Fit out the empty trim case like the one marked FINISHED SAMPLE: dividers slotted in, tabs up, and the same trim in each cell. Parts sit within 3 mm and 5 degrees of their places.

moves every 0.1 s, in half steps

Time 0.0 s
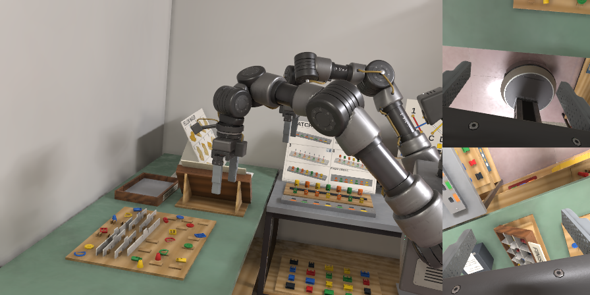C513 R567587684500600500464500407110e629527669 L508595560500600500536500593110e563535529

hold
R500496500 L500496500
R500486500e500488500 L500486500e500488500
R500474500e502472501 L500474500e499472497
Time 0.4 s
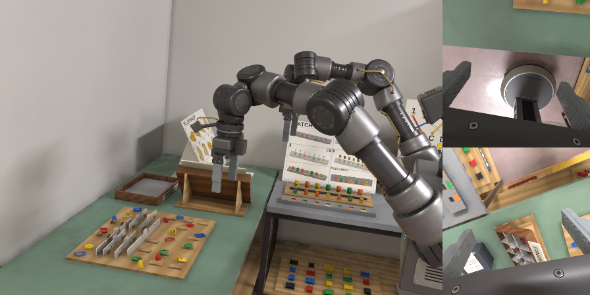C513 R567586684500600500464500407110e629526669 L508595560500600500536500593110e564534530

R501460498e502458504 L501460498e499458497
R503450499e498454496 L503450499e502454504
R500442500e496450488 L500442500e507452512
R500442500e496450488 L500442500e505452513
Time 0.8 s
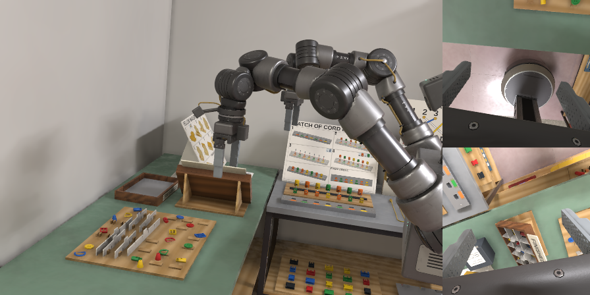C513 R567575684500600500464500407110e629517668 L508584560500600500536500593110e564525530

R500450500e497454493 L500450500e503454507
R500456500e499456502 L500456500e498456499
R500458500e501456503 L500458500e498456496
R500456500e500454500 L500456500e498454499
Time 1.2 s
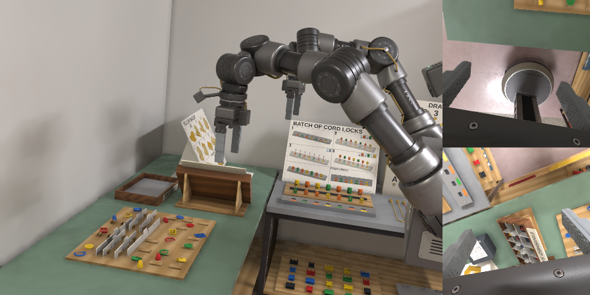C513 R567566684500600500464500407110e628508668 L508575560500600500536500593110e564516531

R500454500e500454500 L500454500e500454500
R500452500e500454500 L500452500e500452500
R500452500e500454500 L500452500e500454500
R500452500e500454500 L500454500e500454500
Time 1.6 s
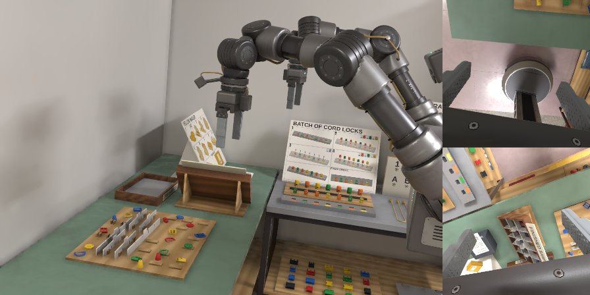C513 R567557684500600500464500407110e628499667 L508565560500600500536500593110e564507531

R500454500e502454501 L500454500e498454499
R501456498e501454503 L501456498e499454497
R501458498e502456504 L500456500e499454497
R500464500e503458509 L500464500e497456491
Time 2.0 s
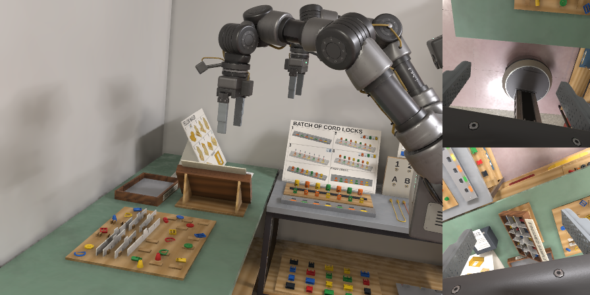C513 R567548683500600500464500407110e629490668 L508557560500600500536500593110e564498531

R500474500e504466515 L500474500e493466488
hold
hold
hold
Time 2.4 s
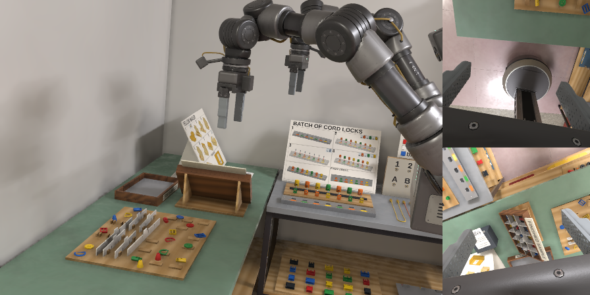C513 R567546683500600500464500407110e629486670 L508555560500600500536500593110e563494529

hold
hold
hold
B500500497
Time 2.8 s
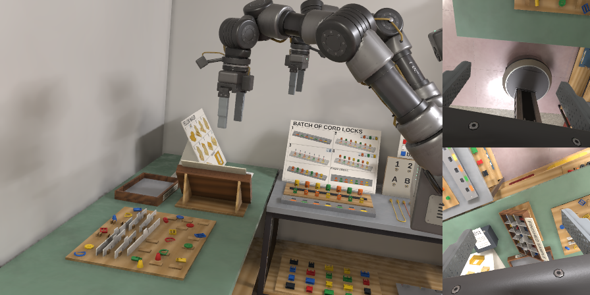C513 R567546683500600500464500407110e629486670 L508555560500600500536500593110e563494529

B500500490
B500500480
R502500504 L502500504 B500500470
R504500505 B500500460
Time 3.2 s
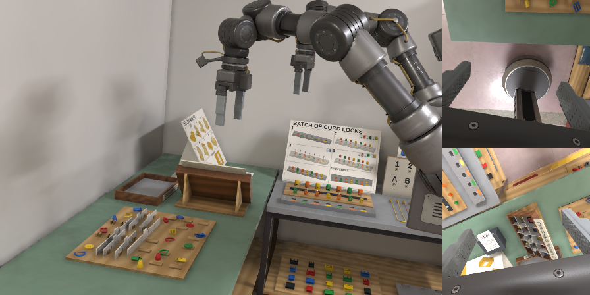C513 R575546690500600500458500409110e634486671 L508555570500600500542500591110e562494535

B500500451
R503500502 L502498504 B500500443
B500500436
B500500429
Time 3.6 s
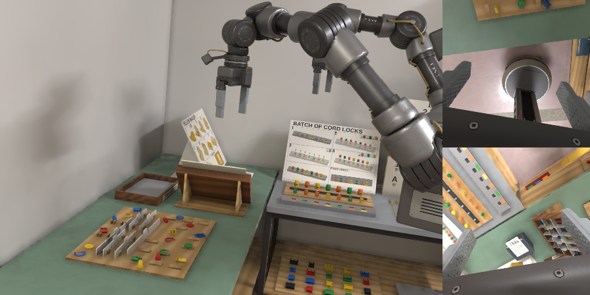C513 R594546702500600500445500416110e652486676 L510555595500600500555500584110e558494553

R503500502 B500500425
B500500422
R503498499 L502498501 B500500420
B500500419
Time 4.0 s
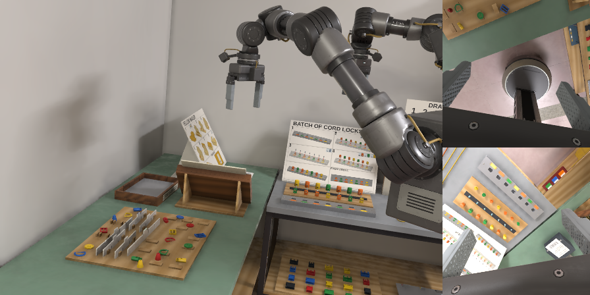C513 R631546717500600500426500433110e677486677 L522555635500600500574500567110e557494579

B500500417
B500500418
R503500499 B500500421
B500500425
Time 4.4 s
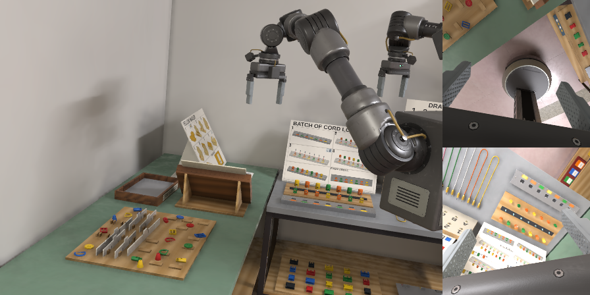C513 R664546722500600500413500450110e703486672 L539555664500600500587500550110e563494605

B500500429
B500500436
R498498499 B500500444
L497500498 B500500451
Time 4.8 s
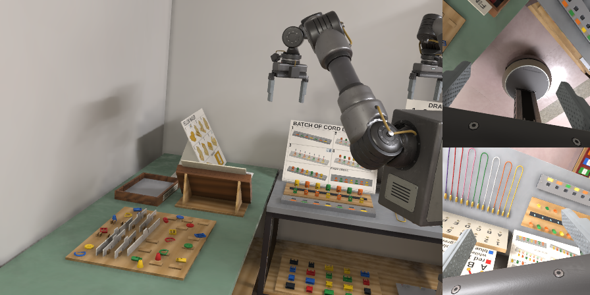C513 R694546720500600500405500468110e722486663 L561555687500600500595500532110e572494625

R496500499 B500500460
L497500498 B500500469
L497500498 B500500479
R496498499 L497500498 B500500490
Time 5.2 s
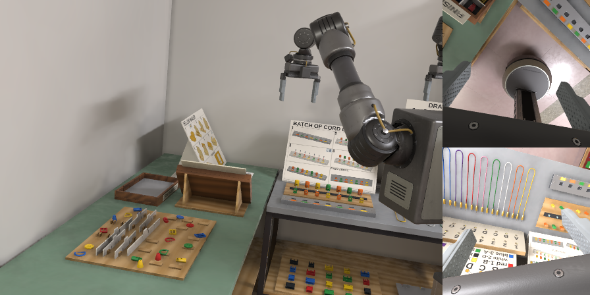C513 R709546717500600500403500478110e731486658 L573555697500600500597500522110e578494634

L495500497 B502500501
B509500514
B518500528
R494502505 B527501542
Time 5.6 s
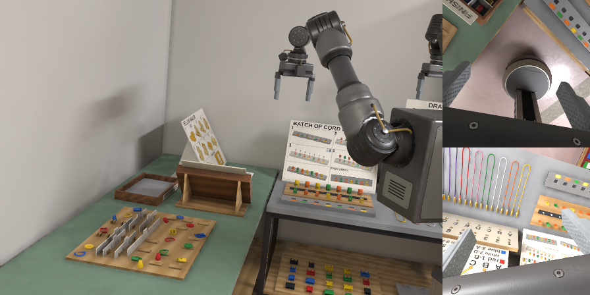C513 R700545722500600500404500473110e727486663 L565554696500600500596500527110e575494634

L493506507 B534502553
R491504506 B540502563
B545503569
R494498498 B548503574
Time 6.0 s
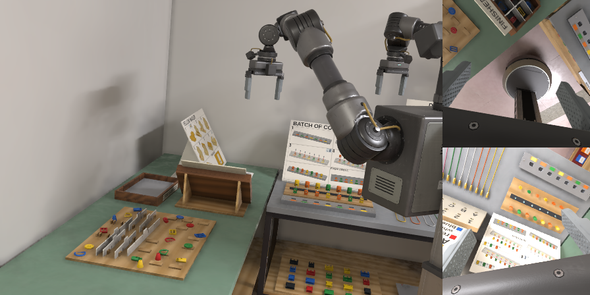C513 R663546743500600500411500455110e704486688 L537555691500600500589500545110e559494631

L498498496 B550504577
B550504576
B547503572
B543503564
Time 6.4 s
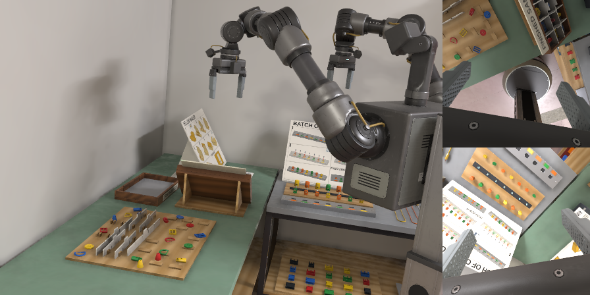C513 R618546757500600500423500437110e669486712 L505555679500600500577500563110e541494625

L505498496 B537502556
B531502547
R507498497 B522501534
R507498500 L504498501 B513501520
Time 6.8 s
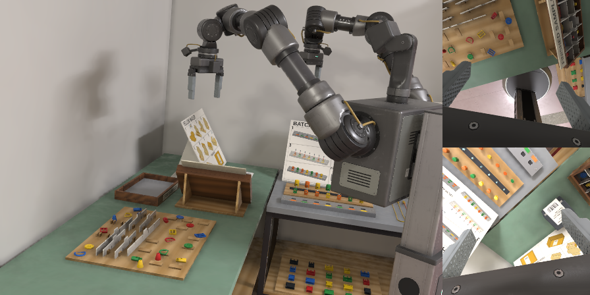C513 R591546760501600500431500427110e644486723 L489555668500600500569500573110e530494619

B505501508
R513496499 L509496501 B501500502
B501500502
L503498499 B502501504
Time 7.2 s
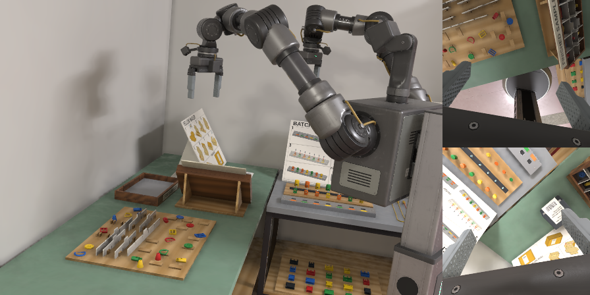C513 R591545761500600500432500427110e643486725 L490554668500600500568500573110e529494619

B503501507
B505501508
R496502499 B506501508
R500500500 B506501508
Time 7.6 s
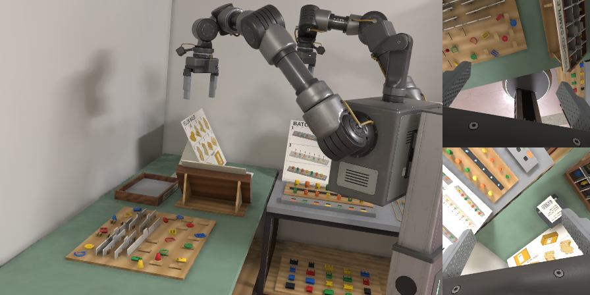C513 R585546761500600500434500425110e639486726 L486555666500600500566500575110e528494618

B506501510
B507501511
B508501512
B509501513
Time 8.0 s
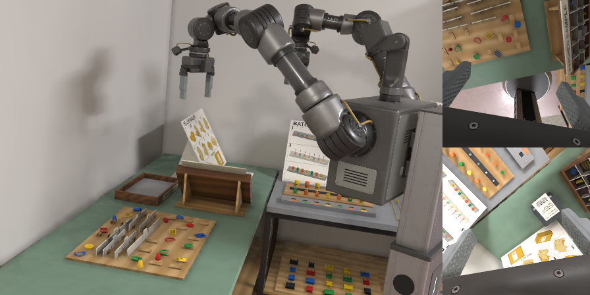C513 R578546761500600500436500423110e633486728 L482555662500600500564500577110e525494616

B510501514
B510501514
B510501514
B511501515
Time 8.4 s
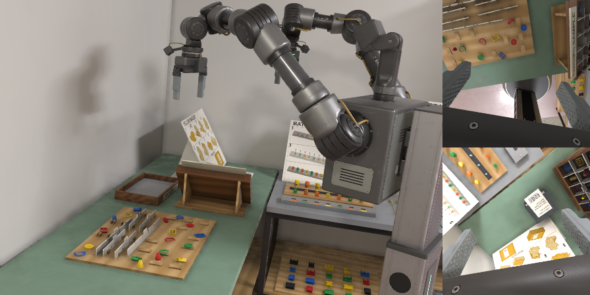C513 R568546761500600500440500420110e624486730 L477555658500600500560500580110e522494613

B511501516
B511501516
B511501516
B511501516
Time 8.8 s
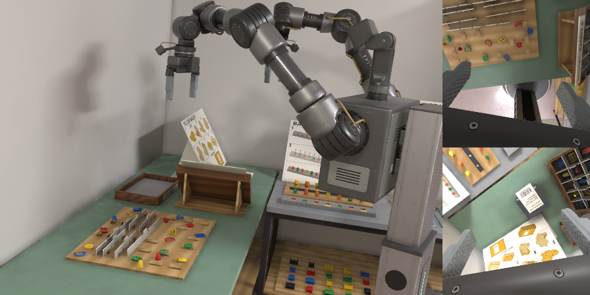C513 R557546760500600500444500417110e615486732 L471555653500600500556500583110e519494610

B511501516
B511501516
B510501515
B509501515
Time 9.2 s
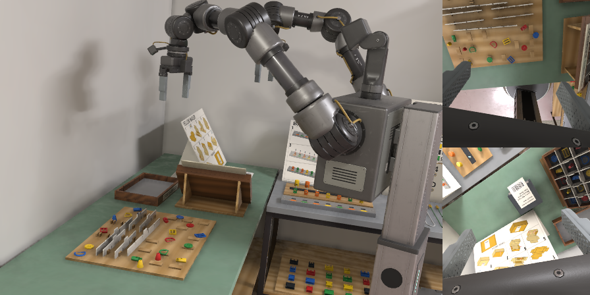C513 R547546759500600500448500414110e606486734 L466555647500600500552500586110e516494608

B509501515
B509501514
B509501512
B508501512
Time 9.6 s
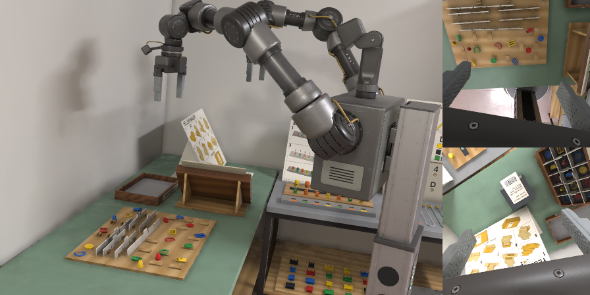C513 R538546757500600500452500412110e598486735 L462555643500600500548500588110e514494605

B507501511
B506501510
B505501509
B505501508
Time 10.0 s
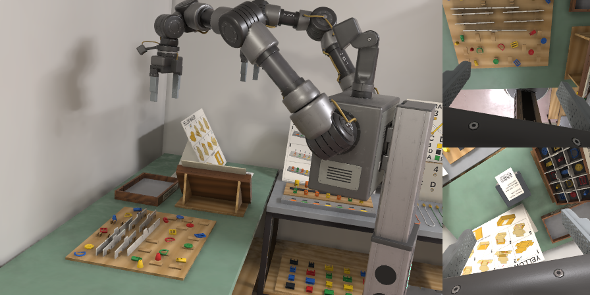C513 R532546756500600500454500411110e593486735 L460555640500600500546500589110e512494603

B504501507
B503501505
B502501504
hold
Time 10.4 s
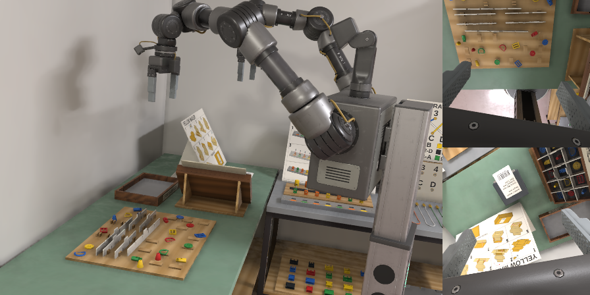C513 R530546756500600500455500411110e590486736 L459555638500600500545500589110e511494602

hold
B500500500
hold
hold
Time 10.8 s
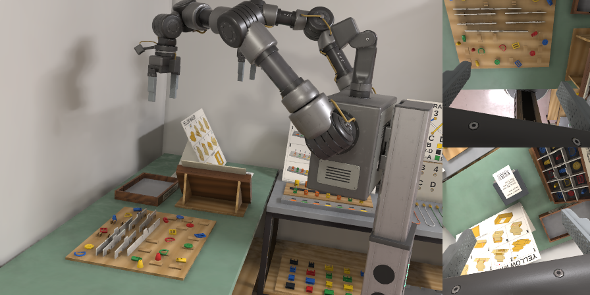C513 R530546756500600500455500411110e590486736 L459555638500600500545500589110e511494602

hold
hold
hold
hold
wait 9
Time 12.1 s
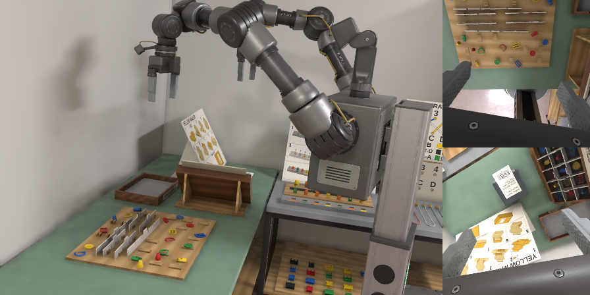C513 R530546756500600500455500411110e590486736 L459555638500600500545500589110e511494602

B500500502
B500500505
B500500510
B500500513
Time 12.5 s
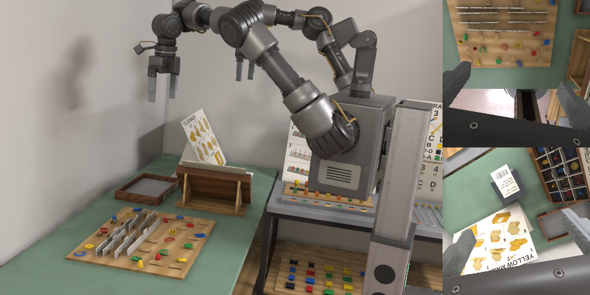C513 R527546754500600500457500410110e588486735 L459555635500600500543500590110e511494601

B500500513
B500500510
hold
hold
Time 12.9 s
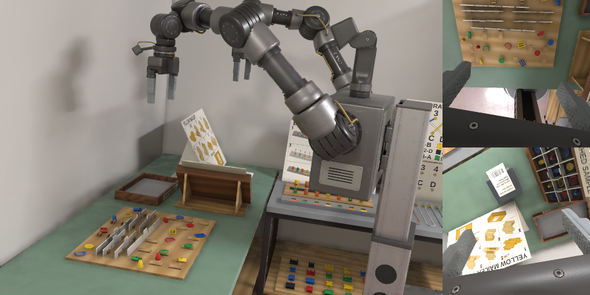C513 R525546752500600500459500409110e586486734 L458555631500600500541500591110e512494598

hold
hold
hold
hold
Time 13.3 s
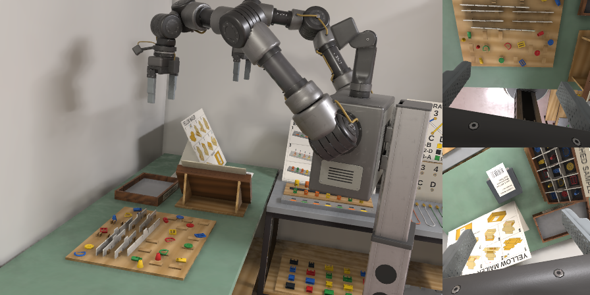C513 R525546752500600500459500409110e586486734 L458555632500600500541500591110e512494598

hold
hold
hold
hold
hold
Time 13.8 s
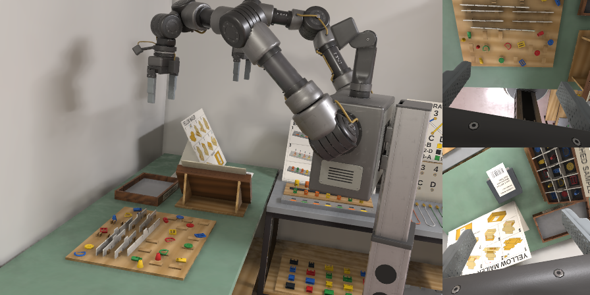C513 R525546752500600500459500409110e585486734 L458555632500600500541500591110e512494598

hold
hold
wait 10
R508520503487502501500
R517540507473504501500e527518560
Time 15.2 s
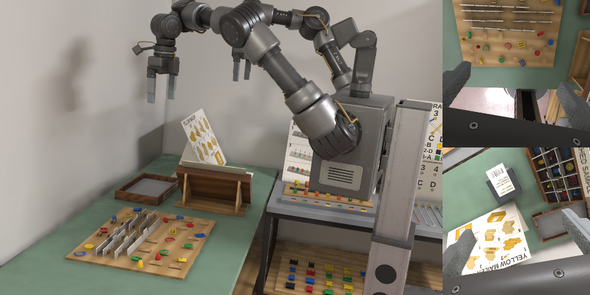C513 R525547751500600498459498409110e586486736 L458555631500600500541500591110e512494598

R524558514462506498500e538528579
R528564516460506499500e536536585
R525564512457506499500e533552593
R525562510457506499500
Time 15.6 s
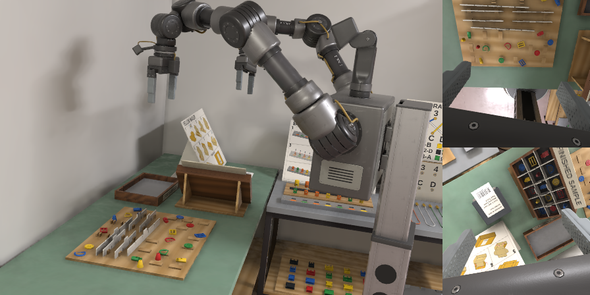C513 R530559754500596472455475414110e593493753 L459555632500600500541500591110e512494598

R523562509458506498500
R525562510458508498500
R524562511458508498500
R523558513458506498500
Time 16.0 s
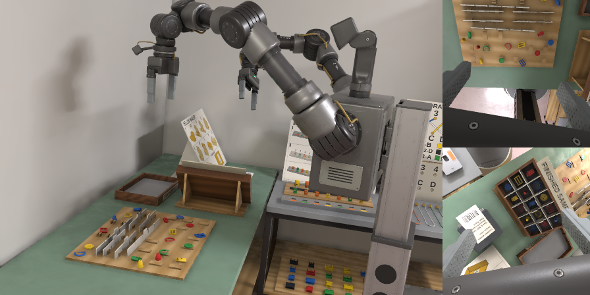C513 R534569756500586449451455425110e597508768 L458555631500600500541500591110e512494598

R519552511463504497500
R515542506470504499500
R509524501
R504508501493500500500
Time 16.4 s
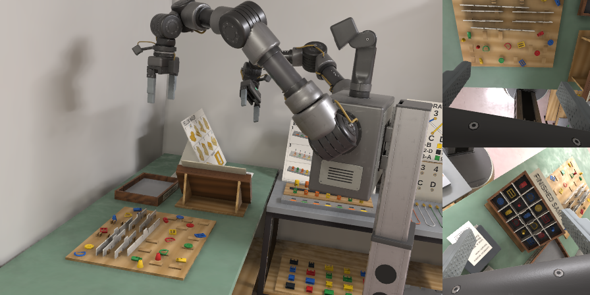C513 R537579758499571430448440439110e599518776 L458555632500600500541500591110e512494598

hold
hold
hold
hold
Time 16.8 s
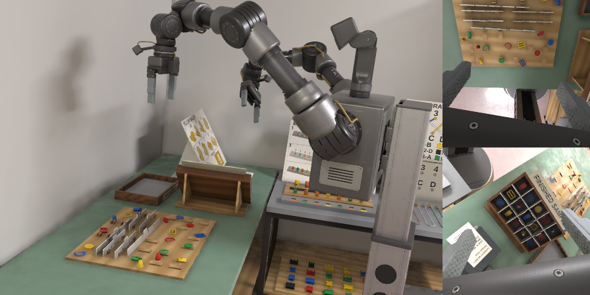C513 R537579758499571429448439440110e598518776 L458555631500600500541500591110e512494598

R500500500 B499500500
B491500500
B480500500
B474500499
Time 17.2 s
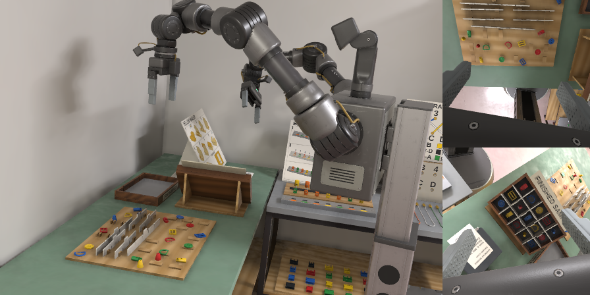C513 R539580757500570429448439440110e602518774 L460556631501600500541500591110e515494596

B479500501
B491500504
B499500510
B503500519
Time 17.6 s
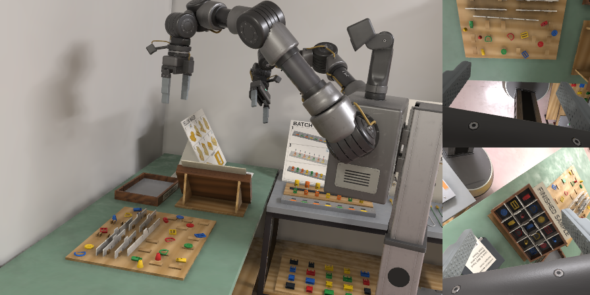C513 R545579753500571429450439439110e605518772 L468554626499600500540500592110e521494593

R487506501 L487508501 B504500530
B505500541
L510494490 B506500551
B506500560
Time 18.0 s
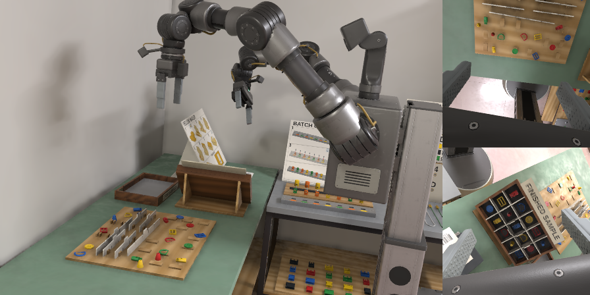C513 R528579743508571430457439434110e586518769 L466554608500600500529500596110e523494581

R495500497 B507500567
B508500573
R497500498 L498500499 B509500578
B509501580
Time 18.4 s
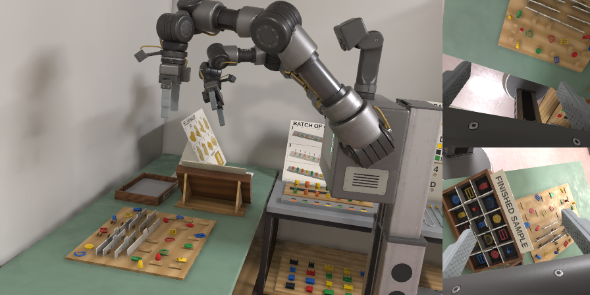C513 R502580721523570433471439426110e554518758 L470555576500600500508500600110e532494561

B509501582
B508501580
B508501577
B508501573
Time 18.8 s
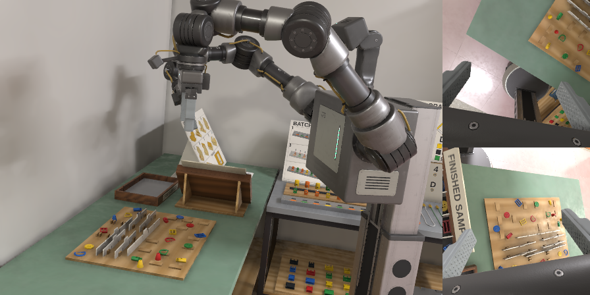C513 R480579689538571440490439421110e521518738 L483555540500600500485500599110e547494541

B507500568
B506500560
B506500553
R502500504 B505500543
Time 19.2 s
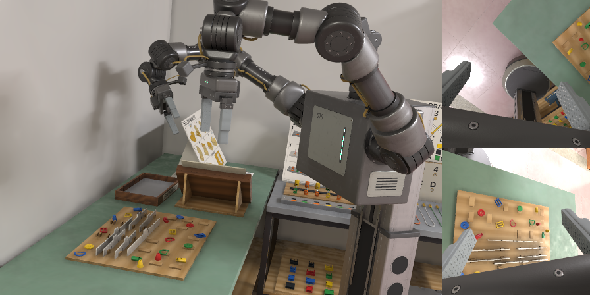C513 R469579662548571448504439421110e500518717 L499555517500600500467500594110e561494529

L499500504 B504500533
B502500522
L499498504 B501500510
R501498506 L499498504
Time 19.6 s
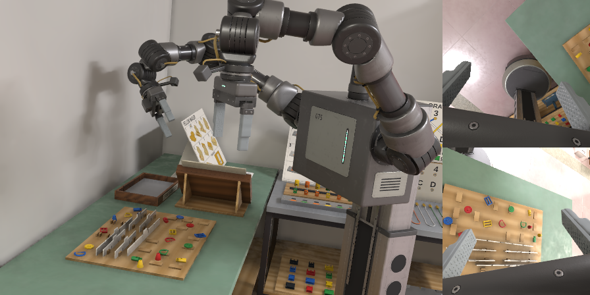C513 R466580651552571452510439421110e493518709 L506555508500600500460500592110e567494525

hold
hold
hold
hold
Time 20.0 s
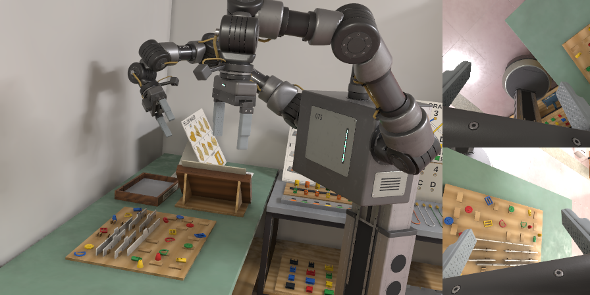C513 R465579652552571452510439421110e493518709 L505555509500600500460500592110e567494526

hold
hold
hold
R496520488500492510460
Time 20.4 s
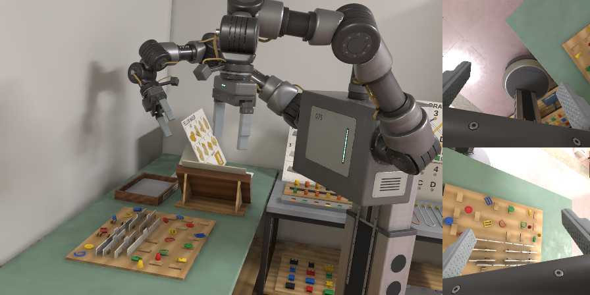C513 R466579652552571452510439421110e493518709 L506555509500600500460500592110e567494526

R493544476501484520460
R489562463502478528460
R487570459503476531460
R485572458502472533460e479530478
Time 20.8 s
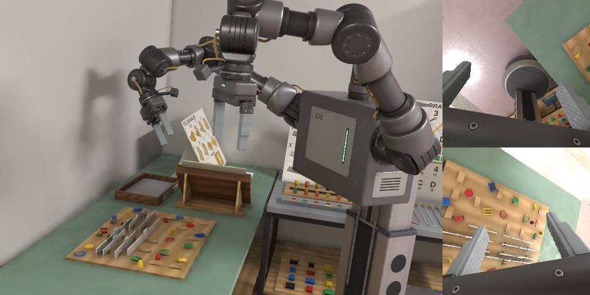C513 R464588647547578458526442423075e491522707 L505555509500600500460500592110e567494526

R487574459503472531460e476536474
R487574462503472531464e477534470
R487574462506472531500
R485574461506470531500
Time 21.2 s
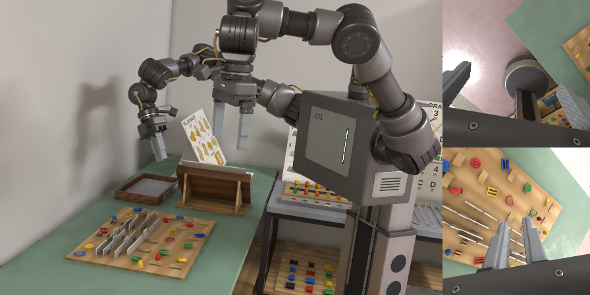C513 R461605638535588469555454430017e486528700 L505555509500600500460500592110e567494526

R485574461507470529500
R487576462508468527500
R486574464508468527500
R486574464511468527500e483534443
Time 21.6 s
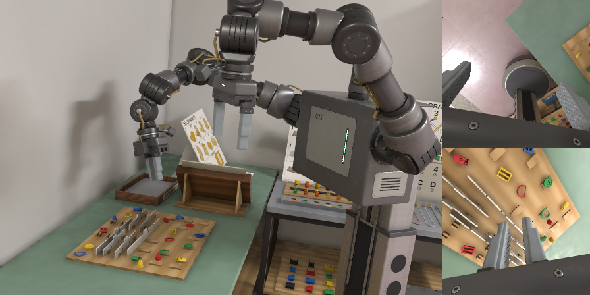C513 R458619631524595480576469443017e483532690 L506555509500600500460500592110e567494526

R486574464511468527500e486534439
R488574465512468525500e487536433
R487574467513466523500e490540433
R487574467514466522500e493542432
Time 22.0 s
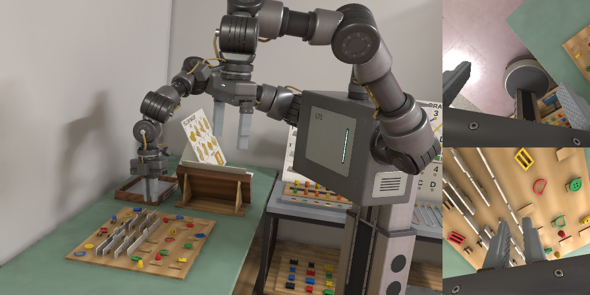C513 R456634624511599492591487460017e481539677 L505555509500600500460500592110e567494526

R488572468513468521500e495546436
R491562477509478516500e496548453
R496552488505488511500e495546475
R498528496e497524493
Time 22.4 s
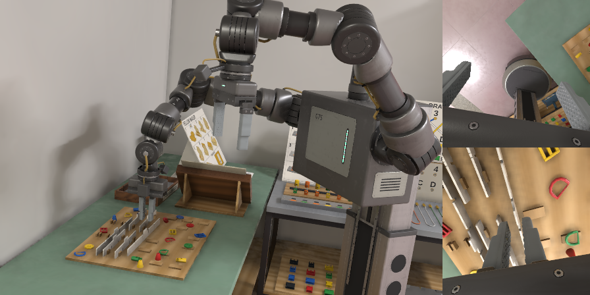C513 R454647619501600500597499475017e480548668 L505555509500600500460500592110e567494526

R500512500501498503500
R500500500
hold
hold
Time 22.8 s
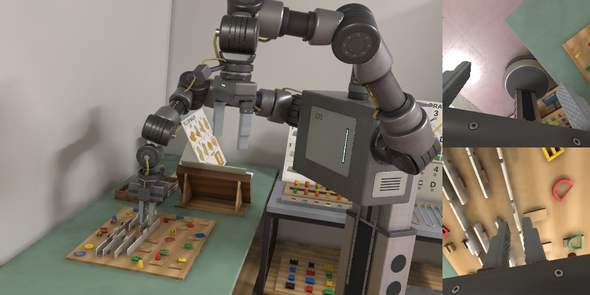C513 R454648619500600500597500475017e480549667 L506555509500600500460500592110e567494526

hold
R498516499
R497534498
R499544497
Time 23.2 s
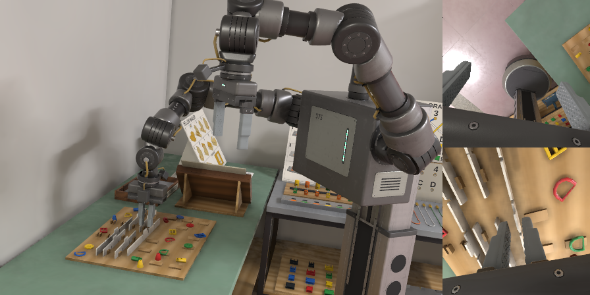C513 R454650619500600500597500475017e479552666 L506555509500600500460500592110e567494526

R498542499
R500534500
R500524500
hold
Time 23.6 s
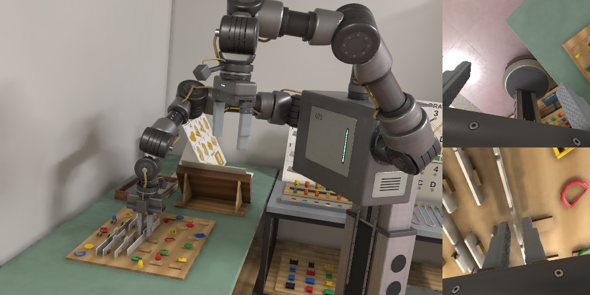C513 R453658619500600500597500475017e479557665 L505555509500600500460500592110e567494526

hold
R500500500
R500500500500500500483
hold
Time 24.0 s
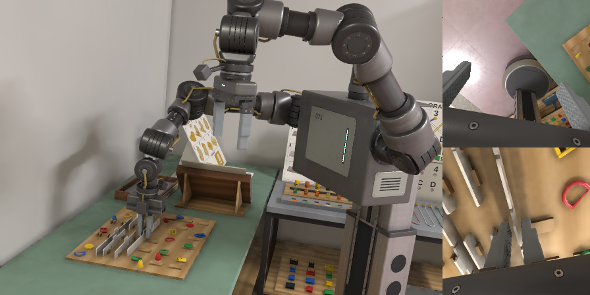C513 R453659619500600500597500475007e479557665 L505555509500600500460500592110e567494526

hold
hold
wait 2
R502476501
R502450501
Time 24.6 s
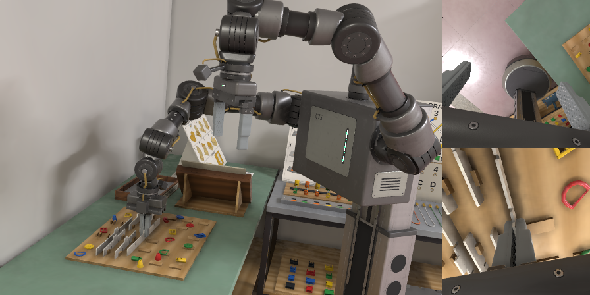C513 R453658619500600500597500475003e479556665 L505555509500600500460500592110e567494526

R500428500
R501422503e505444511
R499426519e504446522
R495438543e503452541
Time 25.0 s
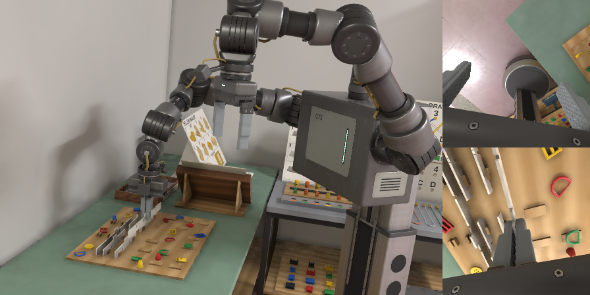C513 R453643620499600500597501475003e480546669 L506555509500600500460500592110e567494526

R490462575e500470570
R486480602e502476589
R486490616e504488600
R485492621e507504607
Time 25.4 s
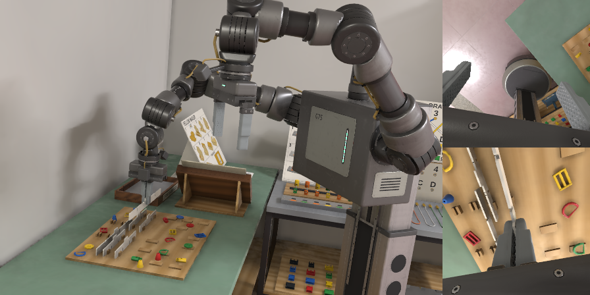C513 R451638637500600500597500475003e480541685 L505555509500600500460500592110e567494526

R486494619
R485494621
R486496619501502498500
R486498619
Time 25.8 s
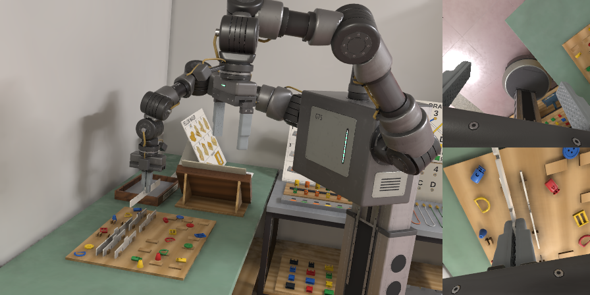C513 R448636661500600500597500475003e483542704 L505555509500600500460500592110e567494526

R486502619
R485504621
R485506621e530518576
R485506618
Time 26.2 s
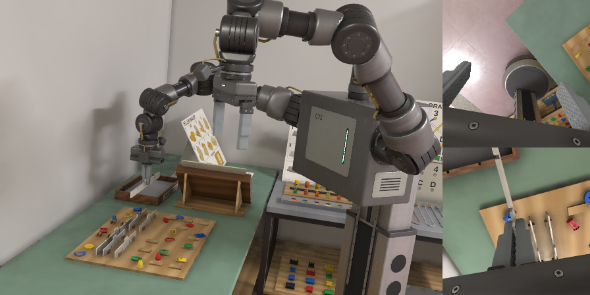C513 R445637684500600500597499475003e489544720 L505555509500600500460500592110e567494526

R486510616
R485512618
R485514618
R486516619
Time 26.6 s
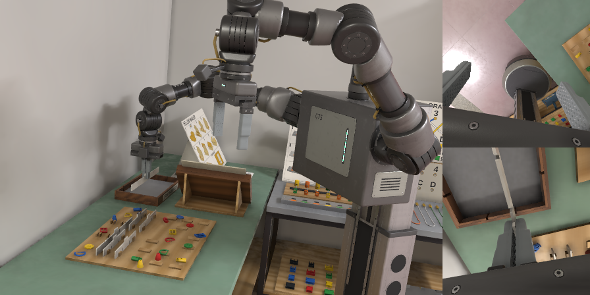C513 R442639707501600500597499475003e494548730 L505555509500600500460500592110e567494526

R486518616
R486520616502502501500
R486524609e508534517
R488526599
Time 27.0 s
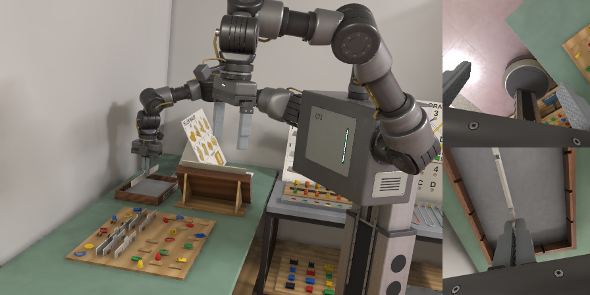C513 R439643730500600500597500474003e496552735 L506555509500600500460500592110e567494526

R494536569
R495536533
R497526508
hold
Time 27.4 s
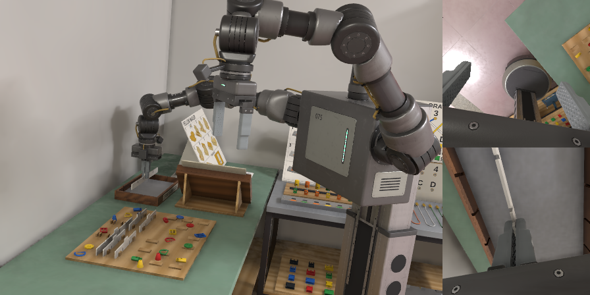C513 R438650739500600500597500474003e495558734 L505555509500600500460500592110e567494526

hold
R501500498
hold
R499504497
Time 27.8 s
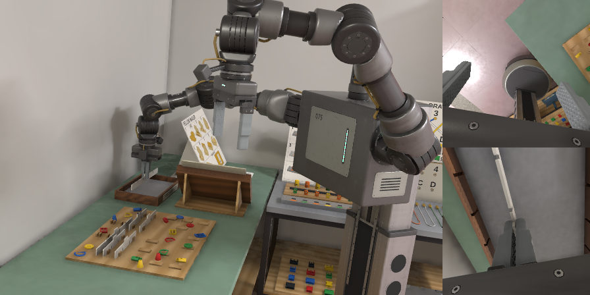C513 R438650739500600500597500474003e495558734 L506555509500600500460500592110e567494526

R496508492
R495512489
R496514492
R499512497
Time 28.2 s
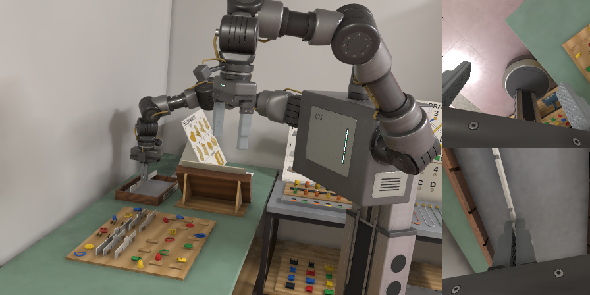C513 R437652737500600500596500474003e494559733 L505555509500600500460500592110e567494526

hold
R500504500500500500500
R501502498
hold
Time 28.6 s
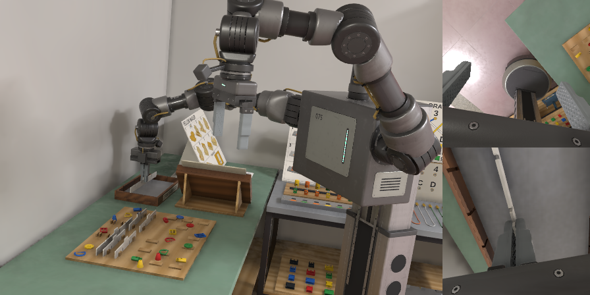C513 R437653738500600499597500474003e495560733 L506555509500600500460500592110e567494526

hold
R500498500
R499498502
hold
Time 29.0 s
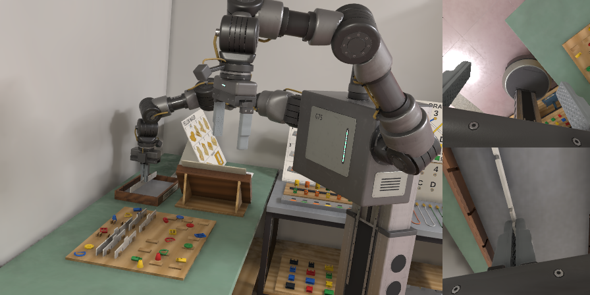C513 R437653738500600499597500474003e494560733 L506555509500600500460500592110e567494526

R500500500
hold
R503500499
hold
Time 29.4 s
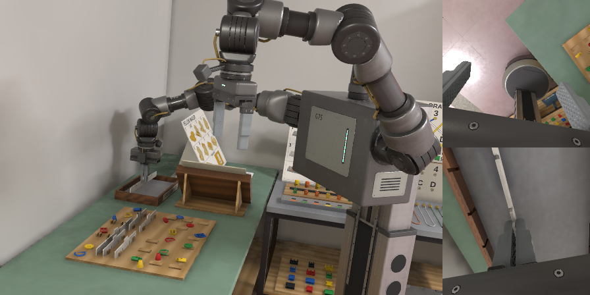C513 R437653738500600500597500474003e494560733 L506555509500600500460500592110e567494526

R504500498
R502500497
R501500496
hold
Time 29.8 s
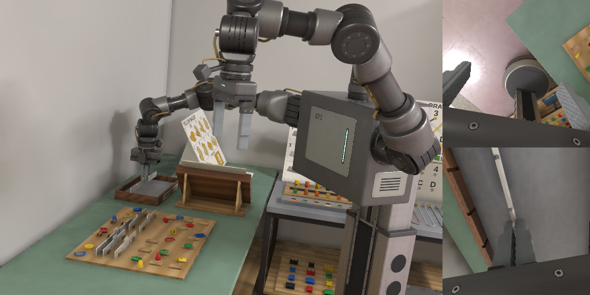C513 R437653738500600500597500474003e495560734 L505555509500600500460500592110e567494526

hold
R499500497
hold
R497500498
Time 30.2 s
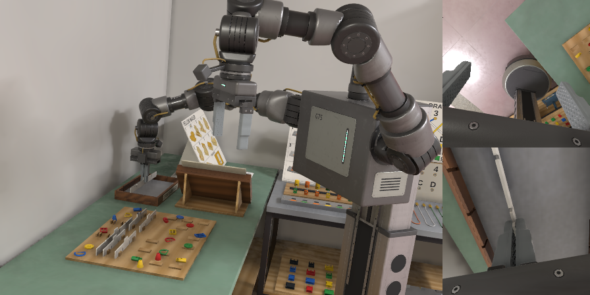C513 R437653738500600500597500474003e495560733 L505555509500600500460500592110e567494526

hold
R498500499
R501500498
hold
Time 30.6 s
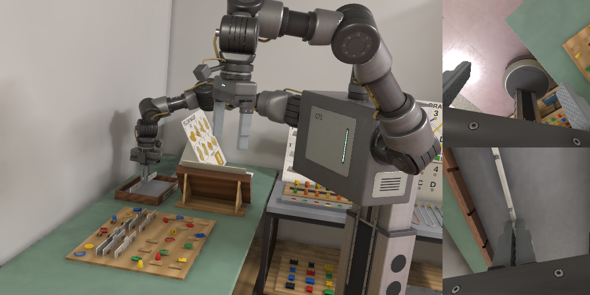C513 R437653738500600500597500474003e494560733 L505555509500600500460500592110e567494526

R501500498
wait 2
R501508498
R501518498
R500524500e495526497
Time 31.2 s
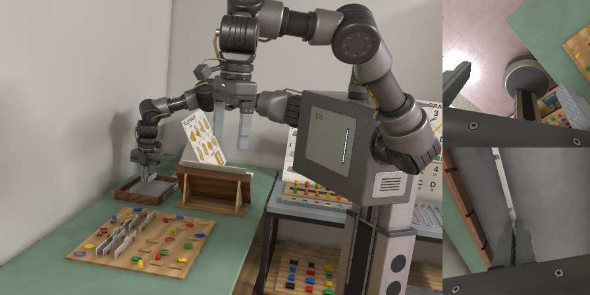C513 R437655737500600500597500474003e494561733 L506555509500600500460500592110e567494526

R500522500
R500514500
R500506500500500500510
R500502500500500500509
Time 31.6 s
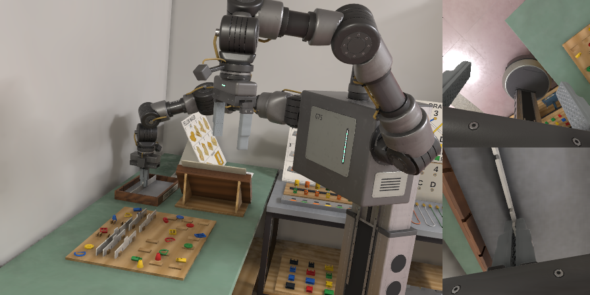C513 R437658737500600500597500474003e494564732 L506555509500600500460500592110e567494526

hold
hold
R502500501
hold
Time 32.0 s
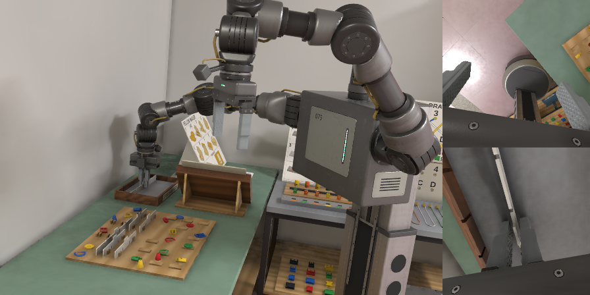C513 R437658738500600500597500474012e494564732 L505555509500600500460500592110e567494526

hold
hold
hold
R500476500
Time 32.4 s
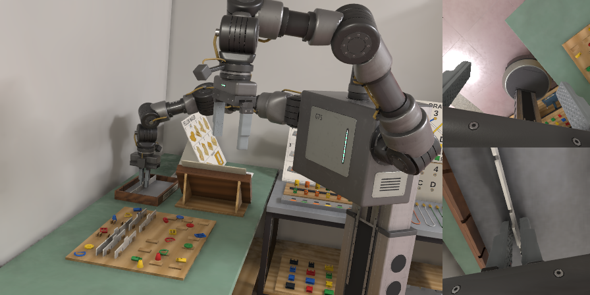C513 R437658738500600500597500474012e494564732 L505555509500600500460500592110e567494526

R501452498
R499430497
R501426491
R498438467
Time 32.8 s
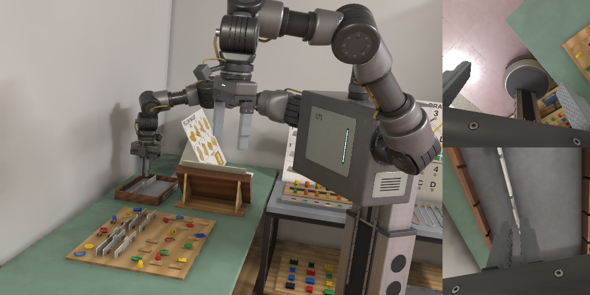C513 R437647737500600500597500474012e495558734 L506555509500600500460500592110e567494526

R497454437
R494472409
R494480392500498500506
R494486385
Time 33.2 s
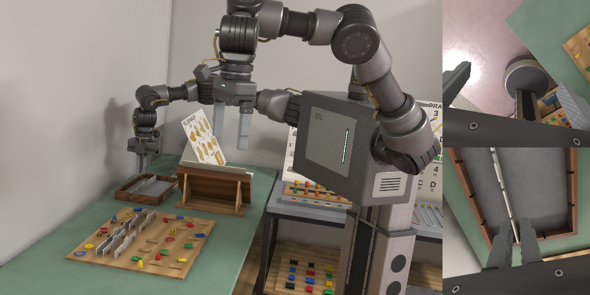C513 R436639719500600500597500475012e494554732 L505555509500600500460500592110e567494526

R495486383e474482456
R496488386e471476446
R494488385e470480441
R494492382e469492435
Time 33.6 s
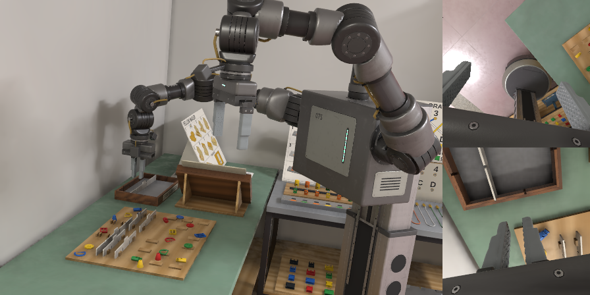C513 R435637699500600500597500475018e489551722 L506555509500600500460500592110e567494525

R494494385498498499500e470498431
R494496385e471490425
R494498385e475482420
R494500385
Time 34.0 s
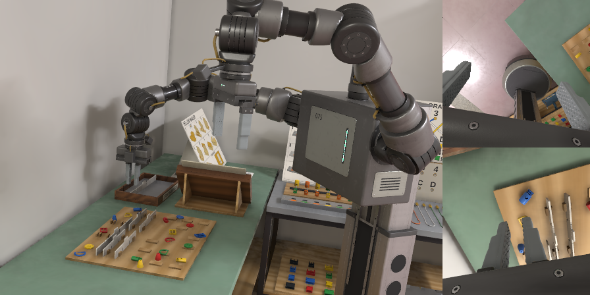C513 R434637673500600500597500476018e483549707 L505555509500600500460500592110e567494526

R495502383
R494504385
R492504383500498500500
R493508386
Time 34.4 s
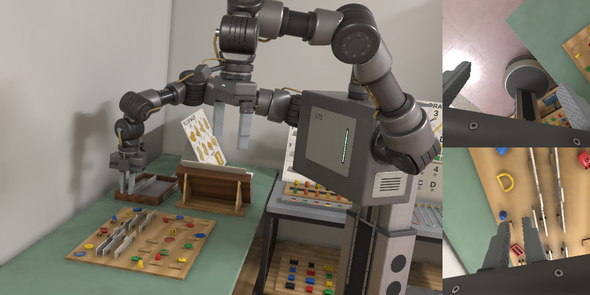C513 R433637650500600500597500476018e479550689 L505555509500600500460500592110e567494526

R494510385
R496512386
R494512385
R494512389499498502500
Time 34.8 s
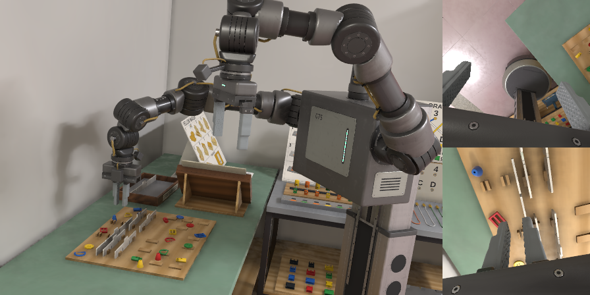C513 R432640628501600500597499476018e479554665 L505555509500600500460500592110e567494526

R496516400
R497522430e528532405
R498528460e520532439
R496520488e510518475
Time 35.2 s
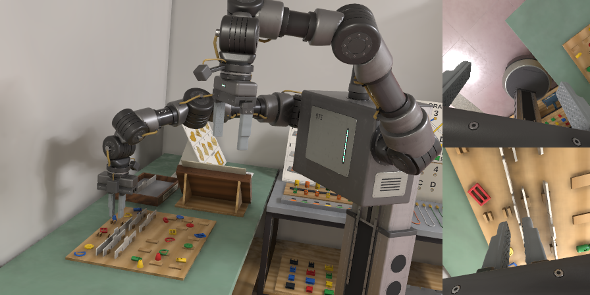C513 R431644615500600500597500477018e484560645 L506555509500600500460500592110e567494526

hold
R499500502
hold
hold
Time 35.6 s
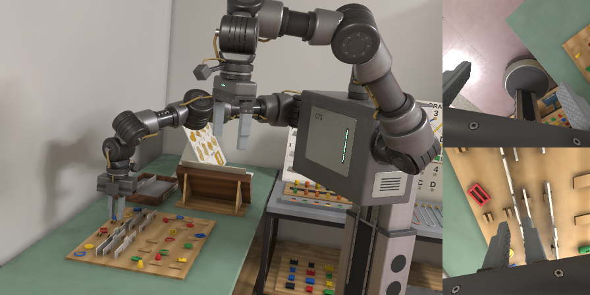C513 R431645615500600500597500477018e485561645 L505555509500600500460500592110e567494526

hold
R502518501
R502534504
R502546504
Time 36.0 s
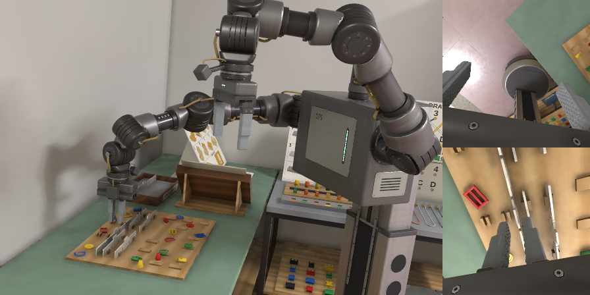C513 R431649616500600499597500477018e485563645 L506555509500600500460500592110e567494526

R501542503
R502534501
R503524499
R500510500
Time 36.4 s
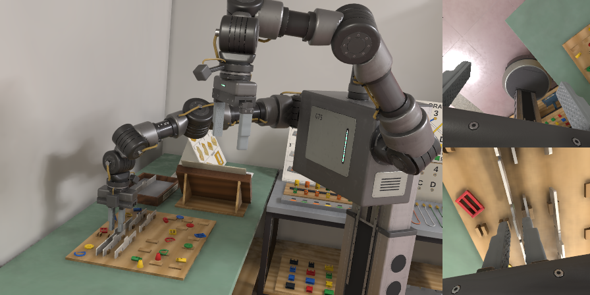C513 R432655616500600500597500477018e485568644 L505555509500600500460500592110e567494526

R500504500
hold
R500500500500500500483
R500500500
hold
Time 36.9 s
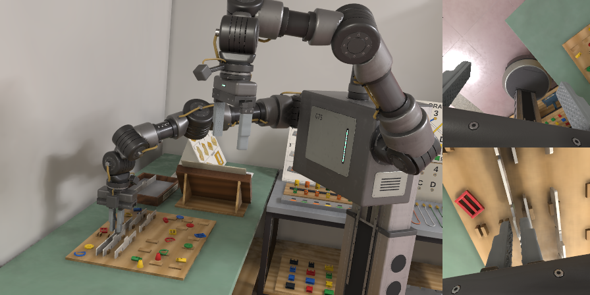C513 R431655616500600500597500477005e486569644 L505555509500600500460500592110e567494526

hold
hold
hold
R500476500
R500452500
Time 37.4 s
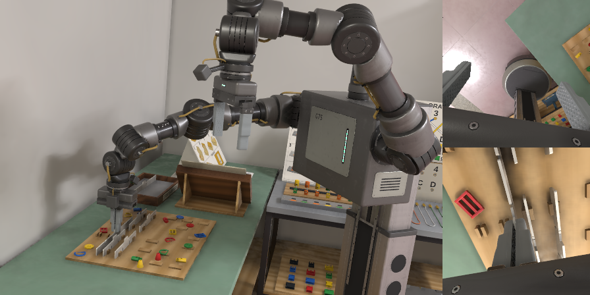C513 R431654616500600500597500477002e485568644 L505555509500600500460500592110e567494526

R500428500
R502422504
R504424519
R508438542
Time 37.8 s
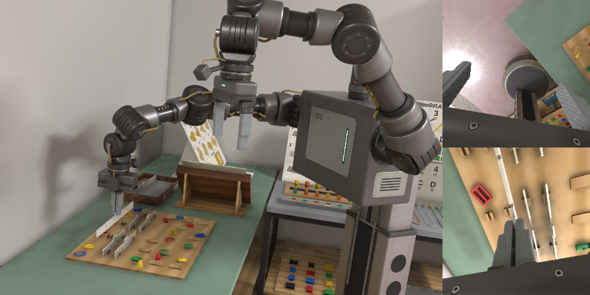C513 R431640617500600500597500477002e483557649 L506555509500600500460500592110e567494526

R512460574e478446603
R516478601e479452626
R520490616501502498500e487464636
R521492618
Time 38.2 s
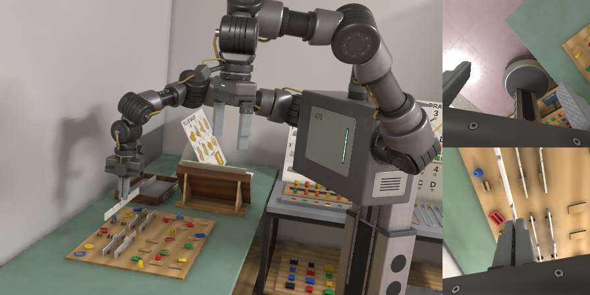C513 R434634634500600500597500477002e479548673 L505555509500600500460500592110e567494525

R520492616
R519494614
R519496614
R519500617500502500500
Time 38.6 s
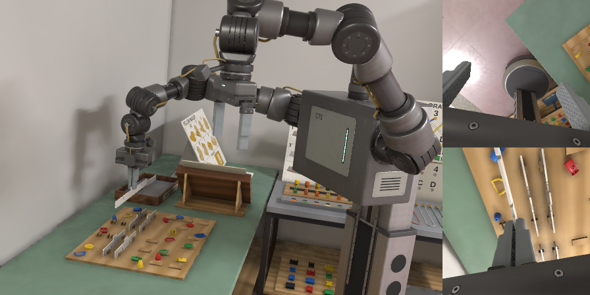C513 R438633657500600500597500476002e481546696 L505555509500600500460500592110e567494525

R519502617e528494604
R519502617
R520506616
R519508617
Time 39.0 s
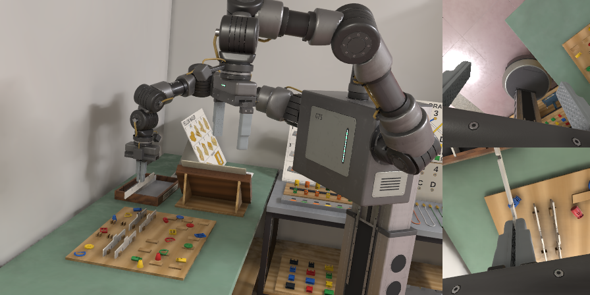C513 R441634680500600500597500475002e487545716 L506555509500600500460500592110e567494525

R519510617
R518510619500502500500
R519514614
R519516614
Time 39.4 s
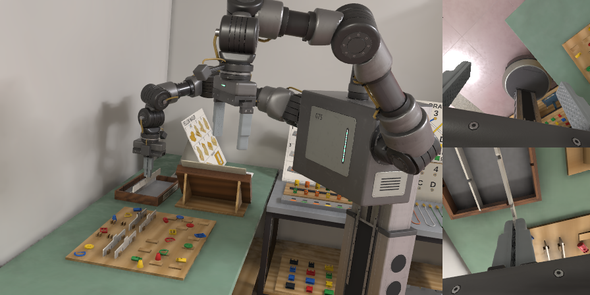C513 R445636703500600499597500475002e495548732 L505555509500600500460500592110e567494525

R520518616
R519518614
R518524609501502498500
R516528598
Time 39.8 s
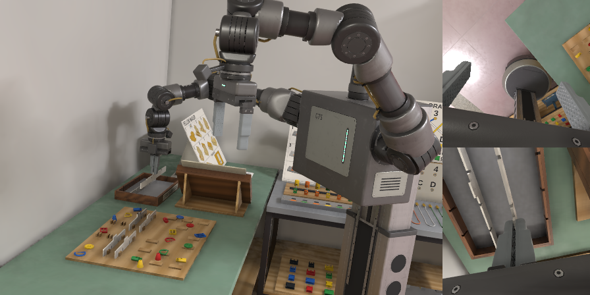C513 R448640725500600499597500474002e503552743 L506555509500600500460500592110e567494525

R511536566
R505538532502500501500
R502526508
hold
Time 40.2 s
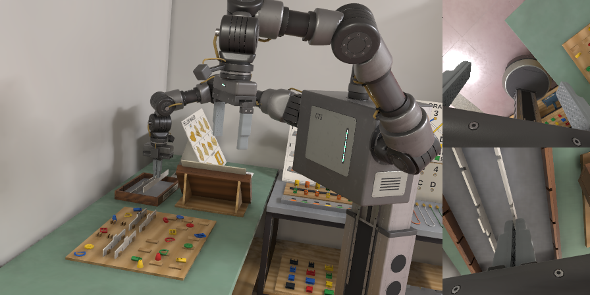C513 R450647734500600500597500474002e505555746 L505555509500600500460500592110e567494525

hold
hold
hold
R498506499
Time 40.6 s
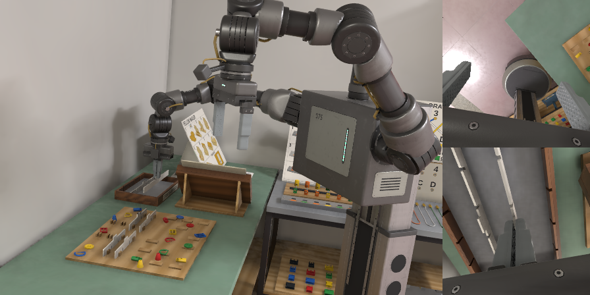C513 R450647734500600500597500474002e505555746 L506555509500600500460500592110e567494525

R498512499
R500514500
R500512500
hold
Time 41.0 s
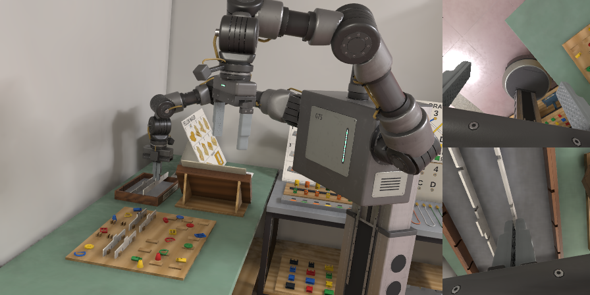C513 R450649734500600500597500474002e505556745 L505555509500600500460500592110e567494525

hold
hold
R500510500
R500520500
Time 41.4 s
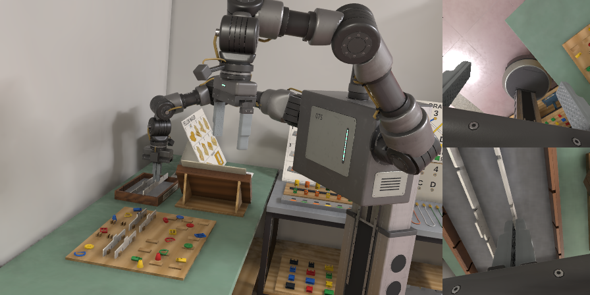C513 R450650734500600500597500474002e504557745 L506555509500600500460500592110e567494525

R502526501
R500522500
R500514500
R501504498499500502510
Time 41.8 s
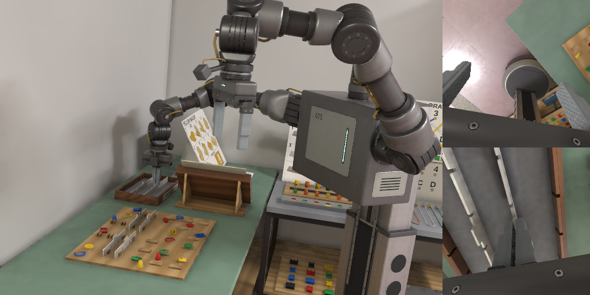C513 R450654734500600500597500474002e504558745 L506555509500600500460500592110e567494525

R501502498500500500509
hold
hold
hold
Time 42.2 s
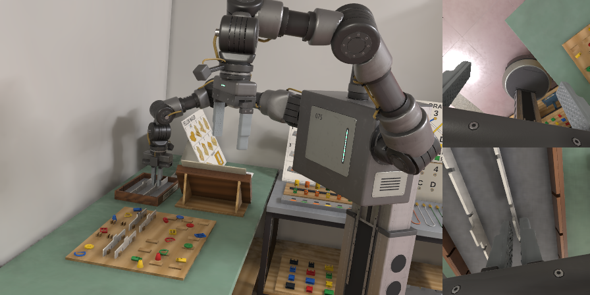C513 R450655734500600500597500474011e504559745 L505555509500600500460500592110e567494525

R500498500
hold
hold
hold
R500478500
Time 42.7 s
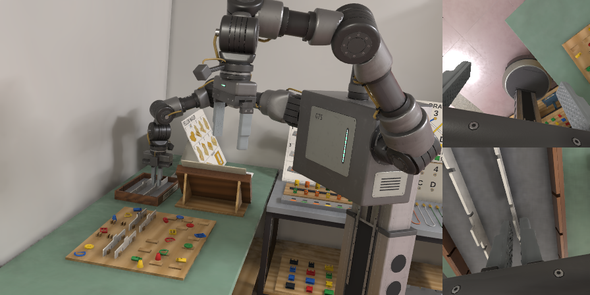C513 R450654734500600500597500474011e504558744 L505555509500600500460500592110e567494525

R501454498
R497436491
R495434479
R484450453
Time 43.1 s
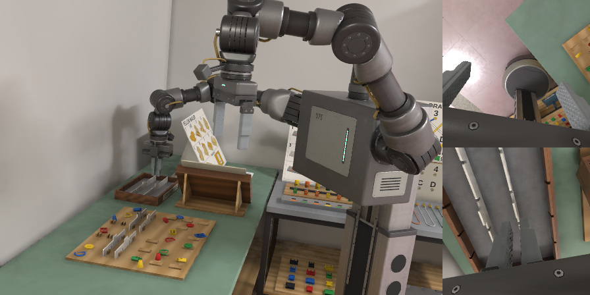C513 R449644733500600500597500474011e505555745 L506555509500600500460500592110e567494525

R476468425500498500506
R471482405
R469486396
R472488392500498500500
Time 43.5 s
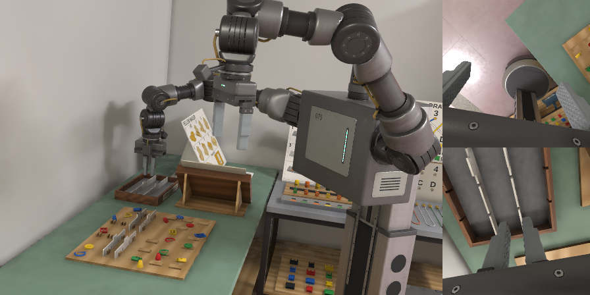C513 R443639713500600500597500475017e498552737 L505555509500600500460500592110e567494525

R480490392
R488494390500498500500
R492498391e465490437
R501504389500498500500e469492440
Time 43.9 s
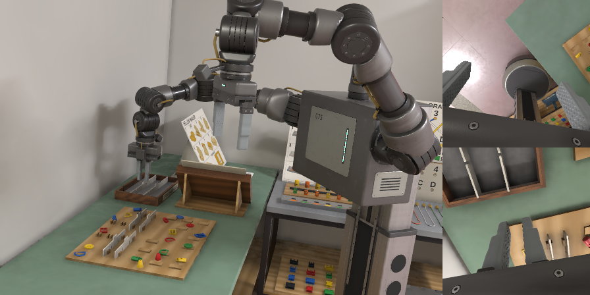C513 R441638692500600500597500476017e490551725 L505555509500600500460500592110e567494526

R507506386e471486436
R517508390500498500500e474488439
R522512394e477494441
R529516397498496499500e480504445
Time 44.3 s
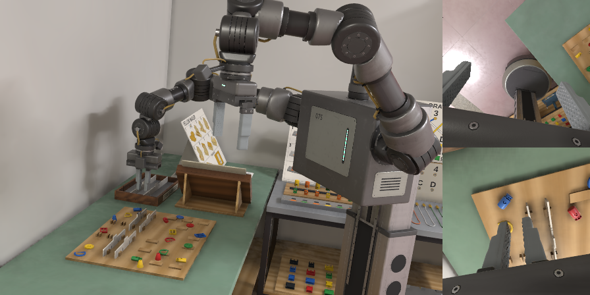C513 R444640670500600501597500477017e484549712 L506555509500600500460500592110e567494525

R534520397
R535520403
R533520413
R525526439499498502500
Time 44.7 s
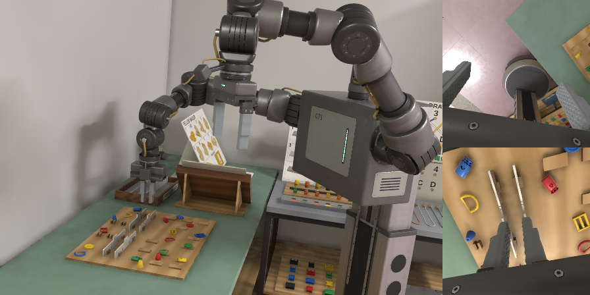C513 R451644652500600500598500479017e481551701 L505555509500600500460500592110e567494526

R513528467
R504522491
hold
hold
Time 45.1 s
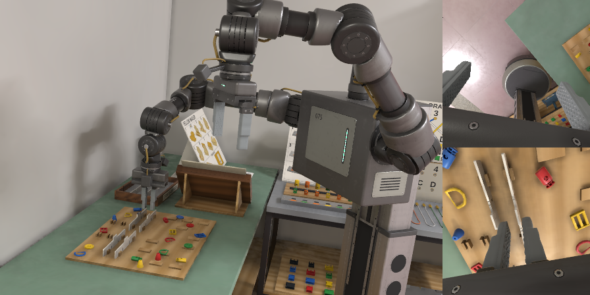C513 R452648650500600500598500479017e480554698 L505555509500600500460500592110e567494526

hold
hold
hold
R502518501
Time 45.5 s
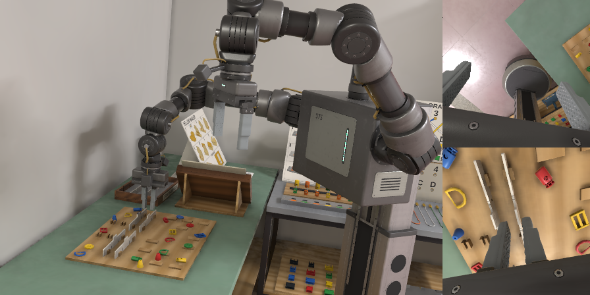C513 R452648650499600500598500479017e480554698 L506555509500600500460500592110e567494525

R504534501501502498500
R504546501
R501542498
R500534500
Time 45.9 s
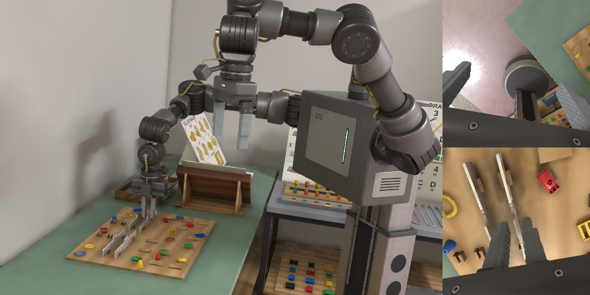C513 R452655650500600500598500478017e480559697 L505555509500600500460500592110e567494525

R500522500
R500510500
Re499496497
hold
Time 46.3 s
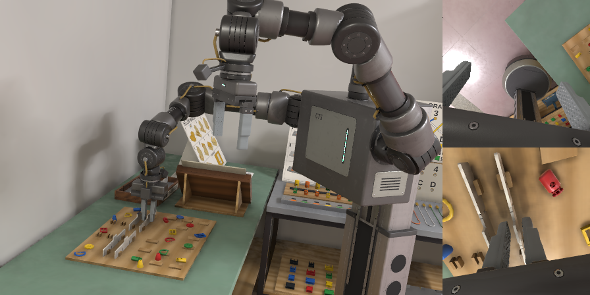C513 R452658650500600500598500478017e479561696 L505555509500600500460500592110e567494525

R500500500500500500483
hold
hold
hold
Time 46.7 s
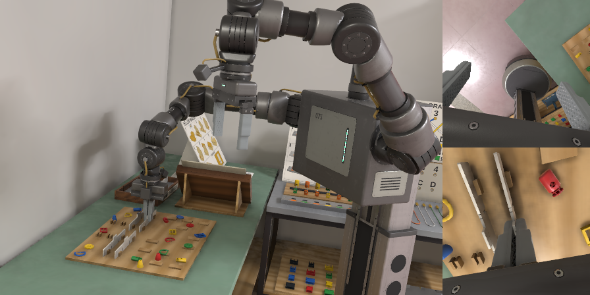C513 R452658650500600500598500479003e479560696 L505555509500600500460500592110e567494525

hold
hold
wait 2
R500476500
R500450500
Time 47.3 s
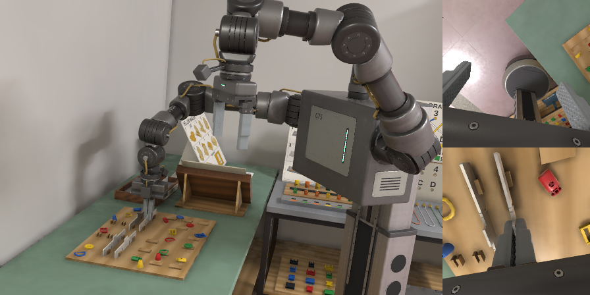C513 R452656650500600500598500479003e479560696 L505555509500600500460500592110e567494525

R501426498
R501420503500498500500
R496428519500490500500
R488440543500482500500
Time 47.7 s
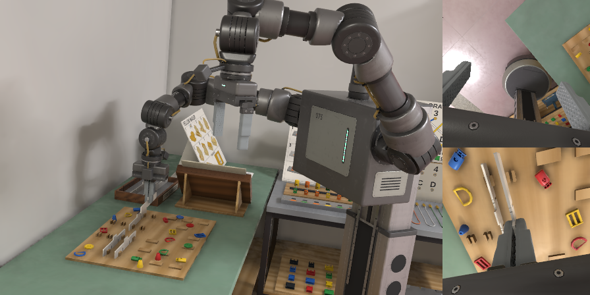C513 R452641652500600500598500482003e481551700 L506555509500600500460500592110e567494525

R480462569500472500500e516468545
R471478589500464500500e519476554
R468490599500460500500e521484558
R469490602500458500500
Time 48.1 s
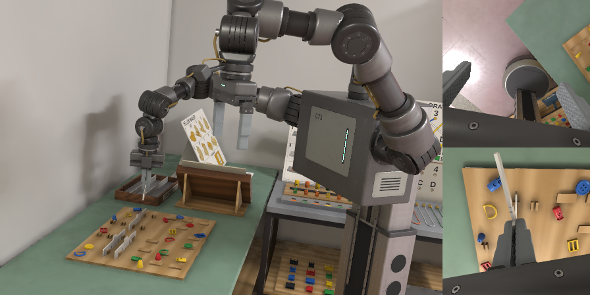C513 R446637669500600499600500506003e484546710 L505555509500600500460500592110e567494526

R474492601502458501500
R479494602502456501500
R482498601500458500500
R485498604500458500500
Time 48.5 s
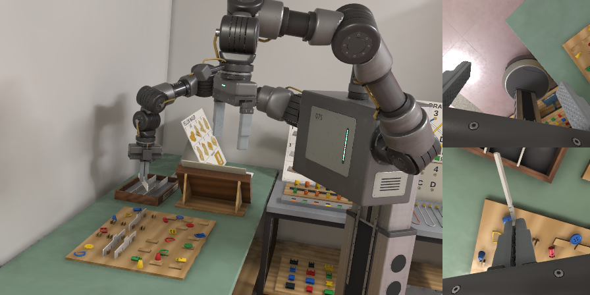C513 R442636689500600499594500535003e488546720 L506555509500600500460500592110e567494526

R489500604502458501500
R494502605502456501500
R497504604500458500500
R502506603500458500500
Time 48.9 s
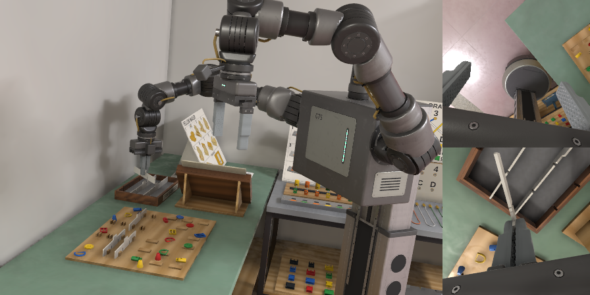C513 R440636709500600499580500560003e493546730 L506555509500600500460500592110e567494526

R508508602502458501500
R510510602502458501500e528516544
R515514602500458500500e526522540
R519516603500458500500e527520538
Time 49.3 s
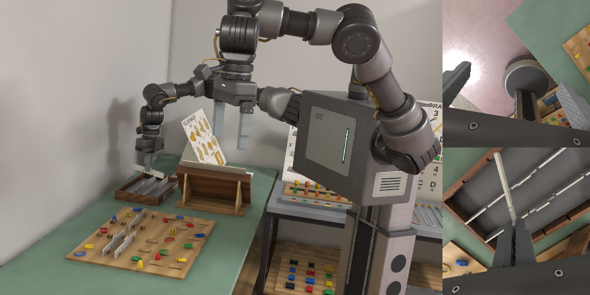C513 R443639729500600499560501580003e499549738 L506555509500600500460500592110e567494525

R522516602502456501500e531524540
R524516599502456501500
R525522597500458500500
R523528586500464500500e519524522
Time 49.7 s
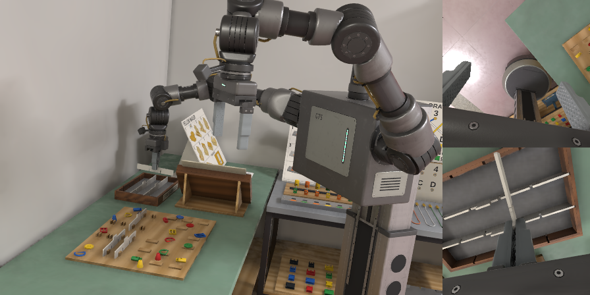C513 R447643749500600499535501594003e504553745 L506555509500600500460500592110e567494526

R516536562502474501500e510526510
R507538532e504526508
R502526508
R502510501500498500500
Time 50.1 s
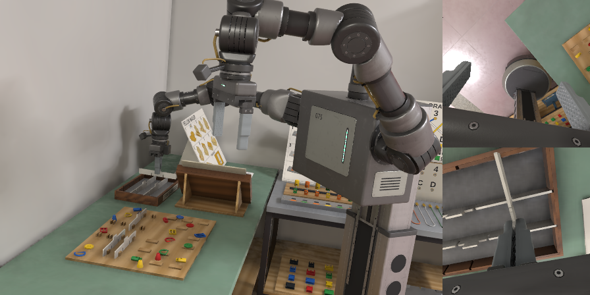C513 R449649755500600500527500596003e506558747 L505555509500600500460500592110e567494525

R501500498
hold
hold
R500508500
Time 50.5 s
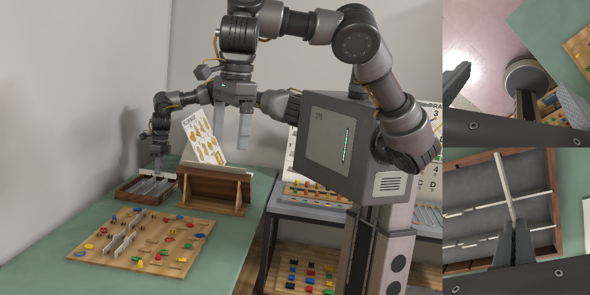C513 R449649755500600500526500597003e506558747 L506555509500600500460500592110e567494525

R499516497
R499520497
R501516498e500514500
R502508501e502512501
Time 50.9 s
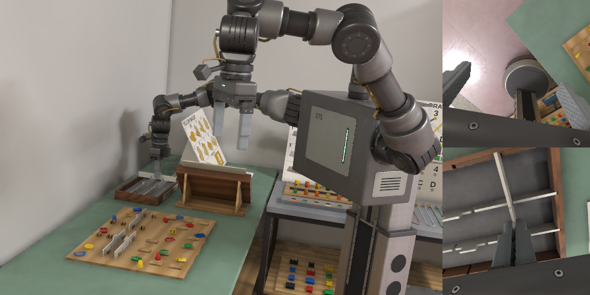C513 R449652754500600500526500597003e505559746 L506555509500600500460500592110e567494525

hold
R499506502
hold
hold
R497504501
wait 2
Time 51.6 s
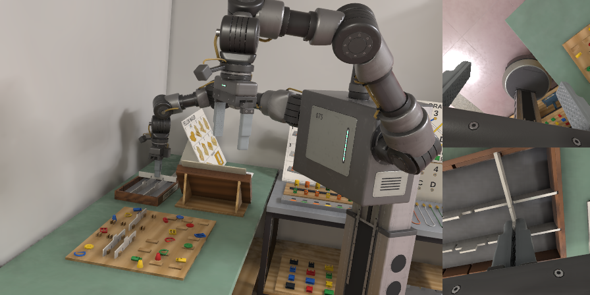C513 R449652754500600500526500597003e505560746 L506555509500600500460500592110e567494525

hold
R499504502
hold
R499504504
hold
R502506504
R503506502
hold
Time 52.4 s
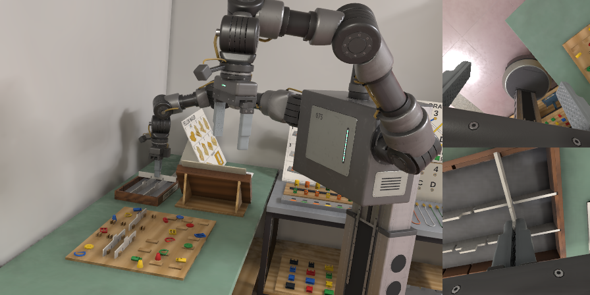C513 R449652755500600499526501597003e505560746 L506555509500600500460500592110e567494525

R503506499
hold
hold
R501498496
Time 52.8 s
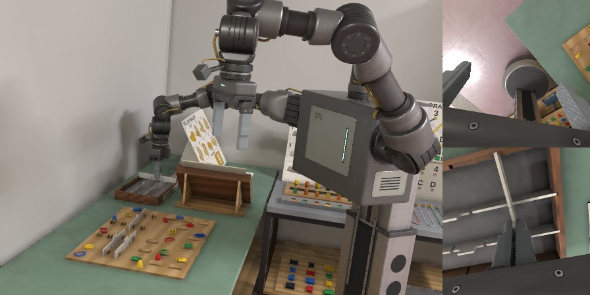C513 R449653755500600500526500597003e505560747 L505555509500600500460500592110e567494525

hold
R499500497
R500500500
hold
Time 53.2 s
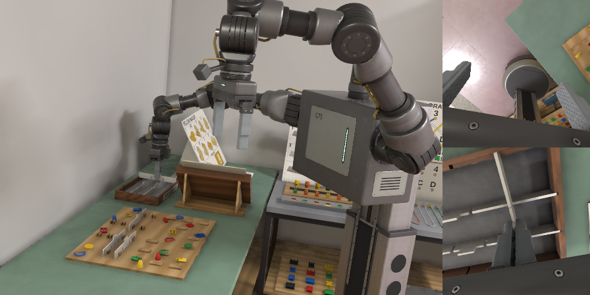C513 R449653755500600500526500597003e505561746 L505555509500600500460500592110e567494525

hold
hold
R500504500
R500510500
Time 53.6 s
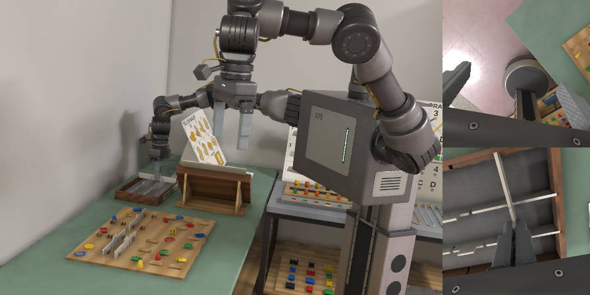C513 R449653755500600500526500597003e505561746 L506555509500600500460500592110e567494525

R500512500
R500512500
hold
hold
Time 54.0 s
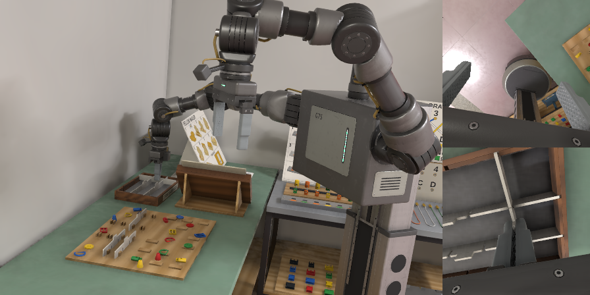C513 R449655755500600500526500597003e505562746 L505555509500600500460500592110e567494525

hold
R501508498
R501514498
R501514498
R500506500500500500510
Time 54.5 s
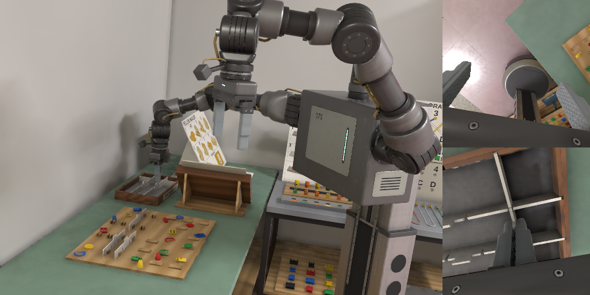C513 R449657755500600500526500597003e504563745 L506555509500600500460500592110e567494525

R500500500500500500509
hold
hold
hold
hold
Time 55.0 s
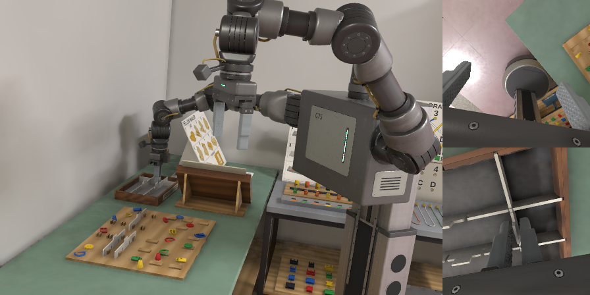C513 R449657755500600500526500597012e504563745 L506555509500600500460500592110e567494525

hold
hold
R500478500
R500454500
R499432497500502500500
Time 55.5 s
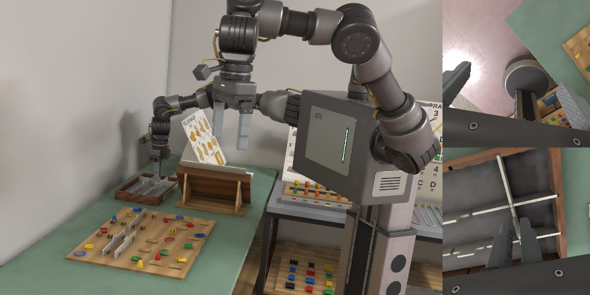C513 R449652755500600500526500597012e505561746 L505555509500600500460500592110e567494525

R500428490
R493438464500510500500
R485460437501518498500
R477478409501526498500
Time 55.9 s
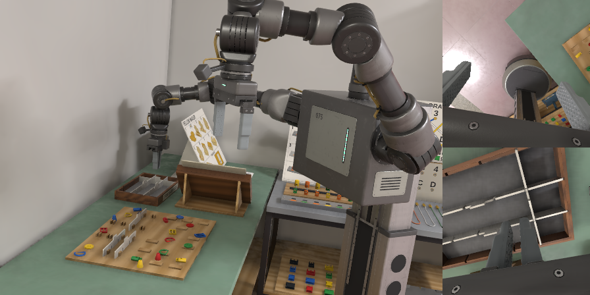C513 R447641747500600500534500594012e506556747 L506555509500600500460500592110e567494525

R473486394501530498506
R473490387500532500500
R473490387500532500500e462480452
R473492387498534499500e460476446
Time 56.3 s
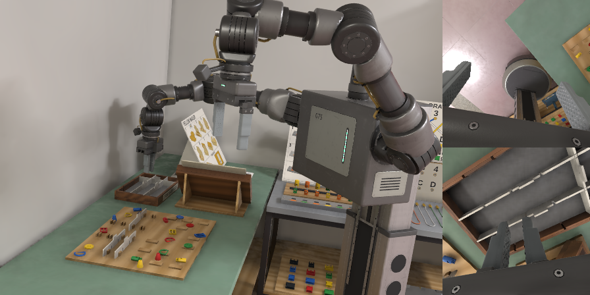C513 R441639725500600501553500585018e499554739 L506555509500600500460500592110e567494525

R475490388498534499500e459486443
R479492386500532500500e462490442
R481494386500532500500e464484439
R484496385500532500500
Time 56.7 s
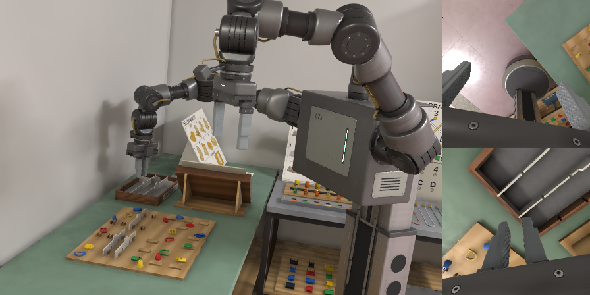C513 R437638703500600500571500571018e491551727 L505555509500600500460500592110e567494525

R486496386500534500500
R489498386500532500500e466496426
R490502387500532500500e470492426
R492502383499532502500e470496419
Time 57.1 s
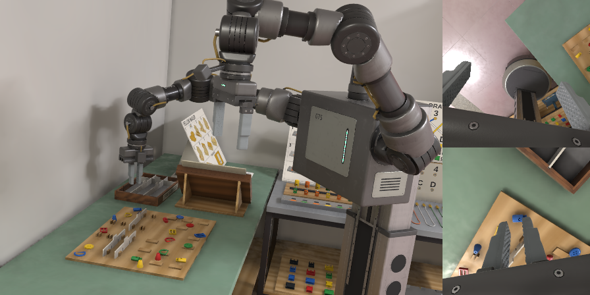C513 R435638680500600501585500553018e485550713 L505555509500600500460500592110e567494526

R496502386500532500500
R499502385498532499500e477504417
R500504384498532499500e482496413
R501504385499532502500
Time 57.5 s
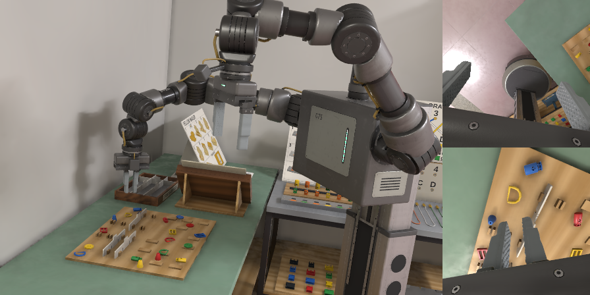C513 R435639658500600500594500534018e480550696 L505555509500600500460500592110e567494525

R503506386500532500500
R509508385500534500500
R512510387500532500500e498508404
R513510385499532502500e504504399
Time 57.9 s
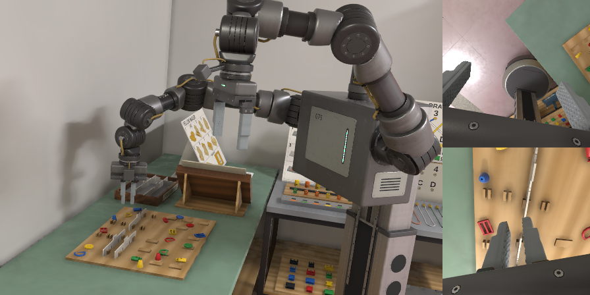C513 R436640638500600500599500514018e479552677 L505555509500600500460500592110e567494526

R514510388500532500500
R516512388500532500500
R517512386500532500500
R516514392499530502500
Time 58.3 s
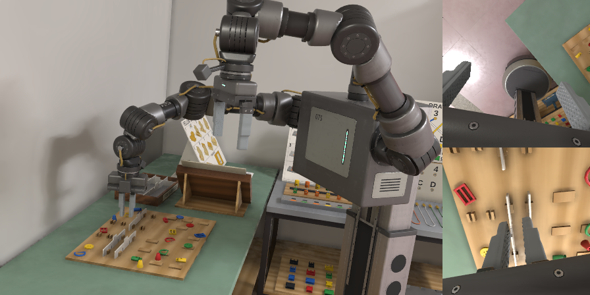C513 R439643613501600500599499490018e481556656 L505555509500600500460500592110e566495526

R514514401499528502500
R510522432499520502500
R506528463500510500500
R501522488500504500500
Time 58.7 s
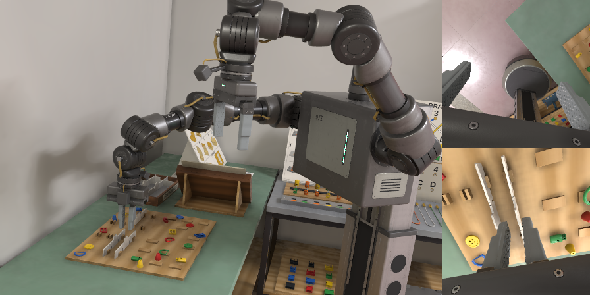C513 R441647601500600500598500478018e487562640 L506555509500600500460500592110e566495526

hold
hold
hold
hold
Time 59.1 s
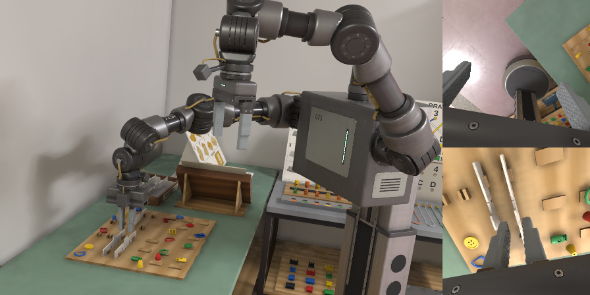C513 R441648601500600500598500478018e488563638 L506555509500600500460500592110e566495526

hold
R500516500
R502534501500498500500
R503546499
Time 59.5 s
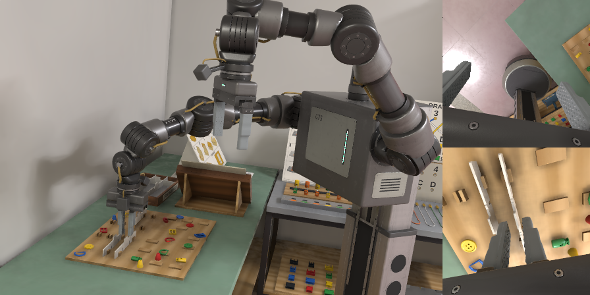C513 R441652601500600500598500479018e488565638 L506555509500600500460500592110e566495526

R502544501
R500534500
R502524501
R500510500
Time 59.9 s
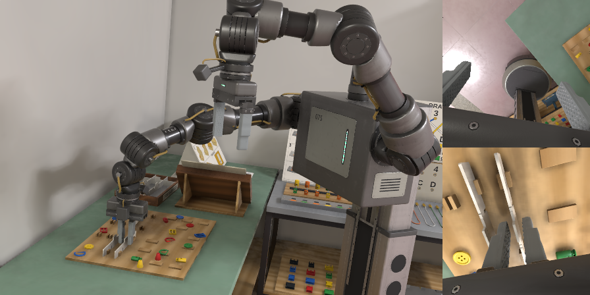C513 R442658601500600500598500479018e489570636 L505555509500600500460500592110e566495526

hold
hold
R500500500500500500483
hold
hold
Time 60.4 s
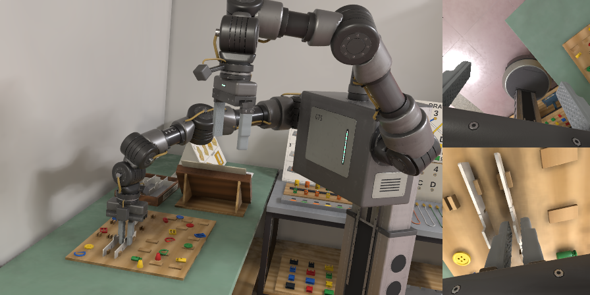C513 R441658601500600500598500479006e489571636 L505555509500600500460500592110e566495526

hold
hold
hold
R500476500
R500452500
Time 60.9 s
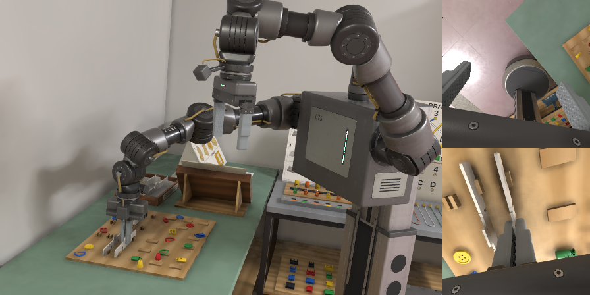C513 R441656601500600500598500479003e489570636 L505555509500600500460500592110e566495526

R500428500
R502422504e484432523
R502426518500494500500e480430544
R502438540500488500500e478434565
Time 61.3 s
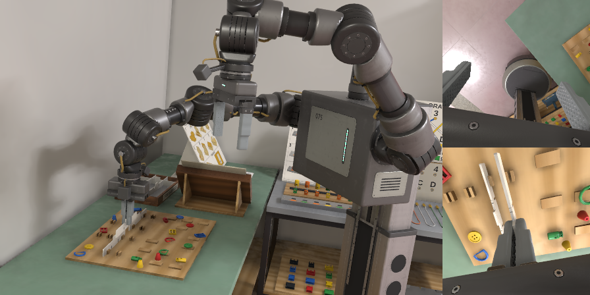C513 R442641603499600500598501481003e486558642 L506555509500600500460500592110e567494526

R504462573500478500500
R503478599501470498500
R503488613499466497500
R503490616498466499500
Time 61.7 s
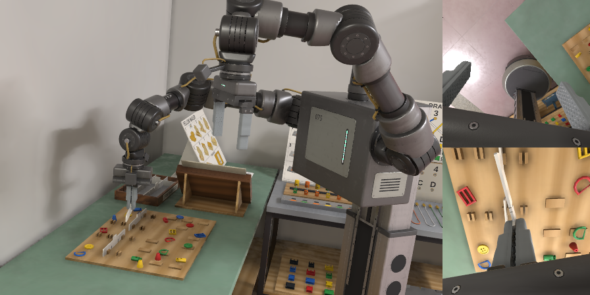C513 R442637622500600500600500501003e480550663 L505555509500600500460500592110e566495526

R506492618500464500500
R506492615500464500500
R504494619501464498500
R504496619501464498500e512480600
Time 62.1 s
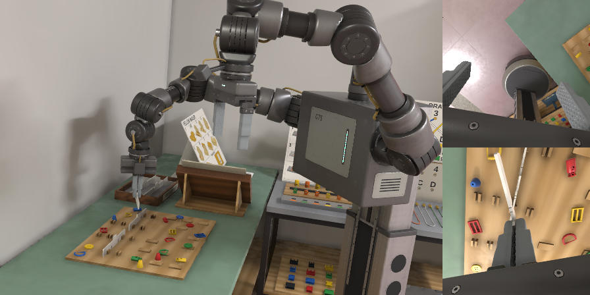C513 R443636645500600500597500525003e480546687 L506555509500600500460500592110e566495526

R505500617501464498500e516488598
R505500617500464500500
R505500617500464500500
R503500616502464501500
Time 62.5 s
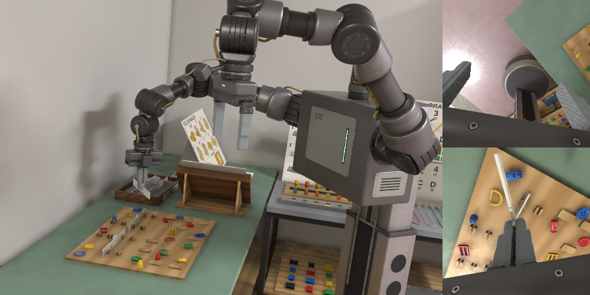C513 R443636668500600499587500549003e483544706 L505555509500600500460500592110e567494525

R503504616500464500500
R503506616500464500500
R505506617500464500500
R505508617502464501500
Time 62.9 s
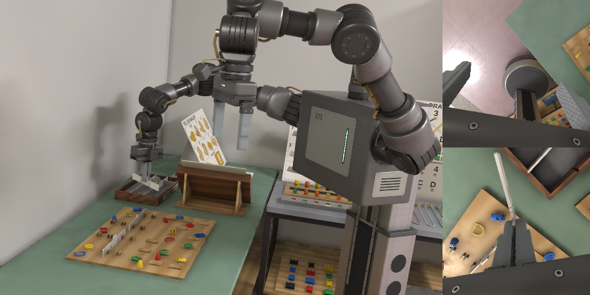C513 R444637691500600499573500569003e490545722 L505555509500600500460500592110e567494525

R503508616502464501500
R503512616503464499500e534520560
R504512619501464498500
R504516619500464500500
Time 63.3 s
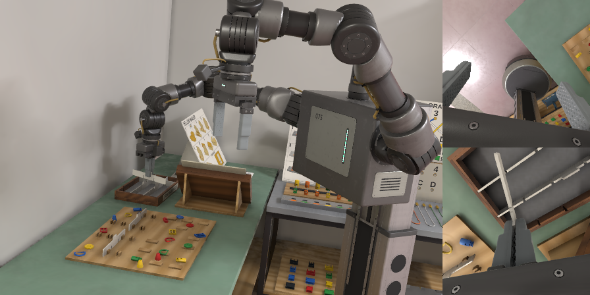C513 R444639714501600500554500584003e496548734 L505555509500600500460500592110e567494525

R503514616500464500500e532524546
R503516616502464501500e527524538
R504520612502466501500e521526529
R503526599502470501500e515522520
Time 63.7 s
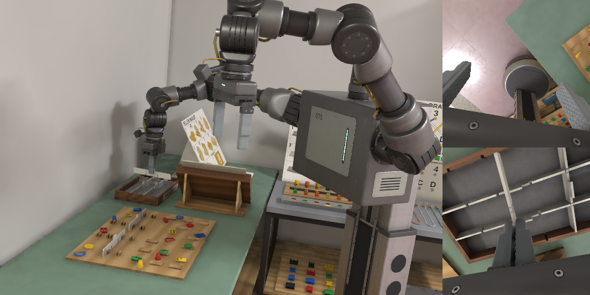C513 R445643736500600500533500594003e502552742 L506555509500600500460500592110e567494525

R504532566500478500500e506524509
R500536532e499524502
R500526507
hold
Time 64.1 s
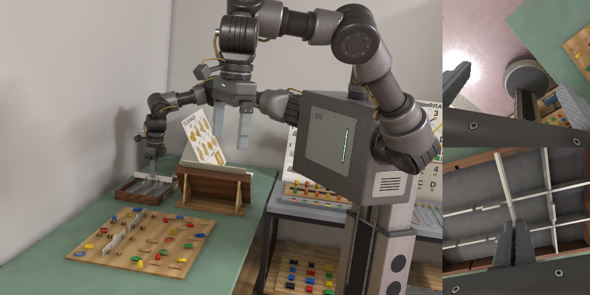C513 R445649742500600500526500596003e502557743 L505555509500600500460500592110e567494525

hold
hold
hold
R500508500
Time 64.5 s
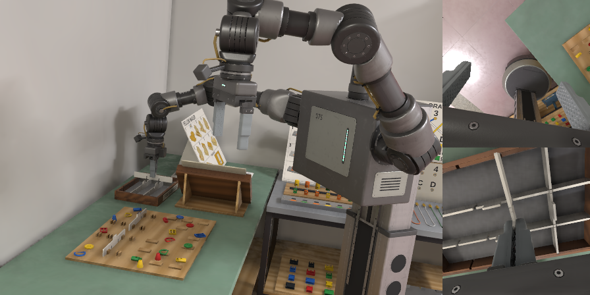C513 R445649742500600500526500596003e502557743 L506555509500600500460500592110e567494525

R500516500
R500520500
R500516500
R500510500
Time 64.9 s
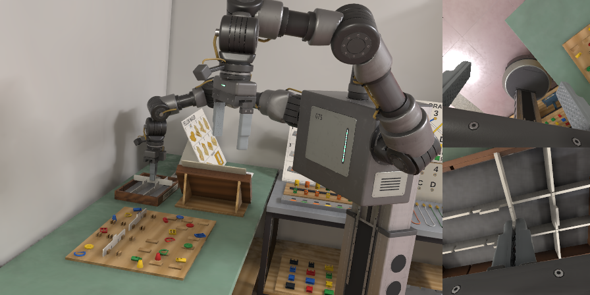C513 R445652742500600500526500596003e502558742 L505555509500600500460500592110e567494525

hold
hold
hold
R501506498
R501512498
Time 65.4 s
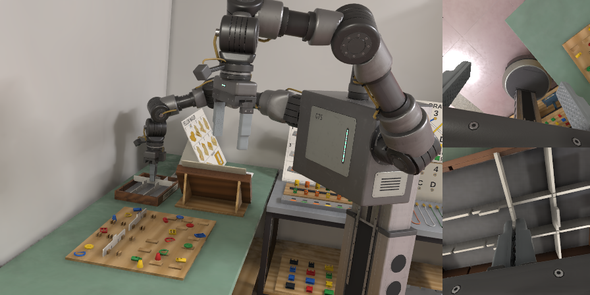C513 R445653742500600500526500596003e501559742 L506555509500600500460500592110e567494525

R501514498
R500510500
R500506500
hold
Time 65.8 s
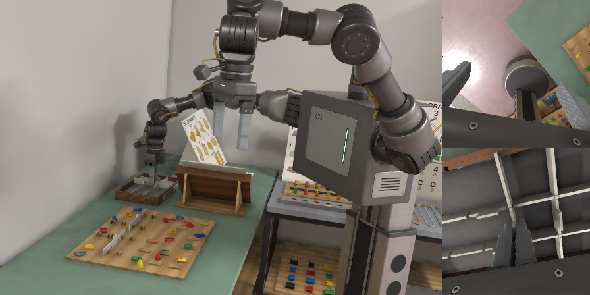C513 R445655742500600500526500596003e501560742 L505555509500600500460500592110e567494525

hold
hold
R500508500
R500514500
R500514500
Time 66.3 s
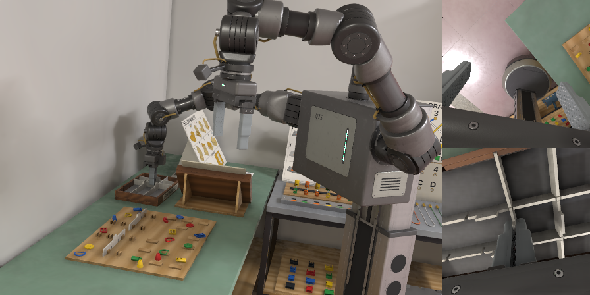C513 R445657742500600500526500596003e501561741 L506555509500600500460500592110e567494525

R500506500502500501510
R500502500500500500509
hold
hold
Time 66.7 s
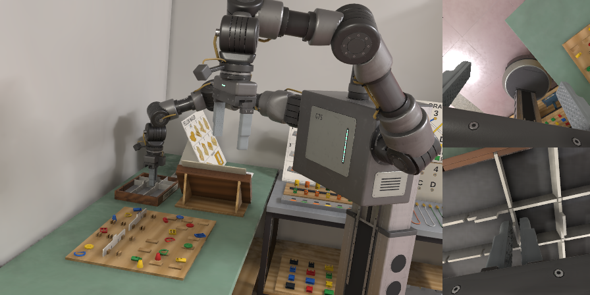C513 R445658742500600500526500597012e501561741 L505555509500600500460500592110e567494525

hold
hold
hold
hold
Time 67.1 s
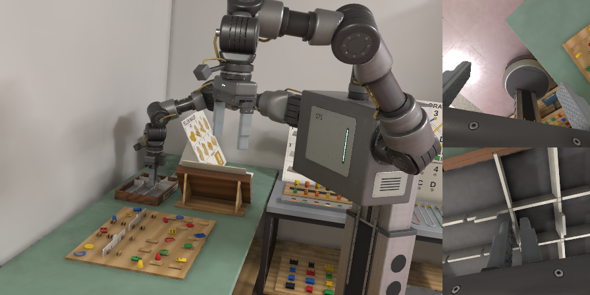C513 R445657742500600500526500596012e501561741 L506555509500600500460500592110e567494525

R500476500
R501450498
R501428496
R500424486500504500500
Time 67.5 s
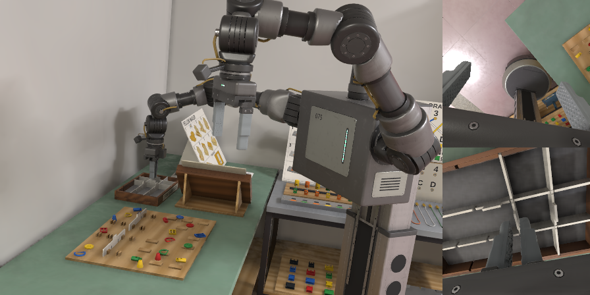C513 R445650742500600500526500596012e502557743 L505555509500600500460500592110e567494525

R497440459500512500500
R494462428497522501500
R490480401496530499500
R489486386496536499506
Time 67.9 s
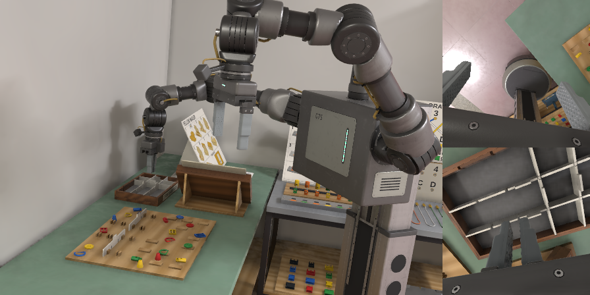C513 R444640727499600498542502591012e502554742 L505555509500600500460500592110e567494525

R489488381497536498500
R490490380496538499500e467488456
R490490380494538498500e465486449
R489492378494538498500e466486447
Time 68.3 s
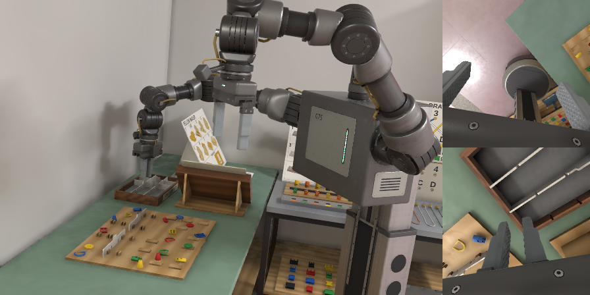C513 R442638703500600496563504577018e495552734 L506555509500600500460500592110e567494526

R489494381496536499500
R489496381496536499500
R489498378494538498500
R489500378494538498500
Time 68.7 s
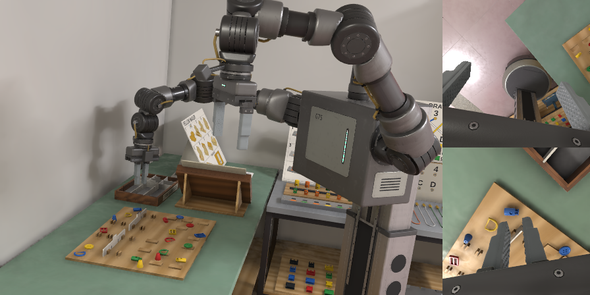C513 R440638680499600493581505559018e488552722 L505555509500600500460500592110e566494526

R489502378494538498500
R489502381494536498500
R489504381495538497500e471502415
R490504380495538497500e474494410
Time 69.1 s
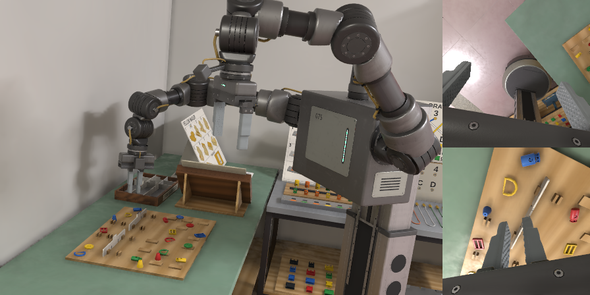C513 R437638657498599490593505536018e482554706 L505555509500600500460500592110e567494525

R490506380495538497500e479496403
R490508380495536497500e483512401
R488510380495536497500e487520399
R488512380494536498500
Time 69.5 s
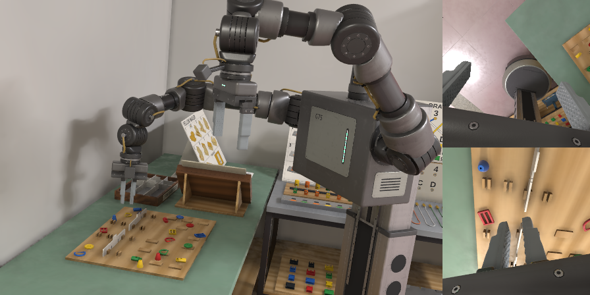C513 R435640633498599487599503512018e478555687 L505555509500600500460500592110e567494526

R488514380494538498500
R489514381495538497500
R490514387495536497500
R492516395495532497500
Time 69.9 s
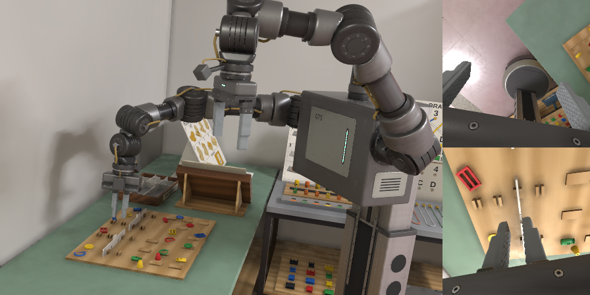C513 R433643610497599484599501487018e479560664 L505555509500600500460500592110e566494526

R493522425497522498500
R497528459497512501500
R497522486
hold
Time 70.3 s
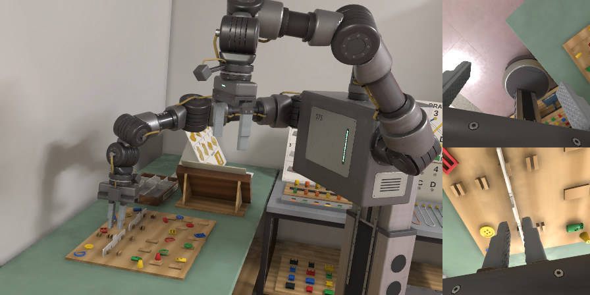C513 R433648602496599483598500479018e483565651 L506555509500600500460500592110e566494526

hold
R500498500500500500500
hold
hold
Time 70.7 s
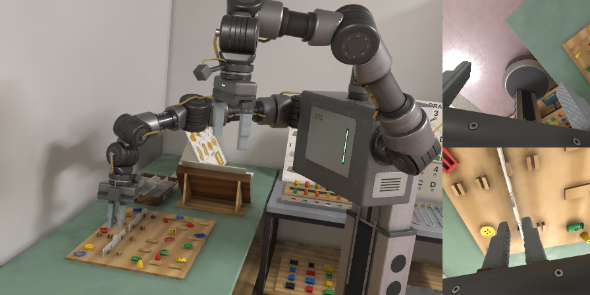C513 R433647602496599483598500479018e483565650 L506555509500600500460500592110e566494526

hold
R500518500
R503534499
R503546499
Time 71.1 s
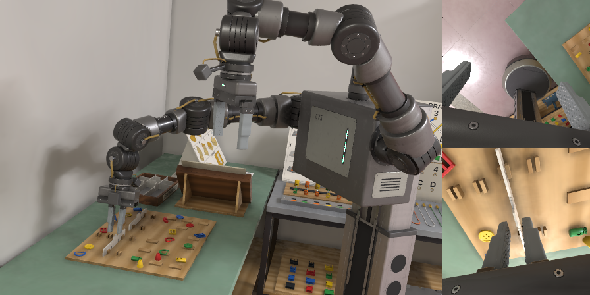C513 R433651602496599483598500479018e483567650 L506555509500600500460500592110e566494526

R500542500
R500534500
R501524498
R500512500
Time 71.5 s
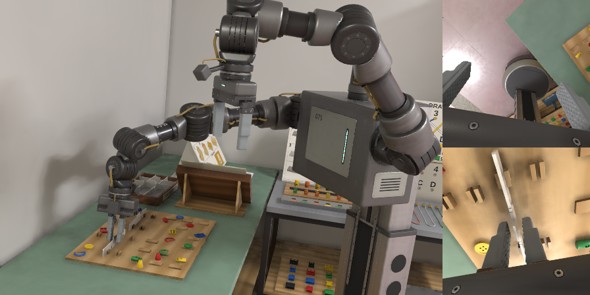C513 R433658602496599483598500479018e484572648 L505555509500600500460500592110e566494526

hold
hold
R500500500500500500483
hold
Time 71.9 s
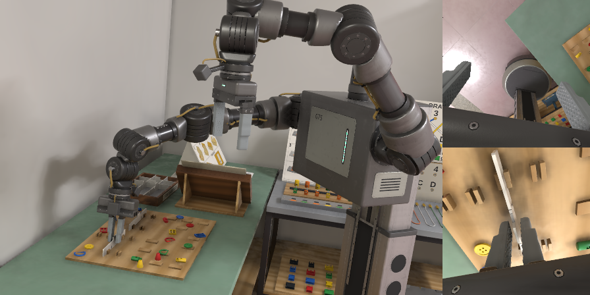C513 R433658602496599483598500479006e485572647 L505555509500600500460500592110e566494526

hold
hold
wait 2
R500476500
R500452500
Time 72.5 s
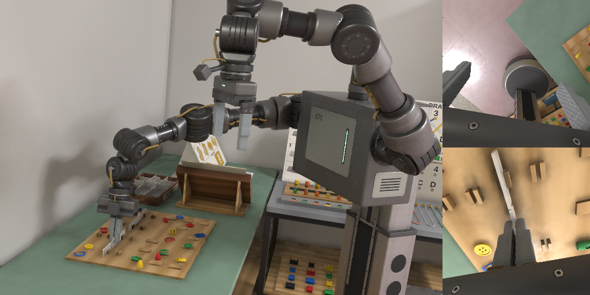C513 R433657602496599483598500479003e484571648 L505555509500600500460500592110e566494526

R500430500
R502424504
R503424517500496500500
R504436537501488498500e485448550
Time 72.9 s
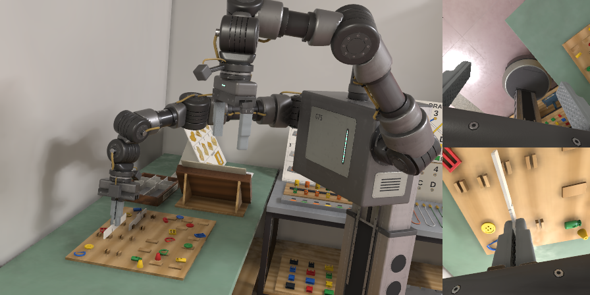C513 R433643603496599483598501480003e482562653 L506555509500600500460500592110e566494526

R505458567501476498500
R508478595503468499500
R510490613503464499500
R509490618503462499500
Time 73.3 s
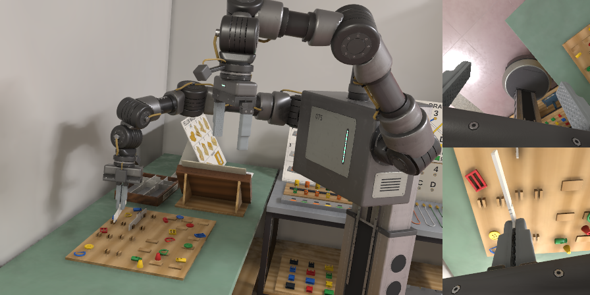C513 R434637619499599484600501499003e479556671 L505555509500600500460500592110e566494526

R510492616503460499500
R510492616503460499500
R510496616503460499500
R509496615503460499500
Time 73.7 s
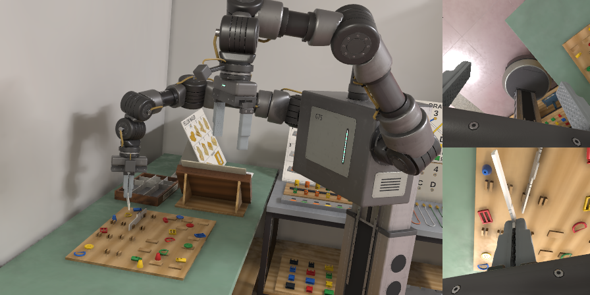C513 R436636642503599486597501526003e479553691 L506555509500600500460500592110e566494526

R509500615503460499500e514484575
R510500616503460499500e518480573
R510502616501462498500
R510504613501462498500
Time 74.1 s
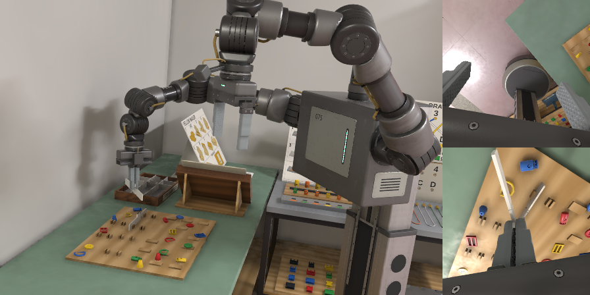C513 R438636665507599489586500551003e482550705 L506555509500600500460500592110e566495526

R509506615501460498500
R509506615500460500500
R509510618500460500500
R509510615499462497500
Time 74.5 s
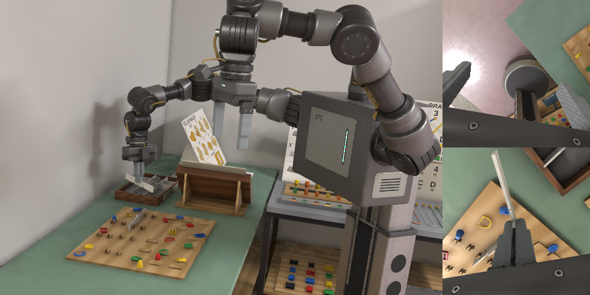C513 R439637687510599490569500572003e486549717 L505555509500600500460500592110e566495526

R510512616499460497500
R510514613499460497500
R509516615498460499500
R507518614498462499500
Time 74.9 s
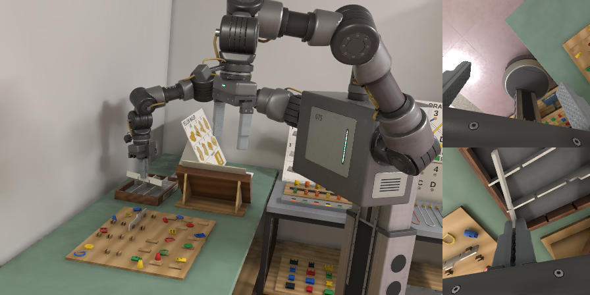C513 R441640710514599493548500588003e489550723 L505555509500600500460500592110e566495526

R509522608498464499500
R508528595499466497500
R506534562501478498500
R501534530502488501500e495534494
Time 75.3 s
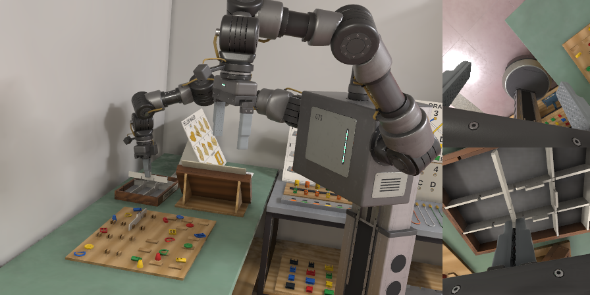C513 R442645728517598494529500596003e489554724 L506555509500600500460500592110e566495526

R500524507502496501500e498526499 Le502496497
R502510501
hold
hold
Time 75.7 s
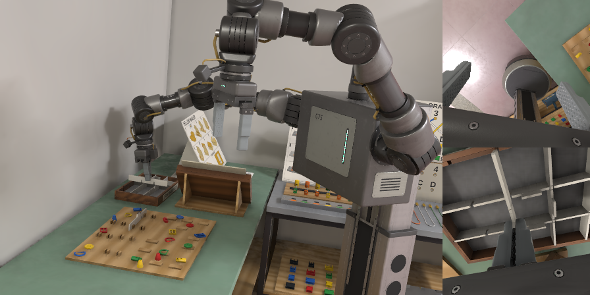C513 R442649729517599496526500597003e489558724 L505555509500600500460500592110e567494526

hold
R500508500
R498516499
R500520500
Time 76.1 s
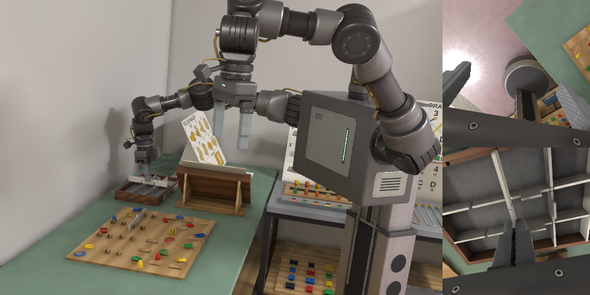C513 R442650730517599496526500596003e489559723 L506555509500600500460500592110e567494526

R500518500
hold
hold
hold
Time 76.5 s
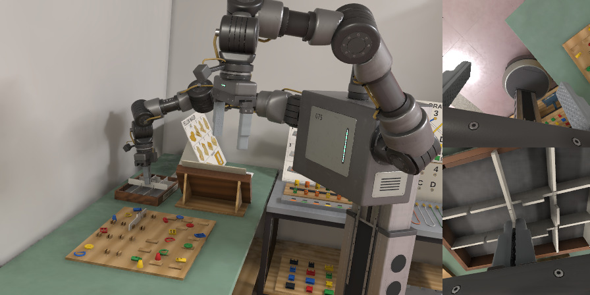C513 R442652730517599496526500596003e488560723 L505555509500600500460500592110e567494526

R501506498
R500512500
R500514500
R500512500
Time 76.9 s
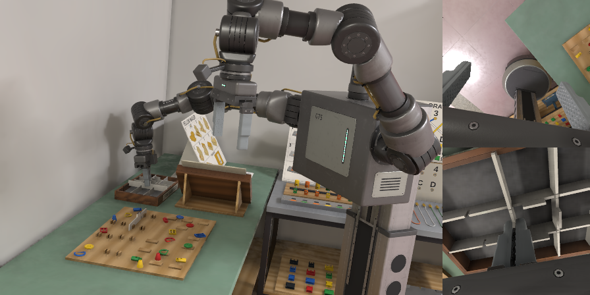C513 R442654730517599496526500597003e488562722 L505555509500600500460500592110e567494526

hold
hold
hold
hold
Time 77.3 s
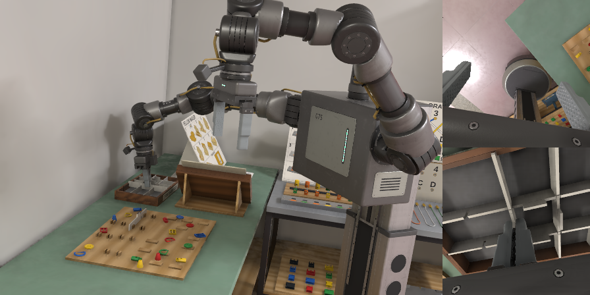C513 R442655730517599496526500597003e488562722 L506555509500600500460500592110e567494526

R500508500
R500514500
R500514500
R500506500500500500510
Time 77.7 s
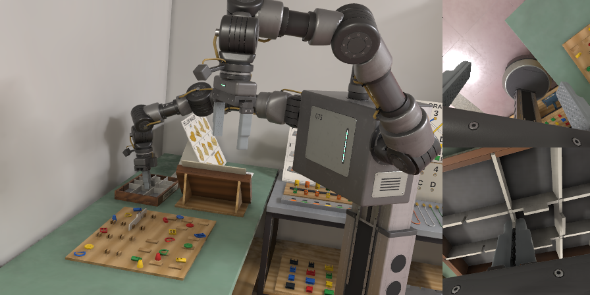C513 R442657730517598496526500596003e488564722 L505555509500600500460500592110e567494526

R500502500500500500509
hold
hold
hold
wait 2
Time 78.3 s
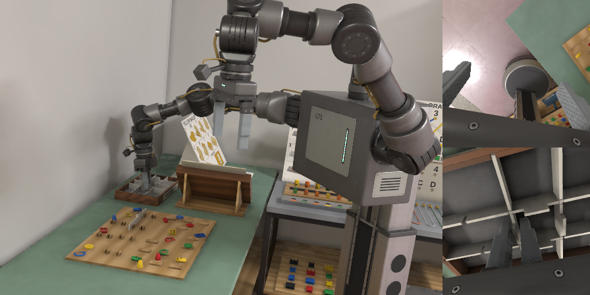C513 R442657730517599496526500596012e488564721 L506555509500600500460500592110e567494526

hold
R500476500
R501452498
R499432497
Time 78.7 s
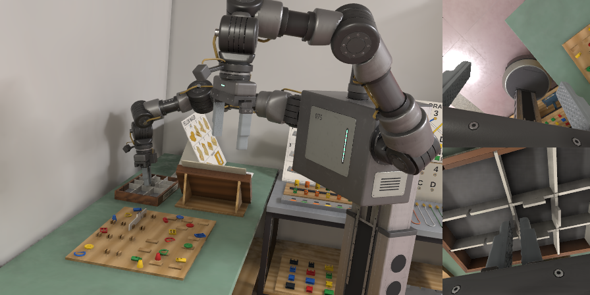C513 R442652730517599496526500596012e488561723 L505555509500600500460500592110e567494526

R503428492500504500500
R502438472502516501500
R501456452504528501500
R500474437506534502500
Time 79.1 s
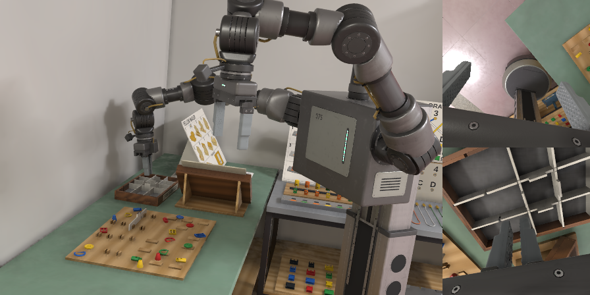C513 R442641723515599496538498592012e490553726 L506555509500600500460500592110e567494526

R500484430506536502506
R501488428506540502500
R501490428506540502500e497488493
R501492428506540502500e495490489
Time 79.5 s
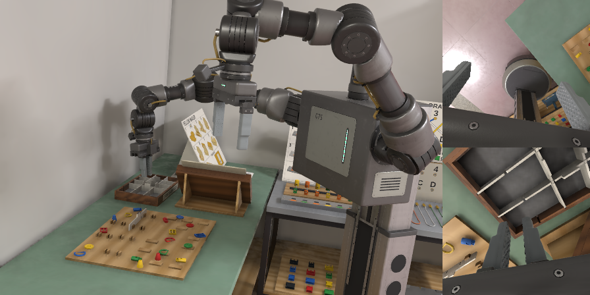C513 R442639709512599496561495579018e490551726 L505555509500600500460500592110e567494526

R502494426505540503500e493492485
R501496428505540503500e493496485
R500498430505538503500e490490479
R501500428505540503500e486494471
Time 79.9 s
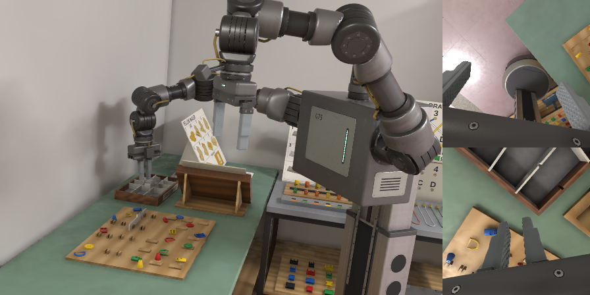C513 R442638695509600497580494560018e489550722 L505555509500600500460500592110e567494526

R501500428503540502500e486498471
R501502428503540502500e486504471
R501504428502540504500e485506468
R501508428504540505500e484498460
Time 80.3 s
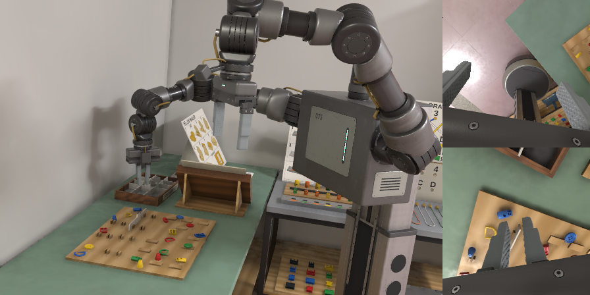C513 R443639681506600498593495536018e486550717 L505555509500600500460500592110e567494525

R501508428502540504500e485496461
R501508428502540504500e485498458
R501510431502540504500e485508458
R502514429502540504500
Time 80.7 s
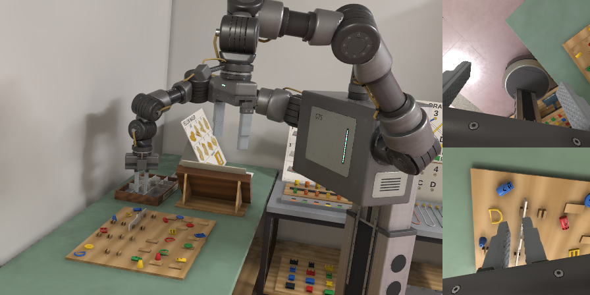C513 R443641667503600499600497510018e483550708 L506555509500600500460500592110e567494526

R501514431502538504500
R501516431502538504500
R500516432502538504500
R499524451501528503500
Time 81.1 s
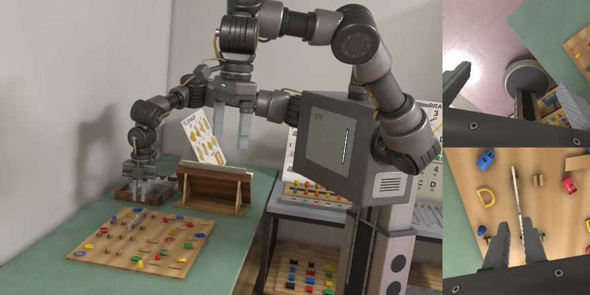C513 R443644655501600500599499487018e480553699 L505555509500600500460500592110e567494526

R500528471502516501500
R500522490500506500500
R499510497
hold
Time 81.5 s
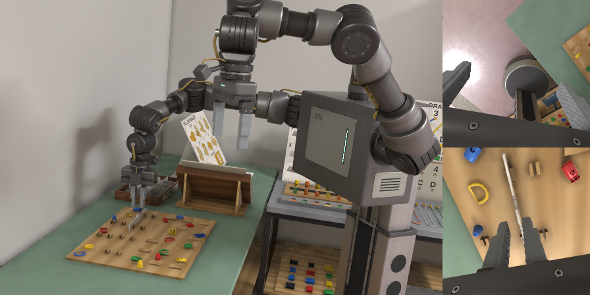C513 R443648652500600500598500479018e479556695 L505555509500600500460500592110e567494526

hold
hold
R503516499
R504532501500502500500
R504544501
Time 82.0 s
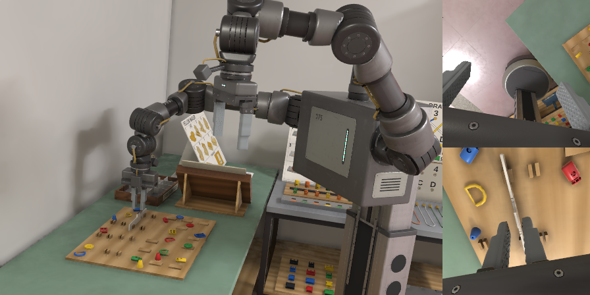C513 R443651652500600500598500479018e479558695 L506555509500600500460500592110e567494526

R502542501
R500534500
R500524500
hold
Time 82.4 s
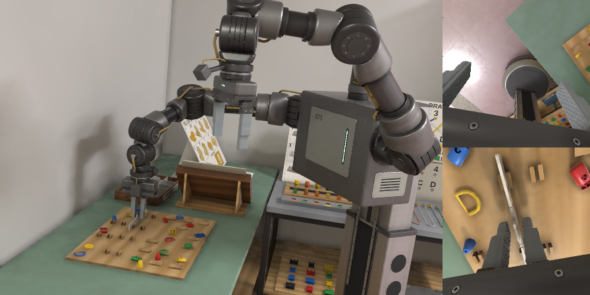C513 R443658652500600500598500479018e479563694 L505555509500600500460500592110e567494526

hold
hold
R501500498500500500483
hold
hold
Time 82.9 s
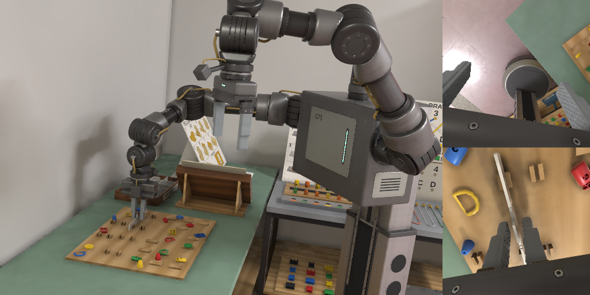C513 R444658652500600500598500479018e479563694 L505555509500600500460500592110e567494526

hold
hold
hold
hold
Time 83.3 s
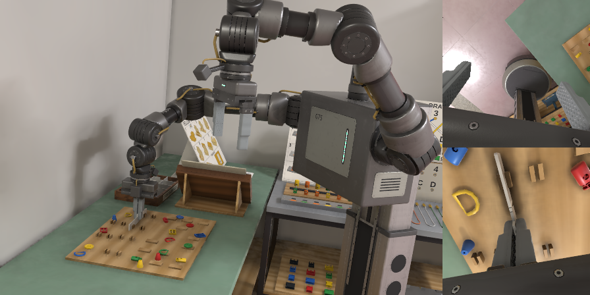C513 R444658652500600500598500479003e479563694 L505555509500600500460500592110e567494526

hold
R502476501
R502452501
R500428500e502450511
R501422503500498500500e504438505
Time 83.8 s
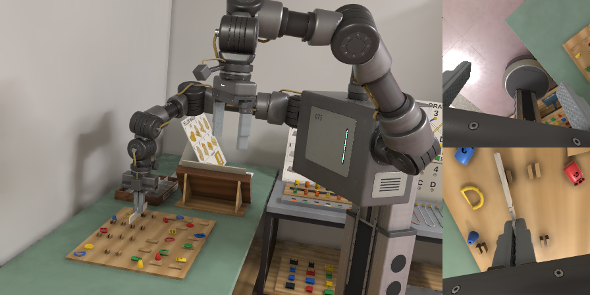C513 R444650652500600500598500479003e479558695 L505555509500600500460500592110e567494526

R499424516500490500500e507434515
R499438530500480500500e509450523
R496460548500470500500e511468534
R497480558500462500500e512482540
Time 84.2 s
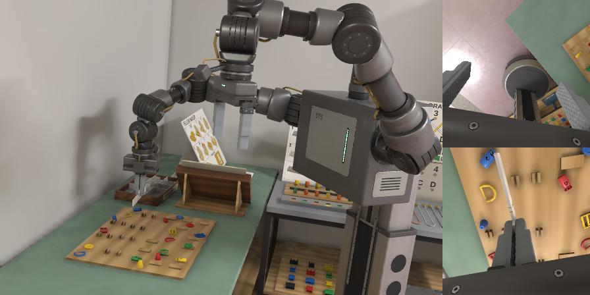C513 R443638657499600500600500490003e481548700 L506555509500600500460500592110e567494525

R495492564500460500500e514486546
R495494564500458500500
R496496563500458500500
R497496561502458501500
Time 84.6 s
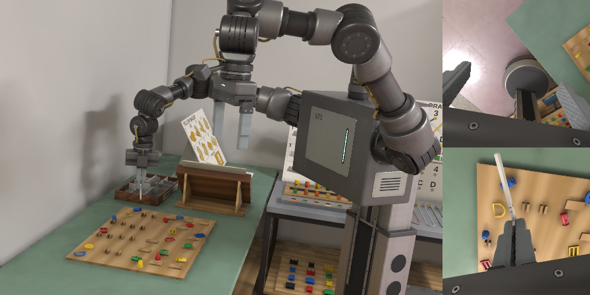C513 R442637669500600499598500518003e484546709 L505555509500600500460500592110e567494526

R496498563502460501500
R496500563500460500500
R496502563501458498500
R495502564500458500500
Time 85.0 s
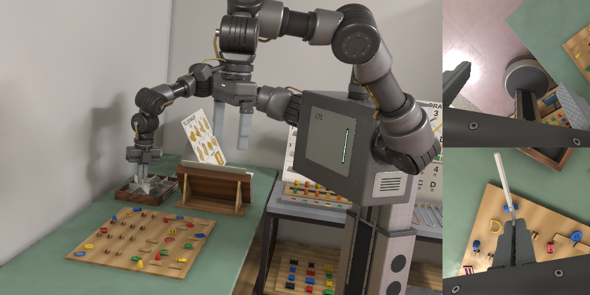C513 R441637681500600500589500545003e487545716 L505555509500600500460500592110e567494526

R496504563500458500500
R496506563500460500500
R497508561502460501500
R494508562502460501500
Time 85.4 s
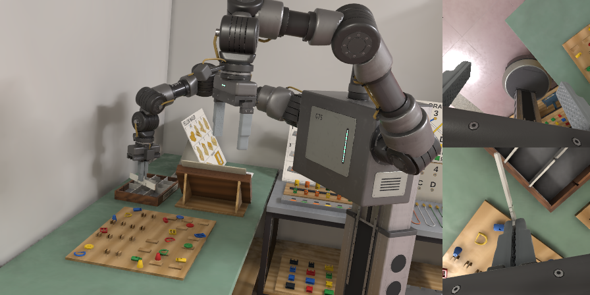C513 R440638694500600500573500568003e490545722 L506555509500600500460500592110e567494526

R496510563500458500500e515516532
R495510560500458500500e513524531
R497514561500458500500
R495516560502460501500
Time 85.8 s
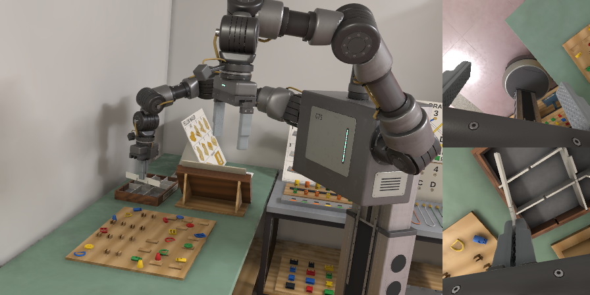C513 R439640706500600500551500586003e492548728 L505555509500600500460500592110e567494526

R497520561502460501500e511518522
R496524555500462500500e508526517
R497534539500472500500e505528513
R498538521500486500500e499530504
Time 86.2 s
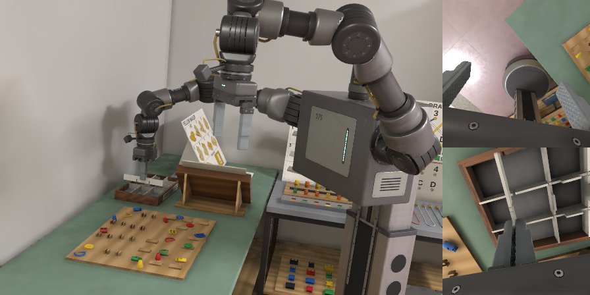C513 R439645716500600500529500596003e494553731 L506555509500600500460500592110e567494526

R500526507
hold
hold
hold
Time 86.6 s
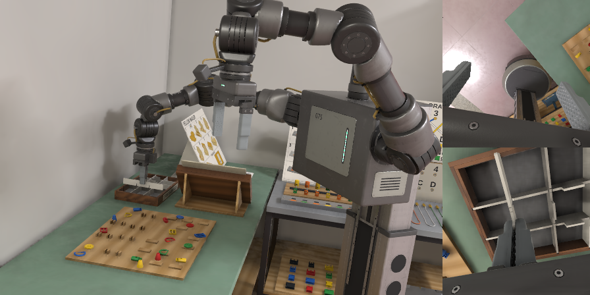C513 R439648717500600500527500596003e493555731 L505555509500600500460500592110e567494525

R500500500
R500506500
R500514500500498500500
R501518498
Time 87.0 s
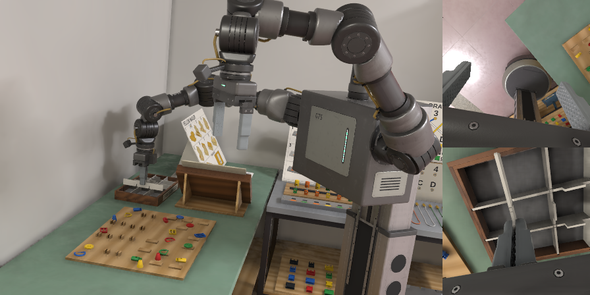C513 R439650717500600500527500596003e493556731 L505555509500600500460500592110e567494525

R501518498
R500514500
hold
hold
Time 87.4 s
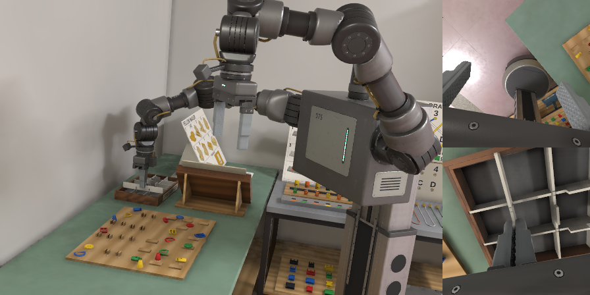C513 R439652717501600500526500597003e493557730 L506555509500600500460500592110e567494525

hold
hold
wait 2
R501498498
hold
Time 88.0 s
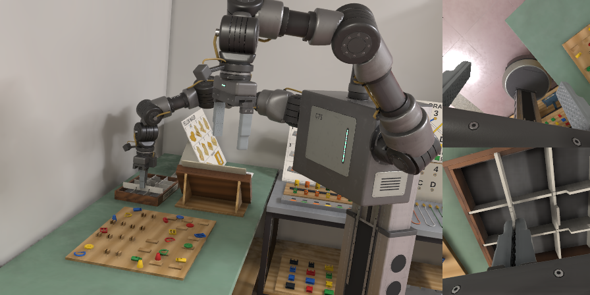C513 R439652717500600500526500597003e493557731 L505555509500600500460500592110e567494525

hold
R501504498
R501510498
R501514498
R501514498
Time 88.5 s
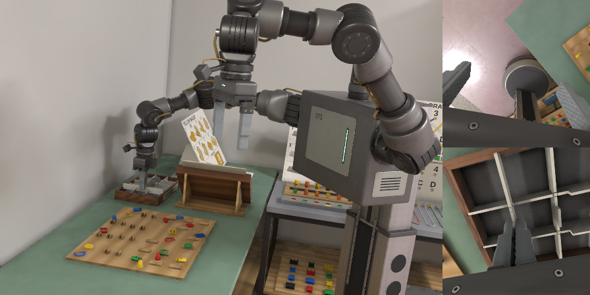C513 R439654717500600500526500597003e493558730 L505555509500600500460500592110e567494525

hold
hold
hold
R501508498
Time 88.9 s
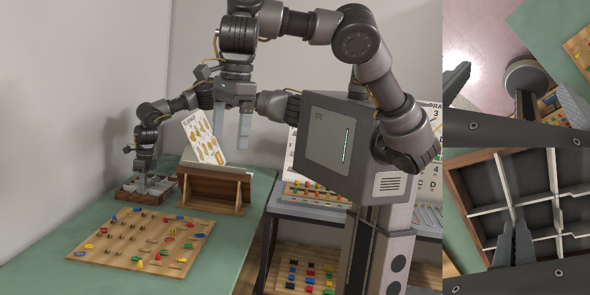C513 R439655717500600500526500597003e493559730 L505555509500600500460500592110e567494525

R501514498
R501514498
R501506498500500500510
R501502498500500500509
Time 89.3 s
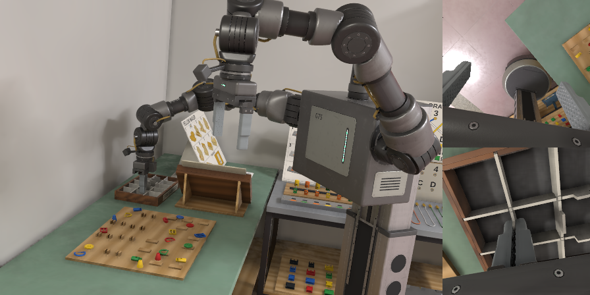C513 R439657717500600500526500597003e492560730 L505555509500600500460500592110e567494525

hold
hold
hold
hold
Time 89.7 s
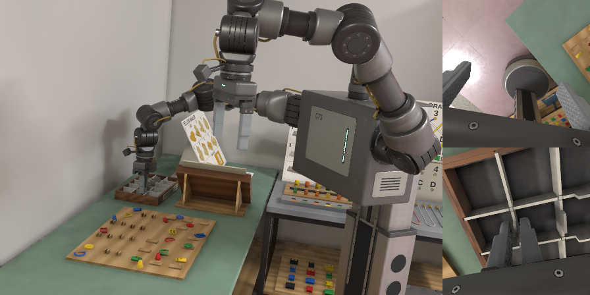C513 R439657717500600500526500597012e492560730 L506555509500600500460500592110e567494525

R500476500
R500450500
R499430497
R500426490500504500500
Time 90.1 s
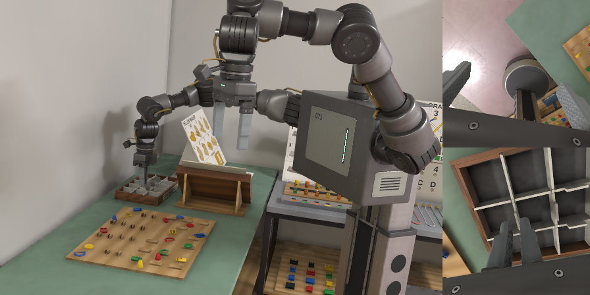C513 R438648716500600500526500597012e493556731 L505555509500600500460500592110e567494525

R492440463500510500500
R483460433501518498500
R475478405501524498500
R472488392500528500520
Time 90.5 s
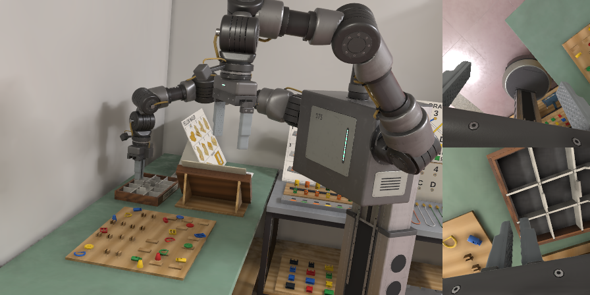C513 R436640705500600500536500593012e490552725 L506555509500600500460500592110e567494525

R473496387500530500500
R473502387500530500500
R474508385498530499500e465504403
R473512387500530500500e468510401
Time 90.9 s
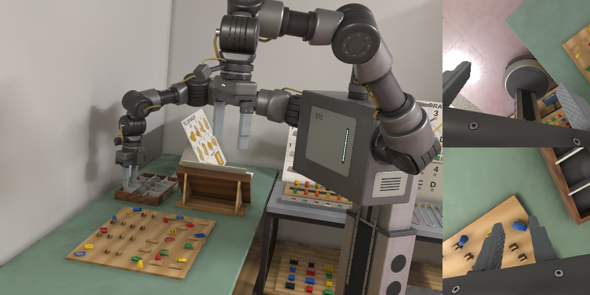C513 R430641681500600500556500583032e483553709 L506555509500600500460500592110e567494526

R471516386500530500500
R473520387500530500500
R474524393500528500500
R477528402499526502500
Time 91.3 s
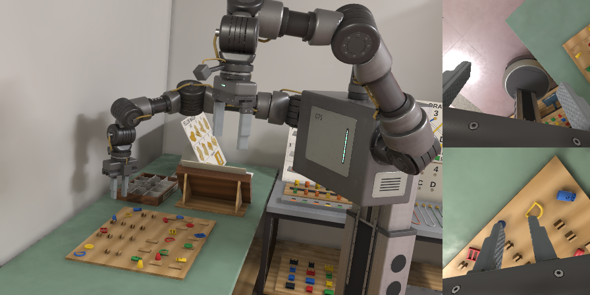C513 R425645659500600500572500570032e478558686 L505555509500600500460500592110e567494526

R483532433499518502500
R490534464500510500500
R496524488
hold
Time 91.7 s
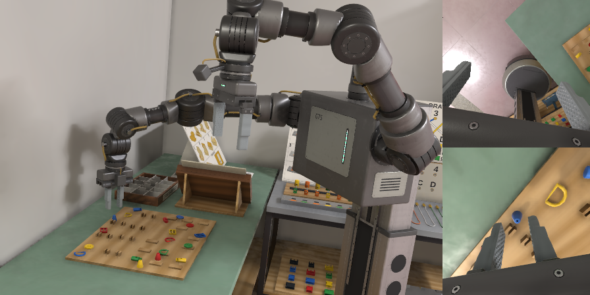C513 R423650652501600500576500565032e479564672 L505555509500600500460500592110e567494526

hold
hold
hold
R500516500
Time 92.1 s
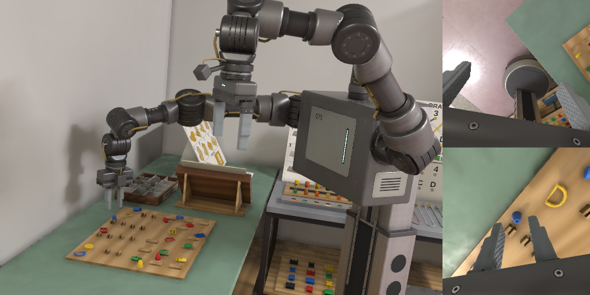C513 R423650652500600500576500565032e478564672 L506555509500600500460500592110e567494526

R499534502
R500546500
R498542499
R501534498
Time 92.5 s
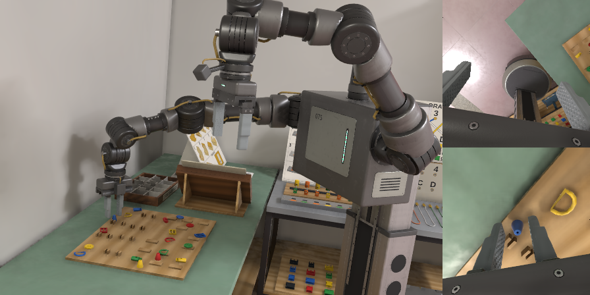C513 R423659652501600500576500565032e479570669 L505555509500600500460500592110e567494526

R500522500
R499510502
hold
R500500500
hold
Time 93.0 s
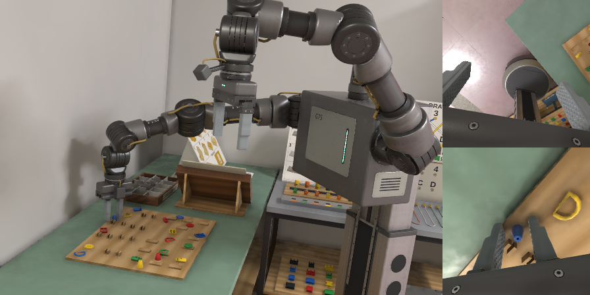C513 R423661652500600500576500565032e480572668 L505555509500600500460500592110e567494526

R500500500499500502481
hold
hold
hold
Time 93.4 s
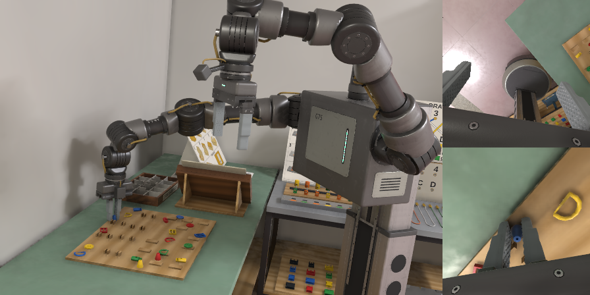C513 R423661652500600499576501565016e479572669 L506555509500600500460500592110e567494526

hold
R501500498500500500496
hold
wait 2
R502476501
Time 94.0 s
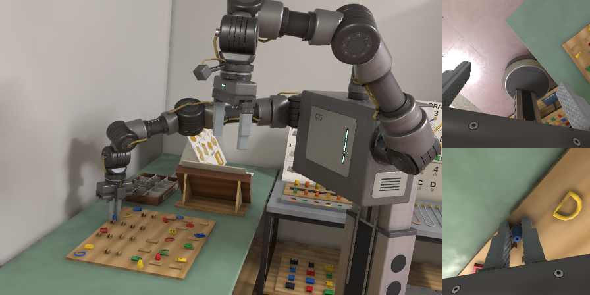C513 R423661652500600499576501565016e479572669 L505555509500600500460500592110e567494526

R502450501
R501426503
R503422509501502498500
R505434535501508498500
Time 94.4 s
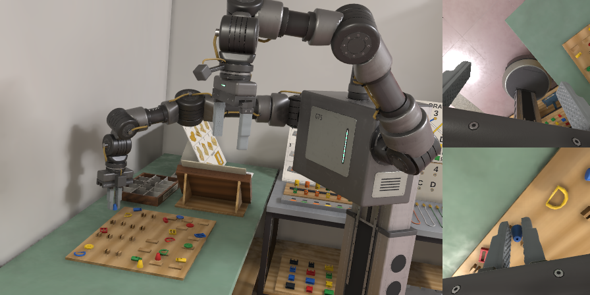C513 R423649652499600500576501564016e478563674 L506555509500600500460500592110e567494526

R509454564501516498500e500452575
R513474594500524500500e505462605
R517482613500528500500
R517486621498530499500e516480611
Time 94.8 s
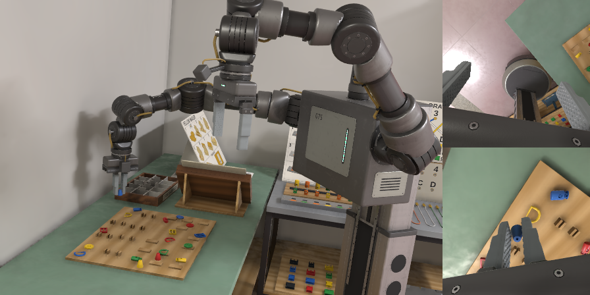C513 R425642669499600500585500553016e479556692 L505555509500600500460500592110e567494525

R518488616498528499500e522480600
R518490616500528500500
R518492616501528498500
R517494621501528498500
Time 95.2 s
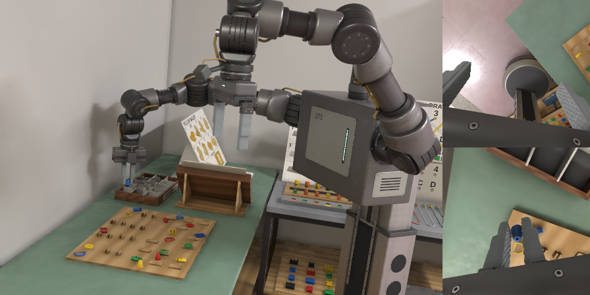C513 R428640692500600500593500536016e484553711 L506555509500600500460500592110e567494525

R515498619500528500500
R516500618500528500500
R518502616500530500500
R518504616501530498500
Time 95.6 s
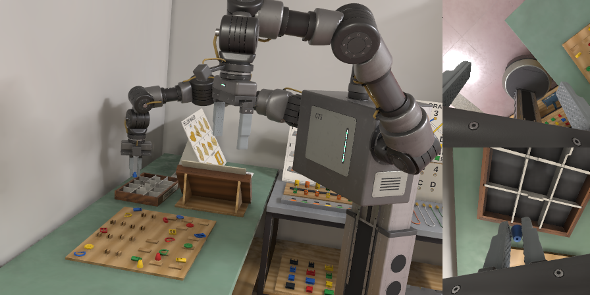C513 R431640715500600499599500517016e489554724 L505555509500600500460500592110e567494525

R518506619503530499500
R516508618502528501500
R516512618502528501500
R516514618500528500500
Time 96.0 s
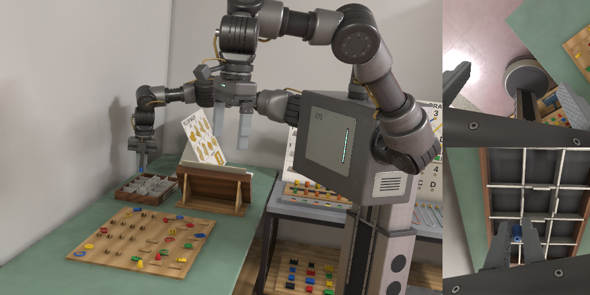C513 R435642738500600500600500497016e493557731 L505555509500600500460500592110e567494525

R516516615500528500500e495524494
R516518611500528500500
R513516601502526501500
R507520575502518501500
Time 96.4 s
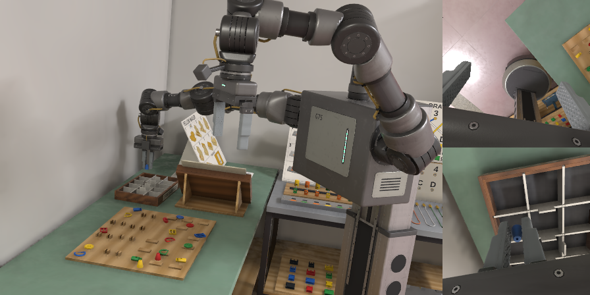C513 R438645760500600499598500478016e491565727 L506555509500600500460500592110e567494526

R504524544503510499500
R503520517
R501508506
hold
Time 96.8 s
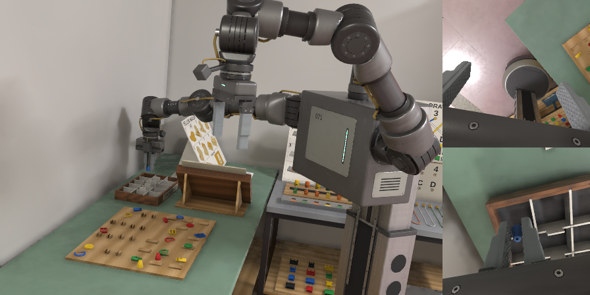C513 R438649766501600500596500474016e490570726 L505555509500600500460500592110e567494526

hold
hold
R498514499499500502500
R497526501
R499534502
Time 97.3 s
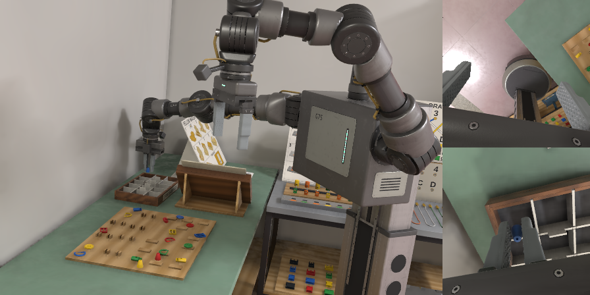C513 R438650766500600500596500474016e491572726 L506555509500600500460500592110e567494526

R500532500
R500530500
R500528500
R500524500
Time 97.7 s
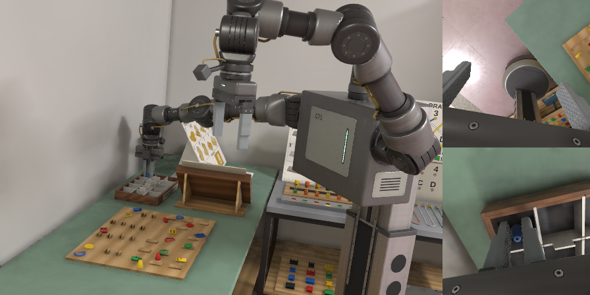C513 R438656766500600500596500474016e491576726 L505555509500600500460500592110e567494526

R500518500
R500510500
R500504500500500500510
R500500500500500500507
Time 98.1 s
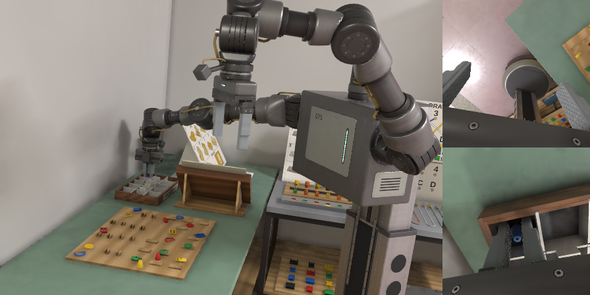C513 R438660766500600500596500474016e492578725 L505555509500600500460500592110e567494526

hold
hold
hold
hold
R501494498 L500496500
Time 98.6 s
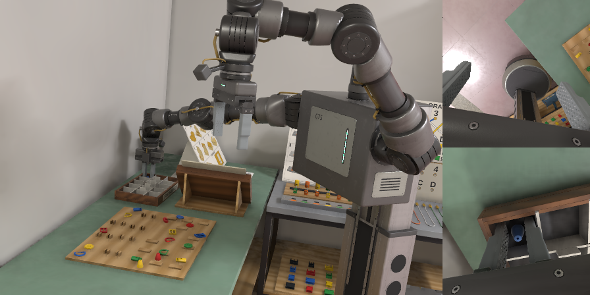C513 R438660766500600500596500474023e492578725 L505555509500600500460500592110e567494526

R501482498e500482500 L500482500e500482500
R500464500e500464500 L500464500e500462500
R500450500e500452500 L501450498e500450500
R503448499e500450500 L503448499e499452502
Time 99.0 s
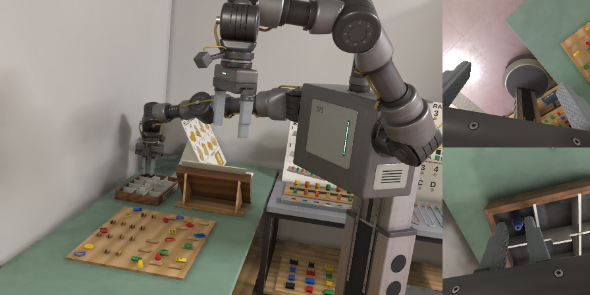C513 R438652766500600500596500474023e491572725 L505547509500600500460500592110e566488526

R503454499e500454500 L503454499e501454498
R500468500e500468500 L500470500e502464494
hold
hold
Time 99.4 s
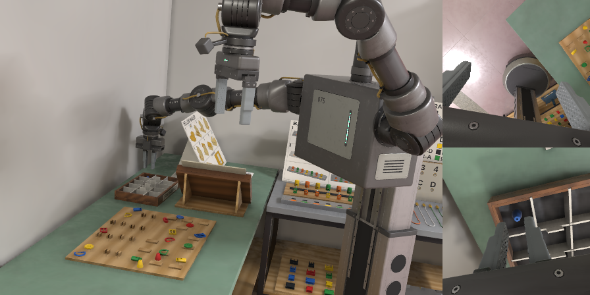C513 R438647766500600500596500474023e491565725 L506542509500600500460500592110e567481525

hold
hold
hold
R501478496500500500508
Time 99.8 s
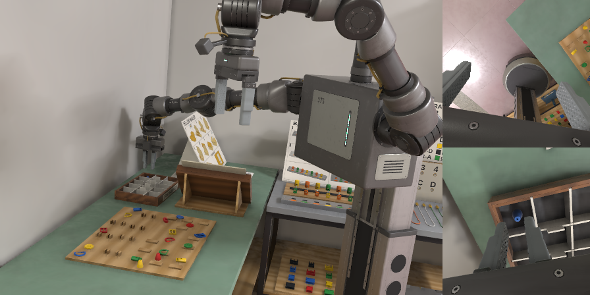C513 R438647766500600500596500474023e491565725 L506542509500600500460500592110e567482526

R500460486500504500500
R502462455500514500500e501442516
R505476421501522498500e516434540
R506482395499526497500e530440555
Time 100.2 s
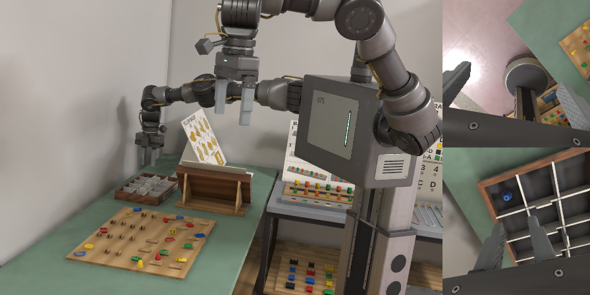C513 R438641756500600500593500464031e492556729 L505543509500600500460500592110e567482525

R504482389500528500500
R501486385500532500500 L500498500
R501492385500534500500
R501498382498532499500
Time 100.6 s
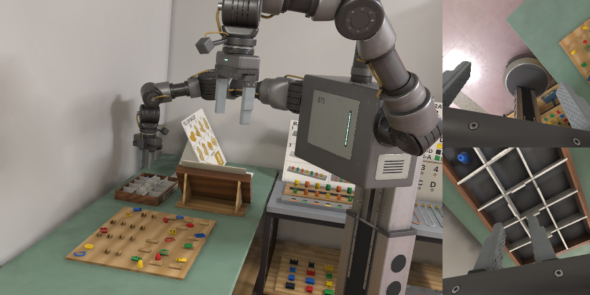C513 R439639734500600501583501445031e496551736 L506542509500600500460500592110e567482526

R502502383498532499500e488494482
R502506383498532499500e480496472
R503508386500532500500e478500465
R503512386500532500500e475508459
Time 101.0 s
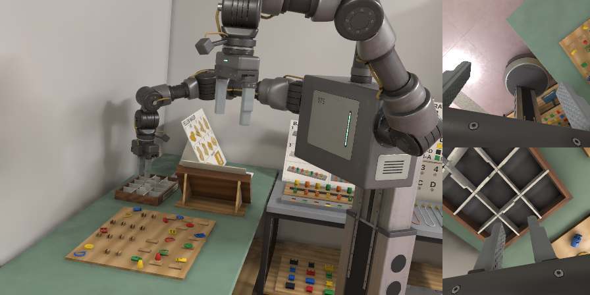C513 R439640714500600501572501430031e493550731 L506542509500600500460500592110e566482526

R502514387497532501500e472506456
R504520389498532499500e470504445
R504522389498532499500e469508440
R502522390500530500500
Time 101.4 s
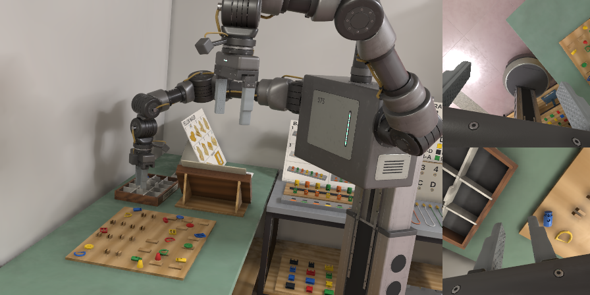C513 R440644689500600500552500415031e487551721 L505542509500600500460500592110e566482526

R502526402500528500500
R502530433500518500500
R500532464499510502500
R501522488
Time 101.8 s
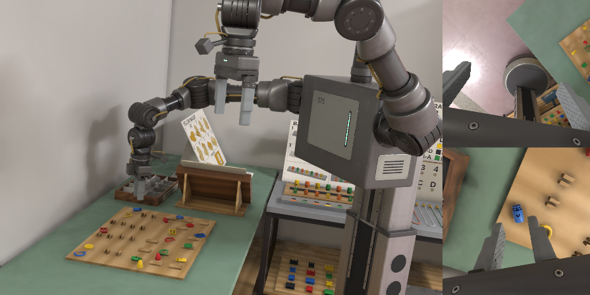C513 R440650677500600501542501409031e484556711 L505542509500600500460500592110e567482526

hold
hold
hold
hold
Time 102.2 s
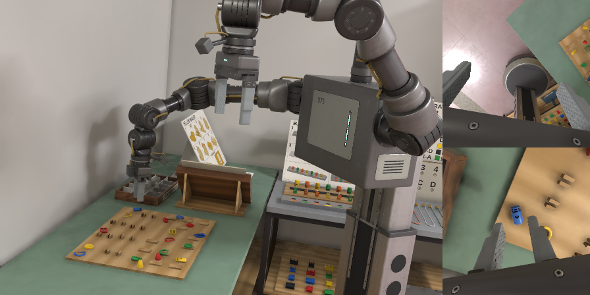C513 R440650677500600500542500409031e484557711 L505542509500600500460500592110e567482526

R500516500500504500500
R498534499500506500500
R498544499501506498500
R498542499
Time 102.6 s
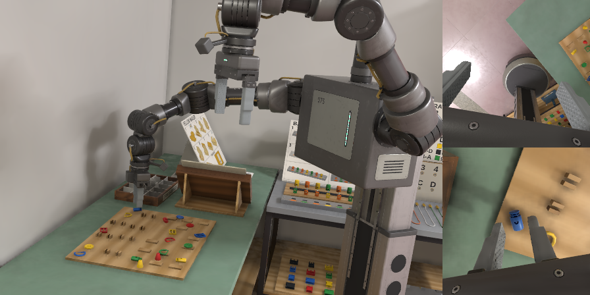C513 R440657677500600501539500408031e483560709 L505542509500600500460500592110e567482526

R500534500
R500522500
R502510501
hold
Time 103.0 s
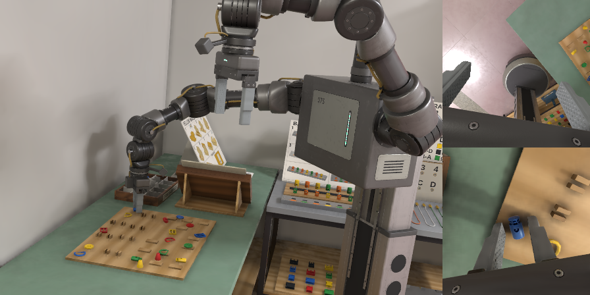C513 R440661677500600501539500408031e483563707 L505542509500600500460500592110e567482526

R500500500
hold
R500500500500500500481
hold
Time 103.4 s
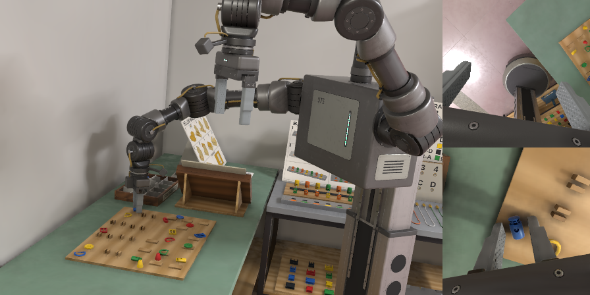C513 R440661677500600501539500408027e483563707 L505542509500600500460500592110e567482526

hold
hold
hold
hold
R500478500500500500495
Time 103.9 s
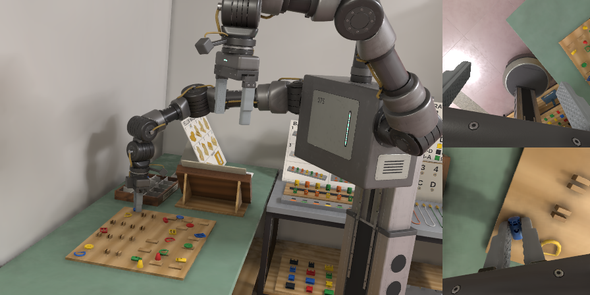C513 R440661677500600501539500408015e483563707 L505542509500600500460500592110e567482526

R500454500
R500432500
R499426504498502499500e502456518
R489434527500508500500e505456521
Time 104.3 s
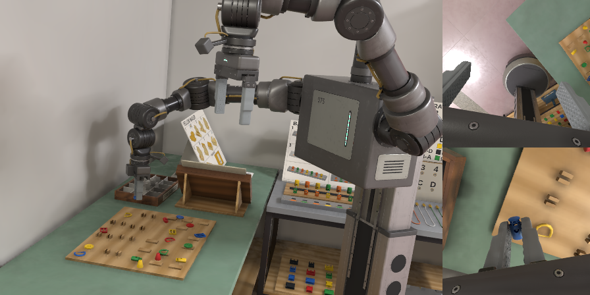C513 R439648677500600500538500408015e484557711 L505542509500600500460500592110e566482526

R479450551500518500500e503460521
R469468578500526500500e509472523
R463480596500530500500e510480521
R470486608500532500500e508492527
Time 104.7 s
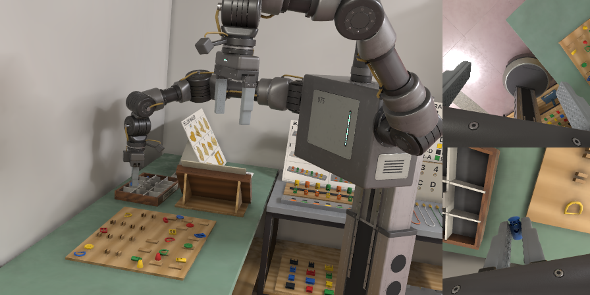C513 R433642693500600500522500402015e485551715 L505542509500600500460500592110e567482526

R484492612500534500500
R500498614500536500500
R511502614502536501500
R526508610502534501500
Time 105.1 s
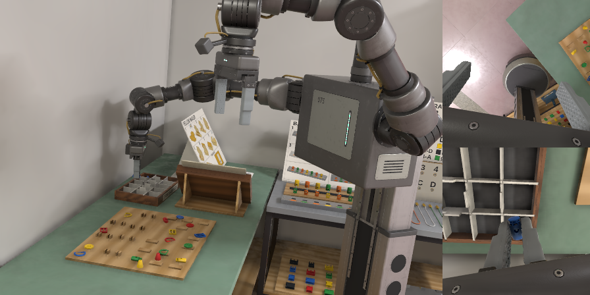C513 R433641715500600500498500400015e489551723 L505542509500600500460500592110e567482526

R538512604500534500500
R548516596500532500500
R548518586500530500500
R537522559500520500500
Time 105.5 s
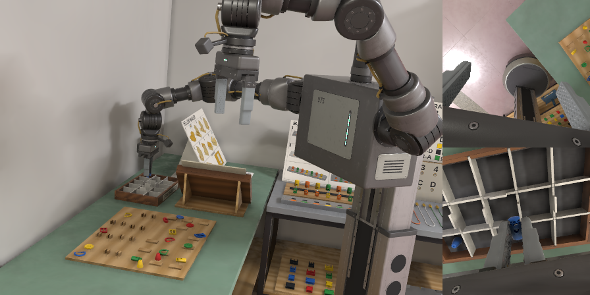C513 R442645733500600500477500403015e497553737 L505542509500600500460500592110e567482526

R522526535500512500500
R509520511
hold
hold
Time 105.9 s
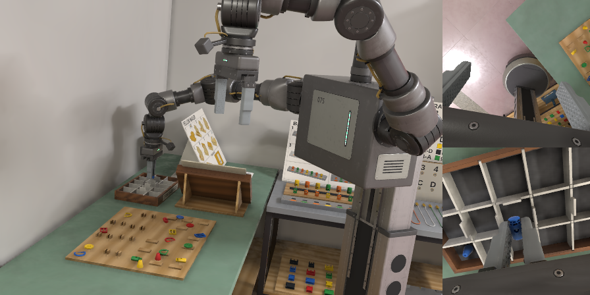C513 R444648736500600500474500403015e500555740 L505542509500600500460500592110e567482526

R500498500
hold
R500506500
R501520498
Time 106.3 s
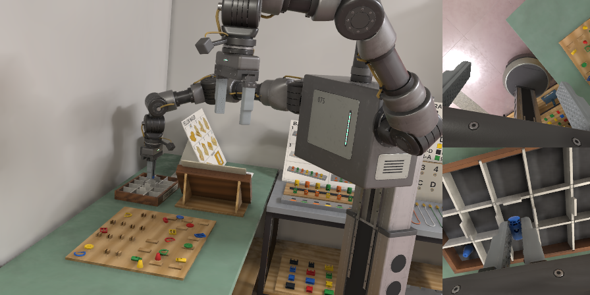C513 R444649736500600500474500403015e500555740 L506542509500600500460500592110e567482526

R501530498
R500532500
R502530501
R502528501
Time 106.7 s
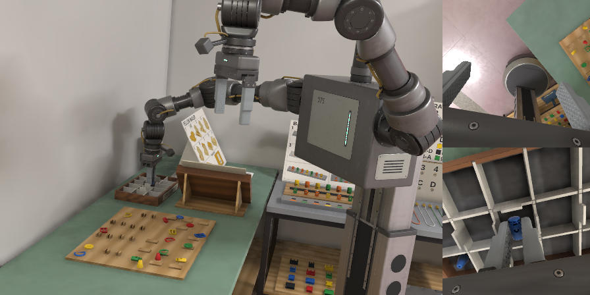C513 R444655736500600500474500403015e499558738 L505542509500600500460500592110e567482526

R500526500e494508491
R500522500
R498514499
hold
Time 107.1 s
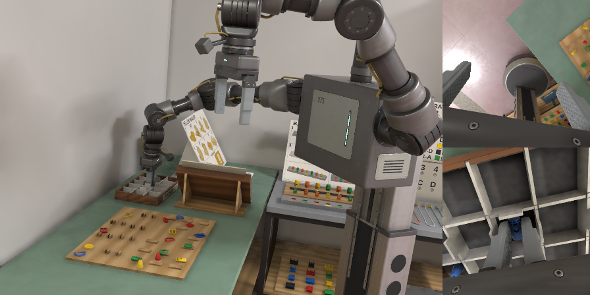C513 R443659736500600500474500403015e498560737 L505542509500600500460500592110e567482526

R501502498500500500510
R503500499500500500506
hold
hold
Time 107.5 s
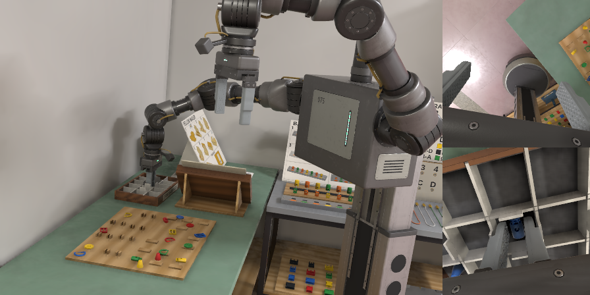C513 R444659736500600500474500403021e498560737 L505542509500600500460500592110e567482526

hold
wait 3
R500474500
R500448500
R500426500
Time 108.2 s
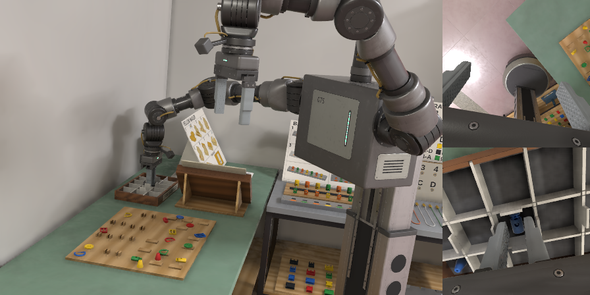C513 R444654736500600500474500403021e499557738 L505542509500600500460500592110e567482526

R503420492500498500500
R505430467500492500500
R510444439500484500500
R513462410501478498500
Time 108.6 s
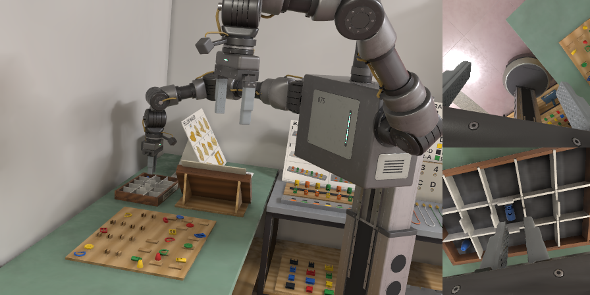C513 R445641730499600500479500402021e501551741 L506542509500600500460500592110e567482526

R517474390501472498510e485478483
R516488380498470499500e478482473
R519496377498470499500e470486465
R520504378498470499500e468496459
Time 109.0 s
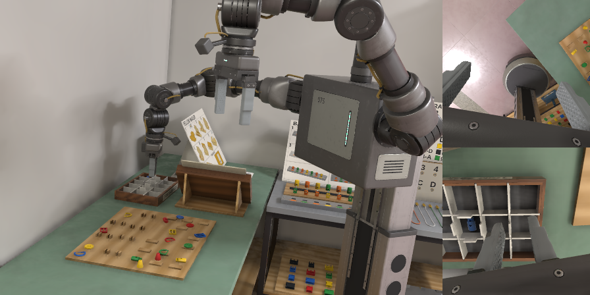C513 R448638708500600500498500400031e497548737 L505542509500600500460500592110e566482526

R519504380500470500500e465486445
R519506380500470500500e461488440
R517502379500470500500
R519504380498472499500
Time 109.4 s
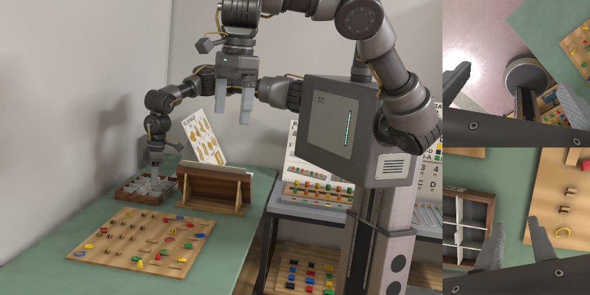C513 R452638685500600500519500402031e490546726 L505542509500600500460500592110e567482526

R519504377498472499500
R519506380498470499500
R519508377500468500500e464502410
R518510381500470500500e471502405
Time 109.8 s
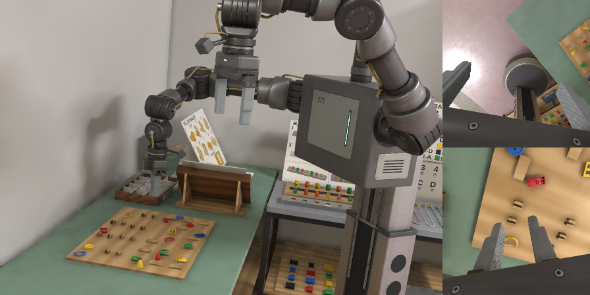C513 R455640661500600500538500407031e483547710 L505542509500600500460500592110e567482526

R519508377500470500500e473502397
R519508380500472500500e478506398
R519510380500470500500e484506392
R519512380500470500500e489508388
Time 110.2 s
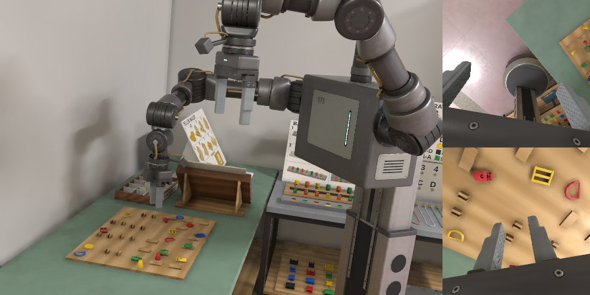C513 R459642637500600500556500417031e478548689 L505542509500600500460500592110e567482526

R518512381500470500500e496508388
R519512380497470501500e504510389 Le500500500
R519512380497470501500
R519510380500470500500
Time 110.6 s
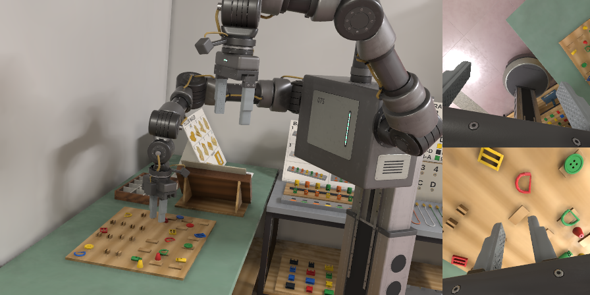C513 R462644617500600500570500428031e479550667 L505542509500600500460500592110e567482526

R518512381500472500500
R517512383500472500500
R516514395499474502500
R513520424499480502500
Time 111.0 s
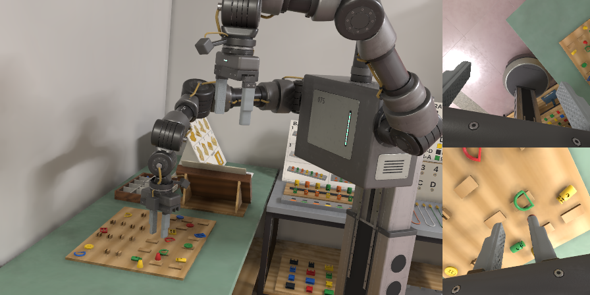C513 R466647591501600500583500445031e485553644 L505542509500600500460500592110e567482526

R508528457
R500522486499496502500
hold
hold
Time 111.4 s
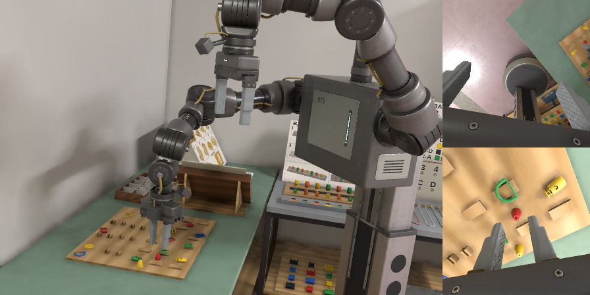C513 R467651585500600500586500449031e489556637 L505542509500600500460500592110e567482526

hold
hold
R500516500
R502534501
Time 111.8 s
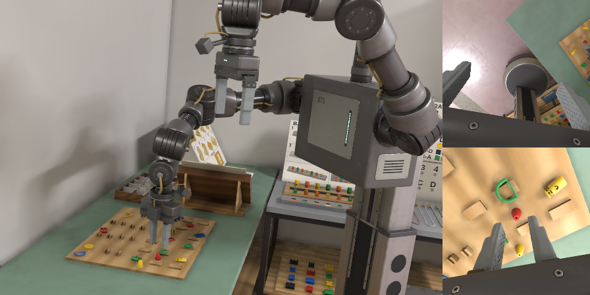C513 R467651585500600500586500449031e489556637 L506542509500600500460500592110e567482526

R502546501
R500542500e507524486
R500534500
R500524500500500500500
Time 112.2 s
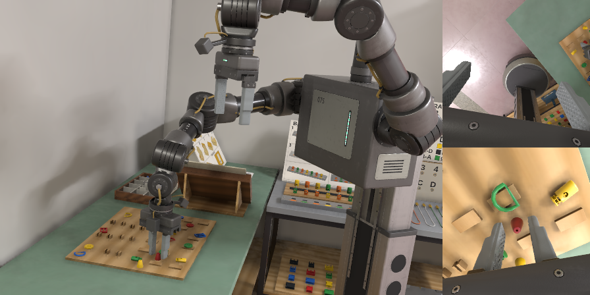C513 R467659586500600500586500449031e490562635 L505542509500600500460500592110e567482526

hold
hold
hold
R502500501500500500482
hold
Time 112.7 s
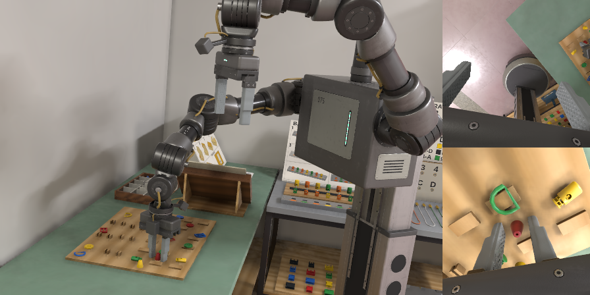C513 R467661586500600500586500449031e491563635 L505542509500600500460500592110e567482526

hold
R500500500
hold
hold
R500500500500500500496
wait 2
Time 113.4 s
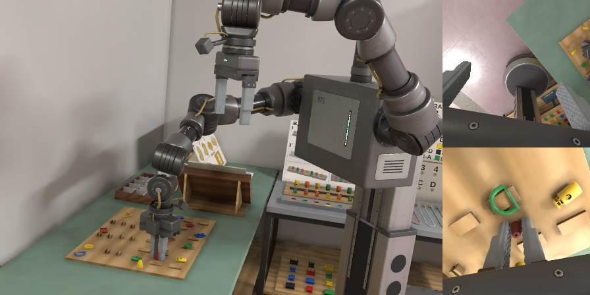C513 R467661586500600500586500449016e491563635 L505542509500600500460500592110e567482526

R500476500
R500450500
R498426503
R499422512
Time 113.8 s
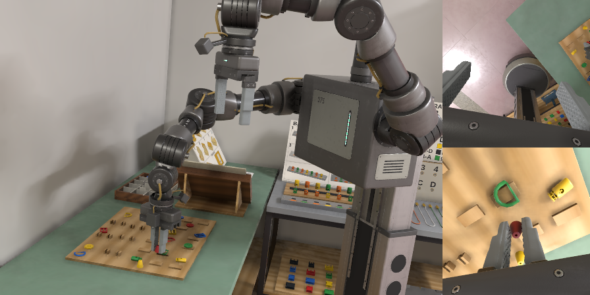C513 R467653586500600500586500449016e489557637 L505542509500600500460500592110e567482526

R494436537500498500500
R489460570501496498500e468462572
R481480599501494498500e463468593
R479488612501494498500
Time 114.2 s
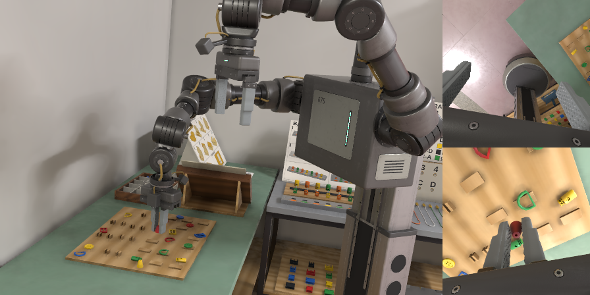C513 R465644597500600500587500451016e483549650 L506542509500600500460500592110e567482526

R476492620500494500500
R479492619500494500500
R478492618500494500500
R478492618501494498500
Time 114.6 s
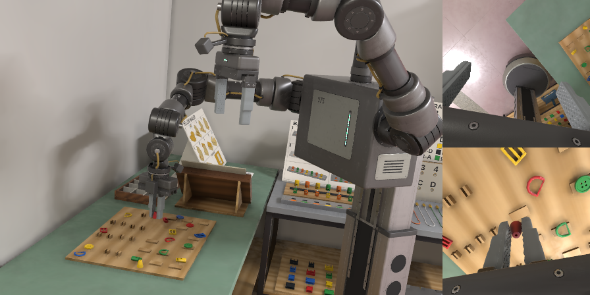C513 R460642621500600500589500455016e478546673 L505542509500600500460500592110e567482526

R478494618501494498500e500482599
R478494621500492500500
R478494618500492500500
R478494618500494500500
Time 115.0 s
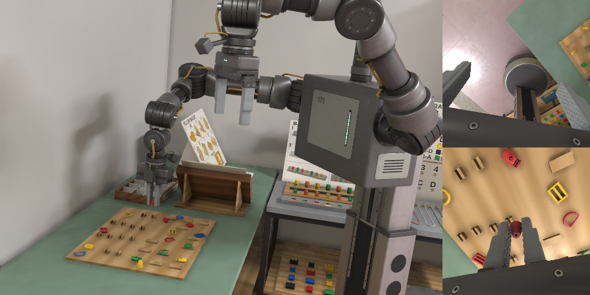C513 R456641644500600500591500460016e479544693 L505542509500600500460500592110e567481525

R479496619501494498500
R479498619502494501500e523490583
R476498620502494501500
R476498620500494500500
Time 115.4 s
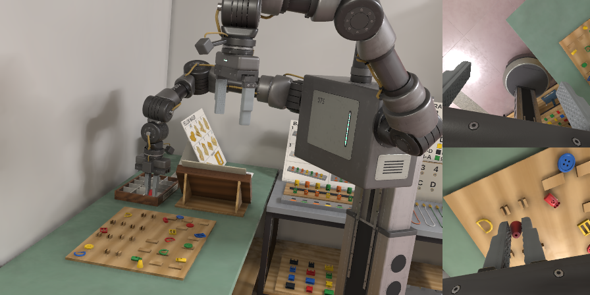C513 R451641667500600500593500463016e483542710 L505542509500600500460500592110e566482526

R478498618500494500500
R479502619500494500500
R478502621502494501500
R476502620502494501500
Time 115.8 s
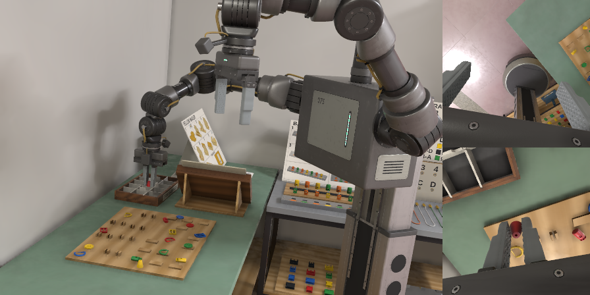C513 R447641691500600500595500467016e489543724 L505542509500600500460500592110e566482526

R476504617502492501500
R477508615500492500500
R479518612500494500500e517524531
R482528601500496500500e511530520
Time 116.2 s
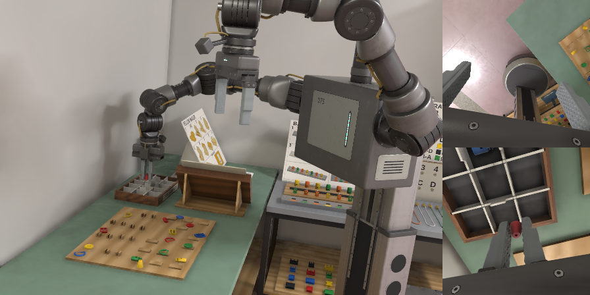C513 R443642710500600500596500472016e494545732 L505542509500600500460500592110e566482526

R488536574502496501500e505532511
R492536540e500524500
R497524515
hold
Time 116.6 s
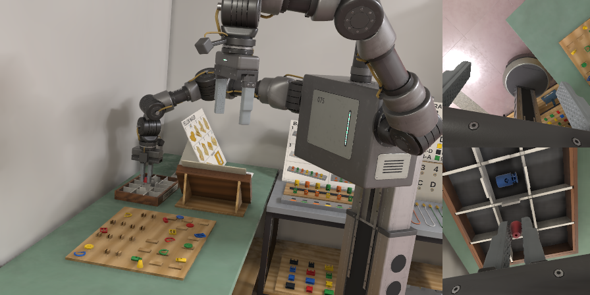C513 R440649724500600500597500474016e494550733 L505542509500600500460500592110e567482526

hold
hold
hold
R500514500
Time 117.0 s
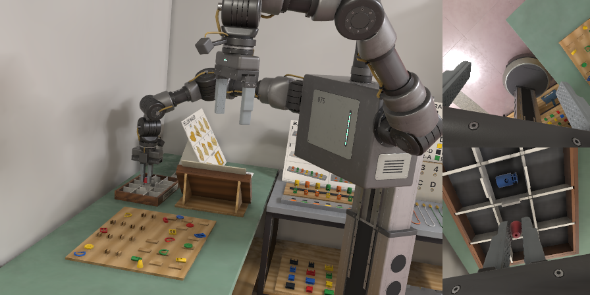C513 R440649724500600500597500474016e494550733 L505542509500600500460500592110e567482525

R498526499
R498534499
R498532499
R502530501
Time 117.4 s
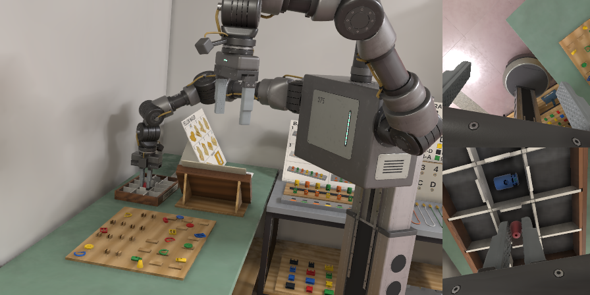C513 R440655723500600500597500474016e493554731 L505542509500600500460500592110e567482525

R502528501
R501522498
R499518497
R500510500
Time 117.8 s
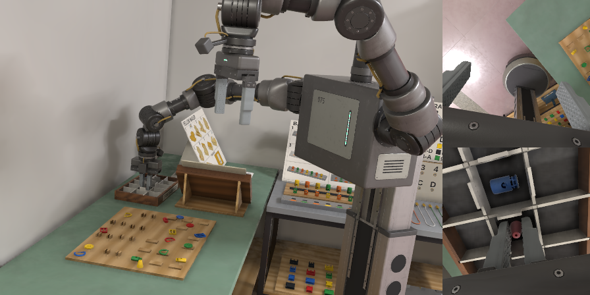C513 R440659723500600500597500474016e492557729 L505542509500600500460500592110e567482525

R502504501500500500510
R502500501500500500507
hold
hold
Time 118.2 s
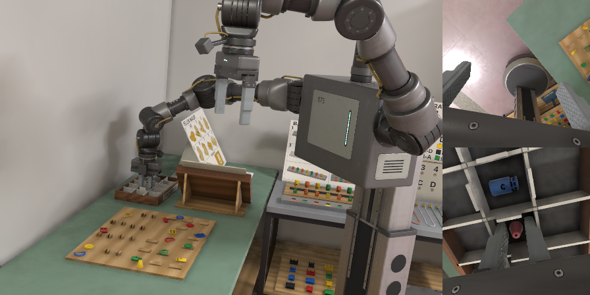C513 R440660723500600500597500474023e493557729 L505542509500600500460500592110e567482525

hold
hold
R500476500
R500450500
R500428500
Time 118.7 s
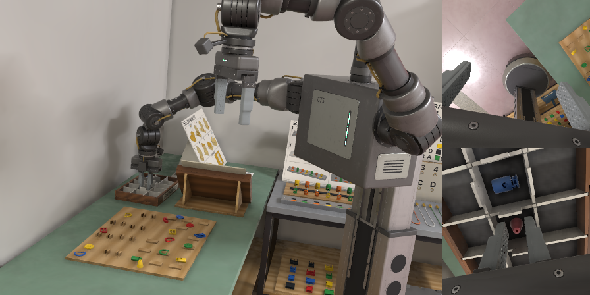C513 R440656724500600500597500474023e493554731 L505542509500600500460500592110e567482526

R502422494
R500430476500496500500
R498446450500490500500
R498466418499482497500e481476470
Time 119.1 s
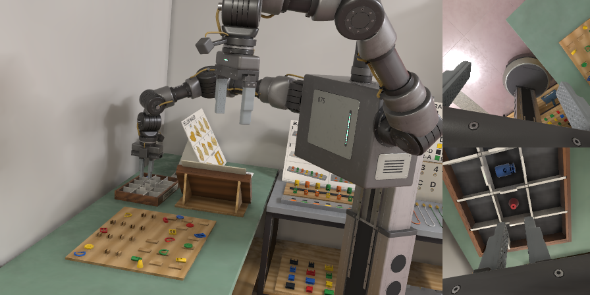C513 R440642719499600500597501477023e494547733 L506542509500600500460500592110e567482526

R498480397499478497508e473480455
R504490381501476498500e469484452
R512494380500476500500e474492456
R524500383500476500500e478498458
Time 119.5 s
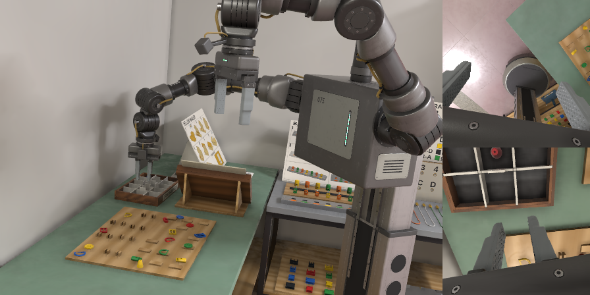C513 R441640698500600500600500492031e489544724 L505542509500600500460500592110e567482525

R535504388500476500500e479498459
R545510392500474500500e481500460
R553512398498474499500e483502464
R564518403498476499500e485510461
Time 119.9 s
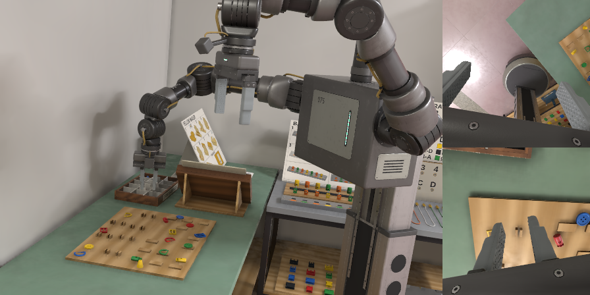C513 R449641676500600501600500509031e485544716 L505542509500600500460500592110e567482526

R569520409498476499500e486510464
R572524416500476500500e485512458
R570526426500478500500
R551530447500486500500
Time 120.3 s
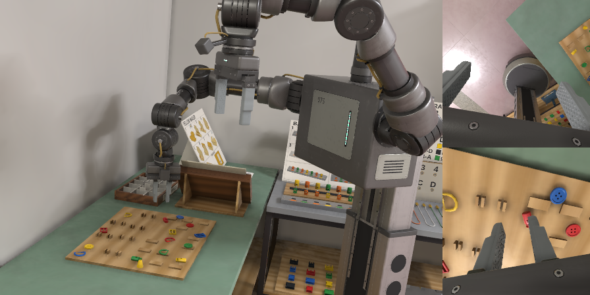C513 R463646660500600501597500525031e483547709 L505542509500600500460500592110e566482526

R529532471498492499500
R511524491
hold
hold
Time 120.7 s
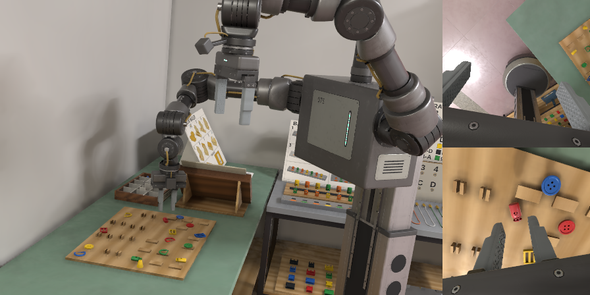C513 R466650656500600500596500528031e482550706 L505542509500600500460500592110e566482526

hold
hold
R498516499
R499534497500502500500
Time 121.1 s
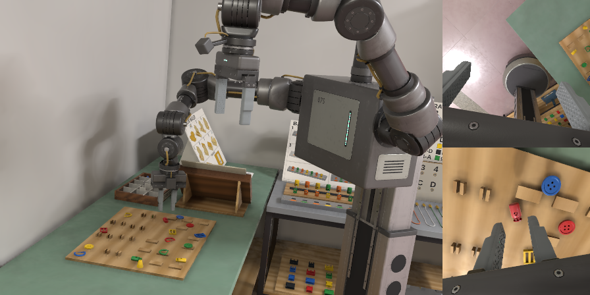C513 R466651656500600500596500528031e482550706 L506542509500600500460500592110e566482526

R501546498
R501542498
R502532501
R502522501
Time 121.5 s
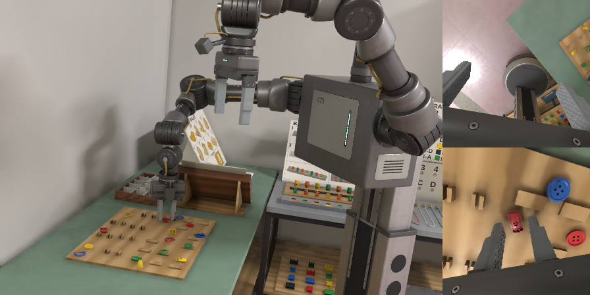C513 R466659656501600500596499527031e482556704 L505542509500600500460500592110e567482526

R500512500
hold
hold
hold
R500498500500500500481
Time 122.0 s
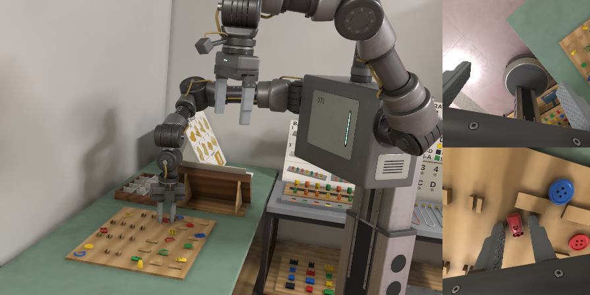C513 R466661656500600500596500527031e482557704 L505542509500600500460500592110e567482526

hold
hold
hold
hold
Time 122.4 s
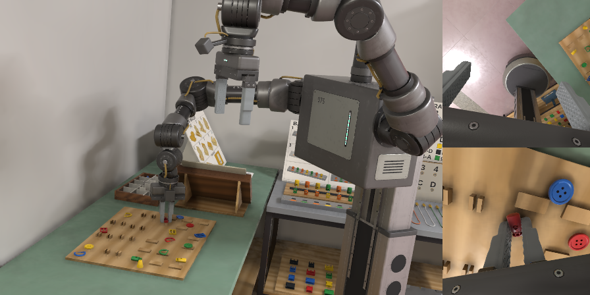C513 R466661656500600500596500527015e482557704 L505542509500600500460500592110e566482526

hold
R500500500500500500495
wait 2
R500476500
R500450500e500464510
R499428502e501448513
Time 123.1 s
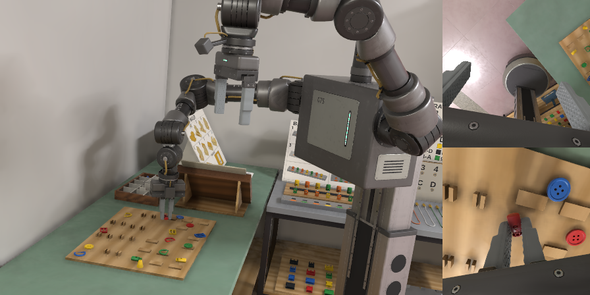C513 R466656656500600500596500527015e482554705 L505542509500600500460500592110e566482526

R497422508500496500500
R481434528500486500500
R464454553500474500500
R450472573500464500500
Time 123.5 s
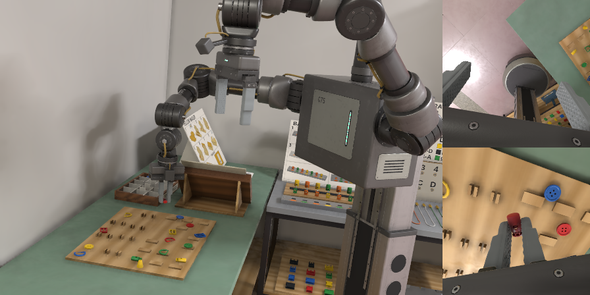C513 R464644659500600500594500533015e483545710 L506542509500600500460500592110e567482525

R442480581500460500500
R440488585502458501500
R441492583502458501500
R442496584502456501500e509488518
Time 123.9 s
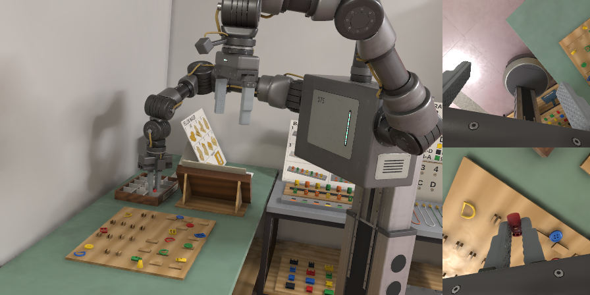C513 R451641677500600500580500560015e486543718 L505542509500600500460500592110e567482525

R440498585500456500500e507498515
R440502585500458500500e505512513
R442508584500458500500e502522508
R442512584502458501500e496520495
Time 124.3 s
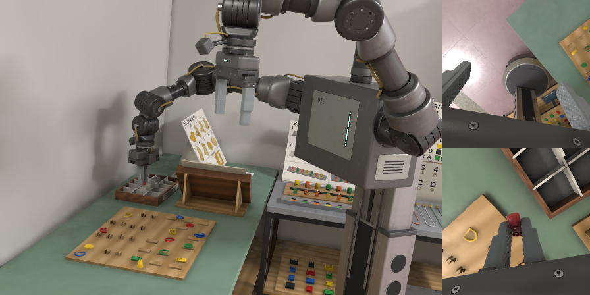C513 R441641691501600500562500578015e487544720 L506542509500600500460500592110e566482526

R441514583501456503500e493520485
R442518581501456503500e488532475
R445520576502460501500e485544458
R459526557502470501500e483546457
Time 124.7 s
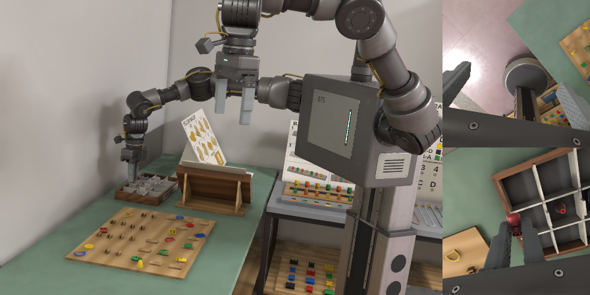C513 R428644710500600500534500594015e485550715 L506542509500600500460500592110e567481525

R475530534502482501500e486540464
R490520515
R498508503
hold
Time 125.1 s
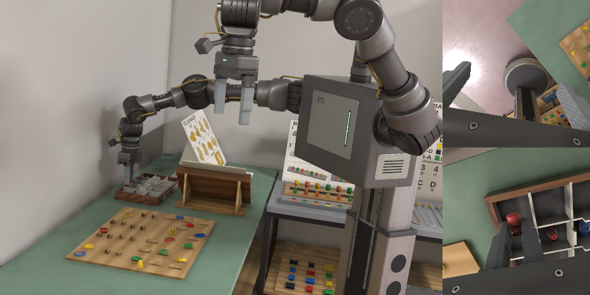C513 R425649714500600500527500596015e484555711 L505542509500600500460500592110e566482526

R501500498500498500500
hold
hold
hold
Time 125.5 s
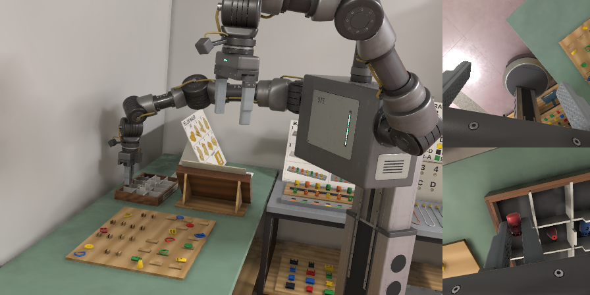C513 R425649714500600500526500597015e483556710 L505542509500600500460500592110e566482526

hold
R501512498
R501526498
R500534500
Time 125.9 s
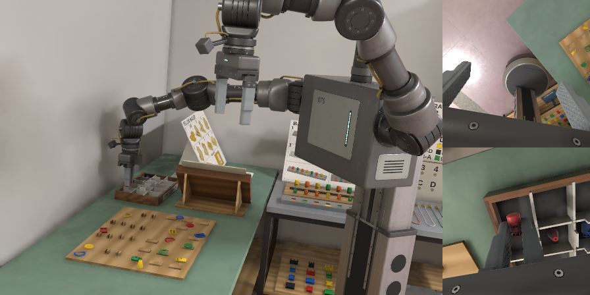C513 R425651714500600500526500597015e483557709 L506542509500600500460500592110e566482526

R500532500
R500530500
R502528501
R500522500
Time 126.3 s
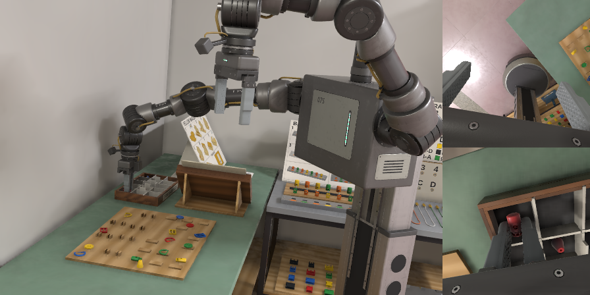C513 R425657714500600500526500597015e483562707 L505542509500600500460500592110e566482526

R500518500
hold
R500504500500502500510
R500500500500502500506
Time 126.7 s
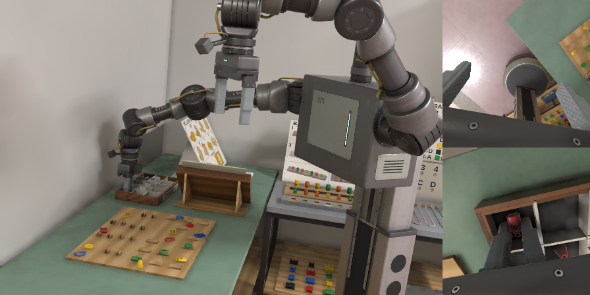C513 R425659714500600500526500597015e483564706 L505542509500600500460500592110e566482526

hold
hold
hold
hold
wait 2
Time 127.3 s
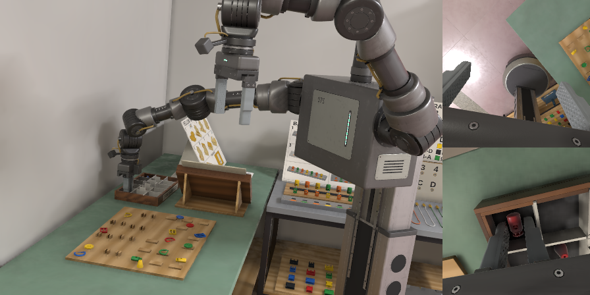C513 R425660714500600500527500596021e483565705 L505542509500600500460500592110e566482526

R500476500
R500452500
R500428500
R503422495500498500500
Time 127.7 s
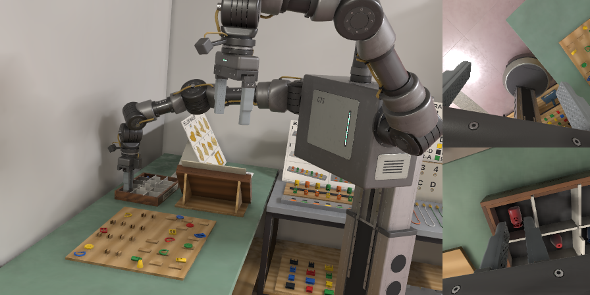C513 R425652714500600500527500596021e483558709 L505542509500600500460500592110e566482526

R514430476500494500500
R524448451500490500500
R537468424498486499500
R544482407498482499516
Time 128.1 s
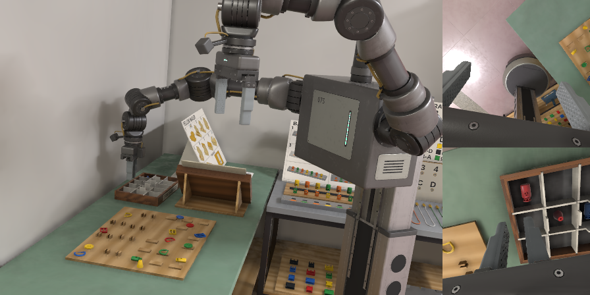C513 R429641706500600500521500598021e485548716 L506542509500600500460500592110e566482526

R552488395498478499500
R555492395500478500500
R559494395500478500500
R563496400500478500500e494488484
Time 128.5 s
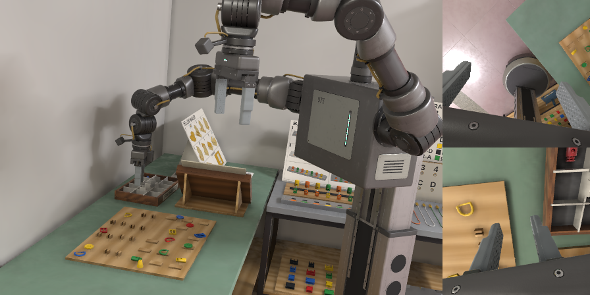C513 R440639685499600500506500600037e486546718 L505542509500600500460500592110e566482526

R567498403499478497500
R572500406499480497500
R576506409498480499500
R579506413498478499500
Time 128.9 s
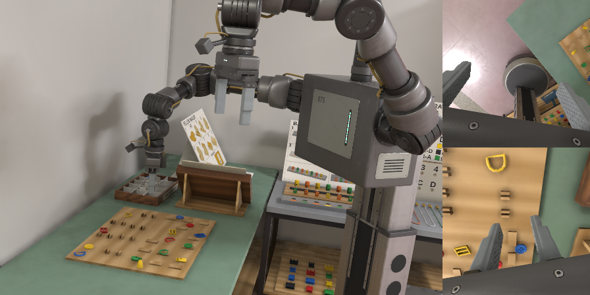C513 R453639667500600500492500600037e484545713 L505542509500600500460500592110e567481525

R582508416498478499500
R584510419500478500500
R590514421500478500500e485504448
R592516425500478500500
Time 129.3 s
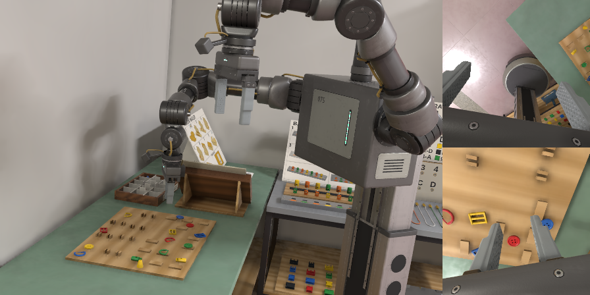C513 R470641651499600500477500597037e481547704 L505542509500600500460500592110e567481525

R593518431499480497500
R594520436499480497500
R593520438498480499500
R587520443500480500500
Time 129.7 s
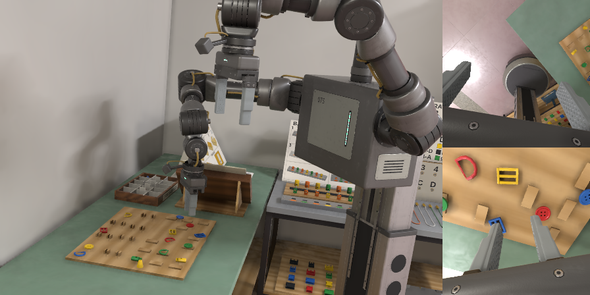C513 R488645638500600500464500593037e479550692 L505542509500600500460500592110e566482526

R561526460500486500500
R535532478
R512524493
hold
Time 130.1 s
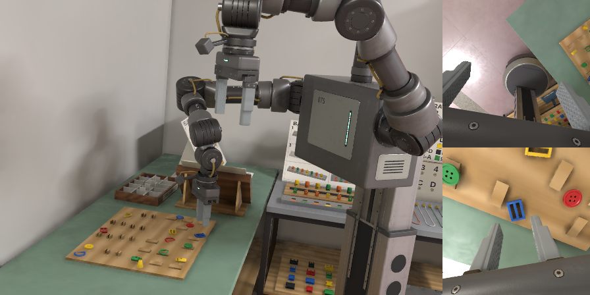C513 R497650632500600500458500591037e478555683 L506542509500600500460500592110e567482526

hold
hold
R501498498500498500500
hold
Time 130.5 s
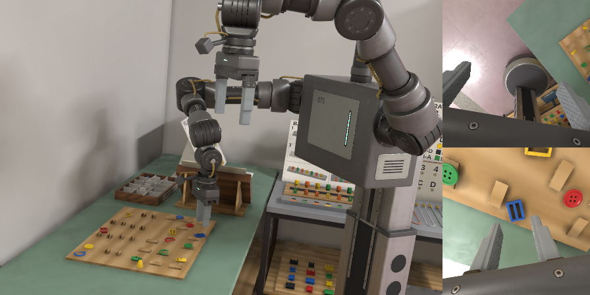C513 R497650632500600500458500591037e478555683 L505542509500600500460500592110e566482526

hold
R500518500
R500534500500502500500
R502546501
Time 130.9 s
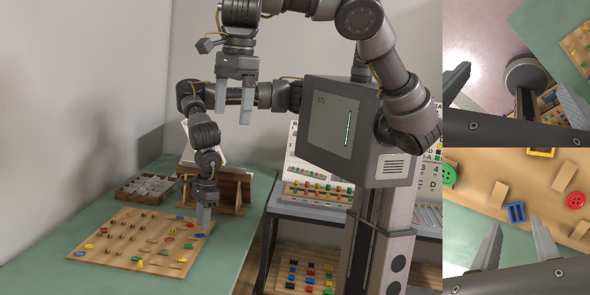C513 R497653632500600500458500591037e479558683 L506542509500600500460500592110e567482526

R500542500e503524492
R500534500
R500522500
R500510500
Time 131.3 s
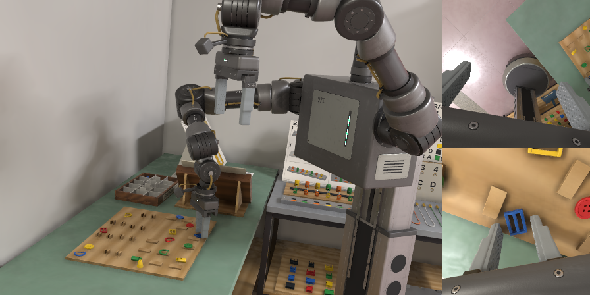C513 R497660632500600500458500591037e479562682 L505542509500600500460500592110e567482526

hold
R500500500
R500500500500500500482
hold
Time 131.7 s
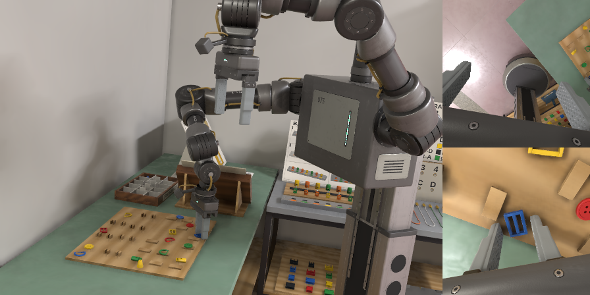C513 R497661632500600500458500591033e479562682 L505542509500600500460500592110e567482526

hold
hold
hold
hold
R502476501500500500494
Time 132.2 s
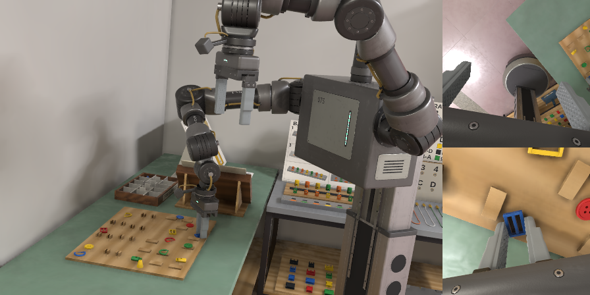C513 R497661632500600500458500591023e479562682 L505542509500600500460500592110e566482526

R500450500
R497428501
R494424505500498500500
R474430521500494500500
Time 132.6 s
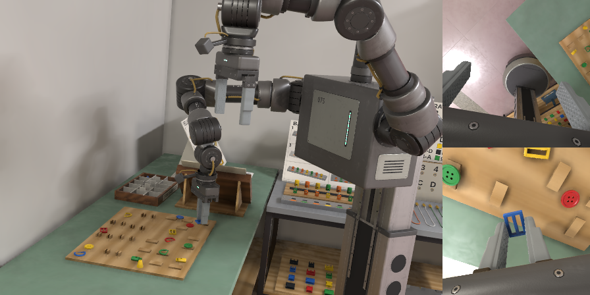C513 R496647633500600499457500590023e478554684 L506542509500600500460500592110e566482526

R451446539501490498500
R426460559501484498500
R414466569500482500500
R409468573500482500500e516466579
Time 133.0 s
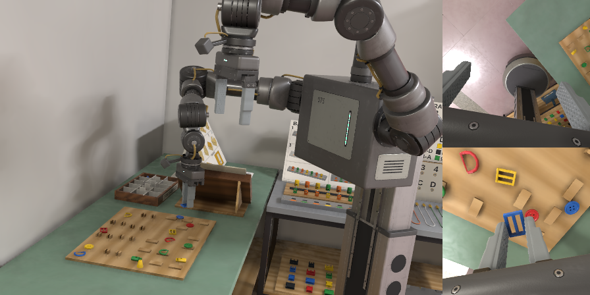C513 R482639644500600500448501586023e480546697 L505542509500600500460500592110e566482526

R409468573500482500500e518470566
R410468574502480501500e518472556
R413470578502480501500e518478551
R420476586500480500500e520480552
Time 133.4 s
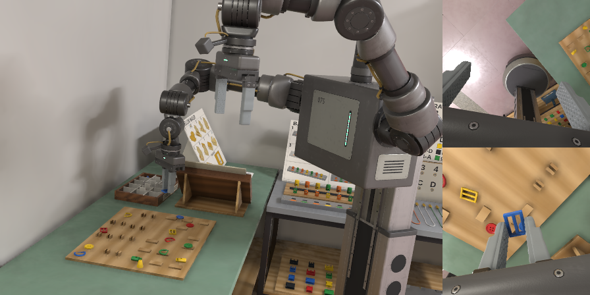C513 R466634657500600500439500579023e483541710 L505542509500600500460500592110e566482526

R424480593500480500500
R434484600499478502500
R444488607501478503500
R455492612502480501500
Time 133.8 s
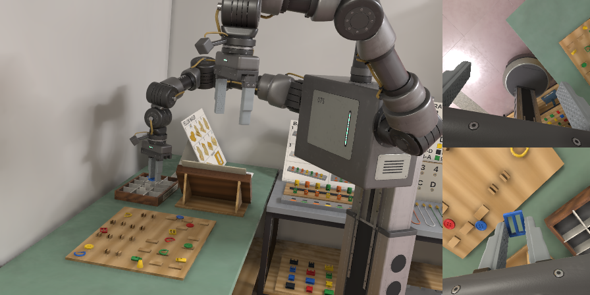C513 R452630679500600500427500568023e488539721 L505542509500600500460500592110e566482526

R463496615502480501500
R474502616500480500500
R482508619500480500500
R492512621500480500500e534504553
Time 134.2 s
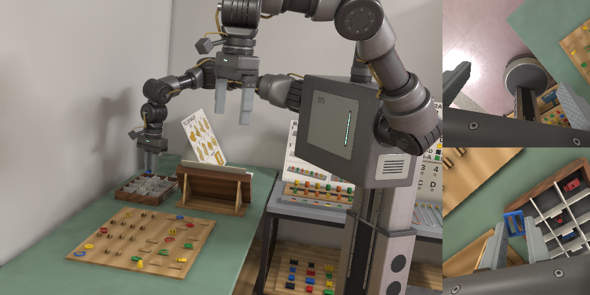C513 R447631702501600499418501558023e494539731 L505542509500600500460500592110e566482526

R502516620502480501500e535506551
R516522618502478501500e542506555
R527526613502480501500e543516554
R535530611500480500500e550524558
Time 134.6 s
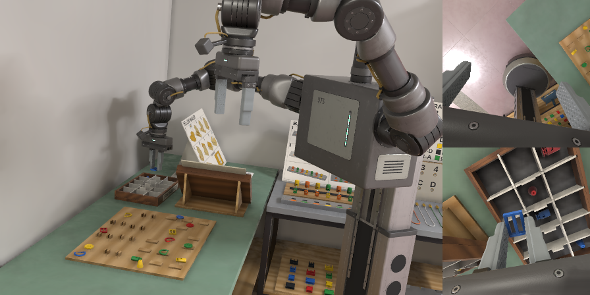C513 R450635725500600500411500546023e501541742 L505542509500600500460500592110e566482526

R539530609500480500500e553530558
R544534610500480500500
R544532605502482501500
R544532603502482501500
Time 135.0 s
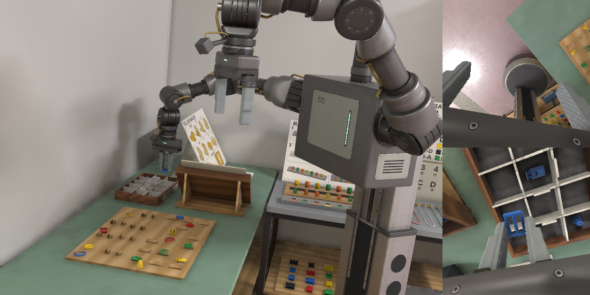C513 R458642746500600500406500534023e512546752 L505542509500600500460500592110e566482526

R539530595500484500500
R530532569500488500500
R516532540500492500500
R506522516
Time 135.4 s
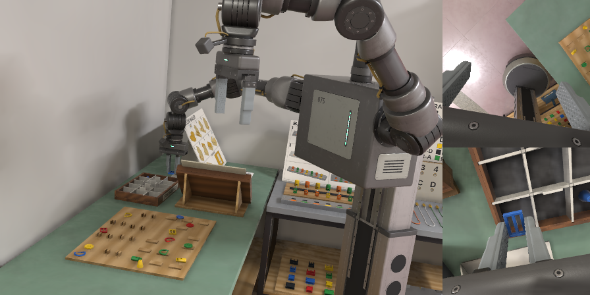C513 R463648758500600500403500526023e517549757 L506542509500600500460500592110e567482526

hold
hold
hold
hold
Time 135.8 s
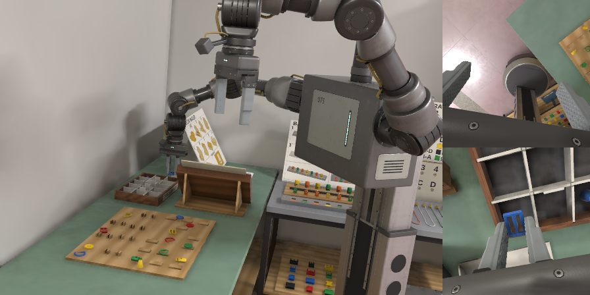C513 R463649758500600500403500526023e517550756 L505542509500600500460500592110e567482526

R500514500
R500526500
R500534500e490520493
R500532500
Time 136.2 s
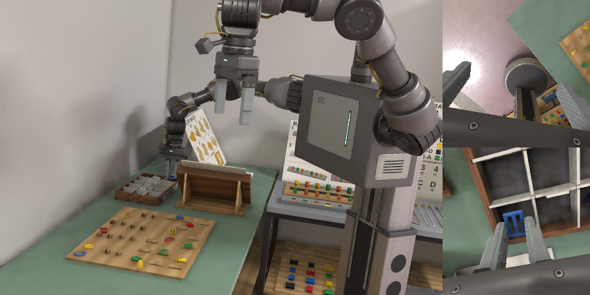C513 R463654758501600500403501526023e516551755 L505542509500600500460500592110e566482526

R502530501
R500526500
R501522498
R501518498
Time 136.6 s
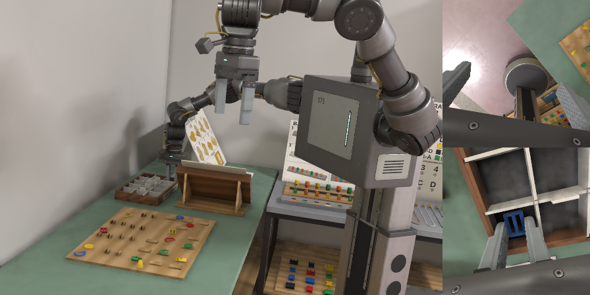C513 R463659758500600500403500526023e514554754 L505542509500600500460500592110e566482526

R498510499
R500504500500500500510
R500500500500500500503
hold
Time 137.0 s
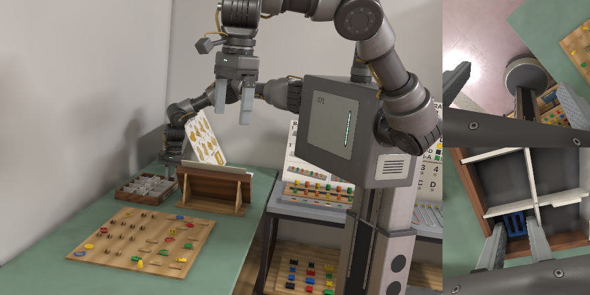C513 R463660758500600500403500526026e514554754 L505542509500600500460500592110e566482526

hold
hold
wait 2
R502476501
R502450501
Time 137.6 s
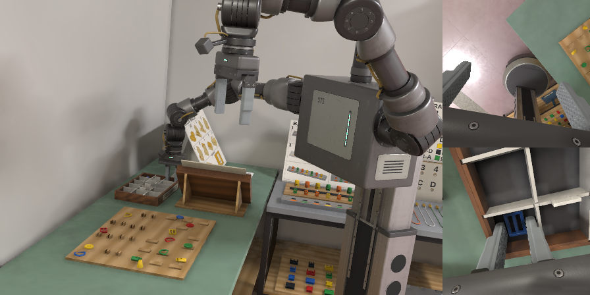C513 R463659758500600500403500526026e514554754 L505542509500600500460500592110e566482526

R501426498
R499420494
R491426477500498500500
R481440453500496500500
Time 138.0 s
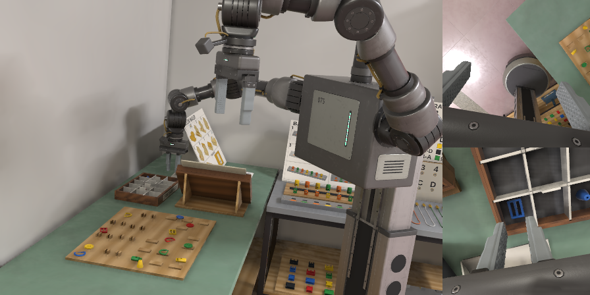C513 R463644757500600500403500526026e519550758 L506542509500600500460500592110e566482526

R468454423501494498500
R462462404501492498512
R460466392501492498500
R459466390500492500500
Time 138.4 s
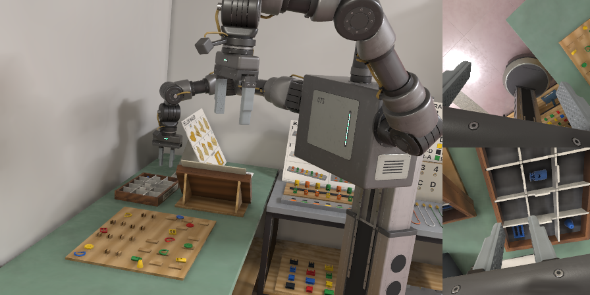C513 R457637743500600500402500522031e512547752 L505542509500600500460500592110e566482526

R463468388500492500500e448476452
R467472388500490500500
R475478384498490499500
R482484381498490499500e452480443
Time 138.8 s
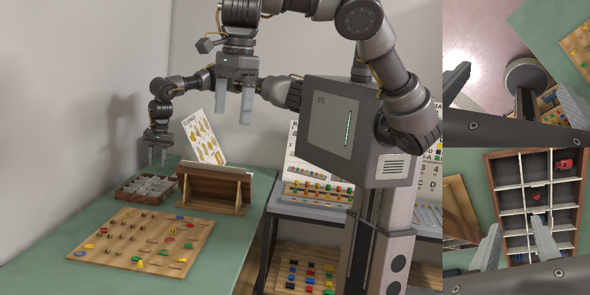C513 R450631718500600500401500515038e502543742 L505542509500600500460500592110e566482526

R490490380500490500500e454476440
R496494381500490500500
R506502381500492500500
R512506380497492501500
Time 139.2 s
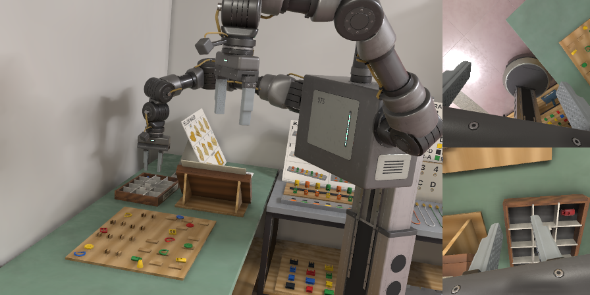C513 R449629695500600501400500509038e493540730 L505542509500600500460500592110e566482526

R521512384500492500500
R526516384500490500500
R532522389500490500500
R538526391497492501500
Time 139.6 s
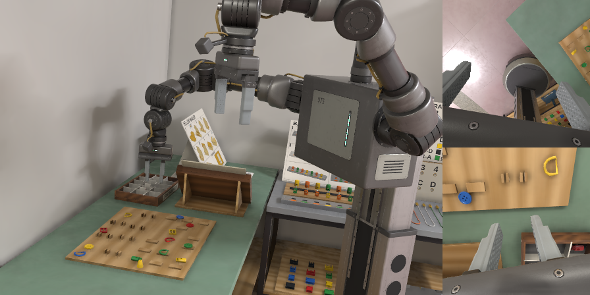C513 R454632672500600501400500503038e486542717 L505542509500600500460500592110e566482526

R548532395498492499500e473512433
R553536398498492499500
R555538402500490500500
R557540403500490500500
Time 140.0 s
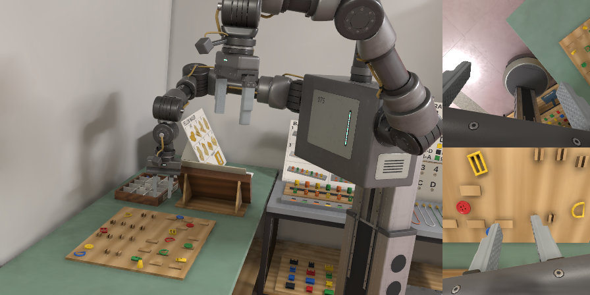C513 R464639652500600500400500497038e481545704 L505542509500600500460500592110e566482525

R554540406499492502500
R551540414500492500500
R537538443500494500500
R520536467
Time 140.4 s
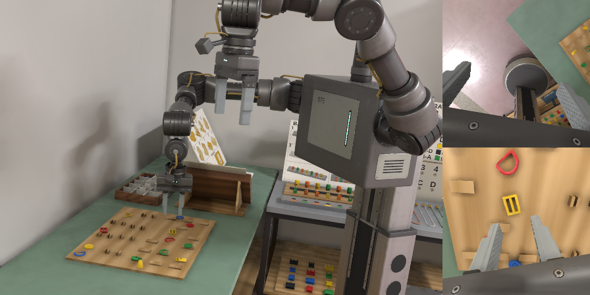C513 R473647635500600501400500492038e479551689 L505542509500600500460500592110e567482525

R508526488
hold
hold
hold
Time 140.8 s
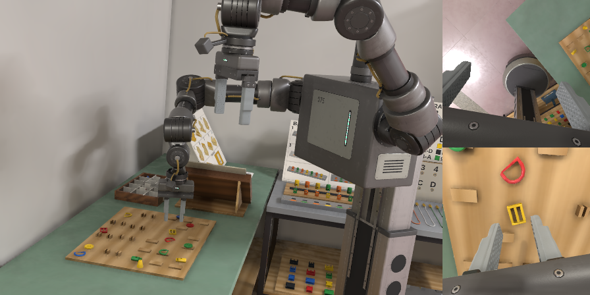C513 R474651634500600500400500491038e479554687 L505542509500600500460500592110e567482525

hold
R501516503
R499534504500498500500
R499546504
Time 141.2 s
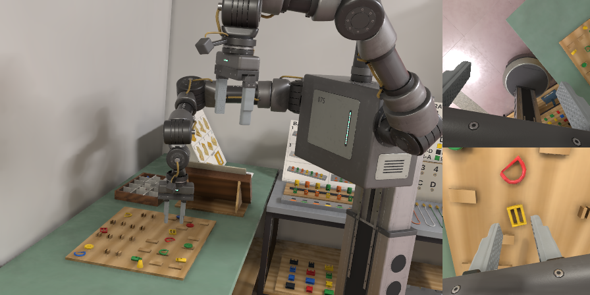C513 R474653634500600501400500491038e479556687 L506542509500600500460500592110e567482525

R499542502
R500532500
R500522500
hold
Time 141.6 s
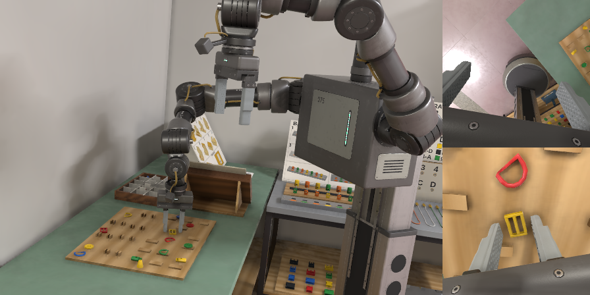C513 R474660635500600501400500490038e479560686 L505542509500600500460500592110e567482525

R500504500
R500500500
R500500500498500499481
hold
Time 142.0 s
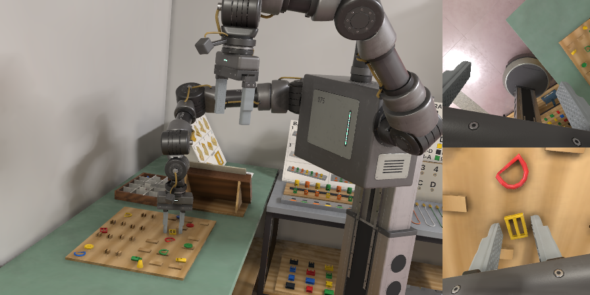C513 R474661635500600500400500490038e479560686 L505542509500600500460500592110e567482525

R502500501500500500500
R502500501
hold
hold
R500500500500500500495
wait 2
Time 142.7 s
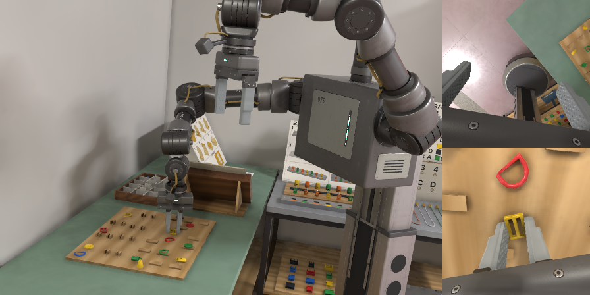C513 R474661635500600500400500490023e479560687 L505542509500600500460500592110e567482525

R500476500
R500452500
R498430499e496448509
R497428505
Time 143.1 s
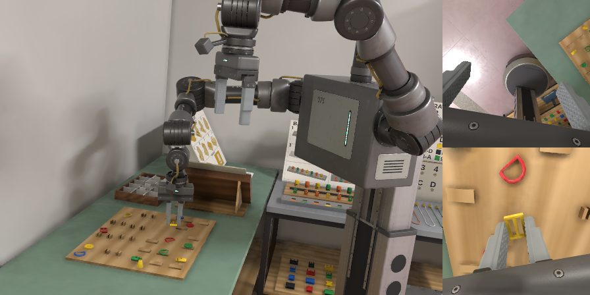C513 R474651635500600500400500490023e479555688 L505542509500600500460500592110e566482526

R478436521500504500500
R459452542500508500500
R438468562500510500500
R426478576500512500500
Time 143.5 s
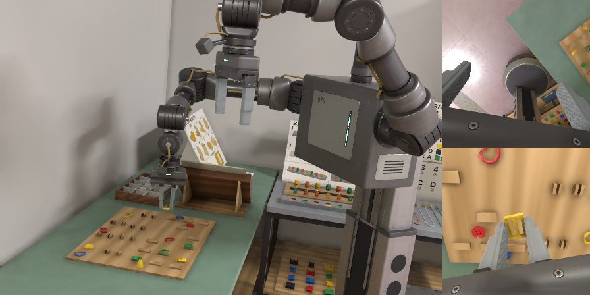C513 R465642643500600500400500495023e479548695 L505542509500600500460500592110e566482526

R422486585500514500500
R426488587500514500500
R431490594502514501500
R438494598502514501500
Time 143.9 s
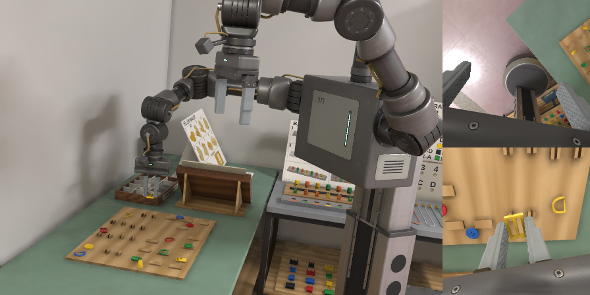C513 R451640661500600500400500505023e482546706 L505542509500600500460500592110e566482526

R444500603500514500500
R452504605500514500500e516496545
R459508610500514500500
R467508608502512501500
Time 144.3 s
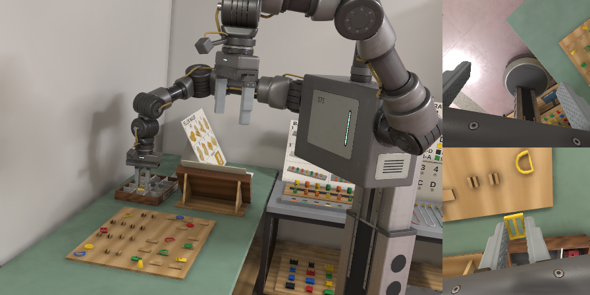C513 R442641679501600500401501513023e485546714 L505542509500600500460500592110e567482525

R475514611502512501500
R482516611502514501500
R486518609499514502500
R488520599499512502500
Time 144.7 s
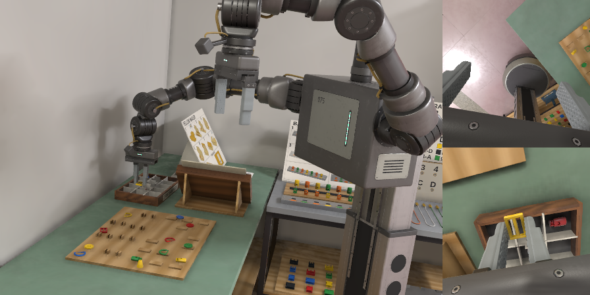C513 R438644701500600500402500522023e489548723 L505542509500600500460500592110e567482525

R492526572500508500500
R495528540
R497520515502502501500
hold
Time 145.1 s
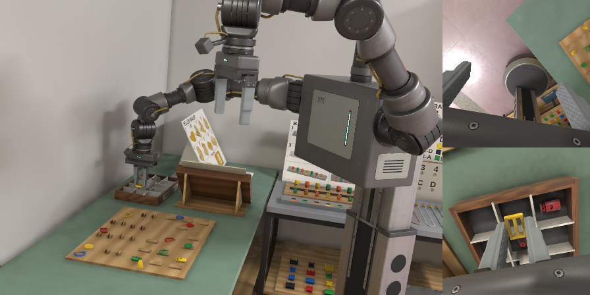C513 R437649711500600500403500526023e490551725 L505542509500600500460500592110e567482525

hold
hold
hold
R501512498
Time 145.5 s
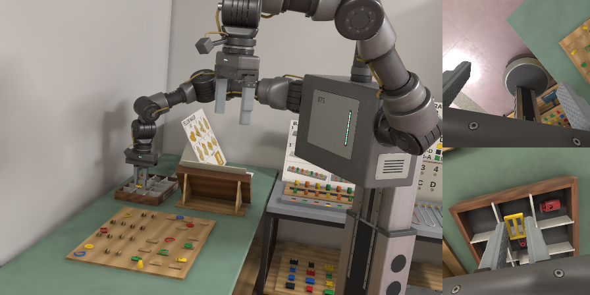C513 R437649711500600500403500526023e490551725 L505542509500600500460500592110e567482525

R501526498
R503534499
R503532499
R502530501
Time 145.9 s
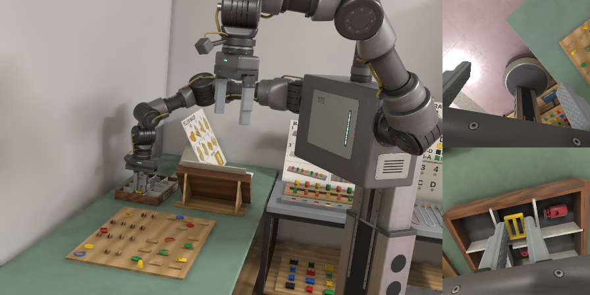C513 R437655711500600500403500526023e489554724 L505542509500600500460500592110e567482525

R500528500
R500522500
R500518500
R500510500
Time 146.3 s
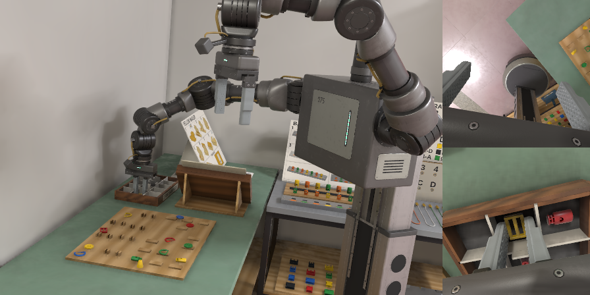C513 R437660711500600500403500526023e489557723 L505542509500600500460500592110e567482525

R500504500500500500510
R500500500500500500503
hold
hold
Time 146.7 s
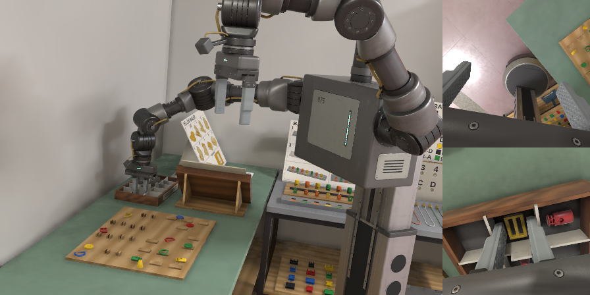C513 R437660711500600500403500526026e489558722 L505542509500600500460500592110e567482525

hold
hold
R501498498
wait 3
R500476500
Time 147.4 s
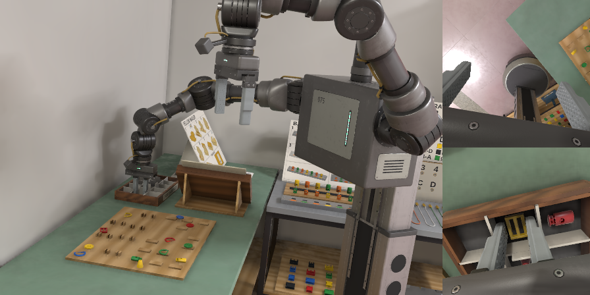C513 R437660711500600500403500526026e489558722 L505542509500600500460500592110e567482525

R500450500
R500426500
R503420495
R506432470498500499500
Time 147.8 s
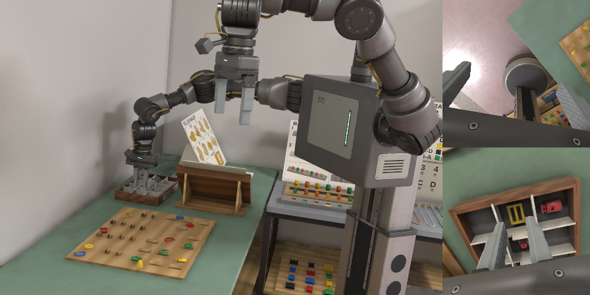C513 R437648710499600500403499526026e490551726 L505542509500600500460500592110e566482525

R508450442498502499500
R510472410497504501500
R514484388496504502506e484484470
R517492379496504502500e479492459 Le502500501
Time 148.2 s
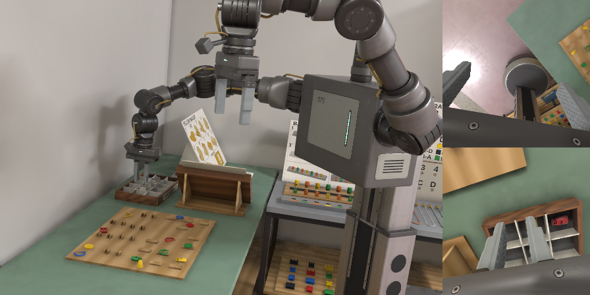C513 R439641695499600498404499528026e489547724 L505542509500600500460500592110e567481525

R517490376494504501500
R516492378494504501500
R515492379496504499500
R517498379497504501500
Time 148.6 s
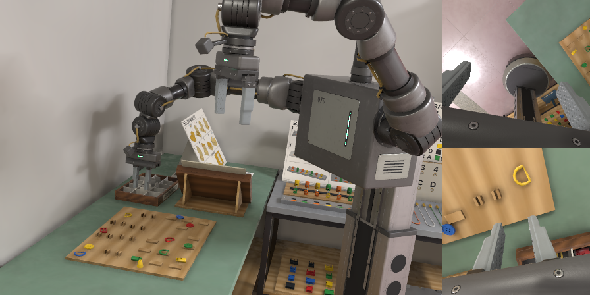C513 R442639671498600495405499531032e484546713 L505542509500600500460500592110e567482526

R517500379496506502500
R517500376496506502500
R516500378494504501500
R516502378494504501500
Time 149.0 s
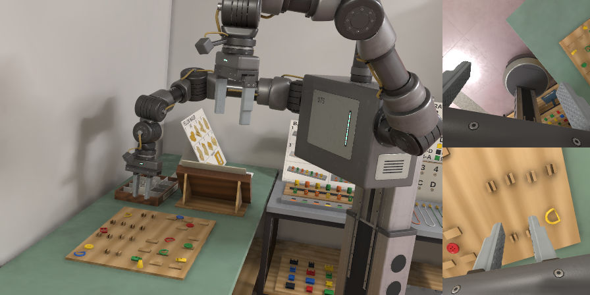C513 R445639647497600493406499534032e480548699 L505542509500600500460500592110e567482526

R517504379494504501500
R517506379496504502500
R516506380496504502500e493504403
R516510378496504502500
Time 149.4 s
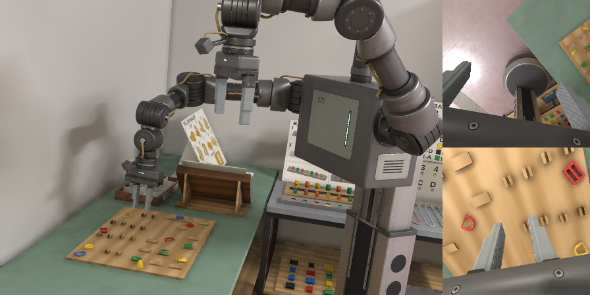C513 R449640624496599490407499537032e478550681 L505542509500600500460500592110e567482526

R516510380496504502500
R517514379494504501500
R516514380494504501500
R516514380494506501500
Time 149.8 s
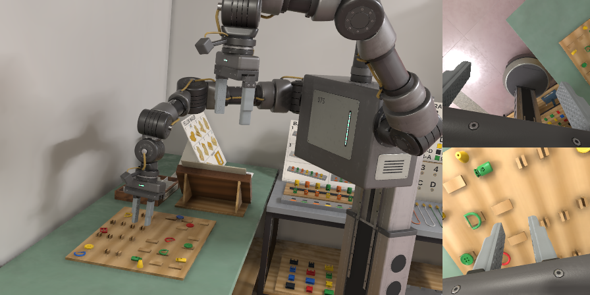C513 R452643600495599488408500540032e480553660 L505542509500600500460500592110e567482526

R516516380495506504500
R517516383495504504500
R515518394496504502500
R510524425
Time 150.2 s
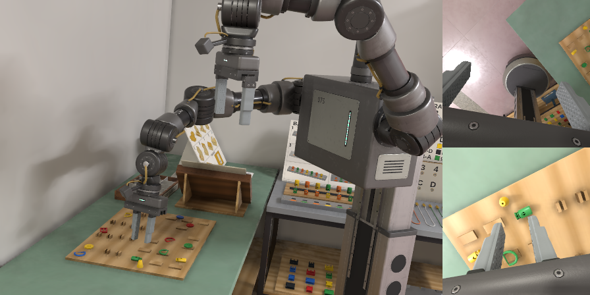C513 R455646577493599485410500543032e488558638 L505542509500600500460500592110e567482526

R505528457
R500522486499500502500
hold
hold
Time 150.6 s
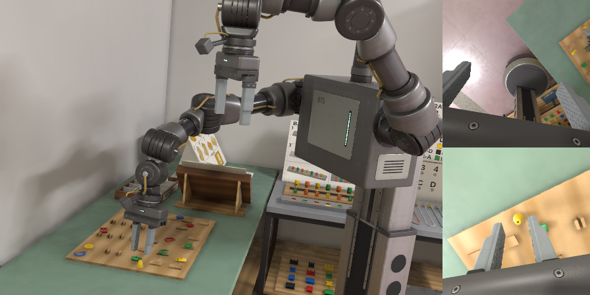C513 R456650571493599484410500543032e493561631 L505542509500600500460500592110e567482526

hold
hold
R500516500
R497534501
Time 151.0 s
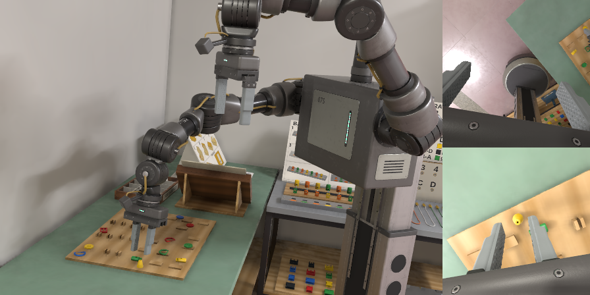C513 R456651571493598484410500543032e493562631 L506542509500600500460500592110e567482526

R499546502
R500542500
R500532500
R501524498
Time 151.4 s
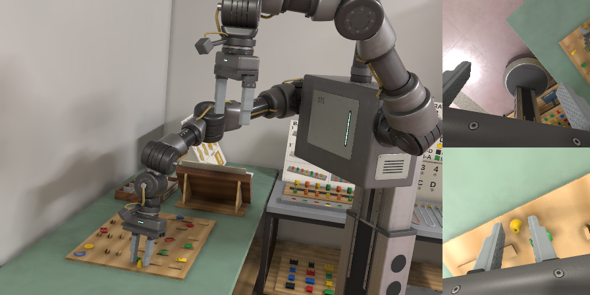C513 R456658572493599484410501543032e496567628 L505542509500600500460500592110e567482526

hold
hold
hold
R500500500500500500481
hold
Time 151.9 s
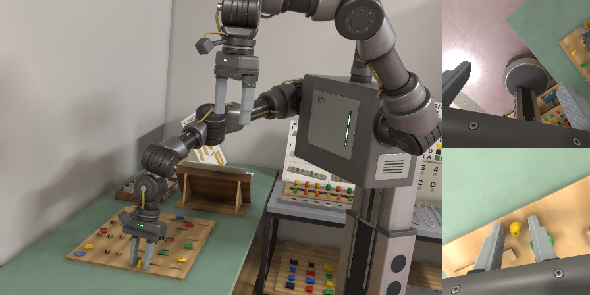C513 R456660571493598484410500543032e497569627 L505542509500600500460500592110e567482526

hold
R502500501
hold
hold
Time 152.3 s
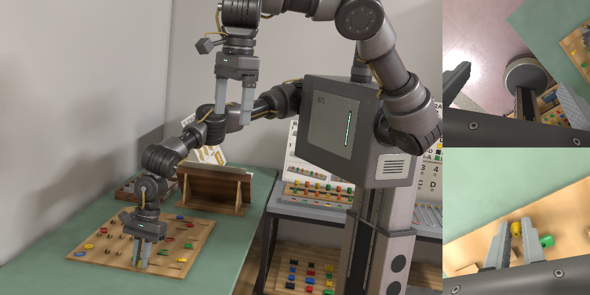C513 R456661571493598484410500543016e497569627 L505542509500600500460500592110e567482526

R499500502500500500496
hold
R500500500
hold
hold
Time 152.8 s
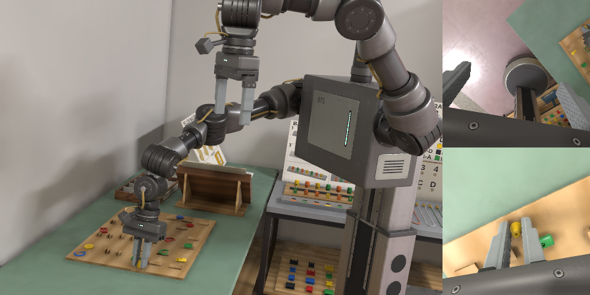C513 R456661572493598484410500543016e497569627 L505542509500600500460500592110e567482526

hold
hold
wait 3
R502478501
R502454501
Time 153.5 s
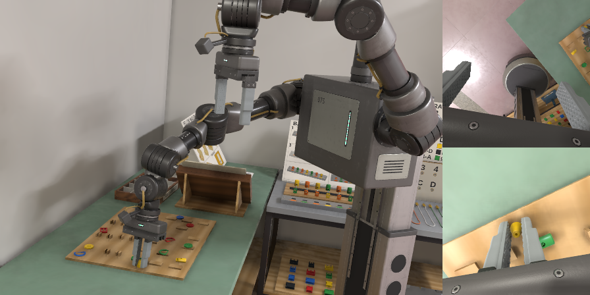C513 R456660571493599484410500543016e496568628 L505542509500600500460500592110e567482526

R498430503
R500426507500502500500
R497434532500508500500
R495450560501514498500
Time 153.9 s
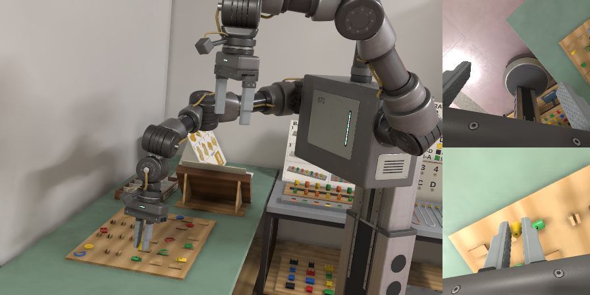C513 R456646574492598484411500545016e490558635 L506542509500600500460500592110e567482526

R491468591501520498500
R489474609501522498500
R489480619501524498500
R490480617501526498500
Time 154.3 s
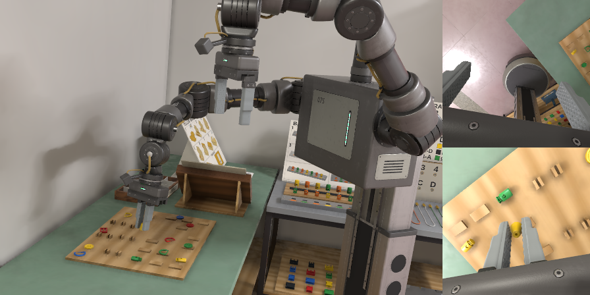C513 R454641593490599486418500557016e481554657 L505542509500600500460500592110e567482526

R490482617502526497500
R490482614502526497500
R490482614501526498500
R489482616501526498500
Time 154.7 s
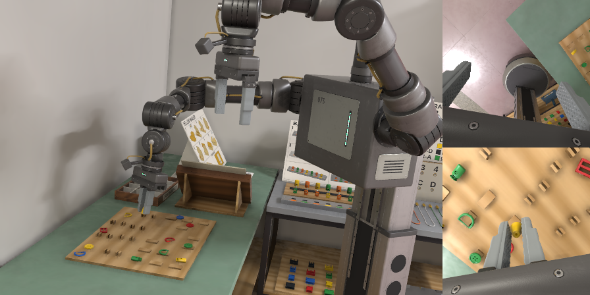C513 R452637615489599489429500571016e478553678 L505542509500600500460500592110e567482526

R489482619501526498500e505482603
R490482617501526498500e511466597
R491482615501526498500e516466591
R491482615501526498500
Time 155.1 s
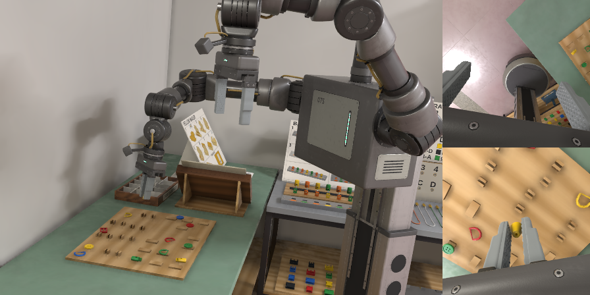C513 R449633638488599491443500582016e480548698 L505542509500600500460500592110e566482526

R493484616501524498500
R494488619501524498500
R495490618501526498500
R496492619503526499500
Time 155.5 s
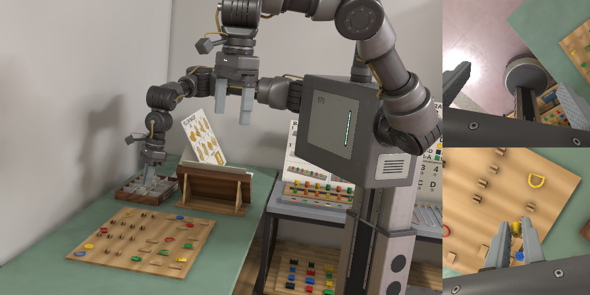C513 R448631661487599494458501591016e485546716 L505542509500600500460500592110e567482526

R499494618502526501500
R500498616502526501500
R502500618500526500500
R504500619500526500500
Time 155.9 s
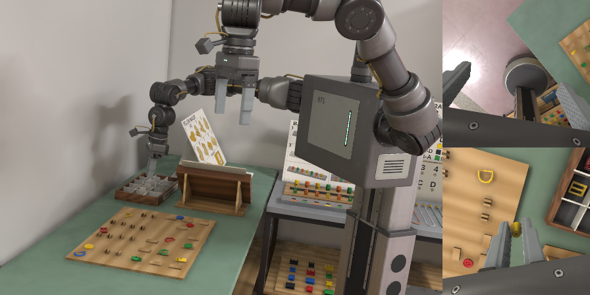C513 R448630684486599497474500597016e494547732 L505542509500600500460500592110e567482526

R502500620502526501500
R503502616502526501500e549500563
R504502619502526501500e550500558
R505502617501526503500e552502555
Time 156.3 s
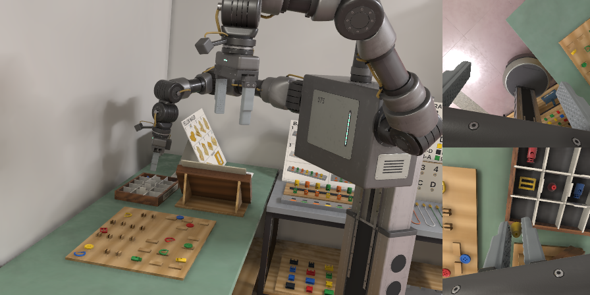C513 R448630705486599499490500599016e504547745 L505542509500600500460500592110e567482526

R508508617501526503500e553504551
R515518612501526503500
R525534605501526503500
R535548597501526503500
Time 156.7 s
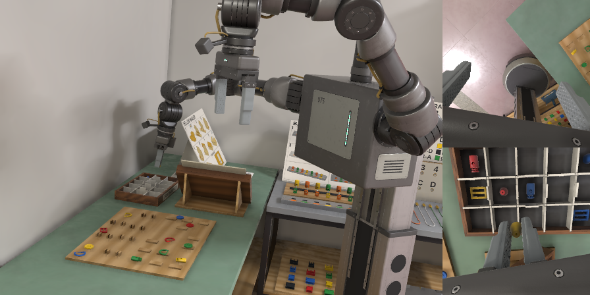C513 R451634730484599502510500600016e514549754 L505542509500600500460500592110e567482526

R541558586501526503500
R541560571499524502500
R529554549499516502500
R516542526
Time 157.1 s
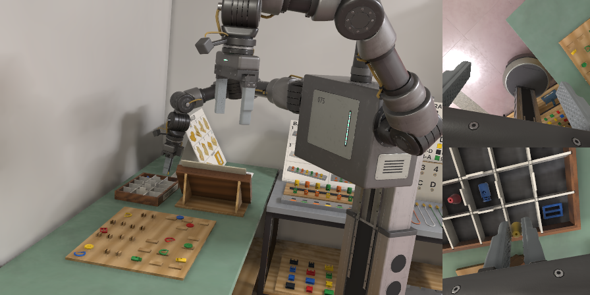C513 R458645744483599504525500597016e522551760 L506542509500600500460500592110e567482526

R506524509502502501500
hold
hold
hold
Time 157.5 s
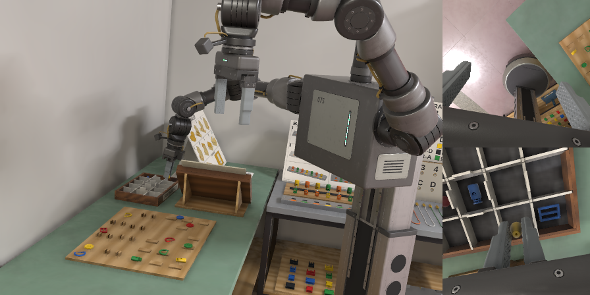C513 R459649745483598505526500597016e522552760 L505542509500600500460500592110e567482526

hold
R500514500
R498528499
R498534499
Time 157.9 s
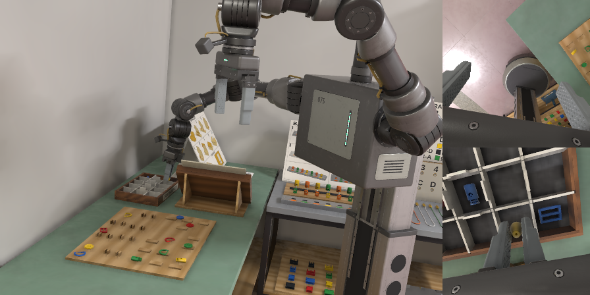C513 R459652746483598505526499597016e521553759 L505542509500600500460500592110e567482526

R499532497
R501530498
R502526501
R502522501
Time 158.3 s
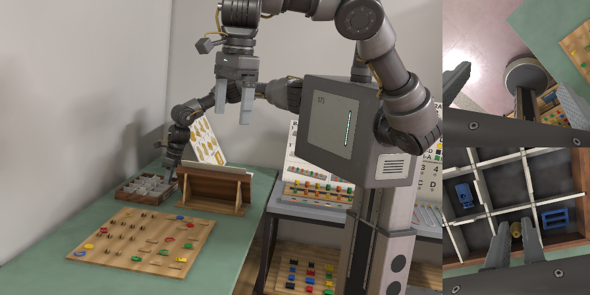C513 R459658746483598505526500597016e519554758 L505542509500600500460500592110e567482526

R500518500
hold
R498502499498500499510
R500500500500500500507
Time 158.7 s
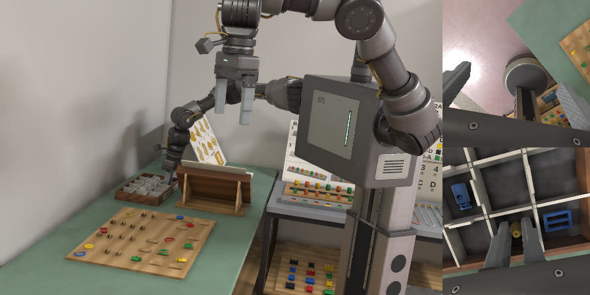C513 R459660745484599504526500597016e518555757 L505542509500600500460500592110e567482526

R500500500
hold
hold
hold
R500476500
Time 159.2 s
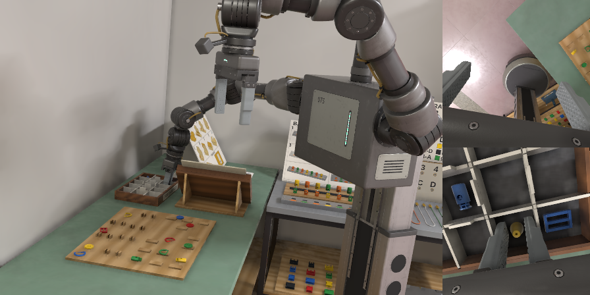C513 R459660745483598505526499597023e518555757 L505542509500600500460500592110e567482526

R500452500
R500430500
R499424494498502499500
R489432478498508499500
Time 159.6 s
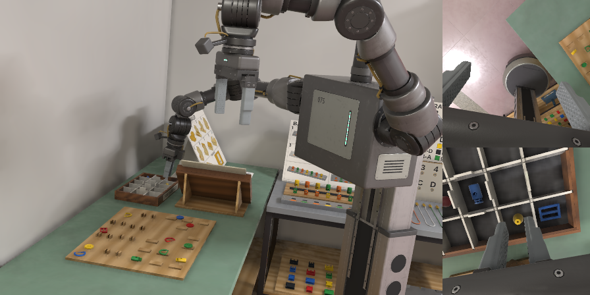C513 R458646745483598504527500596023e522552760 L506542509500600500460500592110e567482526

R476448454497514498500
R460470427497522498500
R449484407495526497516
R443492398495530497500e419496435
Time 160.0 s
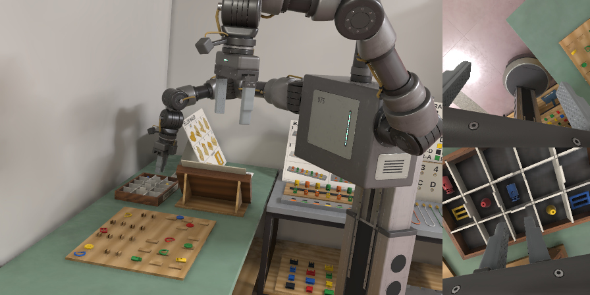C513 R451640730485599504541502591028e514551754 L505542509500600500460500592110e567482526

R446492398495530497500
R450492393495532497500
R459494390493532495500
R471496386493534495500
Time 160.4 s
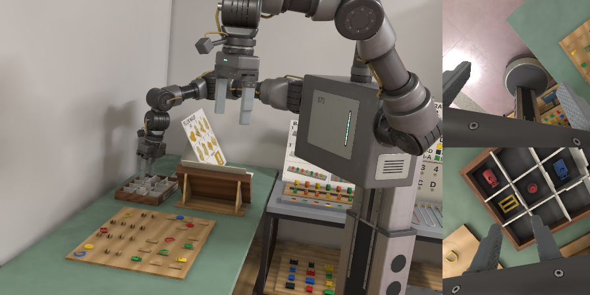C513 R441639709488599503560505580039e499551739 L505542509500600500460500592110e567482526

R487498384495532497500
R505502382496532495500
R520504385496532495500e461496437
R537506389495534497500e465490445
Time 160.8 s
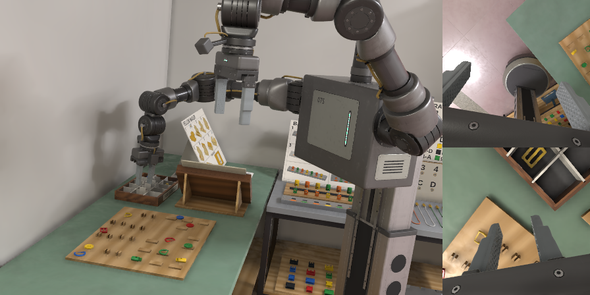C513 R442640689492600502574504567039e490552726 L505542509500600500460500592110e566482526

R551506397497532498500e472484452
R567510405496532495500e481496460
R579512413496534495500e483496464
R591516427496534495500e486498471
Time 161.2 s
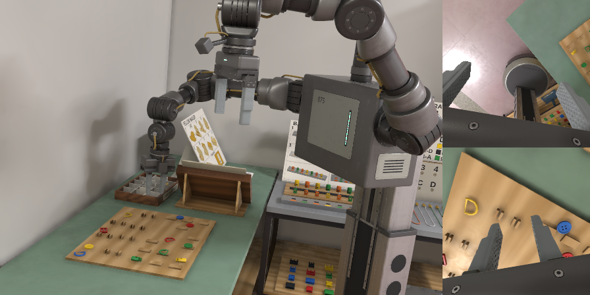C513 R456642669495600502589504546039e486550718 L505542509500600500460500592110e567481525

R598518434496532495500e490504476
R602518443496532495500e492512480
R602518446496532495500e487502467
R598516448499530494500
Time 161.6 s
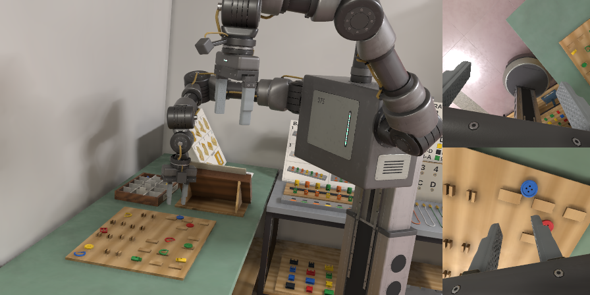C513 R476645657498600501597502526039e484551712 L505542509500600500460500592110e566482526

R590516450499528494500
R564524464498520496500
R535530480
R513522495498504499500
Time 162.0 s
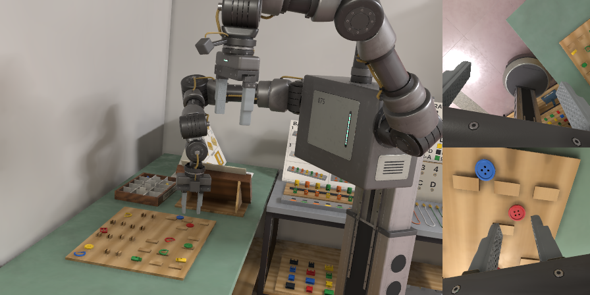C513 R487650651499600500599500515039e482555706 L506542509500600500460500592110e566482526

hold
hold
hold
hold
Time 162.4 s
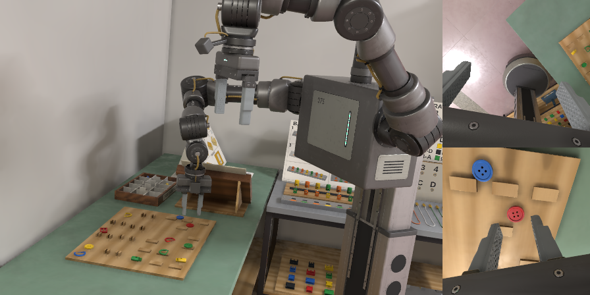C513 R487651651500600500599500514039e482556706 L505542509500600500460500592110e566482526

hold
R500518500500498500500
R498534499
R498546499
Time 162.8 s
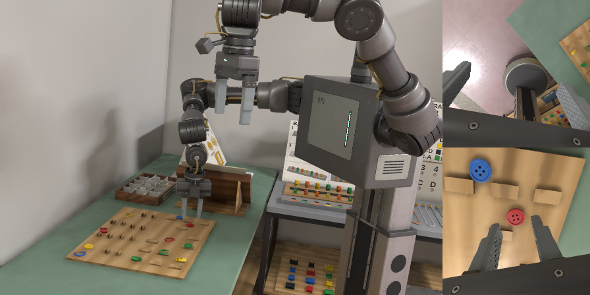C513 R487654651500600500599500515039e482558705 L505542509500600500460500592110e566482526

R498542499
R500534500
R502522501
R499510502
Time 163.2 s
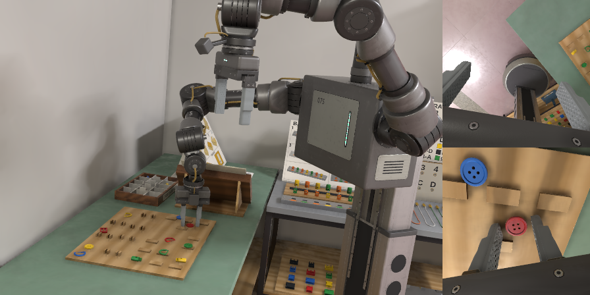C513 R487661651500600500599500515039e482563704 L505542509500600500460500592110e566482526

R500504500
hold
hold
R500500500500500500481
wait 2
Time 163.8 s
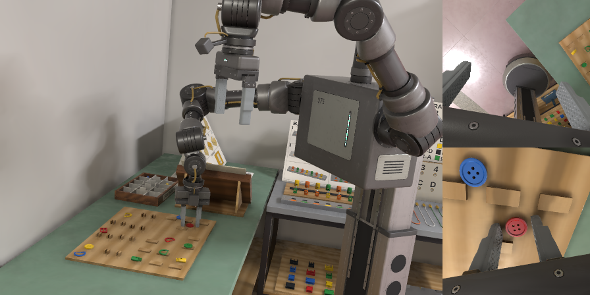C513 R487661651500600500599500515030e482563704 L505542509500600500460500592110e566482526

hold
hold
hold
hold
R502500501500500500490
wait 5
R500476500e497476498
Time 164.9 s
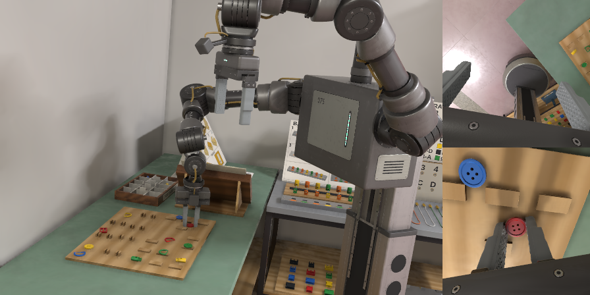C513 R487661651500600500599500515026e482563704 L505542509500600500460500592110e566482526

R500450500e496460502
R497428501500498500500
R494422505501496498500
R477428523501490498500
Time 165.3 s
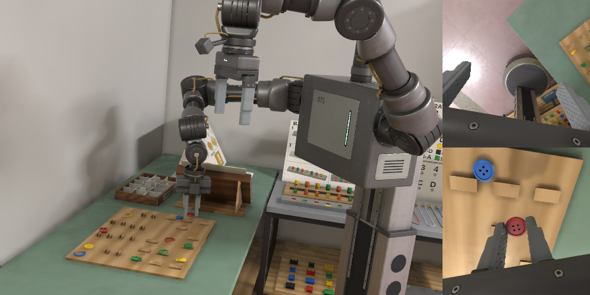C513 R487649651500600500599500516026e482554706 L505542509500600500460500592110e567482526

R455442544500484500500
R434454564500476500500
R423460573500472500500
R419460580500470500500
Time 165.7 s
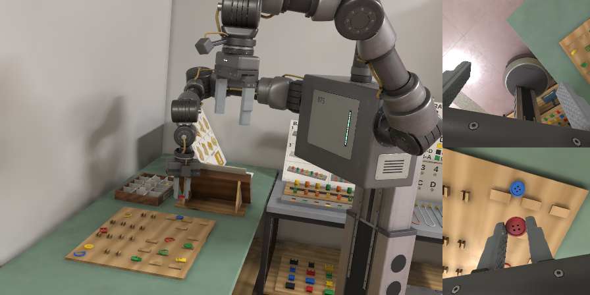C513 R475639662500600500595500530026e486547717 L505542509500600500460500592110e567482525

R419462583502470501500e523462547
R423466588502470501500e523456540 Le502500501
R428470591502468501500e523464537
R438478598500468500500e525482539
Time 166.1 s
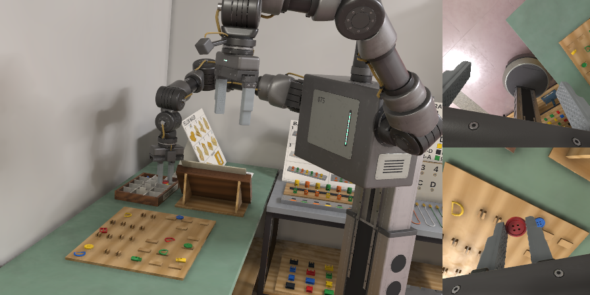C513 R460632679500600500587500549026e491540726 L506543509500600500460500592110e567482525

R442482603500468500500
R449490610501468503500
R457496613501468503500
R465502614502468501500
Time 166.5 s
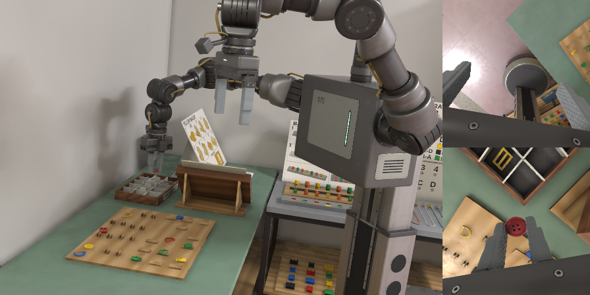C513 R450630700500600500575500567026e496539734 L505542509500600500460500592110e567481525

R473508617502468501500
R482516619502468501500
R491522620502468501500
R499528618500468500500
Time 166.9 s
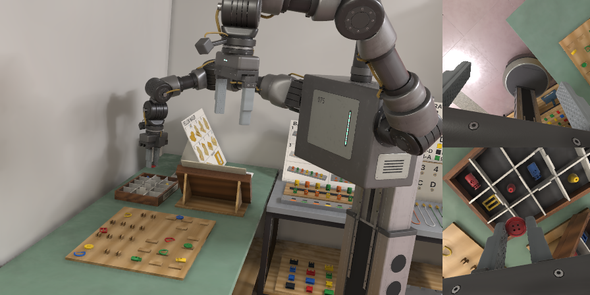C513 R446633723500600500559500581026e500541740 L505542509500600500460500592110e567481525

R508532617500468500500
R513536616502468501500
R517538613502470501500e520528524
R518538609502470501500e516534518
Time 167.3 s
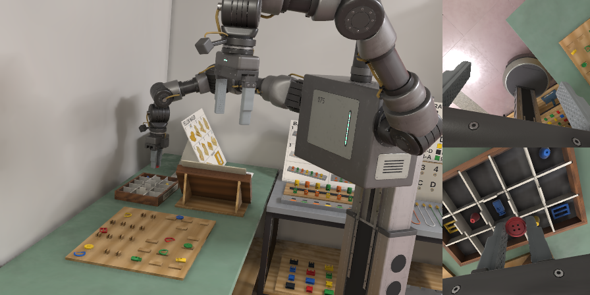C513 R448640746500600500540500592026e504546745 L505542509500600500460500592110e567482526

R517538599502472501500e511536512
R512536571500480500500
R508534542500490500500
R503522514
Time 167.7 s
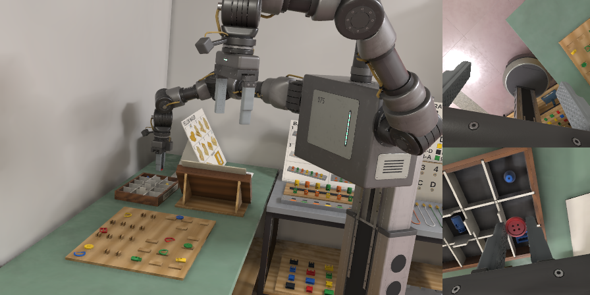C513 R450647761500600499527500596026e504552745 L505542509500600500460500592110e567481526

R502510504502498501500
hold
R500498500
hold
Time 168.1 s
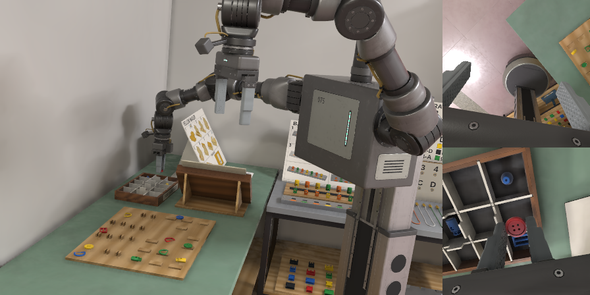C513 R450648761500600500526500597026e505553746 L506542509500600500460500592110e567482526

R500506500
R498520499
R498530499
R498532499
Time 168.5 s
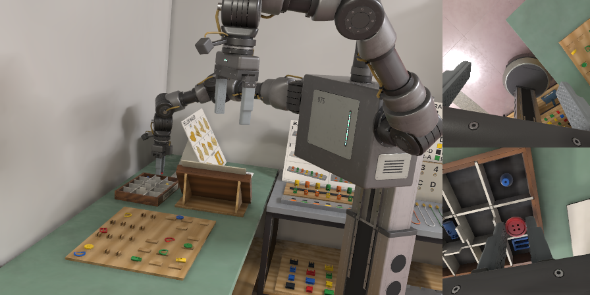C513 R450651761500600500526500597026e504554744 L505542509500600500460500592110e567482526

R500530500
R500528500
R502524501
R500520500
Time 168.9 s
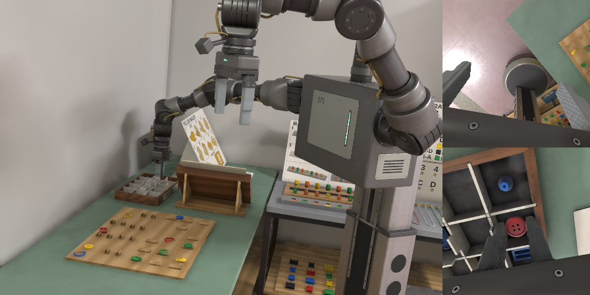C513 R450657761500600500526500597026e503558743 L505542509500600500460500592110e567482526

R501514498
hold
R500502500500500500510
R502500501500500500503
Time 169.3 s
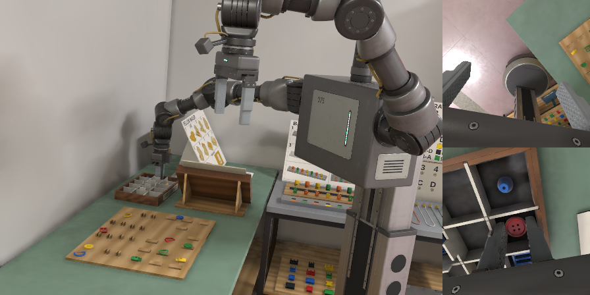C513 R450659761500600500526500597026e502559742 L505542509500600500460500592110e567482526

hold
hold
hold
hold
hold
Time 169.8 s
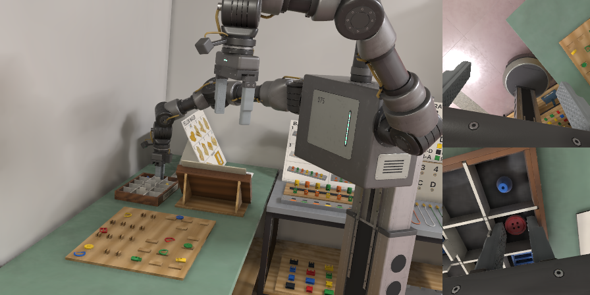C513 R450659761500600500526500597029e502559742 L505542509500600500460500592110e567482526

R500476500
R500454500
R500432500
R501426496500502500500
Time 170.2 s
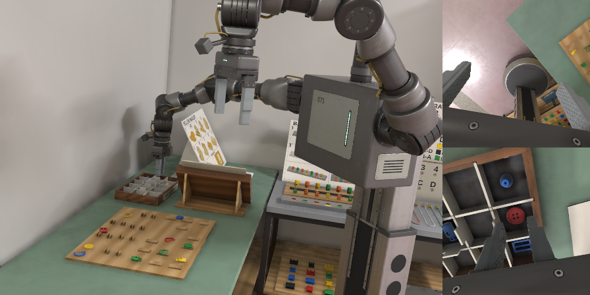C513 R450650761500600500526500597029e504555745 L505542509500600500460500592110e567482526

R495434475500510500500
R492450451500518500500
R485468422498528499500
R484482407498536499512
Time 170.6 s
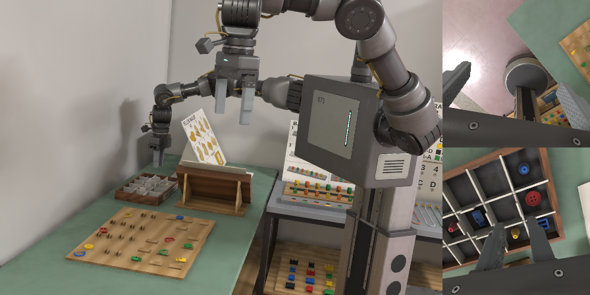C513 R448641751499600500540500592029e506549747 L506542509500600500460500592110e567482526

R482490395500540500500
R482492398501540498500
R482494395498540499500e468492469
R482496398498540499500
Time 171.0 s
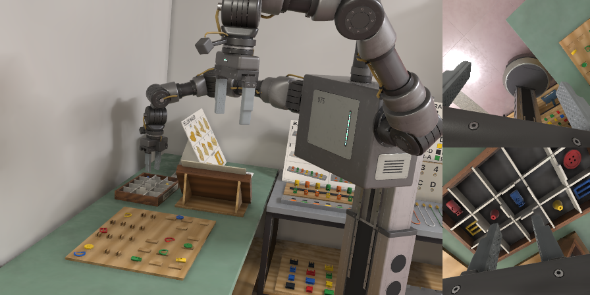C513 R445639731500600500563500578041e501548742 L505542509500600500460500592110e567482526

R483498397500540500500
R482500395500540500500
R482504395500540500500
R482506395500540500500
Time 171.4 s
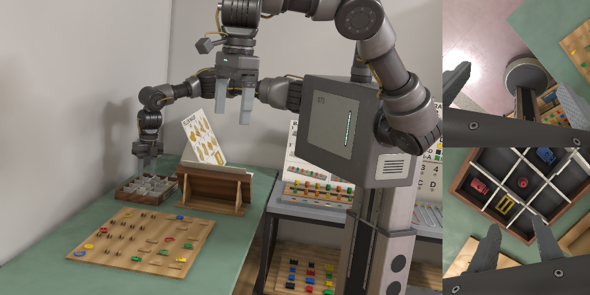C513 R441640710500600500581500558041e494549733 L505542509500600500460500592110e567482526

R482508398500540500500
R482512398498540499500
R482514398498540499500e465500427
R482516398500540500500
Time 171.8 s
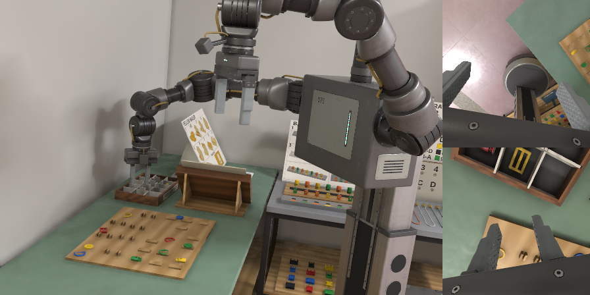C513 R438642690501600500594499534041e487551720 L505542509500600500460500592110e567482526

R481516400501540503500
R484520399499540502500
R483520404500538500500
R484522409500536500500
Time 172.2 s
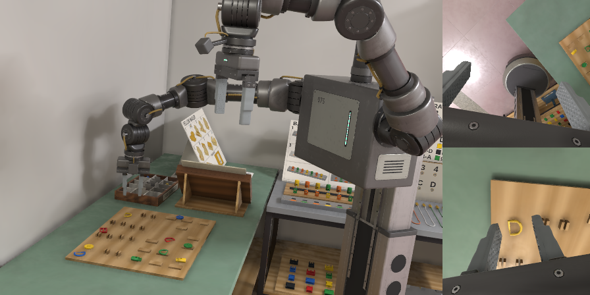C513 R434646671500600500600500508041e481554704 L505542509500600500460500592110e567482526

R488526436500524500500
R495532465500514500500
R498522489
hold
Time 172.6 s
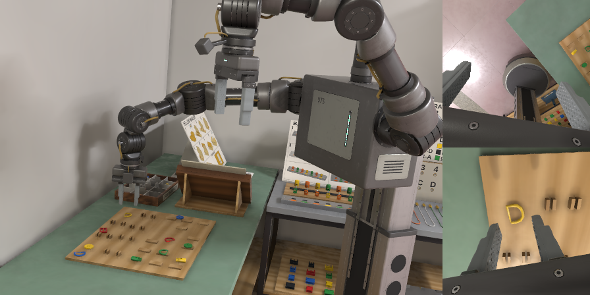C513 R433651664500600500600500498041e480559695 L505542509500600500460500592110e567482526

hold
hold
hold
hold
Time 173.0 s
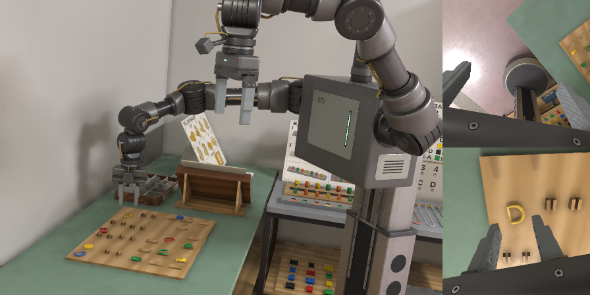C513 R433651664500600500600500498041e480559695 L505542509500600500460500592110e567482526

R500516500500504500500
R500534500499508502500
R502546501
R500542500
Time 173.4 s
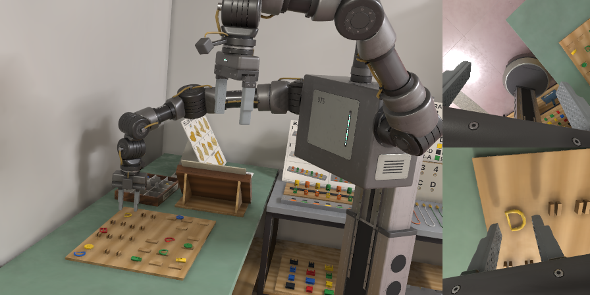C513 R433657664500600500600500495041e480562694 L505542509500600500460500592110e567482526

R500532500
R501522498500500500500
R500512500
hold
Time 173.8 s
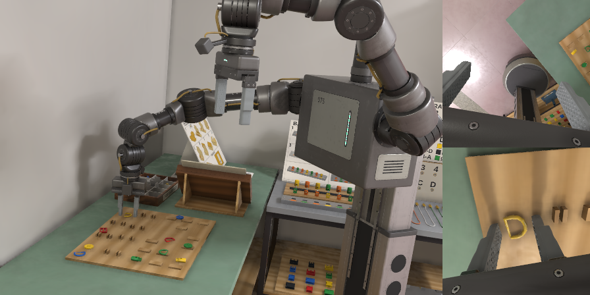C513 R433661664500600500600500495041e480565692 L505542509500600500460500592110e567482526

hold
R500500500500500500478
hold
hold
hold
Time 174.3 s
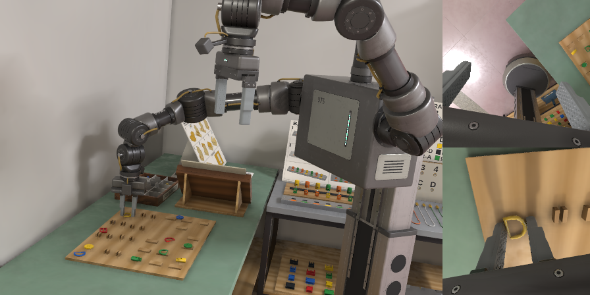C513 R433661664500600500600500495026e480565692 L505542509500600500460500592110e567482526

hold
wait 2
R502500501500500500490
hold
hold
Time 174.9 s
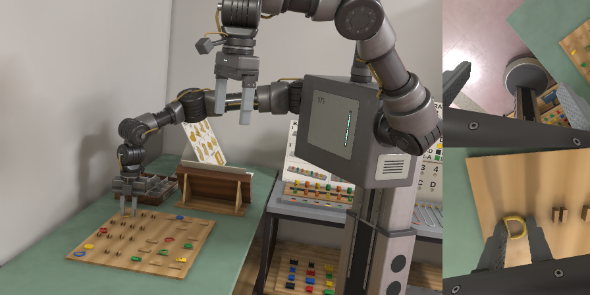C513 R433661664500600500600500495026e480565692 L505542509500600500460500592110e567482526

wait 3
R500478500
R500452500
R499428502
R502422504500494500500e497446522
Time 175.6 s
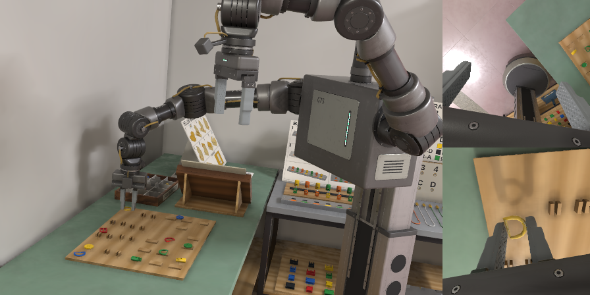C513 R433654664500600500600500495026e480561695 L505542509500600500460500592110e567482526

R505436518500482500500
R506456531501468498500
R506476541501462498500
R506488541500458500500
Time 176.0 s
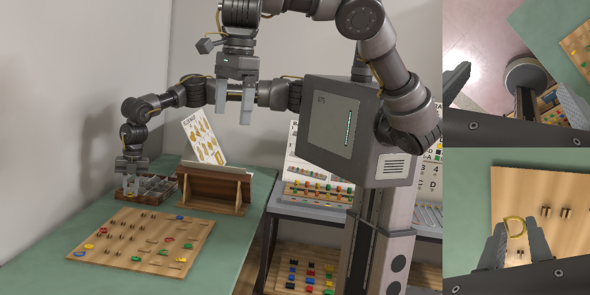C513 R434644669500600500599500513026e481553701 L506542509500600500460500592110e567481525

R508494542500458500500
R508494542500458500500
R508492542500460500500
R508492542500458500500
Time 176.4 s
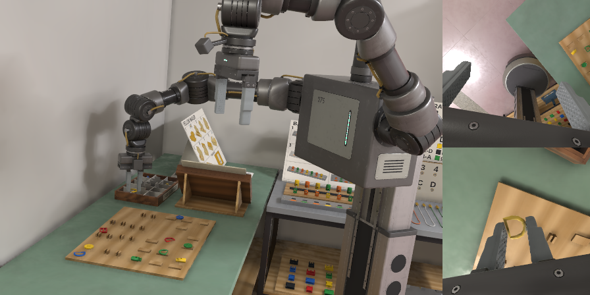C513 R435642678500600500592500540026e483551709 L505542509500600500460500592110e567481525

R508492542500458500500
R507494543500458500500
R505492542500458500500
R506494541500458500500
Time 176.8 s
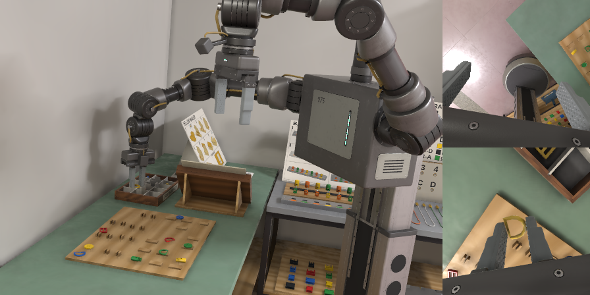C513 R437641686500600500576500565026e485549715 L505542509500600500460500592110e567481525

R508494542500458500500
R508496542500460500500
R508496542500460500500
R508498542501460498500e510486521
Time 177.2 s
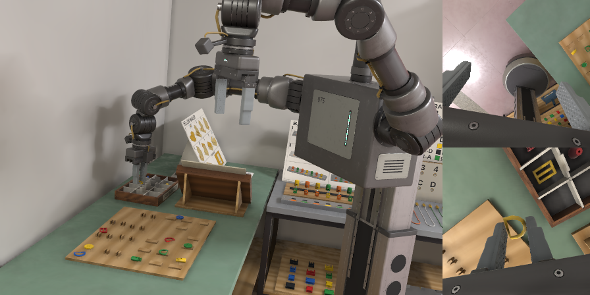C513 R438640694500600500555500583026e487547721 L505542509500600500460500592110e567481525

R508500542501458498500e509486523
R506500541500458500500e511486522
R508500542500458500500e513492523
R507500543500458500500
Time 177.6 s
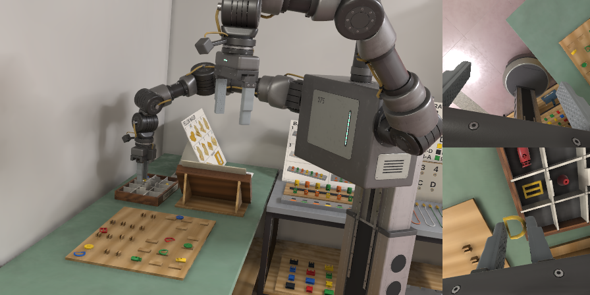C513 R439640701500600500533500594026e490545725 L505542509500600500460500592110e567482526

R507500543500458500500
R507500543500458500500
R508500542500460500500e515506527
R508500542500460500500
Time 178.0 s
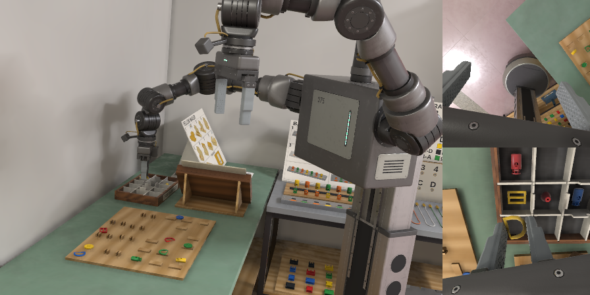C513 R440640710500600500501500600026e492544730 L505542509500600500460500592110e567482526

R509502543500458500500
R506500541500458500500
R508502542500458500500e514506522
R508502542500458500500e515512520
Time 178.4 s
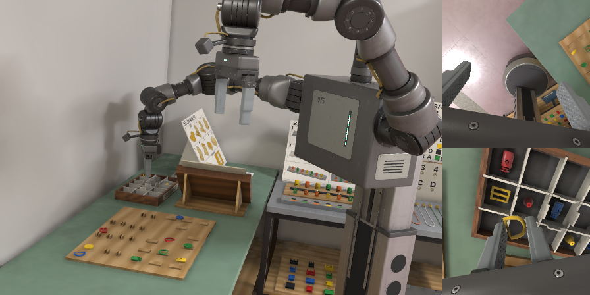C513 R442641719500600500473500596026e495545734 L505542509500600500460500592110e567482526

R508506542500458500500e514508519
R506506541500458500500
R507508543502458501500
R506506541500460500500e511510520
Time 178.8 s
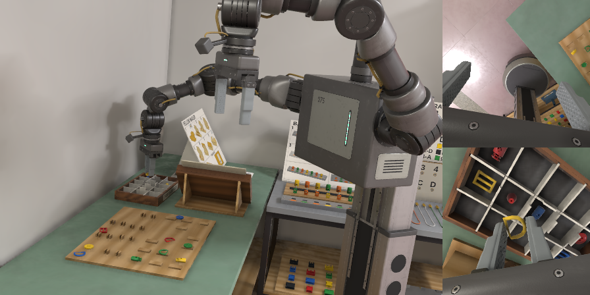C513 R443642726500600500450500586026e498546737 L505542509500600500460500592110e567481525

R508506542500458500500e513510516 Le501500503
R508508542500458500500
R507508543500458500500
R508510542500458500500e509512511
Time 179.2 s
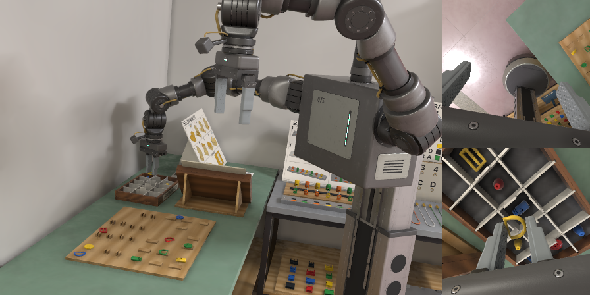C513 R444643734500600500428500569026e500547740 L505542509500600500460500592110e567481526

R506506541500458500500
R506506541502458501500
R508508542500458500500
R507510539500460500500
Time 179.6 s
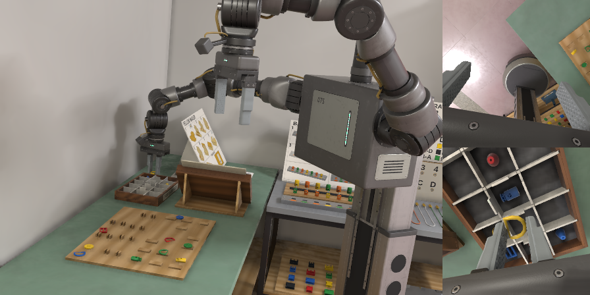C513 R446645742500600500411500545026e501549742 L505542509500600500460500592110e567482526

R507518532500468500500
R504524522500478500500
R502518511500488500500
hold
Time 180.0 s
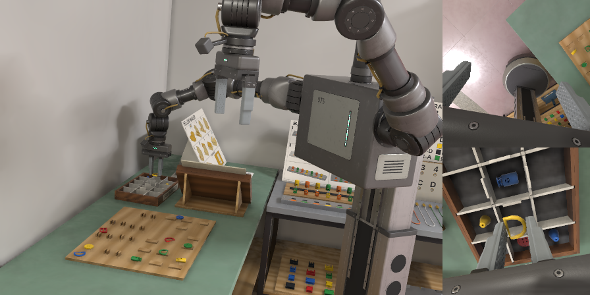C513 R447649748501600500404501526026e501551742 L505542509500600500460500592110e567482526

R500500500
hold
hold
R500514500
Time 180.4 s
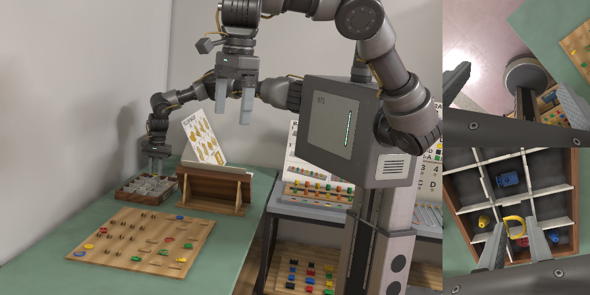C513 R447649748500600500403500526026e501551742 L505542509500600500460500592110e567482526

R502528501
R503534499
R503532499
R500530500
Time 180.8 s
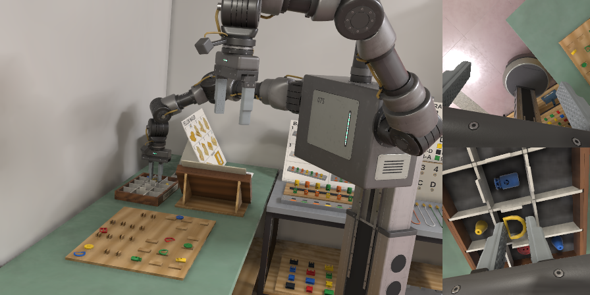C513 R447655748501600500403501526026e500554741 L505542509500600500460500592110e567482526

R500526500
R500522500
R500518500
hold
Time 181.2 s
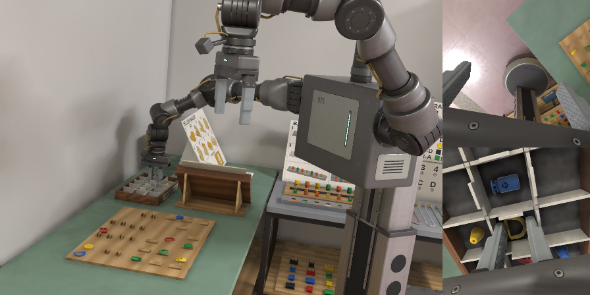C513 R447660748501600500403500526026e500557739 L505542509500600500460500592110e567482526

R500504500499500502510
R500500500500500500503
hold
hold
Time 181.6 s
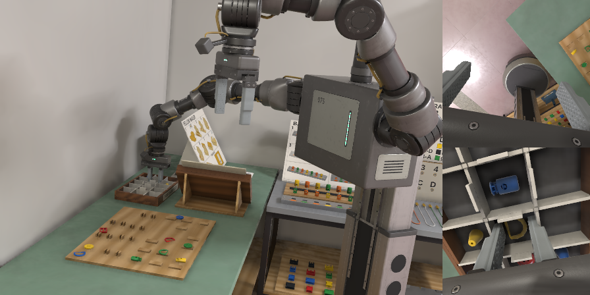C513 R447660748500600500403500526029e499557739 L506542509500600500460500592110e567482526

hold
hold
hold
hold
R501476498
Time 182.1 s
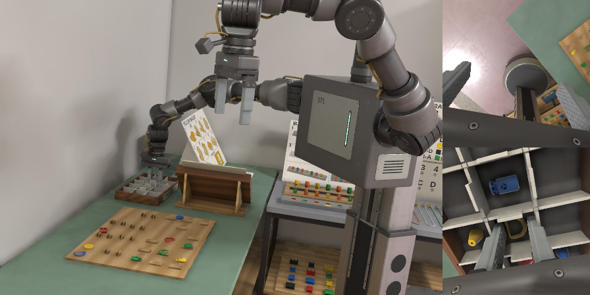C513 R447660748500600500403500526029e499557739 L505542509500600500460500592110e567482526

R501450498
R500428500
R501420496499502502500
R500426476498504503500
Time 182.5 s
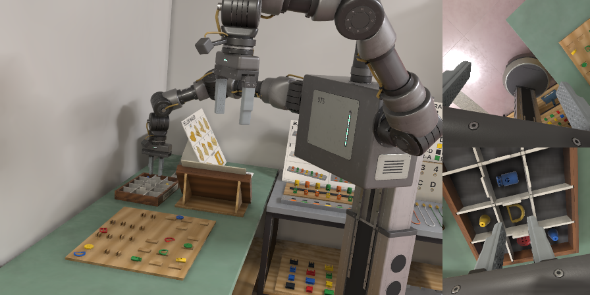C513 R447646748499600500404499527029e502550743 L505542509500600500460500592110e567482526

R499436448498508503500
R496452420497514505500
R495460397493518507512
R496466386492518509500
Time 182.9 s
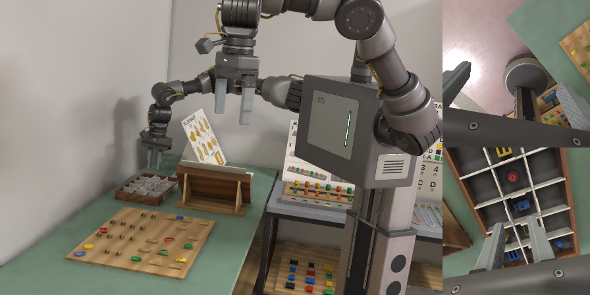C513 R446637731495600497407496536029e505546746 L505542509500600500460500592110e567482526

R496466381492518509500
R498470380492518509500
R501474382492520509500
R504480381490520508500
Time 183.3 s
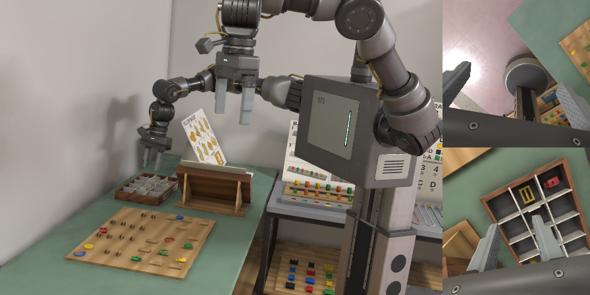C513 R446631708488599493412493548041e504544745 L505542509500600500460500592110e567482526

R508484379489520509500
R511490377489518509500
R516494380489518509500
R521498381490518508500
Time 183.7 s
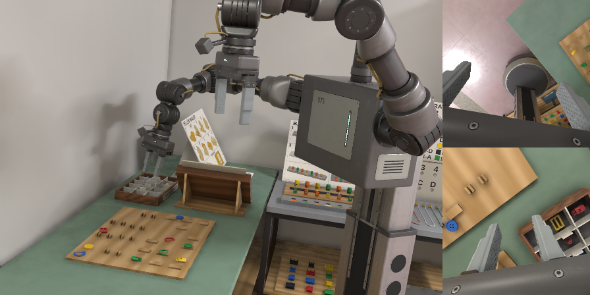C513 R449629685480597488420491559041e499544739 L505542509500600500460500592110e567482526

R524504380490518508500e463500451
R525510382488518507500e461502444
R529516384487518508500
R533520384487520508500
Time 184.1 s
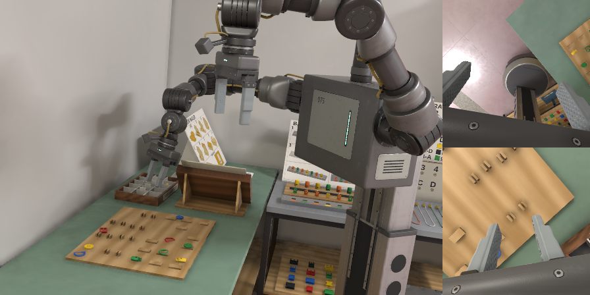C513 R454631661473595484428492569041e492545729 L505542509500600500460500592110e567481526

R536524387487520508500
R538530391488518507500
R543536391487518505500
R543538394485518507500e470534409
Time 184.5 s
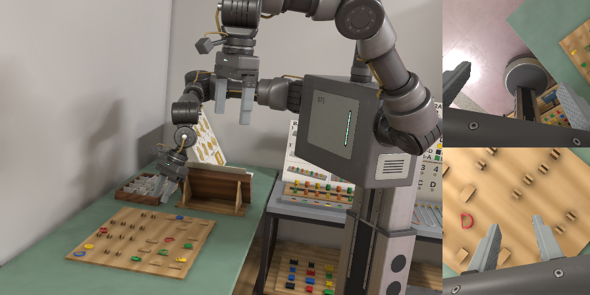C513 R460637643468593481437494578041e484551713 L505542509500600500460500592110e567481526

R544540397487516508500e471534405
R544540400488516507500e476538397
R540538409488516507500e484538399
R528538434492512504500
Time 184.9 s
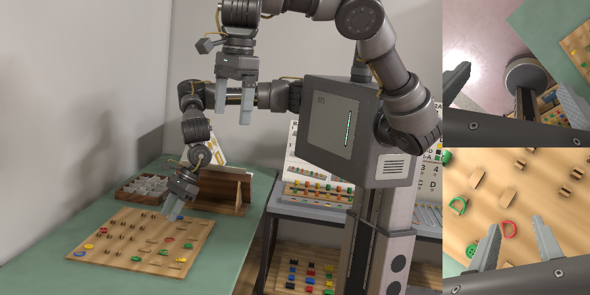C513 R470645621460589477448499585041e480558694 L505542509500600500460500592110e567481526

R515536464496506502500
R505526489
hold
hold
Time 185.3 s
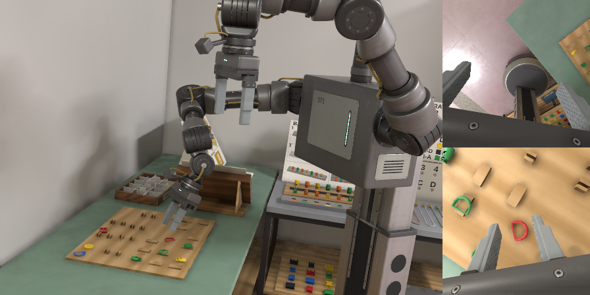C513 R471650619460588477449500586041e479562688 L505542509500600500460500592110e567482526

hold
R501498498
R501508498
R500524500499504502500
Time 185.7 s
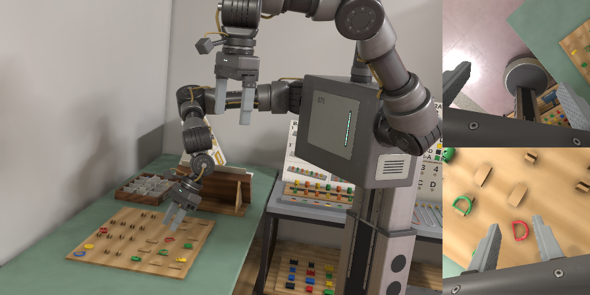C513 R471651618460588477449500586041e480562688 L506542509500600500460500592110e567482526

R501540503
R501544503500504500500
R500538500
R500528500
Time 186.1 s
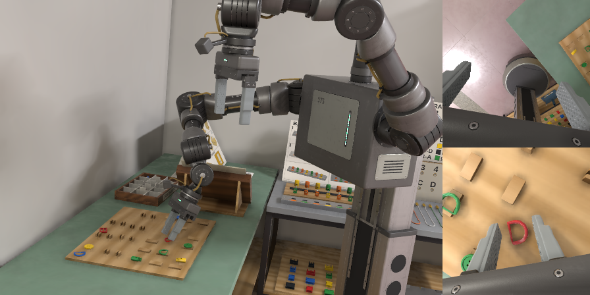C513 R471658619459588477451500587041e481568688 L505542509500600500460500592110e567482526

R500516500
hold
R500502500
hold
R500500500500500500478
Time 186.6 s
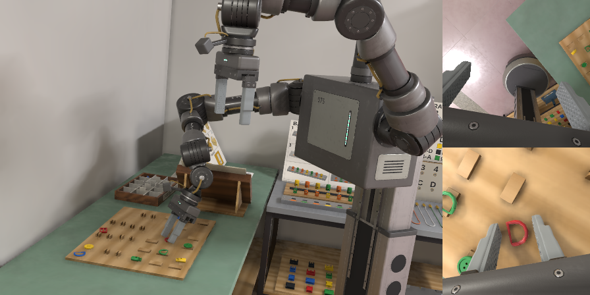C513 R471660619459588477451500587041e481570688 L505542509500600500460500592110e567482526

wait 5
R500500500500500500490
hold
hold
hold
hold
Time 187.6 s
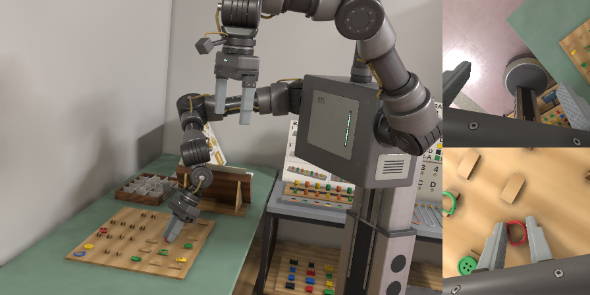C513 R471660619459588477451500587026e481570688 L505542509500600500460500592110e567482526

hold
R502478501
R502454501
R500430500
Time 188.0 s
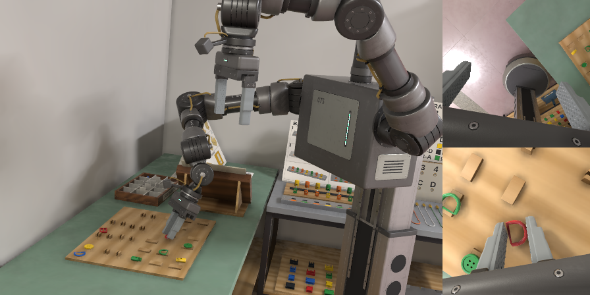C513 R471657619459588477451500587026e480567689 L505542509500600500460500592110e567482526

R498424503
R492426519500496500500
R484430538501492498500e500442553
R474434562501486498500e510442589
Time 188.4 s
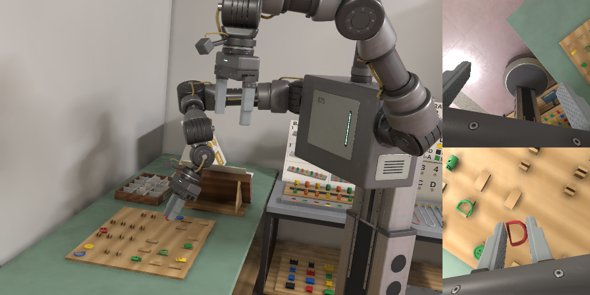C513 R469642622459588476449500586026e479557693 L506542509500600500460500592110e567481526

R469434578501482498500e524452611
R465436587501480498500e535460623
R465434587501480498500
R466438588502480497500
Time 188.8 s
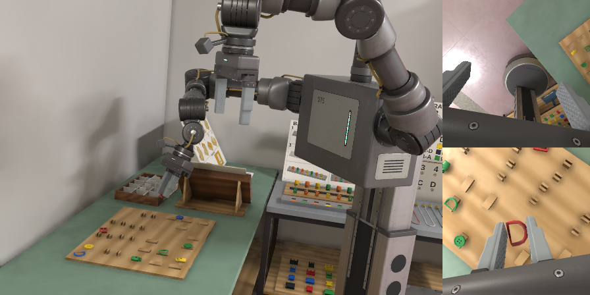C513 R463629638464589472438500579026e485548716 L505542509500600500460500592110e567481526

R467442591502480497500
R469452598501480498500
R473462603501480498500
R475474607501480498500
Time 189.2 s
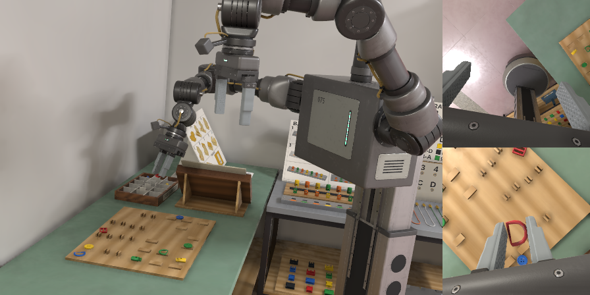C513 R457619657469590468428500569026e496545736 L505542509500600500460500592110e567481526

R478482611500480500500
R482494611500480500500
R486504612500480500500
R490516610500480500500
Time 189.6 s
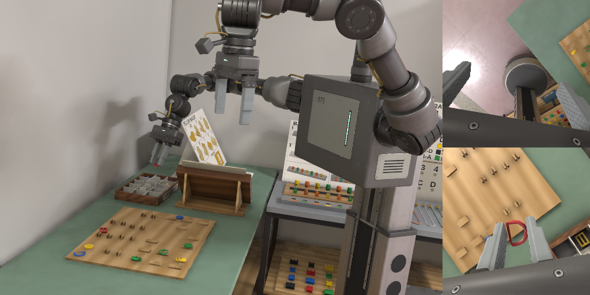C513 R453617678474590464419500559026e509546750 L505542509500600500460500592110e567481526

R493524609500480500500
R499536608500480500500
R504544604499480502500
R507554599499480502500
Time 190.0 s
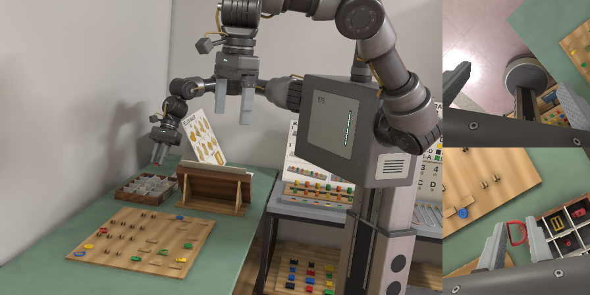C513 R452624700479589460412500547026e519549758 L505542509500600500460500592110e567481526

R509562596499480502500
R512566593499480502500
R512566593499482502500
R512564588499482502500
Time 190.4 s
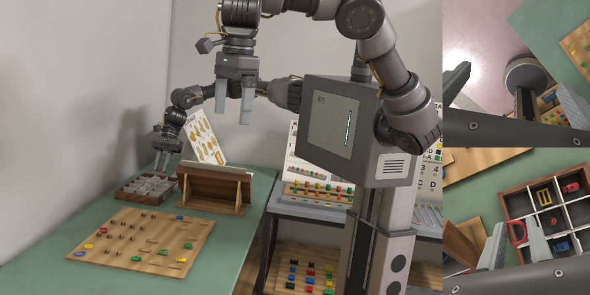C513 R454634716484589457407500536026e523551760 L505542509500600500460500592110e567481526

R512560581499484502500
R508552556499488502500
R506542531500494500500
R502524508500496500500
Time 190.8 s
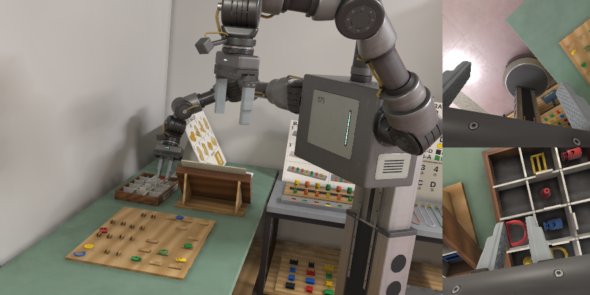C513 R456647730487588454404500527026e521553759 L505542509500600500460500592110e567481526

R501508503
R500500500
hold
hold
hold
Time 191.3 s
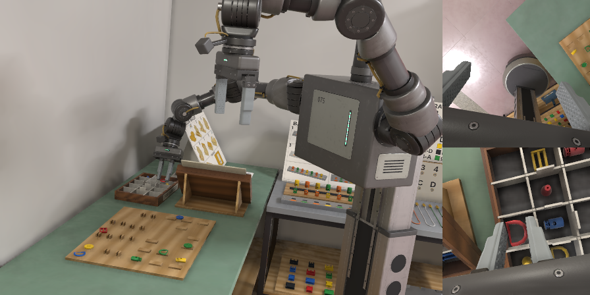C513 R456648731488588454403500526026e520554759 L505542509500600500460500592110e567481526

hold
hold
R498498499
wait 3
R501514498
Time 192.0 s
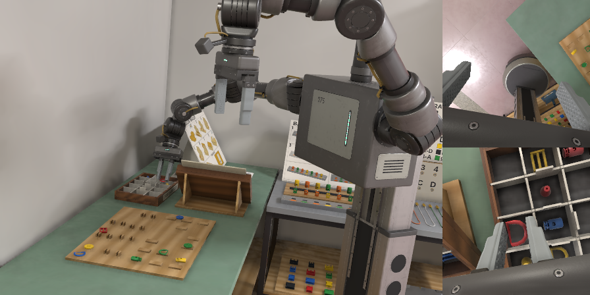C513 R456648730488588454403500526026e520554758 L505542509500600500460500592110e567481526

R501526498
R503534499
R500532500
R500530500
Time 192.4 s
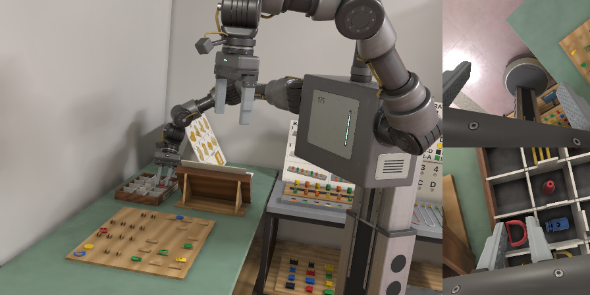C513 R456654730488588454403500526026e518556757 L505542509500600500460500592110e567481526

R500528500
R500524500
R500518500
R502510501
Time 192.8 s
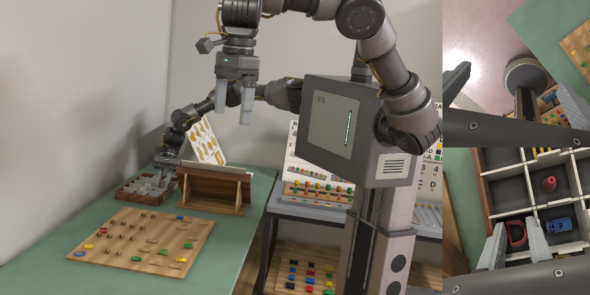C513 R455658730487588455403499526026e517558756 L506542509500600500460500592110e567481526

R503508499501500498510
R502508501499500497503
hold
hold
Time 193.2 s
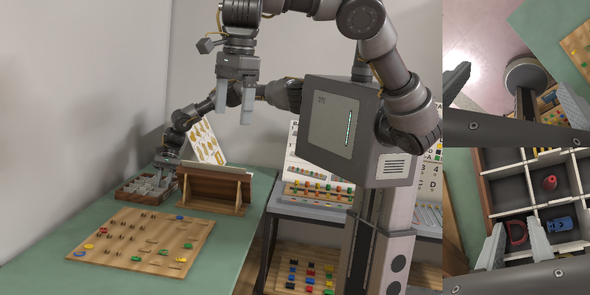C513 R456658730487588455403499526029e517558756 L506542509500600500460500592110e567481525

hold
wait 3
R503504499
R503484499
R503458499
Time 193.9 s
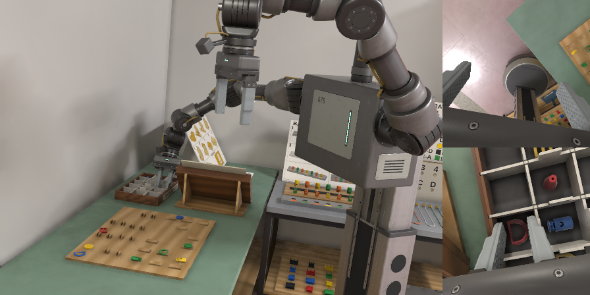C513 R456658730487588455403499526029e517557756 L506542509500600500460500592110e567481526

R498430499
R496418495502498501500
R480430476505490503500
R459448453508482506500
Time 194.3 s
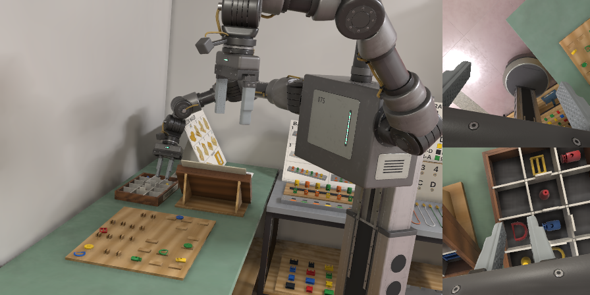C513 R455644729487589456403498524029e520553759 L506542509500600500460500592110e567481526

R439468429512474508500
R431478414512468511500
R445486400514464512500
R467490393514462512500
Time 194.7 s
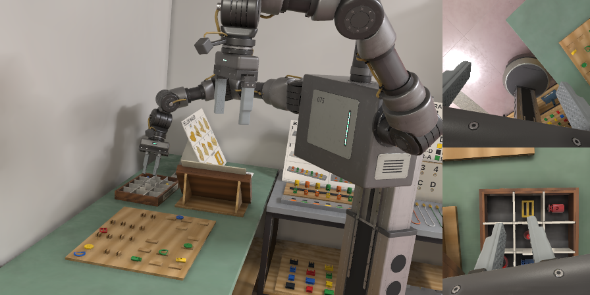C513 R443639713490591460400491503029e508552749 L505542509500600500460500592110e567481526

R493496386514462512500e456486455
R510500383515462510500e457488456
R519504384513464509500
R520504383513466509500
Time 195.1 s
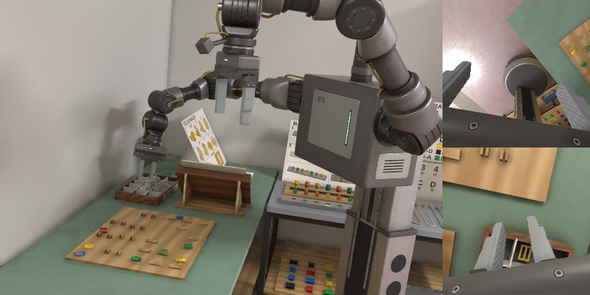C513 R443638691493594467404484477029e500551740 L506542509500600500460500592110e567481525

R521504384513466509500
R524504383513464509500
R526506384512464508500
R529506384512464508500
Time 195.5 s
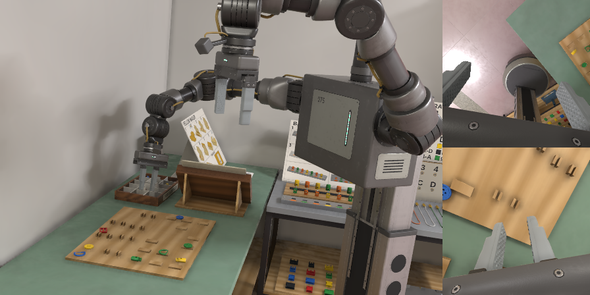C513 R448639668494596474414482453029e491551728 L505542509500600500460500592110e567481525

R532508386511464505500
R535508388511462505500e461490408
R540508389511462505500e461490401
R544508390512462503500
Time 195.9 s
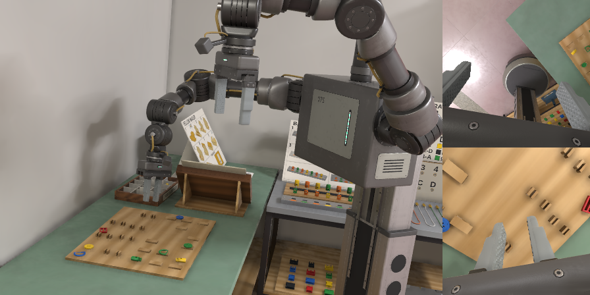C513 R454641646496598480429483431029e483549710 L505542509500600500460500592110e567481525

R547510392511464502500
R550510391511462502500
R552512392509462501500
R553512394512462501500
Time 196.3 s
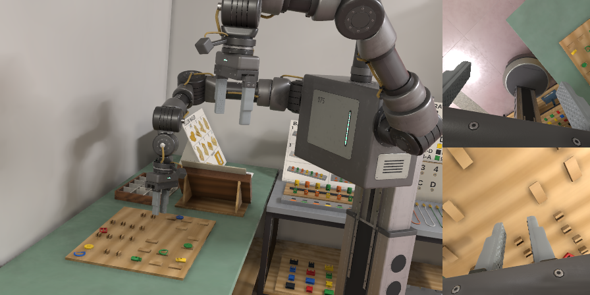C513 R464643624499599487449488415029e478550688 L505542509500600500460500592110e567481526

R551512394512464501500
R552510392511462502500
R551510394509462501500
R551510394509462501500
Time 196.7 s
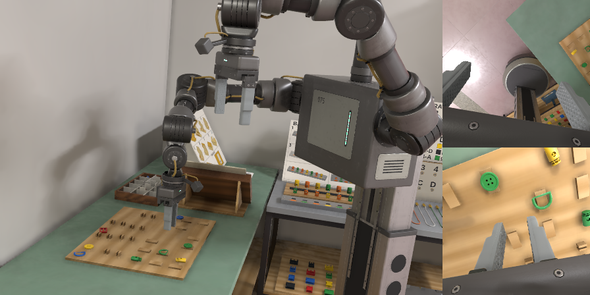C513 R474646603500600494473494404029e480551663 L505542509500600500460500592110e567481526

R548512397511464502500
R545512405509468501500e543490374
R533520430506476502500e538492405
R516526462503488502500
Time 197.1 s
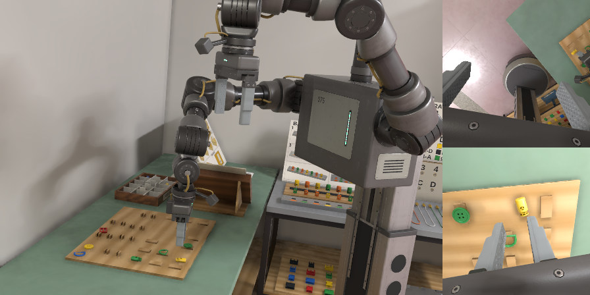C513 R483648585500600500494500400029e487550639 L505542509500600500460500592110e567481525

R506522487
R500510500500498500500
hold
hold
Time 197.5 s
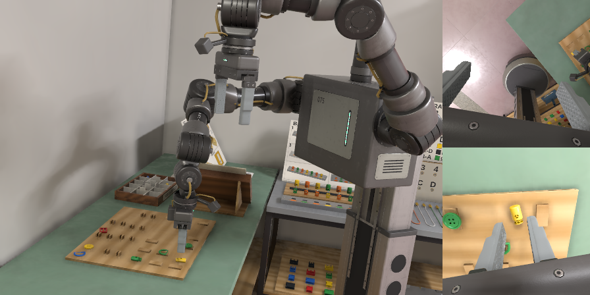C513 R483651584500600501497501400029e489552636 L505542509500600500460500592110e567481526

R501498498
hold
R500502500
R500516500498500499500
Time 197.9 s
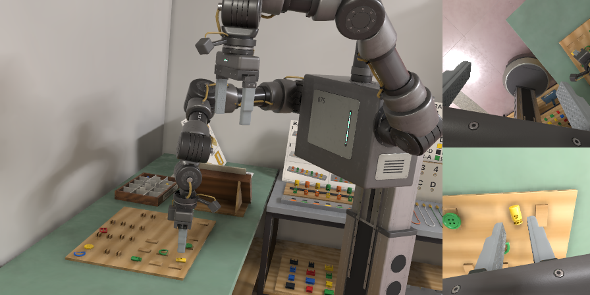C513 R483651584500600501497501400029e489552636 L506542509500600500460500592110e567481526

R503530499498498499500
R501538498
R500536500
R500530500
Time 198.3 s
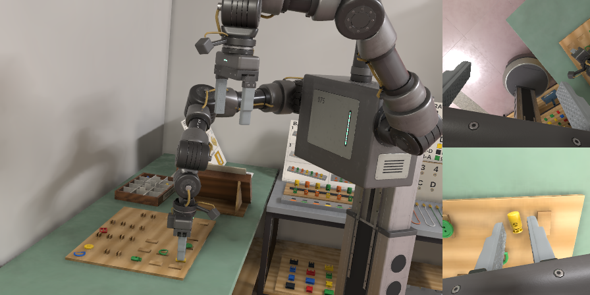C513 R484658583500600501498501400029e490556635 L505542509500600500460500592110e567481526

R500522500
hold
hold
hold
R500500500499500502483
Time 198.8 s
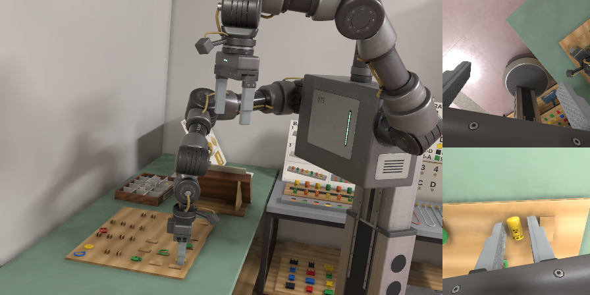C513 R484661583500600500498500400029e490558635 L505542509500600500460500592110e567481526

hold
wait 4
R500500500500500500495
hold
hold
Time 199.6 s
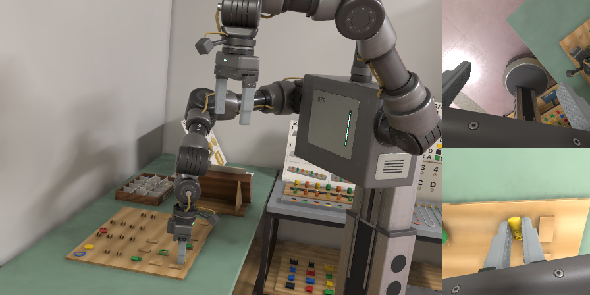C513 R484661583500600500498500400015e490558635 L505542509500600500460500592110e567481526

R500474500
R501450503
R498428503500502500500
R499426509501506498500
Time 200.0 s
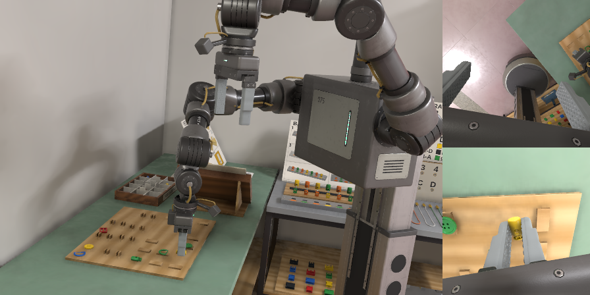C513 R483653584499600500497500400015e488553637 L505542509500600500460500592110e567481526

R490438525501518498500
R485460543499530497500
R479482556498540499500
R477492559500542500500
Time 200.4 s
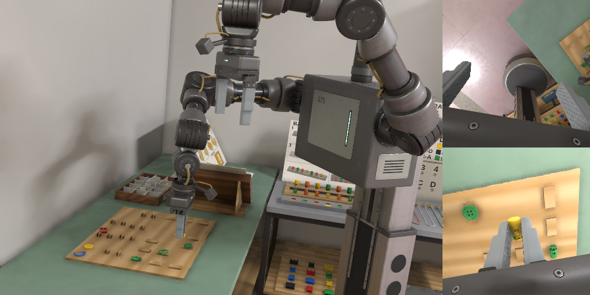C513 R481644591500600499480499402015e485547645 L506542509500600500460500592110e567481525

R478496560500542500500
R479496559500542500500
R479496559500542500500
R477496559501542498500
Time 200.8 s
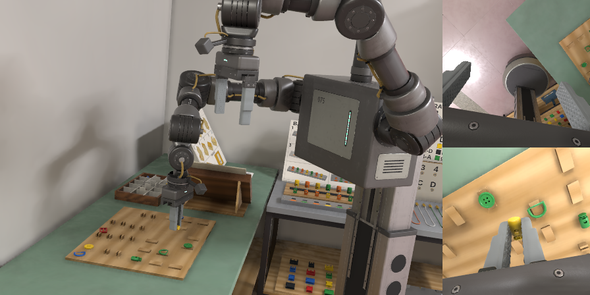C513 R476643602500600499453499412015e481547657 L505542509500600500460500592110e567481526

R478496560501542498500
R478496560500542500500
R478496560500542500500
R478496557500542500500
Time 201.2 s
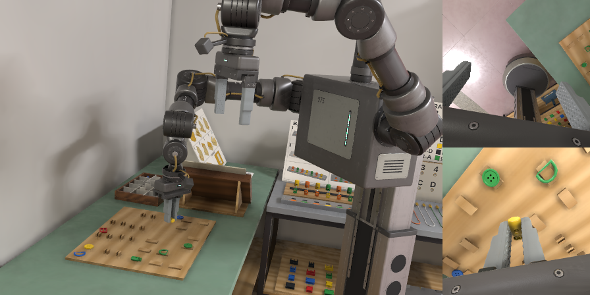C513 R472642614500600499430500429015e479548669 L505542509500600500460500592110e567481526

R479496559500542500500
R478496560502542501500
R478496560500542500500
R478496557500542500500
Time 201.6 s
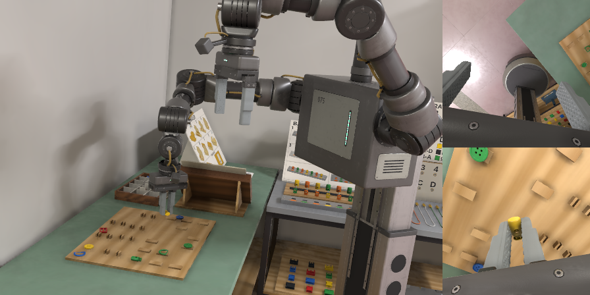C513 R468641624500600500414500449015e478548680 L505542509500600500460500592110e567481526

R477496559500544500500
R477496559500544500500e505490549
R479496559500542500500e506480545
R479496559500540500500e507482543
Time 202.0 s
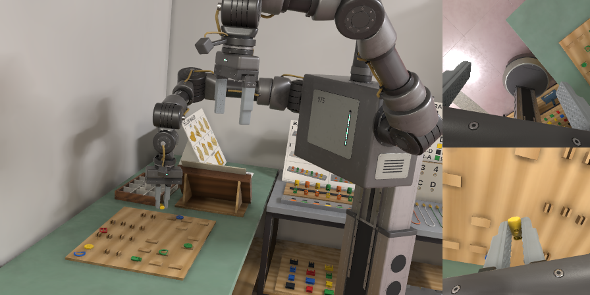C513 R463641637500600500402500479015e479546690 L505542509500600500460500592110e567481525

R479496559500542500500
R479496559500542500500
R479496559500542500500
R481498560500542500500
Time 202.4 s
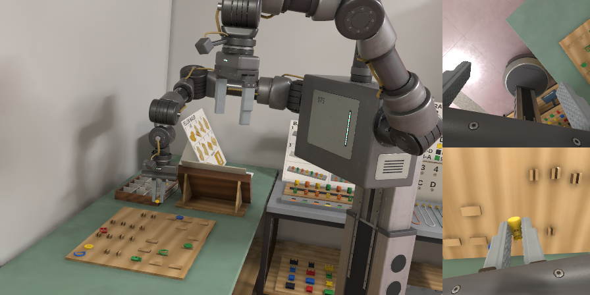C513 R459640648500600499400500508015e480546700 L505542509500600500460500592110e567481526

R485500560500542500500
R487500561500542500500
R487500561500542500500
R486500563500542500500
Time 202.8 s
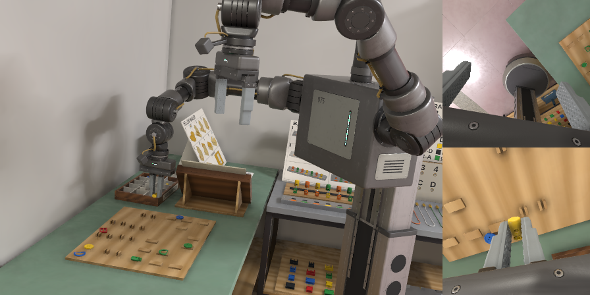C513 R456640660500600499407500536015e483547710 L505542509500600500460500592110e567481526

R486500563502542501500
R485500560502542501500
R485500560500542500500
R487500561500542500500
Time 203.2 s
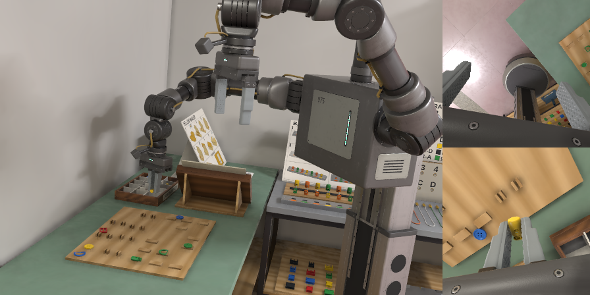C513 R453640672499600500421500561015e486548718 L505542509500600500460500592110e567481526

R486500563500542500500
R487500561500542500500
R487502561500542500500
R487502561500542500500
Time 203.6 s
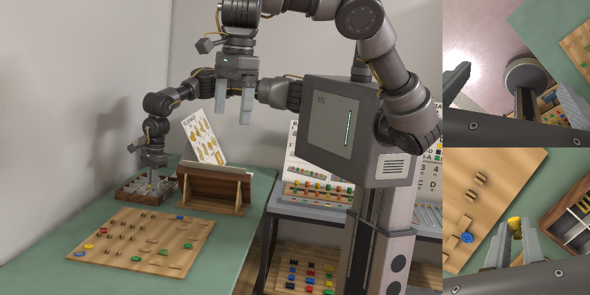C513 R450640685500600500441500581015e490549725 L505542509500600500460500592110e567481526

R487500561500542500500
R487500561500542500500
R490500561502542501500
R493502560502542501500
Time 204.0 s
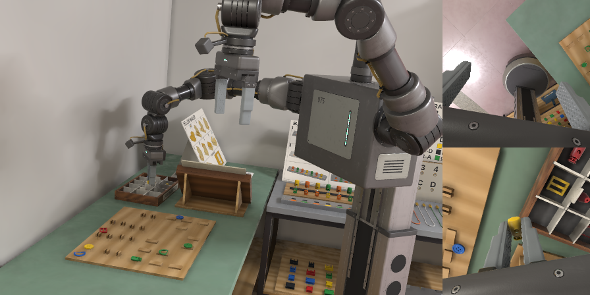C513 R448640696500600500467500594015e493550731 L505542509500600500460500592110e567481526

R497506561500542500500e515500527
R504508558500542500500e520500528
R511512558500542500500
R515514556500542500500
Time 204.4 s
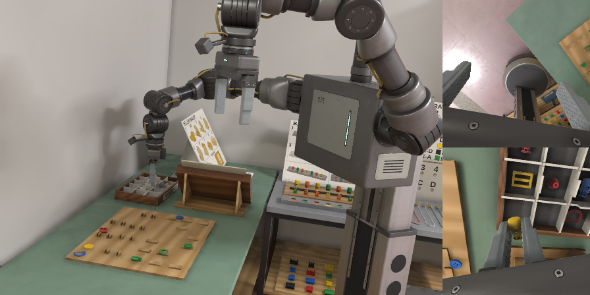C513 R448642708500600500495500600015e497550736 L505542509500600500460500592110e567481526

R520516555500542500500
R522518554500540500500
R518524541500532500500
R512528528500522500500
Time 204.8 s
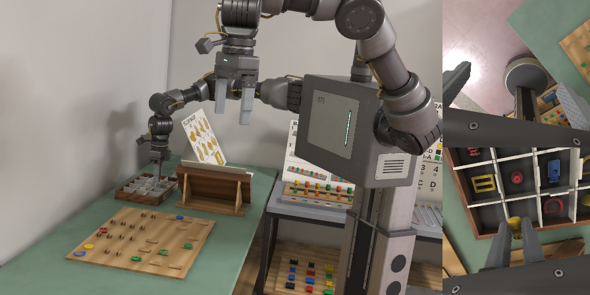C513 R452646718500600500522500598015e502552742 L505542509500600500460500592110e567481526

R507520512
hold
R500502500
hold
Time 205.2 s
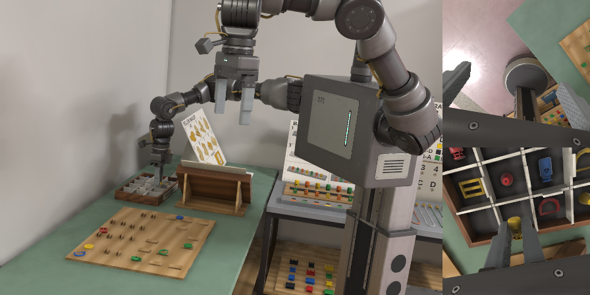C513 R453649720500600500526500597015e502553743 L505542509500600500460500592110e567481526

hold
R500512500
R500526500
R501534498
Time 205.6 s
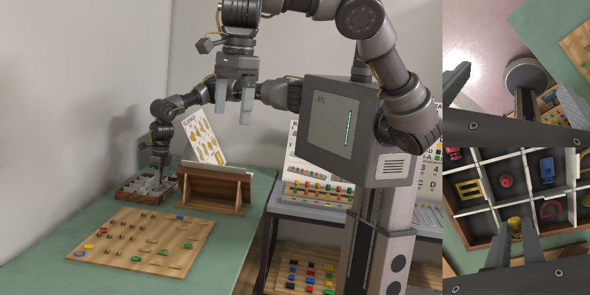C513 R453652720500600500526500597015e502554742 L505542509500600500460500592110e567481526

R501532498
R500530500
R502528501
R500524500
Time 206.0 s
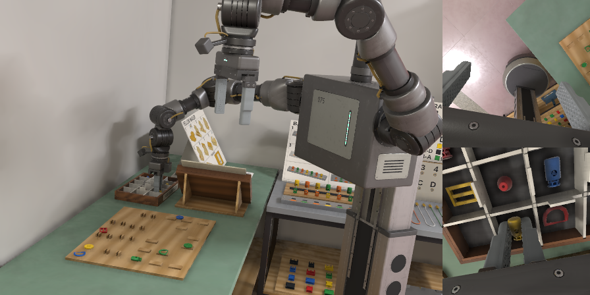C513 R453658720500600500526500597015e501557741 L505542509500600500460500592110e567481526

R500518500
R500510500
R502504501500500500510
R503500499500500500506
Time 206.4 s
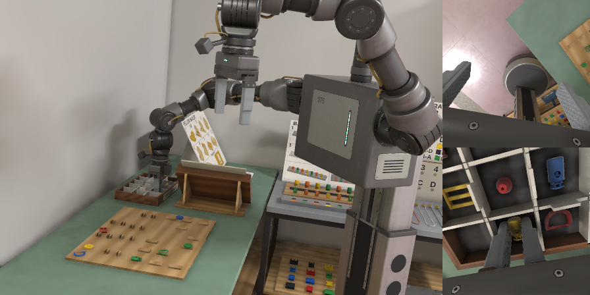C513 R453660720500600500526500597015e501558740 L505542509500600500460500592110e567481526

hold
hold
hold
hold
R500476500
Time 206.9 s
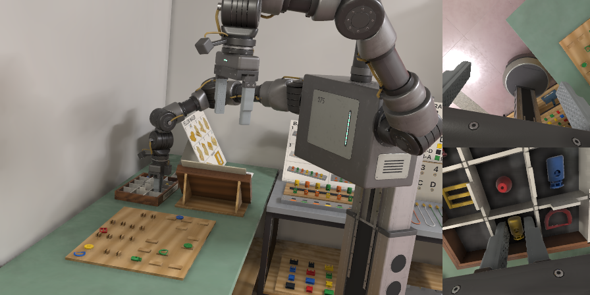C513 R453660720500600500526500597021e501558741 L505542509500600500460500592110e567481526

R500450500
R498426499
R496422495500504500500
R482430483503514499500e490470490
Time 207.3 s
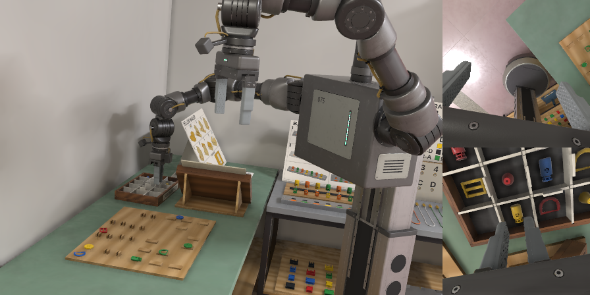C513 R452646720499600500528500596021e503553743 L506542509500600500460500592110e567481526

R465448469503524499500e471474468
R451466454504534498500e453484444
R447482449506538499520e449488433
R456492443506542499500e451486430
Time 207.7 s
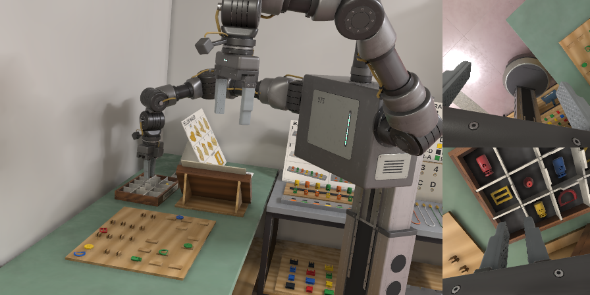C513 R443640711500600503549497587028e495550734 L505542509500600500460500592110e567481526

R469494443506542502500e459484440
R489496439506542502500e468490451
R504498435505540503500e481492460
R520504431505540503500e484490470
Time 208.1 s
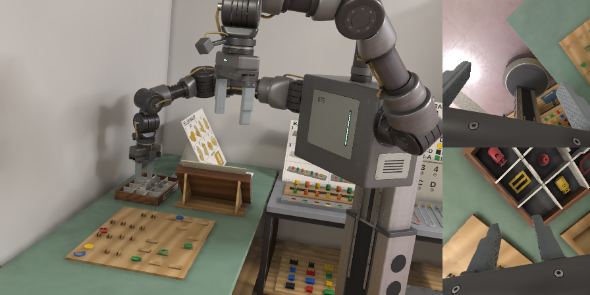C513 R441639699500600506571495570041e489547724 L505542509500600500460500592110e567481525

R532506432505540503500e488494475
R543508437506542502500e489494478
R548508441506542502500e489498478
R553510447505542503500e491496484
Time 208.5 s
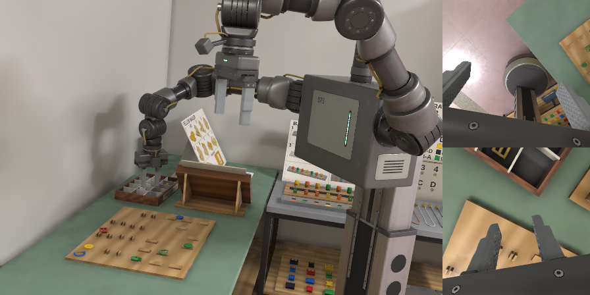C513 R448641688501599510586494550041e487546719 L505542509500600500460500592110e567482526

R558512450505542503500e491492484
R564512456505542503500e492494483
R569512460505542503500e494506484
R570514461505542503500e492510487
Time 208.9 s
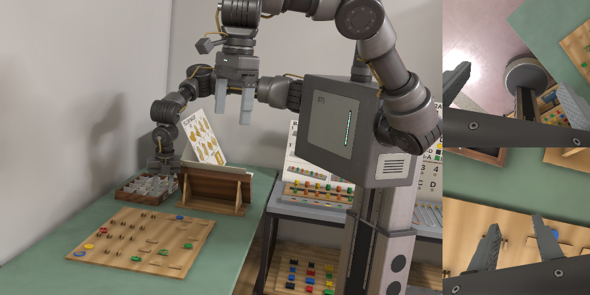C513 R462644678501599514598496520041e485546716 L505542509500600500460500592110e567481525

R570514461504542505500e491502477
R569514463504540505500e489496466
R568514464505538503500
R551522475505530503500
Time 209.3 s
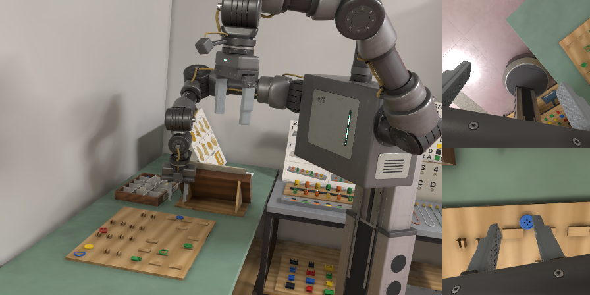C513 R476646671501599517600500494041e483546710 L506542509500600500460500592110e567481525

R530528484502518501500
R512524493500508500500
hold
R500502500
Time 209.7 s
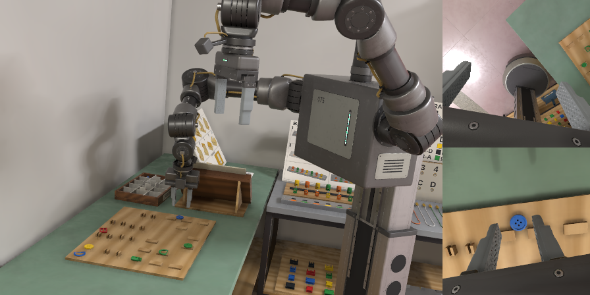C513 R478650669502599517599500488041e482549708 L505542509500600500460500592110e567481525

hold
hold
R500516500500502500500
R499534502500504500500
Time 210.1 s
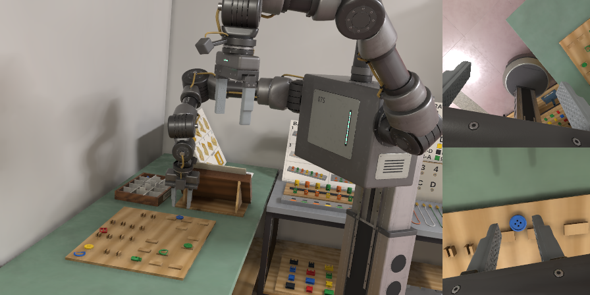C513 R478651669502599517599500488041e482550708 L506542509500600500460500592110e567481525

R499544502
R500542500500502500500
R500534500
R501524498
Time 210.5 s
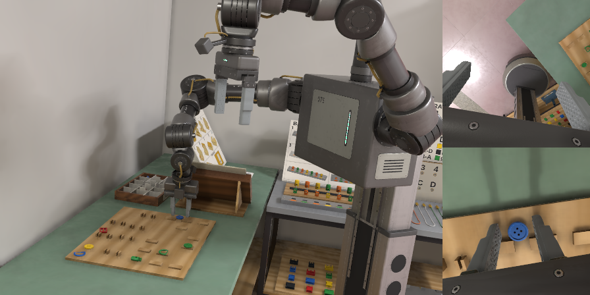C513 R478660670503598517599500486041e482556706 L505542509500600500460500592110e567481525

hold
R500504500
hold
R500500500500500500478
hold
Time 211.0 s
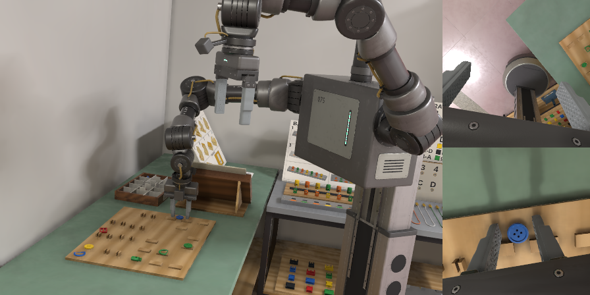C513 R478661669503598517599500486040e482557706 L505542509500600500460500592110e567481525

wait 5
R500500500500500500490
hold
hold
hold
hold
R500484500
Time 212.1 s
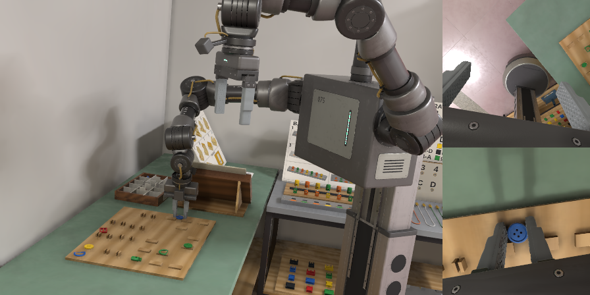C513 R478661669503598517599500486026e482557706 L505542509500600500460500592110e567481525

R498470499
R493466488
R487476477e490480472
R475488459
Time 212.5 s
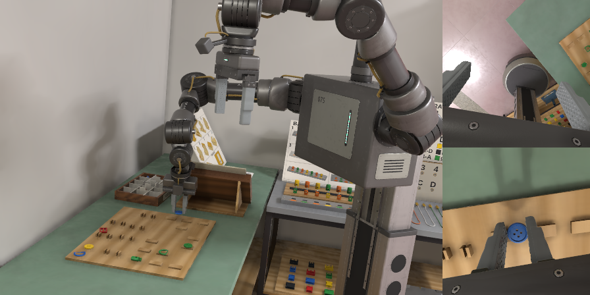C513 R476655667502598517599500486026e482553705 L506542509500600500460500592110e567481525

R468494447500498500500
R466498440
R468502444500498500500
R477512463
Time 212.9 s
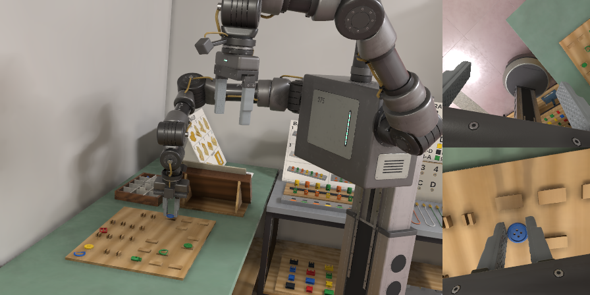C513 R470655655503598517599499487026e479553694 L505542509500600500460500592110e567481525

R489522480
R496528495
R498526499
R499516502
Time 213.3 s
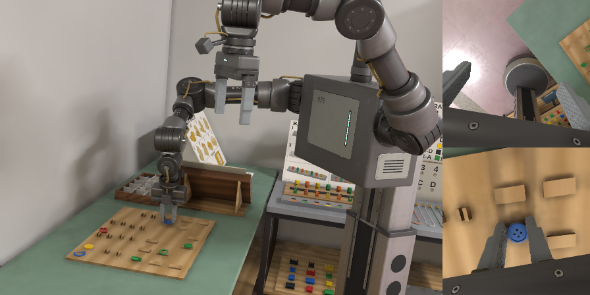C513 R469660654503598517599500487025e479556690 L505542509500600500460500592110e567481525

R500508500500498500510
hold
hold
hold
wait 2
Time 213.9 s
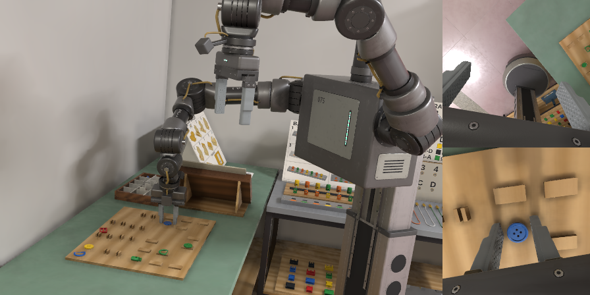C513 R469661654502598517599500488036e479557690 L505542509500600500460500592110e567481525

R500476500
R500454500
R500432500
R501428498e498448511
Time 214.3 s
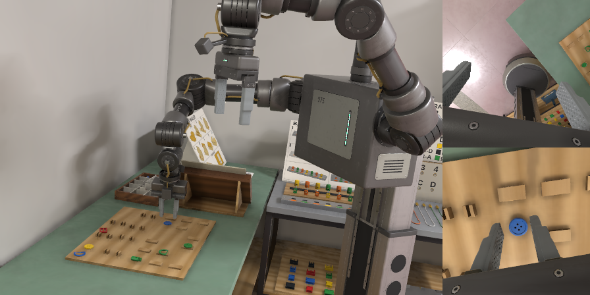C513 R469653654502598517599500488036e479552692 L505542509500600500460500592110e567481525

R501432498498492499500e500442510
R501446498497482498500e502442504
R501472498495472497500e503462507
R499494497492466497506
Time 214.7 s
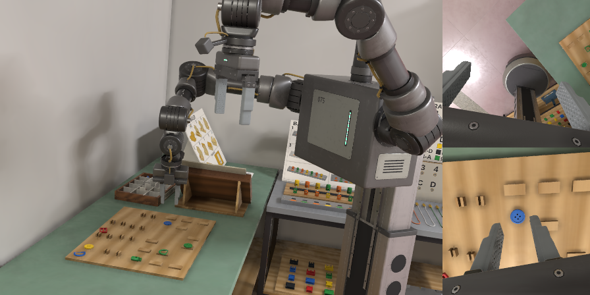C513 R469643654501599515600499499036e479542693 L505542509500600500460500592110e567481525

R499508497491464496500
R498508496491462496500
R499510497491462496500
R501510496492460497500
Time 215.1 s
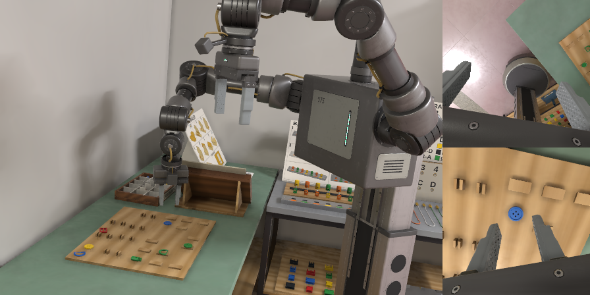C513 R468644653501600509597497524042e480542696 L505542509500600500460500592110e567481526

R501508496491462499500
R501508496491462499500
R499510497491462499500
R499514497491464499500e502498511
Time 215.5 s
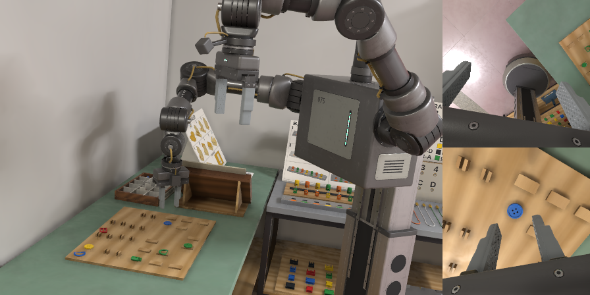C513 R469646652500600504587498549042e480543699 L505542509500600500460500592110e567481526

R499520497493472500500e501506506
R499526497494480501500
R500522500
R500510500
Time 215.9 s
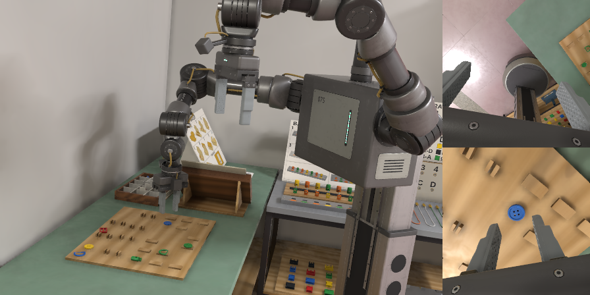C513 R468650652500600500579500562042e480545700 L505542509500600500460500592110e567481525

hold
hold
hold
hold
R500516500
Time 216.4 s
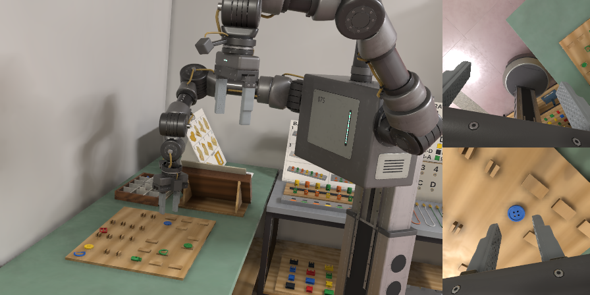C513 R468651652500600500579500561042e480545700 L505542509500600500460500592110e567481525

R500534500e498532496
R501544498e499548497
R500544500500502500500
R500534500
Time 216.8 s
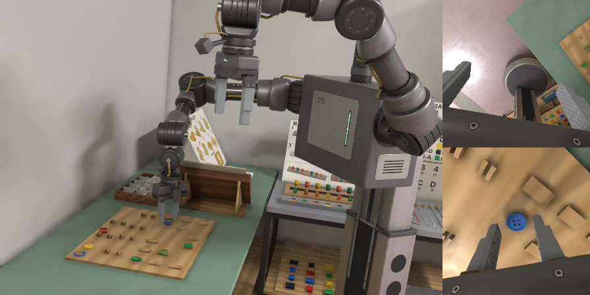C513 R468658652500600500579500561042e480553700 L505542509500600500460500592110e567482526

R500522500
R501510498
hold
hold
R500500500500500500478
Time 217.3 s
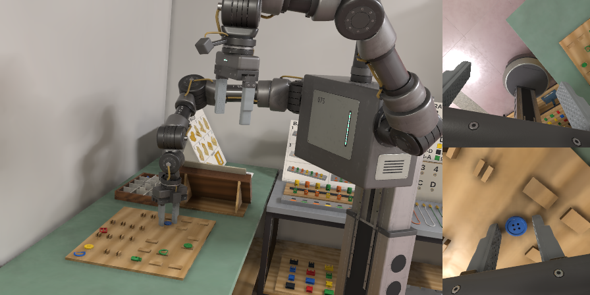C513 R468661652500600500579500561042e480555699 L505542509500600500460500592110e567482526

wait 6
R500500500500500500490
hold
hold
hold
hold
hold
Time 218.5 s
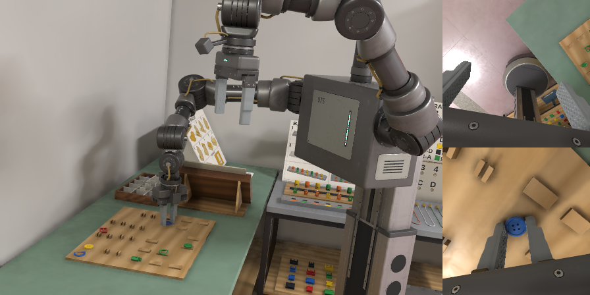C513 R468661652500600500579500561026e480555699 L505542509500600500460500592110e567482526

R500478500
R500456500
R500434500
R501428506500498500500
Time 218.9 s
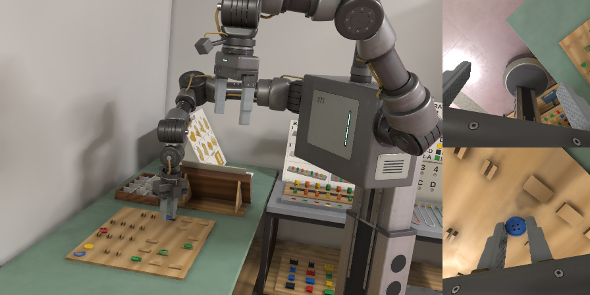C513 R468654652500600500579500561026e480551701 L505542509500600500460500592110e567482526

R495428521500494500500
R488436538500488500500
R479444563501482498500e519458554
R472450583501476498500e525458563
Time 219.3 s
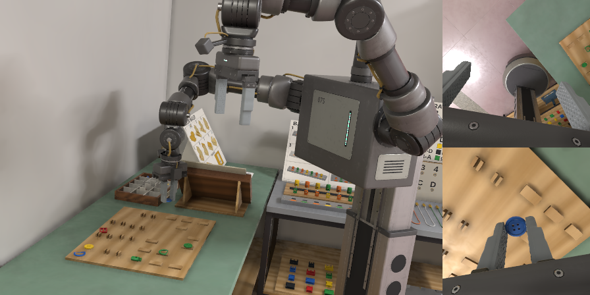C513 R467642656500600500576500565026e483542709 L505542509500600500460500592110e567482526

R468454592500472500500
R468456597500470500500
R468464597500472500500
R467472601500472500500
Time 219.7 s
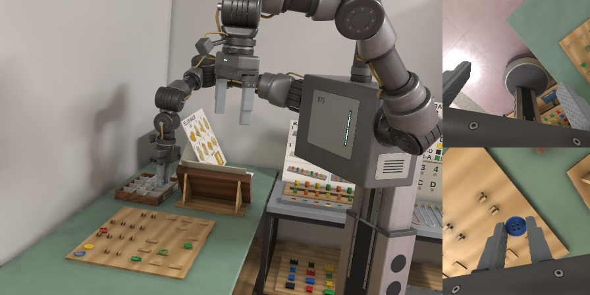C513 R460633677500600500561500580026e489537723 L505542509500600500460500592110e567481525

R465484604502470501500
R465498604502470501500
R468520597502470501500
R471544585500470500500
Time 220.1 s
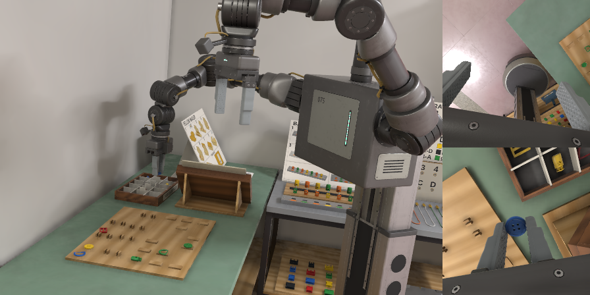C513 R453632697500600500543500590026e495537733 L506542509500600500460500592110e567481525

R478566565500470500500e506548516
R484578545502474501500e498552506
R492570526502482501500
R496550509
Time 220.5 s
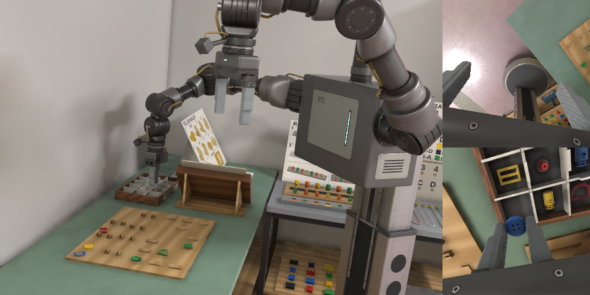C513 R450644707501600500528500596026e495546734 L505542509500600500460500592110e567481525

R499526502
hold
hold
hold
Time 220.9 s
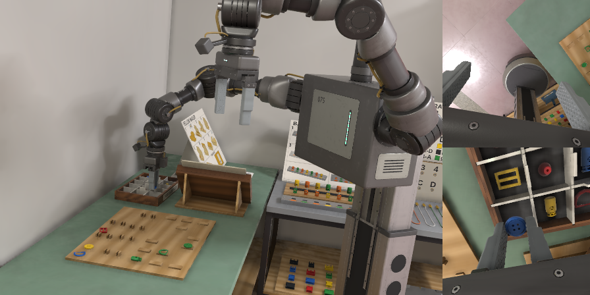C513 R449649707500600500526500596026e495548733 L505542509500600500460500592110e567481525

hold
R503512499
R503526499
R503534499
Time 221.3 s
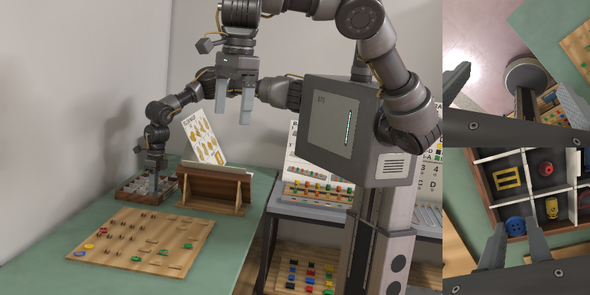C513 R450652707500600500526500596026e494549733 L505542509500600500460500592110e567481525

R500532500
R500530500
R500528500
R500522500
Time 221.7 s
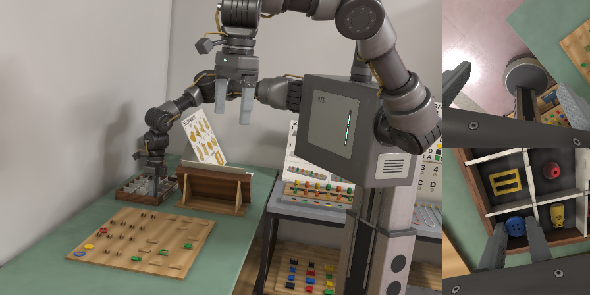C513 R450658707500600500526500596026e493552731 L505542509500600500460500592110e567481525

R500518500
R500510500
R501504498499500502510
R501500498500498500503
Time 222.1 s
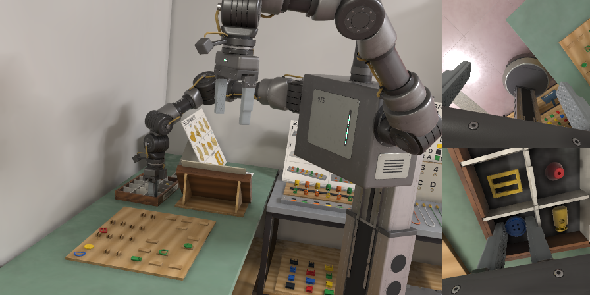C513 R450660707500600500526500596030e493554731 L505542509500600500460500592110e567481525

hold
R500498500500500500500
hold
hold
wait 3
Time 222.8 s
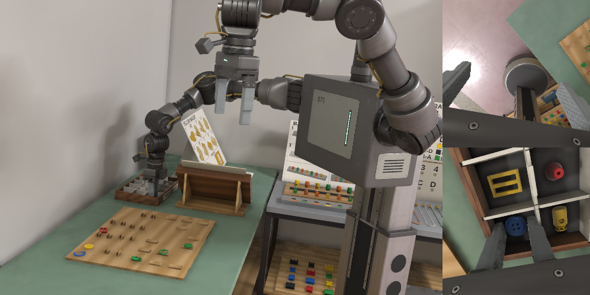C513 R450660707500600500526500597029e493553731 L505542509500600500460500592110e567481525

R500478500
R500454500
R500430500
R503424499
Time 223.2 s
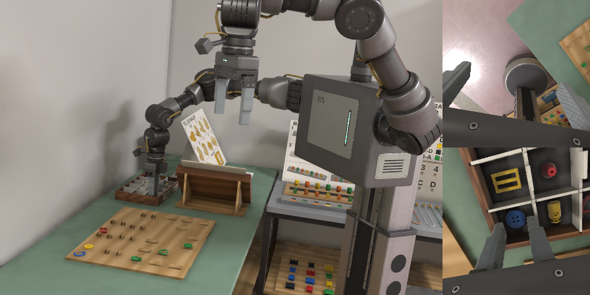C513 R450654707500600500526500597029e495550733 L505542509500600500460500592110e567481525

R501432498
R500450500
R500472500
R500490500
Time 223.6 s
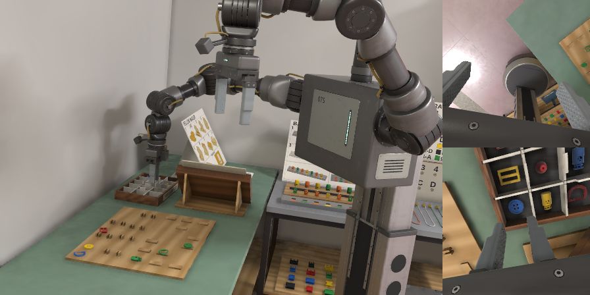C513 R450642707500600500526500597029e496545736 L506542509500600500460500592110e567481525

hold
hold
B500500501
B500500510
B500500527
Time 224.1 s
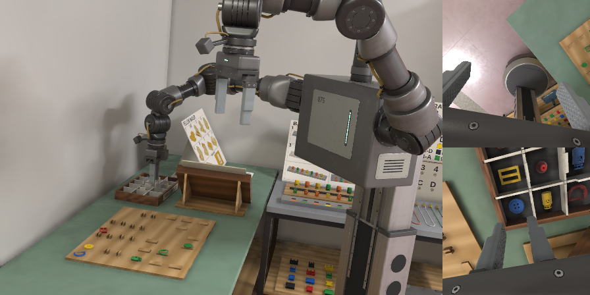C513 R449642706500600500525500597029e496545735 L506542508500600500460500592110e568481525

R499498494 L502500497 B500500545
L506502492 B500500557
B500500564
B500500562
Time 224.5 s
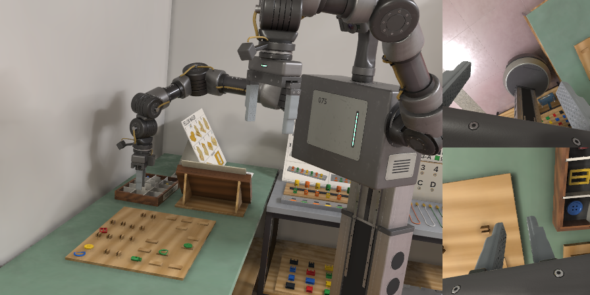C513 R439642679500600500510500599029e480545715 L526542492500600500446500584110e584481518

R500500500 B500500555
B500500539
R499502504 L497498505 B500500522
R500502507
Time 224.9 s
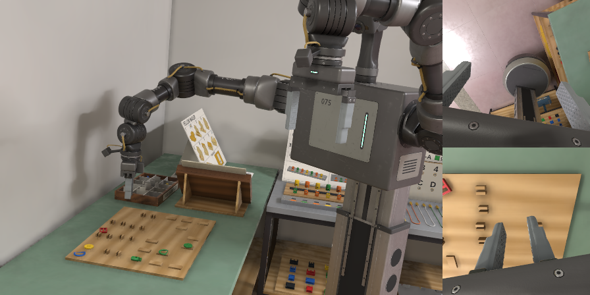C513 R434642657500600500498500600029e470545697 L544542482500600500436500577110e598481515

L495500504
L497498505
hold
hold
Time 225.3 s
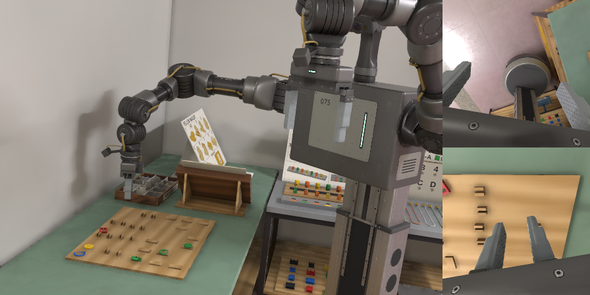C513 R434642658500600500498500600029e471545698 L543542483500600500436500577110e597481516

R501498496500500500512
R493496476501498503500
R485494451498496506500
R475490420498494511500
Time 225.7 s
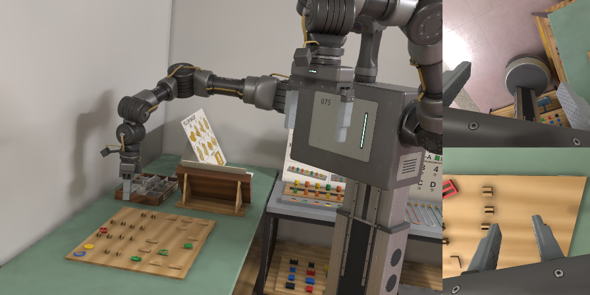C513 R432641653498600499497501600041e469545695 L543542483500600500436500577110e597481516

R468488401498494513500
R464488383499494516500
R464492383499494516500
R464498383499492516500
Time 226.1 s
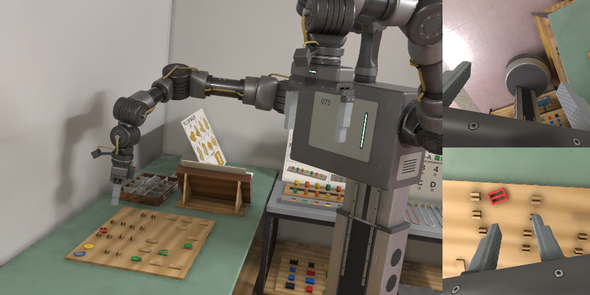C513 R426639632489599498492501600041e466545679 L543542483500600500436500577110e597481516

R463502385499492516500
R462508382498492518500e498510392
R462512382498492518500e505516390
R464518386499492516500e510524386
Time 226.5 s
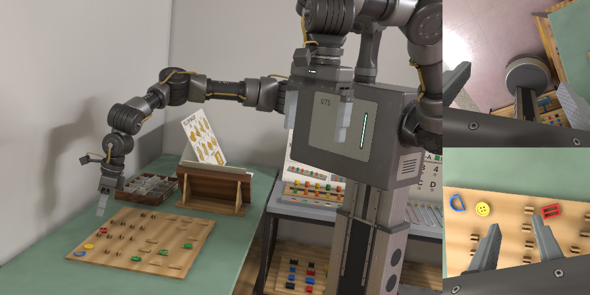C513 R418641609478598496487501599041e465547658 L543542483500600500436500577110e597481516

R466520387499492516500e517530383
R465524389499494516500
R468526398499494516500
R476530428499496512500
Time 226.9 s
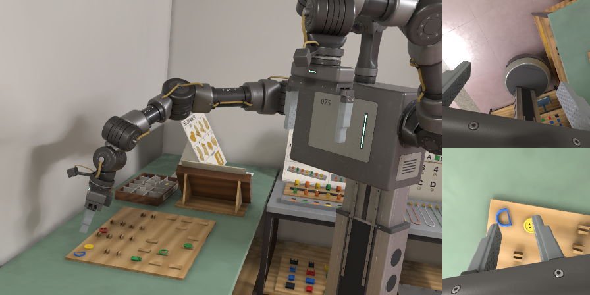C513 R412645588469595494482500598041e471554634 L543542483500600500436500577110e597481516

R485532461
R493524488499498504500
hold
hold
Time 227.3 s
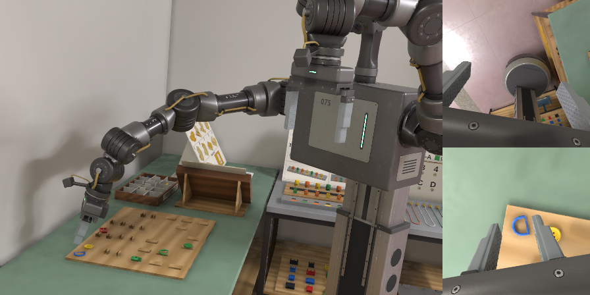C513 R410650583466594494481500598041e474560627 L543542483500600500436500577110e597481516

hold
hold
R501516498500504500500
R500534500498508499500
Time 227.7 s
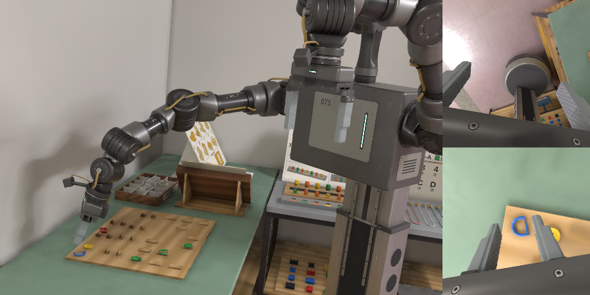C513 R410650583466594494482500598041e474560627 L543542483500600500436500577110e597481516

R502546501
R499542502500504500500
R502534501
R500522500
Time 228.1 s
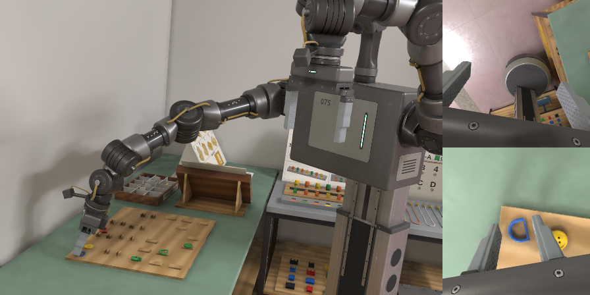C513 R410659583466594495485500599041e478568623 L543542483500600500436500577110e597481516

R501510498
hold
hold
hold
R499500502500500500478
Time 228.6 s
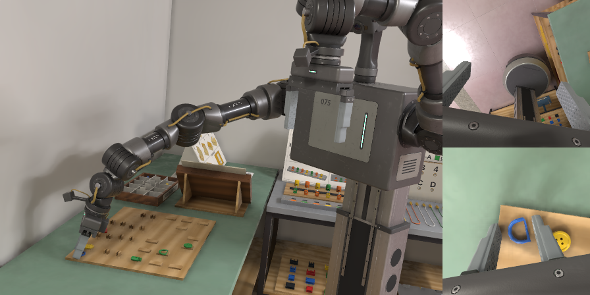C513 R410660583466594495485500599041e479570622 L543542483500600500436500577110e597481516

hold
hold
hold
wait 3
R501500498500500500490
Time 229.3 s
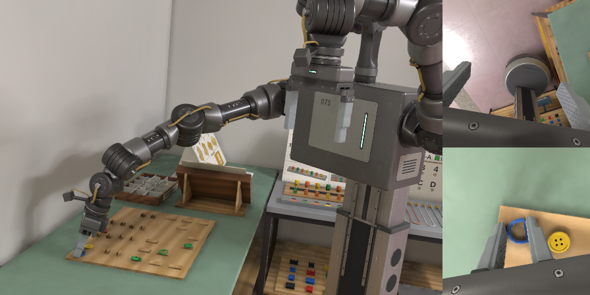C513 R410660583466594495485500599026e479570622 L543542483500600500436500577110e597481516

hold
hold
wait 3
R500476500
R501450503
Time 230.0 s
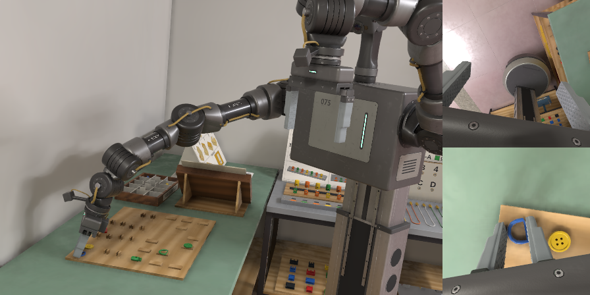C513 R410659583466594495485500599026e478569622 L543542483500600500436500577110e597481516

R499426504
R502424511499504497500
R505436535498514496500
R509458564499526494500
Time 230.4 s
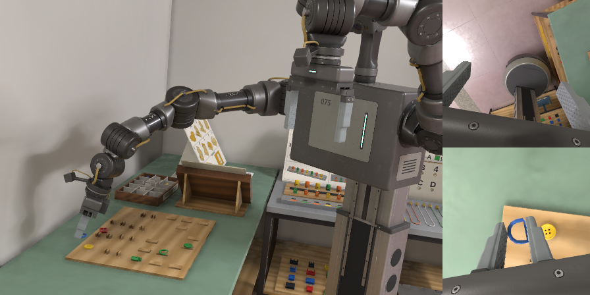C513 R411646585467594495488501599026e472557630 L543542483500600500436500577110e597481516

R511476590497534493500
R510486602497538491500
R513490608497540491500
R514490607497540491500e483484585
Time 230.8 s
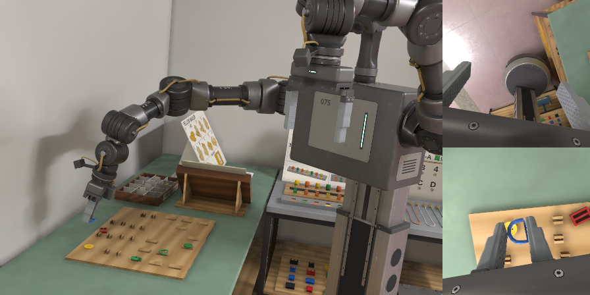C513 R413642604471596501513503599026e467552648 L543542483500600500436500577110e597481516

R515492605498542492500e491482581
R514492607498542492500e495488581
R514494607498542492500e498494581
R512494607497542493500
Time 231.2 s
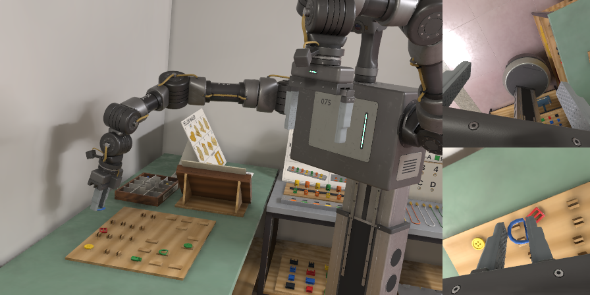C513 R415640625477597507540503592026e465549665 L543542483500600500436500577110e597481516

R513498608499542494500
R514498607501542496500
R514498607502542494500
R514498607503542495500
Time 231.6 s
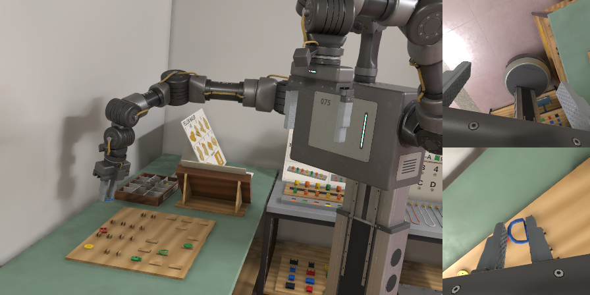C513 R418640646483598512565502576026e466549680 L543542483500600500436500577110e597481516

R515500605502542497500
R514502607504542498500
R514502607504542498500
R514502607504542498500e513496552
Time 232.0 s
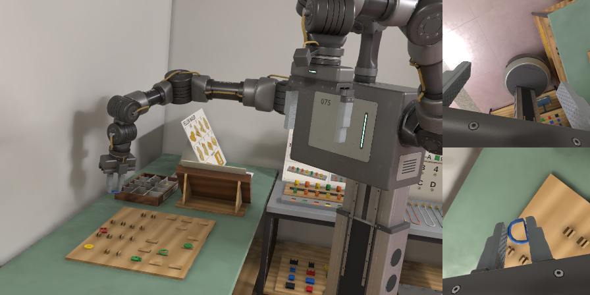C513 R420640666489598518583499555026e469550692 L543542483500600500436500577110e597481516

R514504607504542498500e518490548
R513504606506542499500e515492542
R514506604507540500500e516502540
R514508604507540500500e517508538
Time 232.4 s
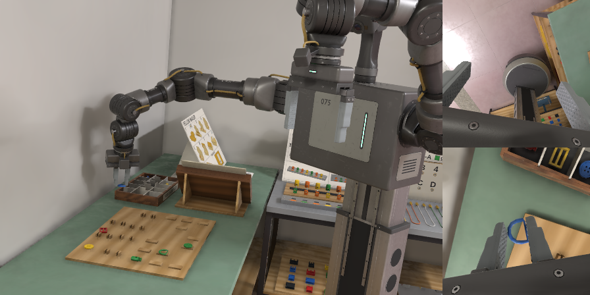C513 R423641687496597523596497529026e472549701 L543542483500600500436500577110e597481516

R514510607508540503500e516506540
R514510607508542503500
R514510607508542503500
R515510605509540501500
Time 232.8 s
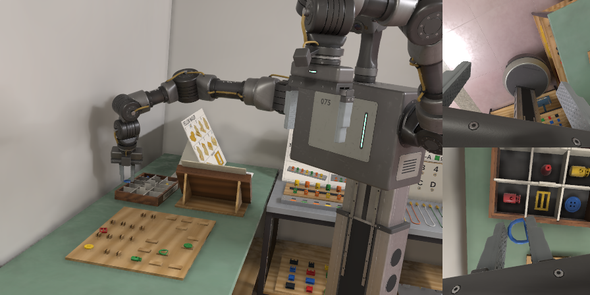C513 R425643705501596528600498505026e475551708 L543542483500600500436500577110e597481516

R514510604511540502500
R512512596511538502500
R509518572506528502500
R505524542503516502500
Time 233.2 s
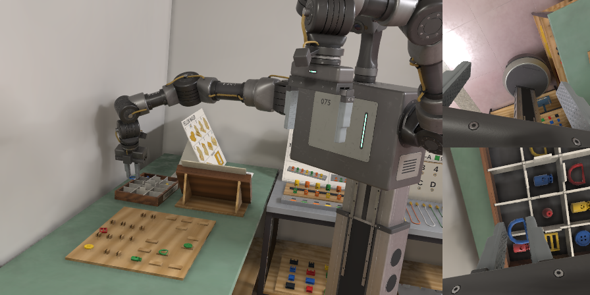C513 R428646726508594532597499477026e476554710 L543542483500600500436500577110e597481516

R503518517
R501508503
hold
hold
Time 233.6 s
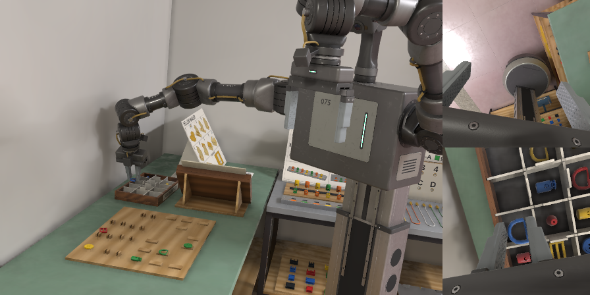C513 R428648729509594533597500474026e476555709 L543542483500600500436500577110e597481516

R500512500
R497526501
R497534501
R498532499
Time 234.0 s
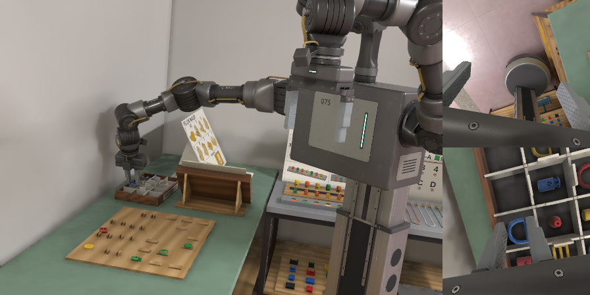C513 R428653729509594533597500474026e475558707 L543542483500600500436500577110e597481516

R500530500
R503528499
R500524500
R500518500
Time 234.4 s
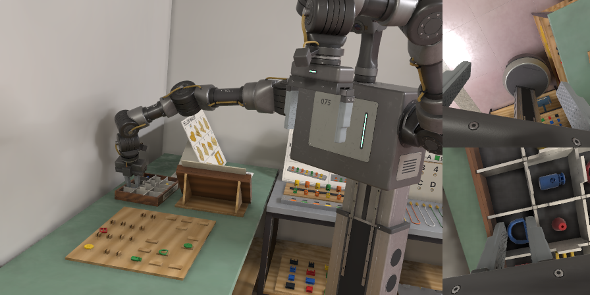C513 R428658729509594533597500474026e474562705 L543542483500600500436500577110e597481516

R500510500
R500504500501500498510
R501500498501500498503
R501500498500500500500
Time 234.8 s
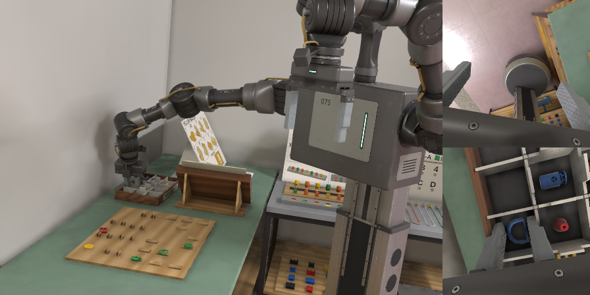C513 R428659729509594533597500474029e474563703 L543542483500600500436500577110e597481516

hold
hold
hold
hold
R500476500
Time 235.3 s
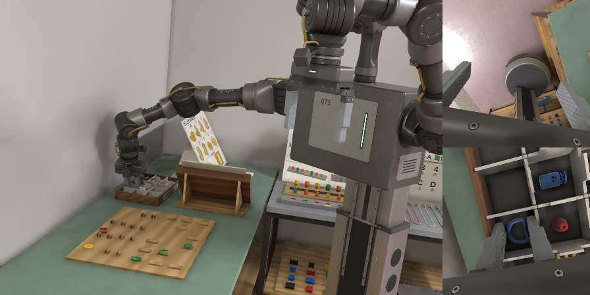C513 R428659729509594533597500474029e474563704 L543542483500600500436500577110e597481516

R500452500 L500500500
R500430500
R502424497
R499432477499506502500
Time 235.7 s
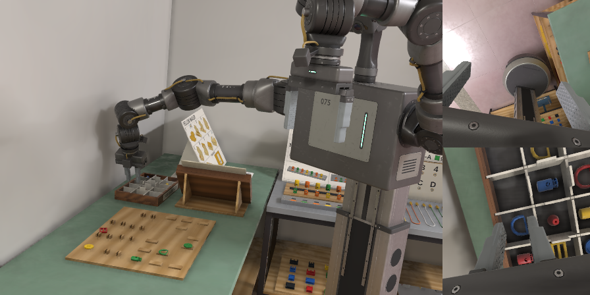C513 R428648728509594533597500474029e476556709 L543542483500600500436500577110e597481516

R495448451497512505500
R490468418496520509500e493472488
R490482398494524513512e489474480
R490490384493526514500e485482473
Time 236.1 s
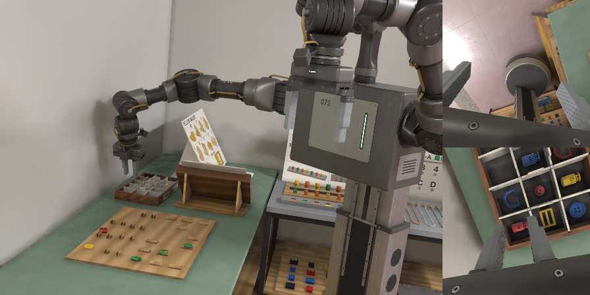C513 R426640715507595529593505463029e475550708 L543542483500600500436500577110e597482516

R489492381493528514500e483484464
R489494381491528513500e479488459
R488494383491528513500e483488454
R488496383491528513500e482490452
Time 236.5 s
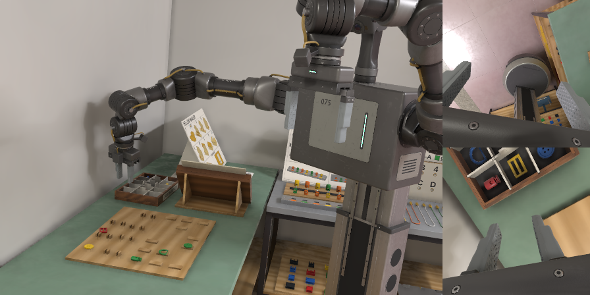C513 R424639692502597523583511446041e472547701 L543542483500600500436500577110e597481516

R489498381491528513500e481490446
R488500383489528512500
R488502380489528512500
R488504383490528510500
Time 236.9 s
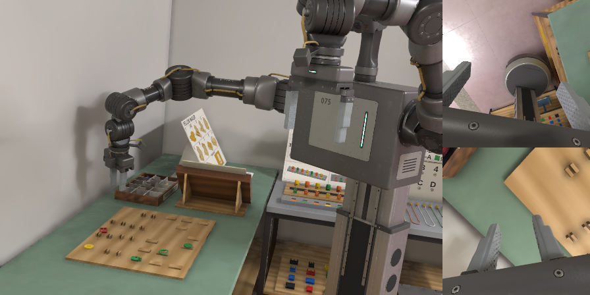C513 R422639668498598517570514430041e468547689 L543542483500600500436500577110e597481515

R488504383489528509500
R487506384488528511500
R487508384488528511500
R490510384489528509500
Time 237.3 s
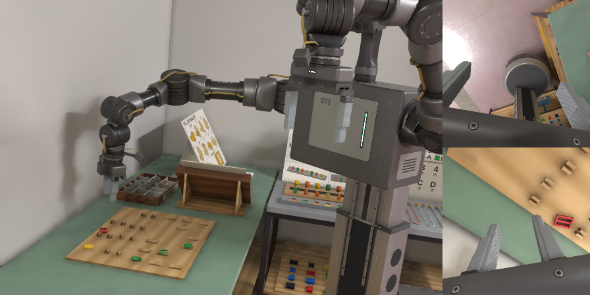C513 R419640645493599511555513417041e465549676 L543542483500600500436500577110e597481515

R488510383489528509500
R487512384489528509500
R488514383486528510500
R489516386487528508500e511520413
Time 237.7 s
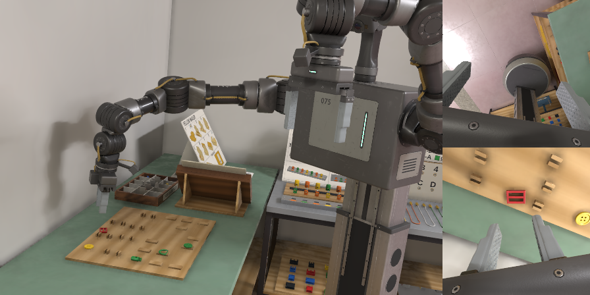C513 R417643622489599505537508407041e465554659 L543542483500600500436500577110e597481515

R489516386487528508500e515516404
R488516390487528508500
R489518396487526508500
R492524429491518506500
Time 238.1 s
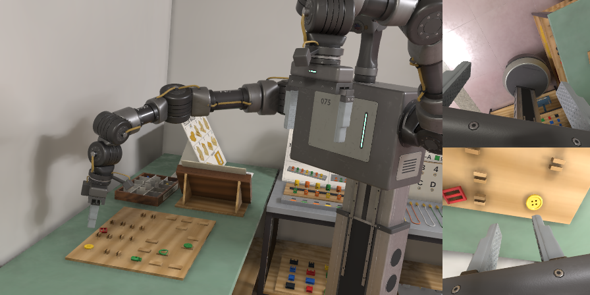C513 R415646603485599499520502402041e469558640 L543542483500600500436500577110e597481516

R497528462
R496522488
R499510497499500502500
hold
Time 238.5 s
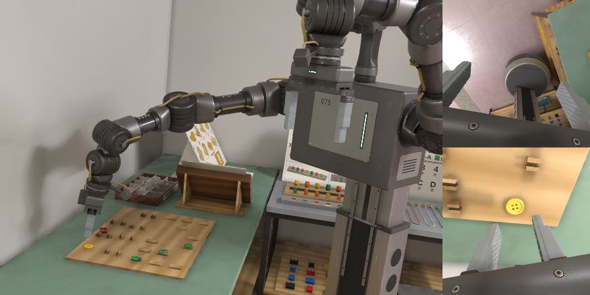C513 R415650596483599498514500401041e472562633 L543542483500600500436500577110e597481516

hold
hold
R500516500
R502534501
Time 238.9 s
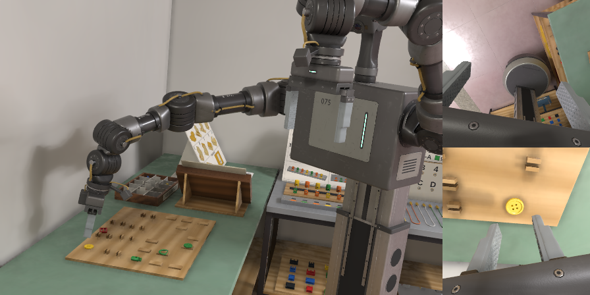C513 R415650596483598497514500401041e472562633 L543542483500600500436500577110e597481516

R503546499
R503542499
R500534500
R500524500
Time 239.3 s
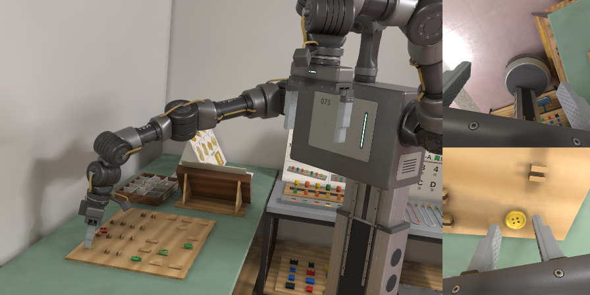C513 R415659596483598497514500401041e475569629 L543542483500600500436500577110e597481516

hold
R500504500
hold
R502500501500500500478
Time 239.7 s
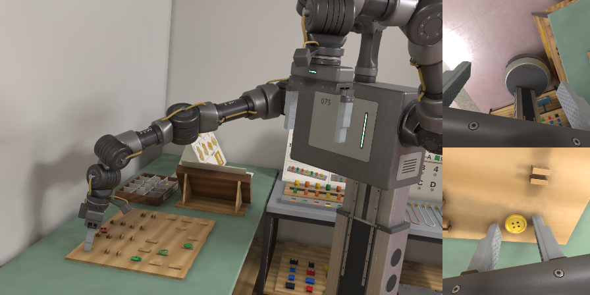C513 R415661596483598497514500401041e476570628 L543542483500600500436500577110e597481516

hold
hold
hold
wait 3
R500500500500500500490
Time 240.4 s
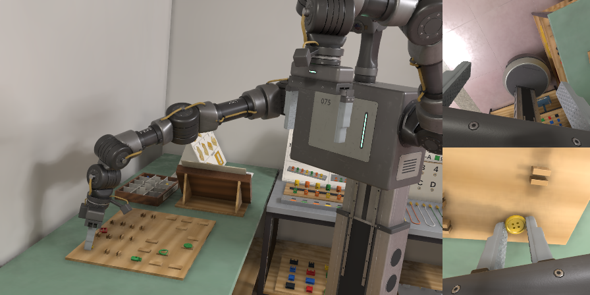C513 R415661596483598497514500401026e476570628 L543542483500600500436500577110e597481516

hold
R500500500
hold
hold
hold
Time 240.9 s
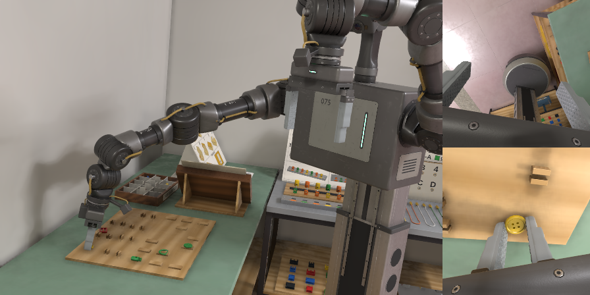C513 R415661596483598497514500401026e476570628 L543542483500600500436500577110e597481516

R500478500
R500454500
R499430502
R503424509
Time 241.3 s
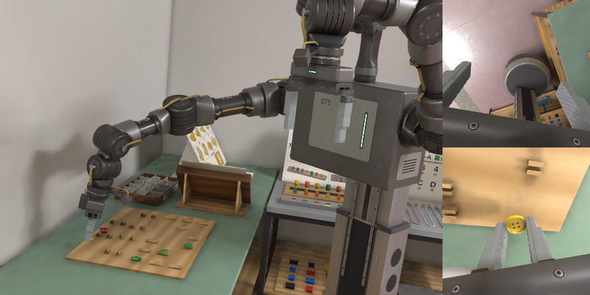C513 R415651596482598497515500401026e472564633 L543542483500600500436500577110e597481516

R505434532501502498500
R508454559501506498500
R510472589501508498500e474470613
R512482607498508499500
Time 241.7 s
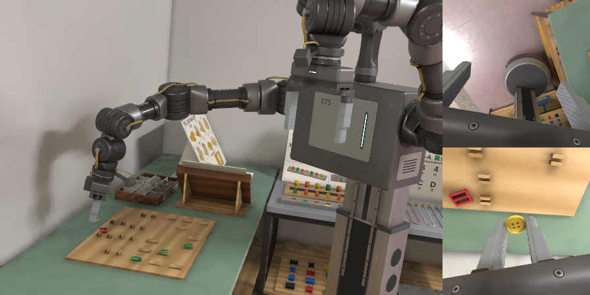C513 R416643608482598499511501401026e467557649 L543542483500600500436500577110e597481516

R513490616498508499500
R514490614498510499500
R514490614501510498500
R513490616501510498500
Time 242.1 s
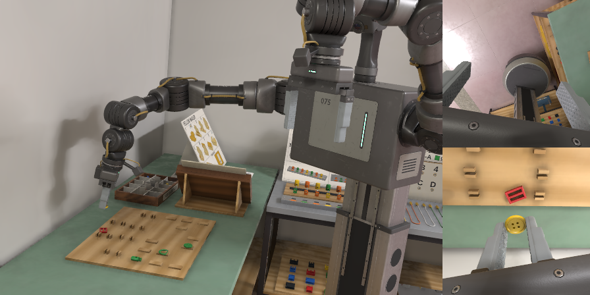C513 R419641631483598499505500400026e466554674 L543542483500600500436500577110e597481516

R513494616501510498500
R512496617500510500500
R513496616500508500500e527488599
R513496616500508500500
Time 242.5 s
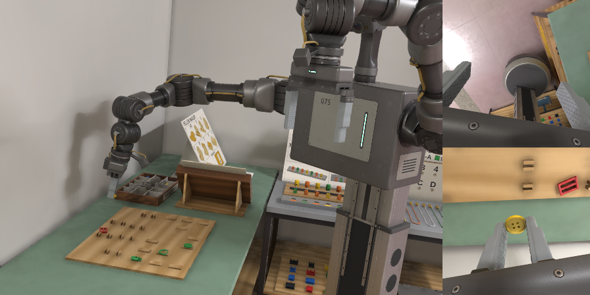C513 R421640654483598500498500400026e470553695 L543542483500600500436500577110e597481516

R514498614501510498500
R514500614501510498500
R513502613500510500500
R513502616500510500500
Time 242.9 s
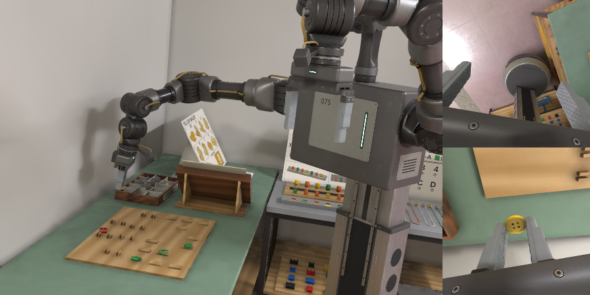C513 R423640676483599502492500400026e477552711 L543542483500600500436500577110e597481516

R513504616500510500500
R514506618500508500500
R511506614500508500500
R511508614500510500500
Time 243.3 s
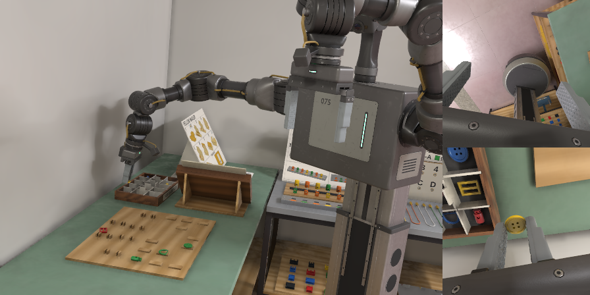C513 R426641699483599502486500401026e485551724 L543542483500600500436500577110e597481516

R514510614500510500500
R513510616502510501500
R514510614502508501500
R513512613502510501500
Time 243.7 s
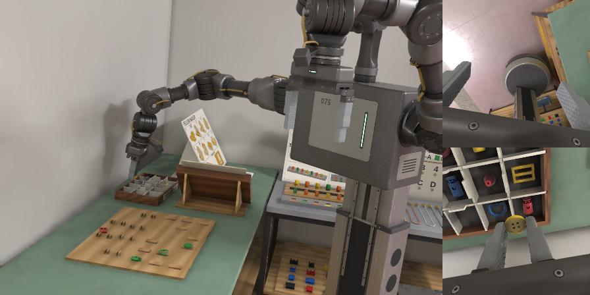C513 R428643721483599504480500402026e493551733 L543542483500600500436500577110e597481516

R512512610500510500500
R512514600500508500500
R509518572500506500500
R505524539
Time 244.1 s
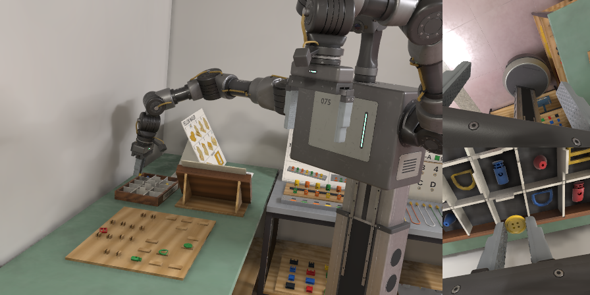C513 R430647739484599504474500403026e497550737 L543542483500600500436500577110e597481516

R501518516
hold
hold
hold
hold
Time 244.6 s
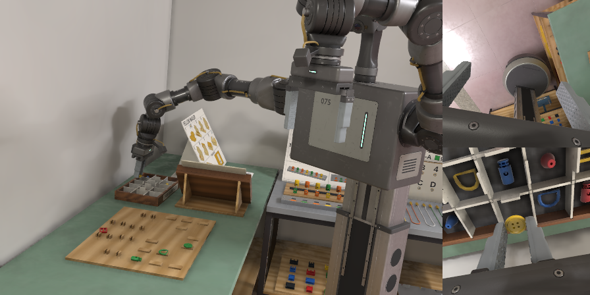C513 R430648740484599505474500403026e496551736 L543542483500600500436500577110e597481516

R500514500
R500526500
R500534500
R500532500
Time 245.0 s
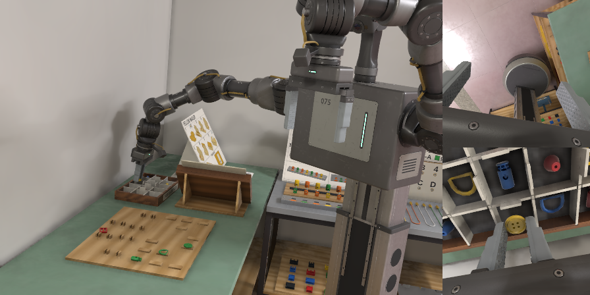C513 R430653740484599505474500403026e495552735 L543542483500600500436500577110e597481516

R500530500
R500526500
R502522501
R501518498
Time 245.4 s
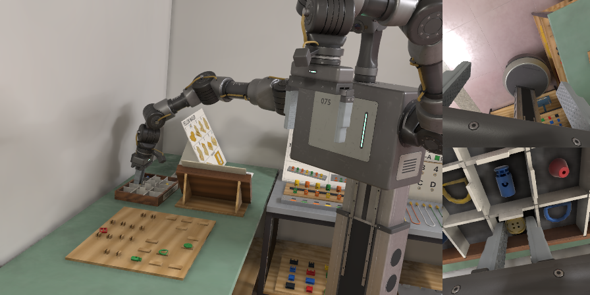C513 R430658740484599505474500403026e493554733 L543542483500600500436500577110e597481516

hold
R500504500500500500510
R502500501499500502503
hold
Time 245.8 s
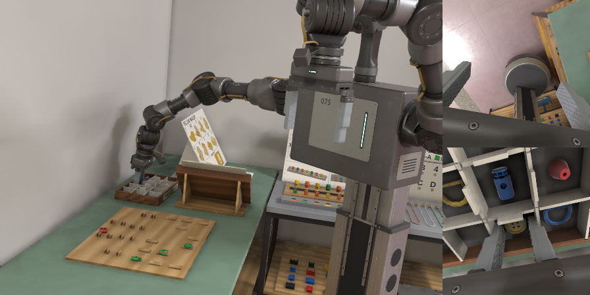C513 R430659740483599504474500403031e493554732 L543542483500600500436500577110e597481516

hold
hold
hold
hold
R500476500
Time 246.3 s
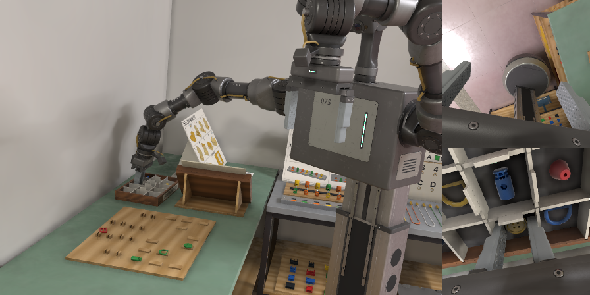C513 R430659740483598504474500403029e493554733 L543542483500600500436500577110e597481516

R500450500
R500428500
R501422496501498498500
R496432473502486497500
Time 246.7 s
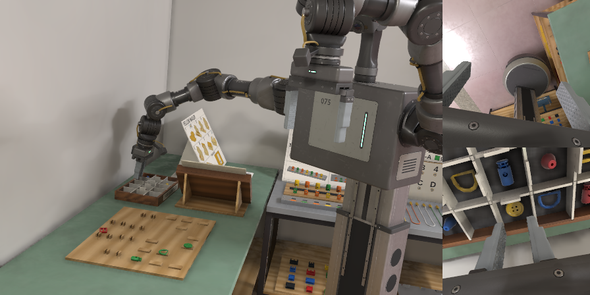C513 R430648740483598504474500403029e497550737 L543542483500600500436500577110e597481516

R495450448502474497500
R492472427505464496500
R491486421506460495509
R492492417506458495500
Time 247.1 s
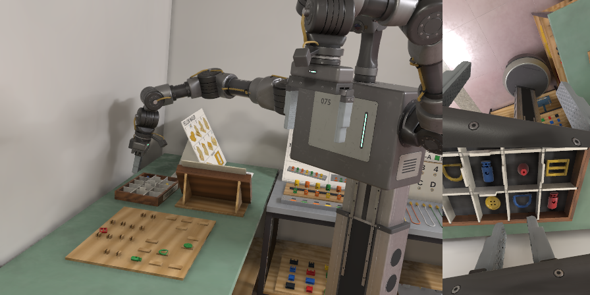C513 R429640727485599504496503400029e495550736 L543542483500600500436500577110e597481516

R493494418505460493500
R493494418503458495500
R492496417503458495500
R492496417505458496500
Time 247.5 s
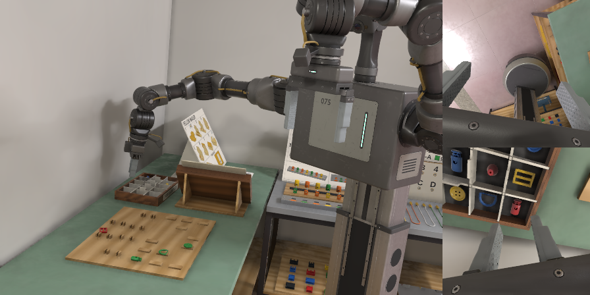C513 R427639712487599503524506403038e490551730 L543542483500600500436500577110e597481516

R493498418505460496500
R492498417503458495500
R493500418503458495500
R492500417503458495500
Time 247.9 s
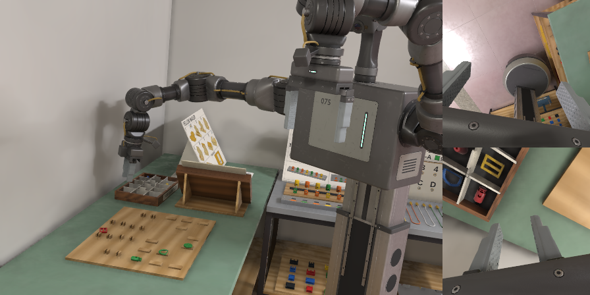C513 R426639695489599502551507414038e483553722 L543542483500600500436500577110e597481516

R492502419503460495500e463498448
R492502417503458495500e468498444
R492502417503458495500
R493506418503458495500
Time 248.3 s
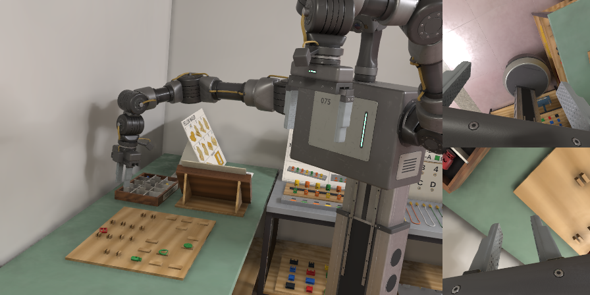C513 R424639679492600502573507432038e477553711 L543542483500600500436500577110e598481515

R494508421501458496500
R492506419501458496500
R492508419502458497500
R493510418502460497500
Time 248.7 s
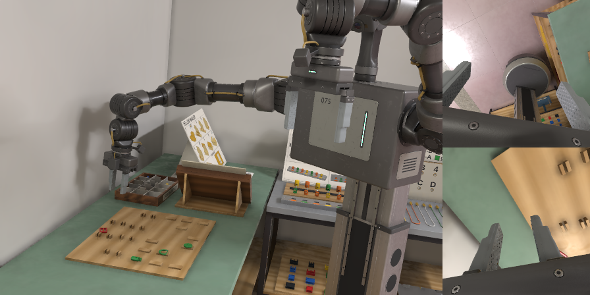C513 R423641663495600501589505455038e471554699 L543542483500600500436500577110e598481515

R493510418499458497500e474496429
R492510419499460497500e478488427
R492510419499458497500
R492512419501458496500
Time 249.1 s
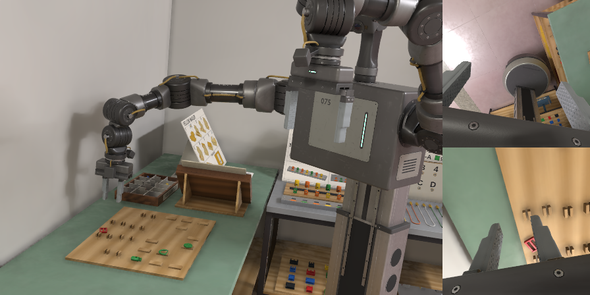C513 R421643647497600500598503482038e467554684 L543542483500600500436500577110e597481516

R492514419501458496500
R492516419501460498500
R494518423501460498500
R495522443499470497500
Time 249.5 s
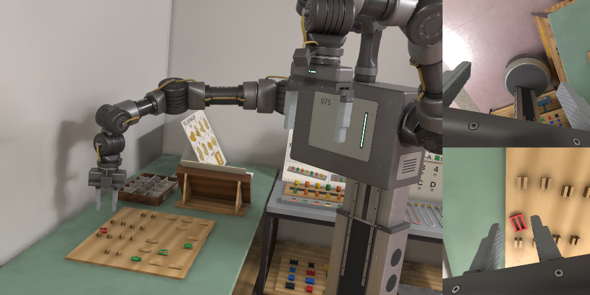C513 R420646632499600500599501510038e465555667 L543542483500600500436500577110e597481516

R497528466498482499500
R499522487500494500500
R499512497
hold
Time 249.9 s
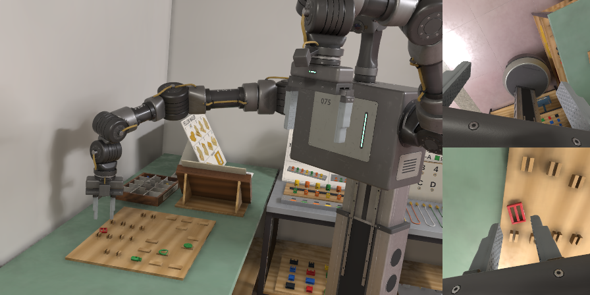C513 R420650627500600500598500518038e466558659 L543542483500600500436500577110e597481516

hold
hold
R500516500500498500500
R502532501
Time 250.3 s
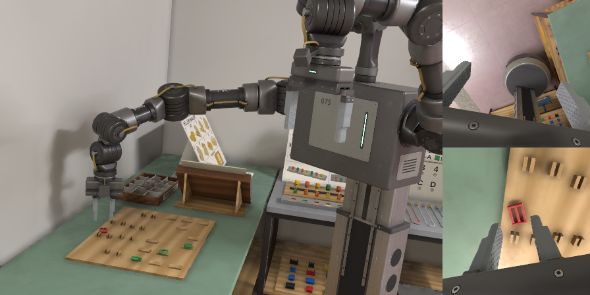C513 R419652627500600500598500519038e466559659 L543542483500600500436500577110e597481516

R502544501500498500500
R501542498
R501534498
R502524501
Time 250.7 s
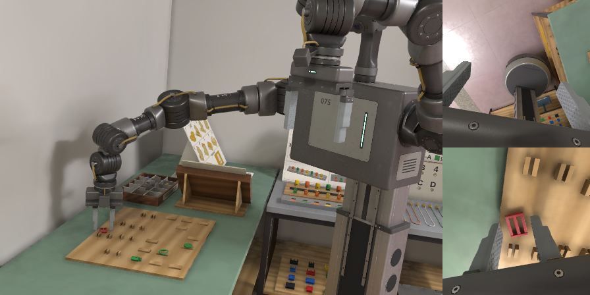C513 R420660627500600500598500519038e467564657 L543542483500600500436500577110e597481516

hold
R500504500
hold
R500500500500500500481
hold
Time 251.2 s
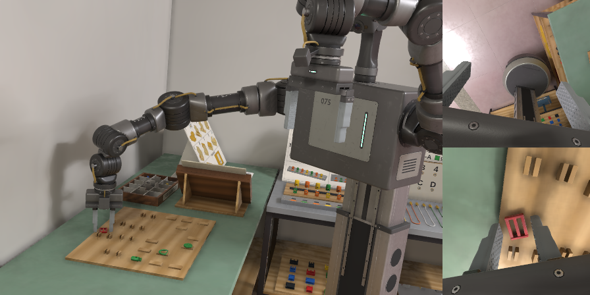C513 R420661627500600500598500519038e467565656 L543542483500600500436500577110e597481516

hold
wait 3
R500500500500500500495
hold
hold
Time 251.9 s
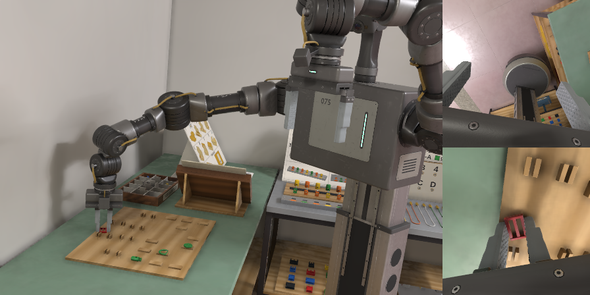C513 R420661627500600500598500519023e467565656 L543542483500600500436500577110e597481516

R501476498
R500450500
R501428503
R502424511
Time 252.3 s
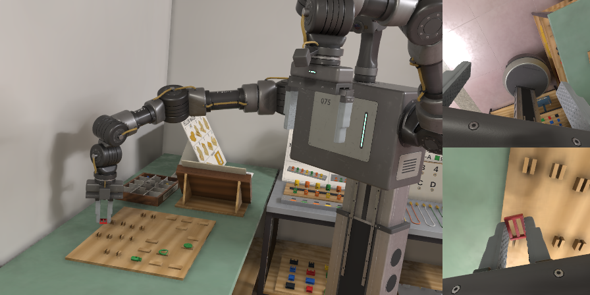C513 R419653627500600500598500519023e466560659 L543542483500600500436500577110e597481516

R506434533500502500500
R509454564500506500500
R512474593500510500500e503476602
R513484608500512500500e510478606
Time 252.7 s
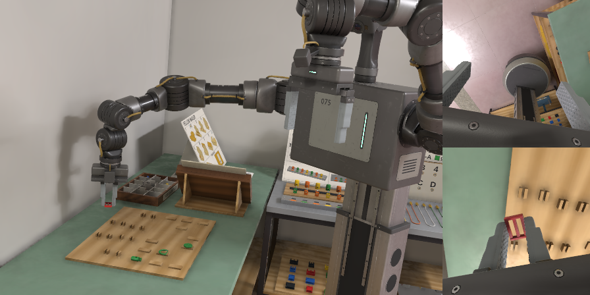C513 R421643641499600500599501515023e465553674 L543542483500600500436500577110e597481516

R514488618499512497500
R515488619498512499500
R516490618500512500500
R516492618500512500500
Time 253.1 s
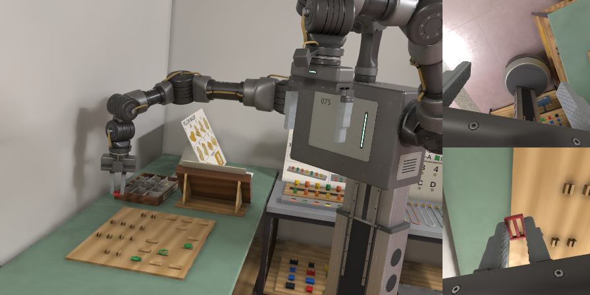C513 R424641664499600500600501507023e470551695 L543542483500600500436500577110e597481516

R514494618501514498500
R514496618501514498500
R513498616500512500500
R516498618500512500500
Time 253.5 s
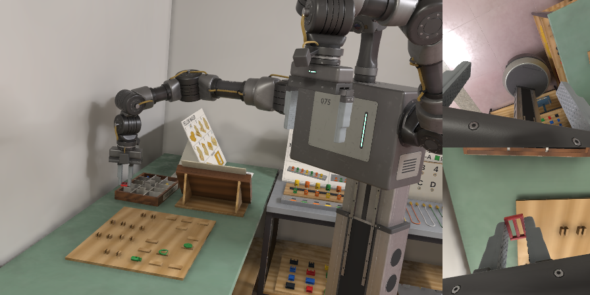C513 R426640684500600500600500499023e476550711 L543542483500600500436500577110e597481515

R516500618500512500500
R515502617502512501500
R514506618502512501500
R514508618502512501500
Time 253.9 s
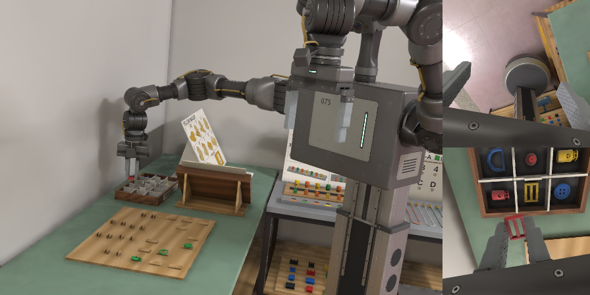C513 R429641707500600500600500491023e484551723 L543542483500600500436500577110e597481515

R515510617500512500500
R516512615500512500500
R514514618500514500500
R515514617502514501500
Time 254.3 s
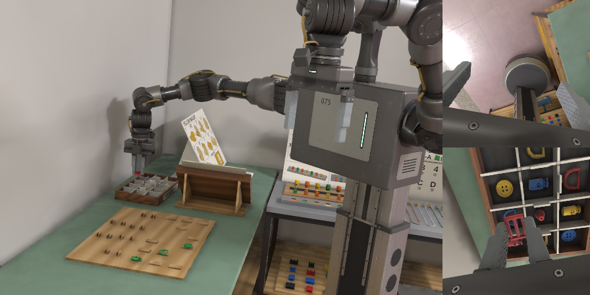C513 R432643730500600500598500482023e488551728 L543542483500600500436500577110e597481515

R513514613502512501500
R514514604502510501500
R509520576500508500500
R505524542
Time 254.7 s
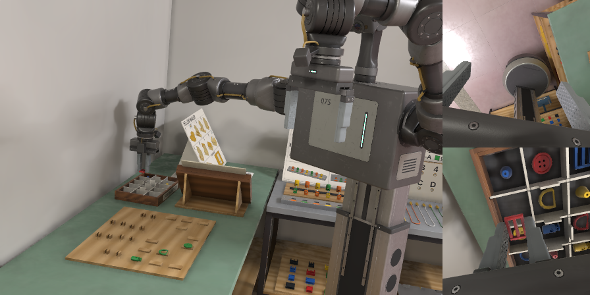C513 R434647751500600499597500475023e488554728 L543542483500600500436500577110e597481515

R501520516
hold
hold
hold
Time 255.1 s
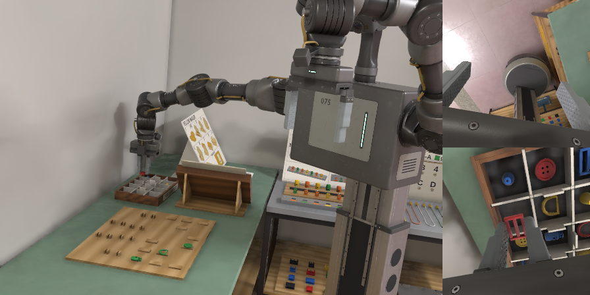C513 R434649752500600500597500475023e487556726 L543542483500600500436500577110e597481516

R500512500
R499526502500502500500
R499534502
R499532502e495510494
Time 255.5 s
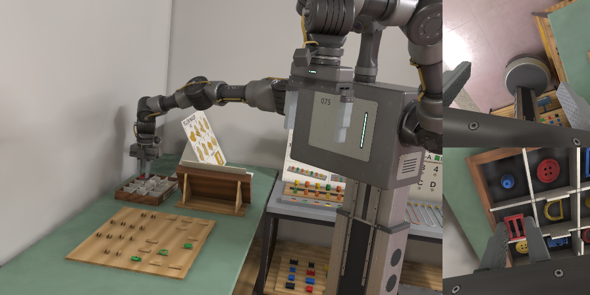C513 R434653752500600500596500474023e486558725 L543542483500600500436500577110e597481516

R500530500
R501526498
R503524499
R500518500
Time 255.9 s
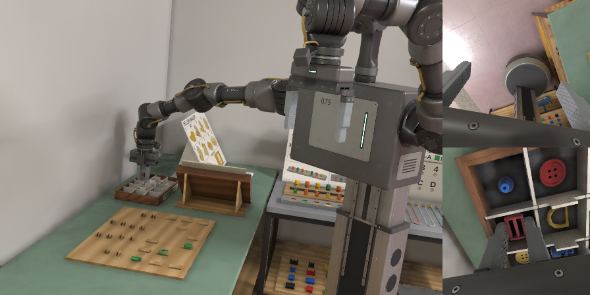C513 R434659752500600500596500474023e486561724 L543542483500600500436500577110e597481516

R500510500
R500504500500500500510
R501500498500500500503
hold
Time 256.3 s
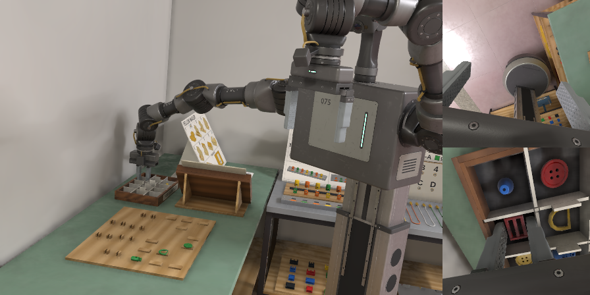C513 R434660752500600500596500474031e485562723 L543542483500600500436500577110e597481516

hold
R500500500
hold
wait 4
R500474500
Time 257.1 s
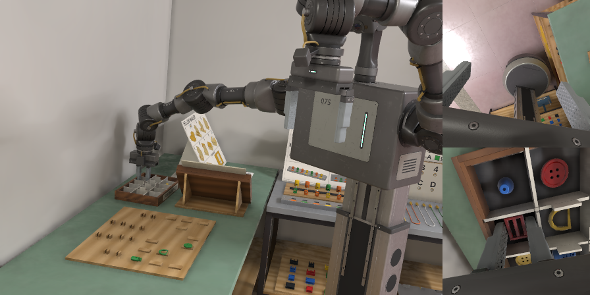C513 R434660752500600500596500474026e485562723 L543542483500600500436500577110e597481516

R500448500
R500426500
R503422499500504500500
R505432493497516498500
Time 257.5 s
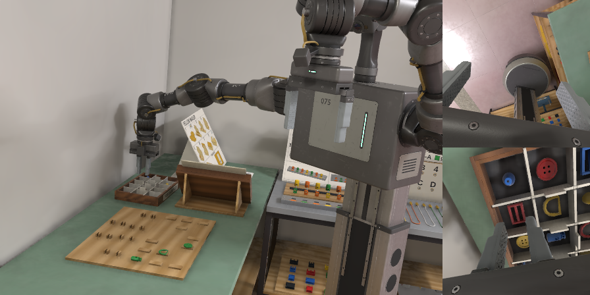C513 R434648752499600500596501473026e487555727 L543542483500600500436500577110e597481516

R506448487493528495500
R506470485492536494500
R504484483492540494540
R504490483492542494540
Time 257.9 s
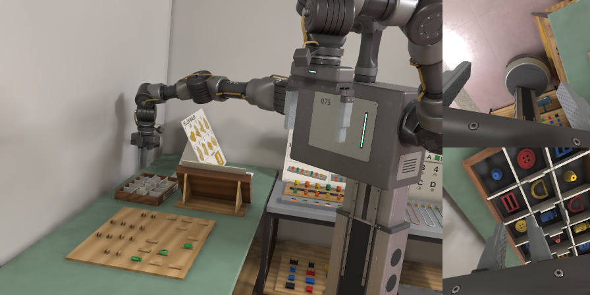C513 R435641750501600496590497456026e487553726 L543542483500600500436500577110e597481516

R505490482490542493540
R506492485491540492540
R505492482491540492540
R504492483493540493540e496498495
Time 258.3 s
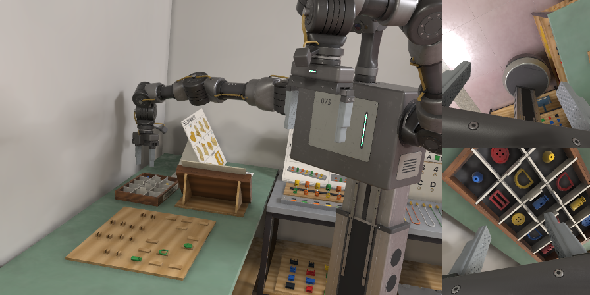C513 R436639746504599488571489431077e484554722 L543542483500600500436500577110e597481516

R507492483493542493533e502496501
R507492483491542492500e498498496
R507492483492540490500e494500491
R505494482492540490500e491504492
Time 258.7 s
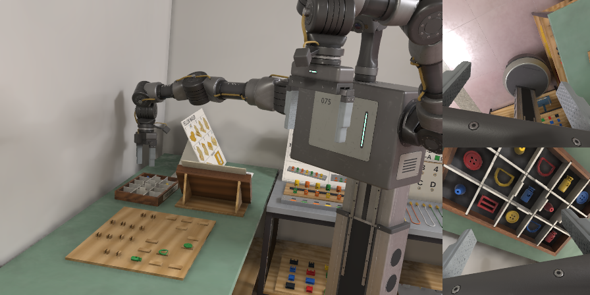C513 R437637743505598482548481414110e484554722 L543542483500600500436500577110e597481515

R505494482493540488500e496500492
R504494483492540487500e494498491
R505492482492538487500e494498491
R505492482492540487500e492506487
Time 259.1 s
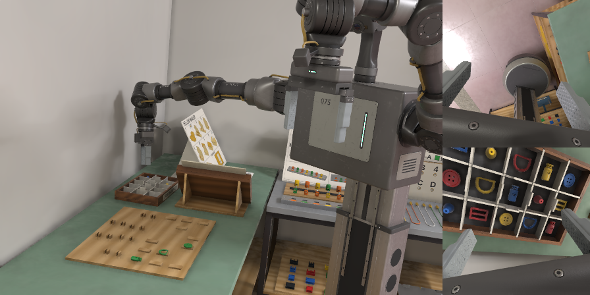C513 R438636740508597475521474406110e482554720 L543542483500600500436500577110e597481516

R505494482493540488500e493510488
R505496482493540485500e491512484
R505496482493538485500
R505494482494538484500
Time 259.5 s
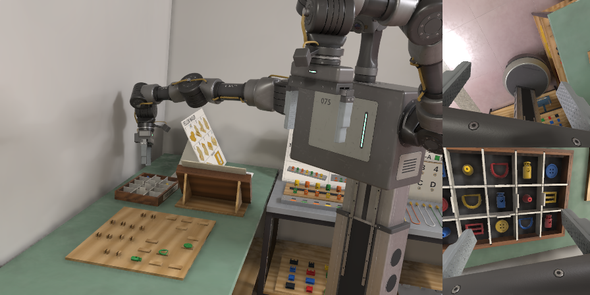C513 R438635736509594468493469405110e481556718 L543542483500600500436500577110e597481515

R506494480494538484500
R506494480494538484500
R507496483494538484500
R506496485494534484500e502498504
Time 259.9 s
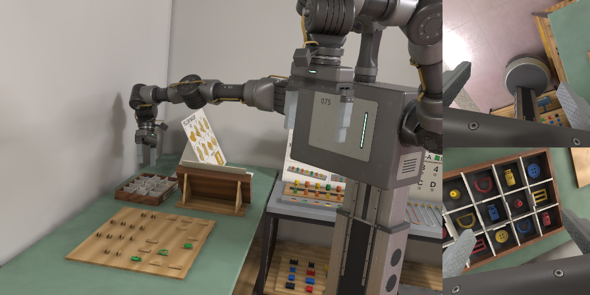C513 R439634733510592463468468411110e480557716 L543542483500600500436500577110e597481516

R505496486495528487500e506492509
R503498492497516493500e506494509
Re502498504
hold
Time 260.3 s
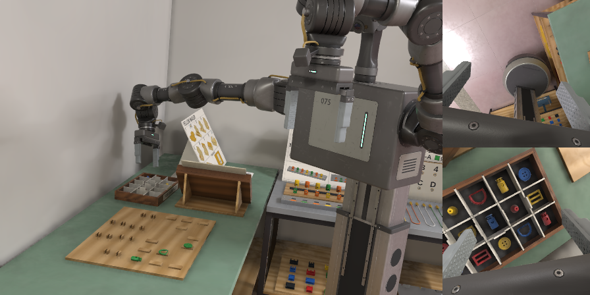C513 R440634731511591459452469418110e481556718 L543542483500600500436500577110e597481515

hold
hold
hold
hold
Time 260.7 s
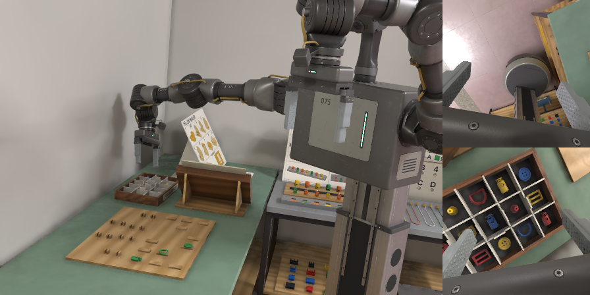C513 R440634731510591459452469418110e481556717 L543542483500600500436500577110e597481515

hold
hold
hold
hold
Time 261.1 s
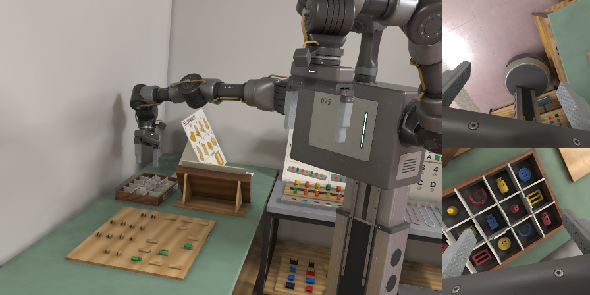C513 R440634731510591459452469418110e481556717 L543542483500600500436500577110e597481515

done
